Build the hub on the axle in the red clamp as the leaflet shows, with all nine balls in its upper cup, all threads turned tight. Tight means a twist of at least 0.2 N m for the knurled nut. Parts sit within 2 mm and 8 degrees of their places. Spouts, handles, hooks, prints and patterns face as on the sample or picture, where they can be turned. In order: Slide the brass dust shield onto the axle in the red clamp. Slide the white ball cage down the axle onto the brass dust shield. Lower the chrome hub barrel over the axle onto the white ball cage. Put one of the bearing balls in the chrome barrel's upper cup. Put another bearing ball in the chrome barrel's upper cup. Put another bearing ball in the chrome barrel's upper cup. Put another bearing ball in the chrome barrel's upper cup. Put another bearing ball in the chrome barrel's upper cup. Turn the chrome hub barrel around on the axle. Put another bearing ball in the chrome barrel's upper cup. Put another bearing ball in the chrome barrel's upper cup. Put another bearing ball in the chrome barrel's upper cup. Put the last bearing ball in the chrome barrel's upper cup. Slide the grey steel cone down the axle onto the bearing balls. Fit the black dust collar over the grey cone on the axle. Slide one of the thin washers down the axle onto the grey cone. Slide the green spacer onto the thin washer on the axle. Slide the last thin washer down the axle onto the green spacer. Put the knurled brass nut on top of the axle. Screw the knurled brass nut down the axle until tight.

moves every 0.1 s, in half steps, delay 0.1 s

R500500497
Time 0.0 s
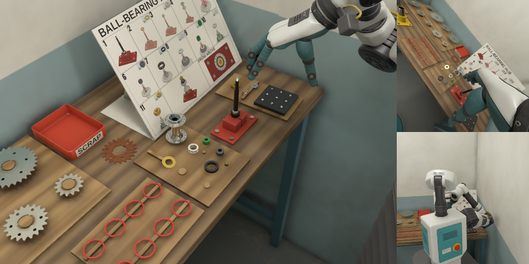C544 R536617414500600500403500525096t515488623i521606624m504606625r487607622l472604602e600623450

R500496497
R501484498e503484500
R502470497e507468497
R502454497e506456495
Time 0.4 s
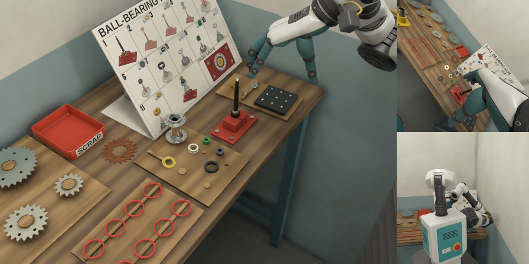C544 R536614415500600500403500525096t515488623i521606624m504606625r487607622l472604602e600620449

R501446496e499452494
R500446497e497452493
R498450499e501454496
R498456499e505456496
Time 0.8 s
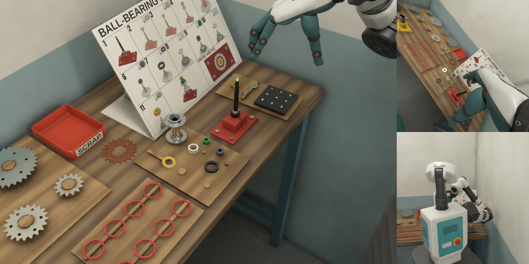C544 R537602414500600500403500525096t515488623i521606624m504606625r487607622l472604602e599610448

R500458497e505456496
R501458496e505456496
R500458497e507456497
R500458497e506456499
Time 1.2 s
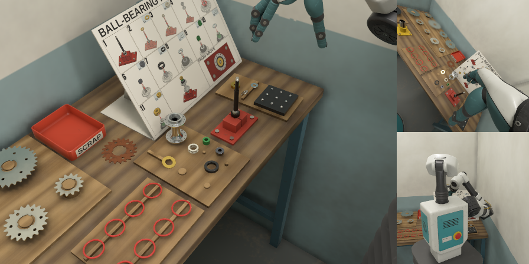C544 R537593414500600500403500525096t515488623i521606624m504606625r487607622l472604602e600602447

R500460497e506458499
R500468497e510462500
R498480499e514470500
hold
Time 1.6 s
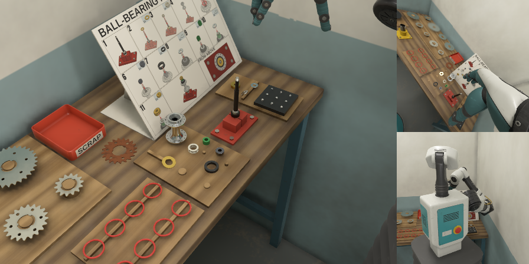C544 R536586414500600500403500525096t515488623i521606624m504606625r487607622l472604602e601594447

hold
hold
hold
hold
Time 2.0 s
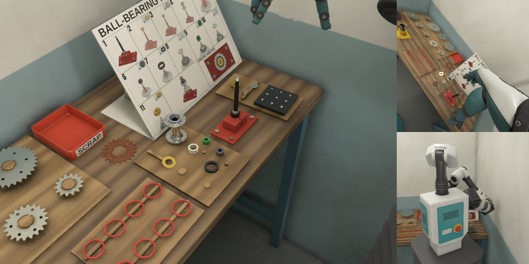C544 R536587415500600500403500525096t515488623i521606624m504606625r487607622l472604602e602594447

hold
B503505500
B510514499
R496500492 B518524497
B524534497
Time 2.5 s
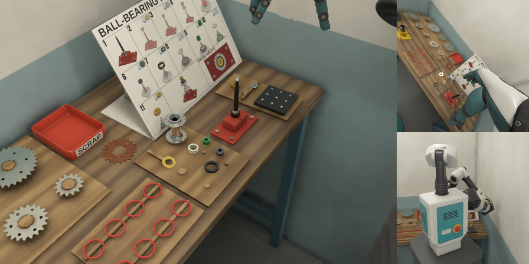C544 R534586412499600499403500525096t515488623i521606624m504606625r487607622l472604602e596594442

B529541497
B534547496
B536549495
B537551495
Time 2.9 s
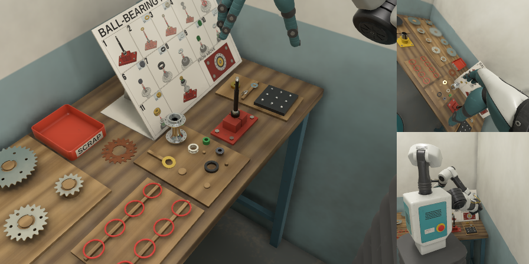C544 R516586397500600500404500526096t515488623i521606624m504606625r487607622l472604602e578594426

B535549496
B532546496
B528540496
B523532497
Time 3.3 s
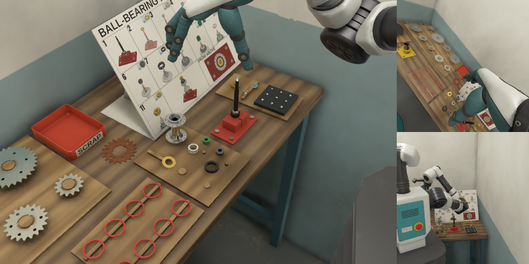C544 R497586382500600500404500528096t515488623i521606624m504606625r487607622l472604602e561594412

B517523498
B509513499
hold
hold
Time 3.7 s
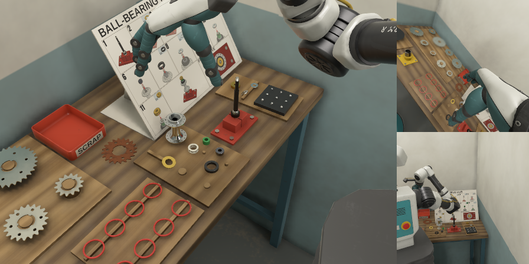C544 R488587376500600500404500528096t515488623i521606624m504606625r487607622l472604602e555594406

hold
hold
hold
hold
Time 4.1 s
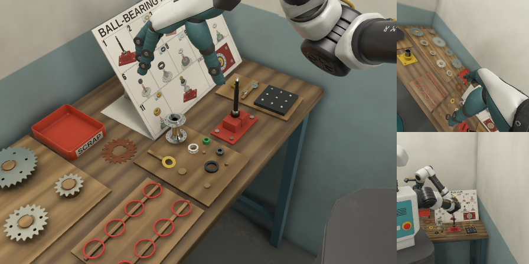C544 R490586377500600500404500528096t515488623i521606624m504606625r487607622l472604602e555594406

hold
hold
hold
hold
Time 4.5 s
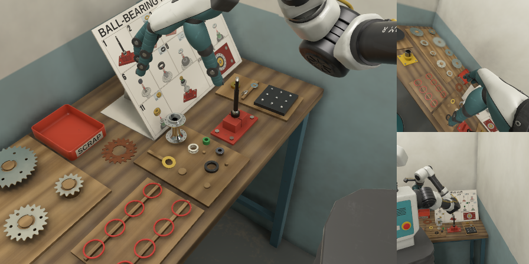C544 R489586376500600500404500528096t515488623i521606624m504606625r487607622l472604602e555594406

R499502494499500502500
R498502492496502502500
R497502491494502501500
R496502488492502502500
R494502487489504502500
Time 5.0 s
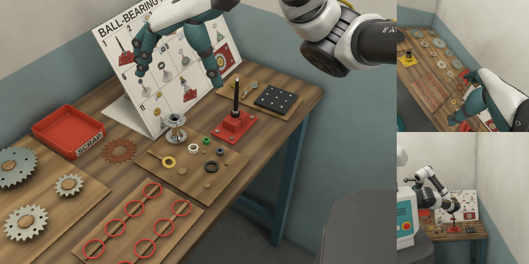C544 R489587375499600497404500529096t515488623i521606624m504606625r487607622l472604602e555594406

R495504485486506503500
R495504482483506504500
R494504480481506504500
R494502477478508505500
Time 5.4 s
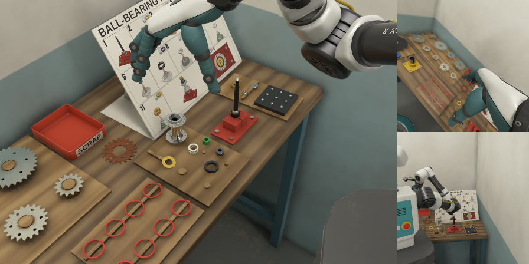C544 R488587372496599487405501533096t515488623i521606624m504606625r487607622l472604602e557595406

R493502474475510505500
R494502472473510504500
R494500470470510502500
R495498468467512503500
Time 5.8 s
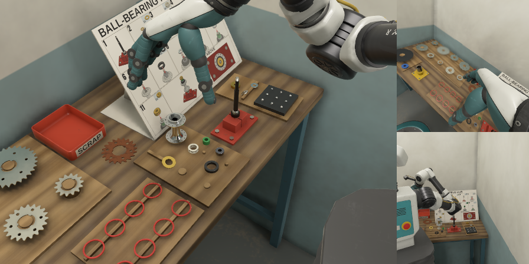C544 R486587366492595470408504538096t515488623i521606624m504606625r487607622l472604602e559595406

R493496467463514502500
R494494465461516501500
R494492465458516499500
R494490465453518498500
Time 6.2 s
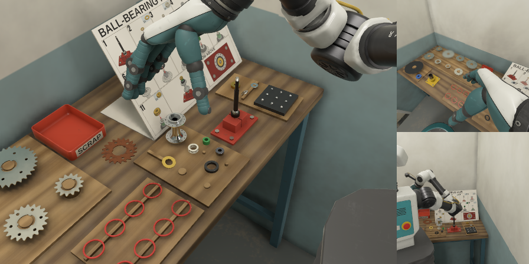C544 R485586360488586450411513544096t515488623i521606624m504606625r487607622l472604602e561596406

R493488467452518497500
R495484468448520495500
R495482468443522492500
R494478470443522489500
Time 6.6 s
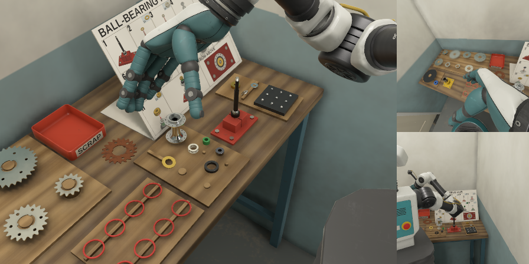C544 R484582352480561423419534548096t515488623i521606624m504606625r487607622l472604602e566597406

R494474472439522487500
R494472477436524485500
R492470483434526481500
R492470487432526477500
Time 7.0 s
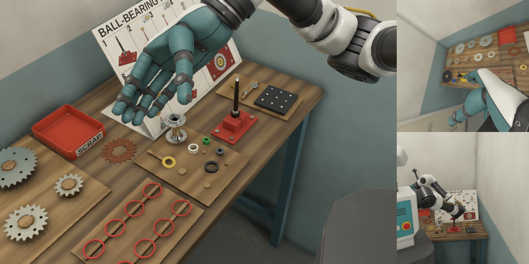C544 R482575347471527408431560540096t515488623i521606624m504606625r487607622l472604602e570598406

R490468493426526474500
R488468500423526471500
R487468508423526469500
R486470515422526466500
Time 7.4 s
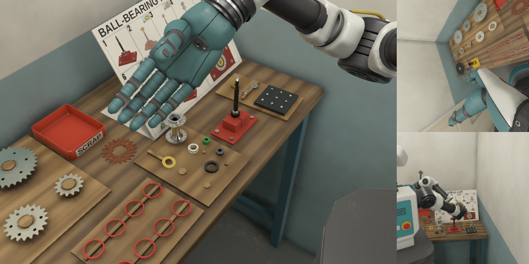C544 R480566346455486412450586512096t515488623i521606624m504606625r487607622l472604602e574599406

R483472522419524464500
R481476528416524460500
R480480535415524459500
R478486541415524459500
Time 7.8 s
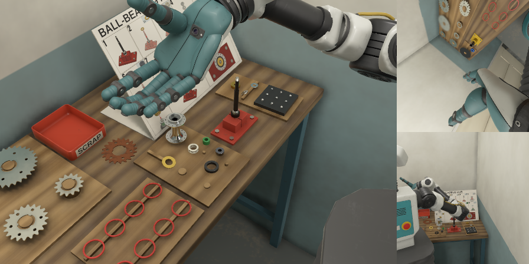C544 R475559353433457439473590467096t515488623i521606624m504606625r487607622l472604602e579598406

R478492548411524457500
R480500553408522454500
R479506558407522456500
R480514561405522455500
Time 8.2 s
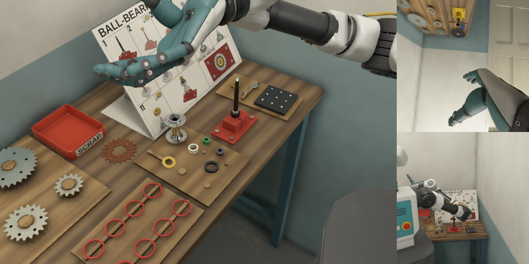C544 R470558365412456480488559421096t515488623i521606624m504606625r487607622l472604602e584598406

R479520565402520456500
R481528569401520457500
R484534573397522460500
R486542577393524459500
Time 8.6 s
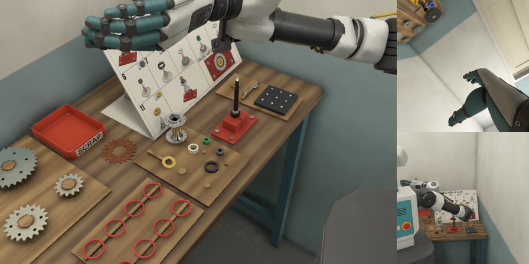C544 R466563381402485516484499401096t515488623i521606624m504606625r487607622l472604602e589597406

R488548585388526460500
R492554590386528462500
R495554585401528469500
R495548573423524476500
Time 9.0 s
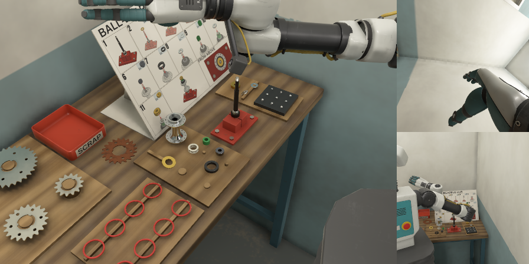C544 R465575399409530527460438432096t515488623i521606624m504606625r487607622l472604602e594594407

R496540562443518482500
R496530550458512487500
R495522540473508490500
R494516534484504492500e498490506
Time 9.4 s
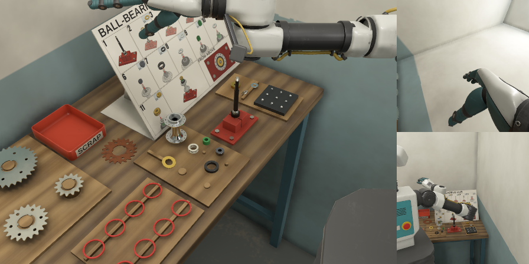C544 R464583411416551521445424465096t515488623i521606624m504606625r487607622l472604602e595592408

R493512529492502495500
R492508523
R493516526498500496500
R491514528499502494500
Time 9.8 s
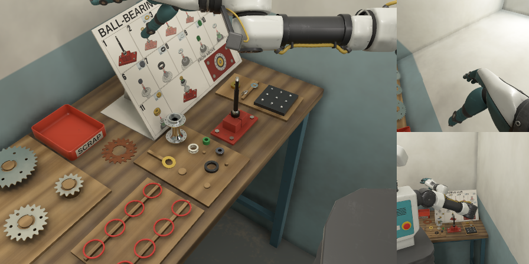C544 R463585417418555518442424470096t515488623i521606624m504606625r487607622l472604602e594590409

R492516531500504493500
R494522532501506491500
R494532534502506487500
R497544538501508479500
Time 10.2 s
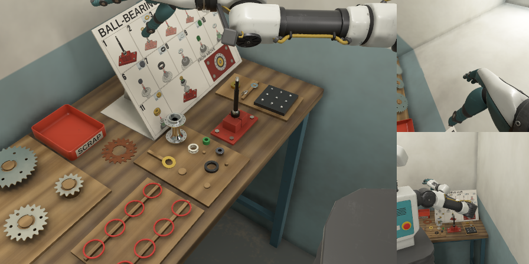C544 R462589424422559520437427472096t515488623i521606624m504606625r487607622l472604602e592589410

R503556540500508471500
R508566539499506466500
R515568531498504463500
R519568522496502462500
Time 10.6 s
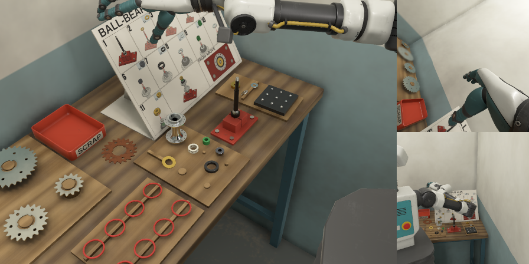C544 R464601433437574523423441475096t515488623i521606624m504606625r487607622l472604602e590589410

R523562515495498463500
R526558507496496466500
R527550503496494466500
R528546497495492468500
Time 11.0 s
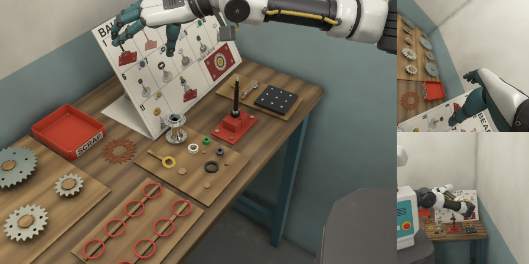C544 R469614436456588520411461476096t515488623i521606624m504606625r487607622l472604602e587590410

R528540494495490471500
R527536491493490474500
R528532490494490477500
R528528487494488477500
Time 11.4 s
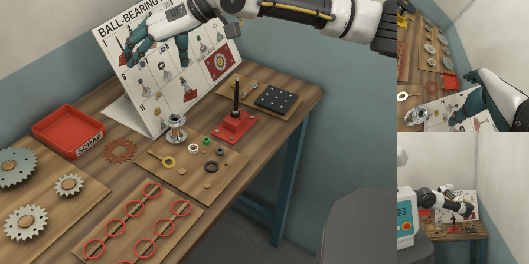C544 R475623435474596513407478471096t515488623i521606624m504606625r487607622l472604602e585591410

R526524486494488480500
R523518486493488481500
R523518486494488484500
R521514485494488484500
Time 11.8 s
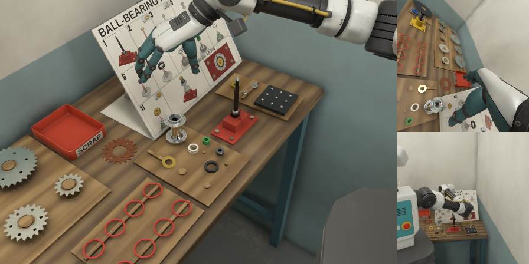C544 R481627432486599508407490463096t515488623i521606624m504606625r487607622l472604602e583592410

R520512487494490487500
R518508488495490490500
R515508488495490490500
R514506490497492491500
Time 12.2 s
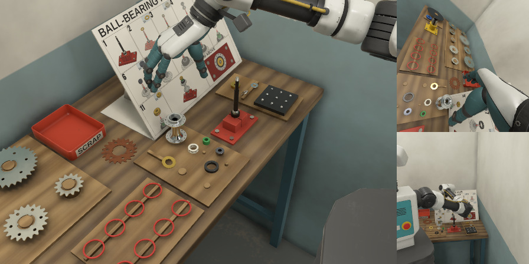C544 R486630430494600503410496457096t515488623i521606624m504606625r487607622l472604602e581592410

R511504490497494493500
R510502492496494495500
R507502493498494496500
R503502495
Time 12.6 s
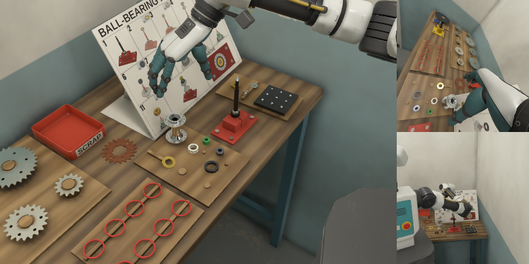C544 R488630428499600501412499453096t515488623i521606624m504606625r487607622l472604602e581592410

hold
hold
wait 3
R501502496
hold
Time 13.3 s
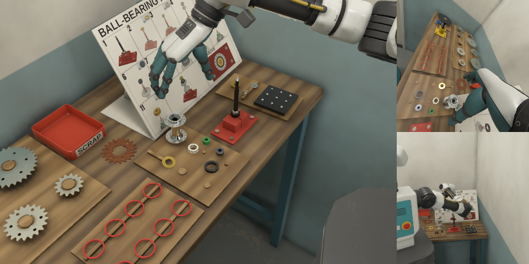C544 R488631428499600500413500452096t515488623i521606624m504606625r487607622l472604602e581592410

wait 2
Rm500499500
Ri498500500m500488501r500494501l500499501
Ri496500500m500457488r500467498l502482507
Ri495500500m502442464r502438474l505451500
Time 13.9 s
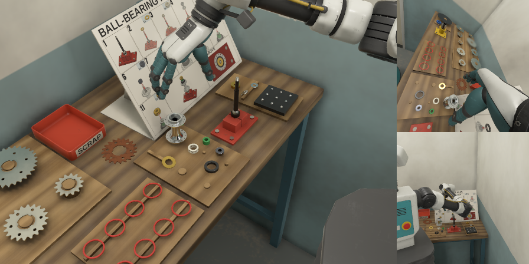C544 R488631427500600500412500452095t515488623i519606624m504590625r487597623l472600604e581592410

Rm502455454r502444453l507437474
Ri498500500m502479464r503467451l505455454
Rr502492471l503483458
Rm500498493l500499479
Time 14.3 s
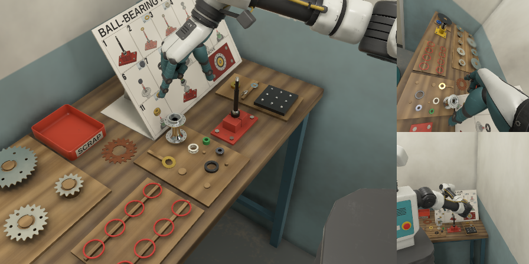C544 R488631427499600500412500452072t515488623i516605624m506544579r490540572l478538567e581592410

Rm500499496l501500496
R499500497498504499500t500501500r500501496l501500497
R498500496497514498500i500499500
R494502494495526497500t500505502i500495502m500500499
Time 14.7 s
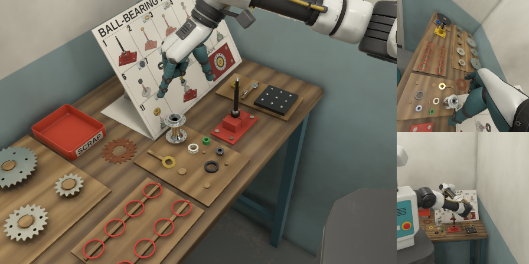C544 R488631427500600499411500455070t515489623i516605624m506543575r490540567l479539560e581592410

R494502491492542497500t500502501i500498501
R493500488489554498500t500503501i500497501
R493500488488560497500i499499500
R492502487487564498500t500505501i499497501
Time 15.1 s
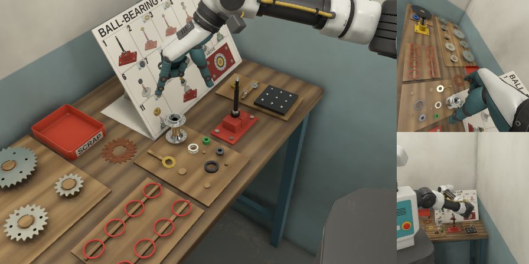C544 R487631426501600492401500488065t515492624i516600626m506543574r490540567l479539559e586591410

R490504486487564501500t500517503i500487502m500500498r500500498l500500499
R492506487487564501500t500503500i500499500m501500500r500500499l500500501
R492508487486564503500t500500499i500500499l500500501
R493514486488564504500t500496498i500503498m500500501r500500501l500500501
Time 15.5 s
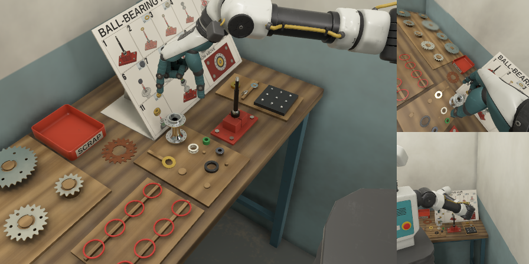C544 R485631423495598483405500532055t515499625i515595626m507543574r490540565l479539560e589595407

R494520484488564507500t500500499
R494524484490562508500t500503500i500497500
R493530486490560508500t500501500i500498500
R491536485493558507500t500512501i500488501m500500499r500500498l500500499
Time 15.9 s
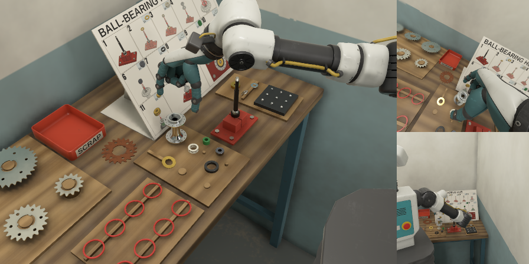C544 R483636420482596480427500569053t515500625i515593626m506543574r490540566l479539560e588609396

R491542485493554507500t500502500i500498500m500500501r499500500l500500499
R492546483495552508500t500503498i500497495m500500501l501500500
R492550483496550509500t500500495i500499492m500500501r500500501l500500501
R492552483497550508500t500503493i500497492
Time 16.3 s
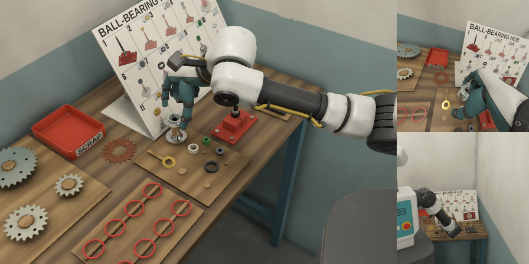C544 R481644418469594485457500590045t516505623i515586622m506543575r490540566l479539560e581624378

R492552483497550508500t500504493i500497493
R492552483499548509500t500504492i500496492
R493554481501548510500t500507493i500496497
R492554483501548510500t500512497i501490499m500500497r500500498l501500498
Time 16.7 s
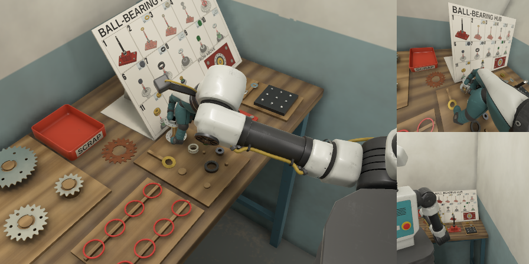C544 R479655415460591496490501600036t516511614i515581613m506543575r490540566l478539560e573631359

R490554482501548510500t499502497i500498496m500500499r499500500l501500500
R490556482501546510500t500502494i500498494r499500500
R494556484502540508500i500501495m500500501r500500501
R495546490503528507500t501501496m500500501
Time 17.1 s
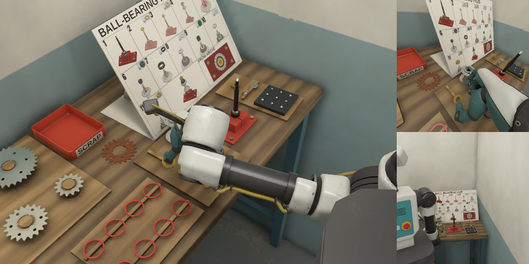C544 R478665412455589508519501598029t515516609i516577609m506543574r489540566l479539560e567633350

R497536493t501503499i501496499r500500499l500500499
R499524497500504500500t500501500i500499500r501500500l500500499
R501514498r500501500
Rr500500501
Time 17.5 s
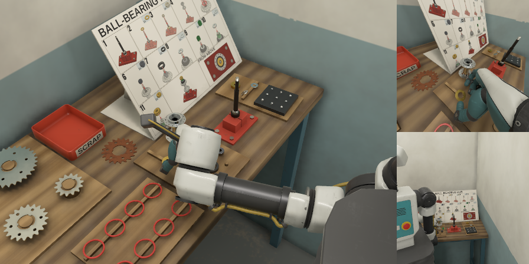C544 R477671412454588513528501596027t516518607i516575608m506543574r490540566l479539559e565633346

R499504497i500501500l500500501
hold
hold
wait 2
R499510502500502500500
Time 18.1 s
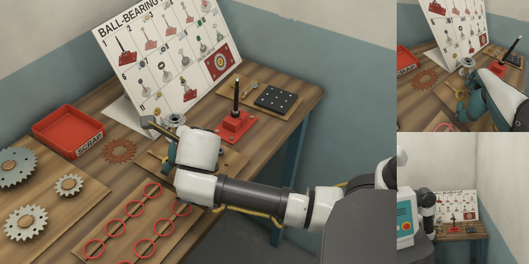C544 R477672412454588512528501596027t516518607i516576608m506543574r490540567l478539560e565633346

R495520504
R493528507
R493530507503500499500
R495526504
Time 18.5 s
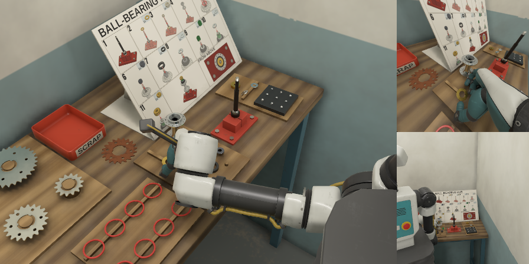C544 R476676413455588513529500596027t516518607i516576608m506543574r490540567l478539560e563633347

R497520501
R499512497
hold
hold
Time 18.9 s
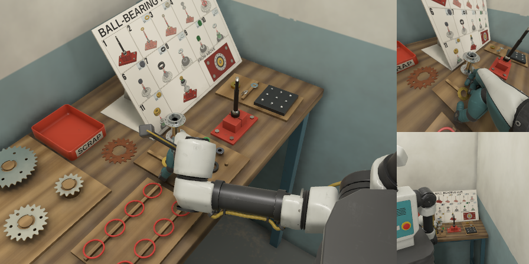C544 R476678413454588514528500596027t516518607i516576608m506543574r490540567l478539560e563633347

hold
Rt500499500
Rt501505500i501495500
hold
R499504497i500495500
Ri500495500
Ri500495500
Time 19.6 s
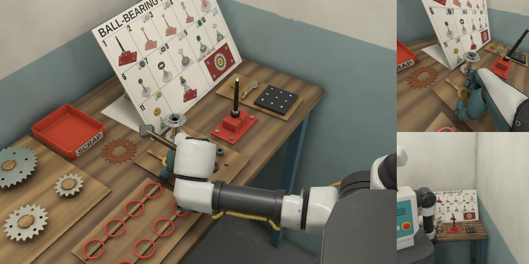C544 R476678413455588514528500596021t517522606i517571608m506543574r490540567l478539560e563633347

R501504498i500495500
Rt499497500i501495500
Ri501495500
Rt499502499i500499499r500500499l500500499
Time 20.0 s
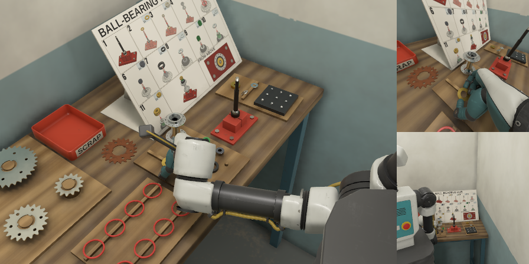C544 R476679413455588514529500596018t518521606i517566608m506543574r490540567l478539560e563633347

Rt499506499i500499498m500500497r500500497l501500497
R499502497i500499499
R501496498i500497499m500500497r500500497
R500488500t500503500m500500497r500500497l501500497
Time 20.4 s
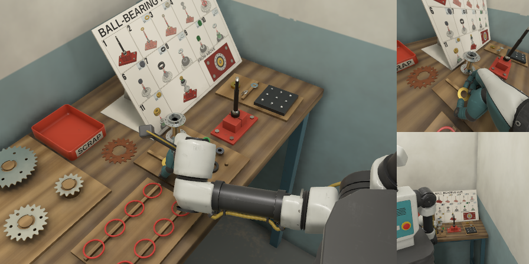C544 R476679413455588514529500596014t517525605i518565607m506543572r490540564l479539557e563633347

R498478499500500500500i500498500m500500497r500500497
R498472499m500500497l500501498
R499474497t500504501i500497502m500500505r500500504l500500504
R499478497i500497501
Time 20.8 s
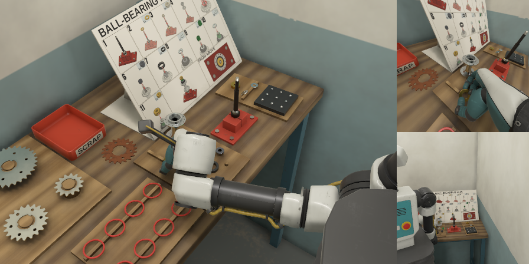C544 R476674413455588514528500596010t517528606i518562607m506543568r490540561l479539555e563633347

R499486497t500504501i500496501
Rt500504500i500495500
Rt500504500i500495500
Ri501495500
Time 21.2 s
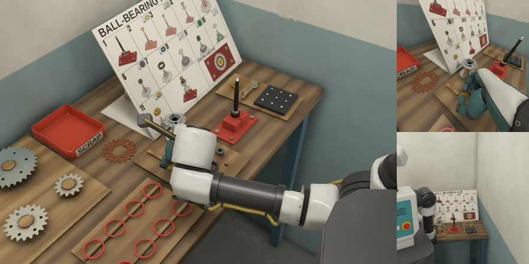C544 R476672413455588513529500596003t517532607i518558608m506543574r490540566l479539559e563633347

Rt500503500i501495500
Rt500503499i501495499
Ri500501500
Rt500501500i499505500
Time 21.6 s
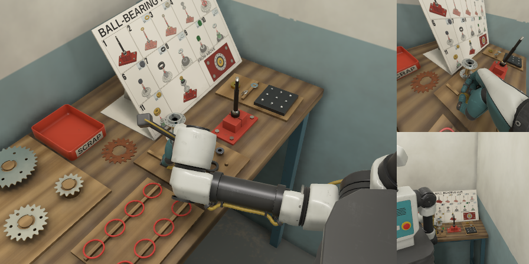C544 R476672413455588513529500596000t517536607i519553608m506543574r490540566l479539559e563633347

R501502498t500499500
R501504498500502500500t500497501i499506500
R502506497t500498500i499503500
R502504497500502500500t500495501i499505500
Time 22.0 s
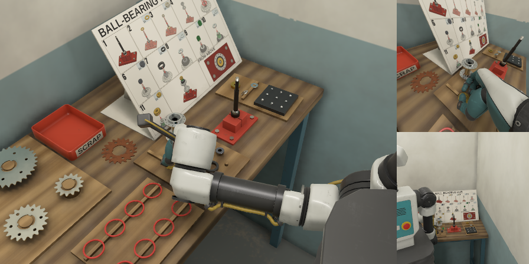C544 R476672413455588514529500596001t517535607i518559608m506544574r490540566l479539559e563633347

R502504497500502500500t500498500i500502500
R501504498t500494500i499505500
R499506497500502500500t500498500i500502500
R499504497t500494500i499506500
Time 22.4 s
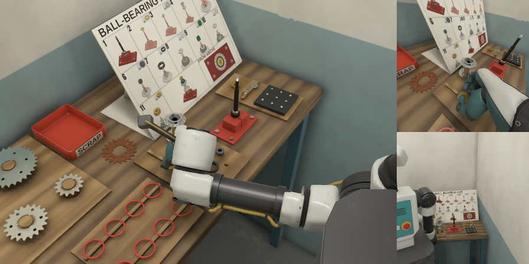C544 R476673413455588514530500595007t517531607i518563608m506544574r490540566l479539559e563633347

R501504498500502500500t500498500i500502500
R501504498t499493500i499506500
R501504498501502498500t500498500i500502500
R501504498t499493500i499507499
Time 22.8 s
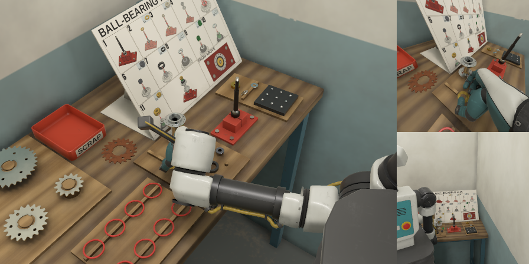C544 R477673413455588515531500595015t517526607i517568608m506543574r490540566l479539559e562633346

R501504498500502500500t500498499i500502499
R502504497t499493500i499506500
R502504497500502500500t500497500i500502500
Rt499496500i499504500
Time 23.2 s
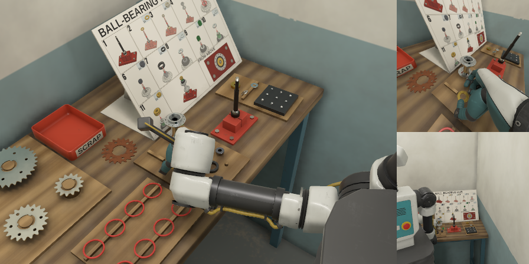C544 R477674413456588515533500595023t516520606i517573608m506543574r490540566l479539559e562633346

Rt500498500
hold
Ri500501500
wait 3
R501512498
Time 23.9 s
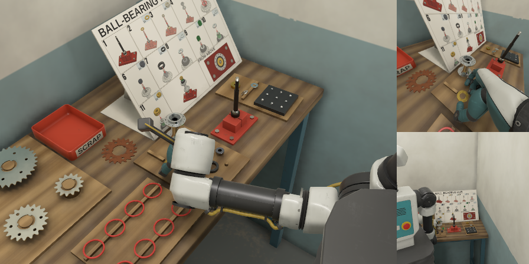C544 R477674413456588515533500594027t516518607i516576608m506543574r490540566l479539559e562633346

R503522499
R503526499
R500520500
R498512499
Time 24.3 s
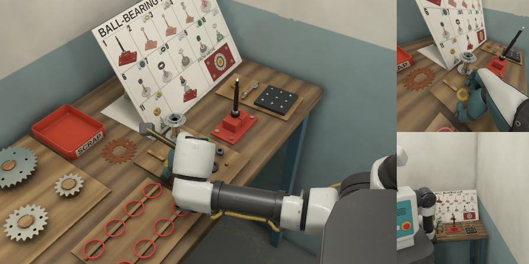C544 R477678413456588515533500594027t516518607i516576607m506543574r490540566l479539559e562633346

hold
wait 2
R499506497t500505500i500495500
hold
hold
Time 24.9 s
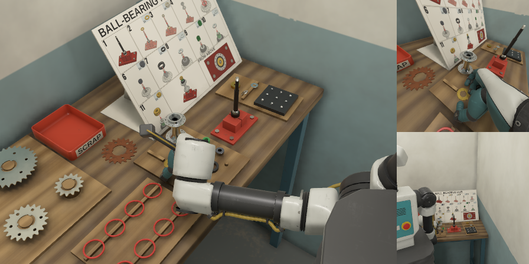C544 R477678413456588515533500594023t517520606i517573607m506543574r490540566l479539559e562633346

Rt500503500i501495500
Ri501495500
hold
Rt499497500i500495500
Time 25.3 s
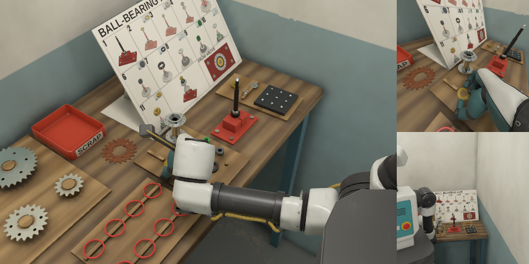C544 R477679413456588515533500594019t517522606i517568607m506543574r490540566l479539559e562633346

Ri500495500
hold
Ri501495500
Ri500500501
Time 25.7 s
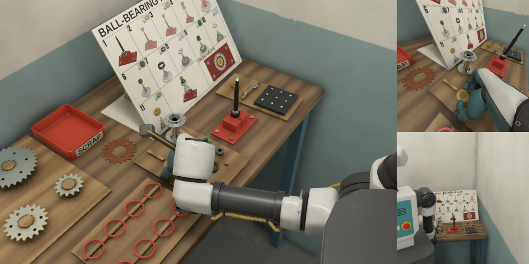C544 R477679413456588515533500594018t517520606i518563608m506543574r490540566l479539559e562633346

Rt499502500i500498499m500500499
R499504497t499504499i500498498m500500497r500500497l500500498
R499498497i500497498
R501490498t500504499i501495498m500500497r500500497l501500497
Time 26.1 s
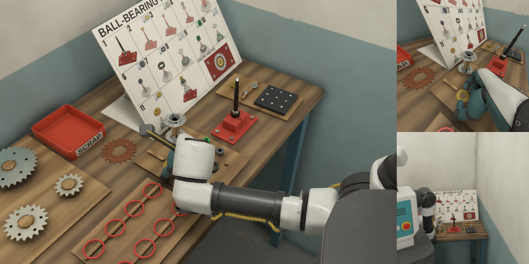C544 R477678413456588515533500594017t517521606i518564608m506543572r490540564l479539558e562633346

R501480498t500502499i501495498m500500497r500500497l501501497
R501474498t500501500i501496499m500500497r500500497
R498474499m500500497r500501498l500501498
R498476499
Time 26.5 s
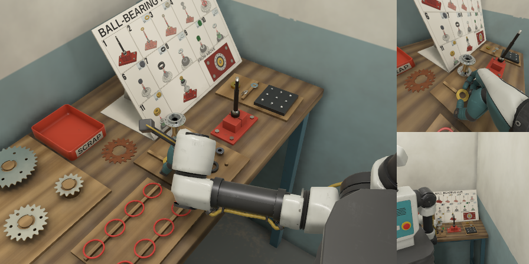C544 R477674413456588515533500594017t517522607i518564608m506544568r490540561l479540555e563633346

R498484499t499501499
hold
hold
hold
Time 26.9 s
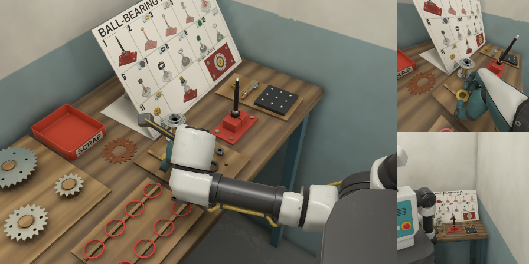C544 R477672413456588515533500594017t517521607i518564608m506544567r490541560l479540554e562633346

R499500497
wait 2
R505490503500502500500
R513478509
R526460519500502500500
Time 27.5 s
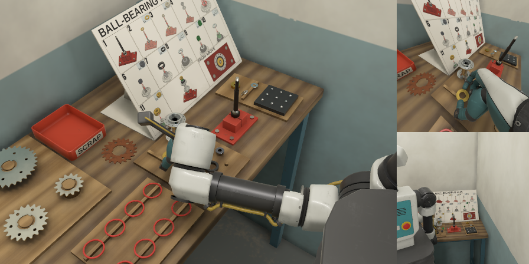C544 R478669414456588516534500594017t517521607i518564608m506543567r490541560l479540554e563633347

R535444527500504500500
R542426534502506501500
R547420538500506500500
R550414540500506500500
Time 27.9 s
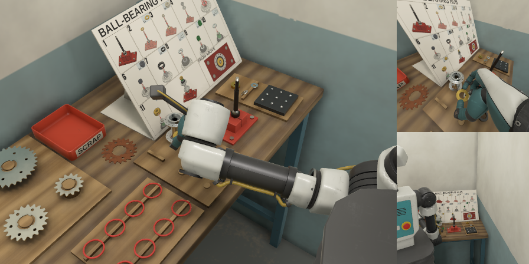C544 R485658420456588517537500593017t517521607i518564608m506543567r490541560l479540554e568633352

R551414543501506498500
R553416544501506498500
R556424546500506500500
R564440551500508500500
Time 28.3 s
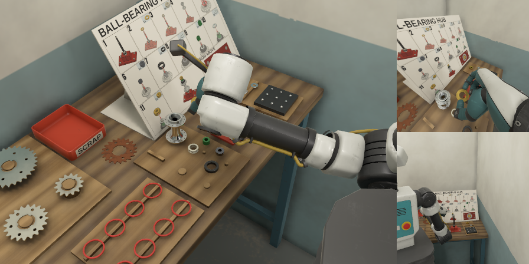C544 R497639430457588519541500591017t517521607i518564608m506543567r490541560l479540554e579627372

R570460557500508500500
R568482556501508498500
R563498550501506498500
R552508541500506500500
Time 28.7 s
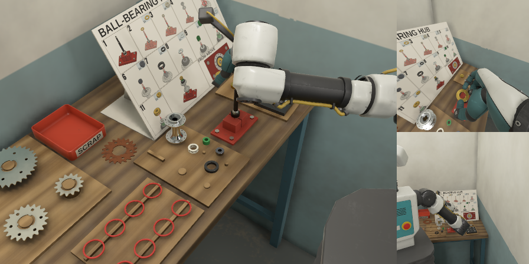C544 R510634441458588522545500589017t517521607i518564608m506543567r490541560l479540554e594613390

R540514533
R525518521500504500500
R511518509
R503516502
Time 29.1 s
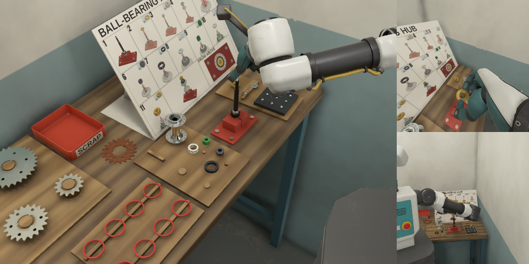C544 R517637447458588523548500588017t517521607i518564608m506544567r490541560l479540554e605591405

R500510500
hold
hold
hold
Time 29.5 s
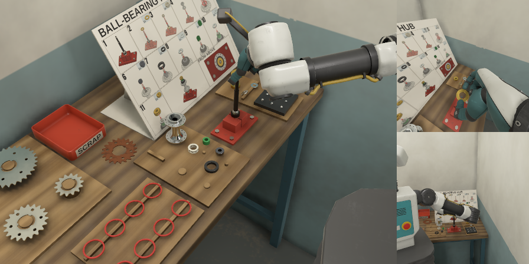C544 R518638447459588523548500588017t517521607i518564608m506544567r490541560l479540554e605593403

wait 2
R498510499498500499500
R496520499
R496530499
R497538498
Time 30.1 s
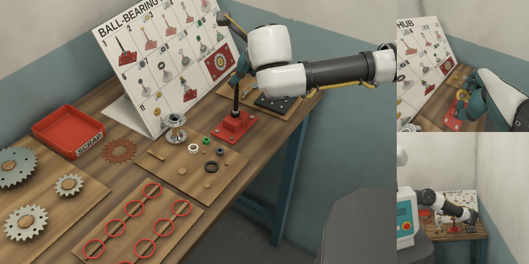C544 R517642447459589522548500588017t517521607i518564608m506544567r490541560l479540554e604599399

R499550497
R501560498
R499570497
R499576497
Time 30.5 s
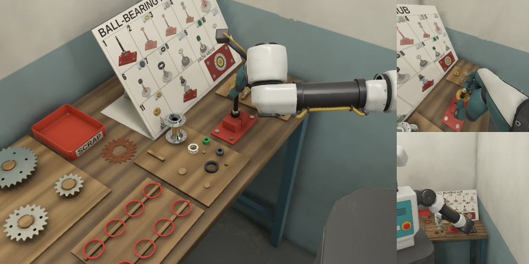C544 R517651447459589522548500588017t517521607i518564608m506543567r490541560l479540554e603608392

R499572497
R499562497
R501548498
R500530500t500501499i500497499m500500501
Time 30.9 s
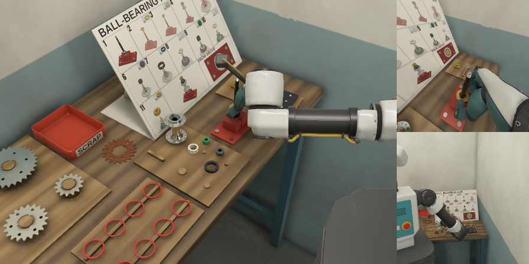C544 R517665447459589522548500588017t517521607i518564608m506544567r490541560l479540554e599617382

R498516499i500499500m500500501
Rt500499500i500501500m500500499
Rt500496500i500503499m500500499
Rt499494501i500506500
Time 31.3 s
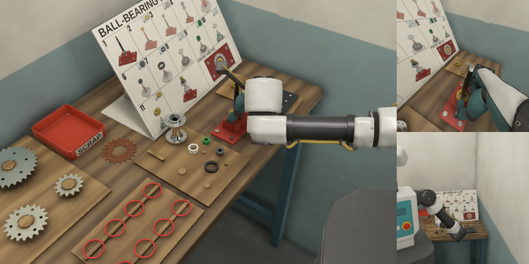C544 R517668447459588522548500588019t517520607i518565608m506544567r490541560l479540554e598619380

Rt499497500i499510500m500500503r500500502l500500502
Rt500501500i499508500m500500505r500500503l500499503
Rm500500506r499501503l500498503
Ri499501499r500500502l500499503
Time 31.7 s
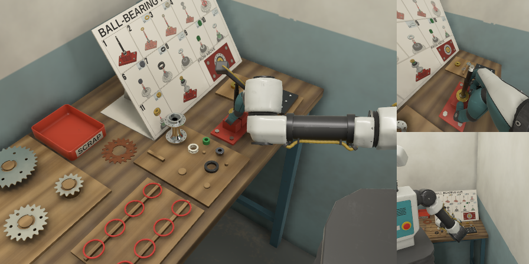C544 R517668447459588522548500588025t516518607i517574608m506543572r490541563l479539557e598619380

Rr500500502
Rm500500501r500500502
Rr500500502l500500501
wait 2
R505488496
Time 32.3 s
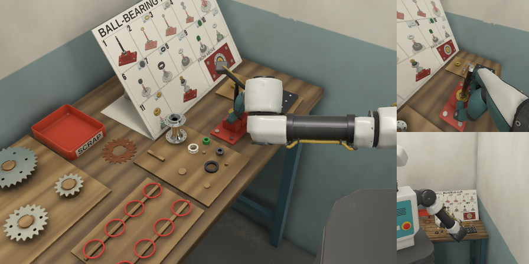C544 R517668447459588522548500588025t517519607i516574607m506543574r490541566l478539559e598619380

R509478489498504499500
R513476473498518496500t500503499i501497499m500500499r500500499l501501499
R506484454498532496500i500498500m500500501r500499500l501500500
R473494442498544496500t499502500i500498500m500500499
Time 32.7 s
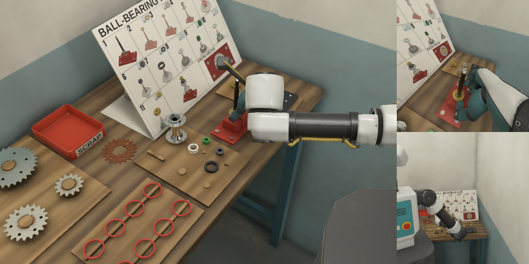C544 R520664442463589525557500582022t517521606i517572607m506543573r490541565l479539559e597621378

R435504439498552496500t500502500i500499501m500500501r500500501l500500501
R405510441498558496500t500499500i500498500m500500499r499500500
R397516442495558497500t500502500m500500501
R406518451497556498500i500498499m500500499r500500499l500500499
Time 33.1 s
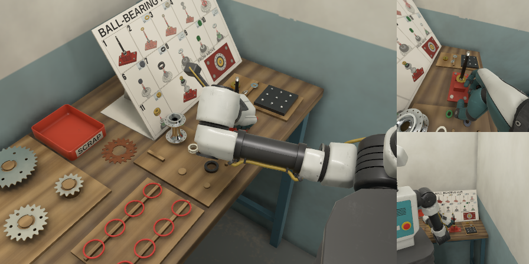C544 R505665431477591535584501555020t517522606i517571607m506543574r490540566l479539560e564630362

R419522459498552499500t500502500i500499500m500500501r501500500l501500500
R439524470498542499500i500498500m500500499r500500499l500500499
R459526478498532499500t500499500i500500501m500500501r500500501l500500501
R480524487498518499500t501500500
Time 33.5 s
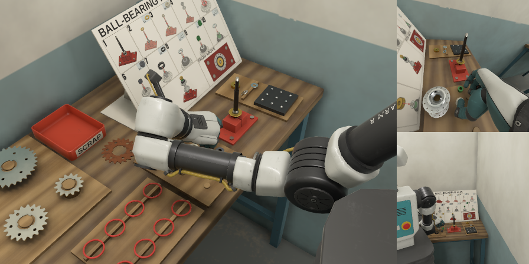C544 R492670425489591539596500527018t516524606i517569607m506543574r490540566l479539559e540623358

R493520493
R499516497t500501500
hold
R501504498
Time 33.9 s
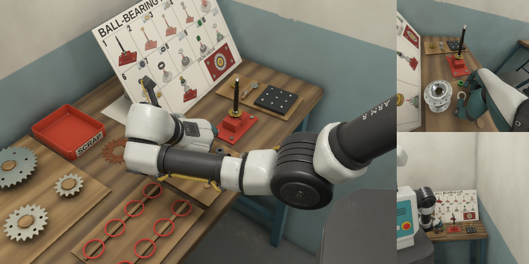C544 R491673425490592539597500524017t517524606i517570608m506543574r490540567l478539560e538622358

R501502498
hold
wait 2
R501512498502502501500
R503524499
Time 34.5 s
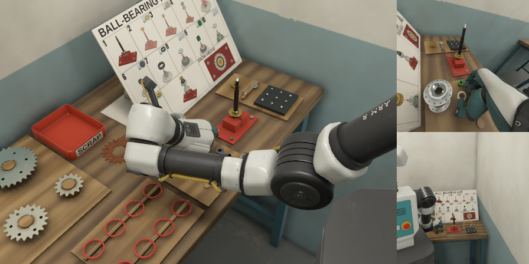C544 R491674425490591539597500524017t517524606i517570608m506543574r490540567l478539560e538622358

R501528498
R501524498
R499514497
hold
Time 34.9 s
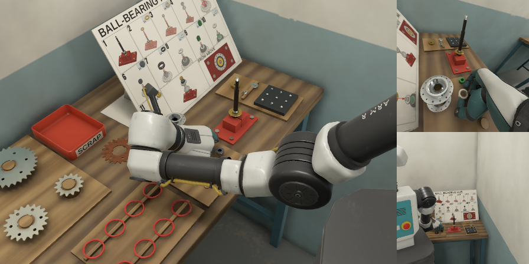C544 R491678425490591539597500523017t517524606i517570608m506543574r490540567l478539560e537622358

hold
Rt501505500i501495500
hold
Ri501495500
Rt500501500i500497500
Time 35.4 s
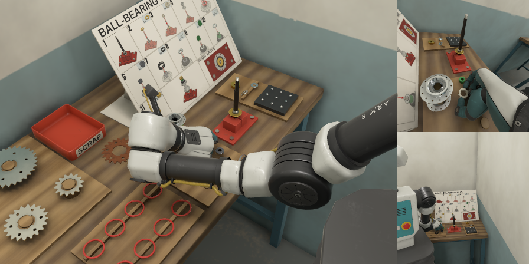C544 R491678425490591539597501523012t517528606i518566608m506543574r490540567l478539560e537622358

Rt500499499i500498498m500500499r500500499l500500499
Rt500501499i500496498m500500497r500500497l501500497
hold
R501494498t500504499m500500497r500500497
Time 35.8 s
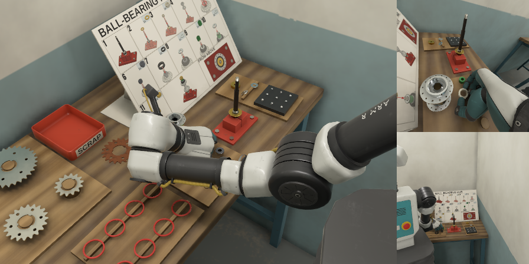C544 R491678425490591539597501523012t517527606i518564607m506543573r490540565l479539558e537622358

R501486498t500504499i501496499m500500497r500500497l501500497
R499478497m500500497r500500497
R499474497m500500497r500500497
R499474497m500500497r500500497l500500498
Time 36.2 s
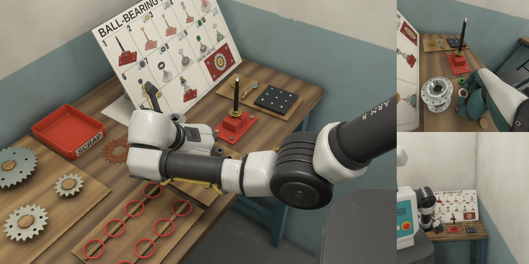C544 R491675425490591539597501523010t517528606i518564608m506543569r490540561l479539555e538622358

R501478498
R500486500m500500497r500501498l500501498
R500492500
hold
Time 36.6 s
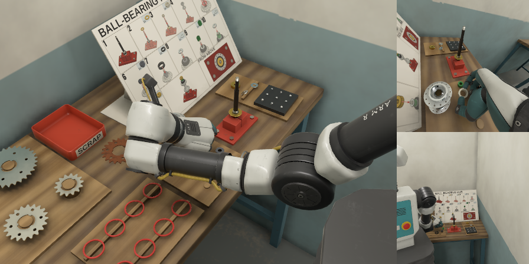C544 R491671425490591539597501523010t517529607i518564608m506543566r491540559l479540553e538622358

Rm500501499r499501499l500501499
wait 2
R507490500503496499500
R516478501506490502500
R529460507509482504500
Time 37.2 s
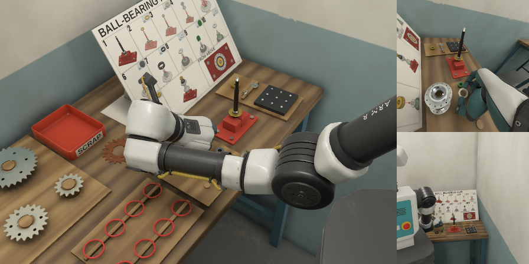C544 R492670425490591540597500525011t517529607i518564608m506544564r490541558l479541552e541624358

R537446512511474505500
R542432520509470504500
R540426526506468502500
R535426535501466498500
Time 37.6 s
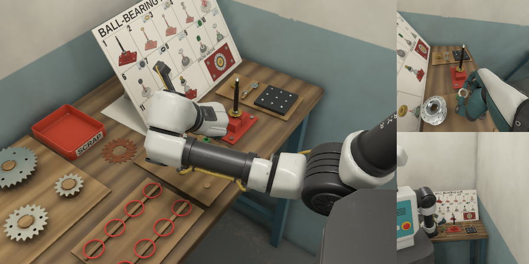C544 R499658429479588543591501542011t517529607i518564608m506544564r490541558l479541552e556629360

R531426540498464496500
R531426544495466497500
R532430547493468496500
R539444547494474494500
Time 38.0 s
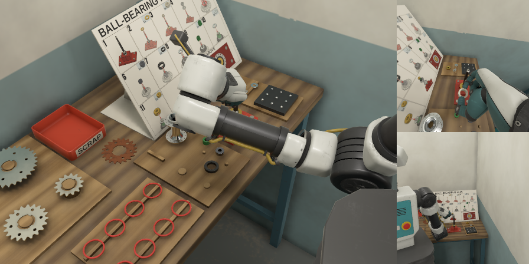C544 R505643437471589535578501563011t517529607i518564608m506544564r490541558l479541552e570626374

R548460543494480494500
R549480532496488495500
R542492523
R527506513
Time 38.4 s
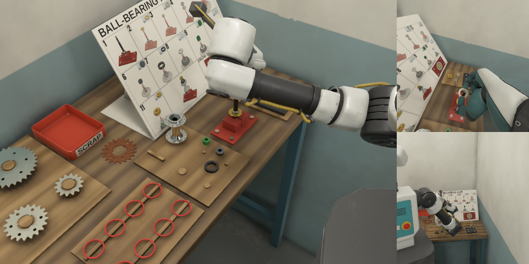C544 R514636445470591528569500572011t517529607i518564608m506544564r490541558l479541552e585616389

R513514506500500500500
R504514501
R501508498
R501504498
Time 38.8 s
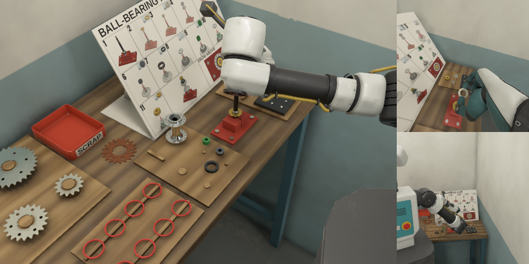C544 R517638446470591528569500572011t517529607i518564608m506544564r490541558l479541552e589614391

hold
hold
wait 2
R497510498
R497520498
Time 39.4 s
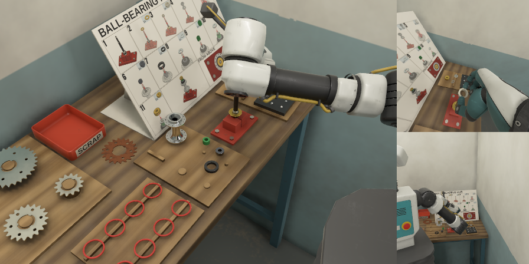C544 R517638446470591528569500572011t517529607i518564608m506544564r490541558l479541552e589614390

R497530498
R498538499500498500500
R499548497
R501560498
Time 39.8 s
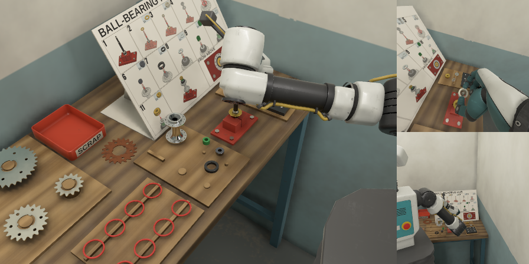C544 R517645446470591528569500573011t517529607i518564608m506544564r490541558l479541552e588618386

R499570497
R499574497
R499570497
R501562498
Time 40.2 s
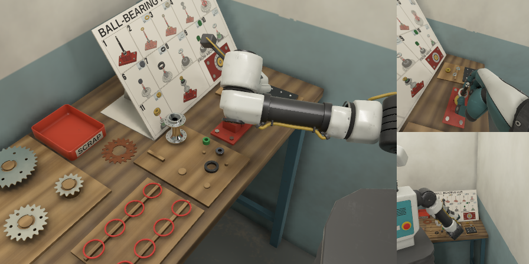C544 R517658446470591527568500573011t517529607i518564608m506544564r490541558l479541552e587622379

R501546498
R499530497i500497499r500501500
R498514499t500501500i500499500
Rt500499500i500501500r500499500
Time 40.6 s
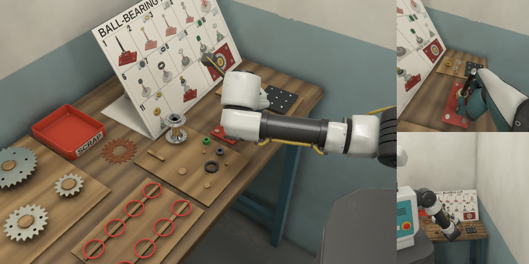C544 R517667446470591528568500573011t517529607i518564608m506544564r490542558l479541552e585624376

Rt500496501i500503500r500499500
Rt500494500i500505499
Ri500504500
Rt499498499i499503500m500499504r500500502l500499502
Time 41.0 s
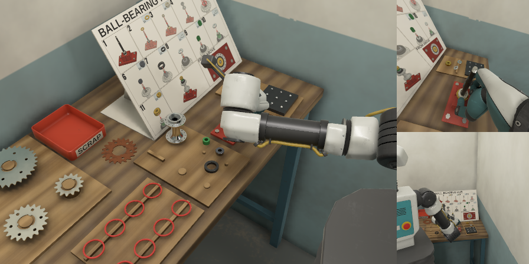C544 R517667446470591528569500573017t517524607i518568608m506544564r490541558l479541552e585624376

Rm500500506r500498503l501498503
Rm500499507r500499506l500499505
Rt500501500m500500506
Rl500500502
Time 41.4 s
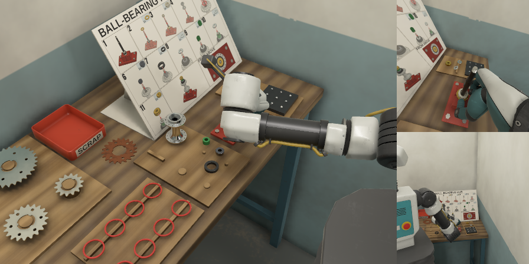C544 R517667446470591528569500573019t516523606i517570608m506544570r490539561l479539555e585624376

Rr500500502l500500502
Rm500500501r500500502
Rm500500501
R499494497l501500501
R499480497l501500501
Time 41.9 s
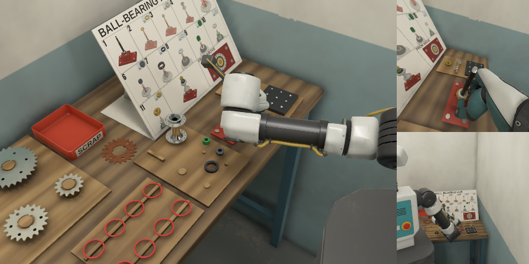C544 R517667446470591528569500573018t517524606i517570608m506543574r490540565l478539558e585624377

R496456495503500502500
R492432495507500507500
R489410491512500510500
R488396490513500513500
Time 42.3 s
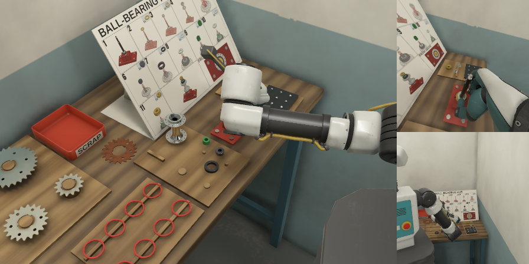C544 R516656446467589531568500573018t517524606i517570608m506544574r490540566l479539559e588622380

R476404482516500515500t500499500
R459428471517500518500
R444474461517502518500i500501500
R434520455517500518500t500499500
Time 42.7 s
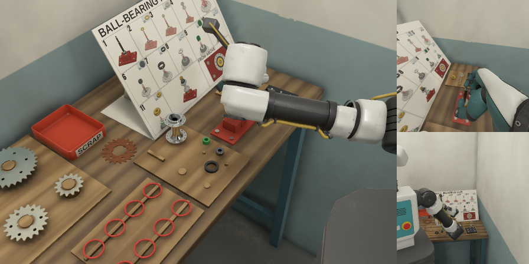C544 R510639442457581540569500573019t517523606i517571608m506544574r490540566l479539559e584624377

R431560455515500514500t500499500
R431580455513500513500
R436584459511500512500t500499500
R445578464510500511500
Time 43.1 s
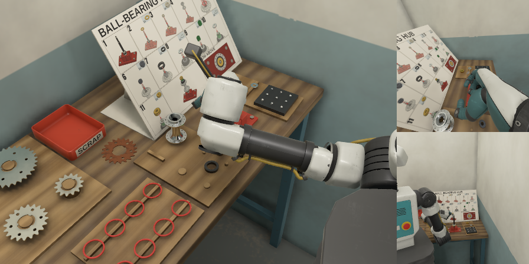C544 R498648435451574547569500572020t517523606i517571608m506544574r490540566l479539559e575631362

R454570468507498507500
R466558475506498506500
R478546483
R491534492
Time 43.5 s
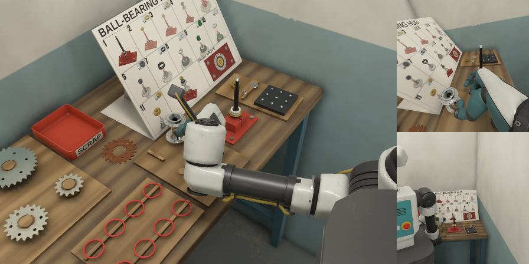C544 R487663428447568551569500573020t517522606i517571608m506544574r490540566l479539559e567633351

R498522496501500503500
R501512498
R500506500500500500500
hold
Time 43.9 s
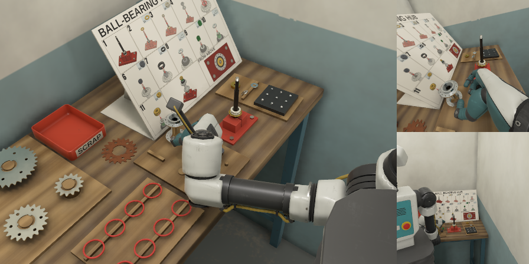C544 R487667428446567551569500573020t517522606i517571608m506544574r490540566l479539559e566633351

R499502497
hold
hold
hold
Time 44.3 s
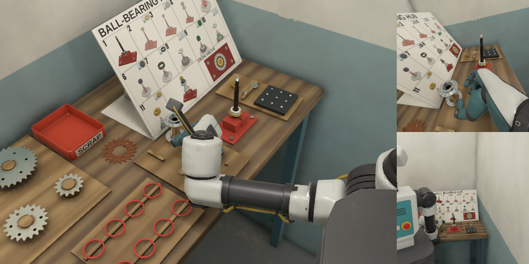C544 R486667428446567551569500573020t517522606i517571608m506544574r490540566l479539559e566633350

R494504506
R487508513
R479512517
R478514519t500501500i500499499
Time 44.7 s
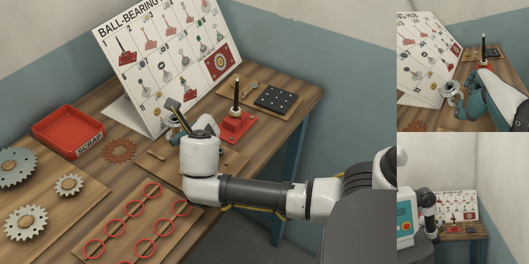C544 R484668430446567551569500573020t517522606i517571608m506544574r490540566l479539559e564632352

R478510519
R480506516
R484504513t500502499i500497499m500500499
R485504512t500501500i500500501m500500501
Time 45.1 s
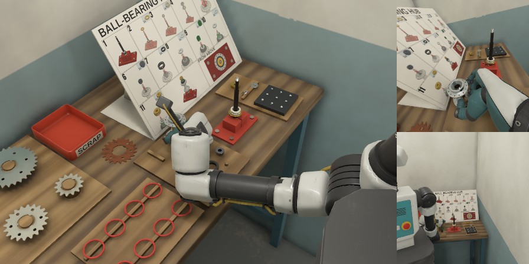C544 R480670434446567551569500573019t517523606i517570607m506544574r490540566l479539559e559631355

R491502506t500503499i500497499m500500499r500501499
R496500502t500500501i500500501m500500501r500501500
Rt500503499i500496499m500500499
Rt500500501i500501501m500500501r500500501
Rt501504500i501495500
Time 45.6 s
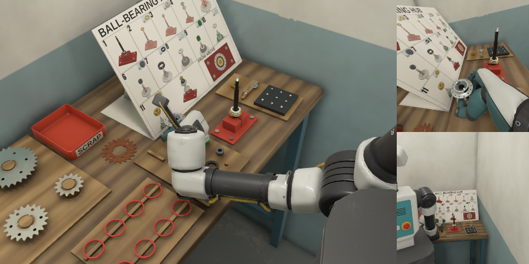C544 R479670435446567551569500573015t517526606i517567607m506543574r490540566l479539559e557630356

hold
Rt501504500
Rt500503500i500495500
hold
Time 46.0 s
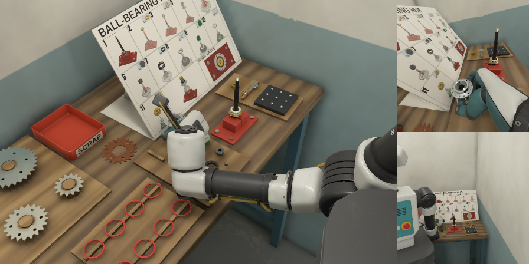C544 R479670435446567551569500573010t517529606i518564608m506543575r490540566l479539559e557630356

Rt500499499i500499499m500500499
Rt500503498i501496498m500500497r500500498l500500498
Rt501507497i502493496r500500497
Rt501508497m500500497l501500497
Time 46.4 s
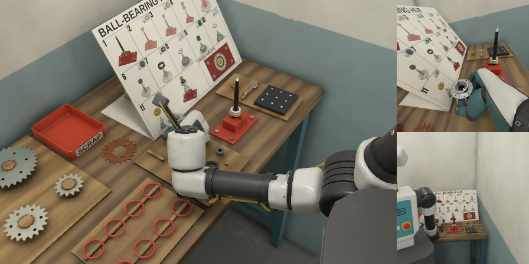C544 R479670435446567551569500573009t517529606i518562607m506544573r490540565l479539559e557630356

R499494497t501509497i501490496m500500497r500500497
R499486497m500500497r500500497l501501498
R499476497m500500497l500500498
R501472498m500500497r500500497l500500498
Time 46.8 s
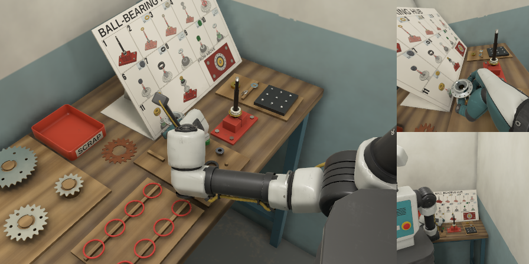C544 R479668435446567551569500573008t518530606i518562608m506544569r490540561l479540555e558630356

R500470500
R498476499m500500497r500501497l500501498
R498484499
R499492497m500500497r500501498l500501498
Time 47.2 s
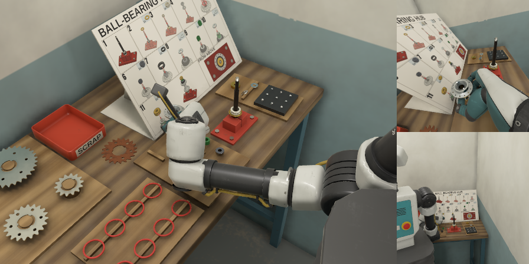C544 R479663435446567551569500573008t518530607i518562608m506544566r490540559l479540553e558630356

hold
Rm500501498r499501498l500501498
hold
hold
R509488501i502489494r500502499
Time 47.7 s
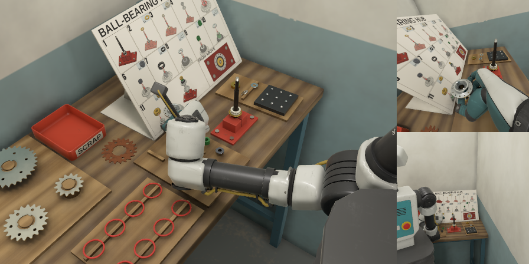C544 R479663435446567551569500573008t518530607i518562608m506545563r490542556l478542551e558630356

R523474505
R540452512
R557436515501500498500
R570420521
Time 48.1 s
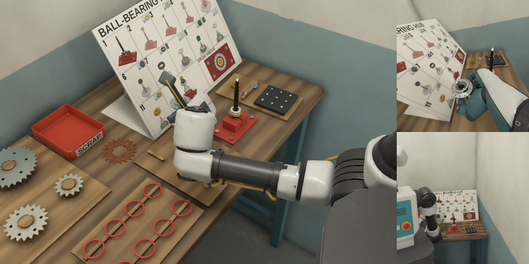C544 R487654438446567551569500573008t518530607i518562608m506545563r490543555l478542551e566631359

R576416523502500497500
R577412524
R574418522
R571426523501500498500
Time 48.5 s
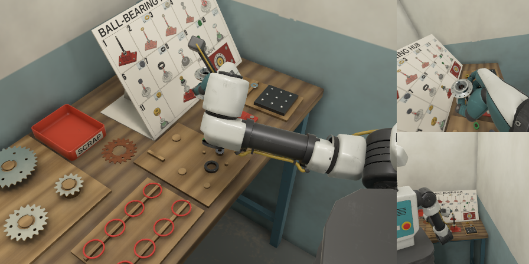C544 R502637443447567552568498573008t518530607i518562608m506545563r490543555l478542551e582627372

R566442519
R556460517501502498500
R546474513501502498500
R529494507501500498500
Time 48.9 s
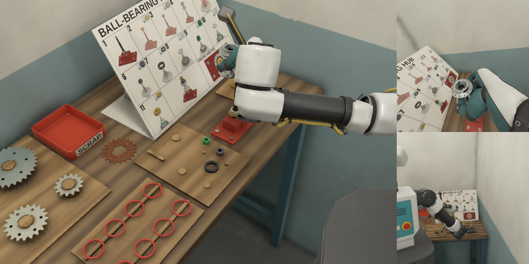C544 R514628446448567552569497573008t518530607i518562608m506545563r490543555l478542551e598615387

R517510504501500498500
R507514500
R503508499
hold
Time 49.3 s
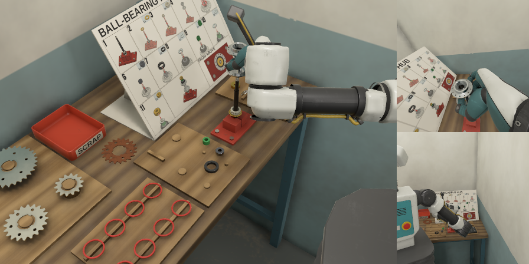C544 R516630447448568552569497573008t518530607i518562608m506545563r490543555l478542551e601612388

hold
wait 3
R498508499
R499516497
R499520497
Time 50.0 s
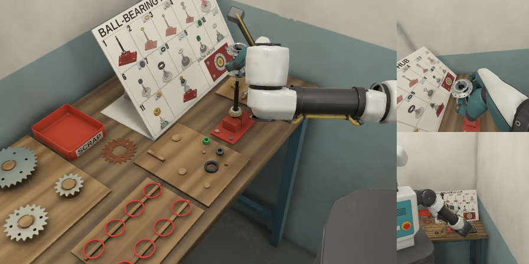C544 R516631447448568552569497573008t518530607i518562608m506545563r490543555l478542551e601613387

R499522497
R498518499
R499516497
R499510497
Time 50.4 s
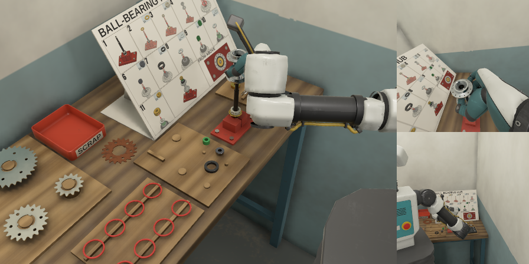C544 R516635447448568552569497573008t518530607i518562608m506545563r490543555l478542551e600615384

hold
hold
R499514497
R499528497
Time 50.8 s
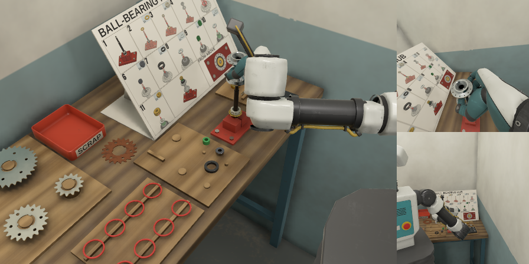C544 R516636447448568552569497573008t518530607i518562608m506545563r490543555l478542551e600616384

R499536497
R499534497
R499522497
R498510496
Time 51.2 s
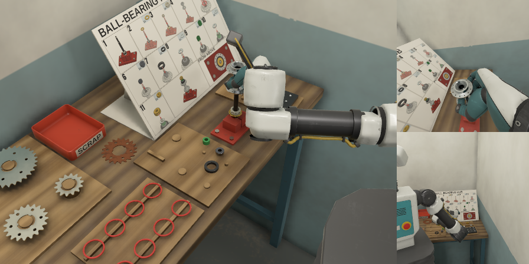C544 R516643447448568552569497573008t518530607i518562608m506545563r490543555l478542551e600619379

R499504497
hold
R500502500
R499502502
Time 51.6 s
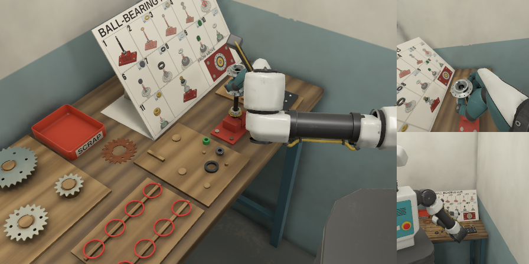C544 R516644447448568552569497573008t518530607i518562608m506545563r490543555l478542551e599619379

R497502501
R497502498
R498504496
R501504496
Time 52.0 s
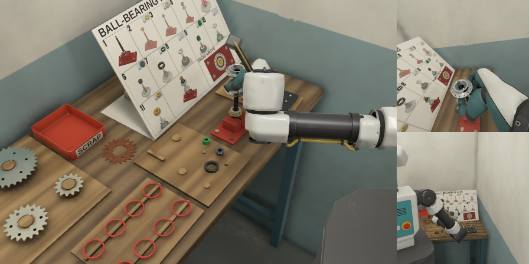C544 R516644447448568552569497573008t518530607i518562608m506545563r490543555l478542551e599619379

hold
hold
hold
R499510497
R499520497
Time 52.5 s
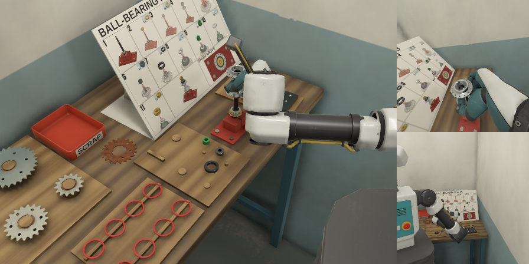C544 R516645447448568552569497573008t518530607i518562608m506545563r490543555l478542551e599620378

R499534497
R498540499t500508497i502489493
R501538498
R499528497
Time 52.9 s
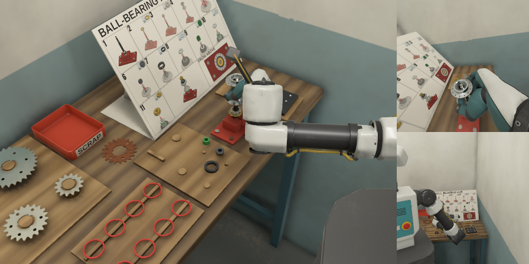C544 R516652447448568552569497573008t517530607i518562608m506545563r490543555l478542551e598622375

R499516497
R499506497
R499502497
R501504498
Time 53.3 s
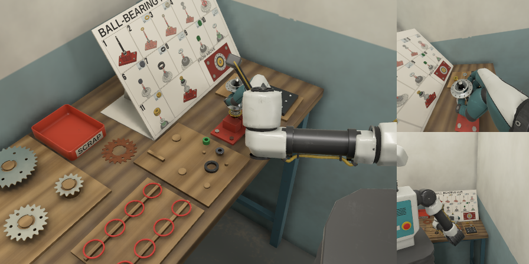C544 R516654447448568552569497573008t517530607i518562608m506545563r490543555l478542551e597623374

hold
R500504500
R498502499
R497502498
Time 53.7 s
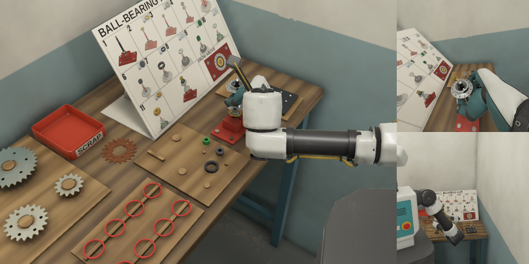C544 R516655447448568552569497573008t517530607i518562608m506545563r490543555l478542551e598623373

R498502496
R499504497
hold
hold
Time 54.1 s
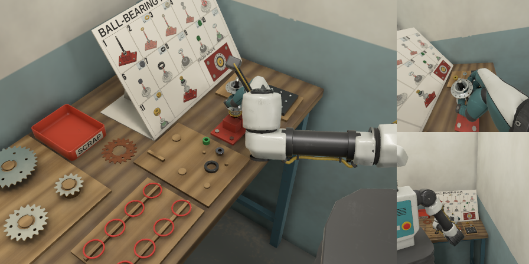C544 R516656447448568552569497573008t517530607i518562608m506545563r490543555l478542551e597623373

hold
R499504497
R499510497
R499514497
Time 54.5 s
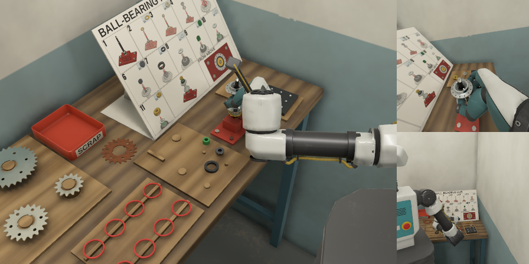C544 R516657447448568552569497573008t517530607i518562608m506545563r490543555l478542551e597624373

R498516499t500506498i502491495
Rt500502499i501497498
R499504497502500501500t500499500i500501500
Rt500496500i499503500
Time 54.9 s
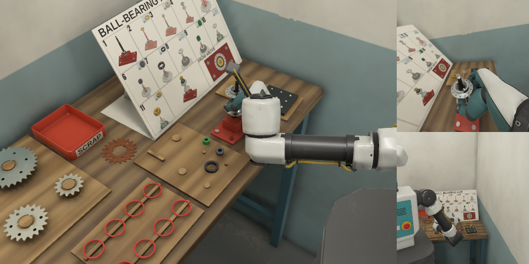C544 R516659447448567552569497573009t517530607i518563608m506545563r490543555l478542551e597624372

R501500498500500500500t500494500i499505500
Rt499491500i499509499m500499505r500498504l500498504
Rt499495499i499507499m500498507l500499503
Rt500498500i500503500m500499509r500498507l501498506
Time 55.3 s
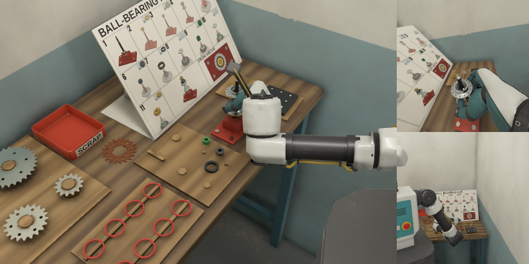C544 R516659447448567552569497573021t516522607i517571608m506543567r490541558l478540553e597624372

Rm500500506r500500504
Ri500499500m500501504r500500503l500500503
Rt500501500r500500502l500500502
Rr500500502l500500502
Rm500500501r500500502
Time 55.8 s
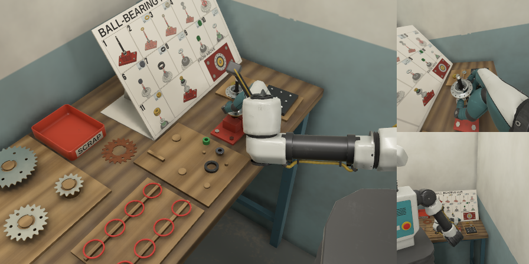C544 R516659447448567552569497573020t517523607i517571608m506544574r490541564l478539559e597624372

Rr500500502
R504500493l501500501
R514498483r500499501
R528494468498498499500
R539488454498496496500
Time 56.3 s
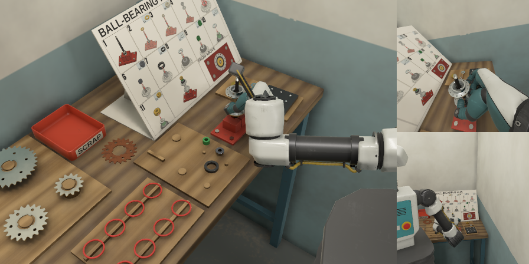C544 R518658445448567552569497573019t517523607i517571608m506544574r490541566l479539560e598624371

R534478451490490486500
R516464450477478473500
R487454458470464461500t500502499i500498499
R462452470472454458500t501505499i501495499m500500498r500500498l500500498
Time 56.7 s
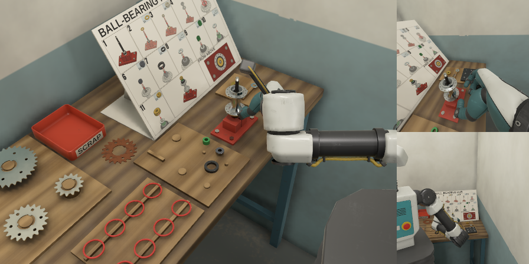C544 R523652434453581535557497582019t517523606i517571607m506544574r490540566l479539560e609617376

R444452483477450459500t500501500i500499500m499500500r499500500l500499500
R433452492482446462500t500504499i500497499m500500499r500500499l500500499
R428452496486444462500t500502501i500496501m500500501r500500501l500500501
R432454499489444462500
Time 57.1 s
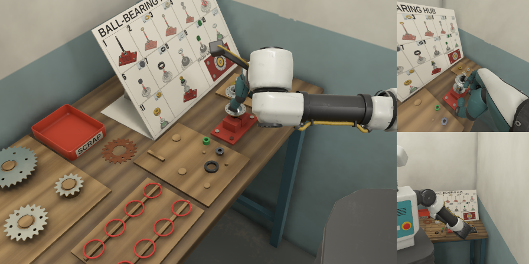C544 R512642431470595509522498597013t517527606i517567607m506544573r490540565l479539559e599614387

R446460503493448462500t500502501i500496501
R467468507498452463500t501503500i501496500
R492480509499460468500t501503500i501496500
R511492509501472477500t500503500
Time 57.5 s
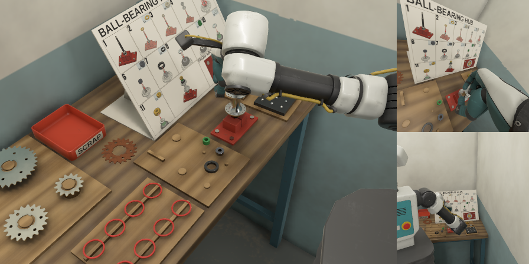C544 R505636432493600500489500599008t518530607i518562608m506543574r490540566l479539559e587614391

R516498508502484487500t500503500i500498500
R509500504502494494500
Rt500501499i500497499
R498500496500500500500t500502500i499500500
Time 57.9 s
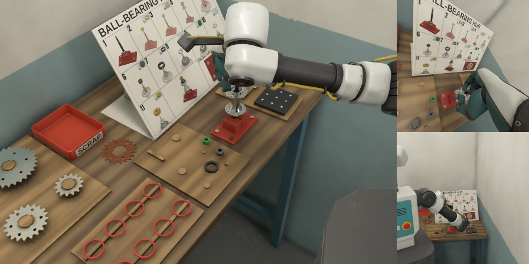C544 R508635433500600500482500598004t517533607i518560608m506544574r490540566l479539559e589611394

Rt500502499i500497499
Rt500501500i500501500
B499495497
B498487492
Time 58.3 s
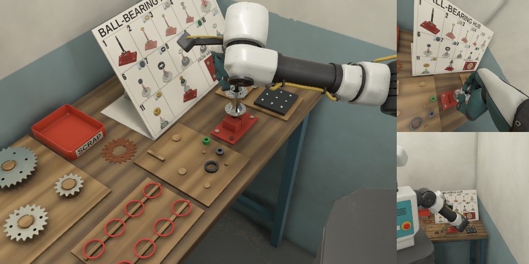C544 R508635433500600500482500598002t517535606i518559607m506544574r490540566l479539559e589611394

B497477487
B497470483
B496464480
B495462479
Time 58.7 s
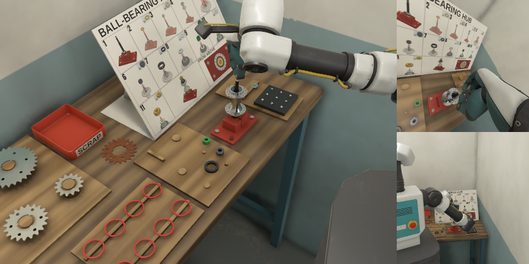C544 R520636448500600500487500599002t517534606i518560608m506544574r490540566l479539559e600611405

B494462479
R499500497 B495465480
B496470482
B497477486
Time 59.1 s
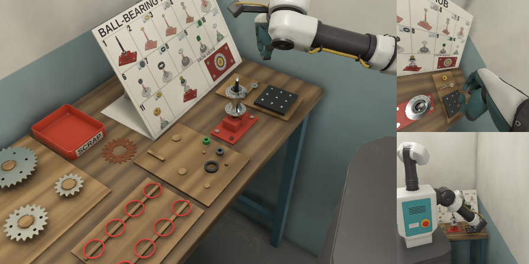C544 R535636464500600500492500600002t517534606i518560608m506544574r490540566l479539559e610611414

B498485491
hold
hold
hold
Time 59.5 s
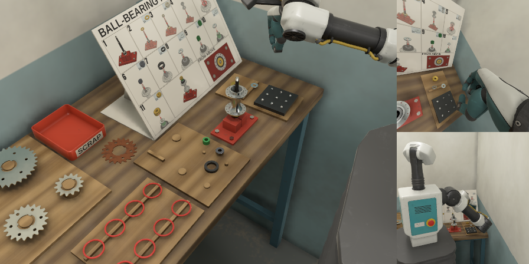C544 R541635469500600500494500600002t517534606i518560608m506544574r490540566l479539559e616611419

hold
hold
hold
hold
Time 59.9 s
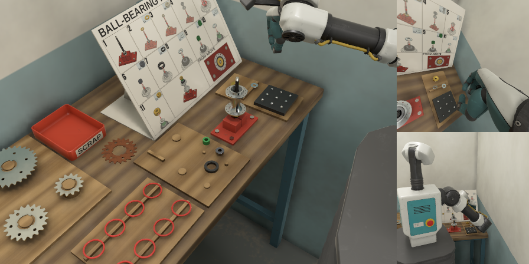C544 R541636469500600500495500600002t517534606i518560608m506544574r490540566l479539559e616611419

hold
hold
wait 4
R500512496500498500500
R503526495500494500500
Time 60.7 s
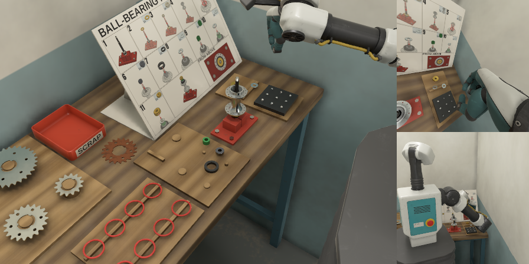C544 R541636469500600500494500600002t517534606i518560608m506544574r490540566l479539559e617611419

R504546491500490500500
R505562489500486500500
R507580486500482500500
R508588484500478500500
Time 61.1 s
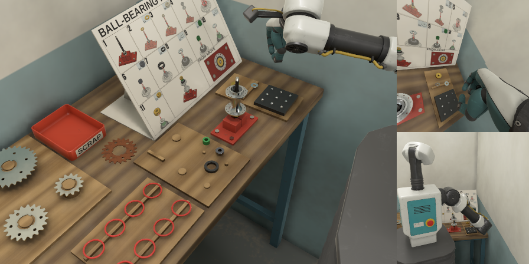C544 R542646467500600500487500599002t517534606i518560608m506544574r490540566l479539559e621614414

R510588485500480500500
R509580486502482501500
R506568487502486501500
R503554490500488500500
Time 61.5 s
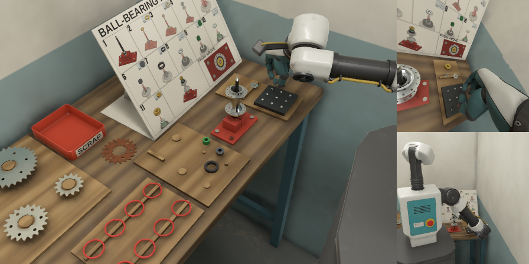C544 R544662465500600500473500596002t517534606i518560608m506544574r490540566l479539559e624618406

R501538494
R501526498
R498514499
R498508499
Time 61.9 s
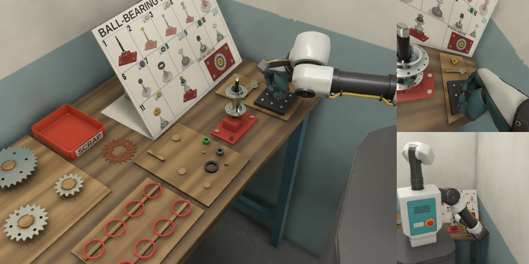C544 R544670464500600500469501595002t517534606i518560608m506544574r490540566l479539559e624620403

hold
hold
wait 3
R497510496503498499500
R495520496
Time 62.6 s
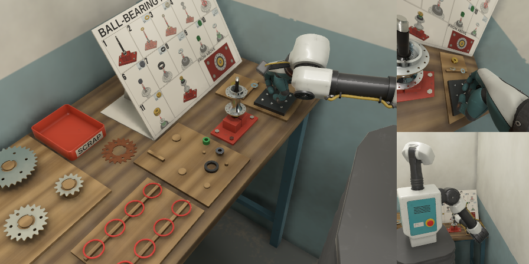C544 R544670464500600500469500595002t517534606i518560608m506544574r490540566l479539559e623620402

R495526496
R495528497
R496524498
R498518499
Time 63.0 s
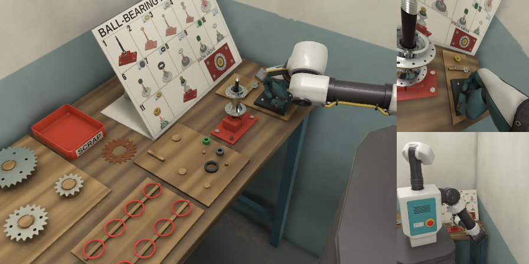C544 R543675464500600501469500595002t517534606i518560608m506544574r490540566l479539559e621623399

hold
hold
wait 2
Ri499501501
R499504497
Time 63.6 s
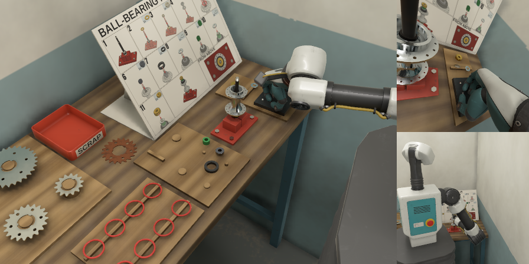C544 R543676464500600501469499595002t517534606i518559607m506544574r490540566l479539559e621623399

hold
R499506497
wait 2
Ri499501502
hold
Ri499502502
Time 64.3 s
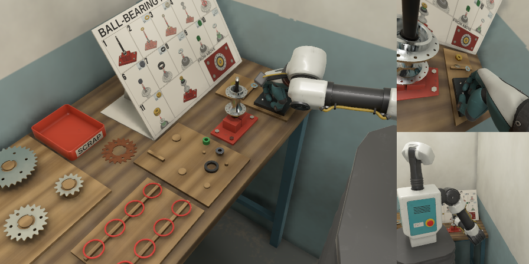C544 R543676464500600501469499595002t517534606i518559608m506544574r490540566l479539559e621623399

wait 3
R501504498
R500500500
hold
hold
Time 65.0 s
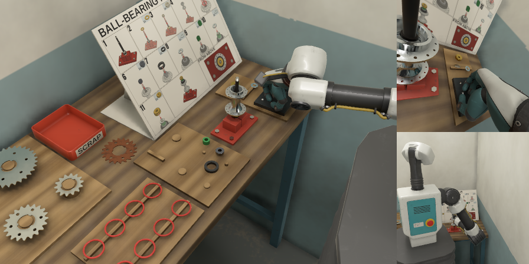C544 R543676464500600501469499595002t517534606i518560608m506544574r490540566l479539559e621623399

hold
Rt500504500i501495500
hold
Rt500504500i501494499
Ri500500499
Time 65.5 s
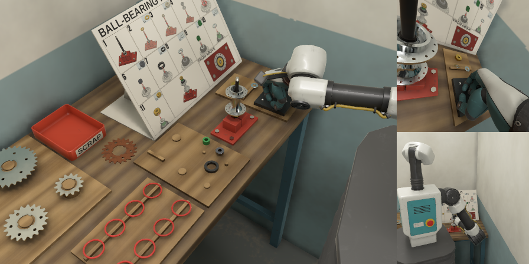C544 R543676464500600501469499595000t517537606i519558609m506544574r490540566l479539559e621623399

hold
Rt500498499i500498499
R499496497t500499499i500496499m500500497r500501498l500500498
R499488497r500500497
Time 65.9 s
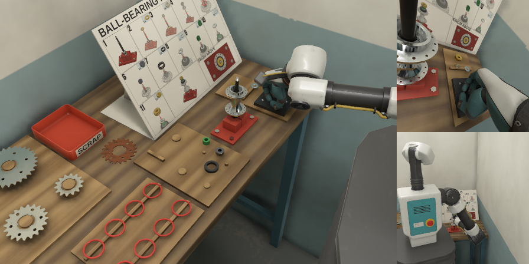C544 R543676464500600501469500595000t517538606i519556607m506544574r490540566l479539559e621623399

R498480499m500500497l501500497
R498478499i500498499m500500497r500500497
R499482497l501501498
R501490498r500501498
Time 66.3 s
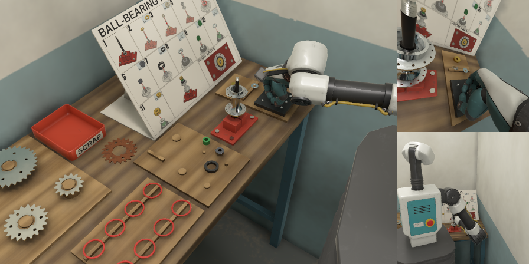C544 R543672464500600501469499595000t517537606i519554607m506544570r490540562l479539556e622622401

R500496500t500502499m500500499l500501499
hold
R498500499
hold
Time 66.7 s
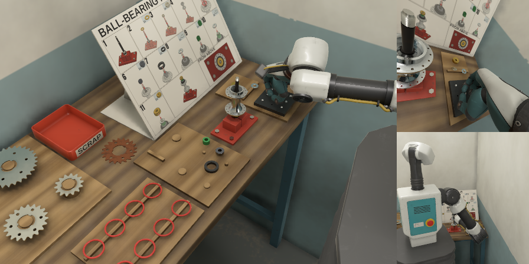C544 R543671464500600501469499595000t517537606i519554607m506544568r490541561l479540555e623621401

hold
R491492491500504500500
R483480485500510500500
R468460474500518500500
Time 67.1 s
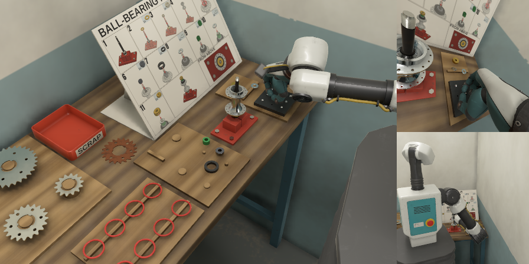C544 R542670463500600500470500596000t517537606i519554607m506544568r490541561l479540555e621622400

R457446464500526500500
R446434454500532500500
R442426450500536500500
R441428452498542499500
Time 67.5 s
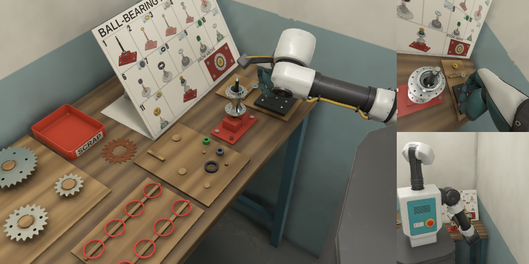C544 R534658456500600500489499599000t517537606i519554607m507544568r490541561l479540555e603630391

R445438453498548499500
R454456462500552500500
R464472469501552498500
R476486480501546498500
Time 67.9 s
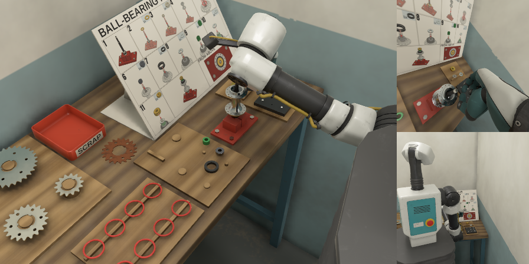C544 R524647447499600500523500597000t517537606i519554607m507544568r490541561l479540555e578630382

R485496486500538500500
R493504492500526500500
R494506495500516500500
R497506496498510499500
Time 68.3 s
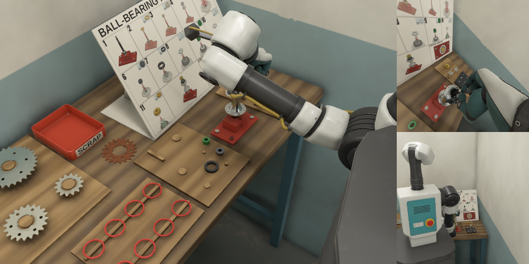C544 R521646445500600500545500589000t517537606i519554607m507544568r490541561l479540555e571629381

hold
R501502498500502500500
hold
hold
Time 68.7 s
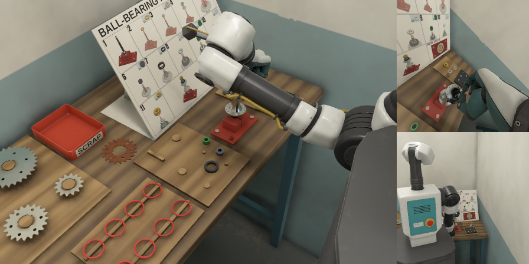C544 R521646445500600500548500587000t517537606i519554607m507544568r490541561l479540555e570628381

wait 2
R498506499
R496512498
R496516498
R498514499
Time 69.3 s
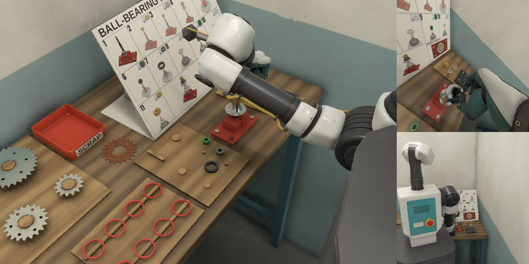C544 R520648445500600500548500587000t517537606i519554607m507544568r490541561l479540555e570629381

hold
Rt500501500
Ri500499500
Rt500499500i500501500
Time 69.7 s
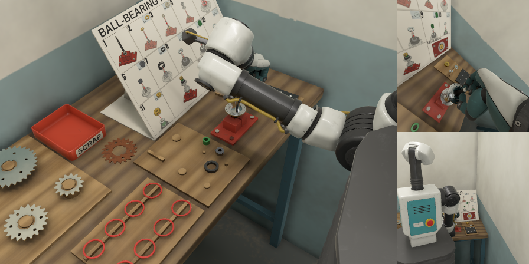C544 R520649445500600500548500588000t517537606i519554607m507544568r490541561l479540555e571629381

Rt500497500i500503500
R499502497
Rt500499500i499504500m500500502r500500501l500500501
Rr500500502l500499502
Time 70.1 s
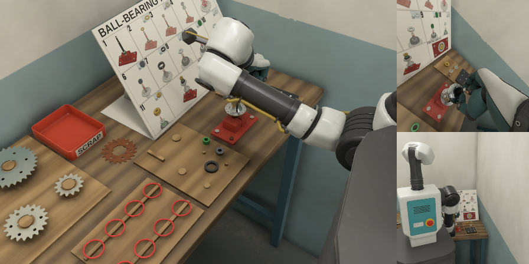C544 R520649445500600500548500588001t517534606i519556607m506544568r490541561l479540555e570629381

Rm500500502l500499503
Rm500500502r500500502
Rm500500502r500500502l500500502
Rt500500501m500500502r500500502
Rm500500502r500500502
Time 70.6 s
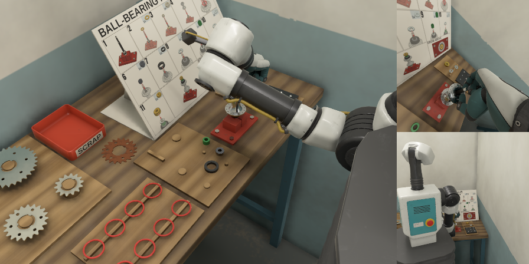C544 R520649445500600500548500588001t517535606i518559608m507544572r490541564l478539559e570629381

R501496498500498500500m500500502l501500501
R503488499500492500500r500499501
R504482502500480500500
R505480507500464500500
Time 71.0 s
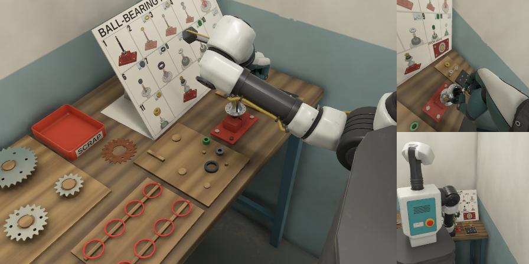C544 R520647445500600499543500590001t517535607i518559608m507543574r490540566l479539560e572629381

R512484512500450500500
R517492519500444500500
R524508529502442501500
R530530539502444501500
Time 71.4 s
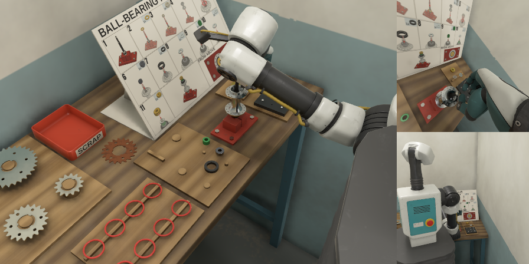C544 R524646450500600500507500600001t517535607i518559608m507543574r490540566l479539560e584631386

R538550545500446500500t500499500i500501500
R543562549500450500500
R544566552499454502500
R541566549499460502500
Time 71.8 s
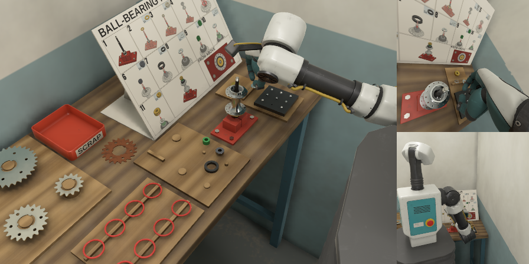C544 R532657460501600500471500596002t517534607i518560608m507543574r490540566l479539560e609626400

R535560543499468502500
R526550533500476500500
R518540522502484501500
R508528511502492501500
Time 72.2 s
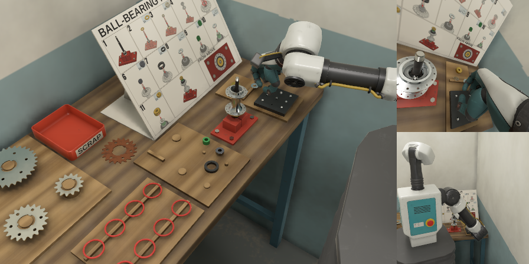C544 R537667467500600500454501589003t517534607i518560608m507544574r490540566l479539560e620619407

R503520504
R500512500
R500506500500500500500
hold
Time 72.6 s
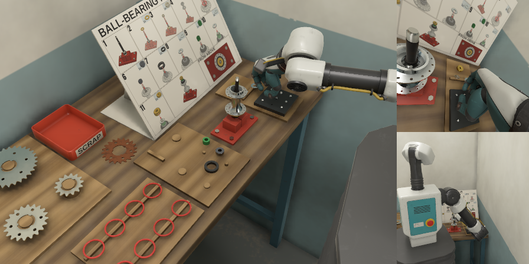C544 R538670468500600500453500588003t517534607i518560608m507543574r490540566l479539560e620619406

R498502499
hold
hold
hold
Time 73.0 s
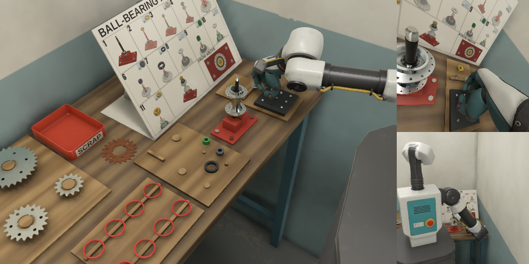C544 R538670468500600500453500588003t517534607i518560608m507543574r490540566l479539560e620619406

R499510497
R497518496
R496526494
R495526496
R497522496
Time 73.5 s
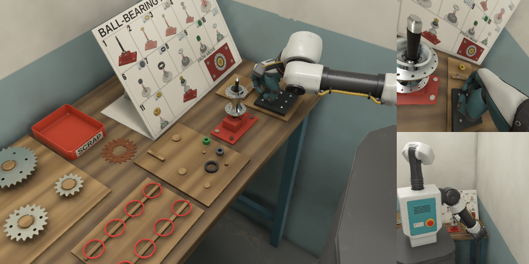C544 R538674467500600500453501588003t517534607i518560608m507544574r490540566l479539560e618622403

R499514497
R498508499
hold
hold
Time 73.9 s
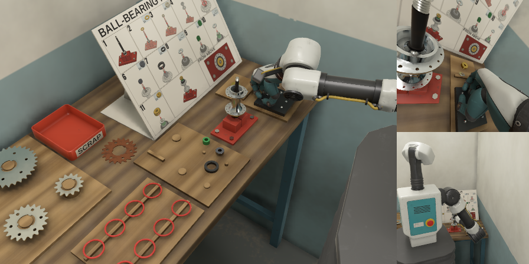C544 R537676467500600500453500588003t517534607i518560608m507543574r490540566l479539560e617622402

hold
Rt500505500i500495501
hold
hold
Ri501494500
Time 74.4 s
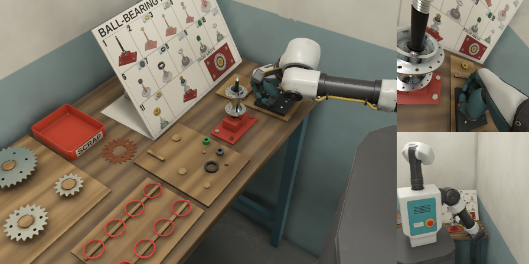C544 R537676467500600500453500588000t517538607i518556608m507543574r490540566l479539560e617622402

Ri501495499
Rt500498499i500498499
Rt501502498i501497498m500500498r500500498l500500498
Ri500497498m500500497r500500497
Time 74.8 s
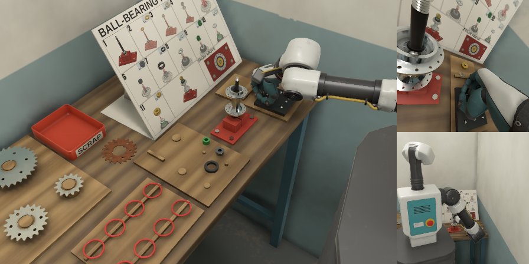C544 R537676467500600500453500588000t517538607i519552608m507543574r490540566l479539560e617622402

R499496497m500500497l500500497
R499488497i500498499m500500497r500500497
R498480499m500500497r500501498l500500498
R500478500
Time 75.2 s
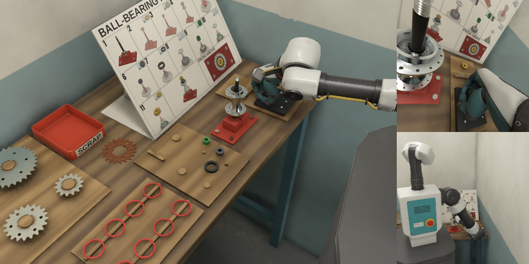C544 R537675467500600500453500588000t518539606i519551607m507544571r490540563l479540557e618622403

R500482500r499501499l500501499
R499490497
R499496497
hold
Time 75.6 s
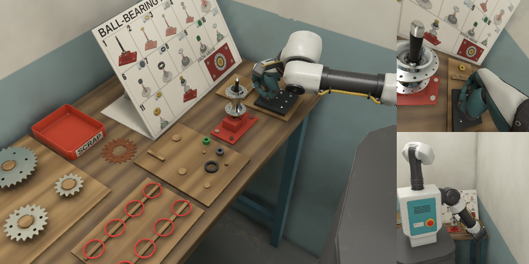C544 R537671467500600500453500588000t518539606i519551607m507544568r490541561l478540555e619621405

hold
hold
hold
hold
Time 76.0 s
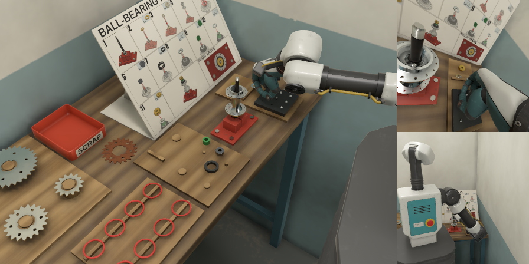C544 R537671467500600500453500588000t518539606i519551607m507544568r490541561l478540555e619621405

R510496498500508500500
R523492498500518500500
R537488498500530500500t500501500i500501500m500500501r500500501l501499501
R543486498500536500500t500499500i500504500m500499503r500500502l500500502
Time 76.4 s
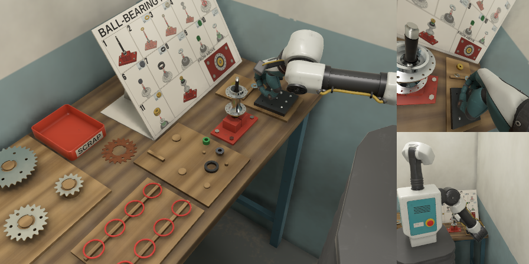C544 R541670467500600500460500592000t518539606i519551607m507544568r490541561l478540555e622619405

R547484498500540500500t500497501i499507501m500499504r500501503l500500502
R547484498500540500500t500496501i499507501r500500502l500500502
R548484497501540498500m499500502r500500502
R546486497501538498500t500497500m499501502
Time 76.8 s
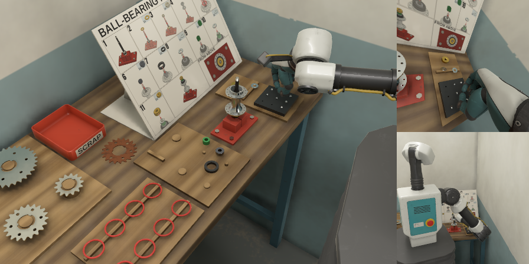C544 R550667467499600499487500599000t518536606i518558608m507543572r490541564l478540558e627616407

R537488498500530500500i500501500r500500502l500500501
R526492497500522500500
R514496498r500499501l501499501
R505500498501506498500
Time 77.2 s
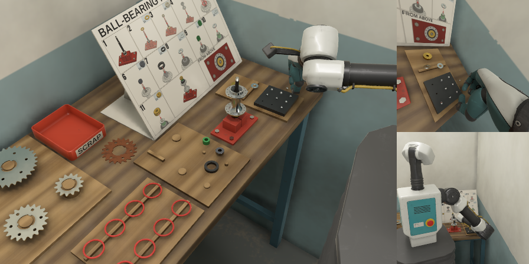C544 R557664467499600500507500600003t518534606i518560608m506543574r490541566l478540559e630613408

hold
hold
hold
R490502502500492500500
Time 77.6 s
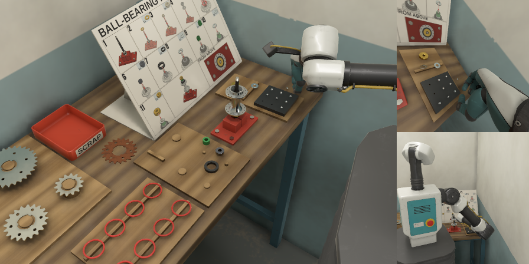C544 R558664467500600500508500600003t518534606i518560608m506543574r490540566l479539559e630614408

R479504507500482500500
R468506511500472500500
R462508515500466500500
R459508516500464500500
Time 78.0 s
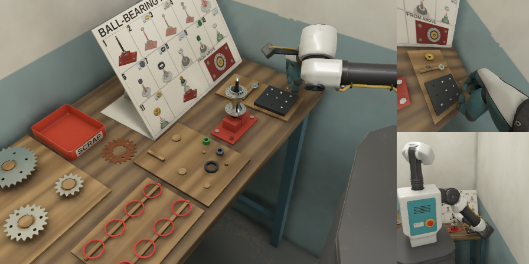C544 R553665468500600500494500600003t518534606i518560608m506543574r490540566l479539559e628614409

R456508517500462500500
R456508517500462500500
R460510514500466500500
R472514509499476502500
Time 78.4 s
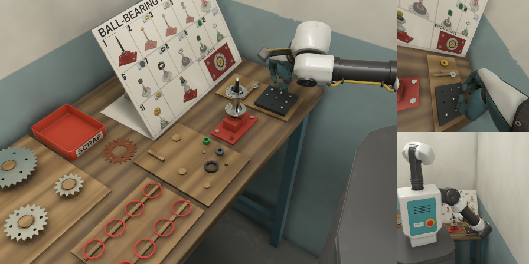C544 R545667472501600500469500595003t518534606i518560608m506543574r490540566l479539559e624615410

R485520504499488502500
R496516500
R498510499502498501500
hold
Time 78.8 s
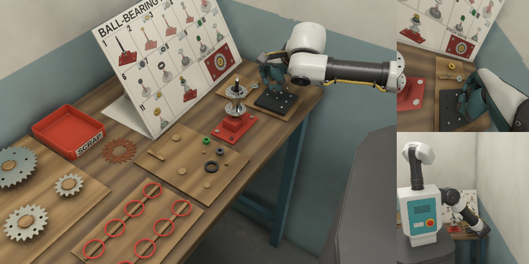C544 R542670473500600499461501592003t518534606i518560608m506543574r490540566l479539559e622617410

hold
hold
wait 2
R499510497
R497518496
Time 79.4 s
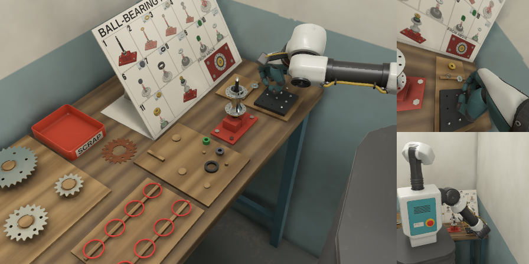C544 R542670473500600500460500592003t518534606i518560608m506543574r490540566l479539559e622617409

R495524496
R495524497
R496522498
R498516499
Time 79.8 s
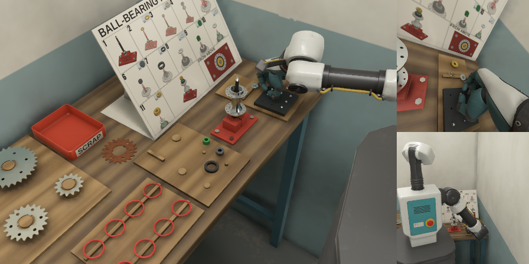C544 R541675473500600500460500592003t518534606i518560608m506543574r490540566l479539559e619619406

hold
R501504498
hold
R499502497
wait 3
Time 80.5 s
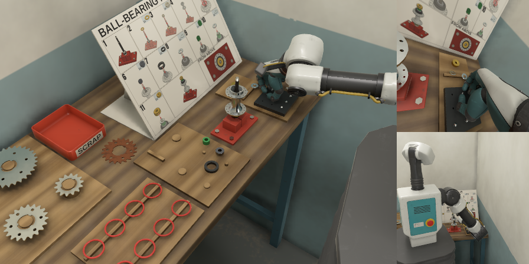C544 R541676473500600500460500592003t518534606i518560608m506543574r490540566l479539559e619620406

hold
hold
Ri499501499
hold
hold
Rt500505500i501496500
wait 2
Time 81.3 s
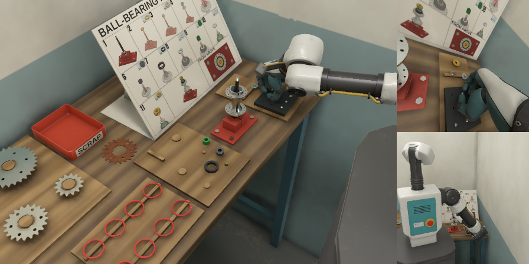C544 R541676473500600500460500592000t518537606i519558608m506544574r490540566l479539559e619620406

Ri500495500
Rt500496500
Ri500495500
Rt500499499i500499499
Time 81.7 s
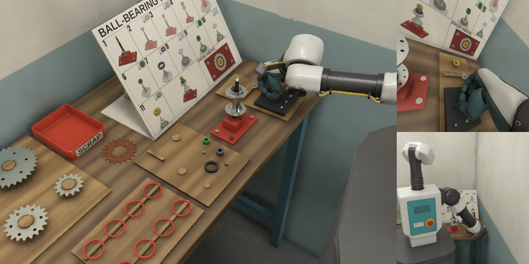C544 R541676473500600500460500592000t518535606i519554608m506543574r490540566l479539559e619620406

Rt500503499i500499499m500500498r500500498l500500498
R501498498i500499499m500500497r500500497
R501490498l500500497
R498482499m500500497r500500497
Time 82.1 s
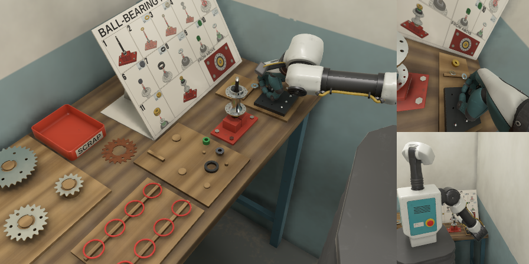C544 R542675473500600500460500592000t518537606i519553608m506544571r490540563l479539557e620620406

R498478499m500500497r500501498l500501498
R498480499t500502499r500501498
R501488498i500498499
R499496497
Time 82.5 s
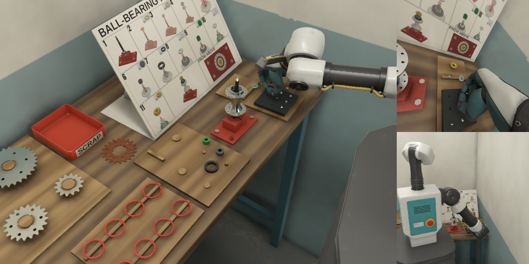C544 R541672473500600500460500592000t518537606i519553608m506544569r490541561l478540555e621618408

R498498499
hold
hold
hold
R492492489500494500500
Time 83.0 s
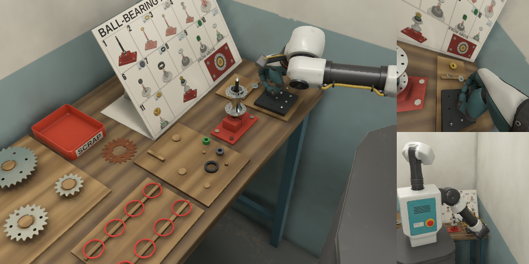C544 R541671473500600500460500592000t518537606i519553608m506544568r490541561l478540555e621618408

R481480480500488500500
R466464464500480500500
R455450452500472500500
R445440443500466500500
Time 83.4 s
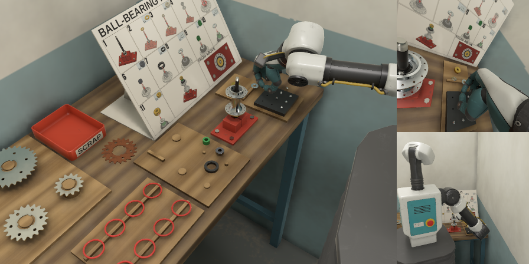C544 R536664467500600500449500586000t518537606i519553608m506544568r490541561l478540555e621618408

R443436439500464500500
R446440441498466499500
R452446448498468499500
R460458459500474500500
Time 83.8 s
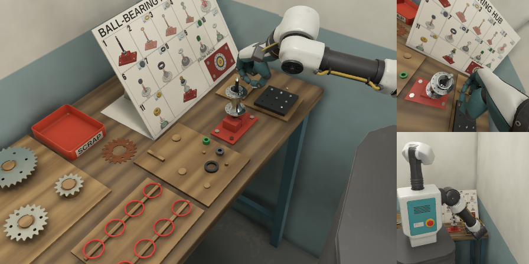C544 R526653456500600500432500573000t518537606i519553608m506544568r490541561l478540555e617620408

R465466466500478500500
R475478474500484500500
R484488481500490500500
R490496489500494500500
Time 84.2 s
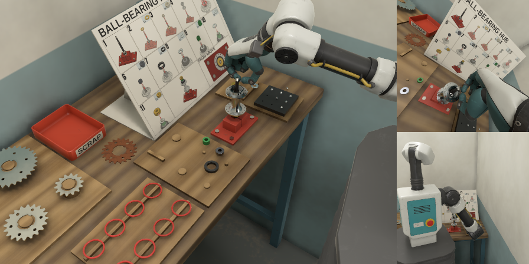C544 R520647450500600500422500562000t518537606i519553608m506544568r490541561l478540555e610622406

R495498493
hold
hold
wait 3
R498506495
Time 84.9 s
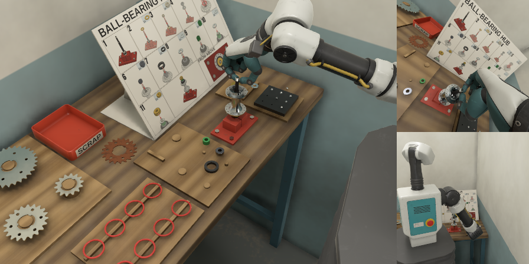C544 R519646449500600500421500561000t518537606i519553608m506544568r490541561l478540555e610623406

R496512494
R496516494
R497514496
hold
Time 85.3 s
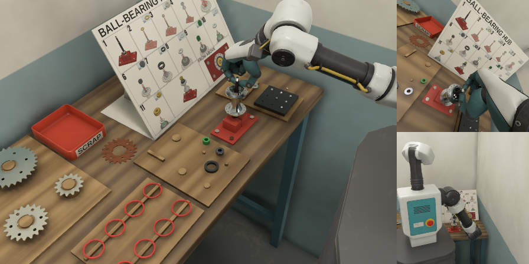C544 R519649449500600500421500561000t518537606i519553608m506544568r490541561l478540555e609624403

hold
Rt500501500i500499500
Rt500499500i500501500
Rt500497500i500503500
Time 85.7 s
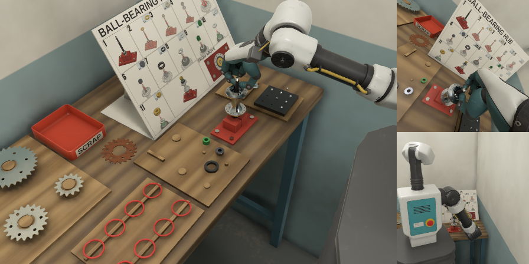C544 R519649449500600500421500561000t518537606i519553608m506544568r490541561l478540555e609624403

hold
Rt500499500i499505500m500500502r500500502l500500502
Rl501499502
Rm500501503l501499503
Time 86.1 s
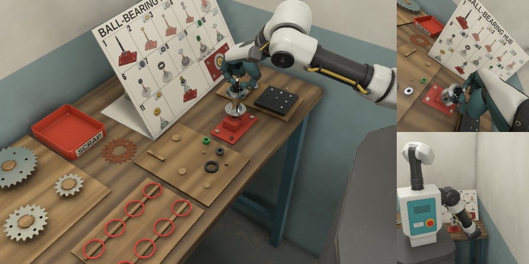C544 R519649449500600500421500561001t517535606i518558608m506543570r490541563l478540557e609624403

Rm500500502r500500502
Rm500500502r500500502l500500502
Rm500500502r500500502
Rm500500502r500500502
R503500499m500500502
R512498503500504500500
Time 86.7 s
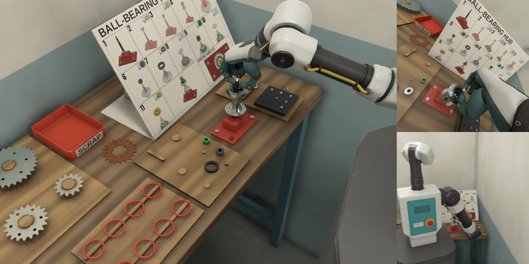C544 R519649449500600500421500561002t517535606i518559608m506543573r490541566l478539559e609624403

R531508510500510500500
R554528517500516500500
R573546524500522500500
R584554529500526500500
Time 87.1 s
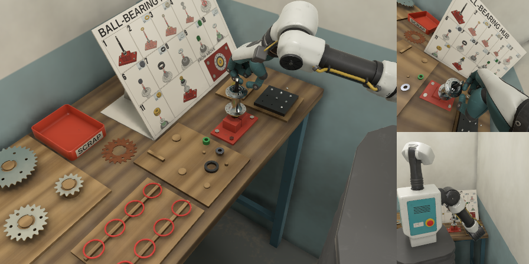C544 R526652451500600500426500567002t517535606i518559608m506543574r490541566l478539559e621618407

R585556530500526500500t500499500
R578552526500524500500
R566544520500520500500
R550538515501516498500
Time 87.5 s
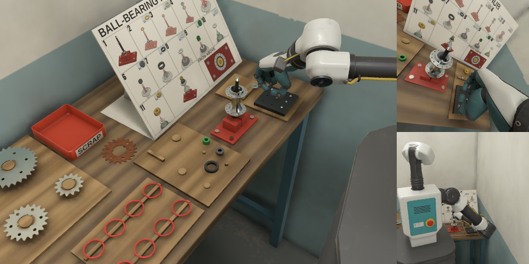C544 R543663457500600499439500579002t517534606i518559608m506543574r490541566l478539559e636608411

R534532512501512498500
R517528506
R506520501
R501512498
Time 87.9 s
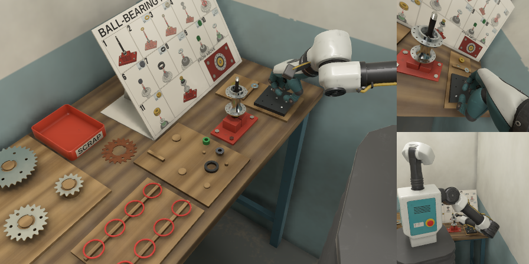C544 R549669460500600499445501583002t517534606i518559608m506543574r490541566l478539559e637608410

R500506500
hold
hold
hold
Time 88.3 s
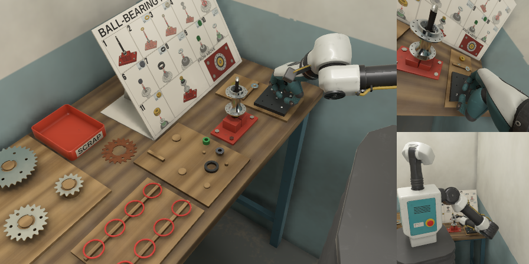C544 R550670460500600500445501583002t517534606i518559608m506543574r490541566l478539559e637608409

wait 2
R497510496
R497518496502502501500
R495526496
R495526497
R496522498
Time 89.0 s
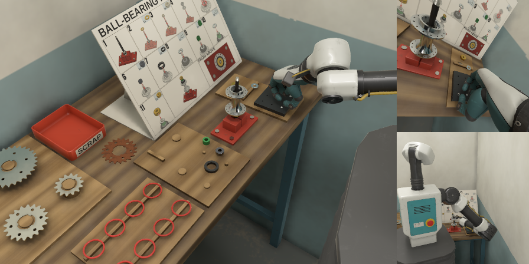C544 R549673459500600500445500584002t517534606i518559608m506543574r490541566l478539559e635613405

R498514499
R498508499
hold
hold
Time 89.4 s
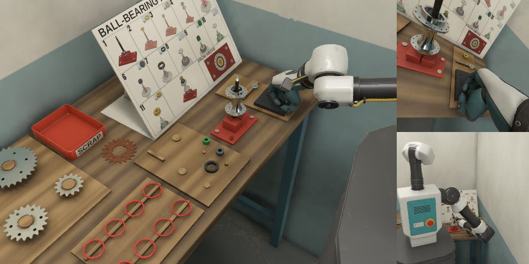C544 R549676459500600500445500584002t517534606i518559608m506543574r490541566l478539559e634614403

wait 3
Rt500505500i501495500
hold
Ri501495500
Ri500495499
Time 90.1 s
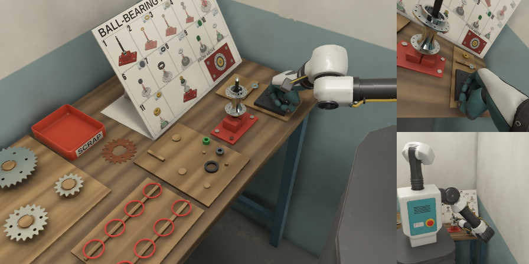C544 R549676459500600500445500584000t517538606i519555608m506543574r490541566l478539559e634614403

Rt500497500i500499499
Rt500499499i500498499m500500498r500500498l500500499
Rm500500497r500500497l501500497
R501494498t500502499i500497499m500500497
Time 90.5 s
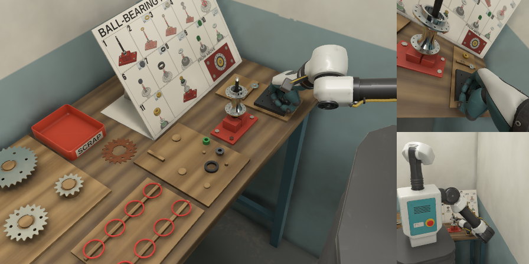C544 R549676459500600500445500584000t517537606i519554608m506543572r490541565l478539558e634614403

R499484497m500500497r500500497
R498478499m500500497l500501498
R498478499r500501498
R498486499
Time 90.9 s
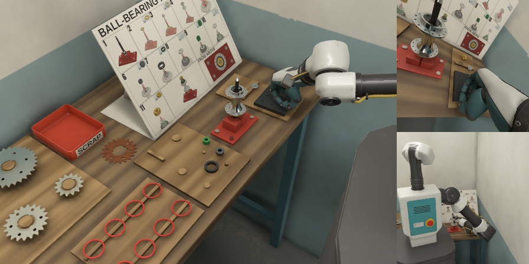C544 R549672459500600500445500584000t517537606i519553608m506544569r490541562l479540555e636611406

R499494497
R498498499
hold
hold
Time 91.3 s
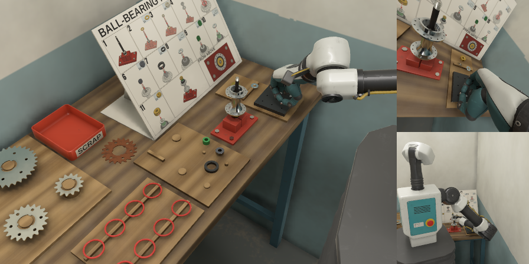C544 R549671459500600500445500584000t517537606i519552607m506544568r490541561l479540555e636611407

hold
R486500502500490500500t500502499
R470498508500478500500
R448494515501460498500
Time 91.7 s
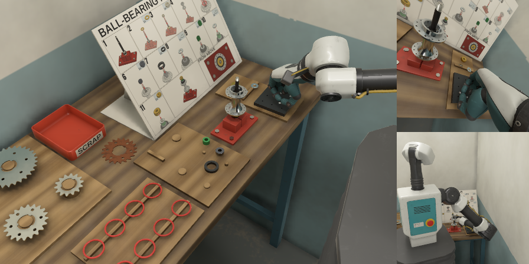C544 R547671460500600500440500580000t517537606i519552607m506544568r490541561l479540555e635611408

R431490520504446497500t501502499
R419482521504440497500
R414468517503438499500
R418444509500442500500
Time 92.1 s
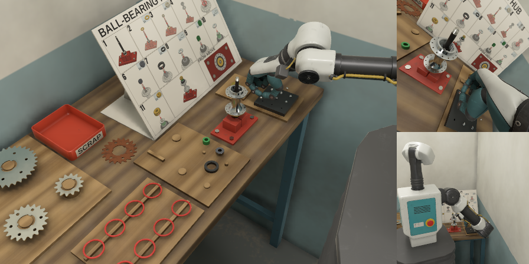C544 R531667464501600502413500550000t518537606i519552607m506544568r490541561l479540555e623614413

R429424499499450502500
R444416487497450501500
R454422476497446501500
R466440470497442501500
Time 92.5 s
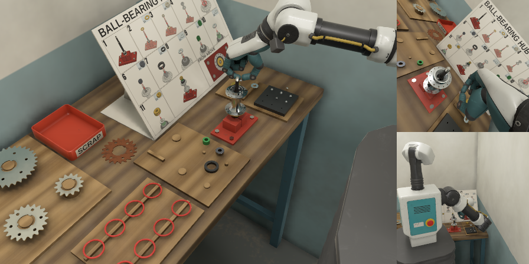C544 R519651463500600501401500516000t518537606i519552607m506544568r490541561l479540555e614609423

R474460466496438500500
R483478465496434498500
R488490465498434499500
R490498464500438500500
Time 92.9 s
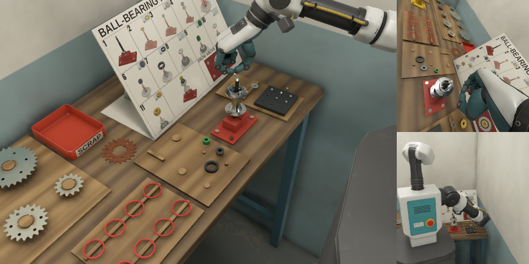C544 R515646456500600500404500472000t518537606i519552607m506544568r490541561l479540555e606607426

R491500467500440500500
R493500472500448500500
R495502478500458500500
R497506483500470500500
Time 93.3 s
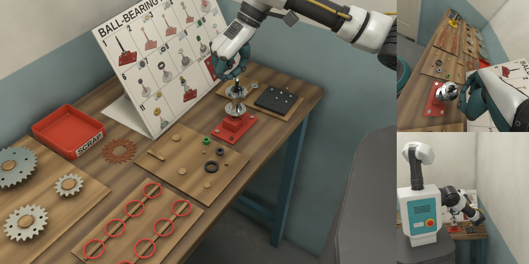C544 R514645450500600500421500439000t518537606i519552607m506544568r490541561l479540555e597609425

R499506488498482499500
R499506493498490499500
R500504496500494500500
hold
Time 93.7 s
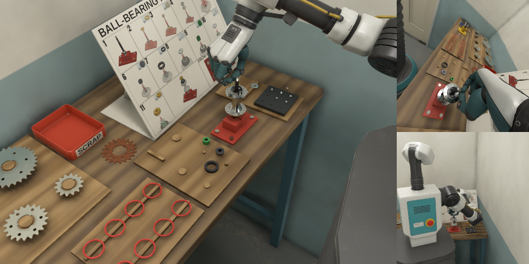C544 R514646449500600499427500432000t518537606i519552607m506544568r490541561l479540555e594610424

hold
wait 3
R502506496
R503512495
R503516495
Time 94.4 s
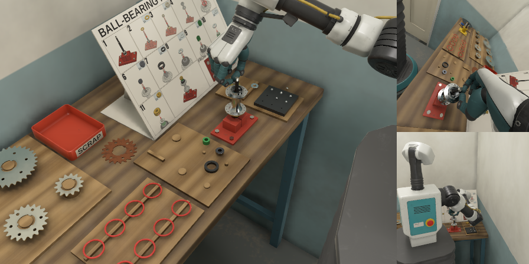C544 R514647449500600500427500431000t518537606i519552607m506544568r490541561l479540555e594610424

R502514496
R502508496
hold
Rt500501500i500499500
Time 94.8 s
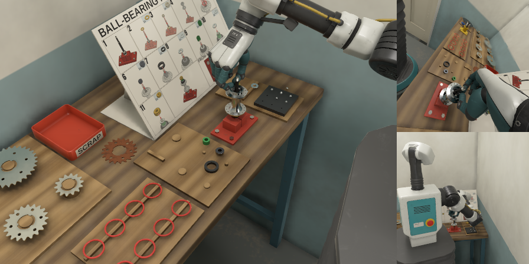C544 R514649448500600500427500431000t518537606i519552607m506544568r490541561l479540555e595610424

Rt500499500i500501500
Rt500496500i500503500
hold
Rt500499500i499505500m500500502r500500502l500500502
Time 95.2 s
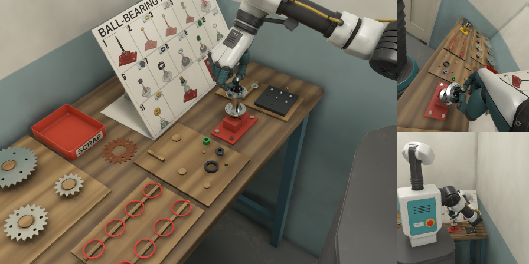C544 R514649448500600500427500431000t518534606i519555607m506544568r490541561l479540555e595610424

Ri499504500
Rm500501503
Rm500500502r500500502l500500502
Rm500500502
Rm500500502r500500502
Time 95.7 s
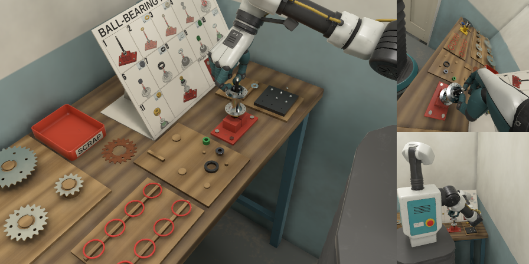C544 R514649448500600500427500431001t518535606i518559608m506544572r490541565l478540558e595610424

Rt500500501m500500502r500499501l500499501
R500498500500504500500m500500502r500499501
R500492500500512500500r500499501
R504490502500526500500l501500501
R507492503500544500500
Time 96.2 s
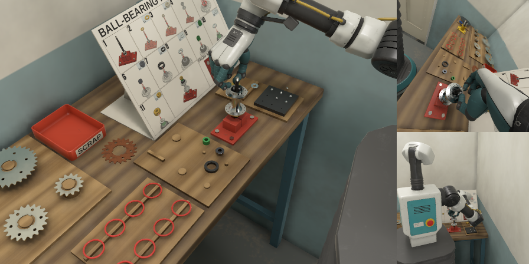C544 R514648449500600499422500438001t518535607i518559608m507543574r490540566l478539559e598610424

R509498504500558500500
R509500504502564501500
R508500506502564501500
R508500506500566500500
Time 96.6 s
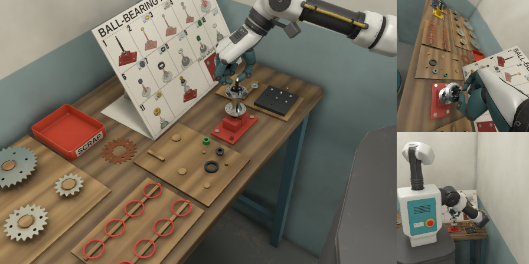C544 R516647450500600500403500476001t518535607i518559608m507543574r490540566l479539560e610608424

R510502507500568500500
R512504508500568500500
R514508511500566500500
R517510515500568500500
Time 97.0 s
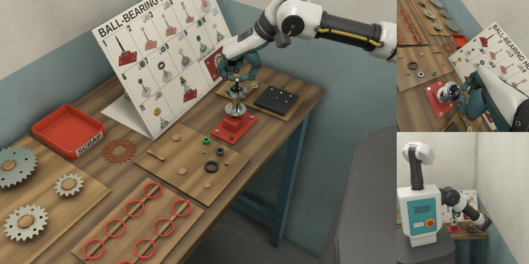C544 R519648453500600499402500522001t518535607i518559608m507543574r490540566l479539560e617611420

R522514519500568500500
R526518524501568498500
R533522529501568498500
R537528533501566498500
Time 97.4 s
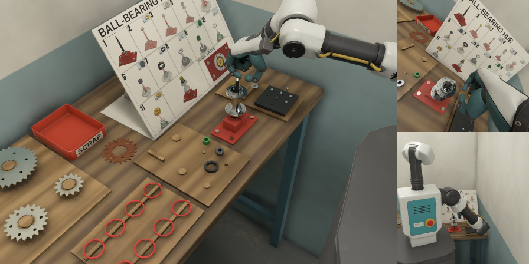C544 R524651458500600499423500564001t518535607i518559608m507543574r490540566l479539560e617616412

R544532539503566499500t500499500i500501500
R546536542503566499500
R548536543500566500500
R548538543500568500500
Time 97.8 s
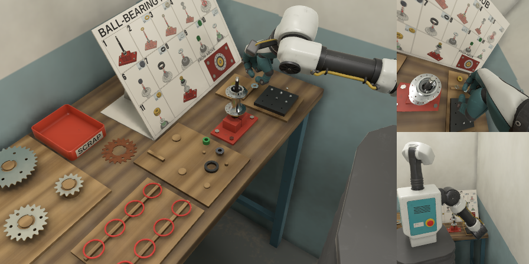C544 R533657466499600500460500592002t518534607i518560608m507544574r490540566l479539560e616620408

R546536542501566498500
R546536542501564498500
R540530537501554498500
R534530530501546498500
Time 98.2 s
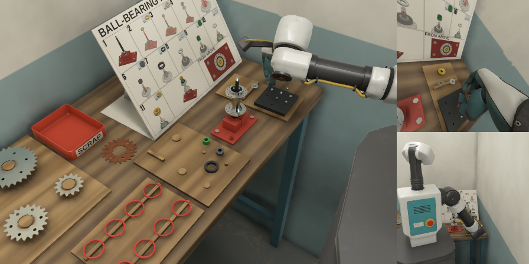C544 R543664475500600500503500600003t518534607i518560608m507544574r490540566l479539560e611621407

R524526520500534500500
R513526511500520500500
R505518504
R502512501503504499500
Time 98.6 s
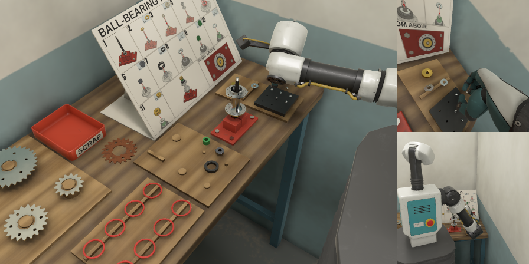C544 R546669478499600500519501598003t518534607i518560608m507544574r490540566l479539560e608622407

R502508501
R500504500500500500500
hold
R499500497
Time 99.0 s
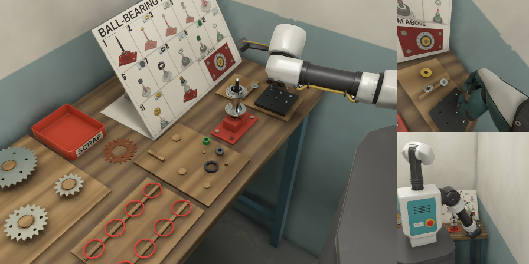C544 R546670478500600500520500598003t518534607i518560608m507544574r490540566l479539560e608622406

hold
hold
R498510499
R496518498
R496524498
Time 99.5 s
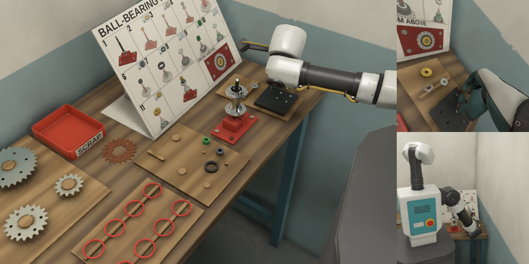C544 R546672478500600500520500598003t518534607i518560608m507544574r490540566l479539560e607623406

R496526498501502498500
R496522498
R496514498
hold
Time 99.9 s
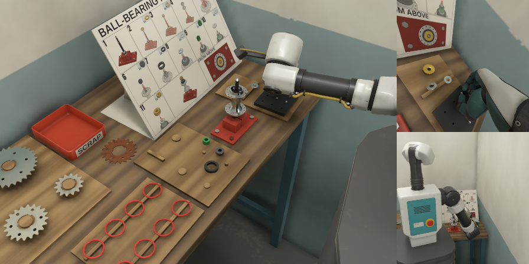C544 R546676478500600500521500598003t518534607i518560608m507544574r490540566l479539560e605624404

R501504498
hold
hold
hold
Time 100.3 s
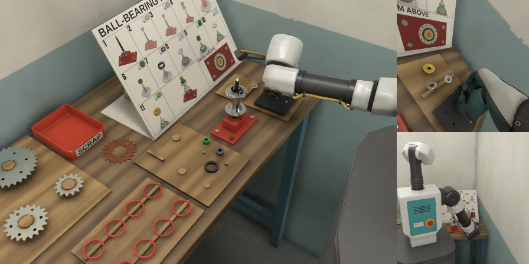C544 R546676478500600500521500598003t518534607i518560608m507544574r490540566l479539560e605624404

Rt500505499i501495500
hold
Rt500504500
Ri500495500
Rt500497500i500499500
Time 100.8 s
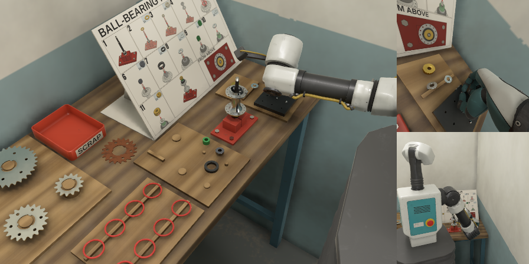C544 R546676478500600500521500598000t518538606i519555608m507544574r490540566l479539560e605624404

Rt500499499i500498499m500500498r500500498l500500498
R498500499m500500497r500500497
R498494499t500502499i500497499m500500497l500500497
R499484497m500500497r500500497
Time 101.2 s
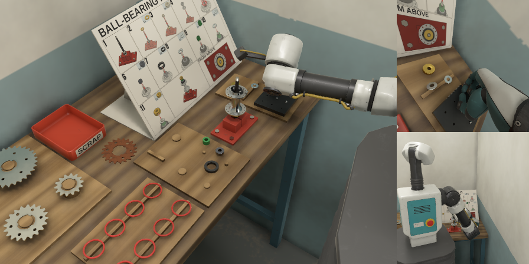C544 R546676478500600500521500598000t518537606i519553607m507544571r490540564l479539558e605624404

R501478498m500500497l500500498
R501478498r500501498l500501498
R498484499t500503499
hold
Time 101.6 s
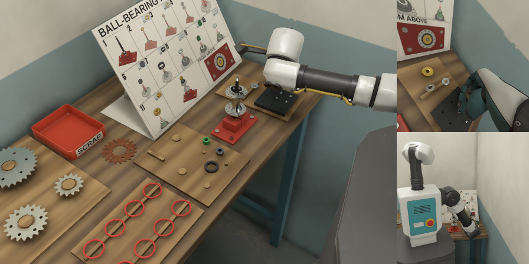C544 R546672478500600500521500598000t518537606i519553608m507544569r491541561l479540555e606623405

R498498499
hold
hold
R494494490500496500500
R486486482500492500500
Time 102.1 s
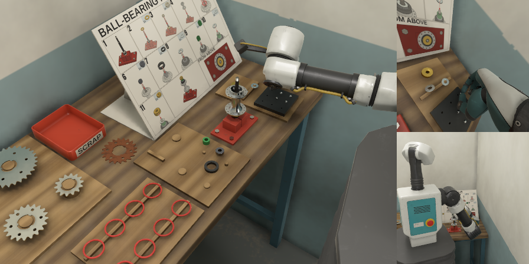C544 R546671478500600500521500598000t517537606i519553608m507544569r491541561l479540555e606623405

R476474466500488500500
R466464455500484500500
R456456443500478500500
R451450436500476500500
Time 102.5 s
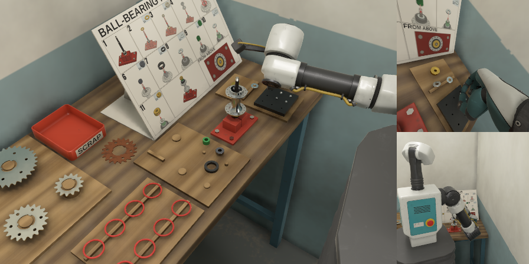C544 R540665471500600500511500599000t517537606i519553608m507544569r491541561l479540555e605625402

R447446430497474501500
R448446433497474501500
R452450439500476500500
R456456443500478500500
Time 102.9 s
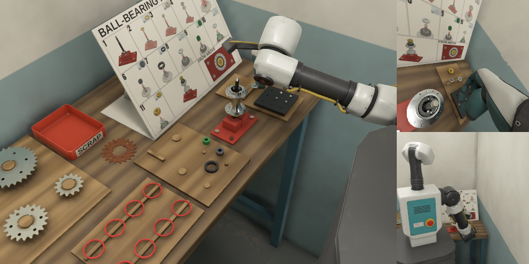C544 R530654458500600500493500600000t517537606i519553608m507544569r491541561l479540555e599629394

R463464451500482500500
R472472462500486500500
R480482473500490500500
R484492481500492500500
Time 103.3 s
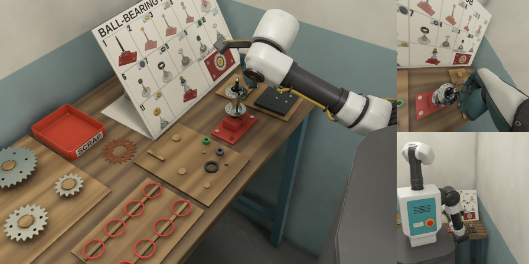C544 R524648450500600500482500598000t517537606i519553608m507544569r491541561l479540555e593631389

R492498489
R495500493
hold
hold
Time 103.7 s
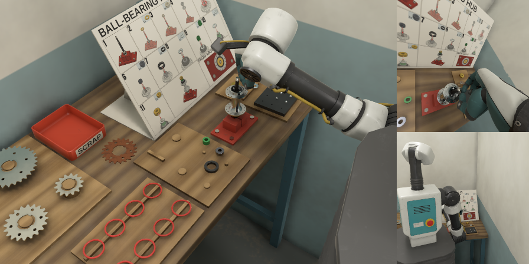C544 R522646448500600500479500598000t517537606i519553608m507544569r491541561l479540555e590631386

hold
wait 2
R497508496
R495514496
R495516496
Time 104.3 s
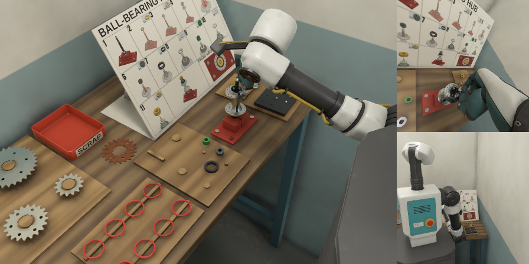C544 R521648447500600500479500598000t517537606i519553608m507544569r491541561l479540555e590632385

R497512496
R499508497
Rt500502499
Rt500501500i500499500
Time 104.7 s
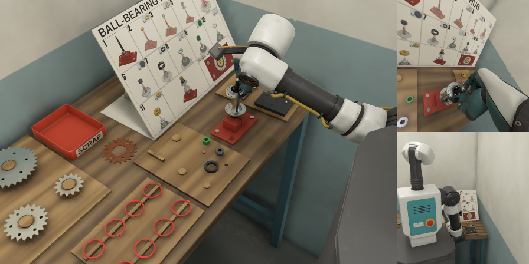C544 R521649447500600500479500598000t517537606i519553608m507544569r491541561l479540555e590632385

Rt500499500i500501500
Rt500496500i500504500
hold
Rt500499500i499505500m500500502r500500502l500500501
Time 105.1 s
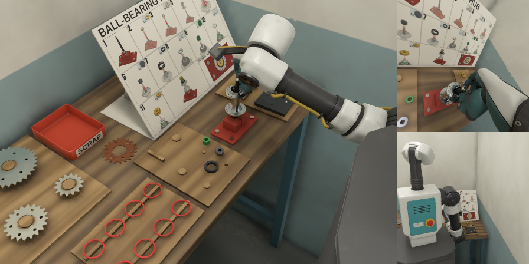C544 R521649447500600500479500598001t517534606i519556608m507544569r491541561l479540555e590632385

Rm500500504l500500502
Rm500500504
Rr500500502l500500502
Rm500500502
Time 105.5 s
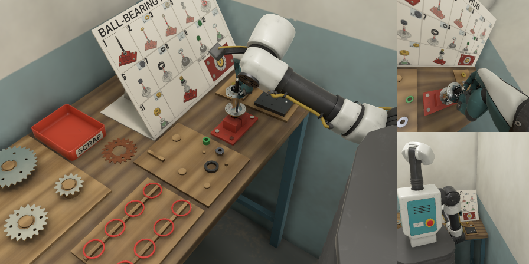C544 R521649447500600500479500598001t517535606i518559608m507543573r490541564l478540558e590632385

Rr499500502
Rl500499501
R504500502500498500500r500500502
R510500507500496500500
R527510522500494500500l501500501
R548528539500490500500l501500501
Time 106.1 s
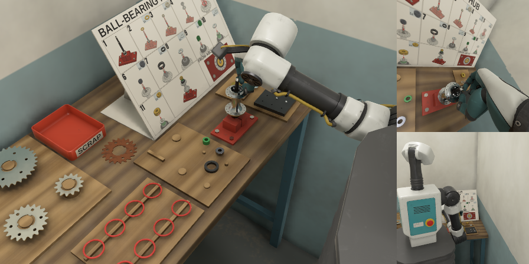C544 R523650449500600500477500597001t517535606i518559608m507543574r490541566l478539559e595631388

R566546552500486500500
R573554560500484500500
R572554559500486500500
R566548552500488500500
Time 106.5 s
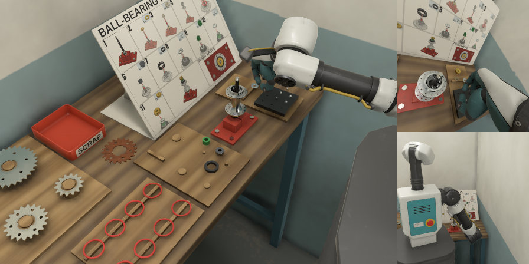C544 R538660461500600500467500594001t517535606i518559608m507543574r490541566l479539560e619621403

R555542542499488502500t500499500i500501500
R543536534500490500500
R529532523500494500500
R514526511
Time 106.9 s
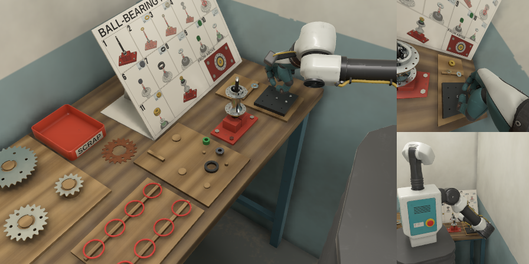C544 R547667468500600499461501592003t517534606i518560608m507543574r490541566l479539560e630612411

R506520505
R502512501
R500506500
hold
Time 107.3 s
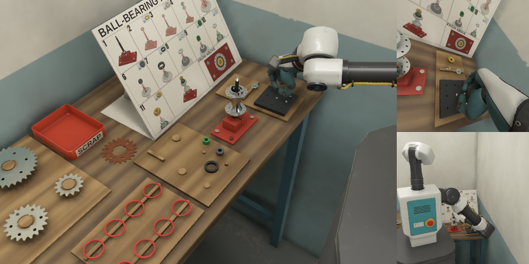C544 R548670469500600499461501592003t517534606i518560608m507543574r490541566l479539560e630612410

hold
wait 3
R496510498
R495518497502498501500
R495526497
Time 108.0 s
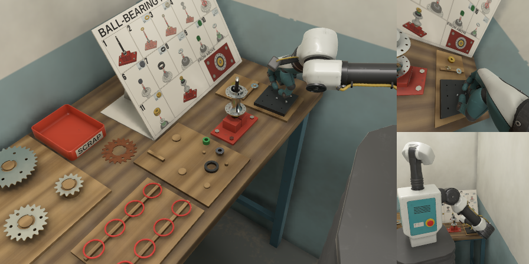C544 R548672469500600500460500592003t517534606i518560608m507543574r490541566l479539560e629614409

R497526496
R497522496
R498514499
R498508499
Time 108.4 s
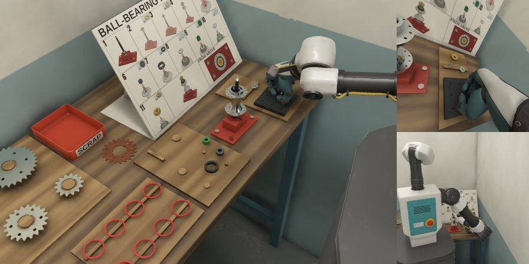C544 R547676469500600500460500592003t517534606i518560608m507543574r490541566l479539560e627617406

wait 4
R501502498
Rt500505500i500495500
hold
Ri500495500
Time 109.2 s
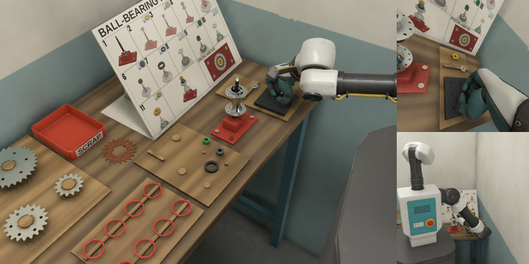C544 R547676469500600500460500592000t517536606i518558608m507543574r490541566l479539560e627617406

Ri501495499
Rt500497500i500499499
Rt500499499i500498499m500500498r500500497l500500498
R498500499t501501499i501497499m500500497
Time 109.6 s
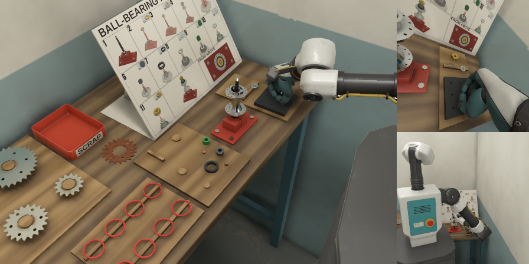C544 R547676469500600500460500592000t517537606i519554608m507543574r490541566l479539560e627617406

R498492499l500500497
R498484499m500500497r500500497
R499480497l500500498
R499480497m500500498
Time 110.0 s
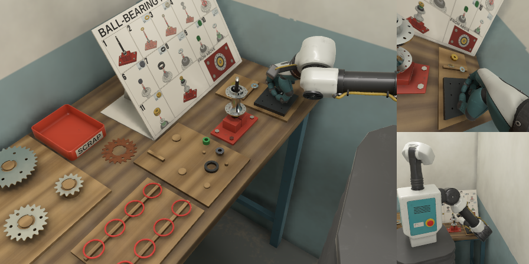C544 R547674469499600500460500592000t518537606i520553608m507544570r490541562l479540556e628615407

R501486498t500503499r499501499
R500492500
hold
R498500499
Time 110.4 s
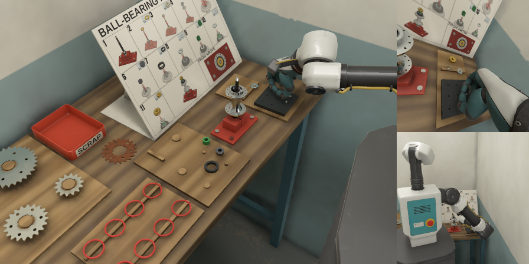C544 R547671469500600500460500592000t518537606i520554608m507544569r490541561l478540556e629614409

hold
hold
R488492492501494498500
R476480484501486498500
R458460473500474500500
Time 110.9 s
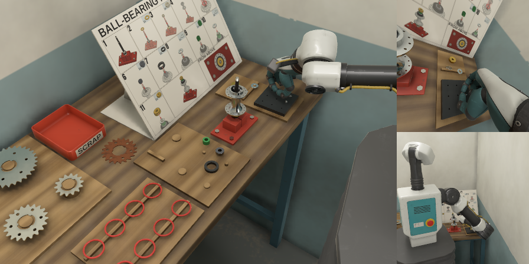C544 R547671469500600500459500591000t518537606i520554608m507544569r490541561l478540556e629614409

R444446464500464500500
R430434455500454500500
R426430451500450500500
R427432454500446500500
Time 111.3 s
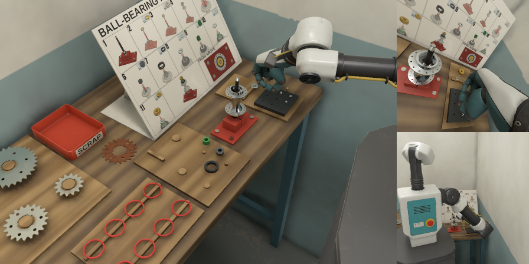C544 R537661462500600500439500579000t518537606i520554608m507544569r490541561l478540556e626614411

R430438455498442499500
R442452463498438499500
R454468471500436500500
R468482478500438500500
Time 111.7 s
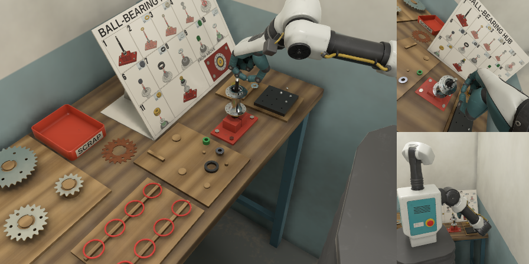C544 R522647453501600500410500544000t518537606i520554608m507544569r490541561l478540556e618612417

R476492484500442500500
R483498490499452502500
R486502491499460502500
R492506494500472500500
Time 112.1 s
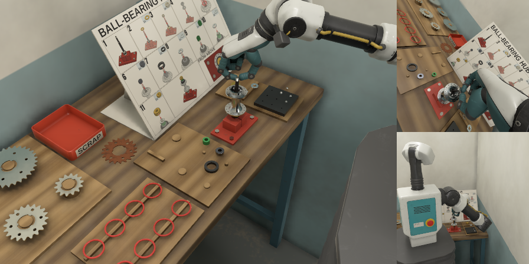C544 R518645450500600501401500511000t518537606i520554608m507544569r490541561l478540556e616610421

R495506496500482500500
R497506496500490500500
R499504497500494500500
hold
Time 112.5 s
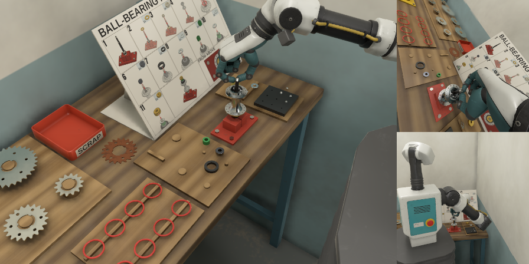C544 R516646450500600501400500495000t518537606i520554608m507544569r490541561l478540556e614609422

hold
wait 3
R499506497
R500512496498500499500
R501516494
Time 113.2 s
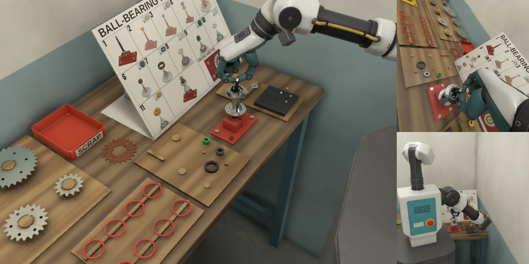C544 R517647450500600501400500495000t518537606i520554608m507544569r490541561l478540556e614610422

R500514496
hold
R499504497t500502499
Rt500501500i500499500
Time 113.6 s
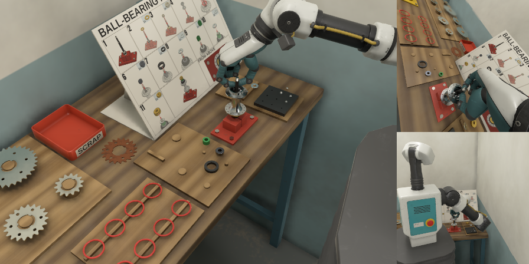C544 R517649449500600500400500495000t518537606i520554608m507544569r490541561l478540556e613611421

Rt500499500i500501500
Rt500496500i500504500
hold
Rt500499500i499505500m500500502r500500502l500500502
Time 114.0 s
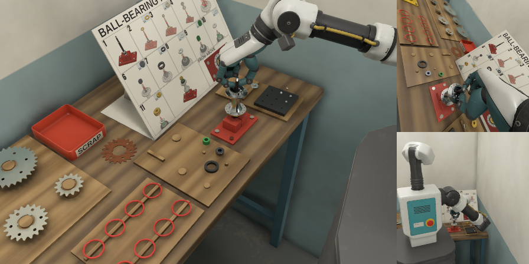C544 R517649449500600500400500495000t517535606i520556608m507544569r490541561l478540556e613611421

Rm500500504
Ri499501500
Rm499500503r500500502l500500502
hold
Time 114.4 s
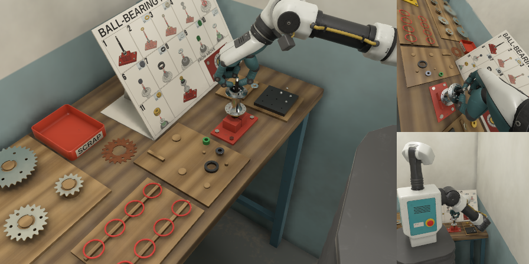C544 R517649449500600500400500495001t517535606i518559608m506543573r490541564l478540558e613611421

Rm500500502r500500502
Rm500500501r500499501l501500501
R499500497500496500500t500498500i500502500r500499501
R499500497496488498500
R500500496494482499500t500496500i499504499
R500500496491478500500
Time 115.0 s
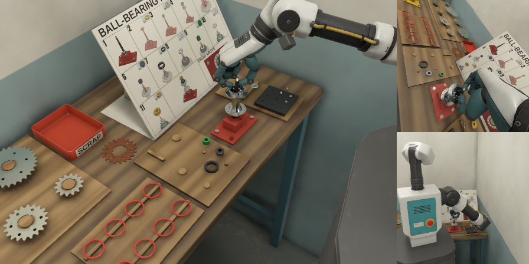C544 R517649449501600498401501489003t517534606i518560608m506543574r490540566l479539559e612610422

R501502494491476500500t500495501i499505500
R501500494492476498500t500496500
R499500493493476497500t500494501i500505500
R499500493491476496500t500496500i500503500
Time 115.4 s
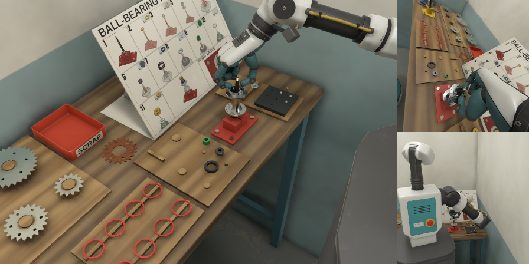C544 R517649448502600493404500473011t517529607i517565608m506543574r490540566l479539559e609608424

R499502493491476496500t499495500i499505500
R499502493490478497500i499503500
R499502493493478497500t499495500i499505500
R500502496493478497500t500497500
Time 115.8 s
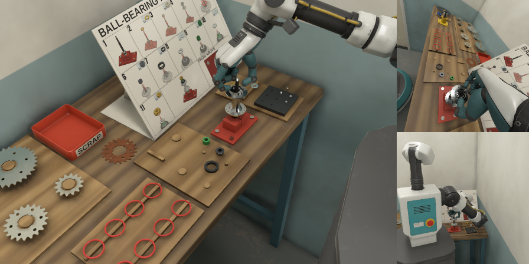C544 R517649446506599487409500458018t517524607i517570608m506543574r490540566l479539559e602609425

R500506496495484497500t500497500i500503500
R499512497
R501514498t501505500i501495500
hold
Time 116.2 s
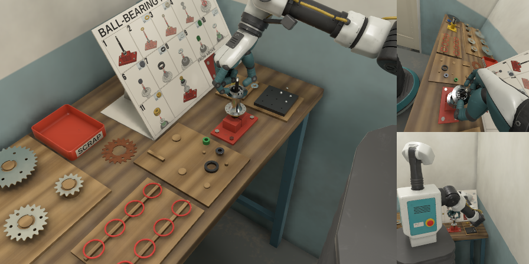C544 R517651446509598485414500449023t517520607i517574608m506543574r490540566l479539559e598610424

Ri500495500
Rt500499499i500499499
Rt499500499i500497499m500500499
Rt500503499i501495498m500500497r500500497l500500497
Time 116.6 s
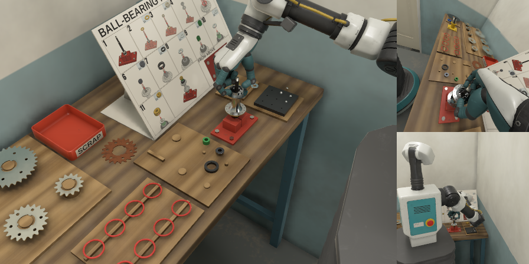C544 R517651446509598485414500450018t517523607i517570608m506543574r490540566l479539559e598610424

Rt500505499i501494498l501500497
R499500497m500500497r500500497
R499500497500508500500t500507498i501494498m500500497r500500497l501501498
R499500497500526500500m500500497l500500498
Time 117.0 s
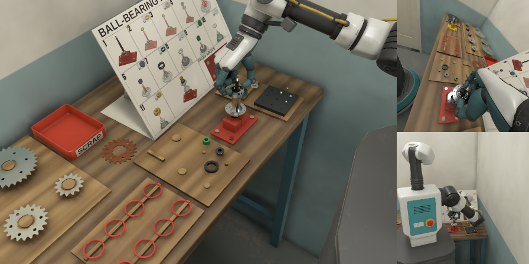C544 R517651446509598485413500450017t517524606i517568607m506543571r490540562l479539557e599610424

R501502498500550500500m500500497r500500497l500500498
R503502499500572500500i501493498m500500497r500501497l500500498
R503502499500584500500
R501502498502588501500m500500497r500501497l500501498
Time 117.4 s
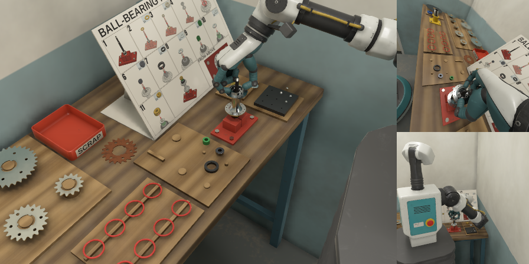C544 R517651446503598482401500486017t517524606i517568608m506543567r490541559l479540554e612609423

R501502498502590501500
R501502498500590500500
R501502498500590500500m500501498r500501499l500501498
R499502497503590499500
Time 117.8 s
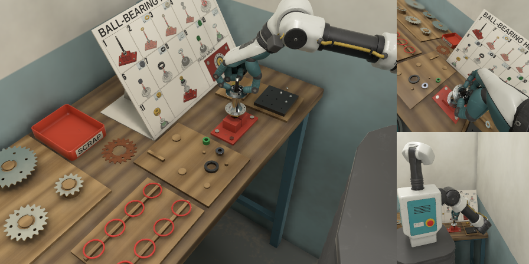C544 R517651446492598484411500546017t517524607i517568608m506543564r490541557l478541552e617617412

R502502496503594499500
R502502496501594498500
R499502497501592498500
R499502497501592498500
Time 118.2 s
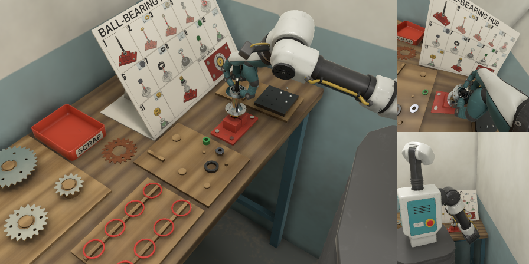C544 R517651446484598492457500590017t517524607i517568608m506544563r490542556l478542551e602630390

R500502496501590498500
R500502496501590498500
R498502495499592497500
R498502495499590497500
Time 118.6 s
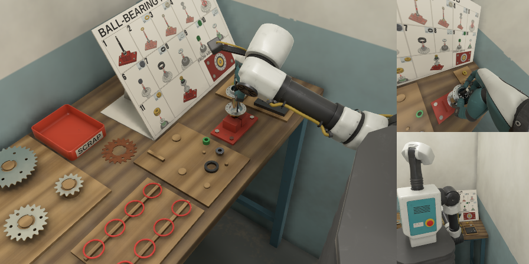C544 R518651446482598503518500598017t517524607i517568608m506544563r490542556l478542551e583632378

R497502496501580498500
R497502496501564498500
R499500497500542500500t500503499i500496499
R499500497498520499500t501500500i500499500
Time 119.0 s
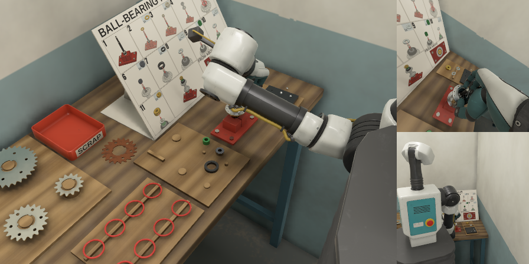C544 R517651446486598511564500577017t517524607i517568608m506544563r490542556l478542551e570629378

Rt500498500i500502500
Rt499495500i499504500
R501502498t499495500i500505499
hold
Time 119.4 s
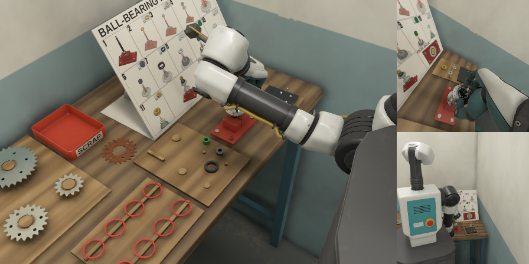C544 R517651446487599511568500573022t517521607i517571608m506544563r490542556l478542551e570629379

Rt500499500m500499504r500500503l500499503
Ri500501500m500500506r500499504
Rm500501507r500497505l501498506
Rm500500506r500499505l501499503
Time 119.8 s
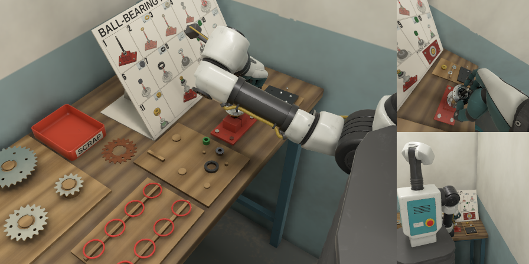C544 R518651446487599511568500573025t516519607i517574608m506544567r490541559l478541553e570629379

Rm500499505r500499504
Rm500499504r500501503l500500502
Rr500500502
R499498497r500500502
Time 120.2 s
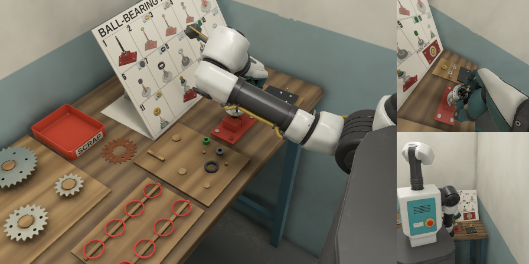C544 R518651446487599511568500574025t516519607i517574608m506543574r490540564l478540557e570629379

R499488497500498500500l500500502
R500474500500492500500i500499500
R504458506497474496500t500503499i500497499m500500499l501500501
R510450511495456493500t500504500i500497500m500500501
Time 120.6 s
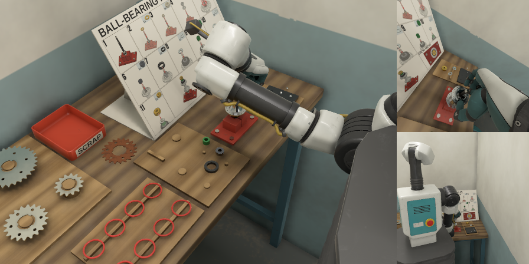C544 R518646447487599510562500578024t516520607i517573608m506543574r490540566l478539559e570629380

R516456519494444490500t500502499i500498499m500500499
R520468523496442489500t500502500i500497500m500500501
R524490529498450490500t500502500i500499500
R527508531497458492500t500501500i500498500m500500499
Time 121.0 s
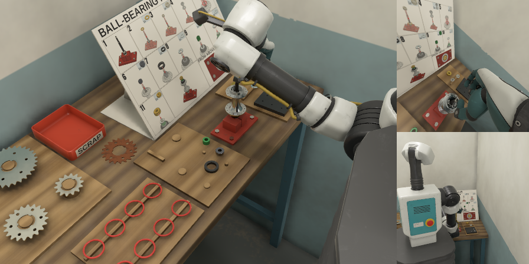C544 R522640451492600502529500596019t516523606i517570607m506543574r490540566l479540559e579629388

R527524531499464493500t501503500i501496500m500501500
R527530531500470496500t501504500m500501500
R529536532500472496500i501496500m500500501
R529536532500474496500t500503500i500496501
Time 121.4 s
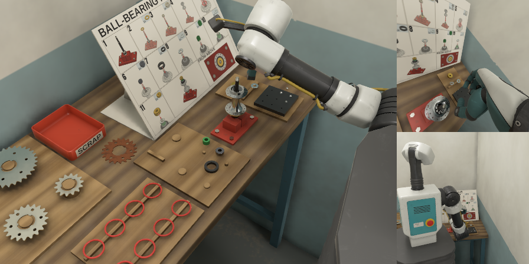C544 R528645458496600500506500600014t517527606i518566607m506544574r490540566l479540559e593628396

R529538532500474496500t500502500i500496501
R527536531500476496500t500502500i500496500
R522528524502480496500t500503500i500496500
R515520516501486498500t500503500
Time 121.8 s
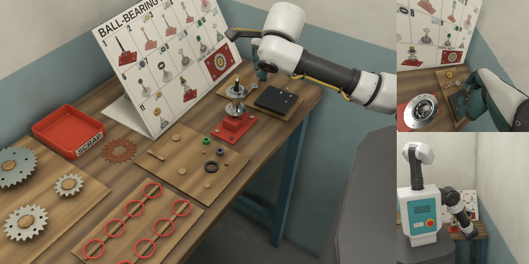C544 R533652464499600500489500599008t517530606i518562608m506544574r490540566l479540559e606624403

R507512508501492498500t500504500
R503506504
R500502500t501501499i501497499m500500499
Rt500501500i500499500m500500499
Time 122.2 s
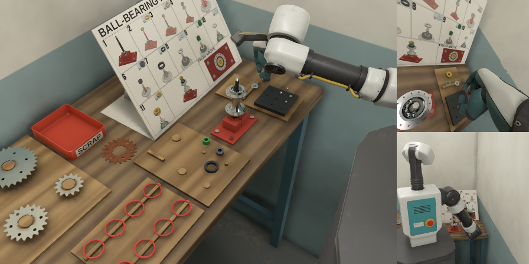C544 R535654466500600500486500599003t518533606i518559608m506544574r490540566l479540559e608623405

Rt500500499i500498499
Rt500501500i500501500m500500501
Rt500501500i500501500m500500501
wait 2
R510508498500496500500
R521516497500490500500
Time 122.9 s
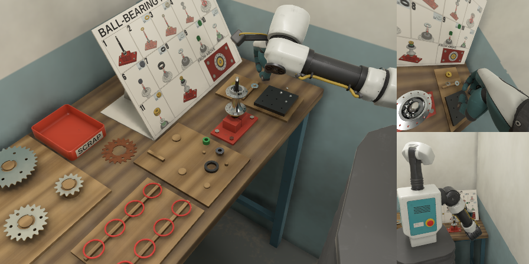C544 R535654466500600500485500599003t518534606i518560608m506543574r490540566l479540559e610623405

R541530498500484500500
R556540498500478500500
R563544497500476500500
R560544495500476500500
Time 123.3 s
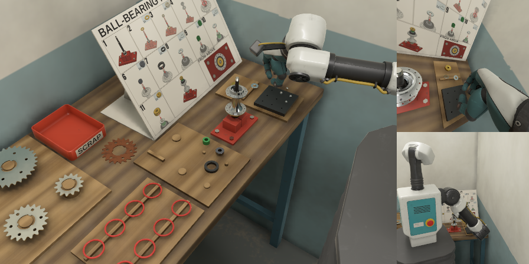C544 R545661466500600500472500596003t518534606i518560608m506543574r490540566l479540559e627614409

R548540497499480502500
R537536498499484502500
R521528499
R510522498501496498500
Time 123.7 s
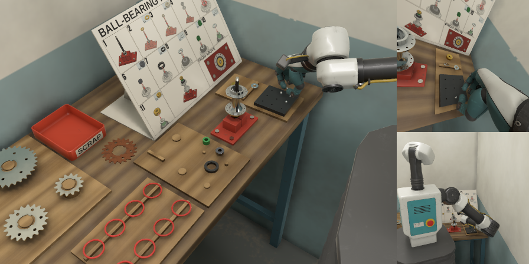C544 R553668465500600500461500592003t518534606i518560608m506543574r490540566l479540559e637606412

R501514498
hold
R498504499
hold
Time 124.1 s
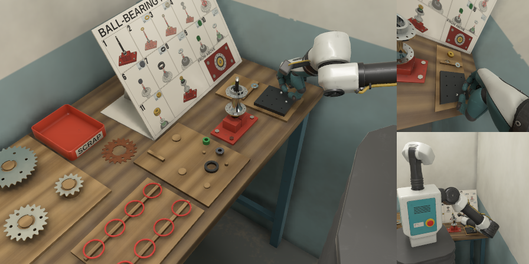C544 R554670465500600500460500592003t518534606i518560608m506543574r490540566l479540559e637607411

hold
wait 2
R498508499
R496518498
R496524498
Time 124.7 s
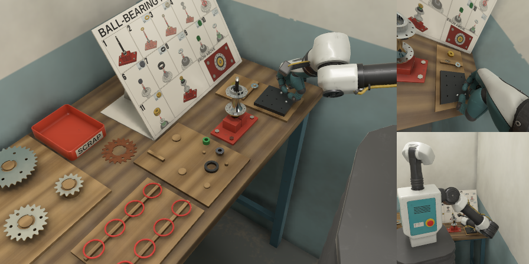C544 R554672465500600500460500592003t518534606i518560608m506543574r490540566l479540559e636609409

R497526496
R499522497
R497514496
R498508499
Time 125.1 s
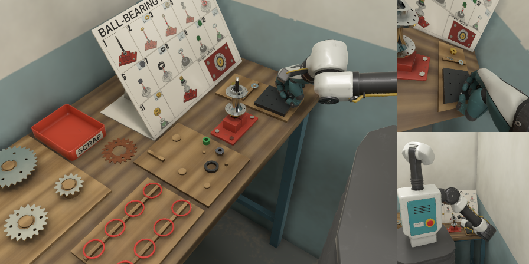C544 R553676465500600500460500592003t518534606i518560608m506543574r490540566l479540559e634613406

hold
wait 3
Rt500504500i500495500
hold
hold
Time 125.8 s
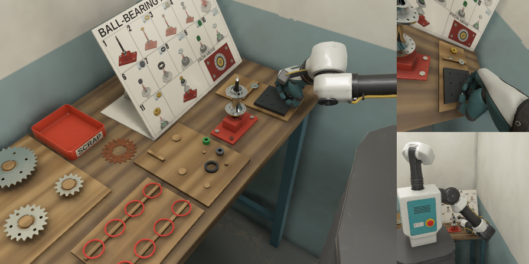C544 R553676465500600500460500592002t518535606i518559608m506543574r490540566l479540559e634613406

Rt500502500i501495500
Ri501495500
Rt500497500i500499500
Rt500500498i500499498m500500498r500500499l500500499
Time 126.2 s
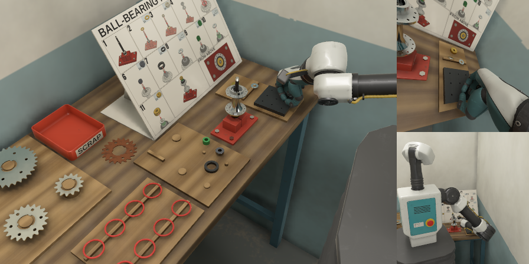C544 R553676465500600500460500592000t517537607i519554609m506543574r490540566l479540559e634613406

Rm500500497r500500497l500500498
R499498497t500503499i500497499m500500497
R499490497m500500497r500500497l500500498
R498482499m500500497r500501498l500500498
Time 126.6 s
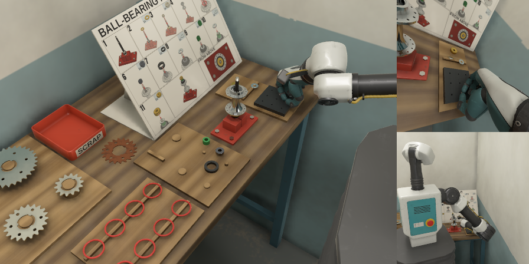C544 R553676465500600500460500592000t517537606i519553608m506544571r490540563l479540557e634612406

R498478499
R498480499r500501498
R498488499m500500499
hold
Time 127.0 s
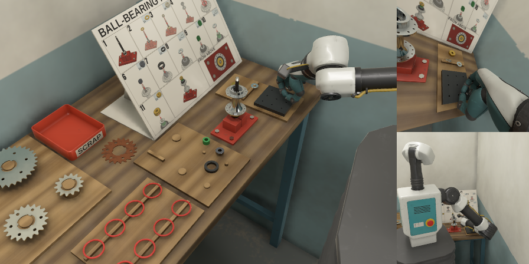C544 R553672465500600500460500592000t517537606i519553608m506544569r490541561l479540555e636609409

hold
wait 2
R492494494500498500500
R481486489500496500500
R467476482500492500500
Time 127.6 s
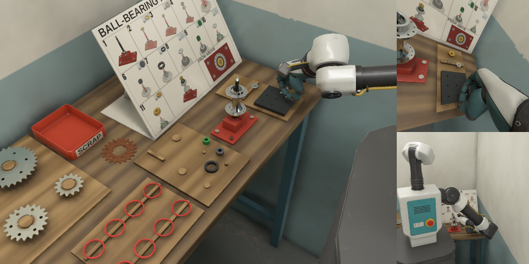C544 R552670465500600500460500591000t517537606i519553608m507544568r490541561l479540555e635610409

R453466477500490500500
R441456471500486500500
R434450466500484500500
R429446464500484500500
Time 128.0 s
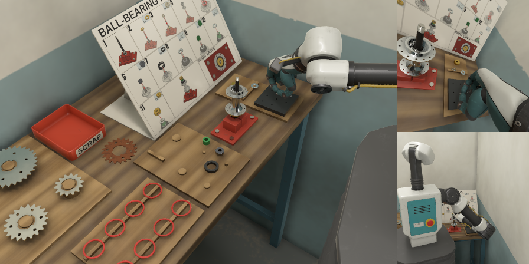C544 R543663460500600500452500588000t517537606i519553608m507544568r490541561l479540555e628615407

R429446464500484500500
R433450468500486500500
R439456471498486499500
R450464474498488499500
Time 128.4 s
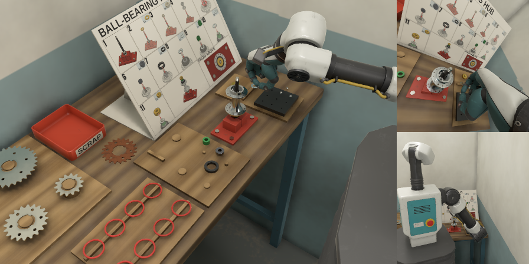C544 R529652453500600500443500582000t517537606i519553608m507544568r490541561l479540555e614623402

R459472478500490500500
R472482484500494500500
R481492489500496500500
R490498493
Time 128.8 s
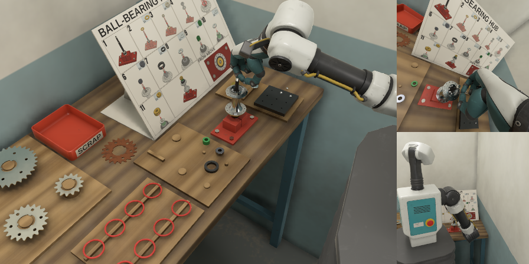C544 R522647450500600500439501579000t517537606i519553608m507544568r490541561l479540555e606626400

R494500495
hold
hold
hold
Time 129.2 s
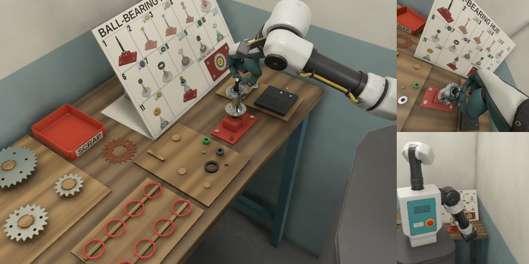C544 R521646449500600500438501578000t517537606i519553608m507544568r490541561l479540555e604627398

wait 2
R497508496
R495514496502498501500
R495516496
R497512496
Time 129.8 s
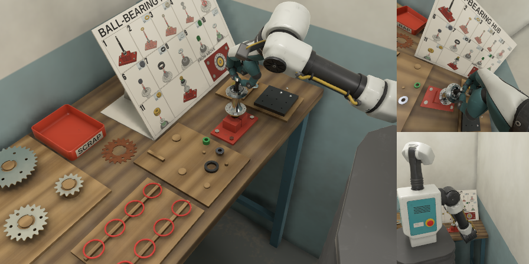C544 R520648449500600500437500578000t517537606i519553608m507544568r490541561l479540555e604627398

R499508497
Rt500501500
R500502500i500499500
Rt500499500i500501500
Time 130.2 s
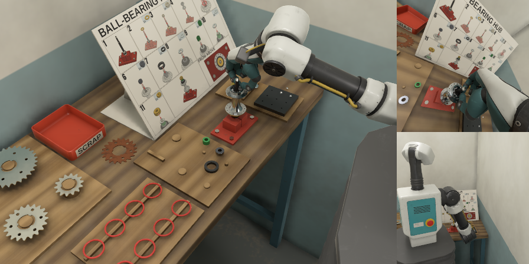C544 R520649449500600500437500578000t517537606i519552608m507544568r490541561l479540555e604628396

Rt500497500i499504500
Rt500496500
Rt500499500i499505500m500500502r500500502l500500502
Rm500499503r500499503
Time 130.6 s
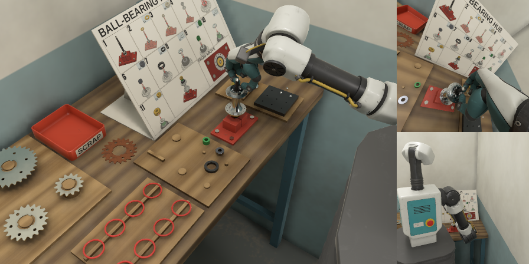C544 R520649449500600500437500578001t517534606i519556608m507544568r490541561l479540555e604628397

Rm500499504r500499504
Rl500500502
Rm500500502r500500502
Rm500501502
Rr500500501l500500501
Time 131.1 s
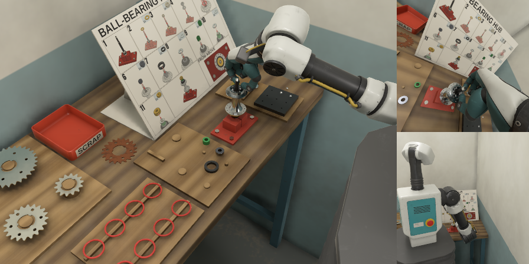C544 R520649449500600500437500578001t517535606i518559608m507543574r491540566l478539559e604628397

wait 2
R505496504500506500500
R512492512500514500500
R522498524500524500500
R530510534500532500500t500499500i500501499
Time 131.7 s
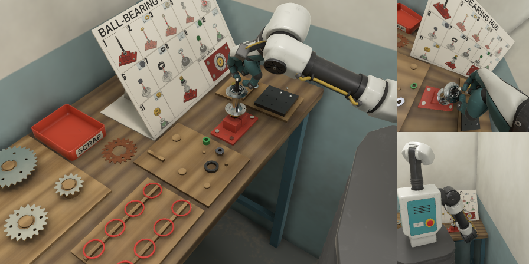C544 R522648451500600500444500583001t517535606i518559608m507543574r491540566l478539559e605627399

R536516541500538500500
R537518542500540500500i500501500
R537516542500538500500
R536516541501538498500
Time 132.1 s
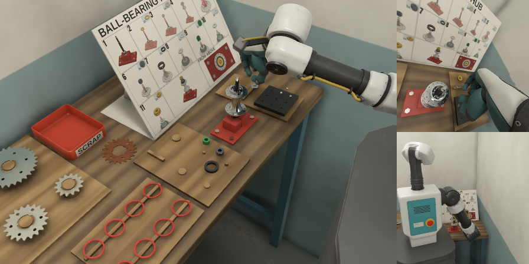C544 R530652460499600500468500595003t517534606i518560608m507544574r491540566l478539559e609624403

R528514534503530499500
R519510520502522501500
R511506510500512500500
R505502504
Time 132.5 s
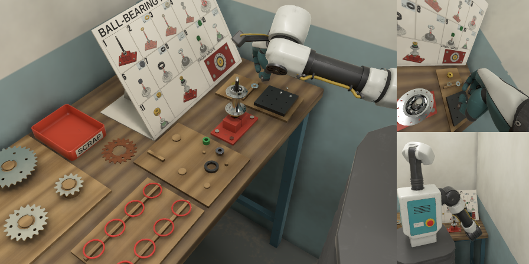C544 R534654466499600500485500599003t517534606i518560608m507544574r491540566l478539559e609623405

hold
hold
hold
R511508501
R527518504
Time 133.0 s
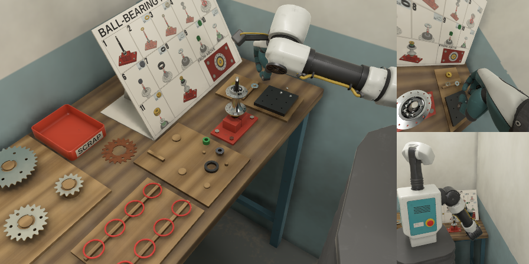C544 R535654466500600500485500599003t517534606i518560608m507544574r491540566l478539559e609623405

R553532510
R569540513
R575542514500502500500
R569542513
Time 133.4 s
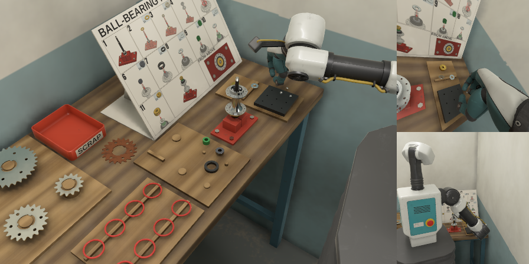C544 R548661469500600500485500599003t517534606i518560608m507544574r491540566l478539559e626615410

R557538510
R543534507501500498500
R525528503
R513522502
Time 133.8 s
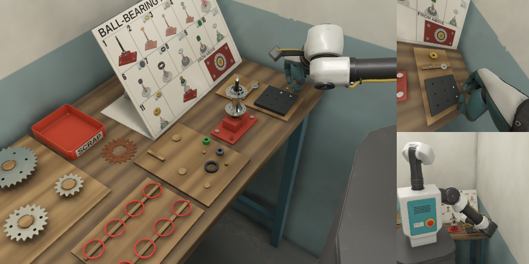C544 R557668471500600500486500599003t517534606i518560608m507544574r491540566l478539559e634609412

R503514499
R500508500
R498504499
hold
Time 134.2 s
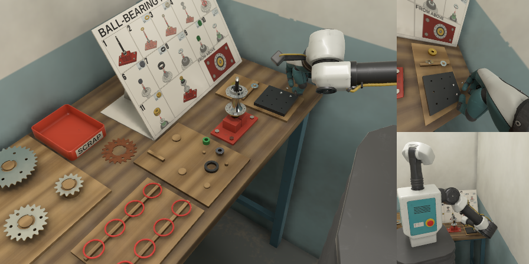C544 R558670471501600500486500599003t517534606i518560608m507544574r491540566l478539559e634610411

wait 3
R498510499
R496518498
R496524498499500502500
R496526498
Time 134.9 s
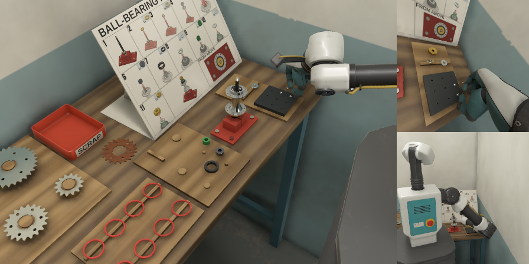C544 R558672471500600500486500599003t517534606i518560608m507544574r491540566l478539559e632612409

R496522498
R498516499
R498508499
hold
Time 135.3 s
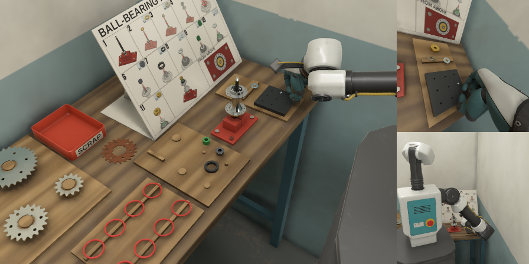C544 R557676471500600500486500599003t517534606i518560608m507544574r491540566l478539559e631614407

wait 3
Rt500505500i500495500
hold
Ri501495500
Ri501495499
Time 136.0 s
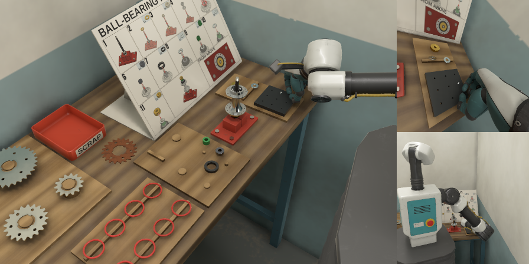C544 R557676471500600500486500599000t517538606i518556608m507544574r491540566l478539559e631614407

Rt500497500i500499499
Rt501499499i500498499m500500498r499500499l501500499
R498498499m500500497r500500497l501500498
R498490499t501502499i501497499m500500497
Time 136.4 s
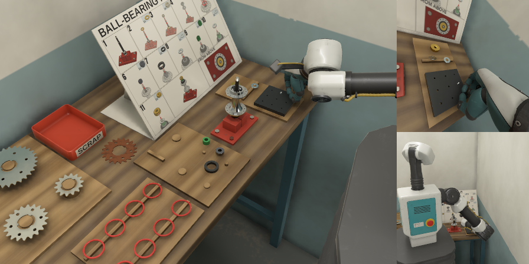C544 R557676471500600500486500599000t518537606i519554608m507544573r490540565l479539559e631614407

R499482497m500500497r500500497l500500498
R499478497t500502499i500498499m500500497r500501498l500500498
R499480497
Rr500501499
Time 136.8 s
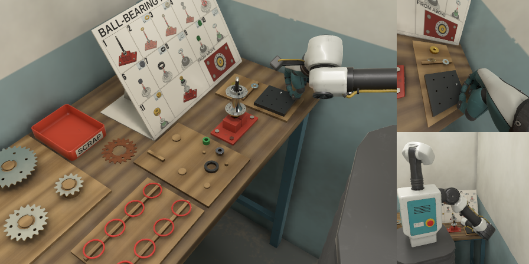C544 R557672471500600500486500599000t518537606i519553608m507544569r490540562l479540556e633611409

R498496499
hold
hold
Rl500501499
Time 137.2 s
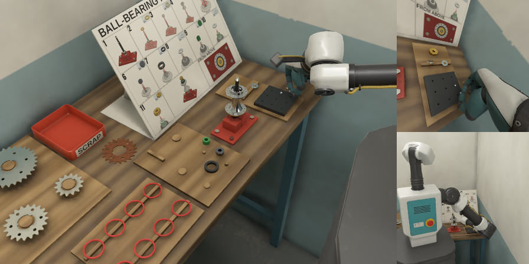C544 R557671471500600500486500599000t518537606i519553608m507544569r490541561l479540556e633611410

hold
hold
R490494493500502500500
R479486483500504500500
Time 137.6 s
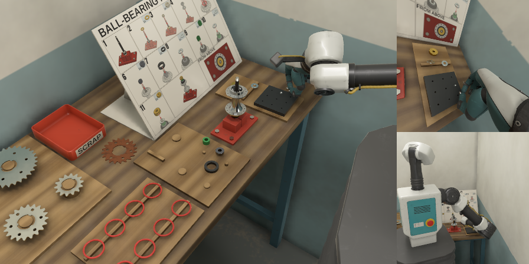C544 R557671471500600500486500599000t518537606i519553607m507544569r490541561l479541555e632611410

R463474471500508500500
R448464461500510500500
R434454453501512498500
R428450447501514498500
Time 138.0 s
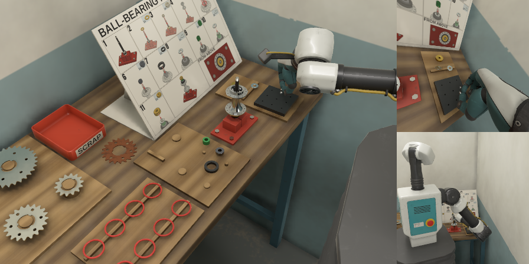C544 R547664464500600500493500600000t518537606i519553607m507544569r490541561l479541555e622620403

R424448446500516500500
R426448447500516500500i500498499
R430452451500514500500
R439456455500512500500
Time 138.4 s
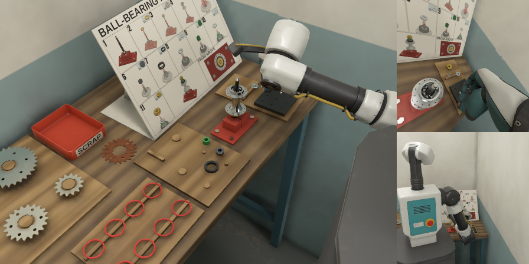C544 R534654454499600500502500600000t518537606i519553607m507544569r490541561l479541555e605629393

R449464462498510499500
R459472469498508499500
R470484479501506498500
R481494484501504498500
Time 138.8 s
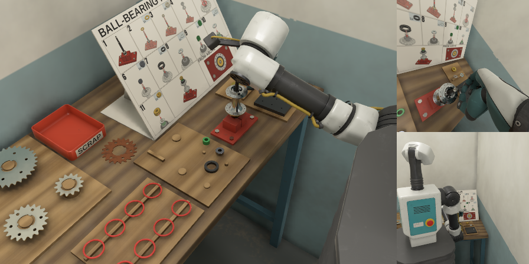C544 R524647447500600500509500600000t518537606i519553608m507544569r490541561l479541555e584631383

R489500490500502500500
R494500495
hold
R499500497
R499500497
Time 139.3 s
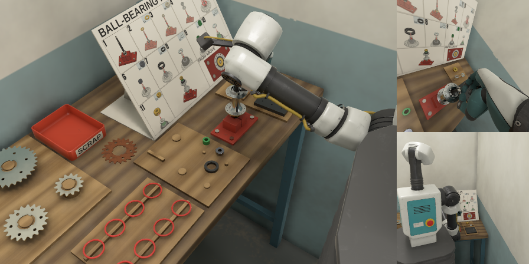C544 R522646446500600500510500599000t518537606i519553608m507544569r490541561l479541555e582631382

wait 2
R496506498500502500500
R495512497
R495514497
R497514496
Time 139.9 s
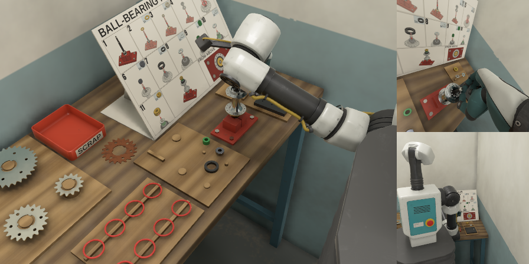C544 R522648446500600500511500599000t518537606i519553608m507544569r490541561l479541555e581631381

hold
R499504497t500501500
Ri500499500
Rt500499500i500501500
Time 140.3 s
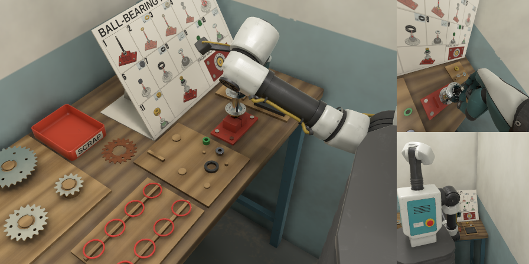C544 R522649446500600500511500599000t518537606i519553608m507544569r490541561l479541555e581631381

Rt500497500i500504500
hold
Rt500499500i499505500m500500502r500500502l500500502
Rm500500504l500499503
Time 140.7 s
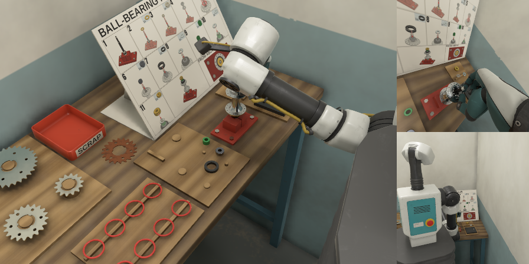C544 R522649446500600500511500599000t518535606i519557608m507544569r490541561l478541555e581631381

Rm500500504l501498503
Rr500500502l500499503
Rm499500502
Rr500500502
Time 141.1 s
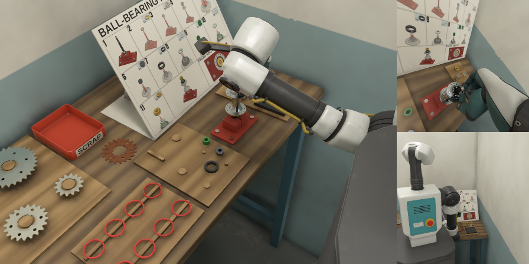C544 R522649446500600500511500599001t518535606i518559608m507544573r490541564l478539559e581631381

hold
R502498501m500500501r500499501
R507492508500496500500l501500500
R520496527500488500500t500499500i500501500
R535510552500480500500
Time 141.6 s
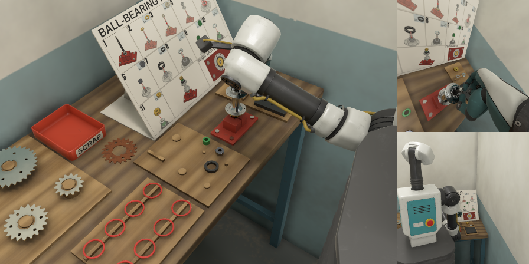C544 R523648448500600500508500600001t518535606i518559608m506543574r490540566l479539559e584631384

R546522571500474500500
R550526575502472501500
R541520562502476501500
R527514540500484500500
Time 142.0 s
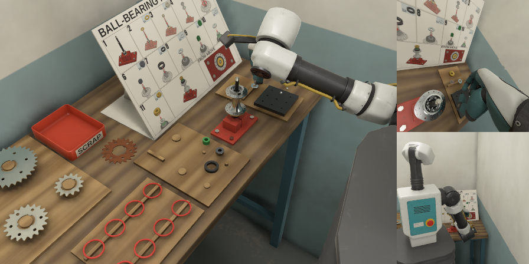C544 R533653463500600500490500599002t518535606i518560608m506543574r490540566l479539559e604626401

R513506519500492500500
R505504507
hold
R500502500
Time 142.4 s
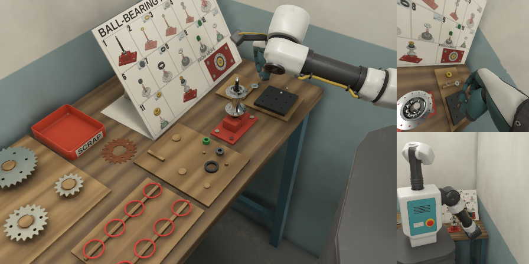C544 R534654466500600500486500599002t518535606i518560608m506543574r490540566l479539559e608623404

hold
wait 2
R509508504500496500500
R520516510500492500500
R538530518500488500500
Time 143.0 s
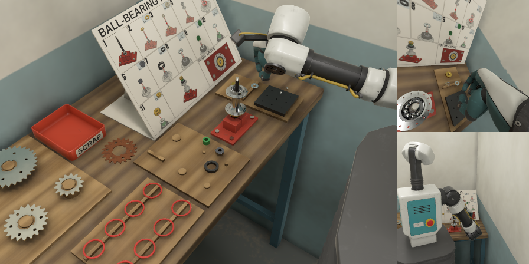C544 R536654466500600500485500599002t518535606i518560608m506543574r490540566l479539559e612622406

R550540524500486500500
R558544528500484500500
R554542526500484500500
R545540522500486500500
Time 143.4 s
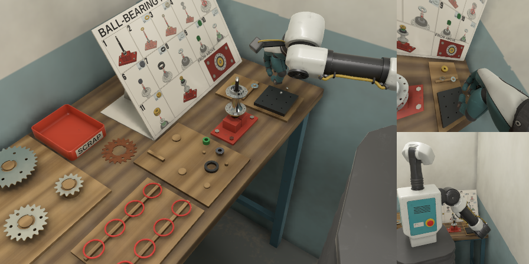C544 R546662472500600500475500597002t518535606i518560608m506543574r490540566l479539559e627612413

R532534516502490501500
R518526509502494501500
R507520503
R502514501
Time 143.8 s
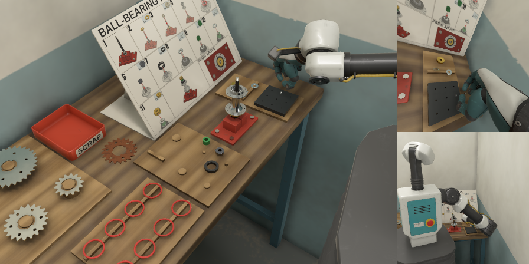C544 R552668475500600500469500595002t518535606i518560608m506543574r490540566l479539559e631609414

R500510500
hold
hold
hold
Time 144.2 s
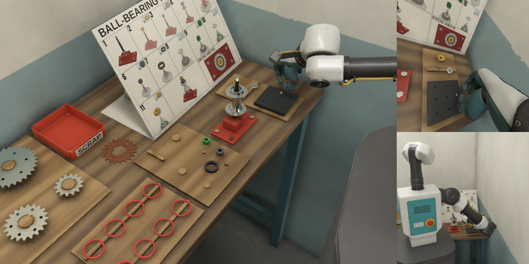C544 R552670475500600500469500595002t518535606i518560608m506543574r490540566l479539559e631610413

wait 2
R498508499
R496518498
R495526497498498499500
R495526497
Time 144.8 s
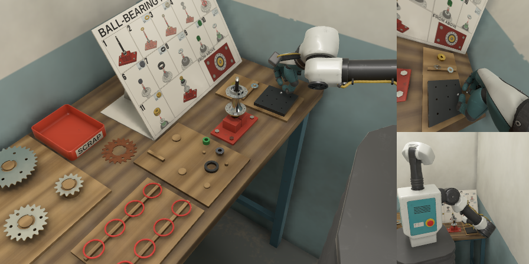C544 R552673475500600500468500595002t518535606i518560608m506543574r490540566l479539559e629612411

R496522498
R499514497
R499508497
hold
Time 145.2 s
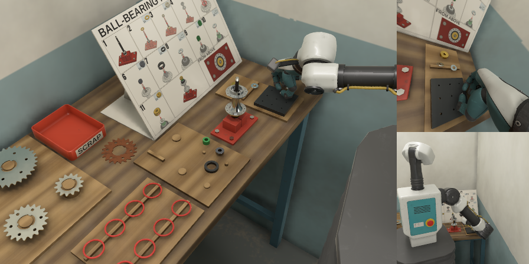C544 R551676475500600499468501595002t518535606i518560608m506543574r490540566l479539559e627614409

hold
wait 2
Rt500505500i501495500
hold
Ri500495500
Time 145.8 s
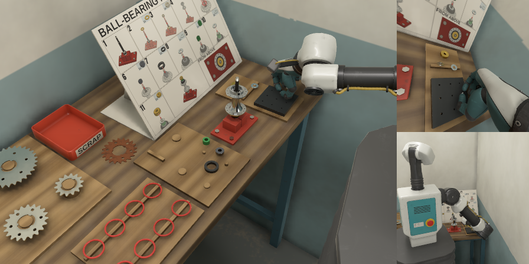C544 R551676475500600499468501595000t518538606i519556608m506543574r490540566l479539559e627614409

Ri500495500
Rt500497500i500499500
Rt500499499i500498499m500500498r500500498l500500499
R500498500i500499498m500500497r500500497l500500498
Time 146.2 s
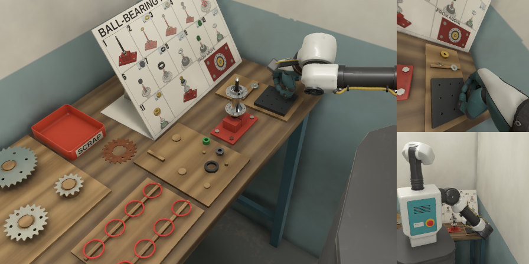C544 R551676475500600499468501595000t518537606i519554608m506543574r490540565l479539559e627614409

R498490499t500502499i500497499m500500497l500500497
R498480499m500500497r500500498
R499476497m500500497r499501498l500501498
R499480497
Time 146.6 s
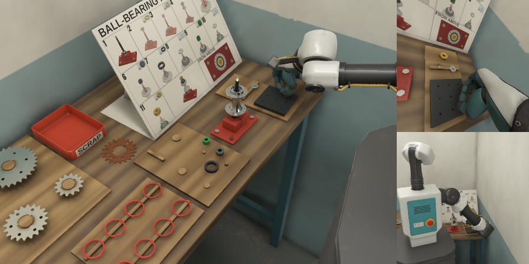C544 R551673475500600499468501595000t517537606i519553608m506543570r491540562l479539556e628613410

R499490497t500503499
R500496500r500501499
hold
hold
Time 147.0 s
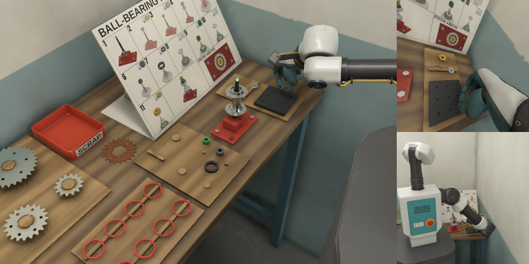C544 R551671475500600500468500595000t517537606i519553608m506543569r490541561l478540555e630611412

hold
R491494491
R481486484500498500500
R467474471500496500500
R456466461501494498500
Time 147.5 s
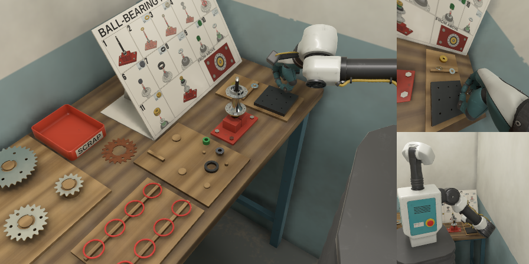C544 R549669473500600499467501594000t517537606i519553608m506543569r490542561l478540555e628612411

R446456452501492498500
R437448446500490500500
R432446443500490500500
R432446443500490500500
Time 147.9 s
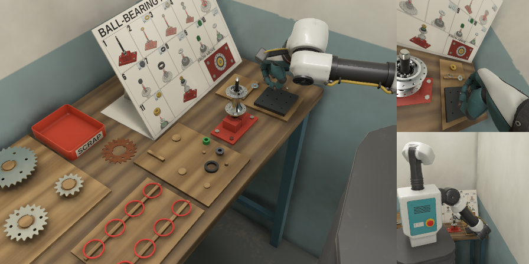C544 R538660463500600500462500592000t517537606i519553608m506543569r490542561l478540555e619620405

R439450446500492500500
R447456453500492500500
R455464460500494500500
R463472467500494500500
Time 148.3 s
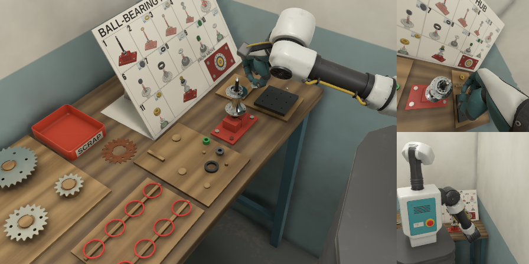C544 R526650453500600500456500590000t517537606i519553608m506543569r490542561l478540555e605627397

R474484476
R482492482500498500500
R489498490
R494500495
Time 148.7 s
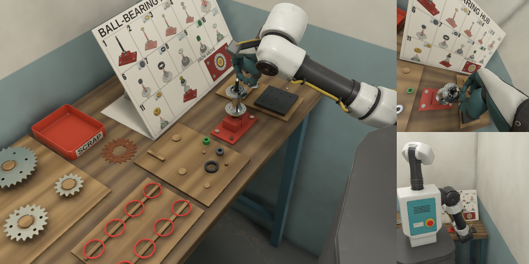C544 R521646449500600500454500589000t517537606i519553608m506543569r490542561l478540555e598630393

hold
hold
R499502497
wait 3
R497506496500498500500
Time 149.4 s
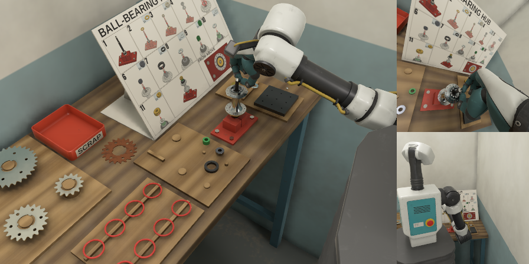C544 R521646449500600500454500589000t517537606i519553608m506543569r490542561l478540555e598630392

R496512494
R496516494
R497514496
Rt501502500i501497498
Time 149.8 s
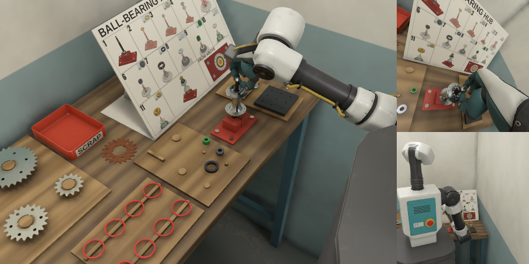C544 R520649448500600500454500589000t517537606i519553608m506543569r490542561l478540555e598630391

Rt501501500i501498499
Rt500501500i500499500
Rt499499499i499501500
Rt499497500i499504500
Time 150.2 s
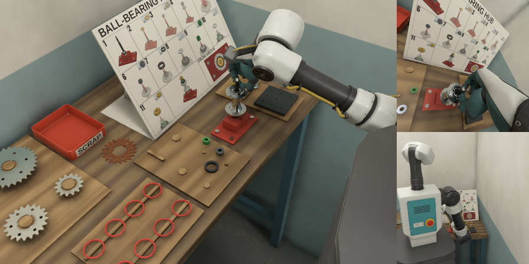C544 R520649448500600500454500589000t517537606i519553608m506543569r490542561l478540555e598630391

Rt500496500
Rt500499500i499505500m500500502r500500502l500500501
Rr500499503l500500502
Ri500502500m500500504r500498503
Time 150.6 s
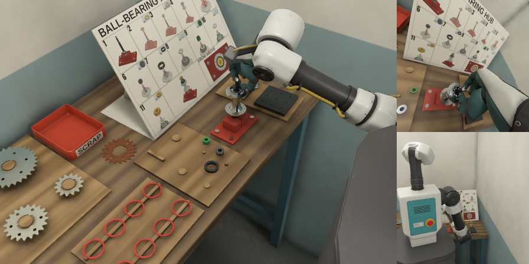C544 R520649448500600500454500589001t517535606i518558608m506543570r490541562l478540556e598630391

Rm500500502r500499503l500500502
Rm500500502
Rm500500502r500500502
hold
R504500502r500500501l501499501
R509494509500504500500
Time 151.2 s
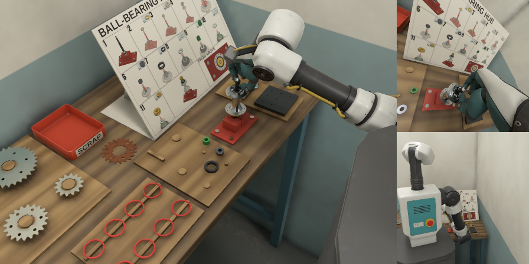C544 R520649448500600500454500589001t517535606i518559608m506543574r490540566l478540558e598630391

R521498526500514500500t501499501
R537510547500526500500
R549520559500534500500t500499500
R553524565500536500500i500501500
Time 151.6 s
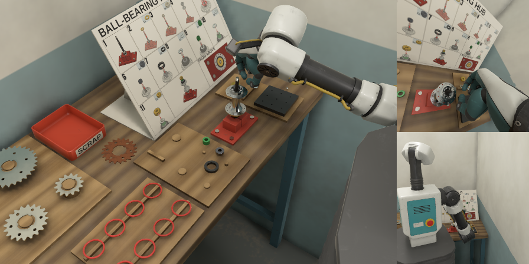C544 R527650457500600500468500595002t518534607i518559608m506543574r490540566l479539559e604627399

R545520555500532500500
R531516537500522500500
R517508519503512499500
R507504508503506499500
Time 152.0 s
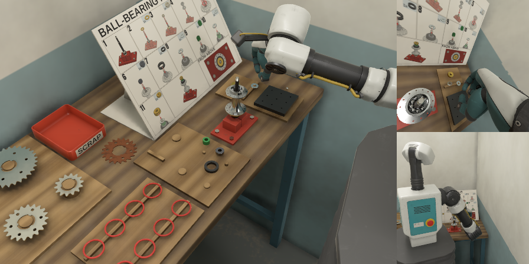C544 R534653465500600500484500599002t517534606i518560608m506543574r490540566l479539559e609623405

hold
R500502500
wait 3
R496500498500498500500
R496502503500496500500
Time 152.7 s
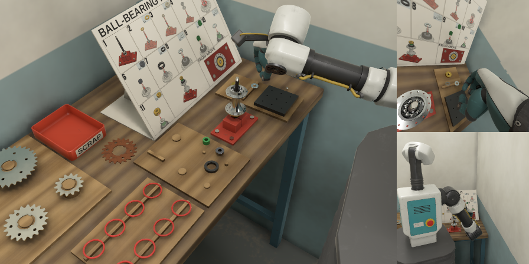C544 R535654466500600500485500599002t517534606i518560608m506543574r490540566l479539559e609623405

R507510512501490498500
R520518523500482496500
R536528531500474496500
R546536538502468496500
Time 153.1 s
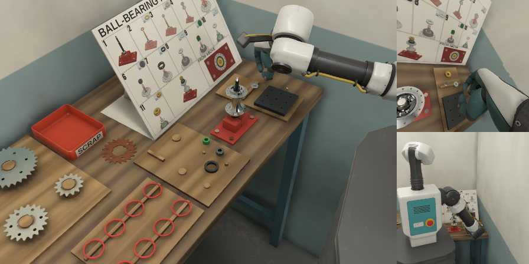C544 R538657470502600500474500596002t517534606i518560608m506543574r490540566l479539559e616618410

R555540542502464496500
R555540542502462496500
R553538541503462495500
R551538538504464495500
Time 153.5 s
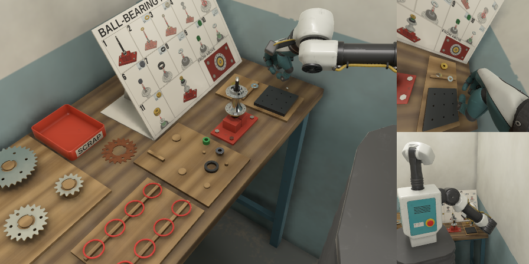C544 R550665479505600503450500586002t517534606i518560608m506543574r490540566l479539559e630604419

R544536532504470497500
R534532525501478498500
R519526516501488498500
R508522506501494498500
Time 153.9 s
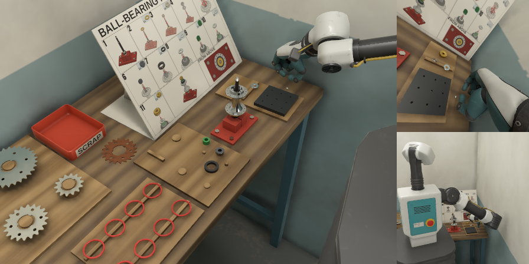C544 R557671485507600505436500577002t517534606i518560608m506543574r490540566l479539559e634599422

R503514499
R501508498
R500504500
hold
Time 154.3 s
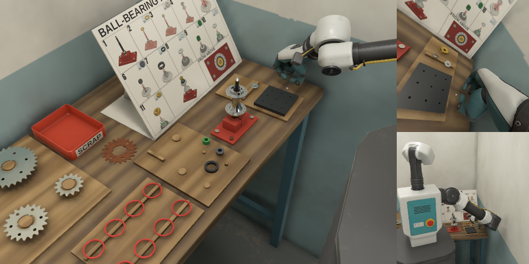C544 R558673485507600505435501576002t517534606i518560608m506543574r490540566l479539559e634601420

hold
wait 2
R498510499
R498520499
R496528498
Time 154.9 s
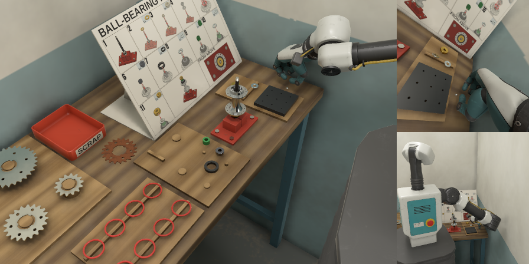C544 R557674486507600505435500576002t517534606i518560608m506543574r490540566l479539559e633603419

R498528499
R499524497
R501518498
hold
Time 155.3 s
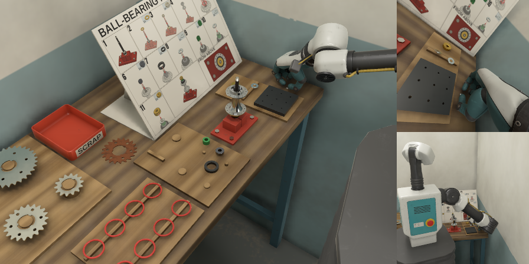C544 R557679485507600505435501576002t517534606i518560608m506543574r490540566l479539559e630607416

R498504499
hold
hold
hold
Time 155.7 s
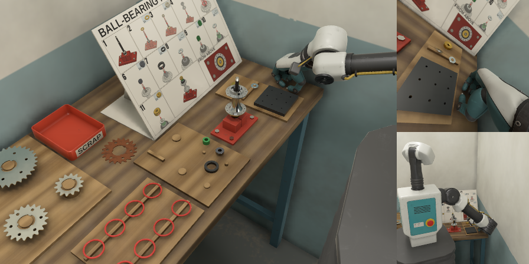C544 R557680486507600505435500576002t517534606i518560608m506543574r490540566l479539559e630608416

hold
R502502496
hold
R499500497
hold
R498500499
hold
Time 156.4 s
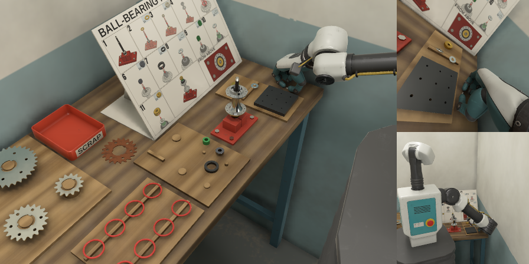C544 R557680485507600505435500576002t517534606i518560608m506543574r490540566l479539559e630607416

hold
Rt500505500i500495499
hold
Ri500495500
Ri500495500
hold
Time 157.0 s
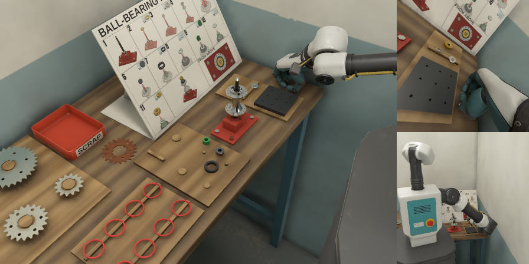C544 R557680485507600505435500576000t517539606i519555608m506543574r490540566l479539559e630607416

Rt500498499i500499499r500500499
R499498497m500500498r500500498l500500499
R499490497t501501499i501498499l500500498
R498480499m500500497r500501498
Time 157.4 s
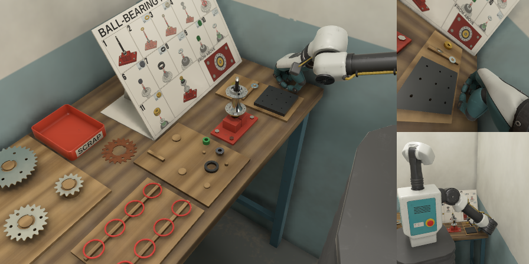C544 R557680485507600505435500576000t517537606i519554607m506543573r490540565l479539559e630607416

R498476499i500498500r500501498
R498480499t500504501i500498500m500500503r500500502l500500502
R501490498
Rt500504500
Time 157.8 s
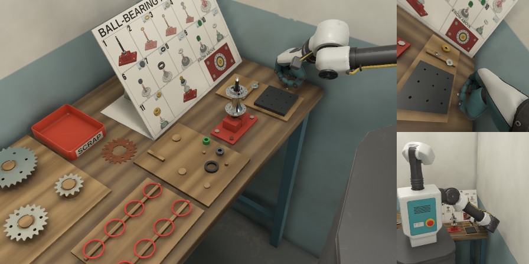C544 R557675485507600505435500576000t518540607i519552608m507543574r490540565l479539559e632603419

Rt500501499i500498499m500501500
R498500499i500497499m500501498r500500498l500500499
Rt500501499m500500497l500500498
Rr500500497
Rm500500498r500501498l501500498
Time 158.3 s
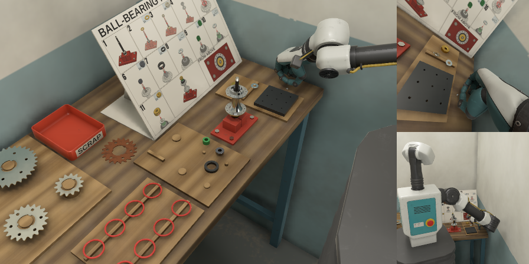C544 R557675485507600505435500576000t517540607i519551608m507543571r490540563l478539557e633603419

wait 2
Rt500500499i500501499m500500501
Rt500497500i499505500m500500502r500500502l500500502
Rt500495500i499508500
Rt500495500i499507500m499500502
Rr500500502l500500501
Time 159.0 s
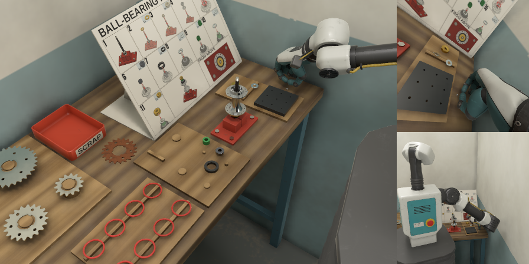C544 R557675485507600505435500576000t517536606i518557608m507544572r490541565l479539558e632603419

Rm500500502
Rm500500501
R499502497
R499508497
R498514495
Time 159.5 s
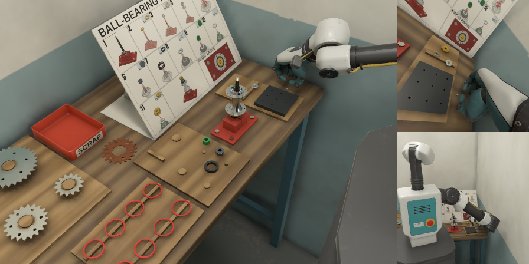C544 R557675485507600505435500576003t517534606i518560608m506544574r490541566l479539559e632603419

R498520495
R497520496
R499518497
R499512497
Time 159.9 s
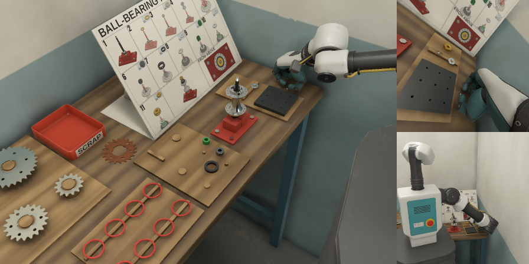C544 R557679485507600505435501576003t517534606i518560608m506544574r490541566l479539559e631607416

R499508497
hold
hold
hold
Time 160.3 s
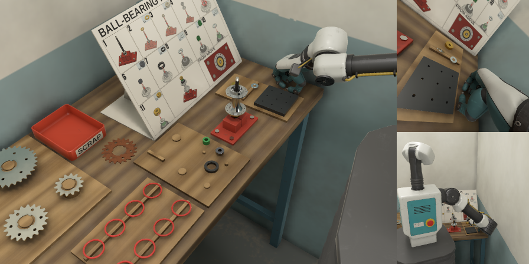C544 R557680485507600505435500576003t517534606i518560608m506544574r490541566l479539559e630608416

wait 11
R500500500
hold
hold
R498502499
hold
hold
hold
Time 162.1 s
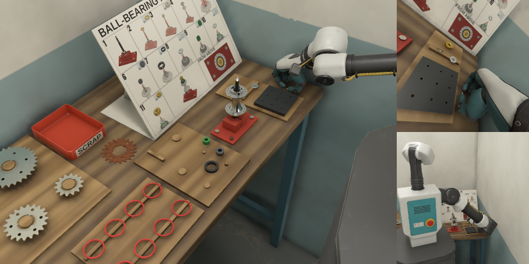C544 R557680485507600505435500576003t517534606i518560608m506544574r490541566l479539559e630608416

R499500497
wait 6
Rt500505500i500495500
hold
hold
Ri501495500
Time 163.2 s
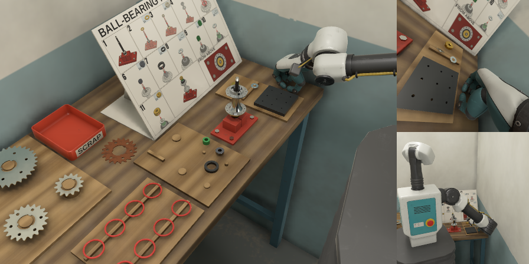C544 R557680485507600505435500576000t517538606i519556608m506544574r490541566l479539559e630608416

Ri501495499
Rt500498499i500498499
Rt501500498i500499498m500500497r500500498l500500498
Rt501503498i500497498r500500497
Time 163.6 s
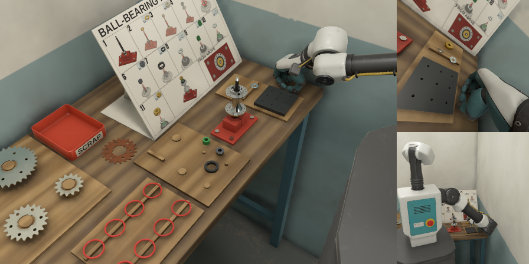C544 R557680485507600505435500576000t517537606i519554608m506544574r490541566l479539559e630608416

R499496497m500500497l500500497
R499488497m500500497r500500497
R498482499t500503499m500500497
R498478499r499501498l500501499
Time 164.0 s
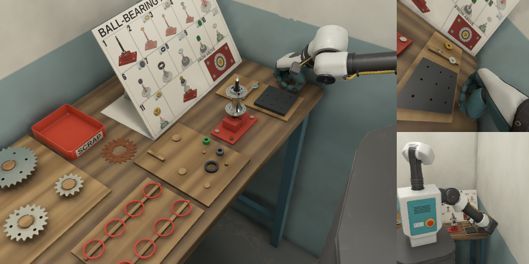C544 R557678485507600505435500576000t518537606i519554608m506544569r490541562l478539556e631606417

R498480499
R499488497500498500500
hold
hold
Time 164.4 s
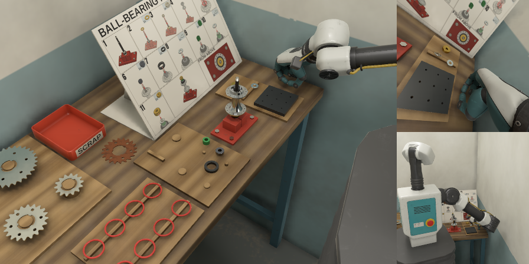C544 R557675485507600505435500576000t518537606i519554608m506544569r490541561l478540555e633603419

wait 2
R493494492500502500500
R484486483
R468476469499504502500
R456466457498506504500
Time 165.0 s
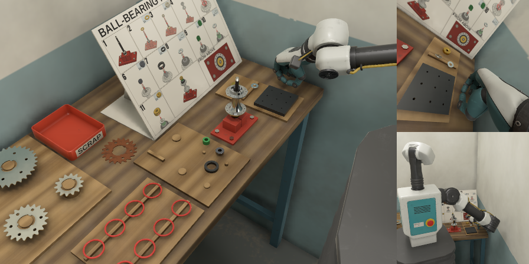C544 R555674483507600505436500576000t518537606i519554608m506544569r490541561l478540555e633603418

R445456445498508504500
R440452440498508504500
R434448435496510503500
R434448435496510503500
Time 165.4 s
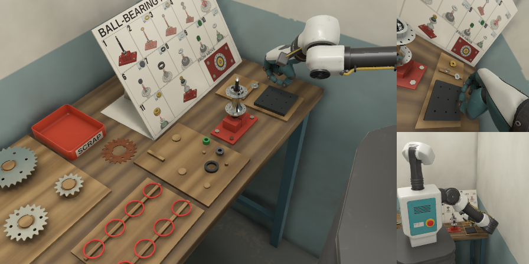C544 R544665472504600504440500580000t518537606i519554608m506544569r490541561l478540555e629610415

R434448435498510504500
R435450436498508504500
R440454440496508503500
R446458445496506503500
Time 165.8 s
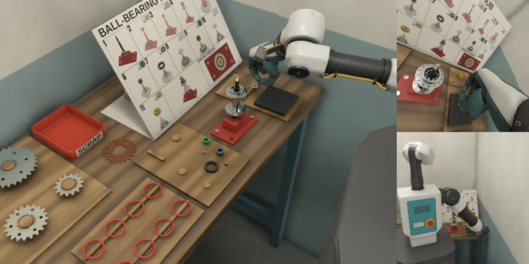C544 R531654459502600502445499584000t518537606i519554608m506544569r490541561l478540555e615622404

R455464454499506502500
R464472465499506502500
R473484474
R482494482
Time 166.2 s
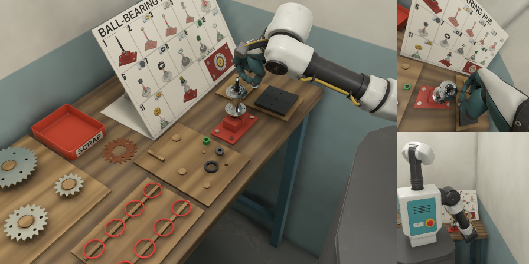C544 R522647450500600500449500586000t518537606i519554608m506544569r490541561l478540555e602628396

R490500489
R495500493
hold
hold
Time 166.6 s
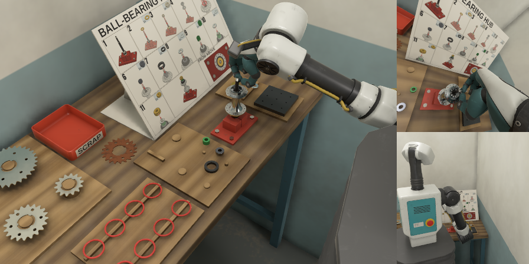C544 R521646449500600500449500586000t518537606i519554608m506544569r490541561l478540555e600629394

R499500497500502500500
hold
hold
R500502500
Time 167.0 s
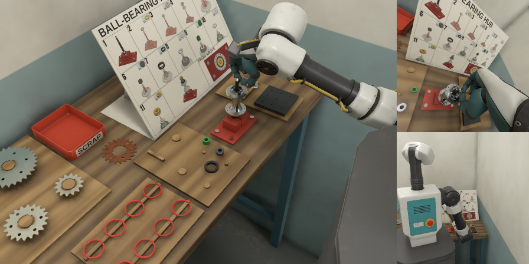C544 R521646448500600500450500587000t518537606i519554608m506544569r490541561l478540555e599629393

hold
hold
hold
R497506496500498500500
R495512496
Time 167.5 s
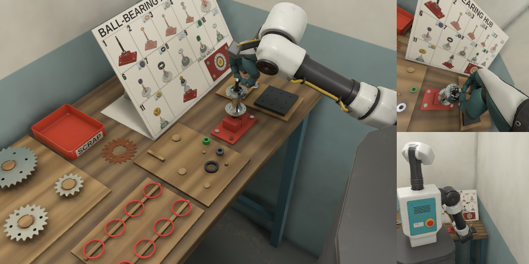C544 R521646449500600500450500587000t518537606i519554608m506544569r490541561l478540555e599629393

R495516496
R497514496
hold
R499504497t500502499i500498499
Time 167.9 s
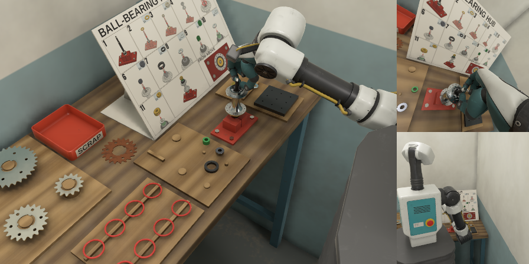C544 R520649448500600500449500586000t518537606i519554608m506544569r490541561l478540555e599630392

Rt500501500i500499500
Rt500499500i500501500
Rt500496500i500503500
hold
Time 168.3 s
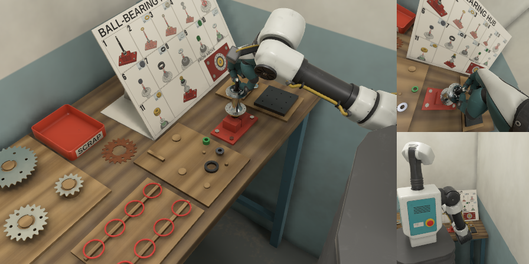C544 R520649448500600500449500586000t517537606i519554608m506544568r490541561l478540555e599630392

Rt500499500i499505500m500500502r500500502l500500501
Rl500500502
Rm500500502
Rm500500502r500500502l500500502
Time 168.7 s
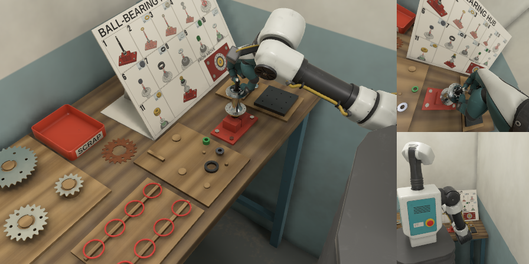C544 R520649448500600500449500586002t517535606i518559608m506544570r490541563l478540557e599630392

Rm500500502r500500502
Rm500500502
Rm500500502r500499501
R499496497500496500500m500500502r500499501l501499501
R499484497500492500500
R496472498500478500500
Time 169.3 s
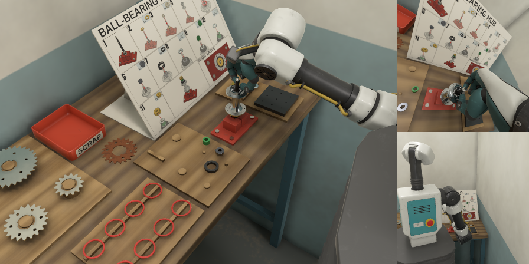C544 R520648448500600500448500585001t517535606i518560608m506543573r490540565l478540559e600629393

R493462501500462500500r500500501
R490456502500446500500t500499500
R488454501500440500500
R485458499500438500500i500501500
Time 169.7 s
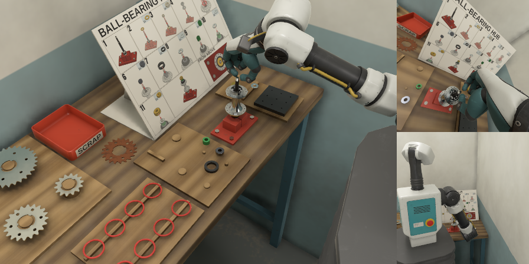C544 R519640449500600500426500567002t517535606i518560608m506543574r490540566l478539559e607622407

R482464500499438502500t500499500
R475476501499436502500t500498500i500502500
R469490505497436501500
R459510507498436499500t500497500i499503499
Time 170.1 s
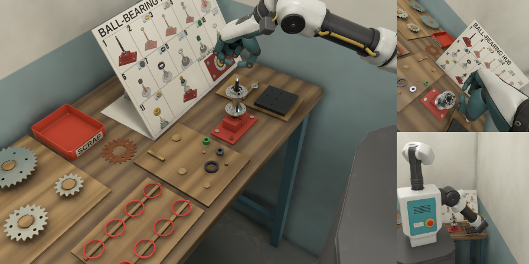C544 R515634449500600500404500529004t517533606i518561608m506543574r490540566l478539559e610611421

R452530508500436500500
R444548506499438502500t500496500i499503500
R438558508499438502500i500502500
R438562510500438500500t500496500i500503500
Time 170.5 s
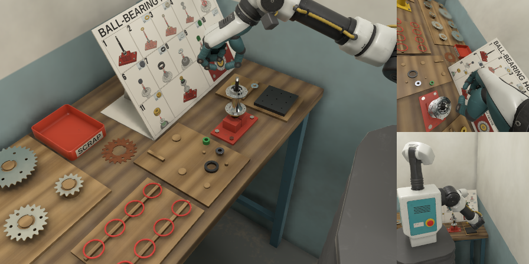C544 R505641451500600499401500486009t517530606i518564608m506543574r490540566l478539559e593614419

R438562508502440501500
R451550505502450501500i500503500
R468536502502466501500
R484518501502482501500
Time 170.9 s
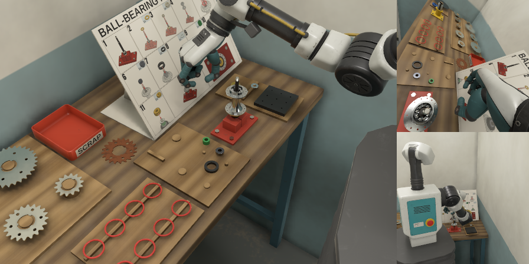C544 R494652453500600499414500450014t517527606i518567608m506543574r490540566l478539559e572612417

R494510499502492501500
hold
hold
R501500498500500500500
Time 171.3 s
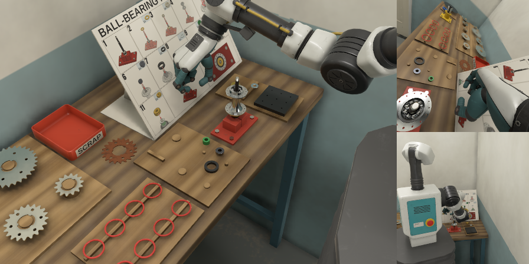C544 R492654453500600500417500445014t517527606i518568608m506543574r490540566l478539559e570611416

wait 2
R503498490498508499500
R506496483498518499500t500499500
R512490470496530498500
R518486462495542497500
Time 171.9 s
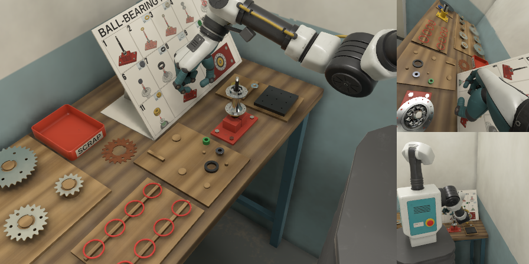C544 R493652450501600498411500455015t517526606i518568608m506543574r490540566l478539559e575614415

R520490454493550497500
R522498449490554497500t499499500i499501500
R524510441490556497500
R528522438490556497500t500498500
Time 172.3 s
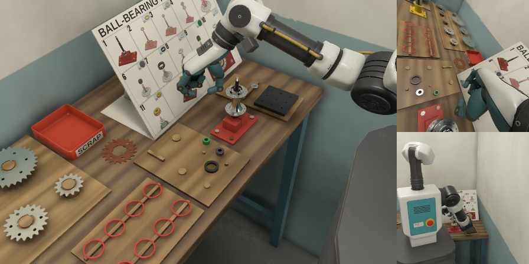C544 R498652440501600492400500490016t517525606i517569608m506543574r490540566l478539559e587622408

R529538434491556500500i500501500
R530550432490556502500t500499500
R529556436492550503500
R525556443495542502500
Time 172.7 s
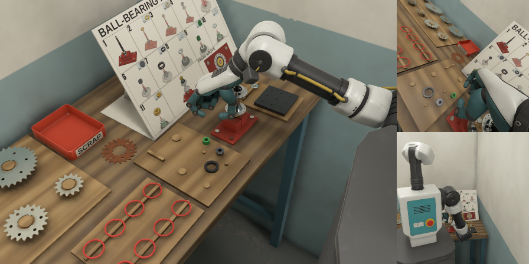C544 R504660427495599486404499528017t517524606i517569608m506543574r490540566l478539559e597630390

R520552454496532500500
R514544467496524500500
R507536481
R503528493500506500500
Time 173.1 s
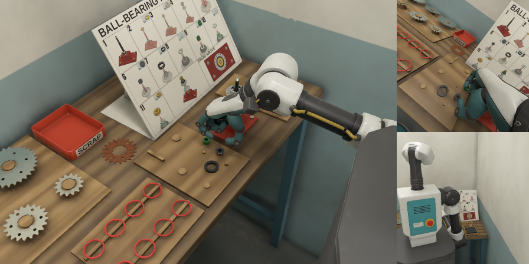C544 R507669420492598484410500544017t517524606i517570608m506543574r490540566l478539559e600633377

R498516499
R498510499
hold
hold
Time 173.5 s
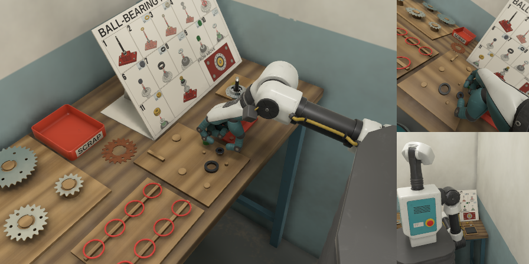C544 R507672420492598484411500545017t517524606i517570608m506543574r490540566l478539559e600633376

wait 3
R500510500
R500518500
R500524500
R500526500
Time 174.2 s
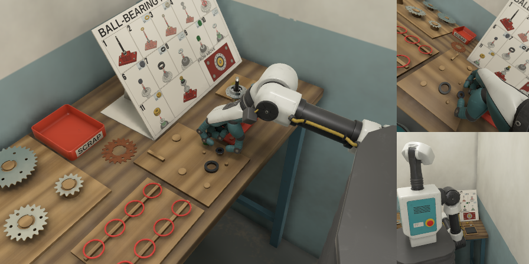C544 R507674420492598484411500545017t517524606i517570608m506543574r490540566l478539559e600633376

R500524500
R499518497
R499510497
hold
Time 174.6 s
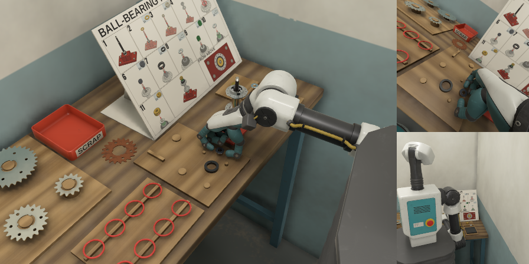C544 R507678420492598484411500545017t517524606i517570608m506543574r490540566l478539559e600633375

hold
Rt501505500i501495500
hold
Ri500495500
Rt500502500i500495500
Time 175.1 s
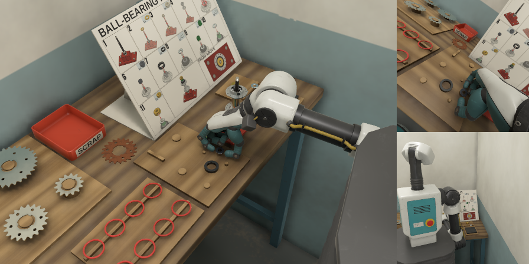C544 R507678420492598484411500545012t518527606i518566608m506543574r490540566l478539559e600633375

Ri500495500
Rt500502500i501495500
Rt500499499i500499499r500500499
Rt500502499i500498498m500500497r500500497l501500498
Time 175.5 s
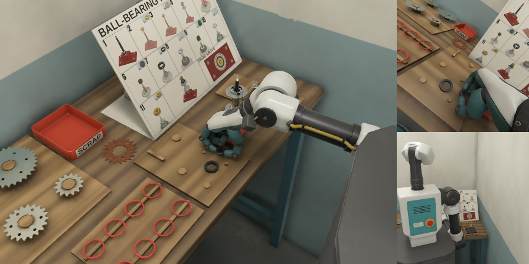C544 R507678420492598484411500545009t518529607i518562608m506543574r490540566l478539559e600633375

hold
R499494497t501504499i501496499m500500497r500500497l501500497
R499486497m500500497r500500497
R498478499t500503499m500500497l500500498
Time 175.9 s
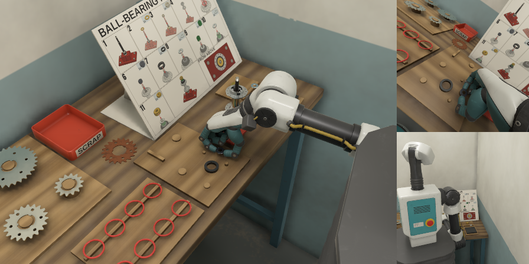C544 R507677420492598484411500545008t518530606i518562608m506544571r490540563l479539557e600633375

R500474500i501495498m500500497r500500497l500500498
R500474500m500500497l500501498
R499478497
R499486497m500500497r500501498l500501498
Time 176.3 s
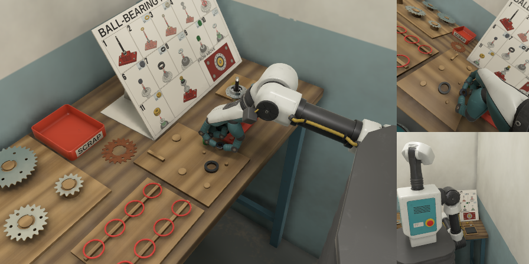C544 R507672420492598484411500545007t518531606i518562608m506544567r490540560l479540554e601633376

hold
R498498499
Rm500501499r500501499
hold
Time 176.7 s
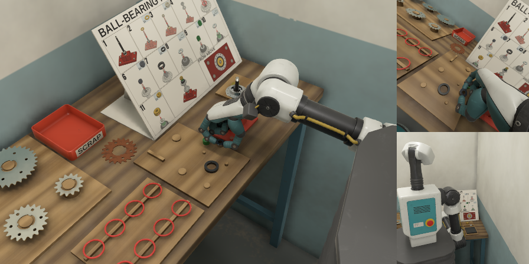C544 R507670420492598484411500545007t518531606i518562608m507544565r490541558l478541553e600633377

hold
R501488503
R504472506
R506444514
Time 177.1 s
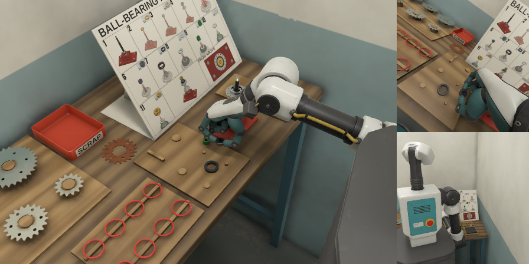C544 R507668421492598484411500545008t518531606i518562608m506545564r490542558l478541552e601633378

R508424520
R509404527500502500500
R511396532
R516400541500504500500
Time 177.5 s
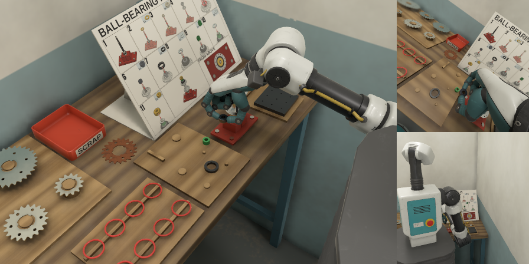C544 R509650426492598485411500546007t518531606i518562608m506545564r490542558l478541552e603630391

R521412552
R524436560500504500500
R525462563
R523484558498502499500
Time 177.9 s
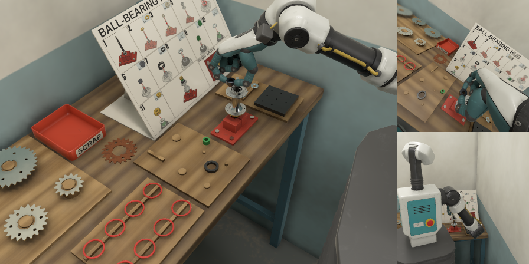C544 R514636438491599485412500548007t518531606i518562608m506545564r490542558l478541552e613616414

R520498547500502500500
R512510530500502500500
R506516514
R502514505
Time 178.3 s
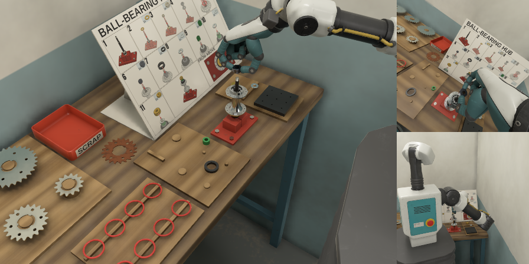C544 R517637446492598485413500549007t518531606i518562608m506545564r490542558l478541552e619607422

R499508502
R500504500
hold
hold
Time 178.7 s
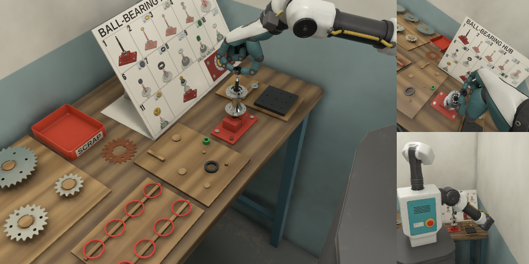C544 R517638446491598485413500549007t518531606i518562608m506545564r490542558l478541552e620607422

R499502497
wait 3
R498510499500502500500
R496516498
R496518498t501502499i500495498r500501499
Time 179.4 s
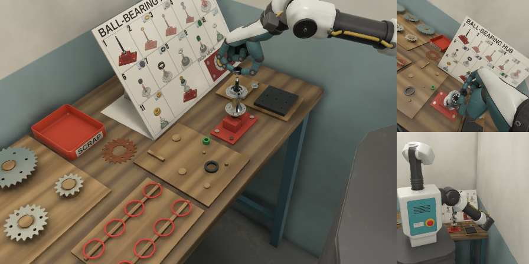C544 R517639446491598485413500550007t518531606i518562608m506545564r490542558l478541552e619609420

R499516497
R500512500
hold
hold
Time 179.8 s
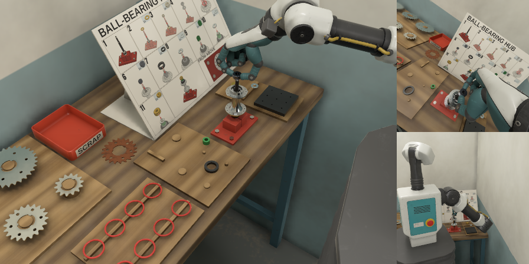C544 R517641446491598485413500550008t519531607i518562608m506545564r490542557l478541552e619610419

R497500496
hold
hold
hold
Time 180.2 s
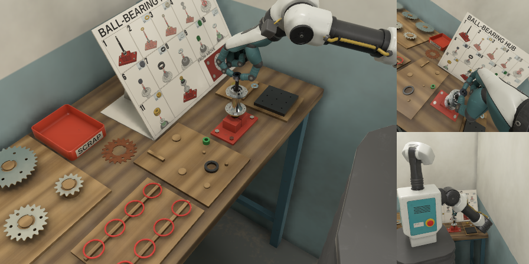C544 R517641446491598485413500550008t519531607i518562608m506545564r490542557l478541552e619611419

R499512497
R499524497
R499532497
R498532499
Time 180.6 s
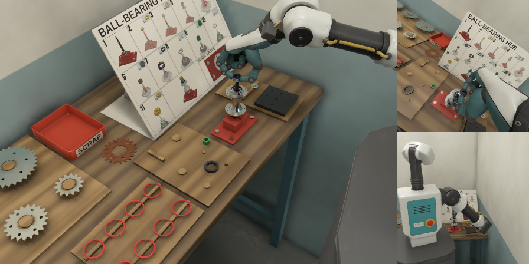C544 R517644446491598485413500550008t519531607i518562608m506545564r490542557l478541552e618613416

R498528499
R499524497t500502499i501496498
Rt500501500i500499500
Rt500499500i500501500
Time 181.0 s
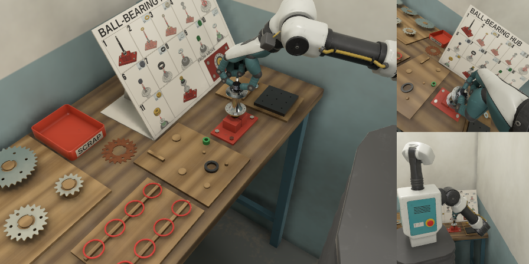C544 R517649446491598485413500550008t519531607i518562608m506545564r490542557l478541552e617615414

Rt500497500i500503500
R498502499t500495500i500505500
Rt499494500i499506499m500499505r500499504l500499503
Rt499498500m500500506l500499504
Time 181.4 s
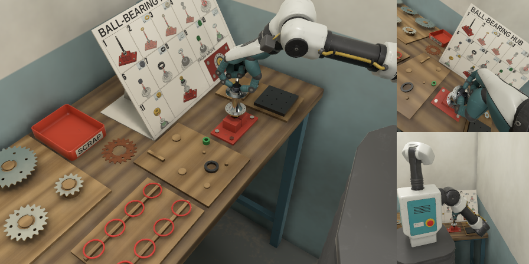C544 R517649446491598485413500550013t519527607i518566608m506545564r490542557l478541552e617615413

Rm500500506l500499503
Ri500499500m500500506r500500502l500500502
Rt499501499i500499500r500500502l500500502
hold
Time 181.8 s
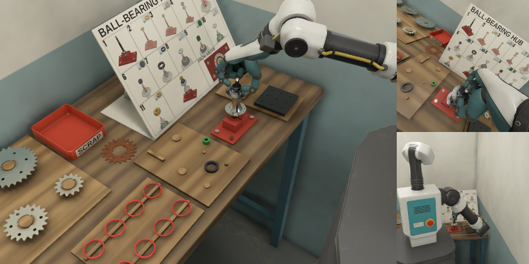C544 R517649446491598485413500550016t518525607i517568608m506544572r490541562l478540556e617615413

Rr500500502
Rr500500502l501500502
hold
R498494495t500500501r500500502
R497482492500496500500r500499501
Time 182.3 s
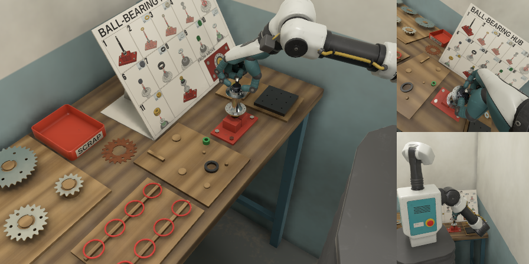C544 R517649446491598485413500550015t517526606i517568608m506544574r490541565l479540559e617615413

R493474483500482500500t500498500i500501500m500500501
R484476468500464500500r500499501
R477488451500448500500t500497500i500502500
R474510439500440500500
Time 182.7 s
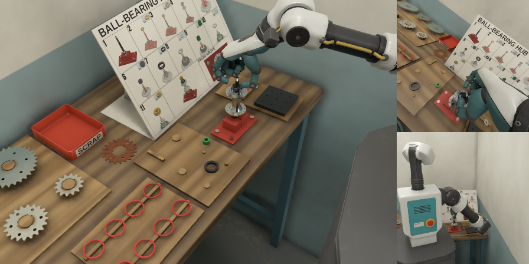C544 R515645441495598483405500530017t517524606i517569608m506544575r490540566l479540559e615614416

R471526440500438500500t500498500i500503500
R472538442500436500500
R473544440500436500500t499497500i499503500
R473546440500436500500
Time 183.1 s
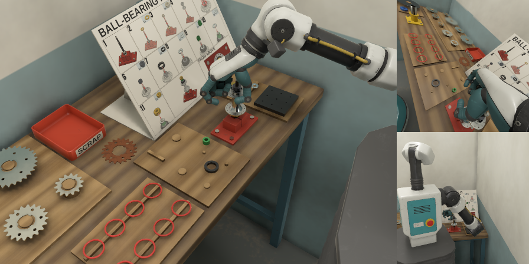C544 R510651429503598483401500487021t517522606i517572608m506544575r490540566l479540559e603621410

R474546439500436500500t499497500i499502500
R473546440500436500500t500498500
R475548441500438500500t500498500i500502500
R476548444500442500500
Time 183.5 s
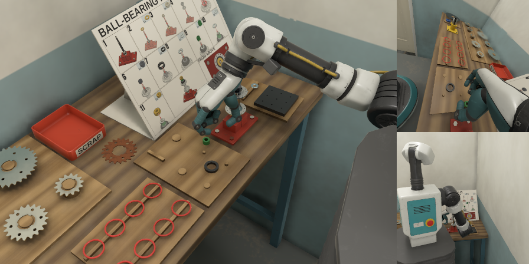C544 R505661417510598485416500445025t516519606i516574608m506544575r490540566l479540559e586626400

R479546452500450500500t500498500i500502500
R483544461500458500500t500499500
R490538475502472501500
R495528487
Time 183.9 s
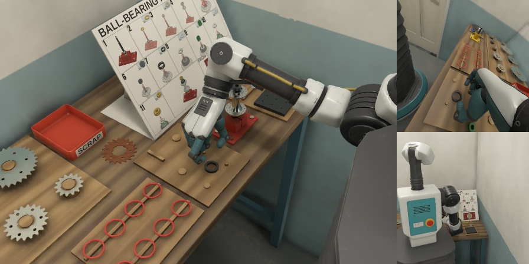C544 R501669409514598489436500423027t516518606i516576608m506544575r490540566l479540559e574626393

R498518495
R501512498500500500500
hold
hold
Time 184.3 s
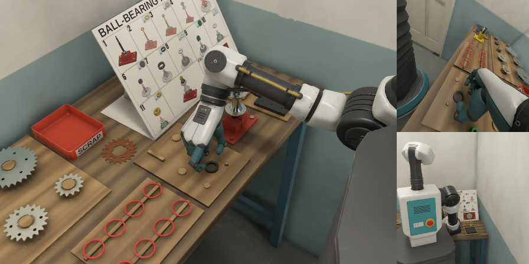C544 R501672409514598489437500422027t516518606i516576608m506544575r490540566l479540559e574627392

hold
hold
R499502497
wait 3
R500508500
R500516500
R500522500
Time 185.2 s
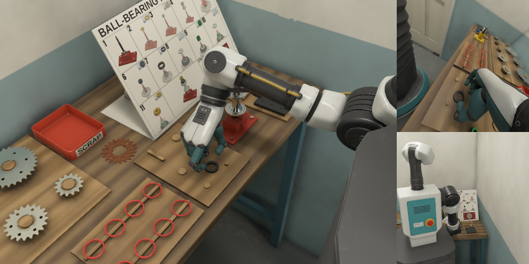C544 R501673409514598489437500422027t516518606i516576608m506544575r490540566l479540559e573627392

R501522498
R501518498
R501516498
hold
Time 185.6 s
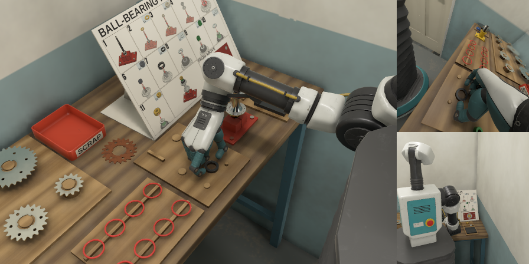C544 R501677409514598489437500422027t516518606i516576608m506544575r490540566l479540559e573627392

R499504497
hold
Rt500505500i500495500
hold
Ri501495500
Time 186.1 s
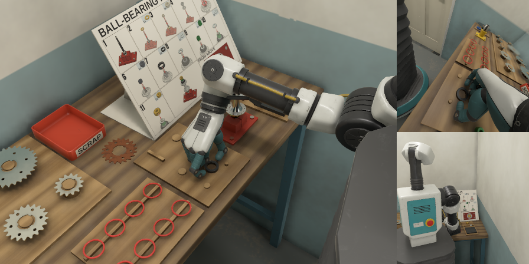C544 R501678409513598489437500422026t516518606i516575608m506544575r490540566l479540559e573627392

Rt501502500i501495500
Ri501495500
Rt500498500i500495500
Rt499496500i500495500
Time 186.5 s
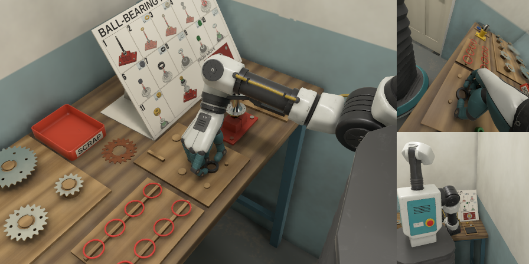C544 R501678409513598489437500422018t517523606i517568608m506544575r490540566l479540559e573627392

Ri500495500
Ri501495500
Rt500499500i501495500
Rt500502500i500499499m500500499
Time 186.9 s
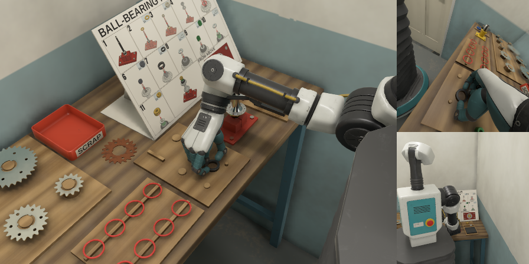C544 R501678409513598489437500422019t516519606i518563608m506544575r490540566l479540559e573627392

Rt500505499i500497498m500500497r500500497l500500498
R501498498
R499492497t501505499i501495498m500500497l501500497
R499484497m500500497r500500497
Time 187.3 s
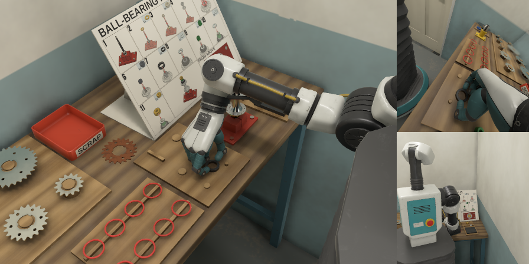C544 R501677409514598489437500422018t516521607i517564608m507544572r490540564l479540558e573627392

R499476497t500503498m500500497l501500498
R501474498
R501476498m500500497r500500497l500500498
R499482497
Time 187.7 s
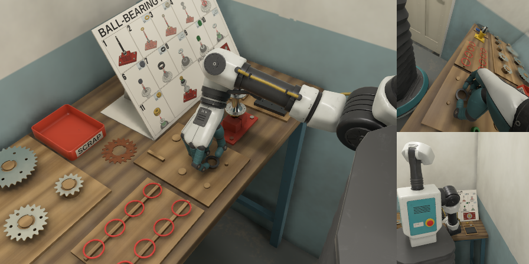C544 R501672409513598489437500422018t518522607i518565609m507544569r491540561l479540555e574627392

R498488499
Rt498502498m500500497r499501498l500501498
hold
hold
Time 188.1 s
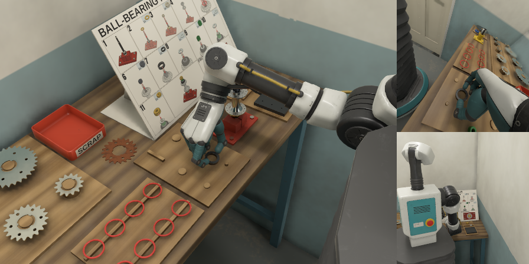C544 R501670409513598489437500422018t517522607i518565609m507544566r490540559l479540554e574626393

hold
R503490504m500501500r500502499
R506478510
R509460522
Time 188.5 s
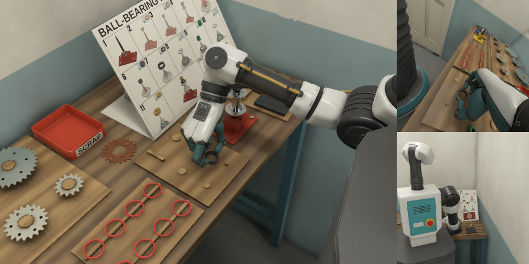C544 R502669410514598489437500422018t516522607i518565609m507544564r490542557l479541552e574626394

R513446533
R518430542
R520422547500502500500
R522416551
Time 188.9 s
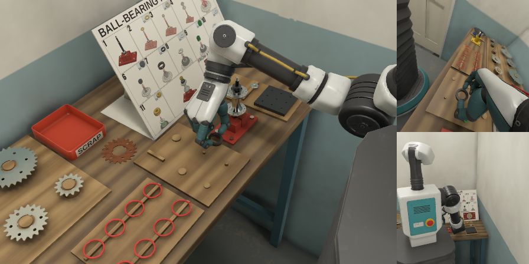C544 R505657417513599489437500422018t516522607i518565609m507545564r490542557l479541552e578623404

R523414553500502500500
R526420561500502500500
R528434567500504500500
R530454568
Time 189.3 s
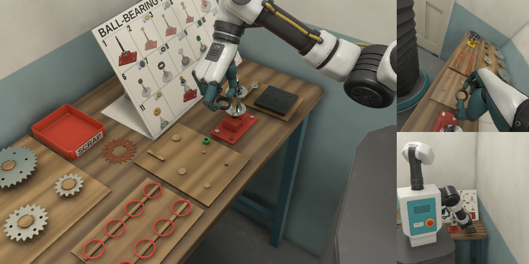C544 R510640429513599489436500424018t516522607i518565609m507545564r490542557l479541552e583614419

R528470567
R523488558500502500500
R520500547
R514510527501502498500
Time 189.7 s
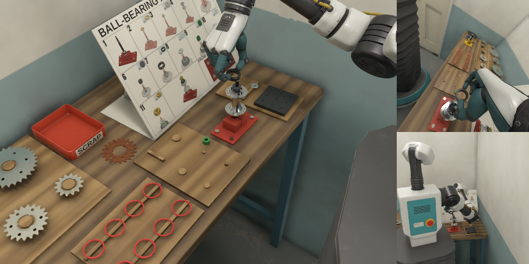C544 R515635442512599489434500425018t516522607i518565609m507545564r490542557l479541552e587607426

R506516512
R502514501
R500510500
hold
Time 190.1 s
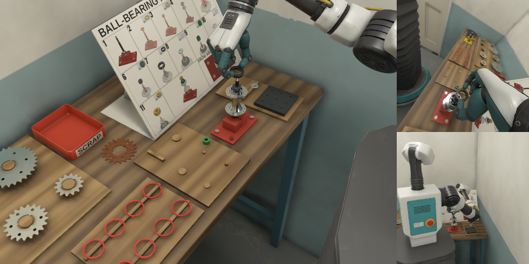C544 R516637445513599489434500425018t516522607i518565609m507545564r490542557l479541552e587607426

hold
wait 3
R499506497495500496500
R499510497489500490500
R498514499484502483500
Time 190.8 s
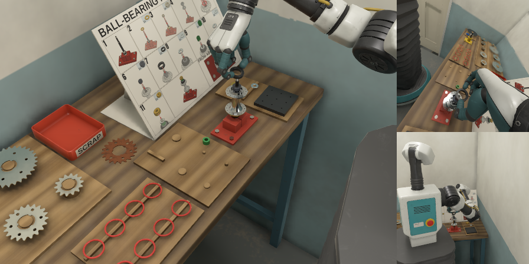C544 R516638445515598487434500425018t516522607i518565609m507545564r490542557l479541552e584607426

R498518499483502481500
R499520497487500485500
R499522497493500492500
R501522498497500496500
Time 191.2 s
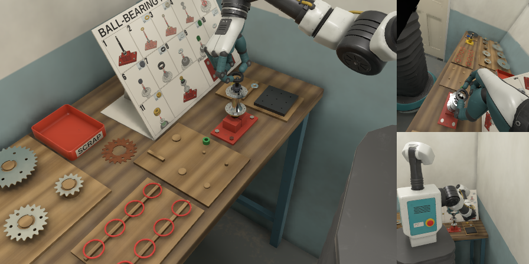C544 R517642445525594477433500426018t516522607i518565609m507545564r490542557l479541552e577606424

R501520498
R501514498
R501508498
hold
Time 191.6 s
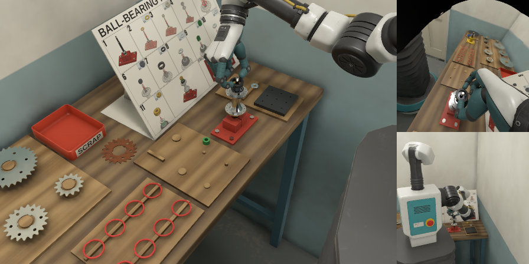C544 R517645445526593476433500426018t516522607i518565609m507545564r490542557l479541552e576607424

hold
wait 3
R501508498
R501514498
R501516498
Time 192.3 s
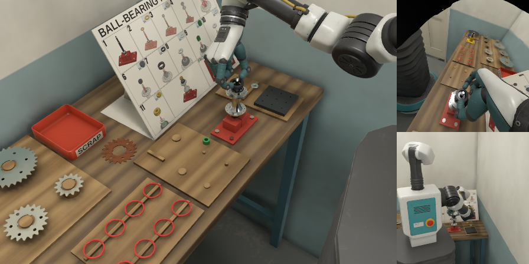C544 R517646445526593476433500426018t516522607i518565609m507545564r490542557l479541552e576607423

R499514497t500502499i501495497
R499510497t500501500i500498499
Rt500499500i500501500
Rt499496500i499503501
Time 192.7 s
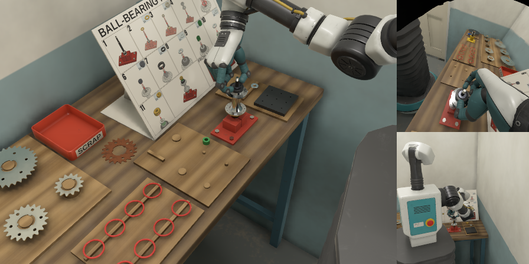C544 R517648445526593476433500426018t517522607i518565608m507545564r490542557l479541552e575608423

Rt498494500i499506500
Rt499496500i499510499m500499504r500500503l500500502
Rt500501500i499507499m500500506r500500504l500499503
Rt501503499m500500506r500499503
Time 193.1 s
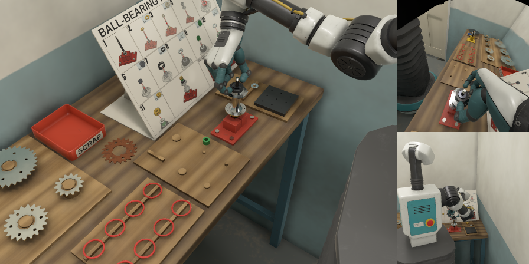C544 R517648445526593476433500426027t515516607i517572608m507544566r490542559l478541553e575608423

Rm500500506r500497504l501498503
Rr500498505l501498503
hold
Rr500500502l500500502
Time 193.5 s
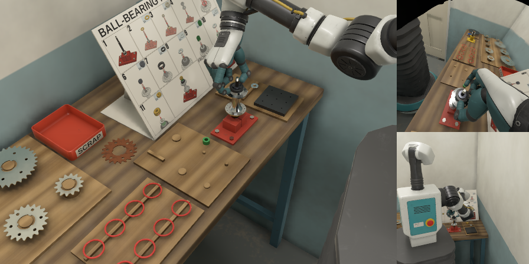C544 R517648445526593476433500426025t516519606i516574608m507544573r490540564l479538557e575608423

Rm500500501r500500501
hold
R501496498500502500500l500501501
R502488501500508500500
R503486504504522502500
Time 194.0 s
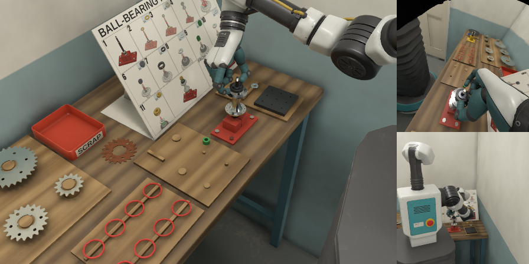C544 R517648445526593476432500426025t516519606i516574608m507544574r490540566l479539559e577607423

R505488507506538505500
R510494507506552505500i500499499
R509496509506560505500
R509498509509562504500
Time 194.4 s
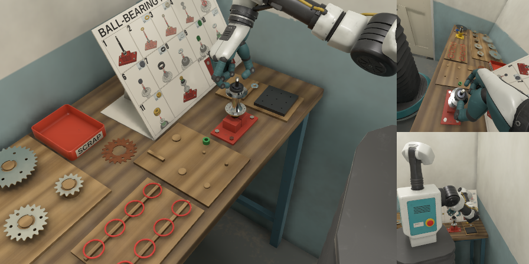C544 R518646447516595473414500448025t516519606i516574608m507544574r490540566l478539559e594607427

R507500508509562504500
R509502509510560503500t500501500i500499500
R509504513510562503500t500503499i500496499m500500497r500501498l500500498
R508508515511562501500t500501500i500499500m500499500r500501500l501500500
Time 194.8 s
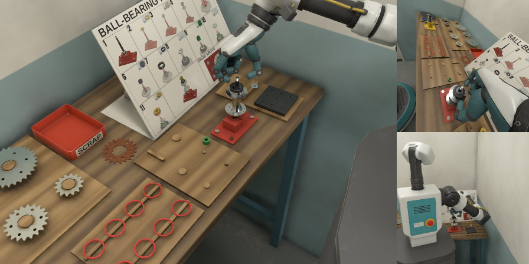C544 R519645449505597475401501483024t516520606i516573607m507544574r490540566l478539559e609604428

R509510518511562501500t500503500i500497500m500500498r500500499l501500499
R511514523511562501500t501500501i500501501m500500502r500500502l500500501
R515518529510562498500l500500501
R518526537509562495500t501500500i500501500r500500501
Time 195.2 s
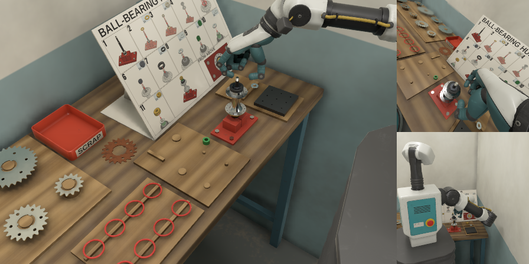C544 R521648454494598483405500532021t516522606i517571607m507544573r490540565l479539559e623602425

R520532545509562495500t500501500
R524538552510564494500i500498500m500500499
R525540554508562493500t500504499i500496499m500500497r500500497l500500498
R523542558506562492500t500501500i500499500m499500500r499500500l501500500
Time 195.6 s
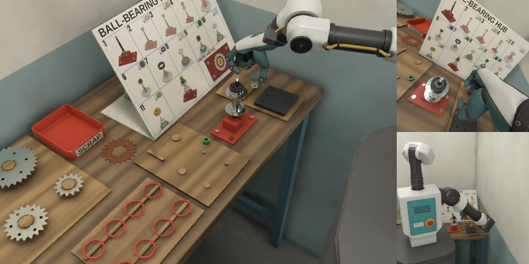C544 R525654464492599492427500569020t517522606i517571607m507544574r490540566l479539560e620612417

R525544559507562490500t500504499i500498499m500500499r500500499l500500499
R525544559505562489500t500499500i500500501m500500501r500500501l500500501
R524546556505560489500t500502500i500497500m500500499r500500499l500500499
R520544550504552491500t500499500i500500501m500500501r500500501l500500501
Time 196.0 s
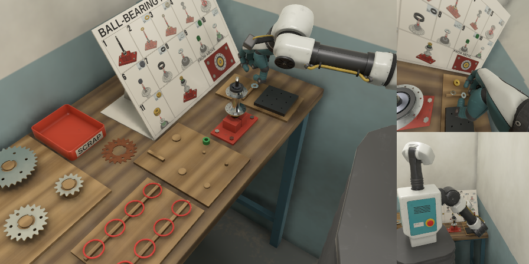C544 R531662476495600498462500593017t517525606i517569607m506544573r490540565l479539559e609619411

R517544539502544492500t500503500i500497499m500500499r500500499l500500499
R511538528501530494500t500500501i500499500m500500501r500500501l500500501
R504532511500516496500t500502500i500497499m500500499r500500499l500500499
R502522501t500500501i500501500m500500501r500500501l501500501
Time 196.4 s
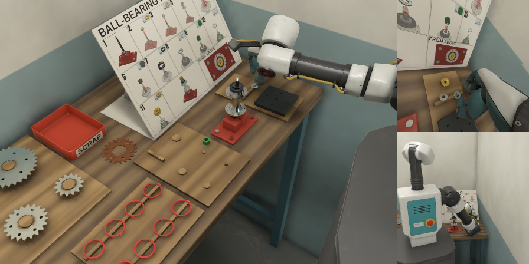C544 R534670484500600500488500599014t517526606i517567607m506544573r490540565l478539559e600622409

R499514497i500501501m500500501
hold
hold
Rt500500499
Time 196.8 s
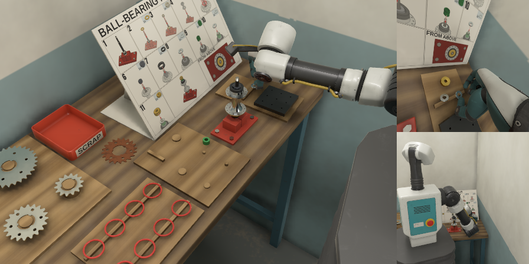C544 R534672484500600500489500599014t517527606i517568608m506544574r490540566l479539560e599622408

R501502498
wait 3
R499510497
R499520497
R499524497
R500522500
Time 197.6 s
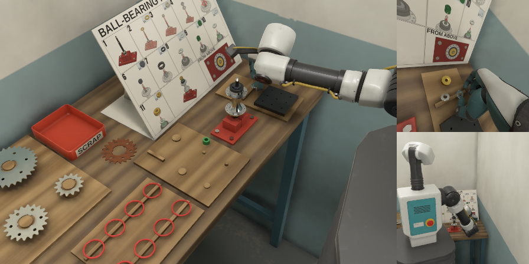C544 R534675484500600500489500599014t517527606i517568608m506544574r490540566l479539560e599623407

R500512500
hold
hold
Rt501505501i501495500
hold
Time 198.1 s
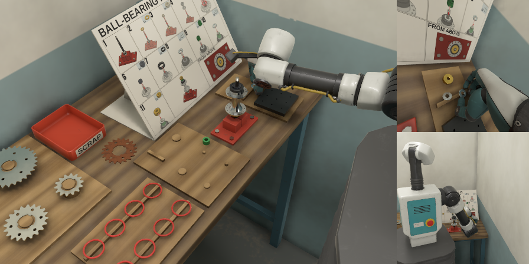C544 R534677484500600500489500599014t517527606i517568608m506544574r490540566l479539560e598623407

Rt500504500i500495500
Ri500495500
Rt500499499i500498499
Rt501500499i501497498m500500497r500500498l500500498
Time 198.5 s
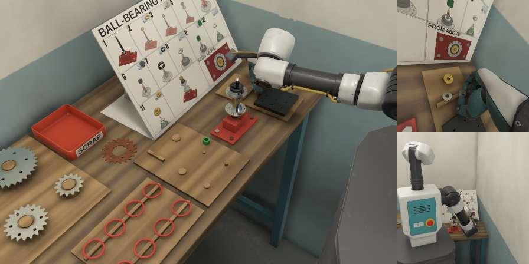C544 R534677484500600500489500599008t517530607i518563609m506544574r490540566l479539560e598623407

Ri500499498r500500497
R499494497t501503499i500497499m500500497l500500497
R499486497m500500497r500500497
R501478498t500502499r500501498l500501498
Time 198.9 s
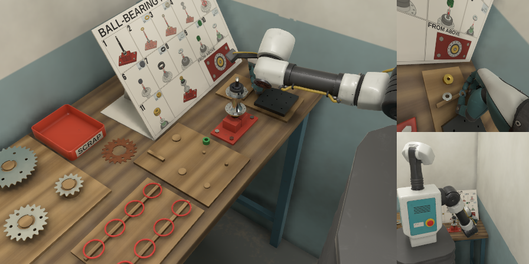C544 R534676484500600500489500599008t518530606i518562607m506544571r490540563l479539557e599623407

R501474498m500500498r500501498
R499474497i501497499l500501499
R499478497
R498484499
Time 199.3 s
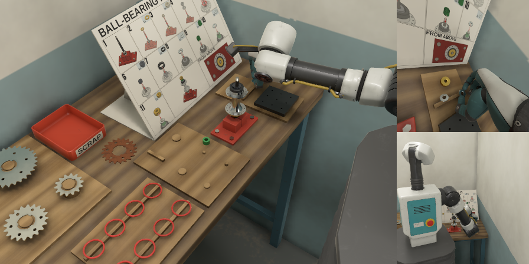C544 R534671484500600500489500599007t518531606i518562608m506544569r490541561l479540555e600622408

hold
hold
hold
hold
R497492492502496501500
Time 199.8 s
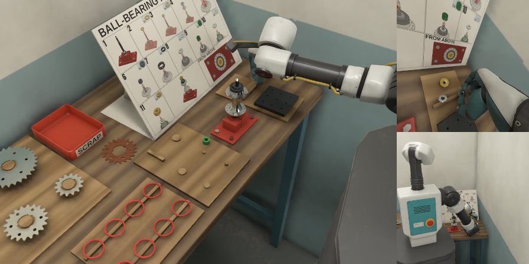C544 R534670484500600500489500599007t518531606i518562608m506544569r490541561l478540555e600622409

R493482481502492501500
R487468467500484500500
R481456456498478499500
R476444444500472500500
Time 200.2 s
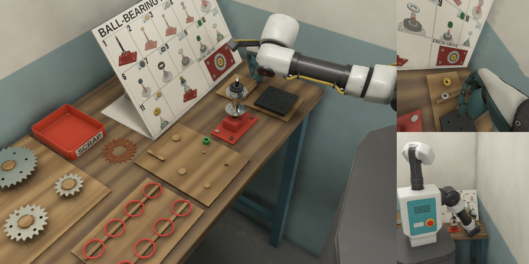C544 R532664479500600500479500598007t518531606i518562608m506544569r490541561l478540555e604622408

R472436438500470500500i500496498m500500499l500500499
R471434435500468500500r500500499
R469432434498466499500t500502499
R470434432498466499500i501495497m500500499r500501498l501500499
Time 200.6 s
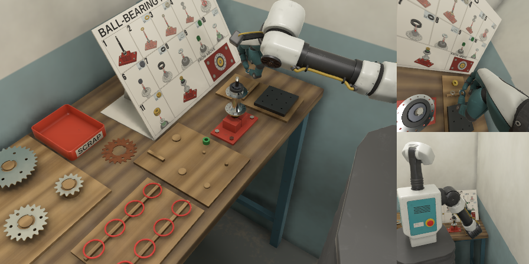C544 R527652468500600501461499592007t518531606i518562608m506544568r490541560l478540555e606622408

R470434432498466499500m500501498l500500498
R471444435500468500500r500501498l500501498
R472456438500470500500i501495498m500501498
R475472446498474499500
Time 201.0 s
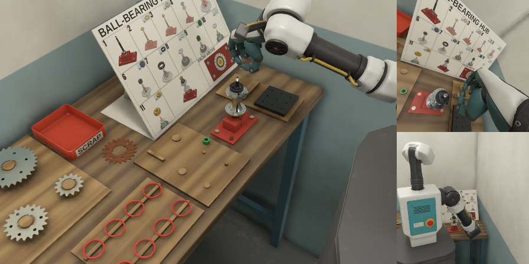C544 R520638453500600501439499579008t518530607i518561608m506545566r490542558l478541553e604624405

R479486457498478499500
R487502472499486502500
R494512486499492502500
R498514495
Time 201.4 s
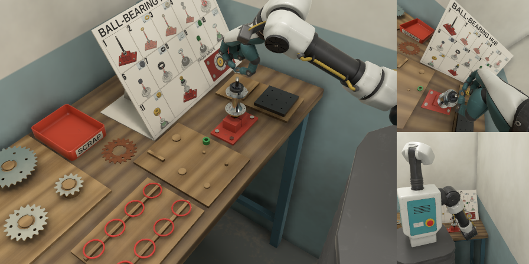C544 R518638447500600500430500572008t518531607i518561608m506545565r490542558l478541552e601626402

R499510497
hold
hold
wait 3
R499510497
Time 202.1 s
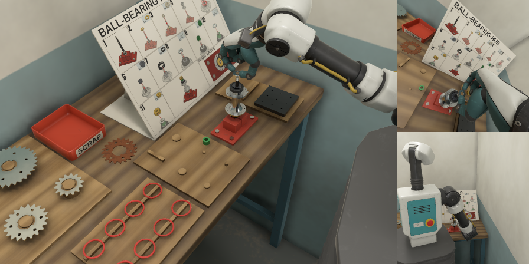C544 R518639447500600500430500571008t518531607i518561608m506545565r490542558l478541552e602626401

R497516496
R497520496
R498516499
R501512498
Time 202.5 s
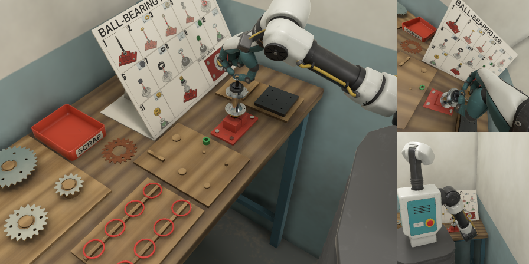C544 R517642447500600500430500571008t518531607i518561608m506545565r490542558l478541552e602627400

hold
R499502497
hold
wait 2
R499510497
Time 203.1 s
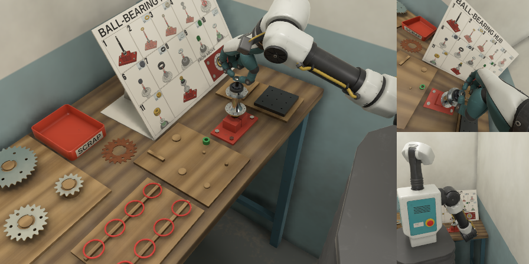C544 R517642447500600500430500571008t518531607i518561608m506545565r490542558l478541552e602627399

R499520497
R499526497
R501524498t499502499i500497499
Rt499501500i500499500
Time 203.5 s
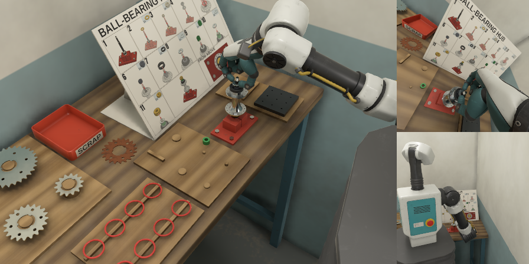C544 R517647446500600500430500571007t518531607i518561608m506545565r490542558l478541552e603628397

Rt500499500i500501500
R498502499t500496501i500503500
Rt500495501i500504499
Rt500498500i500504500m500499503r500500502l500500502
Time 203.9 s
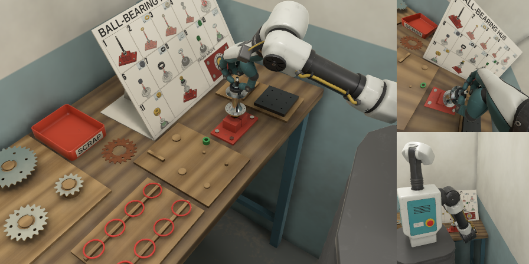C544 R517647447500600500430500571012t518528608i518563608m506545565r490542558l478541552e603628397

Rt500500499m500499505r500500503l500500503
Rm500499507r500500504l501498505
Rm500500506r499500503l500499503
Ri499500500m500500504
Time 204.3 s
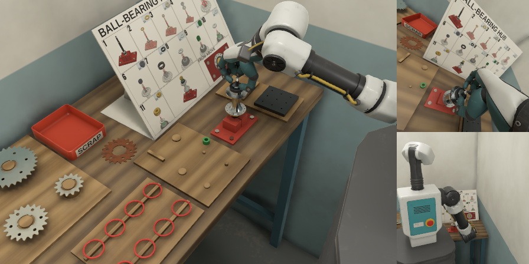C544 R517647447500600500430500571012t518527607i518566608m506544572r490542562l479540557e603628397

Rr500500502l500500502
Rm500500501r500500502
hold
Rr500499501
R497496496r500499501l501499501
R495486496
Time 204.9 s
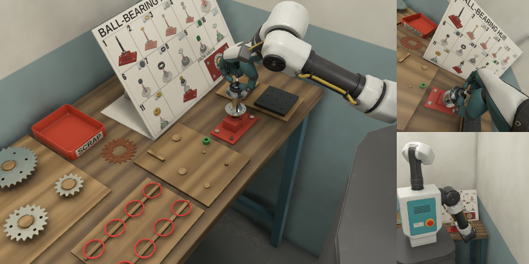C544 R517647447500600500430500571012t518527607i517566608m506544574r490541565l478540559e603628397

R485482486501496498500i500501500r500499501
R466488468501490498500
R451508454500488500500t500499500i500501500
R445530449500486500500i500501500
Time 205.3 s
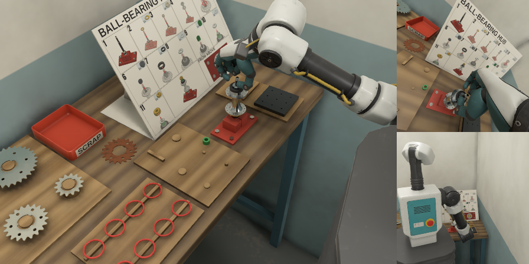C544 R513644443500600500427500568013t518527607i517567608m506544574r490540566l479539560e594630391

R447552453500486500500
R456570459500488500500
R465578467500490500500i500501500
R473578474500492500500
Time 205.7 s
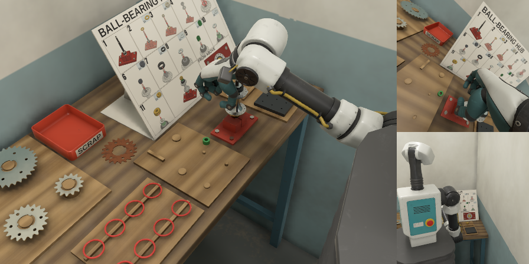C544 R503655434500600500421500562014t518527607i517567608m506544574r490540566l479539560e586633378

R479570479502494501500
R485560484t499499500
R492544489
R497530496
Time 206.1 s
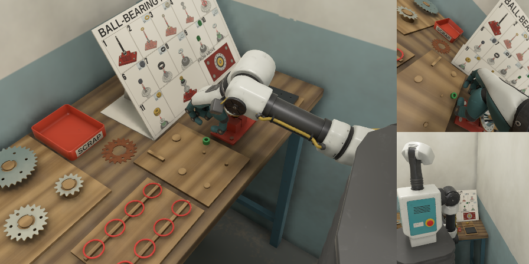C544 R499669430500600500419500559015t517526607i517568608m506544574r490540566l479539560e585633373

R499518497
R501512498500498500500
R499506497
hold
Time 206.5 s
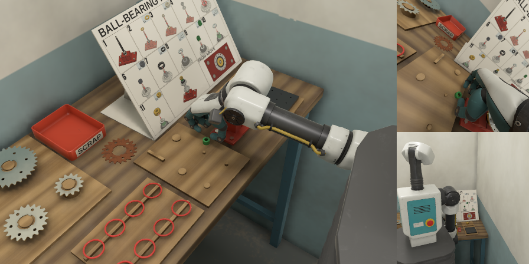C544 R499672430500600500419500558016t517525607i517568608m506544574r490540566l479539560e585633373

hold
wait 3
R500510500
R500518500500502500500
R500524500
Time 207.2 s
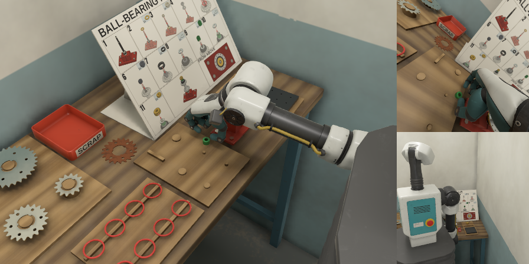C544 R499673430500600500419500558016t517525607i517568608m506544574r490540566l479539560e585633373

R501524498
R501522498
R501518498
hold
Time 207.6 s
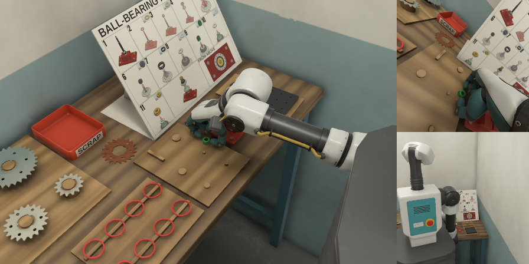C544 R499677430500600500419500559016t517525607i517568608m506544574r490540566l479539560e586633373

hold
hold
Rt501505500i501495500
hold
Ri500495500
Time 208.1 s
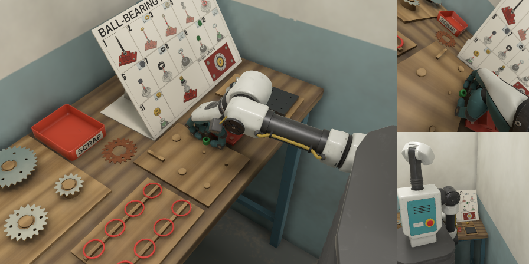C544 R499678431500600500419500559014t517526607i518567608m506544574r490540566l479539560e586633373

Rt500502500i500495500
Ri500495500
Rt500497500i501495500
Rt500499499i500499499
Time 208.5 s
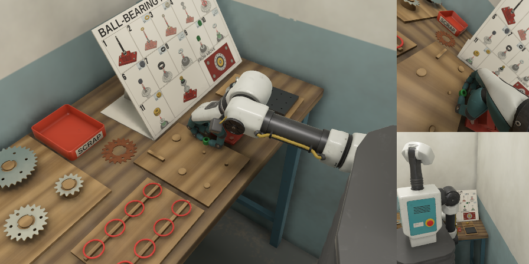C544 R499678431500600500419500559007t518530607i518561608m506544574r490540566l479539560e586633373

R499502497498500499500t500503498i500498498m500500498r500500498l500500498
R499498497t500505498i500499498m500500497r500500497
R498490499500500500500t500505499i500497499m500500497l501500497
R498482499m500500497r500500497
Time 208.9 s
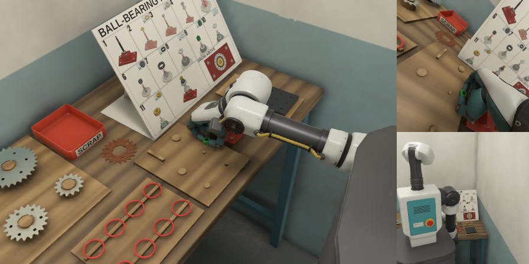C544 R499678430500600499419501559006t518531606i518560607m507544572r490540564l479539558e585633373

R500476500i501495499m500500497r500500497l501501497
R501474498i501495498m500500497
R499476497m500500497r500500497l500500498
R499482497m500500497l500500498
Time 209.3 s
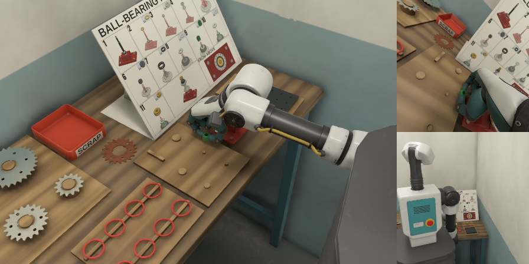C544 R499673431500600500419500559005t518532607i518560608m507544568r490540561l479540555e585633373

R498490499
Rm500501498r500501499l500501499
R501500498
R501500498
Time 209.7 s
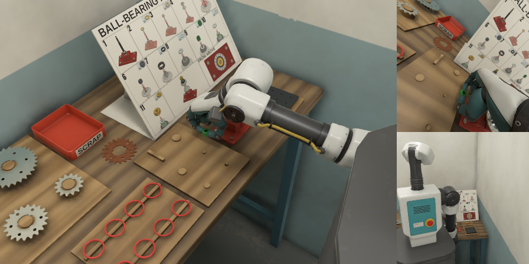C544 R499671430500600500419500559006t518532607i518560608m507545565r490541558l479540553e585633374

Rr500501499l500501499
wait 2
R502488501500502500500
R505472503500504500500
R510448507500508500500
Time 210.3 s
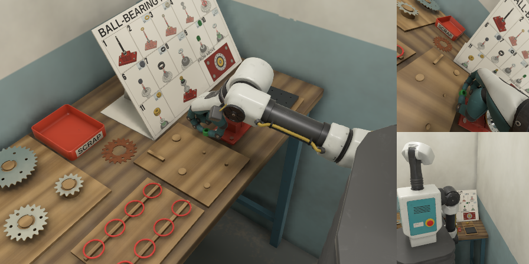C544 R499669431500600500420500560006t518532607i518560608m507545565r490542558l478541552e585633374

R514428511500512500500
R517408515500516500500
R522400519500518500500
R528400525500520500500
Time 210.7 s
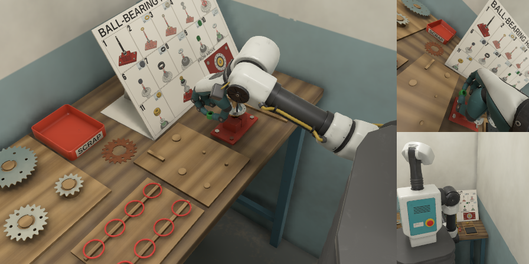C544 R503653434500600500425500567006t518532607i518560608m507545565r490542558l478541552e584632378

R536410531501522498500
R543432536501526498500
R548458539500528500500
R544480537500524500500
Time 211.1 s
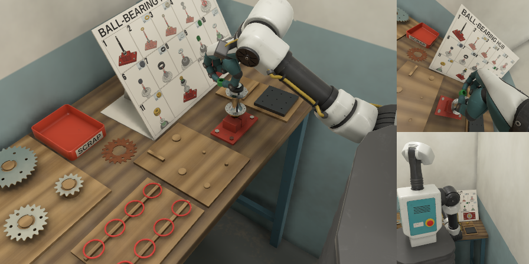C544 R510637440500600500437500578006t518532607i518560608m507545565r490542558l478541552e586630389

R538496532500520500500
R524510518499512497500
R514516509501508498500
R504514502
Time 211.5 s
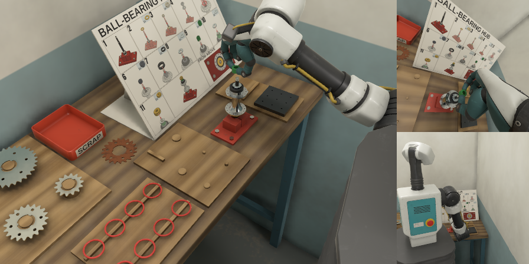C544 R517636446500600500447500585006t518532607i518560608m507545565r490542558l478541552e592629394

R501510498
R500504500500500500500
hold
hold
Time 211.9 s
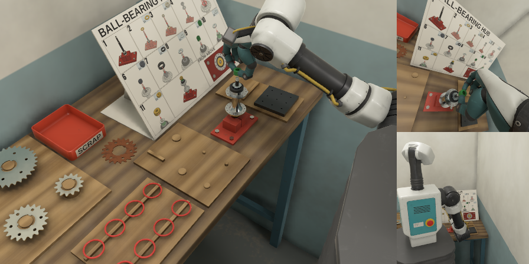C544 R518638447500600500448500586006t518532607i518560608m507545565r490542558l478541552e593629394

hold
hold
R499508497
R499516497
R499520497
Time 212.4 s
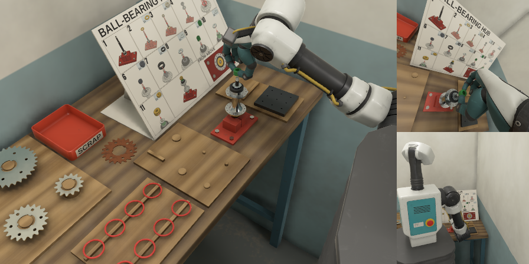C544 R518639447500600500448500586006t518532607i518560608m507545565r490542558l478541552e593629393

R499516497
R499510497
R499506497
hold
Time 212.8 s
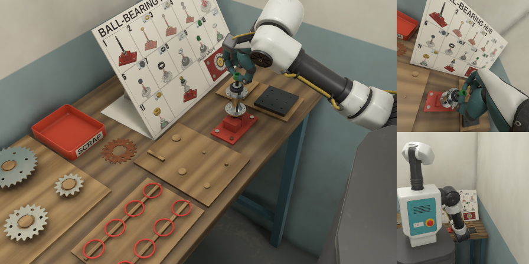C544 R517642446500600500448500586006t518532607i518560608m507545565r490542558l478541552e594630392

hold
hold
R501510498
R501520498
R499524497
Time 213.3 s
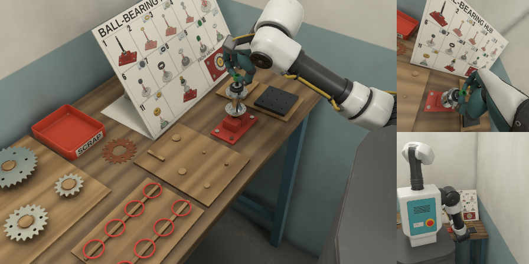C544 R518643446500600500448500586006t518532607i518560608m507545565r490542558l478541552e595630392

R499518497t501502499i501496498
R499510497t500501500i500499500
Rt500499500i500501500
Rt499496501i499503500
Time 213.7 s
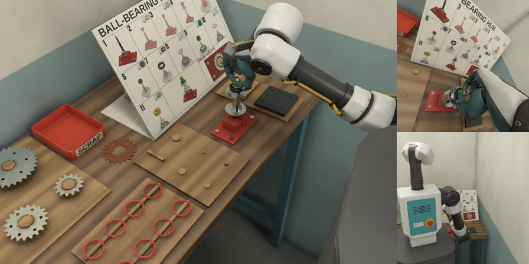C544 R518646446500600500448500586007t518531607i518561609m507545565r490542558l478541552e595630391

Rt500495500i500504499
R498502499
Rt500500499i500503500m500499503r500500502l500500502
Rm500499505r500498503l500500503
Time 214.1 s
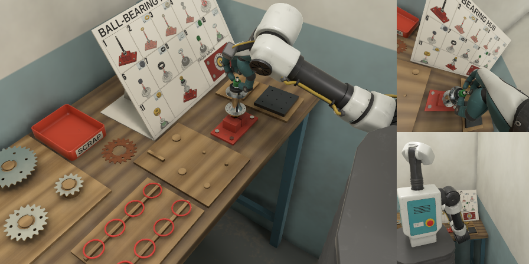C544 R517646446500600500448500586013t518527607i518565608m507545565r490542558l478541552e595630391

Rm500500506r500499506l500499503
Rm500500506l501498505
Rr500500504l501498503
Rm500499503l501499503
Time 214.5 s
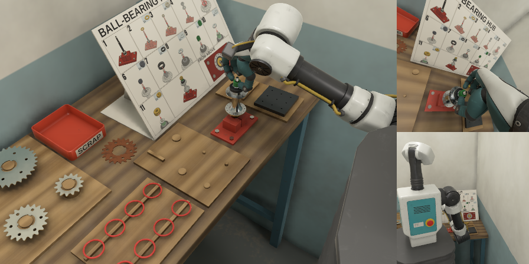C544 R517646446500600500448500586012t518528606i518566608m507544573r490540564l479539558e595630391

Rr500500502l500500502
hold
R501494498
R501482498
R500466504501508498500
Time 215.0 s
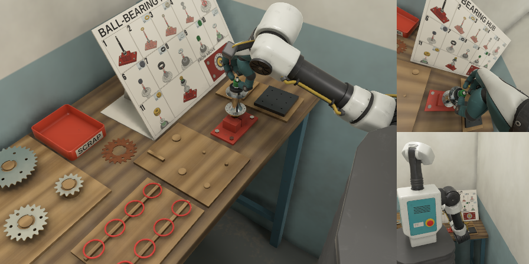C544 R518644446500600500448500586011t518528606i518566608m507543574r490540566l479539560e595630391

R501454516503520495500
R503458530504534491500
R506472543506546487500
R509486551505554485500t500499500
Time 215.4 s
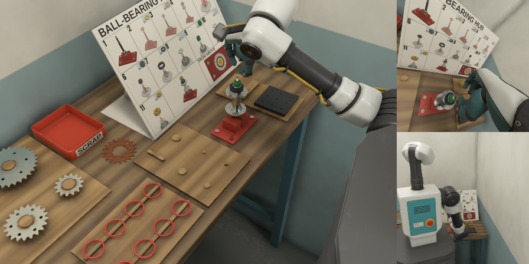C544 R519637451504600501463500593011t518528606i518566608m507543574r490540566l479539560e588629393

R510494554504558482500
R510498554502560481500i500501499
R508502553502558483500
R509506555500558482500t500499500
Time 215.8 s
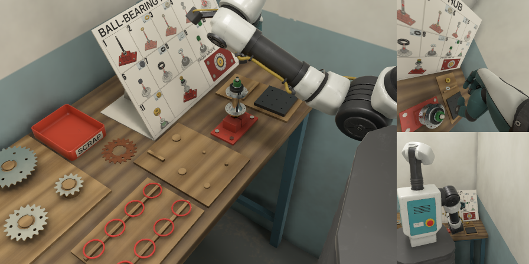C544 R521636464517598498509501600012t518527606i518566607m507543574r490540566l479539560e571623399

R511514556497558483500
R512530554496556485500i499501500
R511554547495548487500
R509576533496536489500
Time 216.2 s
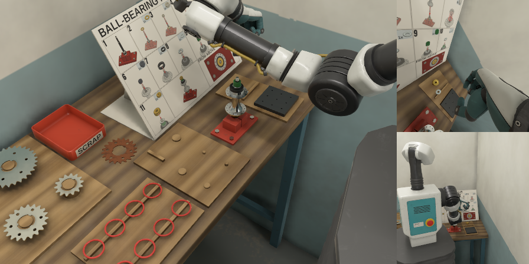C544 R523640473525596488542501591014t518527606i517567607m507543574r490540566l479539560e562615406

R506594520497524492500
R504600511499514497500
R503598504501506498500
R502586501500502500500
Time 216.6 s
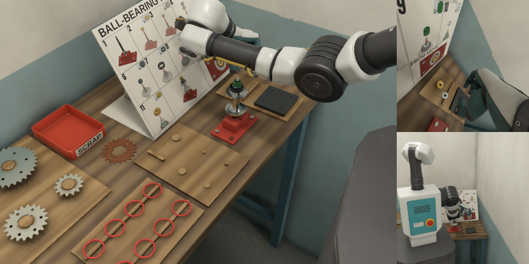C544 R524661478527595482556500583014t518527606i517568607m507543574r490540566l479539560e554609408

R501572498500502500500
R502552501
R501536498
R501522498
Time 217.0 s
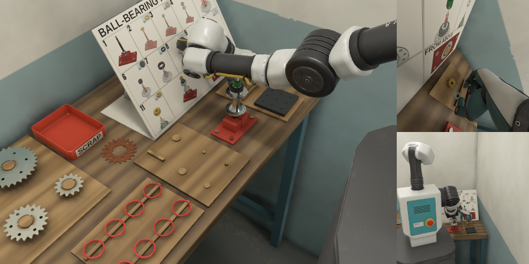C544 R525672478527594481557500582014t518527606i517568607m507543574r490540566l479539560e550605408

R499512497
hold
R501502498
hold
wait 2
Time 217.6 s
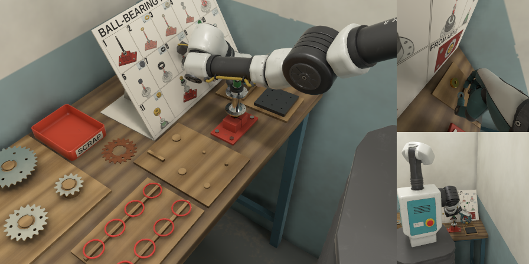C544 R525674478527595481557500582014t518527606i517568607m507543574r490540566l479539560e549605408

hold
R508506493
R515512487
R515518487
R508518493
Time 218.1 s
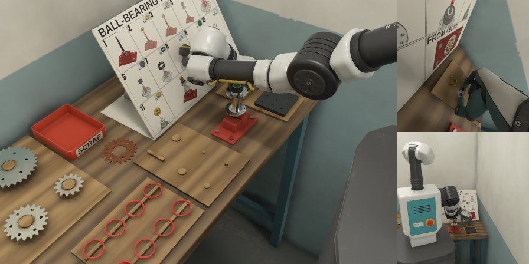C544 R527676476527595481557500582014t518527606i517568607m507543574r490540566l479539560e552608407

R502512496
hold
Ri500500501
Rt500505500i501496501
hold
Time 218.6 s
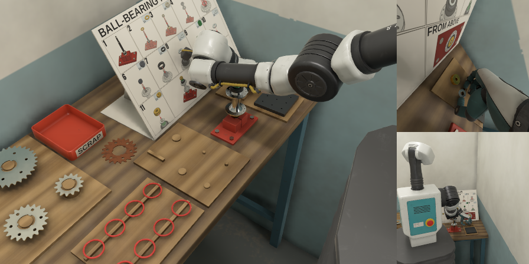C544 R527677476527595481557500582013t518527606i517567607m507543574r490540566l479539560e552608407

Ri501495500
Ri500495500
Ri500495500
Rt500497500i499500500
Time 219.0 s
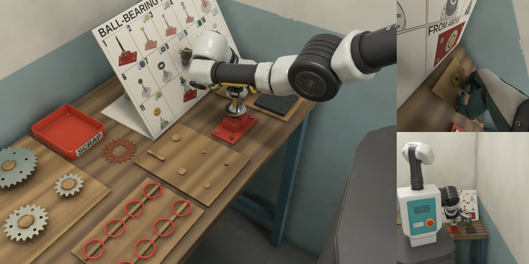C544 R527677476527595481557500582007t518531607i518562608m507543574r490540566l479539560e552608407

Rt500500499i500498499m500500499r500500499l500500499
Rt500502498m500500497r500500497l501500497
R501498498t500504499i501496499
R499490497t500502499i500498499m500500497r500500497
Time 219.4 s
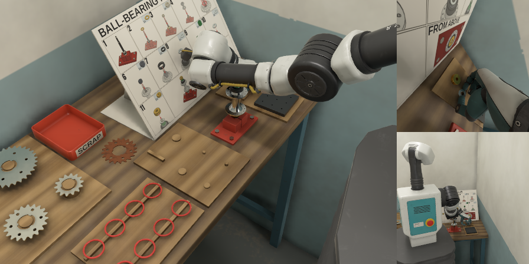C544 R527677476527595481557500582007t518531606i518562608m507543572r490540563l479539557e552608407

R501482498t500501500m500500497r500500497l500500498
R501476498l500501498
R501474498m500501498r499501498
R499474497
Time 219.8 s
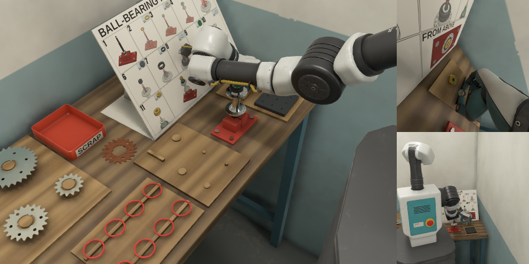C544 R527673476526595481557500582007t518531607i518561607m507543569r490540561l479540555e554610407

R501480498
R501488498
hold
hold
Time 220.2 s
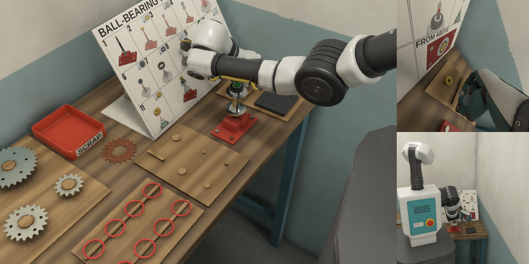C544 R527670476527595481557500582007t518531607i518561607m507544568r490541560l479540555e555610407

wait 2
R496488494502494501500
R495476487503488504500
R494460475505480509500
R494446466506474512500
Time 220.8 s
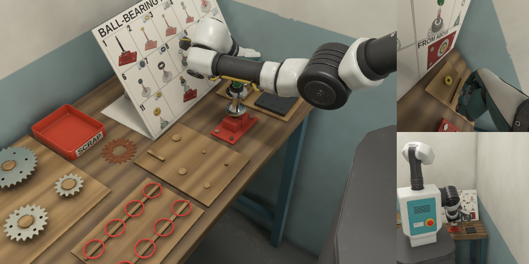C544 R526667475526595484552500585007t518531607i518561607m507544568r490541560l479540555e560615404

R491430458507468512500
R489420453506462514500
R487414449505456518500t500503498i500496499
R486414447504452520500m500500499l500500499
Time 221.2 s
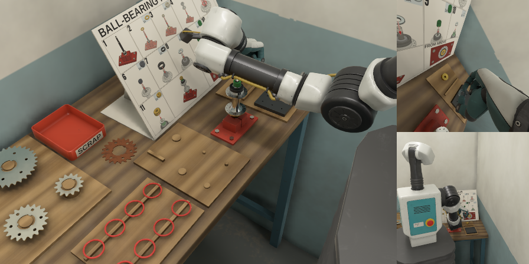C544 R524653467519598494531500595007t518531607i518561607m507544568r490541560l479540555e572624398

R487422445503450521500t500504498m500500498r500501499
R485438444501450521500i501495499r500501498l500501498
R486456447499450521500m500500498
R486472447496450522500t501503498i501496498r500501498
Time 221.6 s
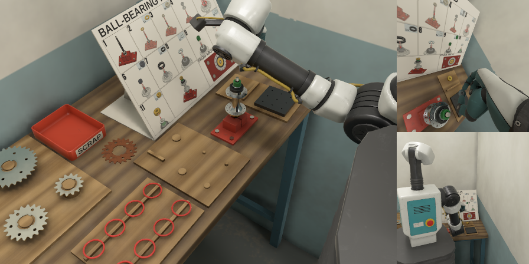C544 R521638457506600500496500600007t517531607i518561608m507544566r490542559l478541553e581628394

R488488452495456520500
R490500462497466516500t501504498
R492510474497476510500t500503498m500500499
R496516485497488505500t500502498i500497499m499500500
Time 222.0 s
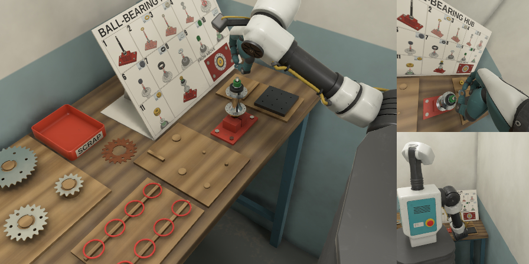C544 R518636448493600498468500595007t518531607i518561608m507544565r490542558l478541553e591629393

R497516492m500500501r500499501l500499501
R497512496499498502500m500500502r500499502
Rm500500502l501499502
Rm500500502
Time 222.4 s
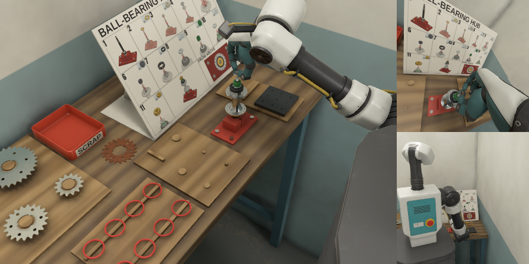C544 R518638447492600497464500593007t518531607i518562608m506544566r490541559l478540553e593630392

hold
hold
hold
R499510497
R502518496501498498500
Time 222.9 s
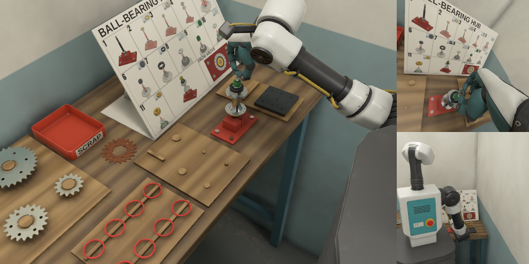C544 R517639447491600497464500593007t518531607i518562608m506544568r490541560l479540555e593630392

R502522496
R499518497
hold
hold
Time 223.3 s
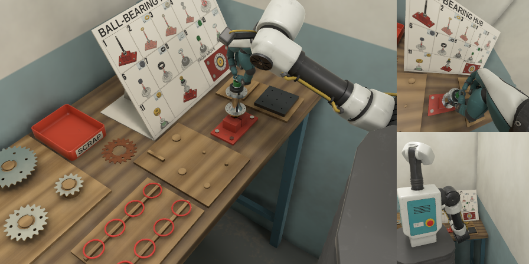C544 R518642446492600497463500593007t518531606i518562608m506544568r490541560l479540555e594630391

hold
R501506498
R501510498t500501499i501497499
Ri500499500
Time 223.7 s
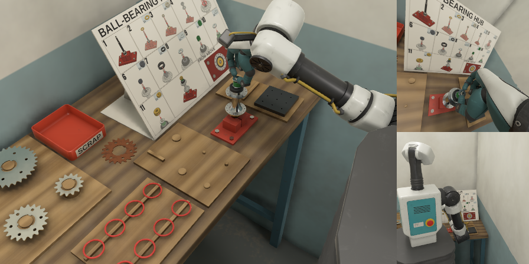C544 R518643446492600497463500593007t518531607i518562608m506544568r490541560l479540555e595630391

R498504499t500499500i500501500
Rt500496500i499503500
Rt500495501i500504499
R499500497t500498500m500500502r500500502l500500502
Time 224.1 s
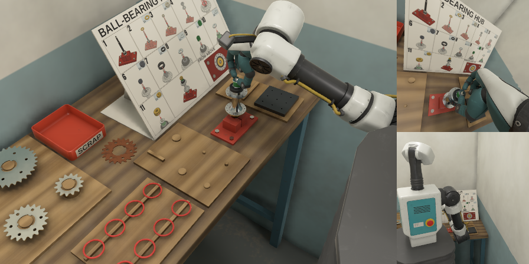C544 R518644446492600497463500593011t518528607i517564608m506544568r490541560l479540555e595630391

Rm500499504r500498503
Rm500499505r500498503l500500503
Rr500499503
Rm500500503l500500502
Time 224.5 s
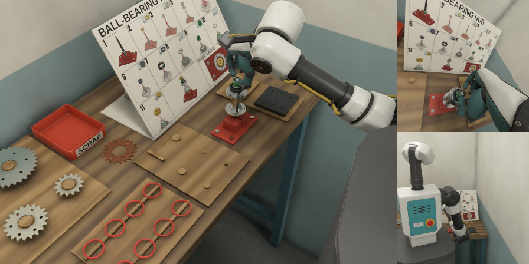C544 R518644446492600497463500593012t518528606i518566608m506543573r490540564l478540558e595630390

Rr500500502
Rr500500502
Rl500499501
hold
R500496500
R500484504499502502500
R500476522499508506500t499498500i499501500l501500500
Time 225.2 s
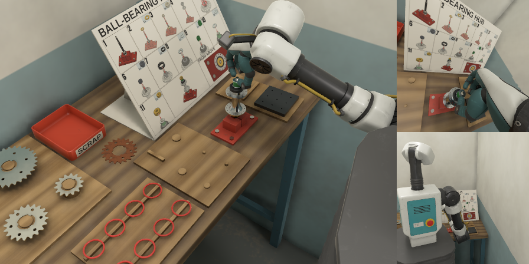C544 R518643447492600497463500593012t518528606i518566608m506543574r490540566l478539559e595630392

R503474548496516513500
R506488571494520517500t499497500i499503500
R508510586495522520500i500502500
R508538586495522520500t500498500i500502500
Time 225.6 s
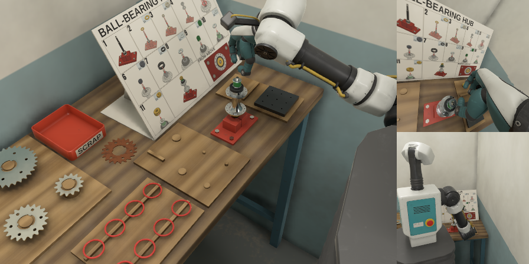C544 R518639458483598495474500596015t517526606i517568608m506543574r490540566l479539559e602623406

R507562579496520518500
R505578569499516515500t500498500i500502500
R505588564500514513500
R505588558501512512500i500502500
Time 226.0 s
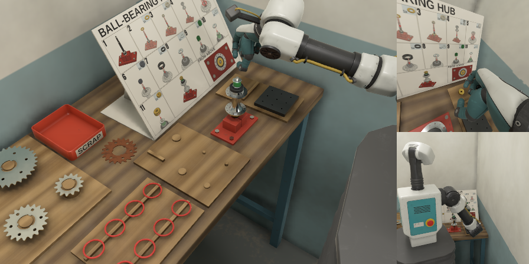C544 R519649472472596495485501599017t517524606i517569608m506543574r490540566l479539559e606620410

R503582550500510509500
R502572538500508509500t500499500
R502560528501506507500
R501546516
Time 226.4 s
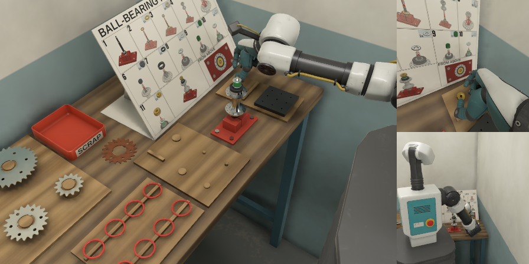C544 R519667484464593497493501600020t517523606i517571608m506543574r490540566l479539559e602622409

R499534506502502501500
R498522499
R499512497
R501506498
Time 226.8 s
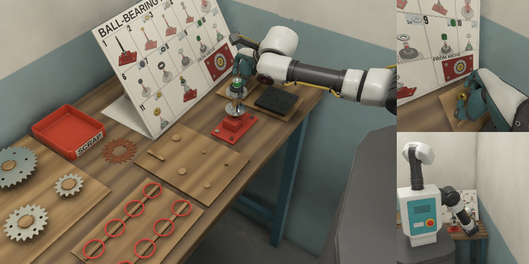C544 R520673486463593498494500600020t517522606i517571608m506543574r490540566l479539559e600622408

hold
R499502497
hold
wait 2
R501512498
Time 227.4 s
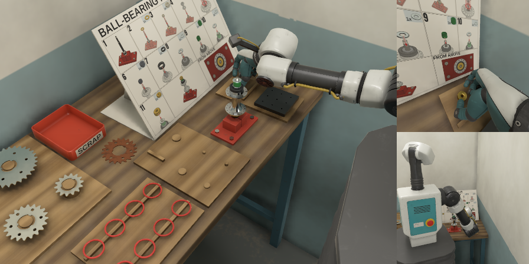C544 R520673486463593498494500600020t517522606i517571608m506543574r490540566l479539559e600623408

R501524498499502502500
R499530497
R499524497
R501514498
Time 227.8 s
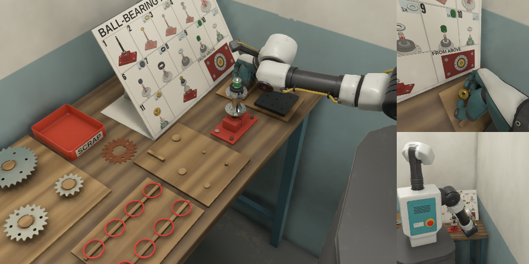C544 R520678485462593498495500600020t517522606i517571608m506543574r490540566l479539559e598623406

R501506498
hold
Rt500505500i500495500
hold
Ri500495500
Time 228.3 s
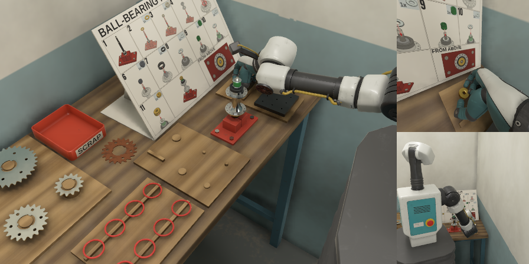C544 R520679485462593498495500600016t517525606i517568608m506543574r490540566l479539559e598623406

Ri501495500
Rt500502500i501495500
Rt499498500i500499500
Rt500501499i500498498m500500498r500501499l500500499
Rt500503499i500497498m500500497r500500497l500500497
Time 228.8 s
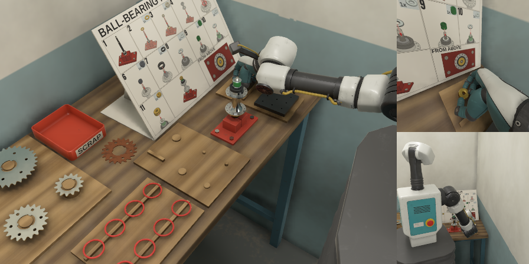C544 R520679485462593498495500600013t517526606i518565608m506543574r490540566l479539559e598623406

Rt500503499i500498499m500500497
R498494499t500502500m500500497r500500497
R498486499i501497499m500500497r500500497l501501498
R498478499m500500497
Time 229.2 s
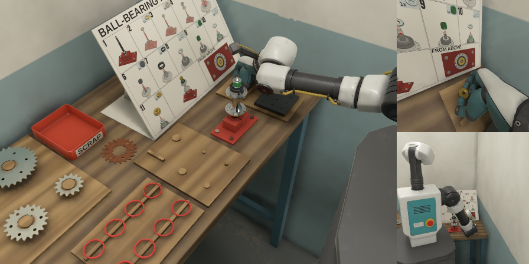C544 R520678485462593498495500600012t518527606i517565608m506543570r490540563l479539556e598623406

R501472498r500501498l500501498
R501472498i500497499
R498476499
R498486499
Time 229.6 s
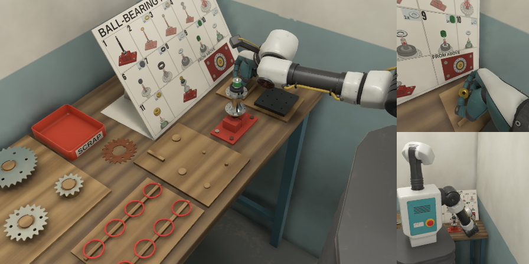C544 R520673485462593498495500600012t518527606i518565608m506543568r490541560l479540554e600622408

R498492499
hold
hold
hold
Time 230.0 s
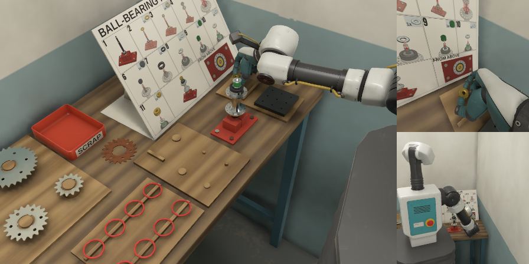C544 R520671485462593498495500600012t518527606i517565608m506543568r490541560l478540554e600622408

R494488495499492497500
R486472487500482496500
R475450479502470492500
R468432469503458488500
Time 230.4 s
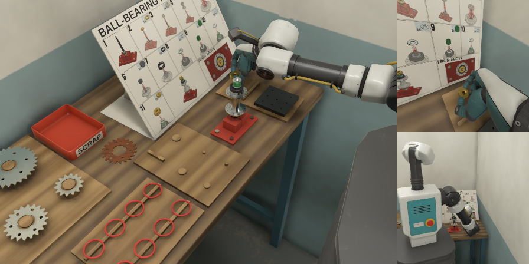C544 R517666483466594494484500599012t518527606i517565608m506543568r490541560l478540554e601621410

R465416457503450488500
R470410441503448488500
R482414427502454492500i501496499m500501499r500501499
R493420417502460496500t500502499m500501498l500500499
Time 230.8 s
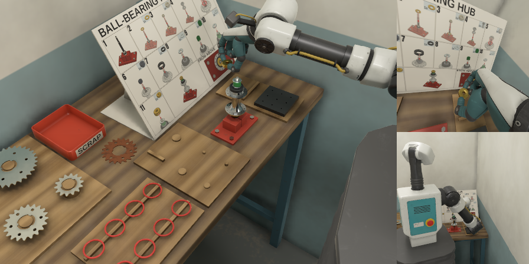C544 R512649472476596487452500588012t518527606i517565608m506544568r490541560l478540554e604617415

R501428410501466498500i501495498r500501498
R508438410498468499500t500503498m500500497r499501498l500501498
R512454419494468504500r499501498
R516472430492466507500m500500497r500501498l500501498
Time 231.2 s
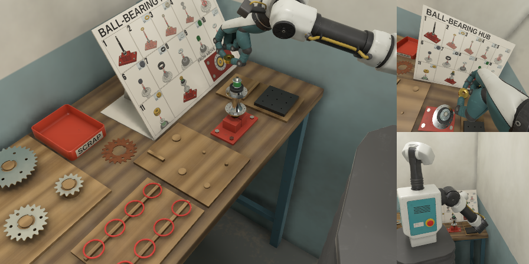C544 R513636455480596482433500574012t518528606i518565608m506544565r490542558l478541552e614611420

R518494444489468510500m500501498r500501498
R515510459487472509500
R509518476488482507500
R503520488494490504500t499501499
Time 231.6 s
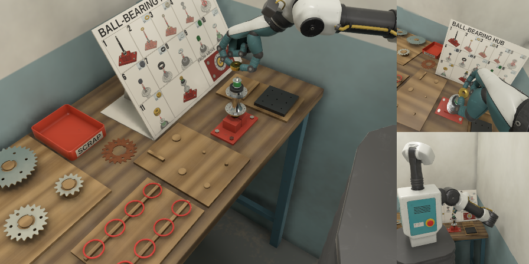C544 R517636446479593471420500560012t518528606i518565608m506545563r490543556l478542551e626599427

R500516496i501496498m500500501
R499512497497498501500t499500500i500497499m500499502r500499501l501499501
Rm500499503r500499503l501499502
Rm500499503r500499503l501499503
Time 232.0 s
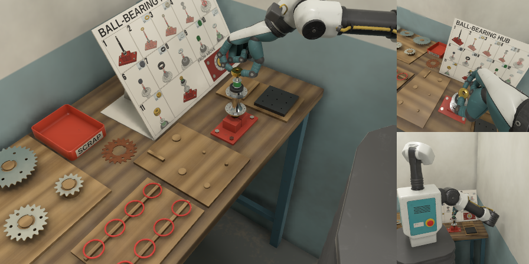C544 R517638445479593469419501558012t518527607i517565608m506544565r490542557l478541552e626599426

Rm500500503
hold
hold
R501508498502502501500
R499516497
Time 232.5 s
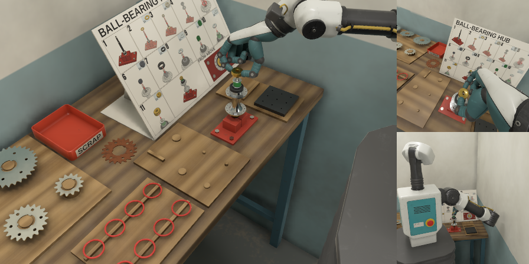C544 R517638446478593469419500558013t518527607i517565608m506544568r490542559l479540554e626599426

R499518497
R499516497
hold
hold
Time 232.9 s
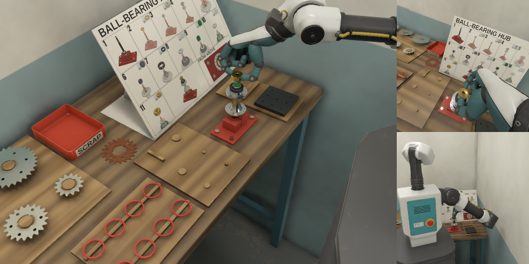C544 R517642445478593470419500559012t518527607i517565608m506544568r490542559l479540554e626602424

hold
R499504497501522498500
R501502498501546498500
R501502498500568500500
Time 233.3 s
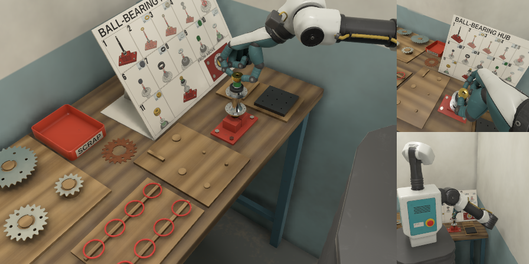C544 R517642445476593472425500566012t517527607i517565608m506544568r490542559l479540554e625607419

R501502498502582501500t500501499r500500501
R499502497502590501500
R499502497500594500500i501497499
R499502497501596498500t500502499m500500499r500500499
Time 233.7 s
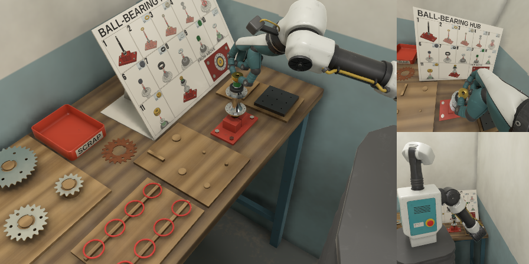C544 R517642446465593487464500593013t518527607i517565608m506544568r490542560l479540554e614624401

R499502497501602498500t500503498i501496498m500500498r500500498l500500499
R500502496501610498500m500500497l500501498
R498502495501614498500i500496498r500501497
R497502496501612498500t499502499i500497499r500501498
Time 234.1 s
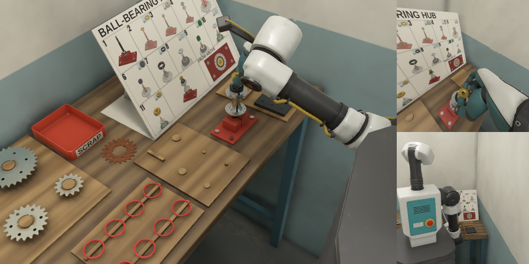C544 R517642446466593516542500591012t518527607i518564608m506544565r490542559l478541553e580632375

R497502496501592498500t499501500i500499500m500500501r500500501l500499501
R499500497501568498500t500498500i500501500l500499501
R500500500500538500500t500496501i500503500
R500502500
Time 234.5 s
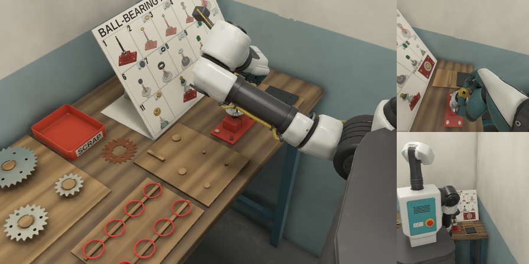C544 R517642447481593532585499552014t517527607i518566608m506544566r490542559l478540553e565628376

Rt500498500
Rt500500499i500501500m500500502r500499502l500500502
Rt500501499m500499505r500498503l501498503
R499500497498488499500m500500506r500498504l501498503
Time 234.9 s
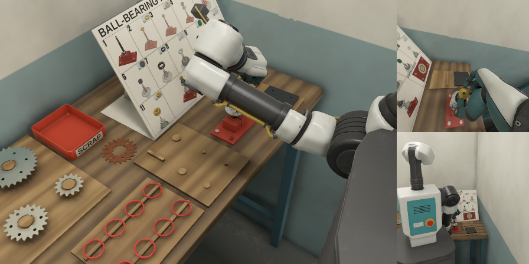C544 R517642447482593532587500550017t517524606i518568608m506544568r490541561l478540555e565627377

R500500496496466498500m500500505l501499503
R502500496495436496500m500500504r500500502
R503500499495408493500r500500502l500500502
R502500501494390490500r500500502
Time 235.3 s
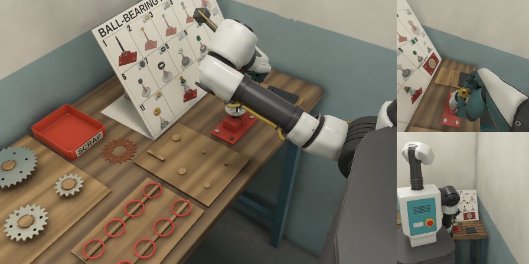C544 R517642446474595520560500580016t517525606i518568608m506544574r490540564l479539558e575631375

R501498503496384489500r500500502l500500502
R499500502499382488500
R497500501501382489500
R497500501503382488500
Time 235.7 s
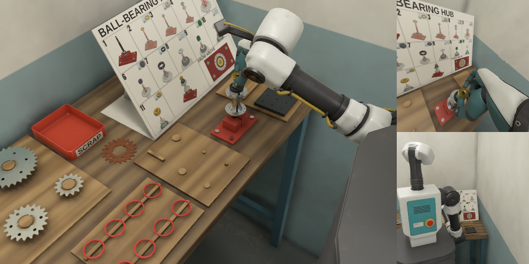C544 R517642446475597496483499598016t517525606i518568608m506544574r490540566l479539560e598631389

R496500500505382489500
R496500498505384489500
R496500498506384492500
R497500501507390495500
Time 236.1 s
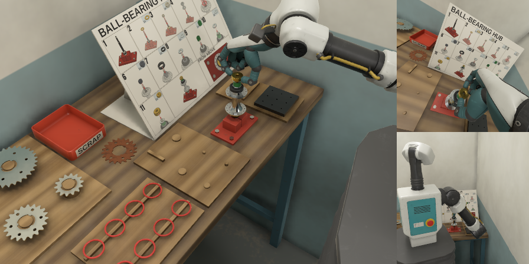C544 R517642446491599487416500554016t517525606i518568608m506544574r490540566l479539560e617614415

R497500501508398497500
R496500500509404500500
R497500501508406502500
R497500501508404502500
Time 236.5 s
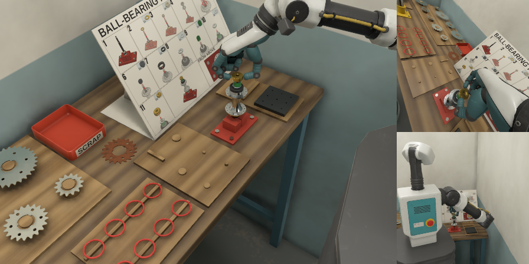C544 R517642446501600491401500488016t517525606i518568608m506544574r490540566l479539560e614604427

R496500500509400504500
R497500496508392506500
R497500496508398506500t500505500i500495499
R497500496505416507500
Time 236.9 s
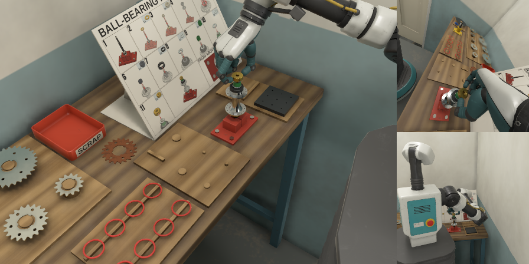C544 R517642446502600497427499432016t517525606i518568608m506544574r490540566l479539560e602606427

R499500497505452504500t500503500i500495500
R499500497504502502500t499500500i500499500
R501502498503550499500t499502499i500498499m500500499r500500499l500500499
R502504501501586498500t500505497i501496497m500500497r500500497l501500497
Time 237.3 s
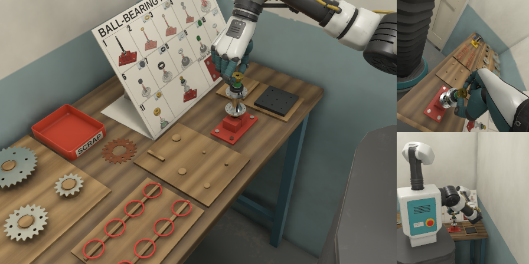C544 R516642446499600500437500422013t517526607i517565608m506544574r490540566l479539560e596608426

R502502501500602500500t500507497i501495497
R501500498500602500500t501505498m500500497r500500497l501501497
R501500498502600501500t501506498i501493498m500500497r500500497l501501497
R500500496502600501500m500500497
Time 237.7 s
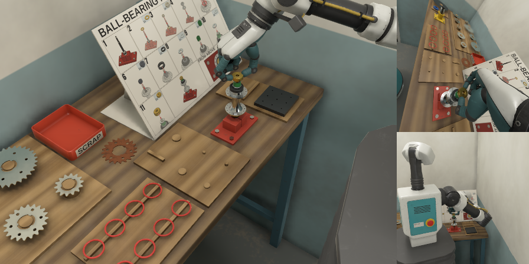C544 R517642447501600500402501480011t517528606i518565607m507544570r490540562l479539556e614606426

R500500496501602503500m500500497r500500497l500500498
R500502496501604503500m500500497r500500497l500500498
R499502497502606501500
R499502497503608499500m500500497r499501498l500501498
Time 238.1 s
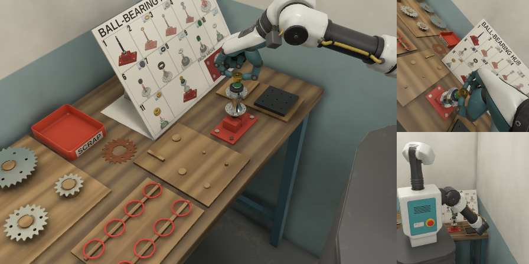C544 R518642447499600500413499549011t517528606i518565608m507544566r491540559l479540553e611620409

R499502497501610498500
R500502496501612498500
R500502496501612498500m500501498r500501499l500501499
R498502495501614498500
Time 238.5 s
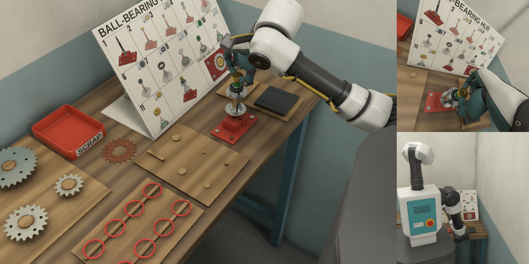C544 R518642446499600500471500596011t517528607i518565608m507544564r490541557l479541552e587631387

R498502495501614498500t501505498i501494497
R498502495502600496500t501502499i501497499m500500501
R498500495502576496500t500499500i500501500m500499501r500499501l500499501
R497500496501546498500t500497500i500503500
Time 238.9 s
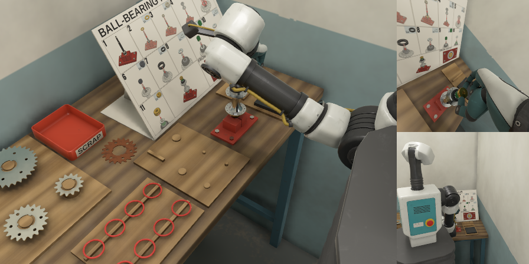C544 R518642446500600500537500593012t517528607i518565608m507544564r490541557l478541552e569628382

Rt500496501
Rt500497500
Rt500499500i500502500m500500502r500500501l501500501
Rt500501499m500500506r500500503l500500503
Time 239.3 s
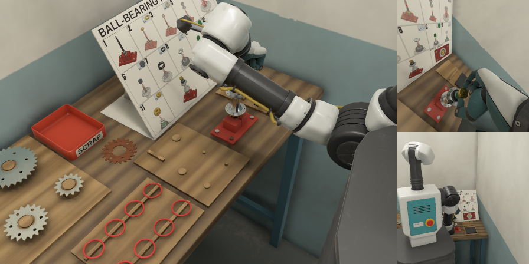C544 R518642446500600501545499589017t517524607i518568608m507544564r490540558l478540553e567627382

R499502497500494500500r500499504
R501502498498476499500m500500506l500499502
R501502498498450499500m500500505r500501504l500500502
R500500500500420500500r500501504
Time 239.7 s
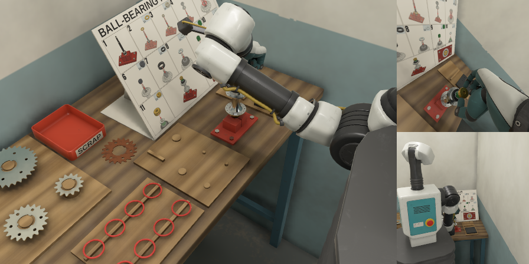C544 R518642446501600500530500596016t517525606i518569608m507544572r490540562l478540556e570628382

R500500500500398500500l500500502
R500500500500390500500r500500502
R500500500501390503500l501500502
R497500501501390503500m500500501
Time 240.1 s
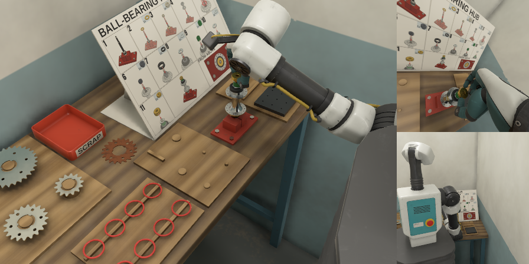C544 R518642446501600501458500591016t517525606i518569608m507544574r490540566l478540558e590631389

R496500498499392502500
R496500498498392499500l500499501
R497500496497392501500
R497500496497396501500
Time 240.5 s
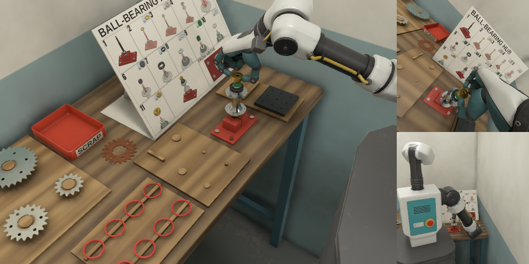C544 R517642446501600501407500537016t517525606i518569608m507544574r490540566l479539559e612617413

R498502499497398501500
R496500500497400501500
R496500500497402501500
R496500498497398501500
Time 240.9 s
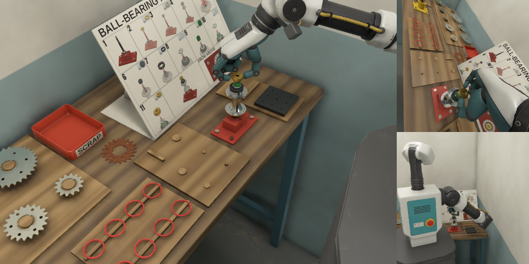C544 R517642446500600501405501468016t517525606i518569608m507544574r490540566l478539559e612606426

R497500496497394501500
R497498496499400502500i500495500
R497498496500420500500
Ri500495500
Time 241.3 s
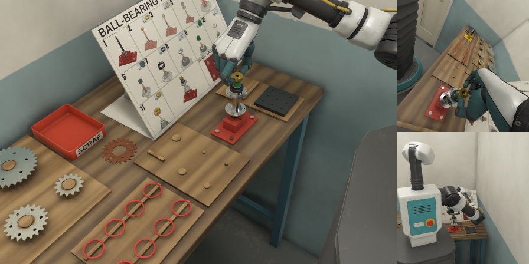C544 R516642446499600500445499417015t517525606i517566608m507544574r490540566l478539559e593608426

R501500498499508497500i500495500
R503502499501554498500i500497500
R504502502500588500500t500503499i500498498m500500499
R502502501500604500500t501505499i501496497m500500497r500500498l501500498
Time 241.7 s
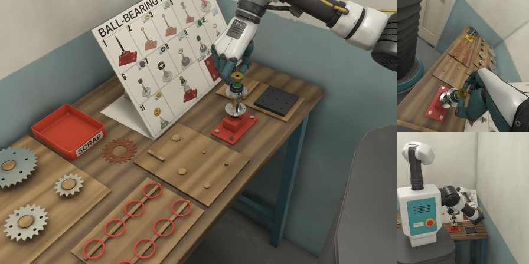C544 R517642446500600500424500435013t516526606i517564609m507544574r490540566l478539559e602607427

R503502499500602500500t501507498i501494496r500500497
R501500498502600501500t501505499m500500497l501501497
R501500498502600501500t501505498i501492497m500500497r500500497
R499500497501602503500m500500497r500500497l501500498
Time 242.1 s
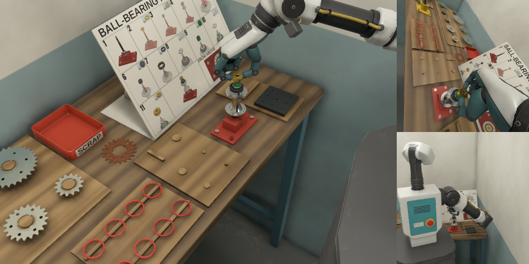C544 R517642447501600500400501499011t517528606i518564608m507544571r490540563l479540556e616608423

R499500497501606503500m500500497l500500498
R499502497502608501500m500500497r500500497l500500498
R499502497503610499500
R500502496501610498500m500500497r500501497l500501498
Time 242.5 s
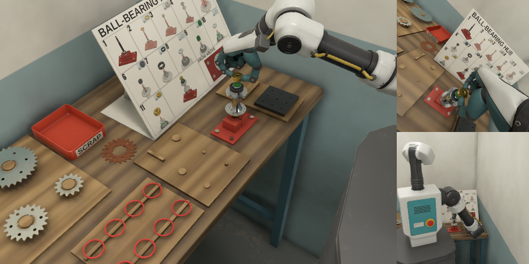C544 R518642447500600500425499566011t517528606i517564608m507544567r490540559l479540554e605625402

R500502496501612498500
R500502496501612498500m500500497l500501498
R500502496501612498500m500501498r499501498l500501498
R498502495501610498500i501493497
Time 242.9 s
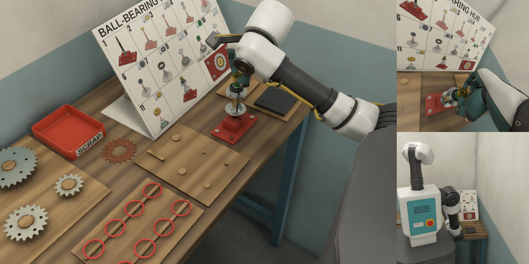C544 R518642446500600500493500600011t517528607i517564608m507544564r490541557l479541552e580631383

R498500495501596498500t500502499i500497499m500500501r500501500l500500501
R498500495501574498500t500499500i500501500r501499501
R497500496501544498500t500497501i500503500
R499500497501520498500t500496501i500503500
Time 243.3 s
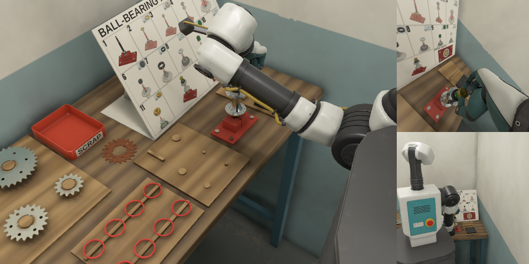C544 R518642446500600500544500590013t517527607i517566609m507544565r491541558l478541553e567627382

Rt500497500
Rt500500499i499502499m500500502r500500501l500499501
Rm500499505r500499503l501498503
R499502497500492500500i500501499m500500506r499500506l500499502
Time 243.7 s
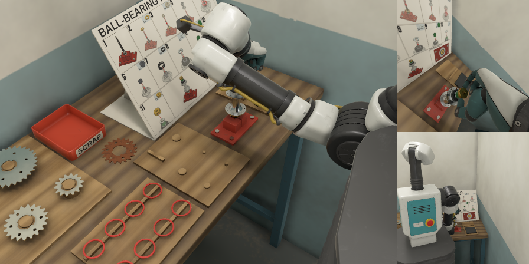C544 R518642446501600500546499589016t517525606i517569608m507544567r491540559l478540554e567627382

R501502498500472500500m500500506r499500505l500500502
R501500498500446500500m500500505r499500502l500500502
R502500501500416500500r500500502
R500500500500398500500r500500502l500500502
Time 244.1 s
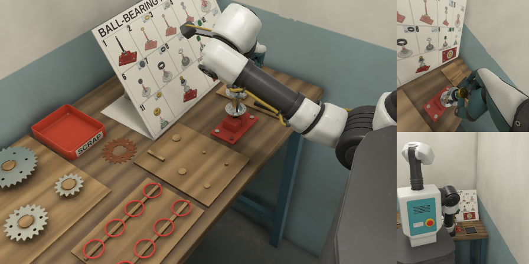C544 R518642446501600500513500599016t517525606i517569608m507543573r490540563l478540556e574630382

R500502500500390500500i500499500l500500502
R497500501499388502500r500500502
R497500501499388502500
R498500499499392502500l501500501
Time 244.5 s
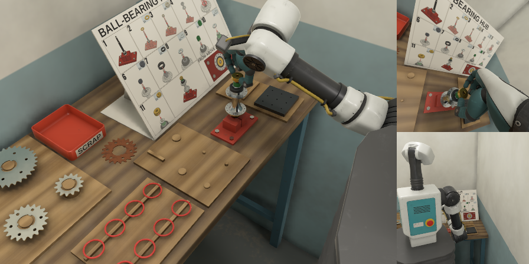C544 R518642447501600501448500585016t517525606i517568607m507543574r490540566l478539558e591631389

R497500496499394502500
R497500496497394501500
R497502496497396501500
R496502498497398501500
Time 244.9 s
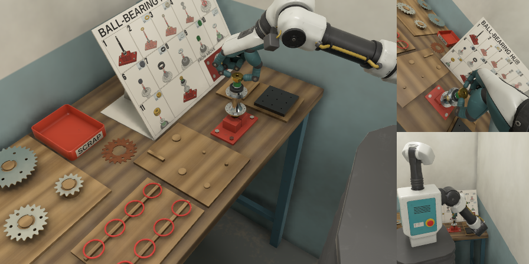C544 R517642446500600501402500517015t517525606i517568607m507543574r490540566l479539559e615612419

R496500498497402501500
R496498500497402501500
R497500501498400499500
R496500498498394499500t500501500i500499500
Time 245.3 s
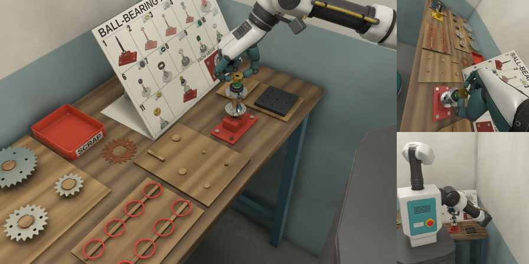C544 R517642446500600501413500451015t517525606i517568607m507543574r490540566l479539559e608606427

R497500496497402501500t501500500i500495500
R498498495497420501500
R499500497500464500500i501495500
R501500498501512498500t499502500i500499500
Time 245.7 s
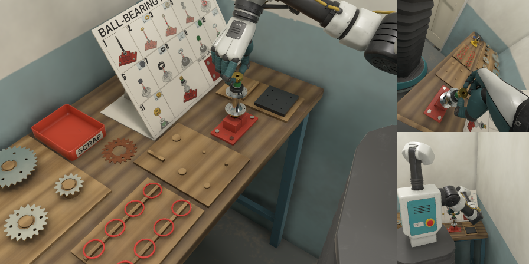C544 R516642446499600500449499414014t518525606i518564608m507543574r490540566l479539559e591608426

R502502501501558498500t499505499i500498499m500500499r500500498l500500499
R504502502501590498500t500507498i501496498m500500497r500500497l500500497
R503502499500604500500i501495497
R502500496501602503500t502506498i501493497m500500497r500500497
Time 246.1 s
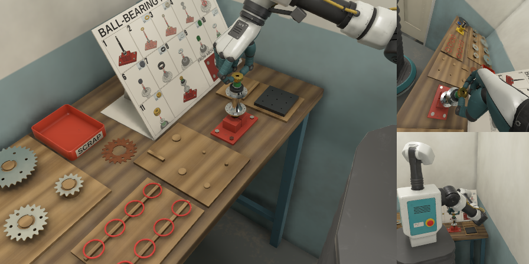C544 R517642447501600500413501451011t516528606i518565608m507543571r490540564l479540557e607606427

R502500496501600503500m500500497r500500497l501501498
R500500496502602501500t502506498m500500497l501501498
R500500496502604501500m500500497r500500497l500501498
R500500496502606501500
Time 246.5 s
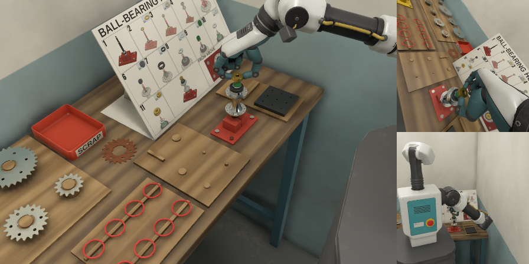C544 R517642447501600500400501510011t517528606i518565608m507543568r490540561l479540555e616608423

R499500497502608501500m500500497r500501497l500500498
R499500497502608501500
R500500496502610501500m500500497r500501498l500501498
R498502495501610498500
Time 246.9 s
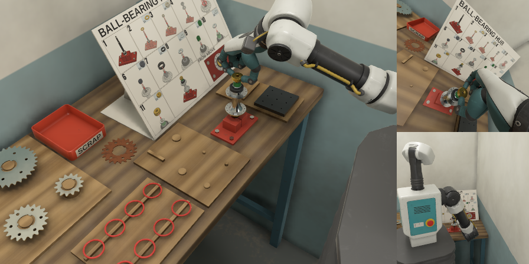C544 R518642447499600500440499580011t517528607i518565608m507543565r490541558l479541552e598629395

R498502495501612498500m500501498r499501498
R498502495501614498500
R498500495501612498500t501505498i501495498r500501499l500500499
R497500496501596498500t500502499i500498499r500500501
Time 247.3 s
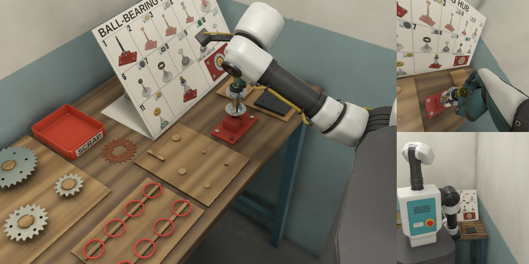C544 R518642446500600500514500599011t517528606i518565608m507544563r490542556l478542551e575630382

R497500496501568498500t500499500i500501500m500499501r501499501l500500501
R496500498501520498500t500497500i500503500l500500501
R498500499501476498500t500496500
R500500500500432500500
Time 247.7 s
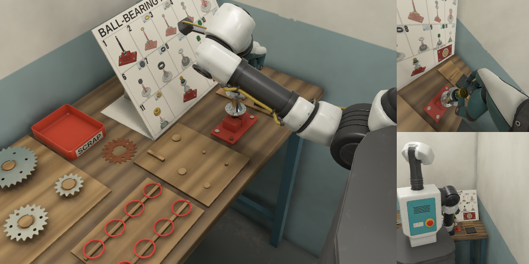C544 R518642446501600500533500594015t517526607i517567608m507543564r491541557l478542552e570628382

R502502501500404500500t500499500i500501500m500500501r500500501
R500502500500390500500t500501500m500500505r500499503l501498503
R498500499500390500500m500500506r499499506l500499503
R498500499499390502500m500500506l501498505
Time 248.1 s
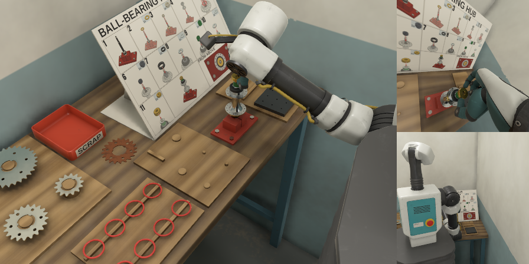C544 R518642447501600501464500593016t517525607i517568608m507543568r491540560l478540554e588631388

R498500499499390502500m500500505
R497500496499390502500r500500502
R497500496497394501500l500500502
R497500496497396501500
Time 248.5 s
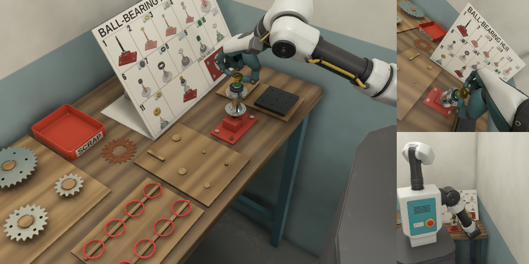C544 R517642446501600501409500542016t517525607i517568608m507543573r490540564l479539558e611619411

R496500498497398501500r500501501
R496502498497398501500m500500501
R496500500497402501500r500500501l500500501
R496500500497400501500r500500501
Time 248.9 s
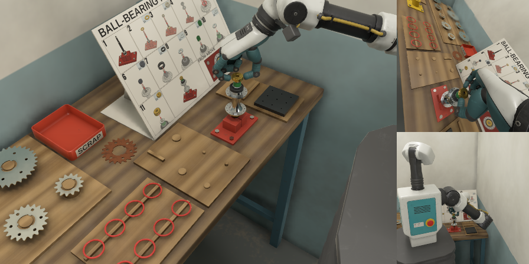C544 R517642446500600501404501473015t517525607i517568608m507543574r490540565l478539559e613606426

R496500498497396501500
R497500496499396502500t501505500i500495500
R498498495499412502500
R500498496500444500500t501500500i500495500
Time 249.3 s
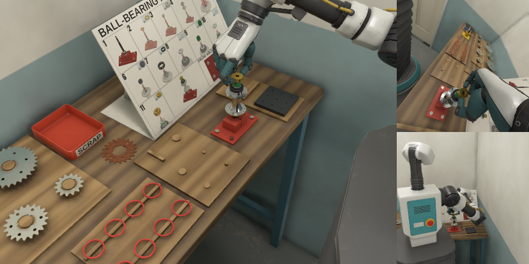C544 R517642446499600500442499419012t517527607i517565608m507543574r490540566l478539560e595608426

R499500497501494498500t500500499i500499499
R500502500501540498500t499503498i500497498m500500499r500500499l501500499
R502502501501580498500t500507497i501496497m500500497r500500497l501500497
R502502501500600500500i501495498
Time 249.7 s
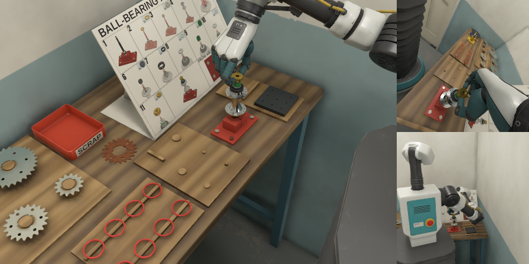C544 R517642446500600500428500431012t517527606i518565608m507543573r490540565l479539559e600607427

R503500499500604500500t501507498i501494498m500500497r500500497
R501500498500600500500m500500497r500500497l501500498
R501500498502600501500m500500497l501500498
R499500497502602501500i501493497m500500497r500500497l500500498
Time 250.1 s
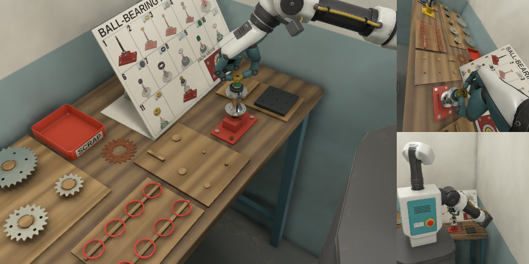C544 R517642447500600500400500494011t517528607i518565608m507543569r490540561l479539555e616607424

R500500496502604501500m500500497r500500497l500500498
R499500497502608501500
R501500498502608501500m500500497r500501497l500501498
R501500498503608499500
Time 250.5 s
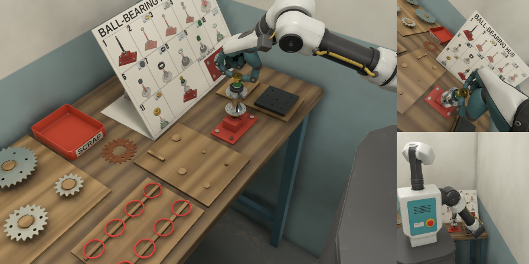C544 R518642447499600500422499563011t517528607i518565608m507543566r490540558l479540553e606624404

R500502496501608498500
R500502496501612498500m500501498r499501499l500501499
R500502496499612497500
R498502495500614496500
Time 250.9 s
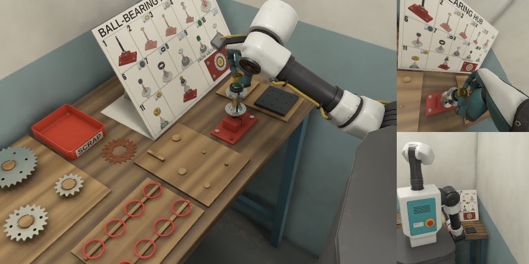C544 R518642446499600500486500599012t517528607i518564608m507544563r490541557l478541552e583631384

R498500495500604496500t500503499i500497499
R498500495502582496500t501500500i500500501m500499501r501500500
R497500496501552498500t500498500i500502500
R499500497501526498500t500496501i500503500
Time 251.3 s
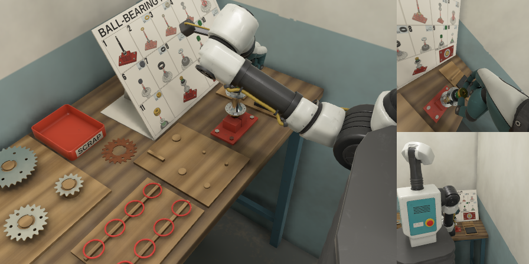C544 R518642446500600501542500591013t517527607i517566609m507543563r490541557l478541552e568628382

Rt500497500i500502499
hold
Rt500500499i500501500m500500503r499499502l500499502
R500502496498496499500t500501499m500500506r499499504l501497503
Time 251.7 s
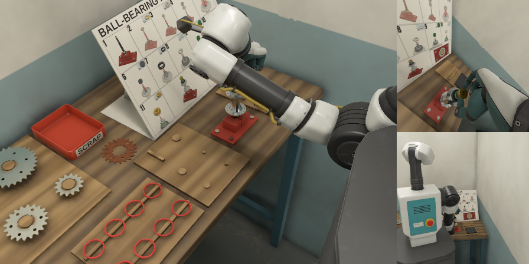C544 R518642446501600501546499589016t517524607i517568608m507543564r491541557l478541552e567627382

R500500496498478499500m500501507l500498505
R499500497500454500500m499500506r500500506
R500500500500426500500m499500505l501500503
R500502500500402500500r500500504l501500502
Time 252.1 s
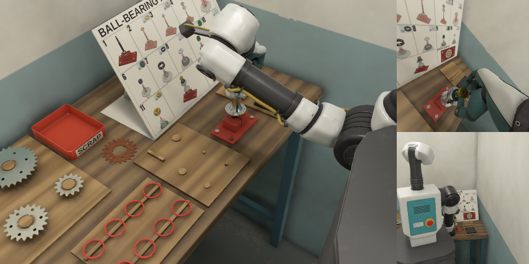C544 R518642446501600500518500598016t517525606i517568608m506543572r490540563l478539557e573629381

R500500500499390502500l501500502
R500500500499388502500r500500502
R498500499499390502500l500500501
R496502498499390502500l500500501
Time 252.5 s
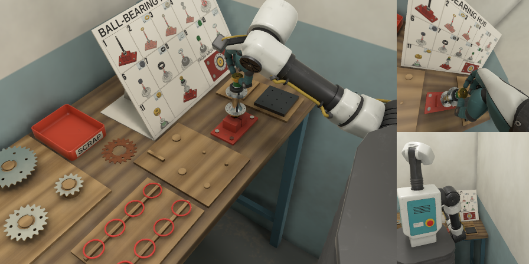C544 R518642446501600500453500588016t517525606i517568608m506543574r490540566l479539559e589631388

R496500498499392502500
R497500496499394502500
R497500496497396501500
R496502498497398501500
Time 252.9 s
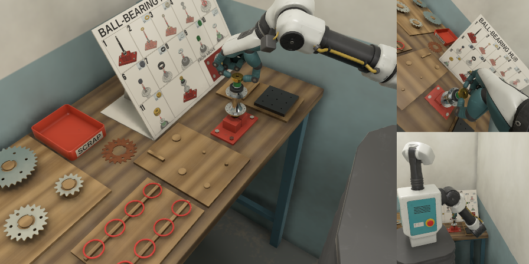C544 R517642446500600501403500523016t517525606i517568608m506543574r490540566l479539560e615614417

R498500499497400501500
R497500501497402501500
R497500501497400501500
R496500498497396501500
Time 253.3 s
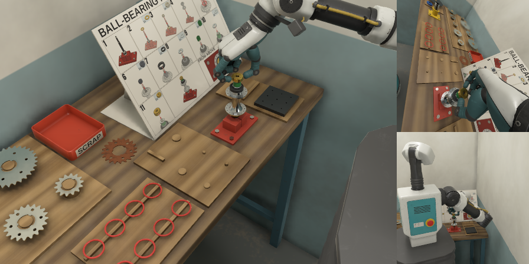C544 R517642446500600501407500463016t517525606i517568608m506543574r490540566l479539560e613605426

R497498496499400502500t500505500i500495500
R495498496500416500500
R499500497500450500500t500502500i500495500
R499500497500498500500t500499499i500499499
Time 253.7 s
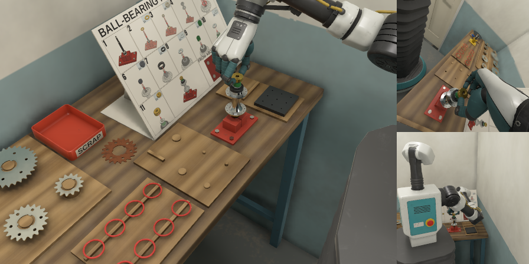C544 R517642446499600500447499415013t517527607i517565608m506543574r490540566l479539560e594608426

R500502500501544498500t500502498i501497498r500500499l500500499
R502502501501582498500t500506497i501495497m500500497r500500497l500500498
R503502499501602498500t500507498i501494498l501500497
R501500498502604501500m501500497r500500497l501501497
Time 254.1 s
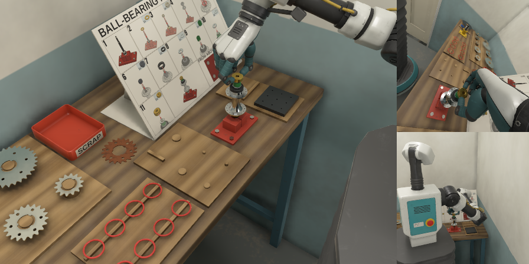C544 R517642446500600500415500447011t517527606i518564607m506543571r490540564l479539558e606606427

R501500498502600501500m501500497r500500497
R501502498502600501500m500500497r500500497l501501498
R500502496502602501500i501494497m500500497r500500497l500500498
R500502496502604501500
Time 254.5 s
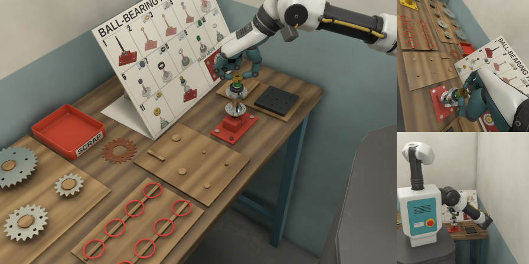C544 R517642446500600501401500513011t516528607i518565608m506543568r490540561l479540555e616611420

R502502496502608501500t502505498m500500497r500501497l500500498
R501502498500610500500
R502502496500610500500m500500497r500501497l500501498
R500502496501612498500
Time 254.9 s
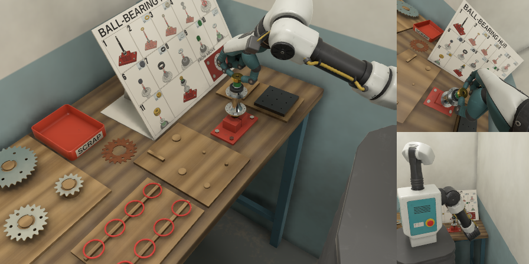C544 R518642446499600500429500570011t517528606i518565608m506543565r490541558l479540553e606624403

R500502496502612496500
R498502495502612496500m500501499r499501499l500501499
R498502495501612498500
R498500495501600498500t500502499i500497499r500501500
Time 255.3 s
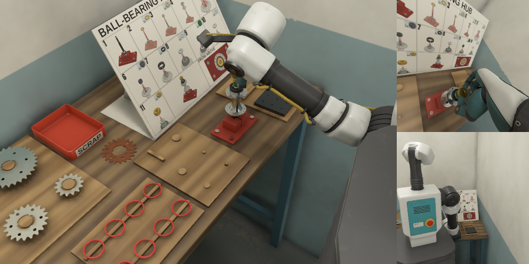C544 R518642446500600500508500600011t517528606i518565608m506544563r490542556l478541551e576630382

R498500495501578498500t500499500i500500501m500499501r501499500l500499501
R498500495501536498500t500497500i500502500
R499500497501490498500t500496501i500503500
R501502498501444498500t500498500
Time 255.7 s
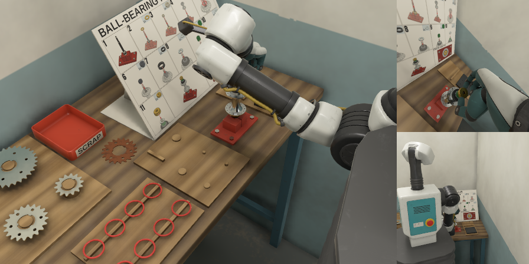C544 R518642446500600500536500593015t517526607i517567608m506543564r491541557l478541552e569628381

R502502501500412500500
R502500501500394500500m500500503r500499502l501500502
R500500500500388500500m500500506r499499505l500500503
R498500499500390500500m500500506l500499503
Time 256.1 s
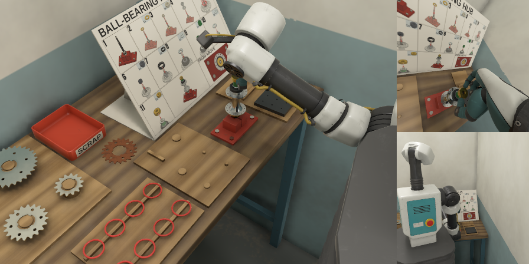C544 R518642446501600500469500595016t517525607i517568608m506543567r491540559l478540554e587631386

R496500498500390500500m500501506l501498503
R496500498499392502500m500501504r500500502l501498503
R497500496499392502500r500500502l501499503
R497500496497394501500m500500502r500500502
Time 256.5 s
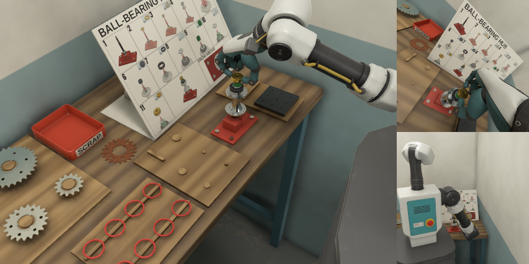C544 R517642446500600502412500547016t517525607i517568608m506544573r490540563l479538557e610621409

R496500498497398501500r500500502
R498502499497398501500r500500502l500501501
R498500499497400501500
R497500501497402501500r500501502
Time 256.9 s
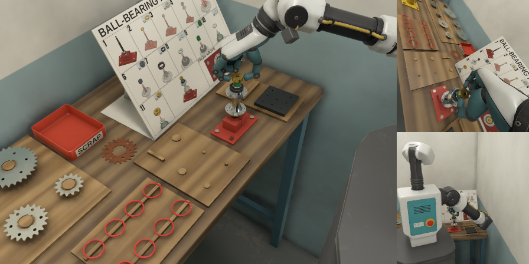C544 R517643446500600501402500478016t517525607i517568608m506543574r490540565l479539559e614606425

R496500500498398499500l500500501
R496500498498394499500t500505500i500495500
R497498496499408502500
R498498495499432502500i500495500
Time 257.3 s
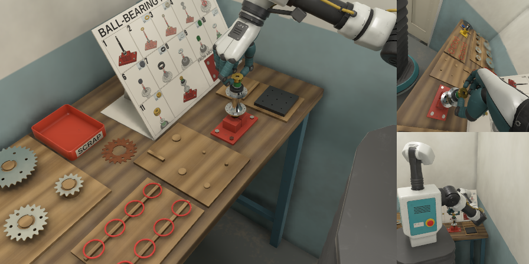C544 R517642446499600500439500421013t517527607i517565608m506543574r490540566l478539560e596608426

R499500497500480500500t500500499i500499499
R499500497501526498500t500502498i501497498m500500499r500500499l501500499
R503502499501570498500t500506497i501495497m500500497r500500497l501500497
R502502501501596498500t500507497
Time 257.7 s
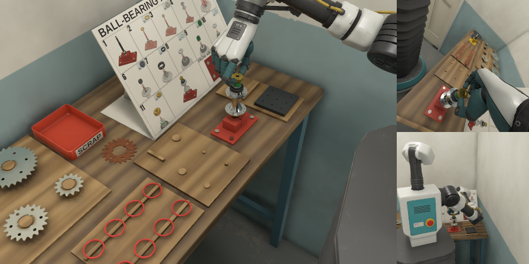C544 R517643446499600500432500427012t517527607i518564607m506543573r490540565l479539559e599607426

R503500499500606500500i501495498m500500497r500500497
R501500498500602500500t501506498i501493498m500500497r500500497l501500497
R501500498502600501500m500500497
R500502496502602501500m500500497r500500497
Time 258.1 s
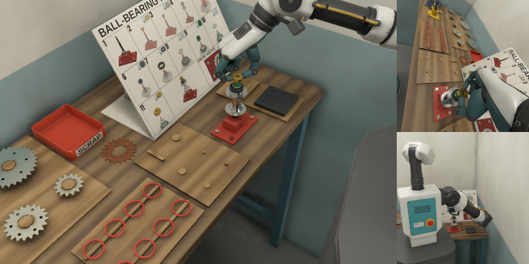C544 R517642446500600500401500489011t517528607i518564608m507544569r490540561l479539555e615607424

R500502496502604501500m500500497r500500497l500500498
R502502496502608501500
R502502496502610501500m500500497r500501497l500501498
R502502496500610500500
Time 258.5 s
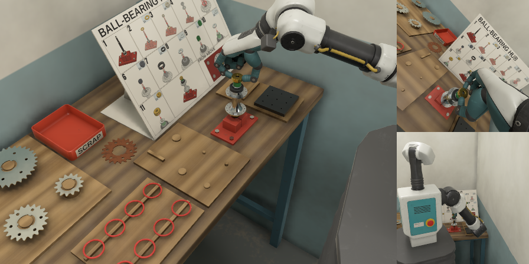C544 R517642446500600500413499549011t517528607i517565608m507544566r490540559l479539553e612618412

R500502496501610498500
R500502496501612498500m500501498r499501499l500501499
R501502494501614498500
R501502494501614498500
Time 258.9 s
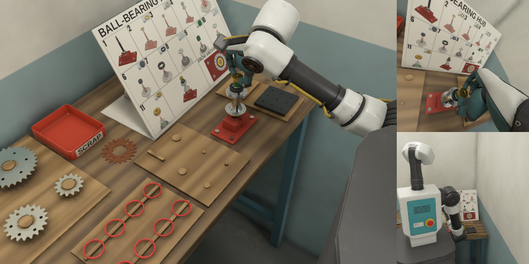C544 R518642446499600500480500598012t517528607i518565608m507544563r490541557l479541552e584631385

R499502493501608498500t501504498i501495498
R498500495501590498500t500501500i500499500m500500501
R498500495499562497500t500498500i500501500
R500500496499534497500t499496500i499503500
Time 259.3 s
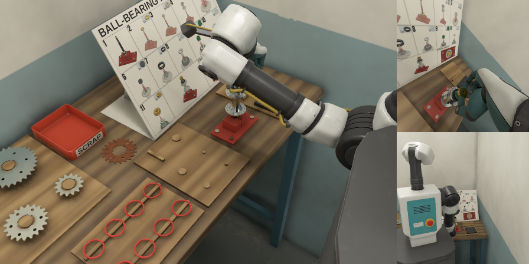C544 R518642446500600500540500591013t517528607i517566609m507545564r490542557l478541552e568628382

hold
hold
Ri500501500
Rt500501500
R498502499500484500500i500501500m500499502r500500502l500500502
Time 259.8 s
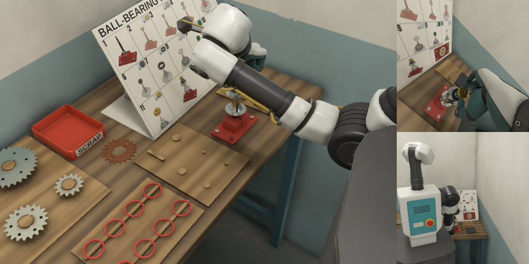C544 R518642446501600500545500589017t516524607i517568608m507545564r490542557l478541552e567627382

R499500502500462500500t501501500m500499505l501498503
R501500503500432500500m500499507r500499506l500498505
R501500503502408501500i500500499m500500506r500499504l500499503
R500502500502394501500m500500505l500500503
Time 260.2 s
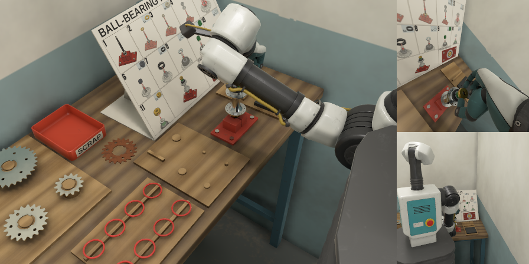C544 R518642446501600500514500599016t517525607i517569608m507543570r490541561l478539555e577630382

R498500499500390500500r500500502
R498500499500390500500r500500502l501500502
R498500499499390502500r500500502
R498500499499390502500r500500502
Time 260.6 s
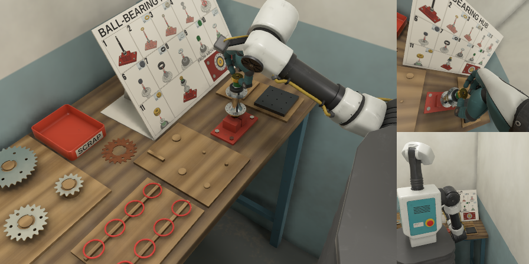C544 R518643447501600501442500581016t517525607i517569607m506543573r490540564l479539558e600628397

R496500498497392501500l500500501
R495500496497394501500
R497500496497398501500
R496500498497398501500
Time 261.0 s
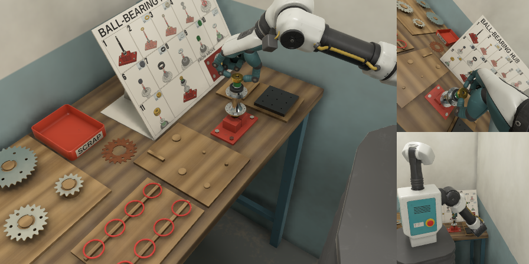C544 R517643447501600501404500529016t517525607i517569607m506543573r490540565l478539559e614615415

R497500501497400501500
R496500500497402501500m500500501
R498500499497398501500r500500501
R497500496497396501500t500505499i500495500
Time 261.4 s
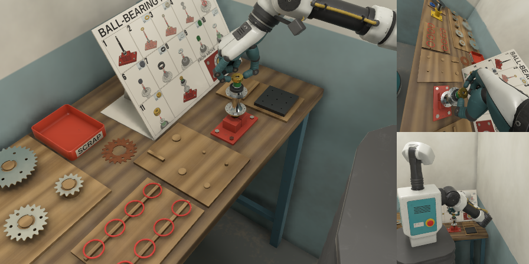C544 R517643446500600501412500452016t517525607i517569607m506543574r490540565l478539559e606606427

R497498496499408502500
R497498496500436500500
R499500497500484500500t500499500i500499500
R501502498501530498500t500502499i501497499m500500499r500500499
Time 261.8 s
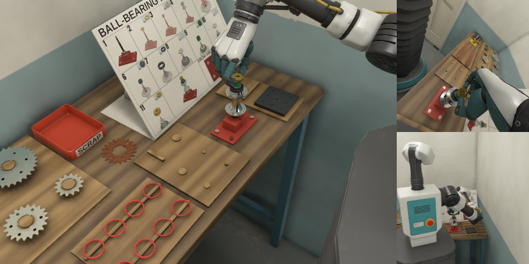C544 R516642446499600500449499414012t517527607i517566608m507543574r490540566l478539559e591608426

R503502499501572498500t500504498i501495498m500500497r500500497l501500497
R503502499501598498500t501506497i501495497
R503500499500606500500t501505498m500500497r500500497
R501500498501602503500t502506498i501494497m500500497r500500497l501501498
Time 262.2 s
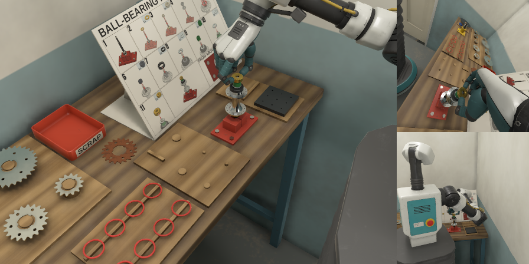C544 R517643447501600500414501449011t517528606i518565607m507543572r490540564l479539557e609606427

R500500496501600503500i501493498m500500497l501501498
R500500496502602501500m500500497r500500497l500500498
R500500496502604501500m500500497r500500497l500500498
R499500497502606501500
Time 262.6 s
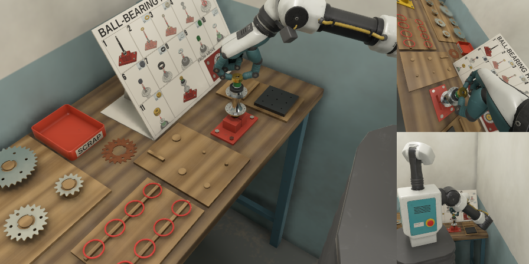C544 R517643447500600500401500517011t517528606i518565608m507543568r490540560l479540554e615613417

R499502497502610501500t501506498m500500497r500501497l500501498
R497502496502612501500
R497502496501610498500
R497502496501612498500m500501498r500501499l500501499
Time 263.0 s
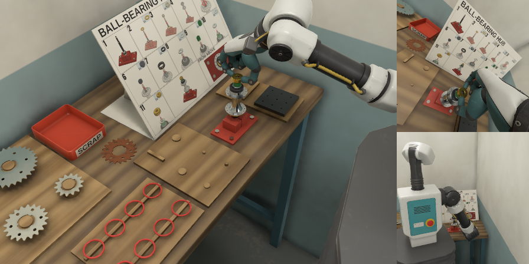C544 R518643447500600500432500573011t517528606i518564608m507543565r490541558l478541552e602627399

R497502496501612498500
R497502496501614498500
R497500496501606498500t501504499i500496499
R497500496504586497500t500501500i500499500m500500501
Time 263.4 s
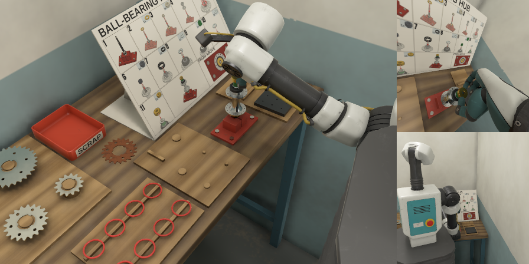C544 R518643446500600499512501599012t516528607i518564608m507544563r490542557l478542551e574629382

R497500496504552497500t500498500i500502500
R498502499501502498500t500496500i500503500
R500502500498456499500
R502500501500420500500
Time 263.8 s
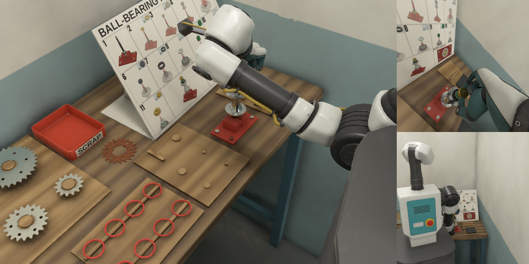C544 R518643446501600500533500594015t516525607i517567608m507544564r490542557l478542551e571629382

R500500500500398500500t501500500i500501500m500499503r500499502l501498502
R500500500500390500500i500501499m500500506r500499504l500499503
R498500499500390500500m500499507l501497504
R498500499499390502500m500500506r500499506l500499505
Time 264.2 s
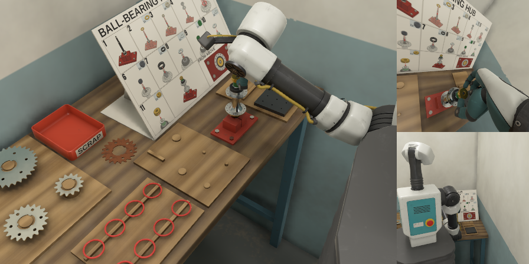C544 R518643447501600500465500594017t517524607i517568608m507544568r490541560l478540554e591631389

R496500498499390502500
R497500496499394502500r500500503
R497500496499394502500t500501499l500500501
R497500496497396501500r500500501
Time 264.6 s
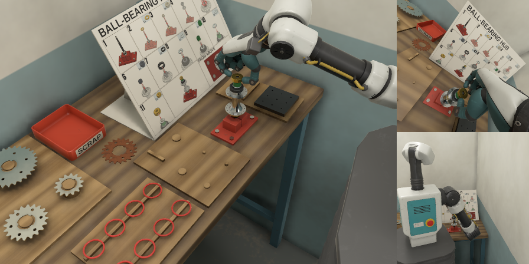C544 R517643447501600501410500544017t517525607i517569607m507544573r490540564l478539558e613617413

R496500498497398501500m500500501l501500501
R496500500497400501500
R497500501497402501500r500500501
R498500499497400501500l500500501
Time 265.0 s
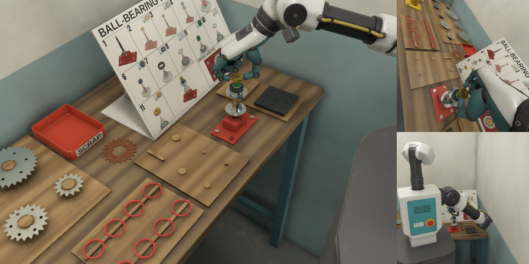C544 R517643446500600501403500475016t517525606i517569607m507544574r490540565l479539559e612606426

R496500498497394501500t500501500i500499500m500500501
R497500496499400502500t500505500i500495500
R497500496500422500500
R499500497501464498500t500499500i500495500
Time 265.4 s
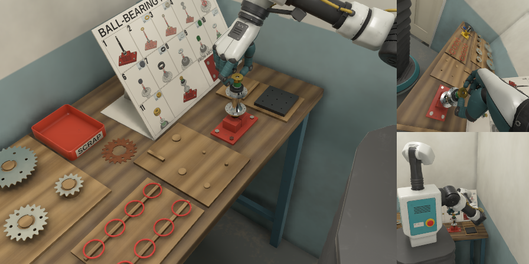C544 R517643446499600500441499419013t517527606i517566608m507544574r490540566l479539560e593608426

R499500497499512497500t500500499i500499500
R503502499501558498500t500503498i500498498m500500498r500501499l500500499
R504502502501590498500t501507498i501496498m500500497r500500497l501500497
R503500499500604500500
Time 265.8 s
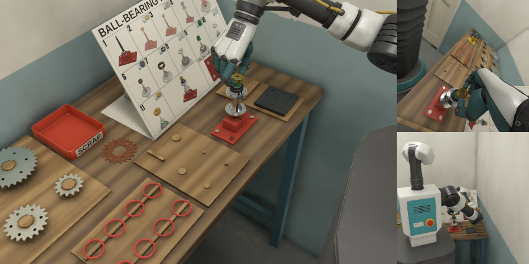C544 R516643446500600500435500424013t517526606i517565608m507544574r490540566l479539559e597608426

R501500498502606501500t501506499i501494498m500500497r500500497
R500500496502602501500m500500497r500500497l500500497
R500500496501600503500i501494498m500500497
R500500496501602503500t502506498m500500497r499500497
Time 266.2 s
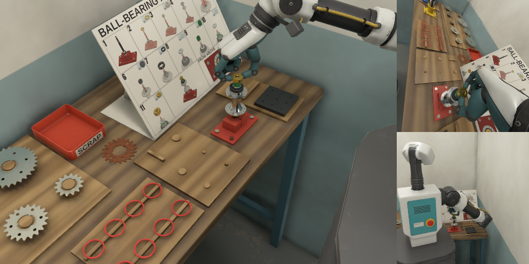C544 R517643447501600500400501492011t516528607i518565607m507544570r491540562l479539555e616608422

R500500496502606501500m500500497r499500497l500501498
R499500497502610501500
R499500497502610501500m500500497r500501497l500501498
R499500497503608499500
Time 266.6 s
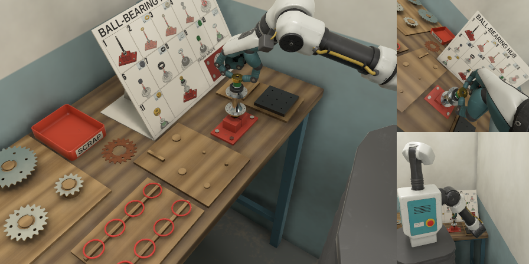C544 R518643447500600500421500561011t516528607i518565608m507544566r490540559l479540553e604626401

R498502495501610498500
R498502495501612498500m500501498r500501499l500501499
R497502496501614498500
R495500496502612496500t502505498i501495498
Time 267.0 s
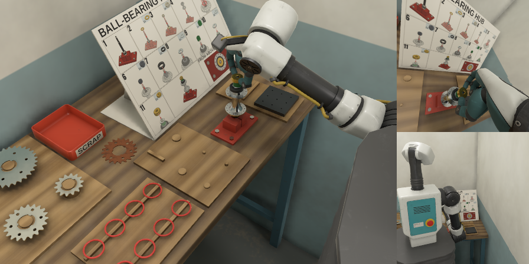C544 R518643446500600500485500599012t516528607i518565608m507544564r490541557l478541552e580631383

R495500496502594496500t501502499i500498499m500500501
R495500497503570499500t500499500i500501500m500499501r500499500l500499501
R496500498503542499500t500496501i500503500
hold
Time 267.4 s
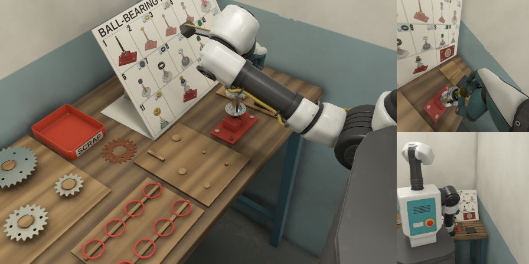C544 R518643446500600500542500591013t516527607i517566608m507544564r490541557l478541552e568627382

Rt500498500
Rt500500499m500500503r500500502l501500502
Rm500500506r500500504
R502500496500490500500m500500506r500499504l501499505
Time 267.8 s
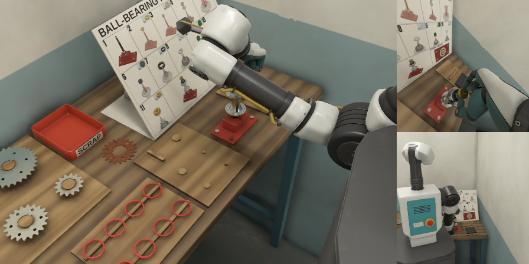C544 R518643446501600501545499589016t516525607i518568608m507544566r490540558l478540553e567627382

R502500496500470500500t501500500m500500506r500500506
R503500499500442500500i499501500m500500504l500500503
R502500501498414499500m500500503l500500502
R502500501500396500500r500500502l500500502
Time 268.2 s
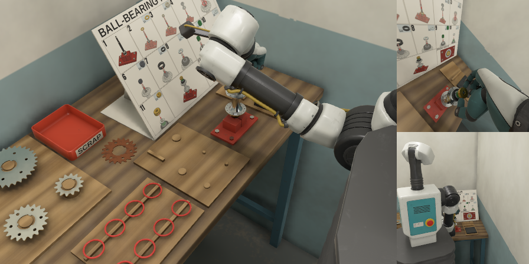C544 R518643446501600500520500598016t517525607i517568608m507543573r490540564l479540557e575630382

R500500500499388502500m500500501r500500502
R498500499499388502500
R496500498500390500500
R496502498499392502500
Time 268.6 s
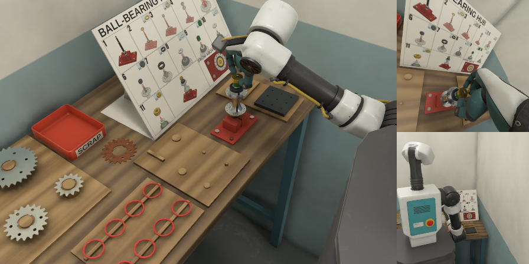C544 R518643447501600501446500584017t517525607i517569608m507543574r490540566l478539559e598629395

R496502498499392502500
R497500496497394501500
R497500496497396501500
R496500498497400501500
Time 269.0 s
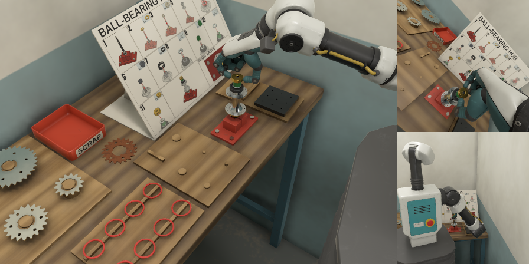C544 R518643446501600501403500525017t517525607i517569608m507543574r490540566l478539559e615612418

R497500501497400501500
R497500501497402501500
R498500499497398501500
R497500496497394501500t500503500i500497500
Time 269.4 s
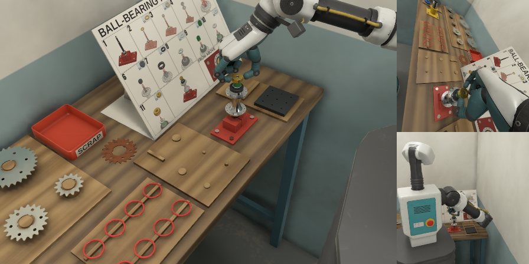C544 R517643446500600501410500457017t517525607i517569608m507543574r490540566l478539559e608606427

R497498496499404502500t501505500i501495500
R497498496500424500500i501495500
R499500497501470498500t500499500i501495500
R499502497501518498500t499500499i500498499
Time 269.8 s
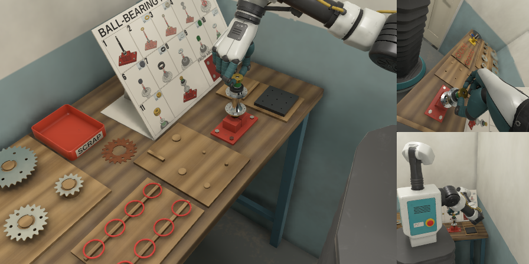C544 R517643446499600500449499414012t518527607i518565608m507543574r490540566l478539559e592608426

R502502501501562498500t499503498i500497498m500500498r500500498l501500499
R504502502501592498500t500507497i501496497m500500497r500500497l501500497
R502502501500604500500m500500497
R501502498501604503500m500500497r500500497
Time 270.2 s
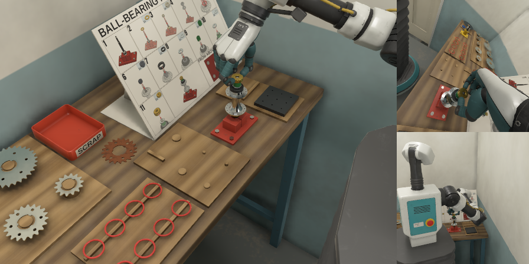C544 R517643446500600500417501445012t517528606i518565608m507544572r490540564l479539557e608606427

R501500498501600503500i501494498m500500497r500500497l500500498
R501500498500600500500m500500497l500500498
R501500498500602500500m500500497r500500497l500501498
R501502498502606501500
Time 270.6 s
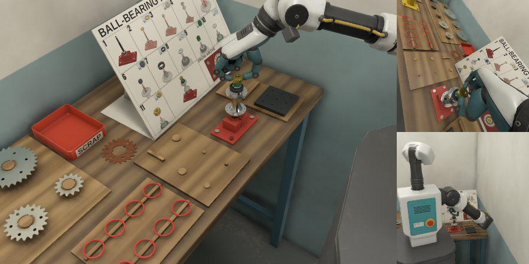C544 R517643446500600500401500512011t517528606i518565608m507544568r490540561l479540555e616612418

R501502498503608499500m500500497r500500497l500501498
R501500498503610499500
R501502498501610498500m500500497r500501498l500501498
R502502496501610498500
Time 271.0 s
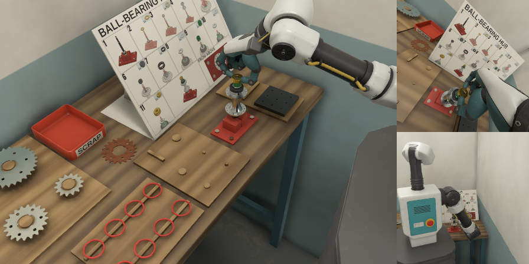C544 R518643446499600500435499576011t518528606i518565608m507544565r491540558l479541553e598629394

R502502496501612498500
R500502496501614498500i500494497m500501499r499501499l500501499
R500502496501610498500t500503499i500495498l500500499
R500500496501592498500t501501499i500498499r500501500l500499500
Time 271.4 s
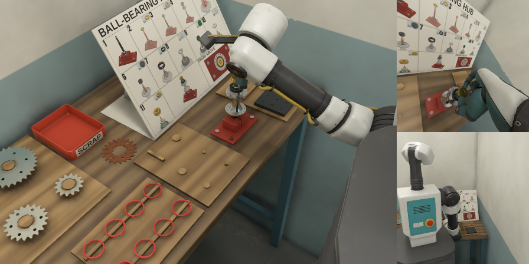C544 R518643446499600500506500600011t516528606i518565608m507544563r490541557l478542551e575630381

R499500497501564498500t502499500i501501500m500499501r501499501l500499501
R499500497499516497500t501496500i500503500
R500502500499470497500i500503500
R500502500498428499500
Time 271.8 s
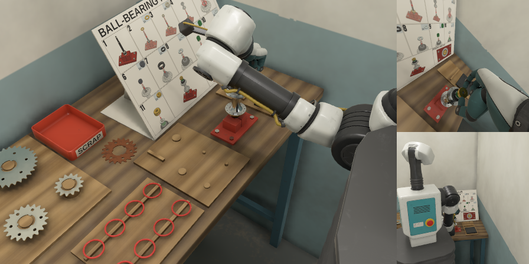C544 R518643446500600500536500593014t517526606i518567608m507543564r491541558l478541552e571629381

R500502500500402500500t501500500m500500502r500500502l501500502
R500500500500390500500t500501500i499500500m500500506r499500504l501499504
R500500500500388500500r499499504l500499503
R498500499500390500500m500500506r500498503l500500503
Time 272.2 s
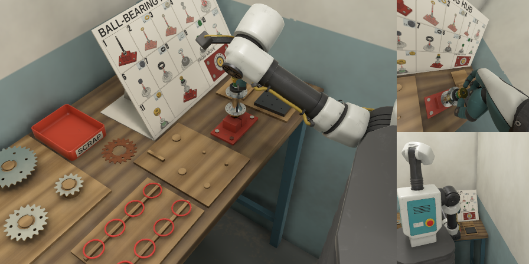C544 R518643446501600500470500596016t517525606i517568608m507543567r490540560l479540555e590631388

R496500498499392502500m500500505r500500502l500500502
R497500496499392502500r500500502
R497500496499394502500l500500502
R497500496497396501500r500500502
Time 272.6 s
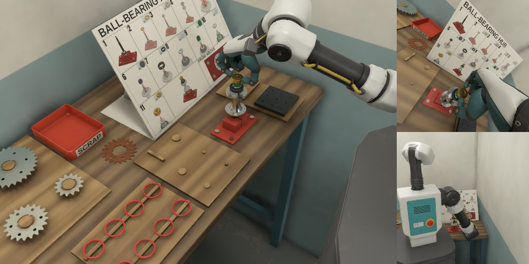C544 R518643447501600501418500557015t517525606i517568608m507543573r490540563l478540557e607623405

R497500496497396501500l500500501
R496500498497398501500l500499501
R496500498497402501500r500501501l501499501
R496500498497400501500m499500501
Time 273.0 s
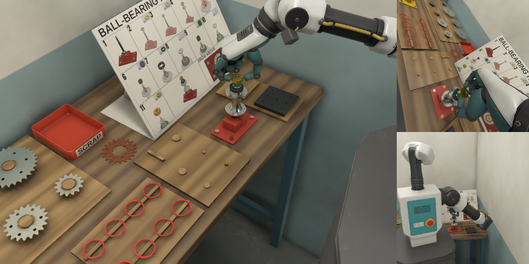C544 R517643446500600501402501480015t517526606i517568608m507543573r490540565l478540559e613606426

R496500498497394501500
R497498496497398501500t501505500i501495500
R496498494497414501500
R498500495500448500500i501495500
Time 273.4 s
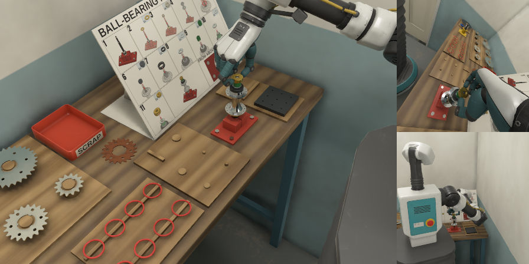C544 R517643446499600500438499422013t517527606i518566608m506543574r490540566l479539559e594608426

R499500497501498498500t500500499i500499499
R500502500501546498500t499503498i500497498m500500499r500500499l500500499
R502502501501584498500t499505497i501495497m501500497r500500497l500500497
R502502501500602500500
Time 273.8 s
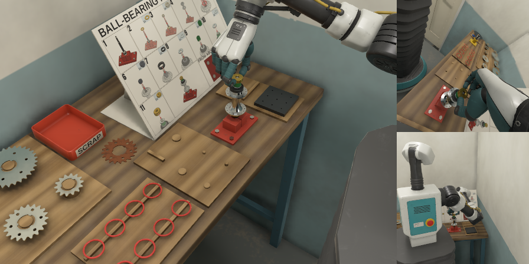C544 R517643446500600500433500426012t518527606i518565607m506543574r490540565l479539559e601607427

R503500499502604501500t501505498m500500497r500500497
R501502498502600501500m500500497r500500497l501501498
R501502498502600501500i500494498m500500497l501501498
R501502498501602503500t502504499m500500497r500500497l501501498
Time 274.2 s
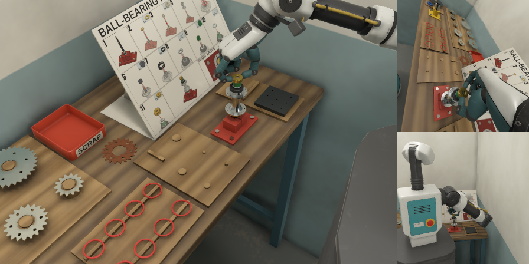C544 R517643447500600500401500487011t516529606i518565608m506543570r491540561l479540556e616607423

R502502496502604501500m500500497r500500497l500500498
R500502496500608500500
R502502496501610498500m500500497r499501498l500500498
R502502496503608499500
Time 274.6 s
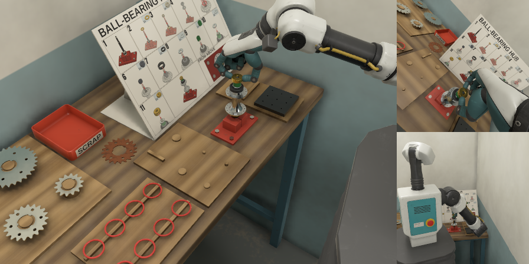C544 R518643447500600500417500556011t515528606i517565608m506543566r491540558l479540553e606624403

R500502496501610498500
R499504493501612498500t504505498i501495498m500501498r500501499l500501499
R496504494501612498500
R495504493502614496500t505504498
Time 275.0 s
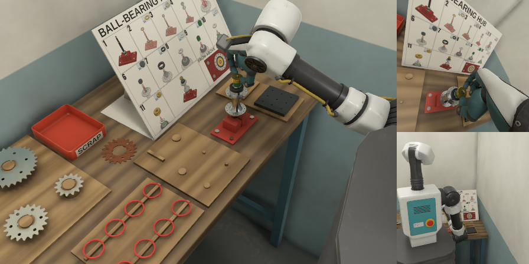C544 R519643446499600500479500598010t513529606i518564607m506544564r490541557l479541552e583631384

R492502494502600496500t503502499i500498499
R493502497501578498500t499500500i500501500m500499501r500499501l500499500
R495500497501550498500t500497500i500502500
R495500497499524497500t502496500i500503500
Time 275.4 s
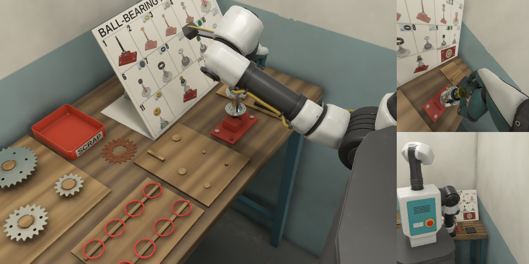C544 R518643446499600501540500592011t512529606i518565607m506544564r490541557l478541552e569628382

R496502498499508497500
R499502497t500499500
Rt501500500m500500504r500500502l500500502
Rt502500500m500500506r500500504l501498503
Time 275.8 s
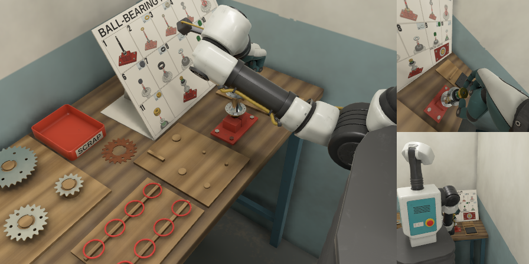C544 R518643446500600500546499589015t513525606i518568607m506543564r490540558l478540552e567627382

Rt503500500m500500506r500499504l501499505
R499500497500486500500m500500506r500498503
R498500499500464500500t502500500r500500502l500500502
R500500500500436500500m500501503r500500502l500500502
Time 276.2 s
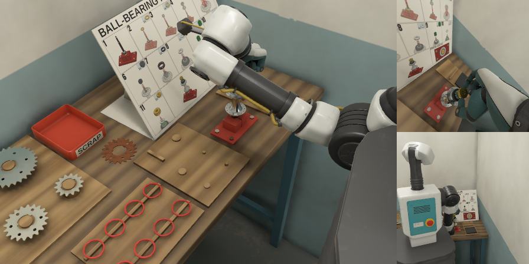C544 R518643446501600500540500592015t516525606i518568607m506543572r490539562l479539557e569628381

R502500501500410500500
R502500501500396500500i499501500r500500502l500500502
R500500500500390500500
R498500499499388502500
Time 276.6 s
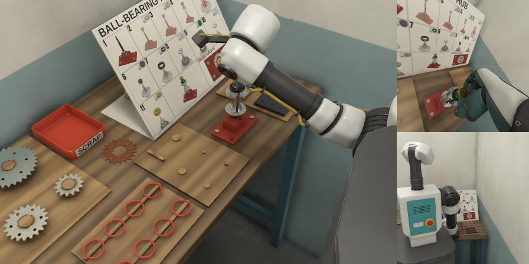C544 R518643446501600500478500598016t517525606i517568607m506544574r490539564l478539559e587631386

R496500498499390502500r500501501
R496500498499392502500
R496502498499392502500
R497502496497394501500
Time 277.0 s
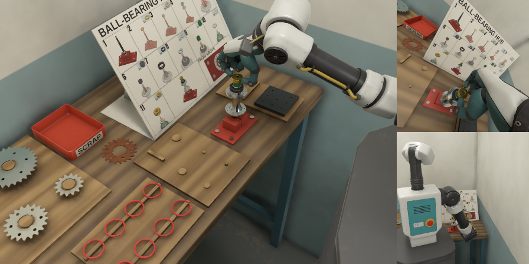C544 R518643447501600501422500563016t517525606i517569607m506544574r490540565l478539559e605625402

R497500496497396501500
R498500499497400501500
R497500501497402501500
R497500501497402501500
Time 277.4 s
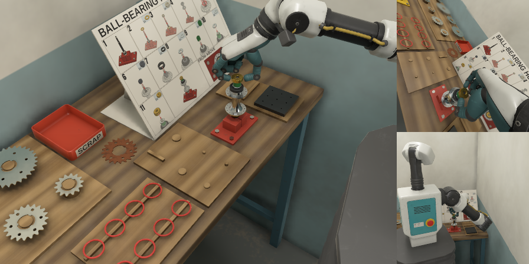C544 R517643446500600501401500486016t517525606i517569607m506544574r490540566l478539559e614606425

R496500498498398499500
R496500498500396500500t501505500i501496500
R495498496499408502500i501495500
R497498496497432501500
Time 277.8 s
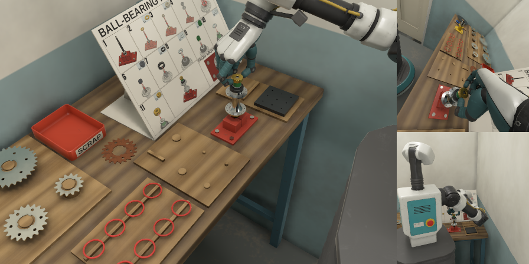C544 R517643446499600501433500426014t517527606i517567608m506544574r490540566l478539559e596608426

R499500497498478499500t499499500i499500500
R501502498501526498500t499502499i500498499
R502502501502570496500t498505497i500496498m500500497r500500497l501500498
R502502501501596498500t499507497i501495498
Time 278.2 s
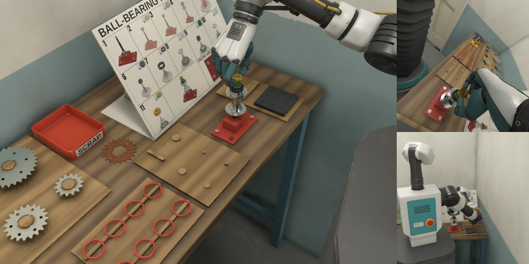C544 R517643446499600500438499422013t518527607i517566608m506544574r490540566l478539559e599608426

R500500500502604501500m500500497l501501497
R501500498502604501500t502506498i501494498m500500497r500500497
R501500498502600501500m500500497l500500498
R500500496502600501500m500500497r500500497l500500498
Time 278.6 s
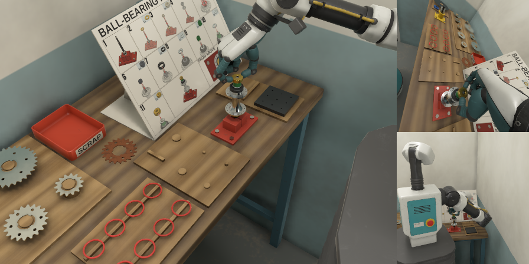C544 R517643447500600500404500472011t515528606i518565607m506544570r491540562l479540556e613606426

R501500498502602501500m500500497r499500497l500500498
R501502498502608501500
R500502496502610501500t504506498m500500497r500501497l500501498
R500502496503612499500
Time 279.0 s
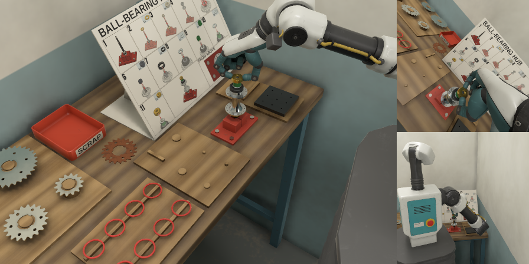C544 R518643447500600500413500549011t515528606i518565607m506544566r490540559l479540554e608623406

R501502498501610498500m500500497r500501498l500501498
R498502495501610498500
R498502495501614498500
R496502494501614498500t505506498m500501499r500501499l500501499
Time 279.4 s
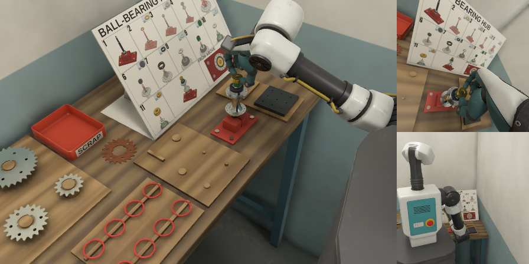C544 R518643446499600500471500596011t514528606i518564607m506544563r490541557l478541552e585631385

R496502494502610496500t504504499i501496499
R496500494502588496500t500501500i500499500m500500501r500500501l500499500
R495500497501562498500t500498500i500502500m500499501r500499501l500499501
R496500498501534498500t499497500i499503500
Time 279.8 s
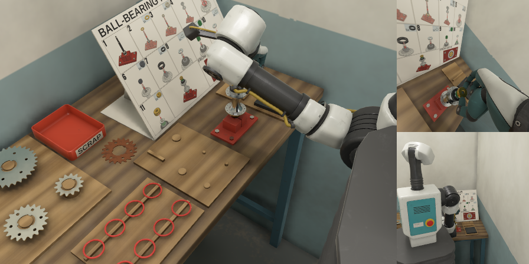C544 R518643446500600500536500593012t514528607i518565608m506545563r490541557l478541551e569628382

hold
hold
Rt501499500i500501500m500500502r500500502l501500501
Rt502500500m500500506r500500504l500500503
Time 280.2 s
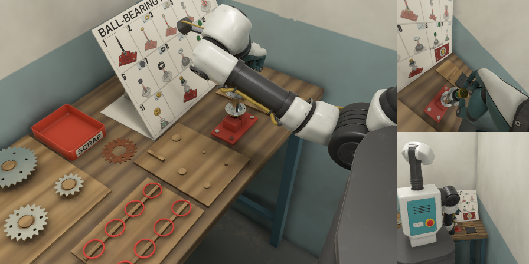C544 R518643446500600500545500589015t514525607i517568608m506544564r490541557l478541552e567627382

R501502498500484500500t503500500m500499507r500499503l500499503
R501504498500458500500m500499507r500499506
R501504498500426500500m500500505l501498504
R500502500500398500500r500501503
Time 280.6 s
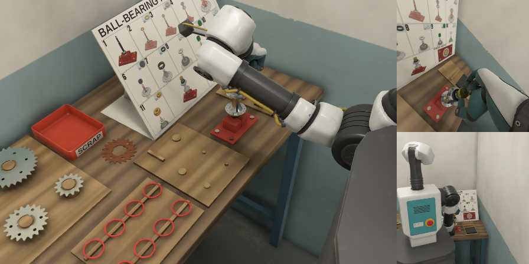C544 R518643446501600500528500596015t516525607i517568608m506543571r490540563l478540555e573630381

R500500500500382500500m500501502r500500502
R499500502500380500500l500500502
R497500501499384502500r500500501
R496500498499388502500
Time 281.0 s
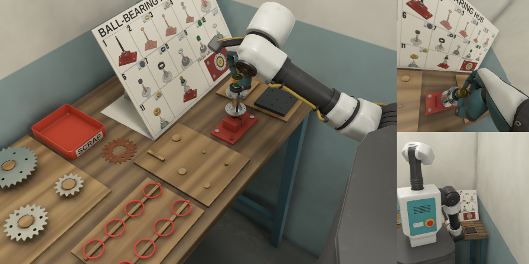C544 R518643447501600501450500587016t517525607i517568608m506544574r490540565l479539559e597629394

R497500496499392502500
R497500496497394501500
R497500496497396501500
R496500498497410501500
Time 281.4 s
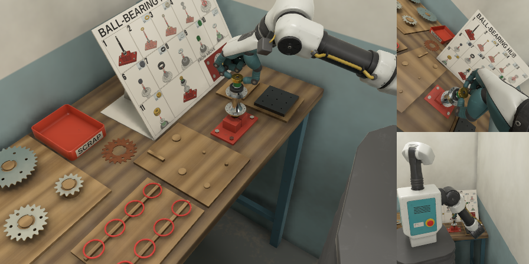C544 R518643446501600501404500528016t517525607i517568608m506544574r490540566l478539559e615613417

R498500499499430502500t501505500i501495500
R498500499499458502500
R498500499
Rt500502498i500497498
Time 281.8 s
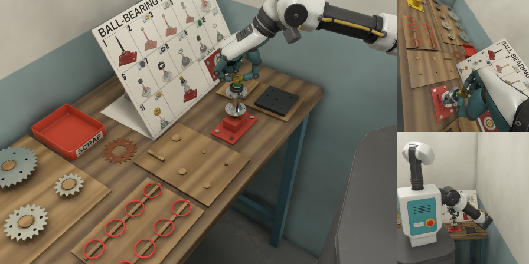C544 R517643446499600501401500486012t517527607i518565608m506544574r490540566l478539559e615606424

Rt500511495i501490495m500500498r500500498l501501498
Rt501519490i503483490m500500497r500500497
Rt502521489i504480488m500500497l501501497
Rt502522489i504479488m500500497r500500497
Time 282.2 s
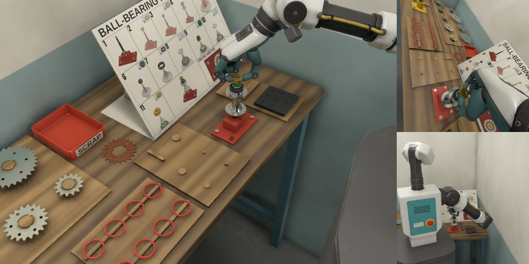C544 R517644446499600501401500486010t517529606i518564607m506544571r491540563l479540557e616607424

R498498499500500500500m500500497r500500497l500500498
Rm500500497l500500498
Rm500500497r500500497l500500498
hold
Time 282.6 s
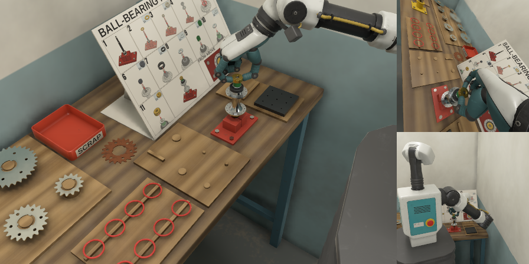C544 R517643446499600500401499486009t517530606i519564608m506544568r491540560l479540555e616606424

R498498499500506500500t503521489m500500497r499500497l500501498
R498498499500518500500
R498500499500534500500m500500497r500501498l500501498
R498500499500552500500
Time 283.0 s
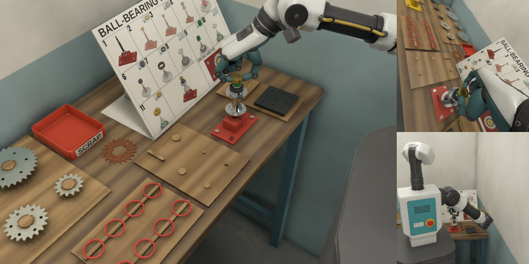C544 R517643446499600500400499494009t517530606i520564608m507544565r490540558l478541553e616607424

R498500499500564500500
R501500498501570498500m500501499r499501499l500501499
R500500500501570498500
R500500500501572498500
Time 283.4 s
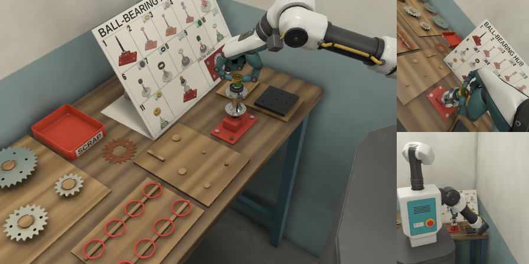C544 R517643446500600500409500542009t516530606i520563608m507545563r490541556l478542551e612619411

R502500501503566499500t505521489r500502499
R503500504503552499500
R503500504501536498500
R505500504501520498500
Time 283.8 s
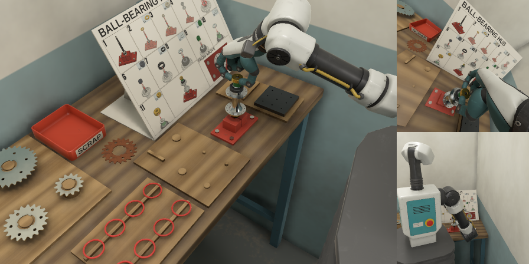C544 R517643445499600500429499571007t518531606i520562607m507545563r490543556l478542551e602627398

R506498505
hold
hold
Rt501511495i500488494
Rt500501499i500499499
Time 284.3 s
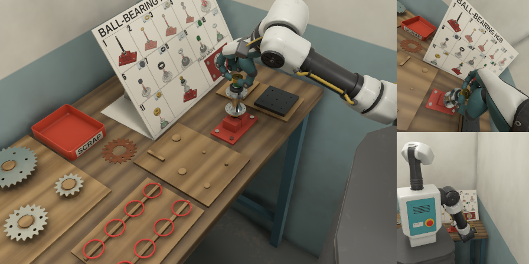C544 R517643445499600501431499573007t519531606i520562608m507545563r490543556l478542551e601628396

Rt499498500i500502500
Rt500496501i501504500
Rt499493500i499506499m500499502r500499502l500499501
Rt498494500i499505499m500499506r500498504l500498503
Rt497495500i497504499m500498507r500497505l501498506
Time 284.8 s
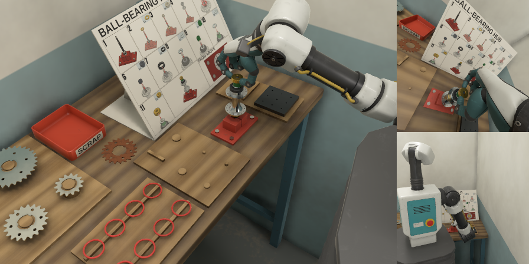C544 R518643446500600501432499573015t518526607i520568608m507544564r490542557l478542552e602628397

Rt499499499i497501500m500499507r500499506l501499503
Rt500501499i498499500m500500505
Rm500501504r500500502l500500502
Rr500500502l500500502
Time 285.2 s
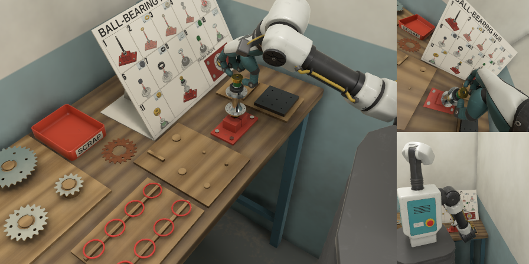C544 R518643446500600501432499573018t517523606i517570607m507543572r490541562l478540556e601628397

Rt500501500r500500502
Rr500500502l500500502
Rt500504500i500496500r500500502l501499502
Rt500505500i500495500
R500502500
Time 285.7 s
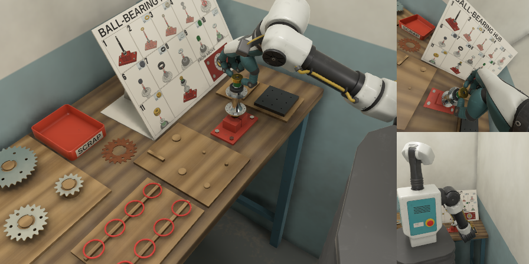C544 R518643446500600501432499573015t517526606i517567607m506544574r490541566l479539559e601628397

Rt500499500i500499500
Rt500506498i501493497m500500499r500500499l500500499
Rt502514494i503486493m500500497r500500497l500500497
Rt502521490i504480488
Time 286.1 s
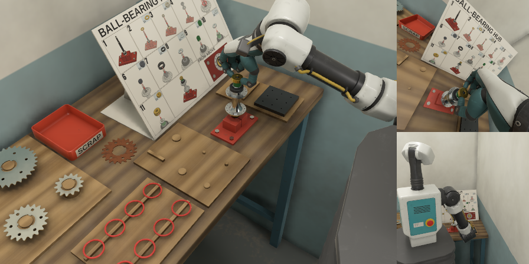C544 R518643446500600501432499573012t517528606i518565607m507544573r490540565l479539558e602627398

Ri504481489m500500497r500500497
Rt502518492i503482491m500500497r500500497l501501498
Rm500500497l501501498
Rt502519491i503481490m500500497r500500497l501501498
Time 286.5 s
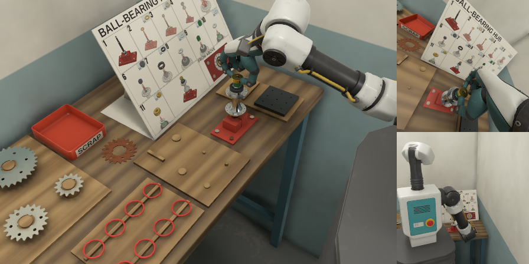C544 R518643447500600501432499573011t519528607i524565608m507544569r490540561l479540555e602627398

Rt501522489i498480488m500500497r500500497l500500498
R499502497501502498500i499479487m500500497l500500498
R504502502501510498500m500500497r500501497l500500498
R504502502500520500500m500500497l500501498
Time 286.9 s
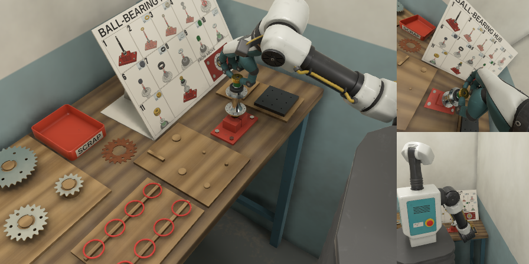C544 R517643446500600501433499574011t515528607i518565609m507544565r490541558l479540553e600628397

R504502500500528500500
R504502500501532498500
R504502500501528498500t507522488m500501499r499501499l500501499
R506502501501520498500
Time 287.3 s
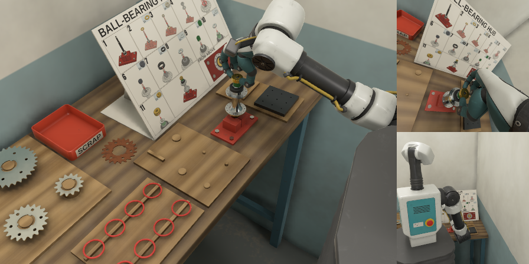C544 R517643446500600501447499585011t512528607i518565609m507544563r490541557l478541551e594630391

R506502501500512500500
hold
hold
Rt508518491i503482490r500501500
Rt503507497i501493497
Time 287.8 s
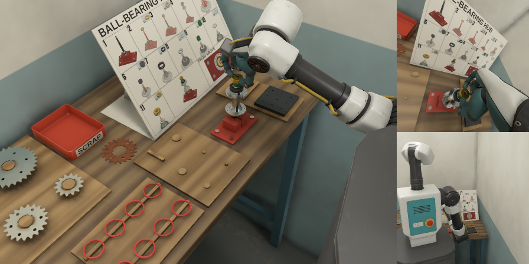C544 R517643446499600501450499587012t512528607i518565609m507545563r490542556l478542551e593630390

Rt499499500i499501500r500499500
Rt497496500i496503500r500499500
Rt497494500i498505500
Rt500493501i498507499m500499505r500499502l500499501
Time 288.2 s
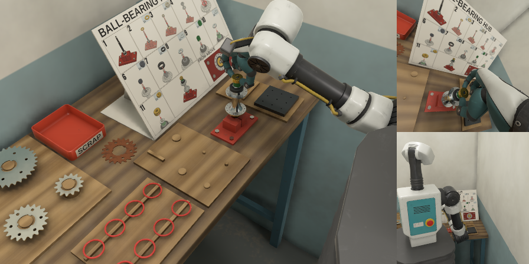C544 R518643446500600501451499587015t513526607i519567609m507545563r490542556l478542551e594630390

Rt503497500i498505499m500498507r500499506l501498505
Rt504499500i499502500m500498508l500498504
Rm500500506
Rt502500500i500499500m500501505r500500502l501498503
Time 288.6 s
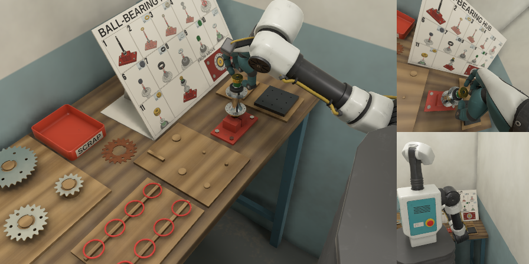C544 R518643446500600501452499588021t515522607i517572608m507543570r490540562l478540555e593630390

Rr500500502
Rr500500502
Rr500500502l500500502
Rr500500502
R500496500r500500502
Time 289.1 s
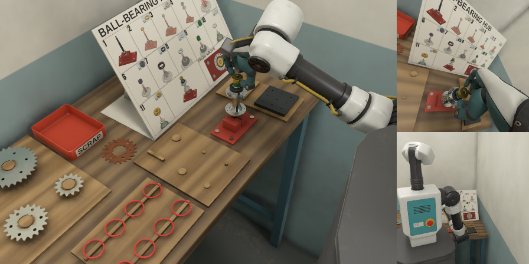C544 R518643446500600501452499588021t516522607i517572608m507544574r490540565l479538558e593630390

R500486500l500501501
R498474499t500498500i500502500
R499468497
R499466497t500496500i500504500
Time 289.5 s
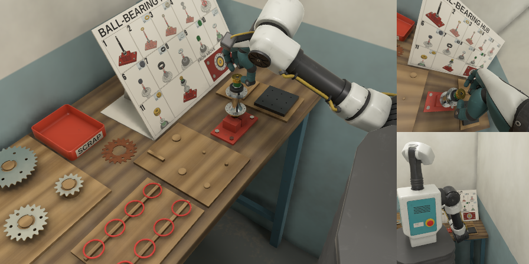C544 R518639446500600501452499588023t516520607i517573608m507544574r490540566l478539559e592630392

R501468498
R500470500t499496501i499505500
R498472499
R498472499t499496502i499504502
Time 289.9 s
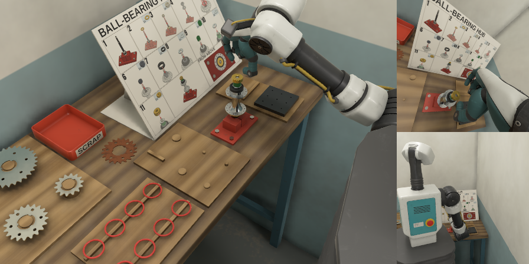C544 R518633446500600501452499588029t516517607i516577608m507544574r490540566l478539559e590629394

R499476497
R501482498
R501490498i500500501
hold
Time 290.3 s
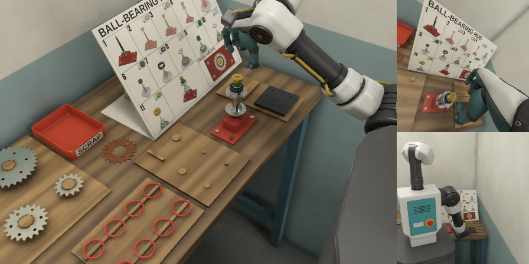C544 R518628446500600501452499588033t515514609i516580610m507544574r490540566l478539559e588628396

hold
hold
hold
hold
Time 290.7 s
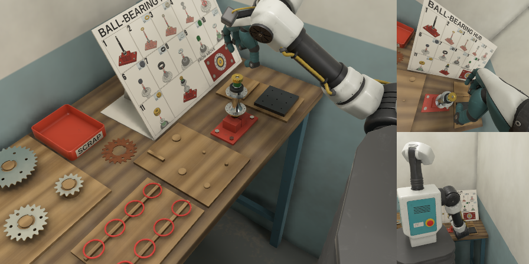C544 R518628446500600501452499588033t515514609i516580610m507544574r490540566l478539559e588628396

hold
hold
R499500497
hold
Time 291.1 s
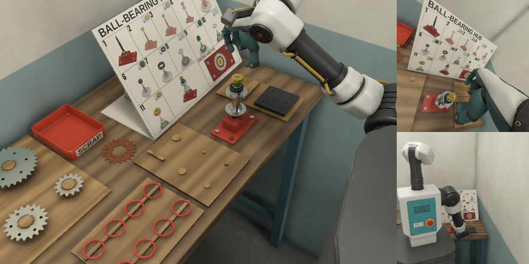C544 R518628446500600501452499588033t515514609i516580610m507544574r490540566l478539559e588628396

done
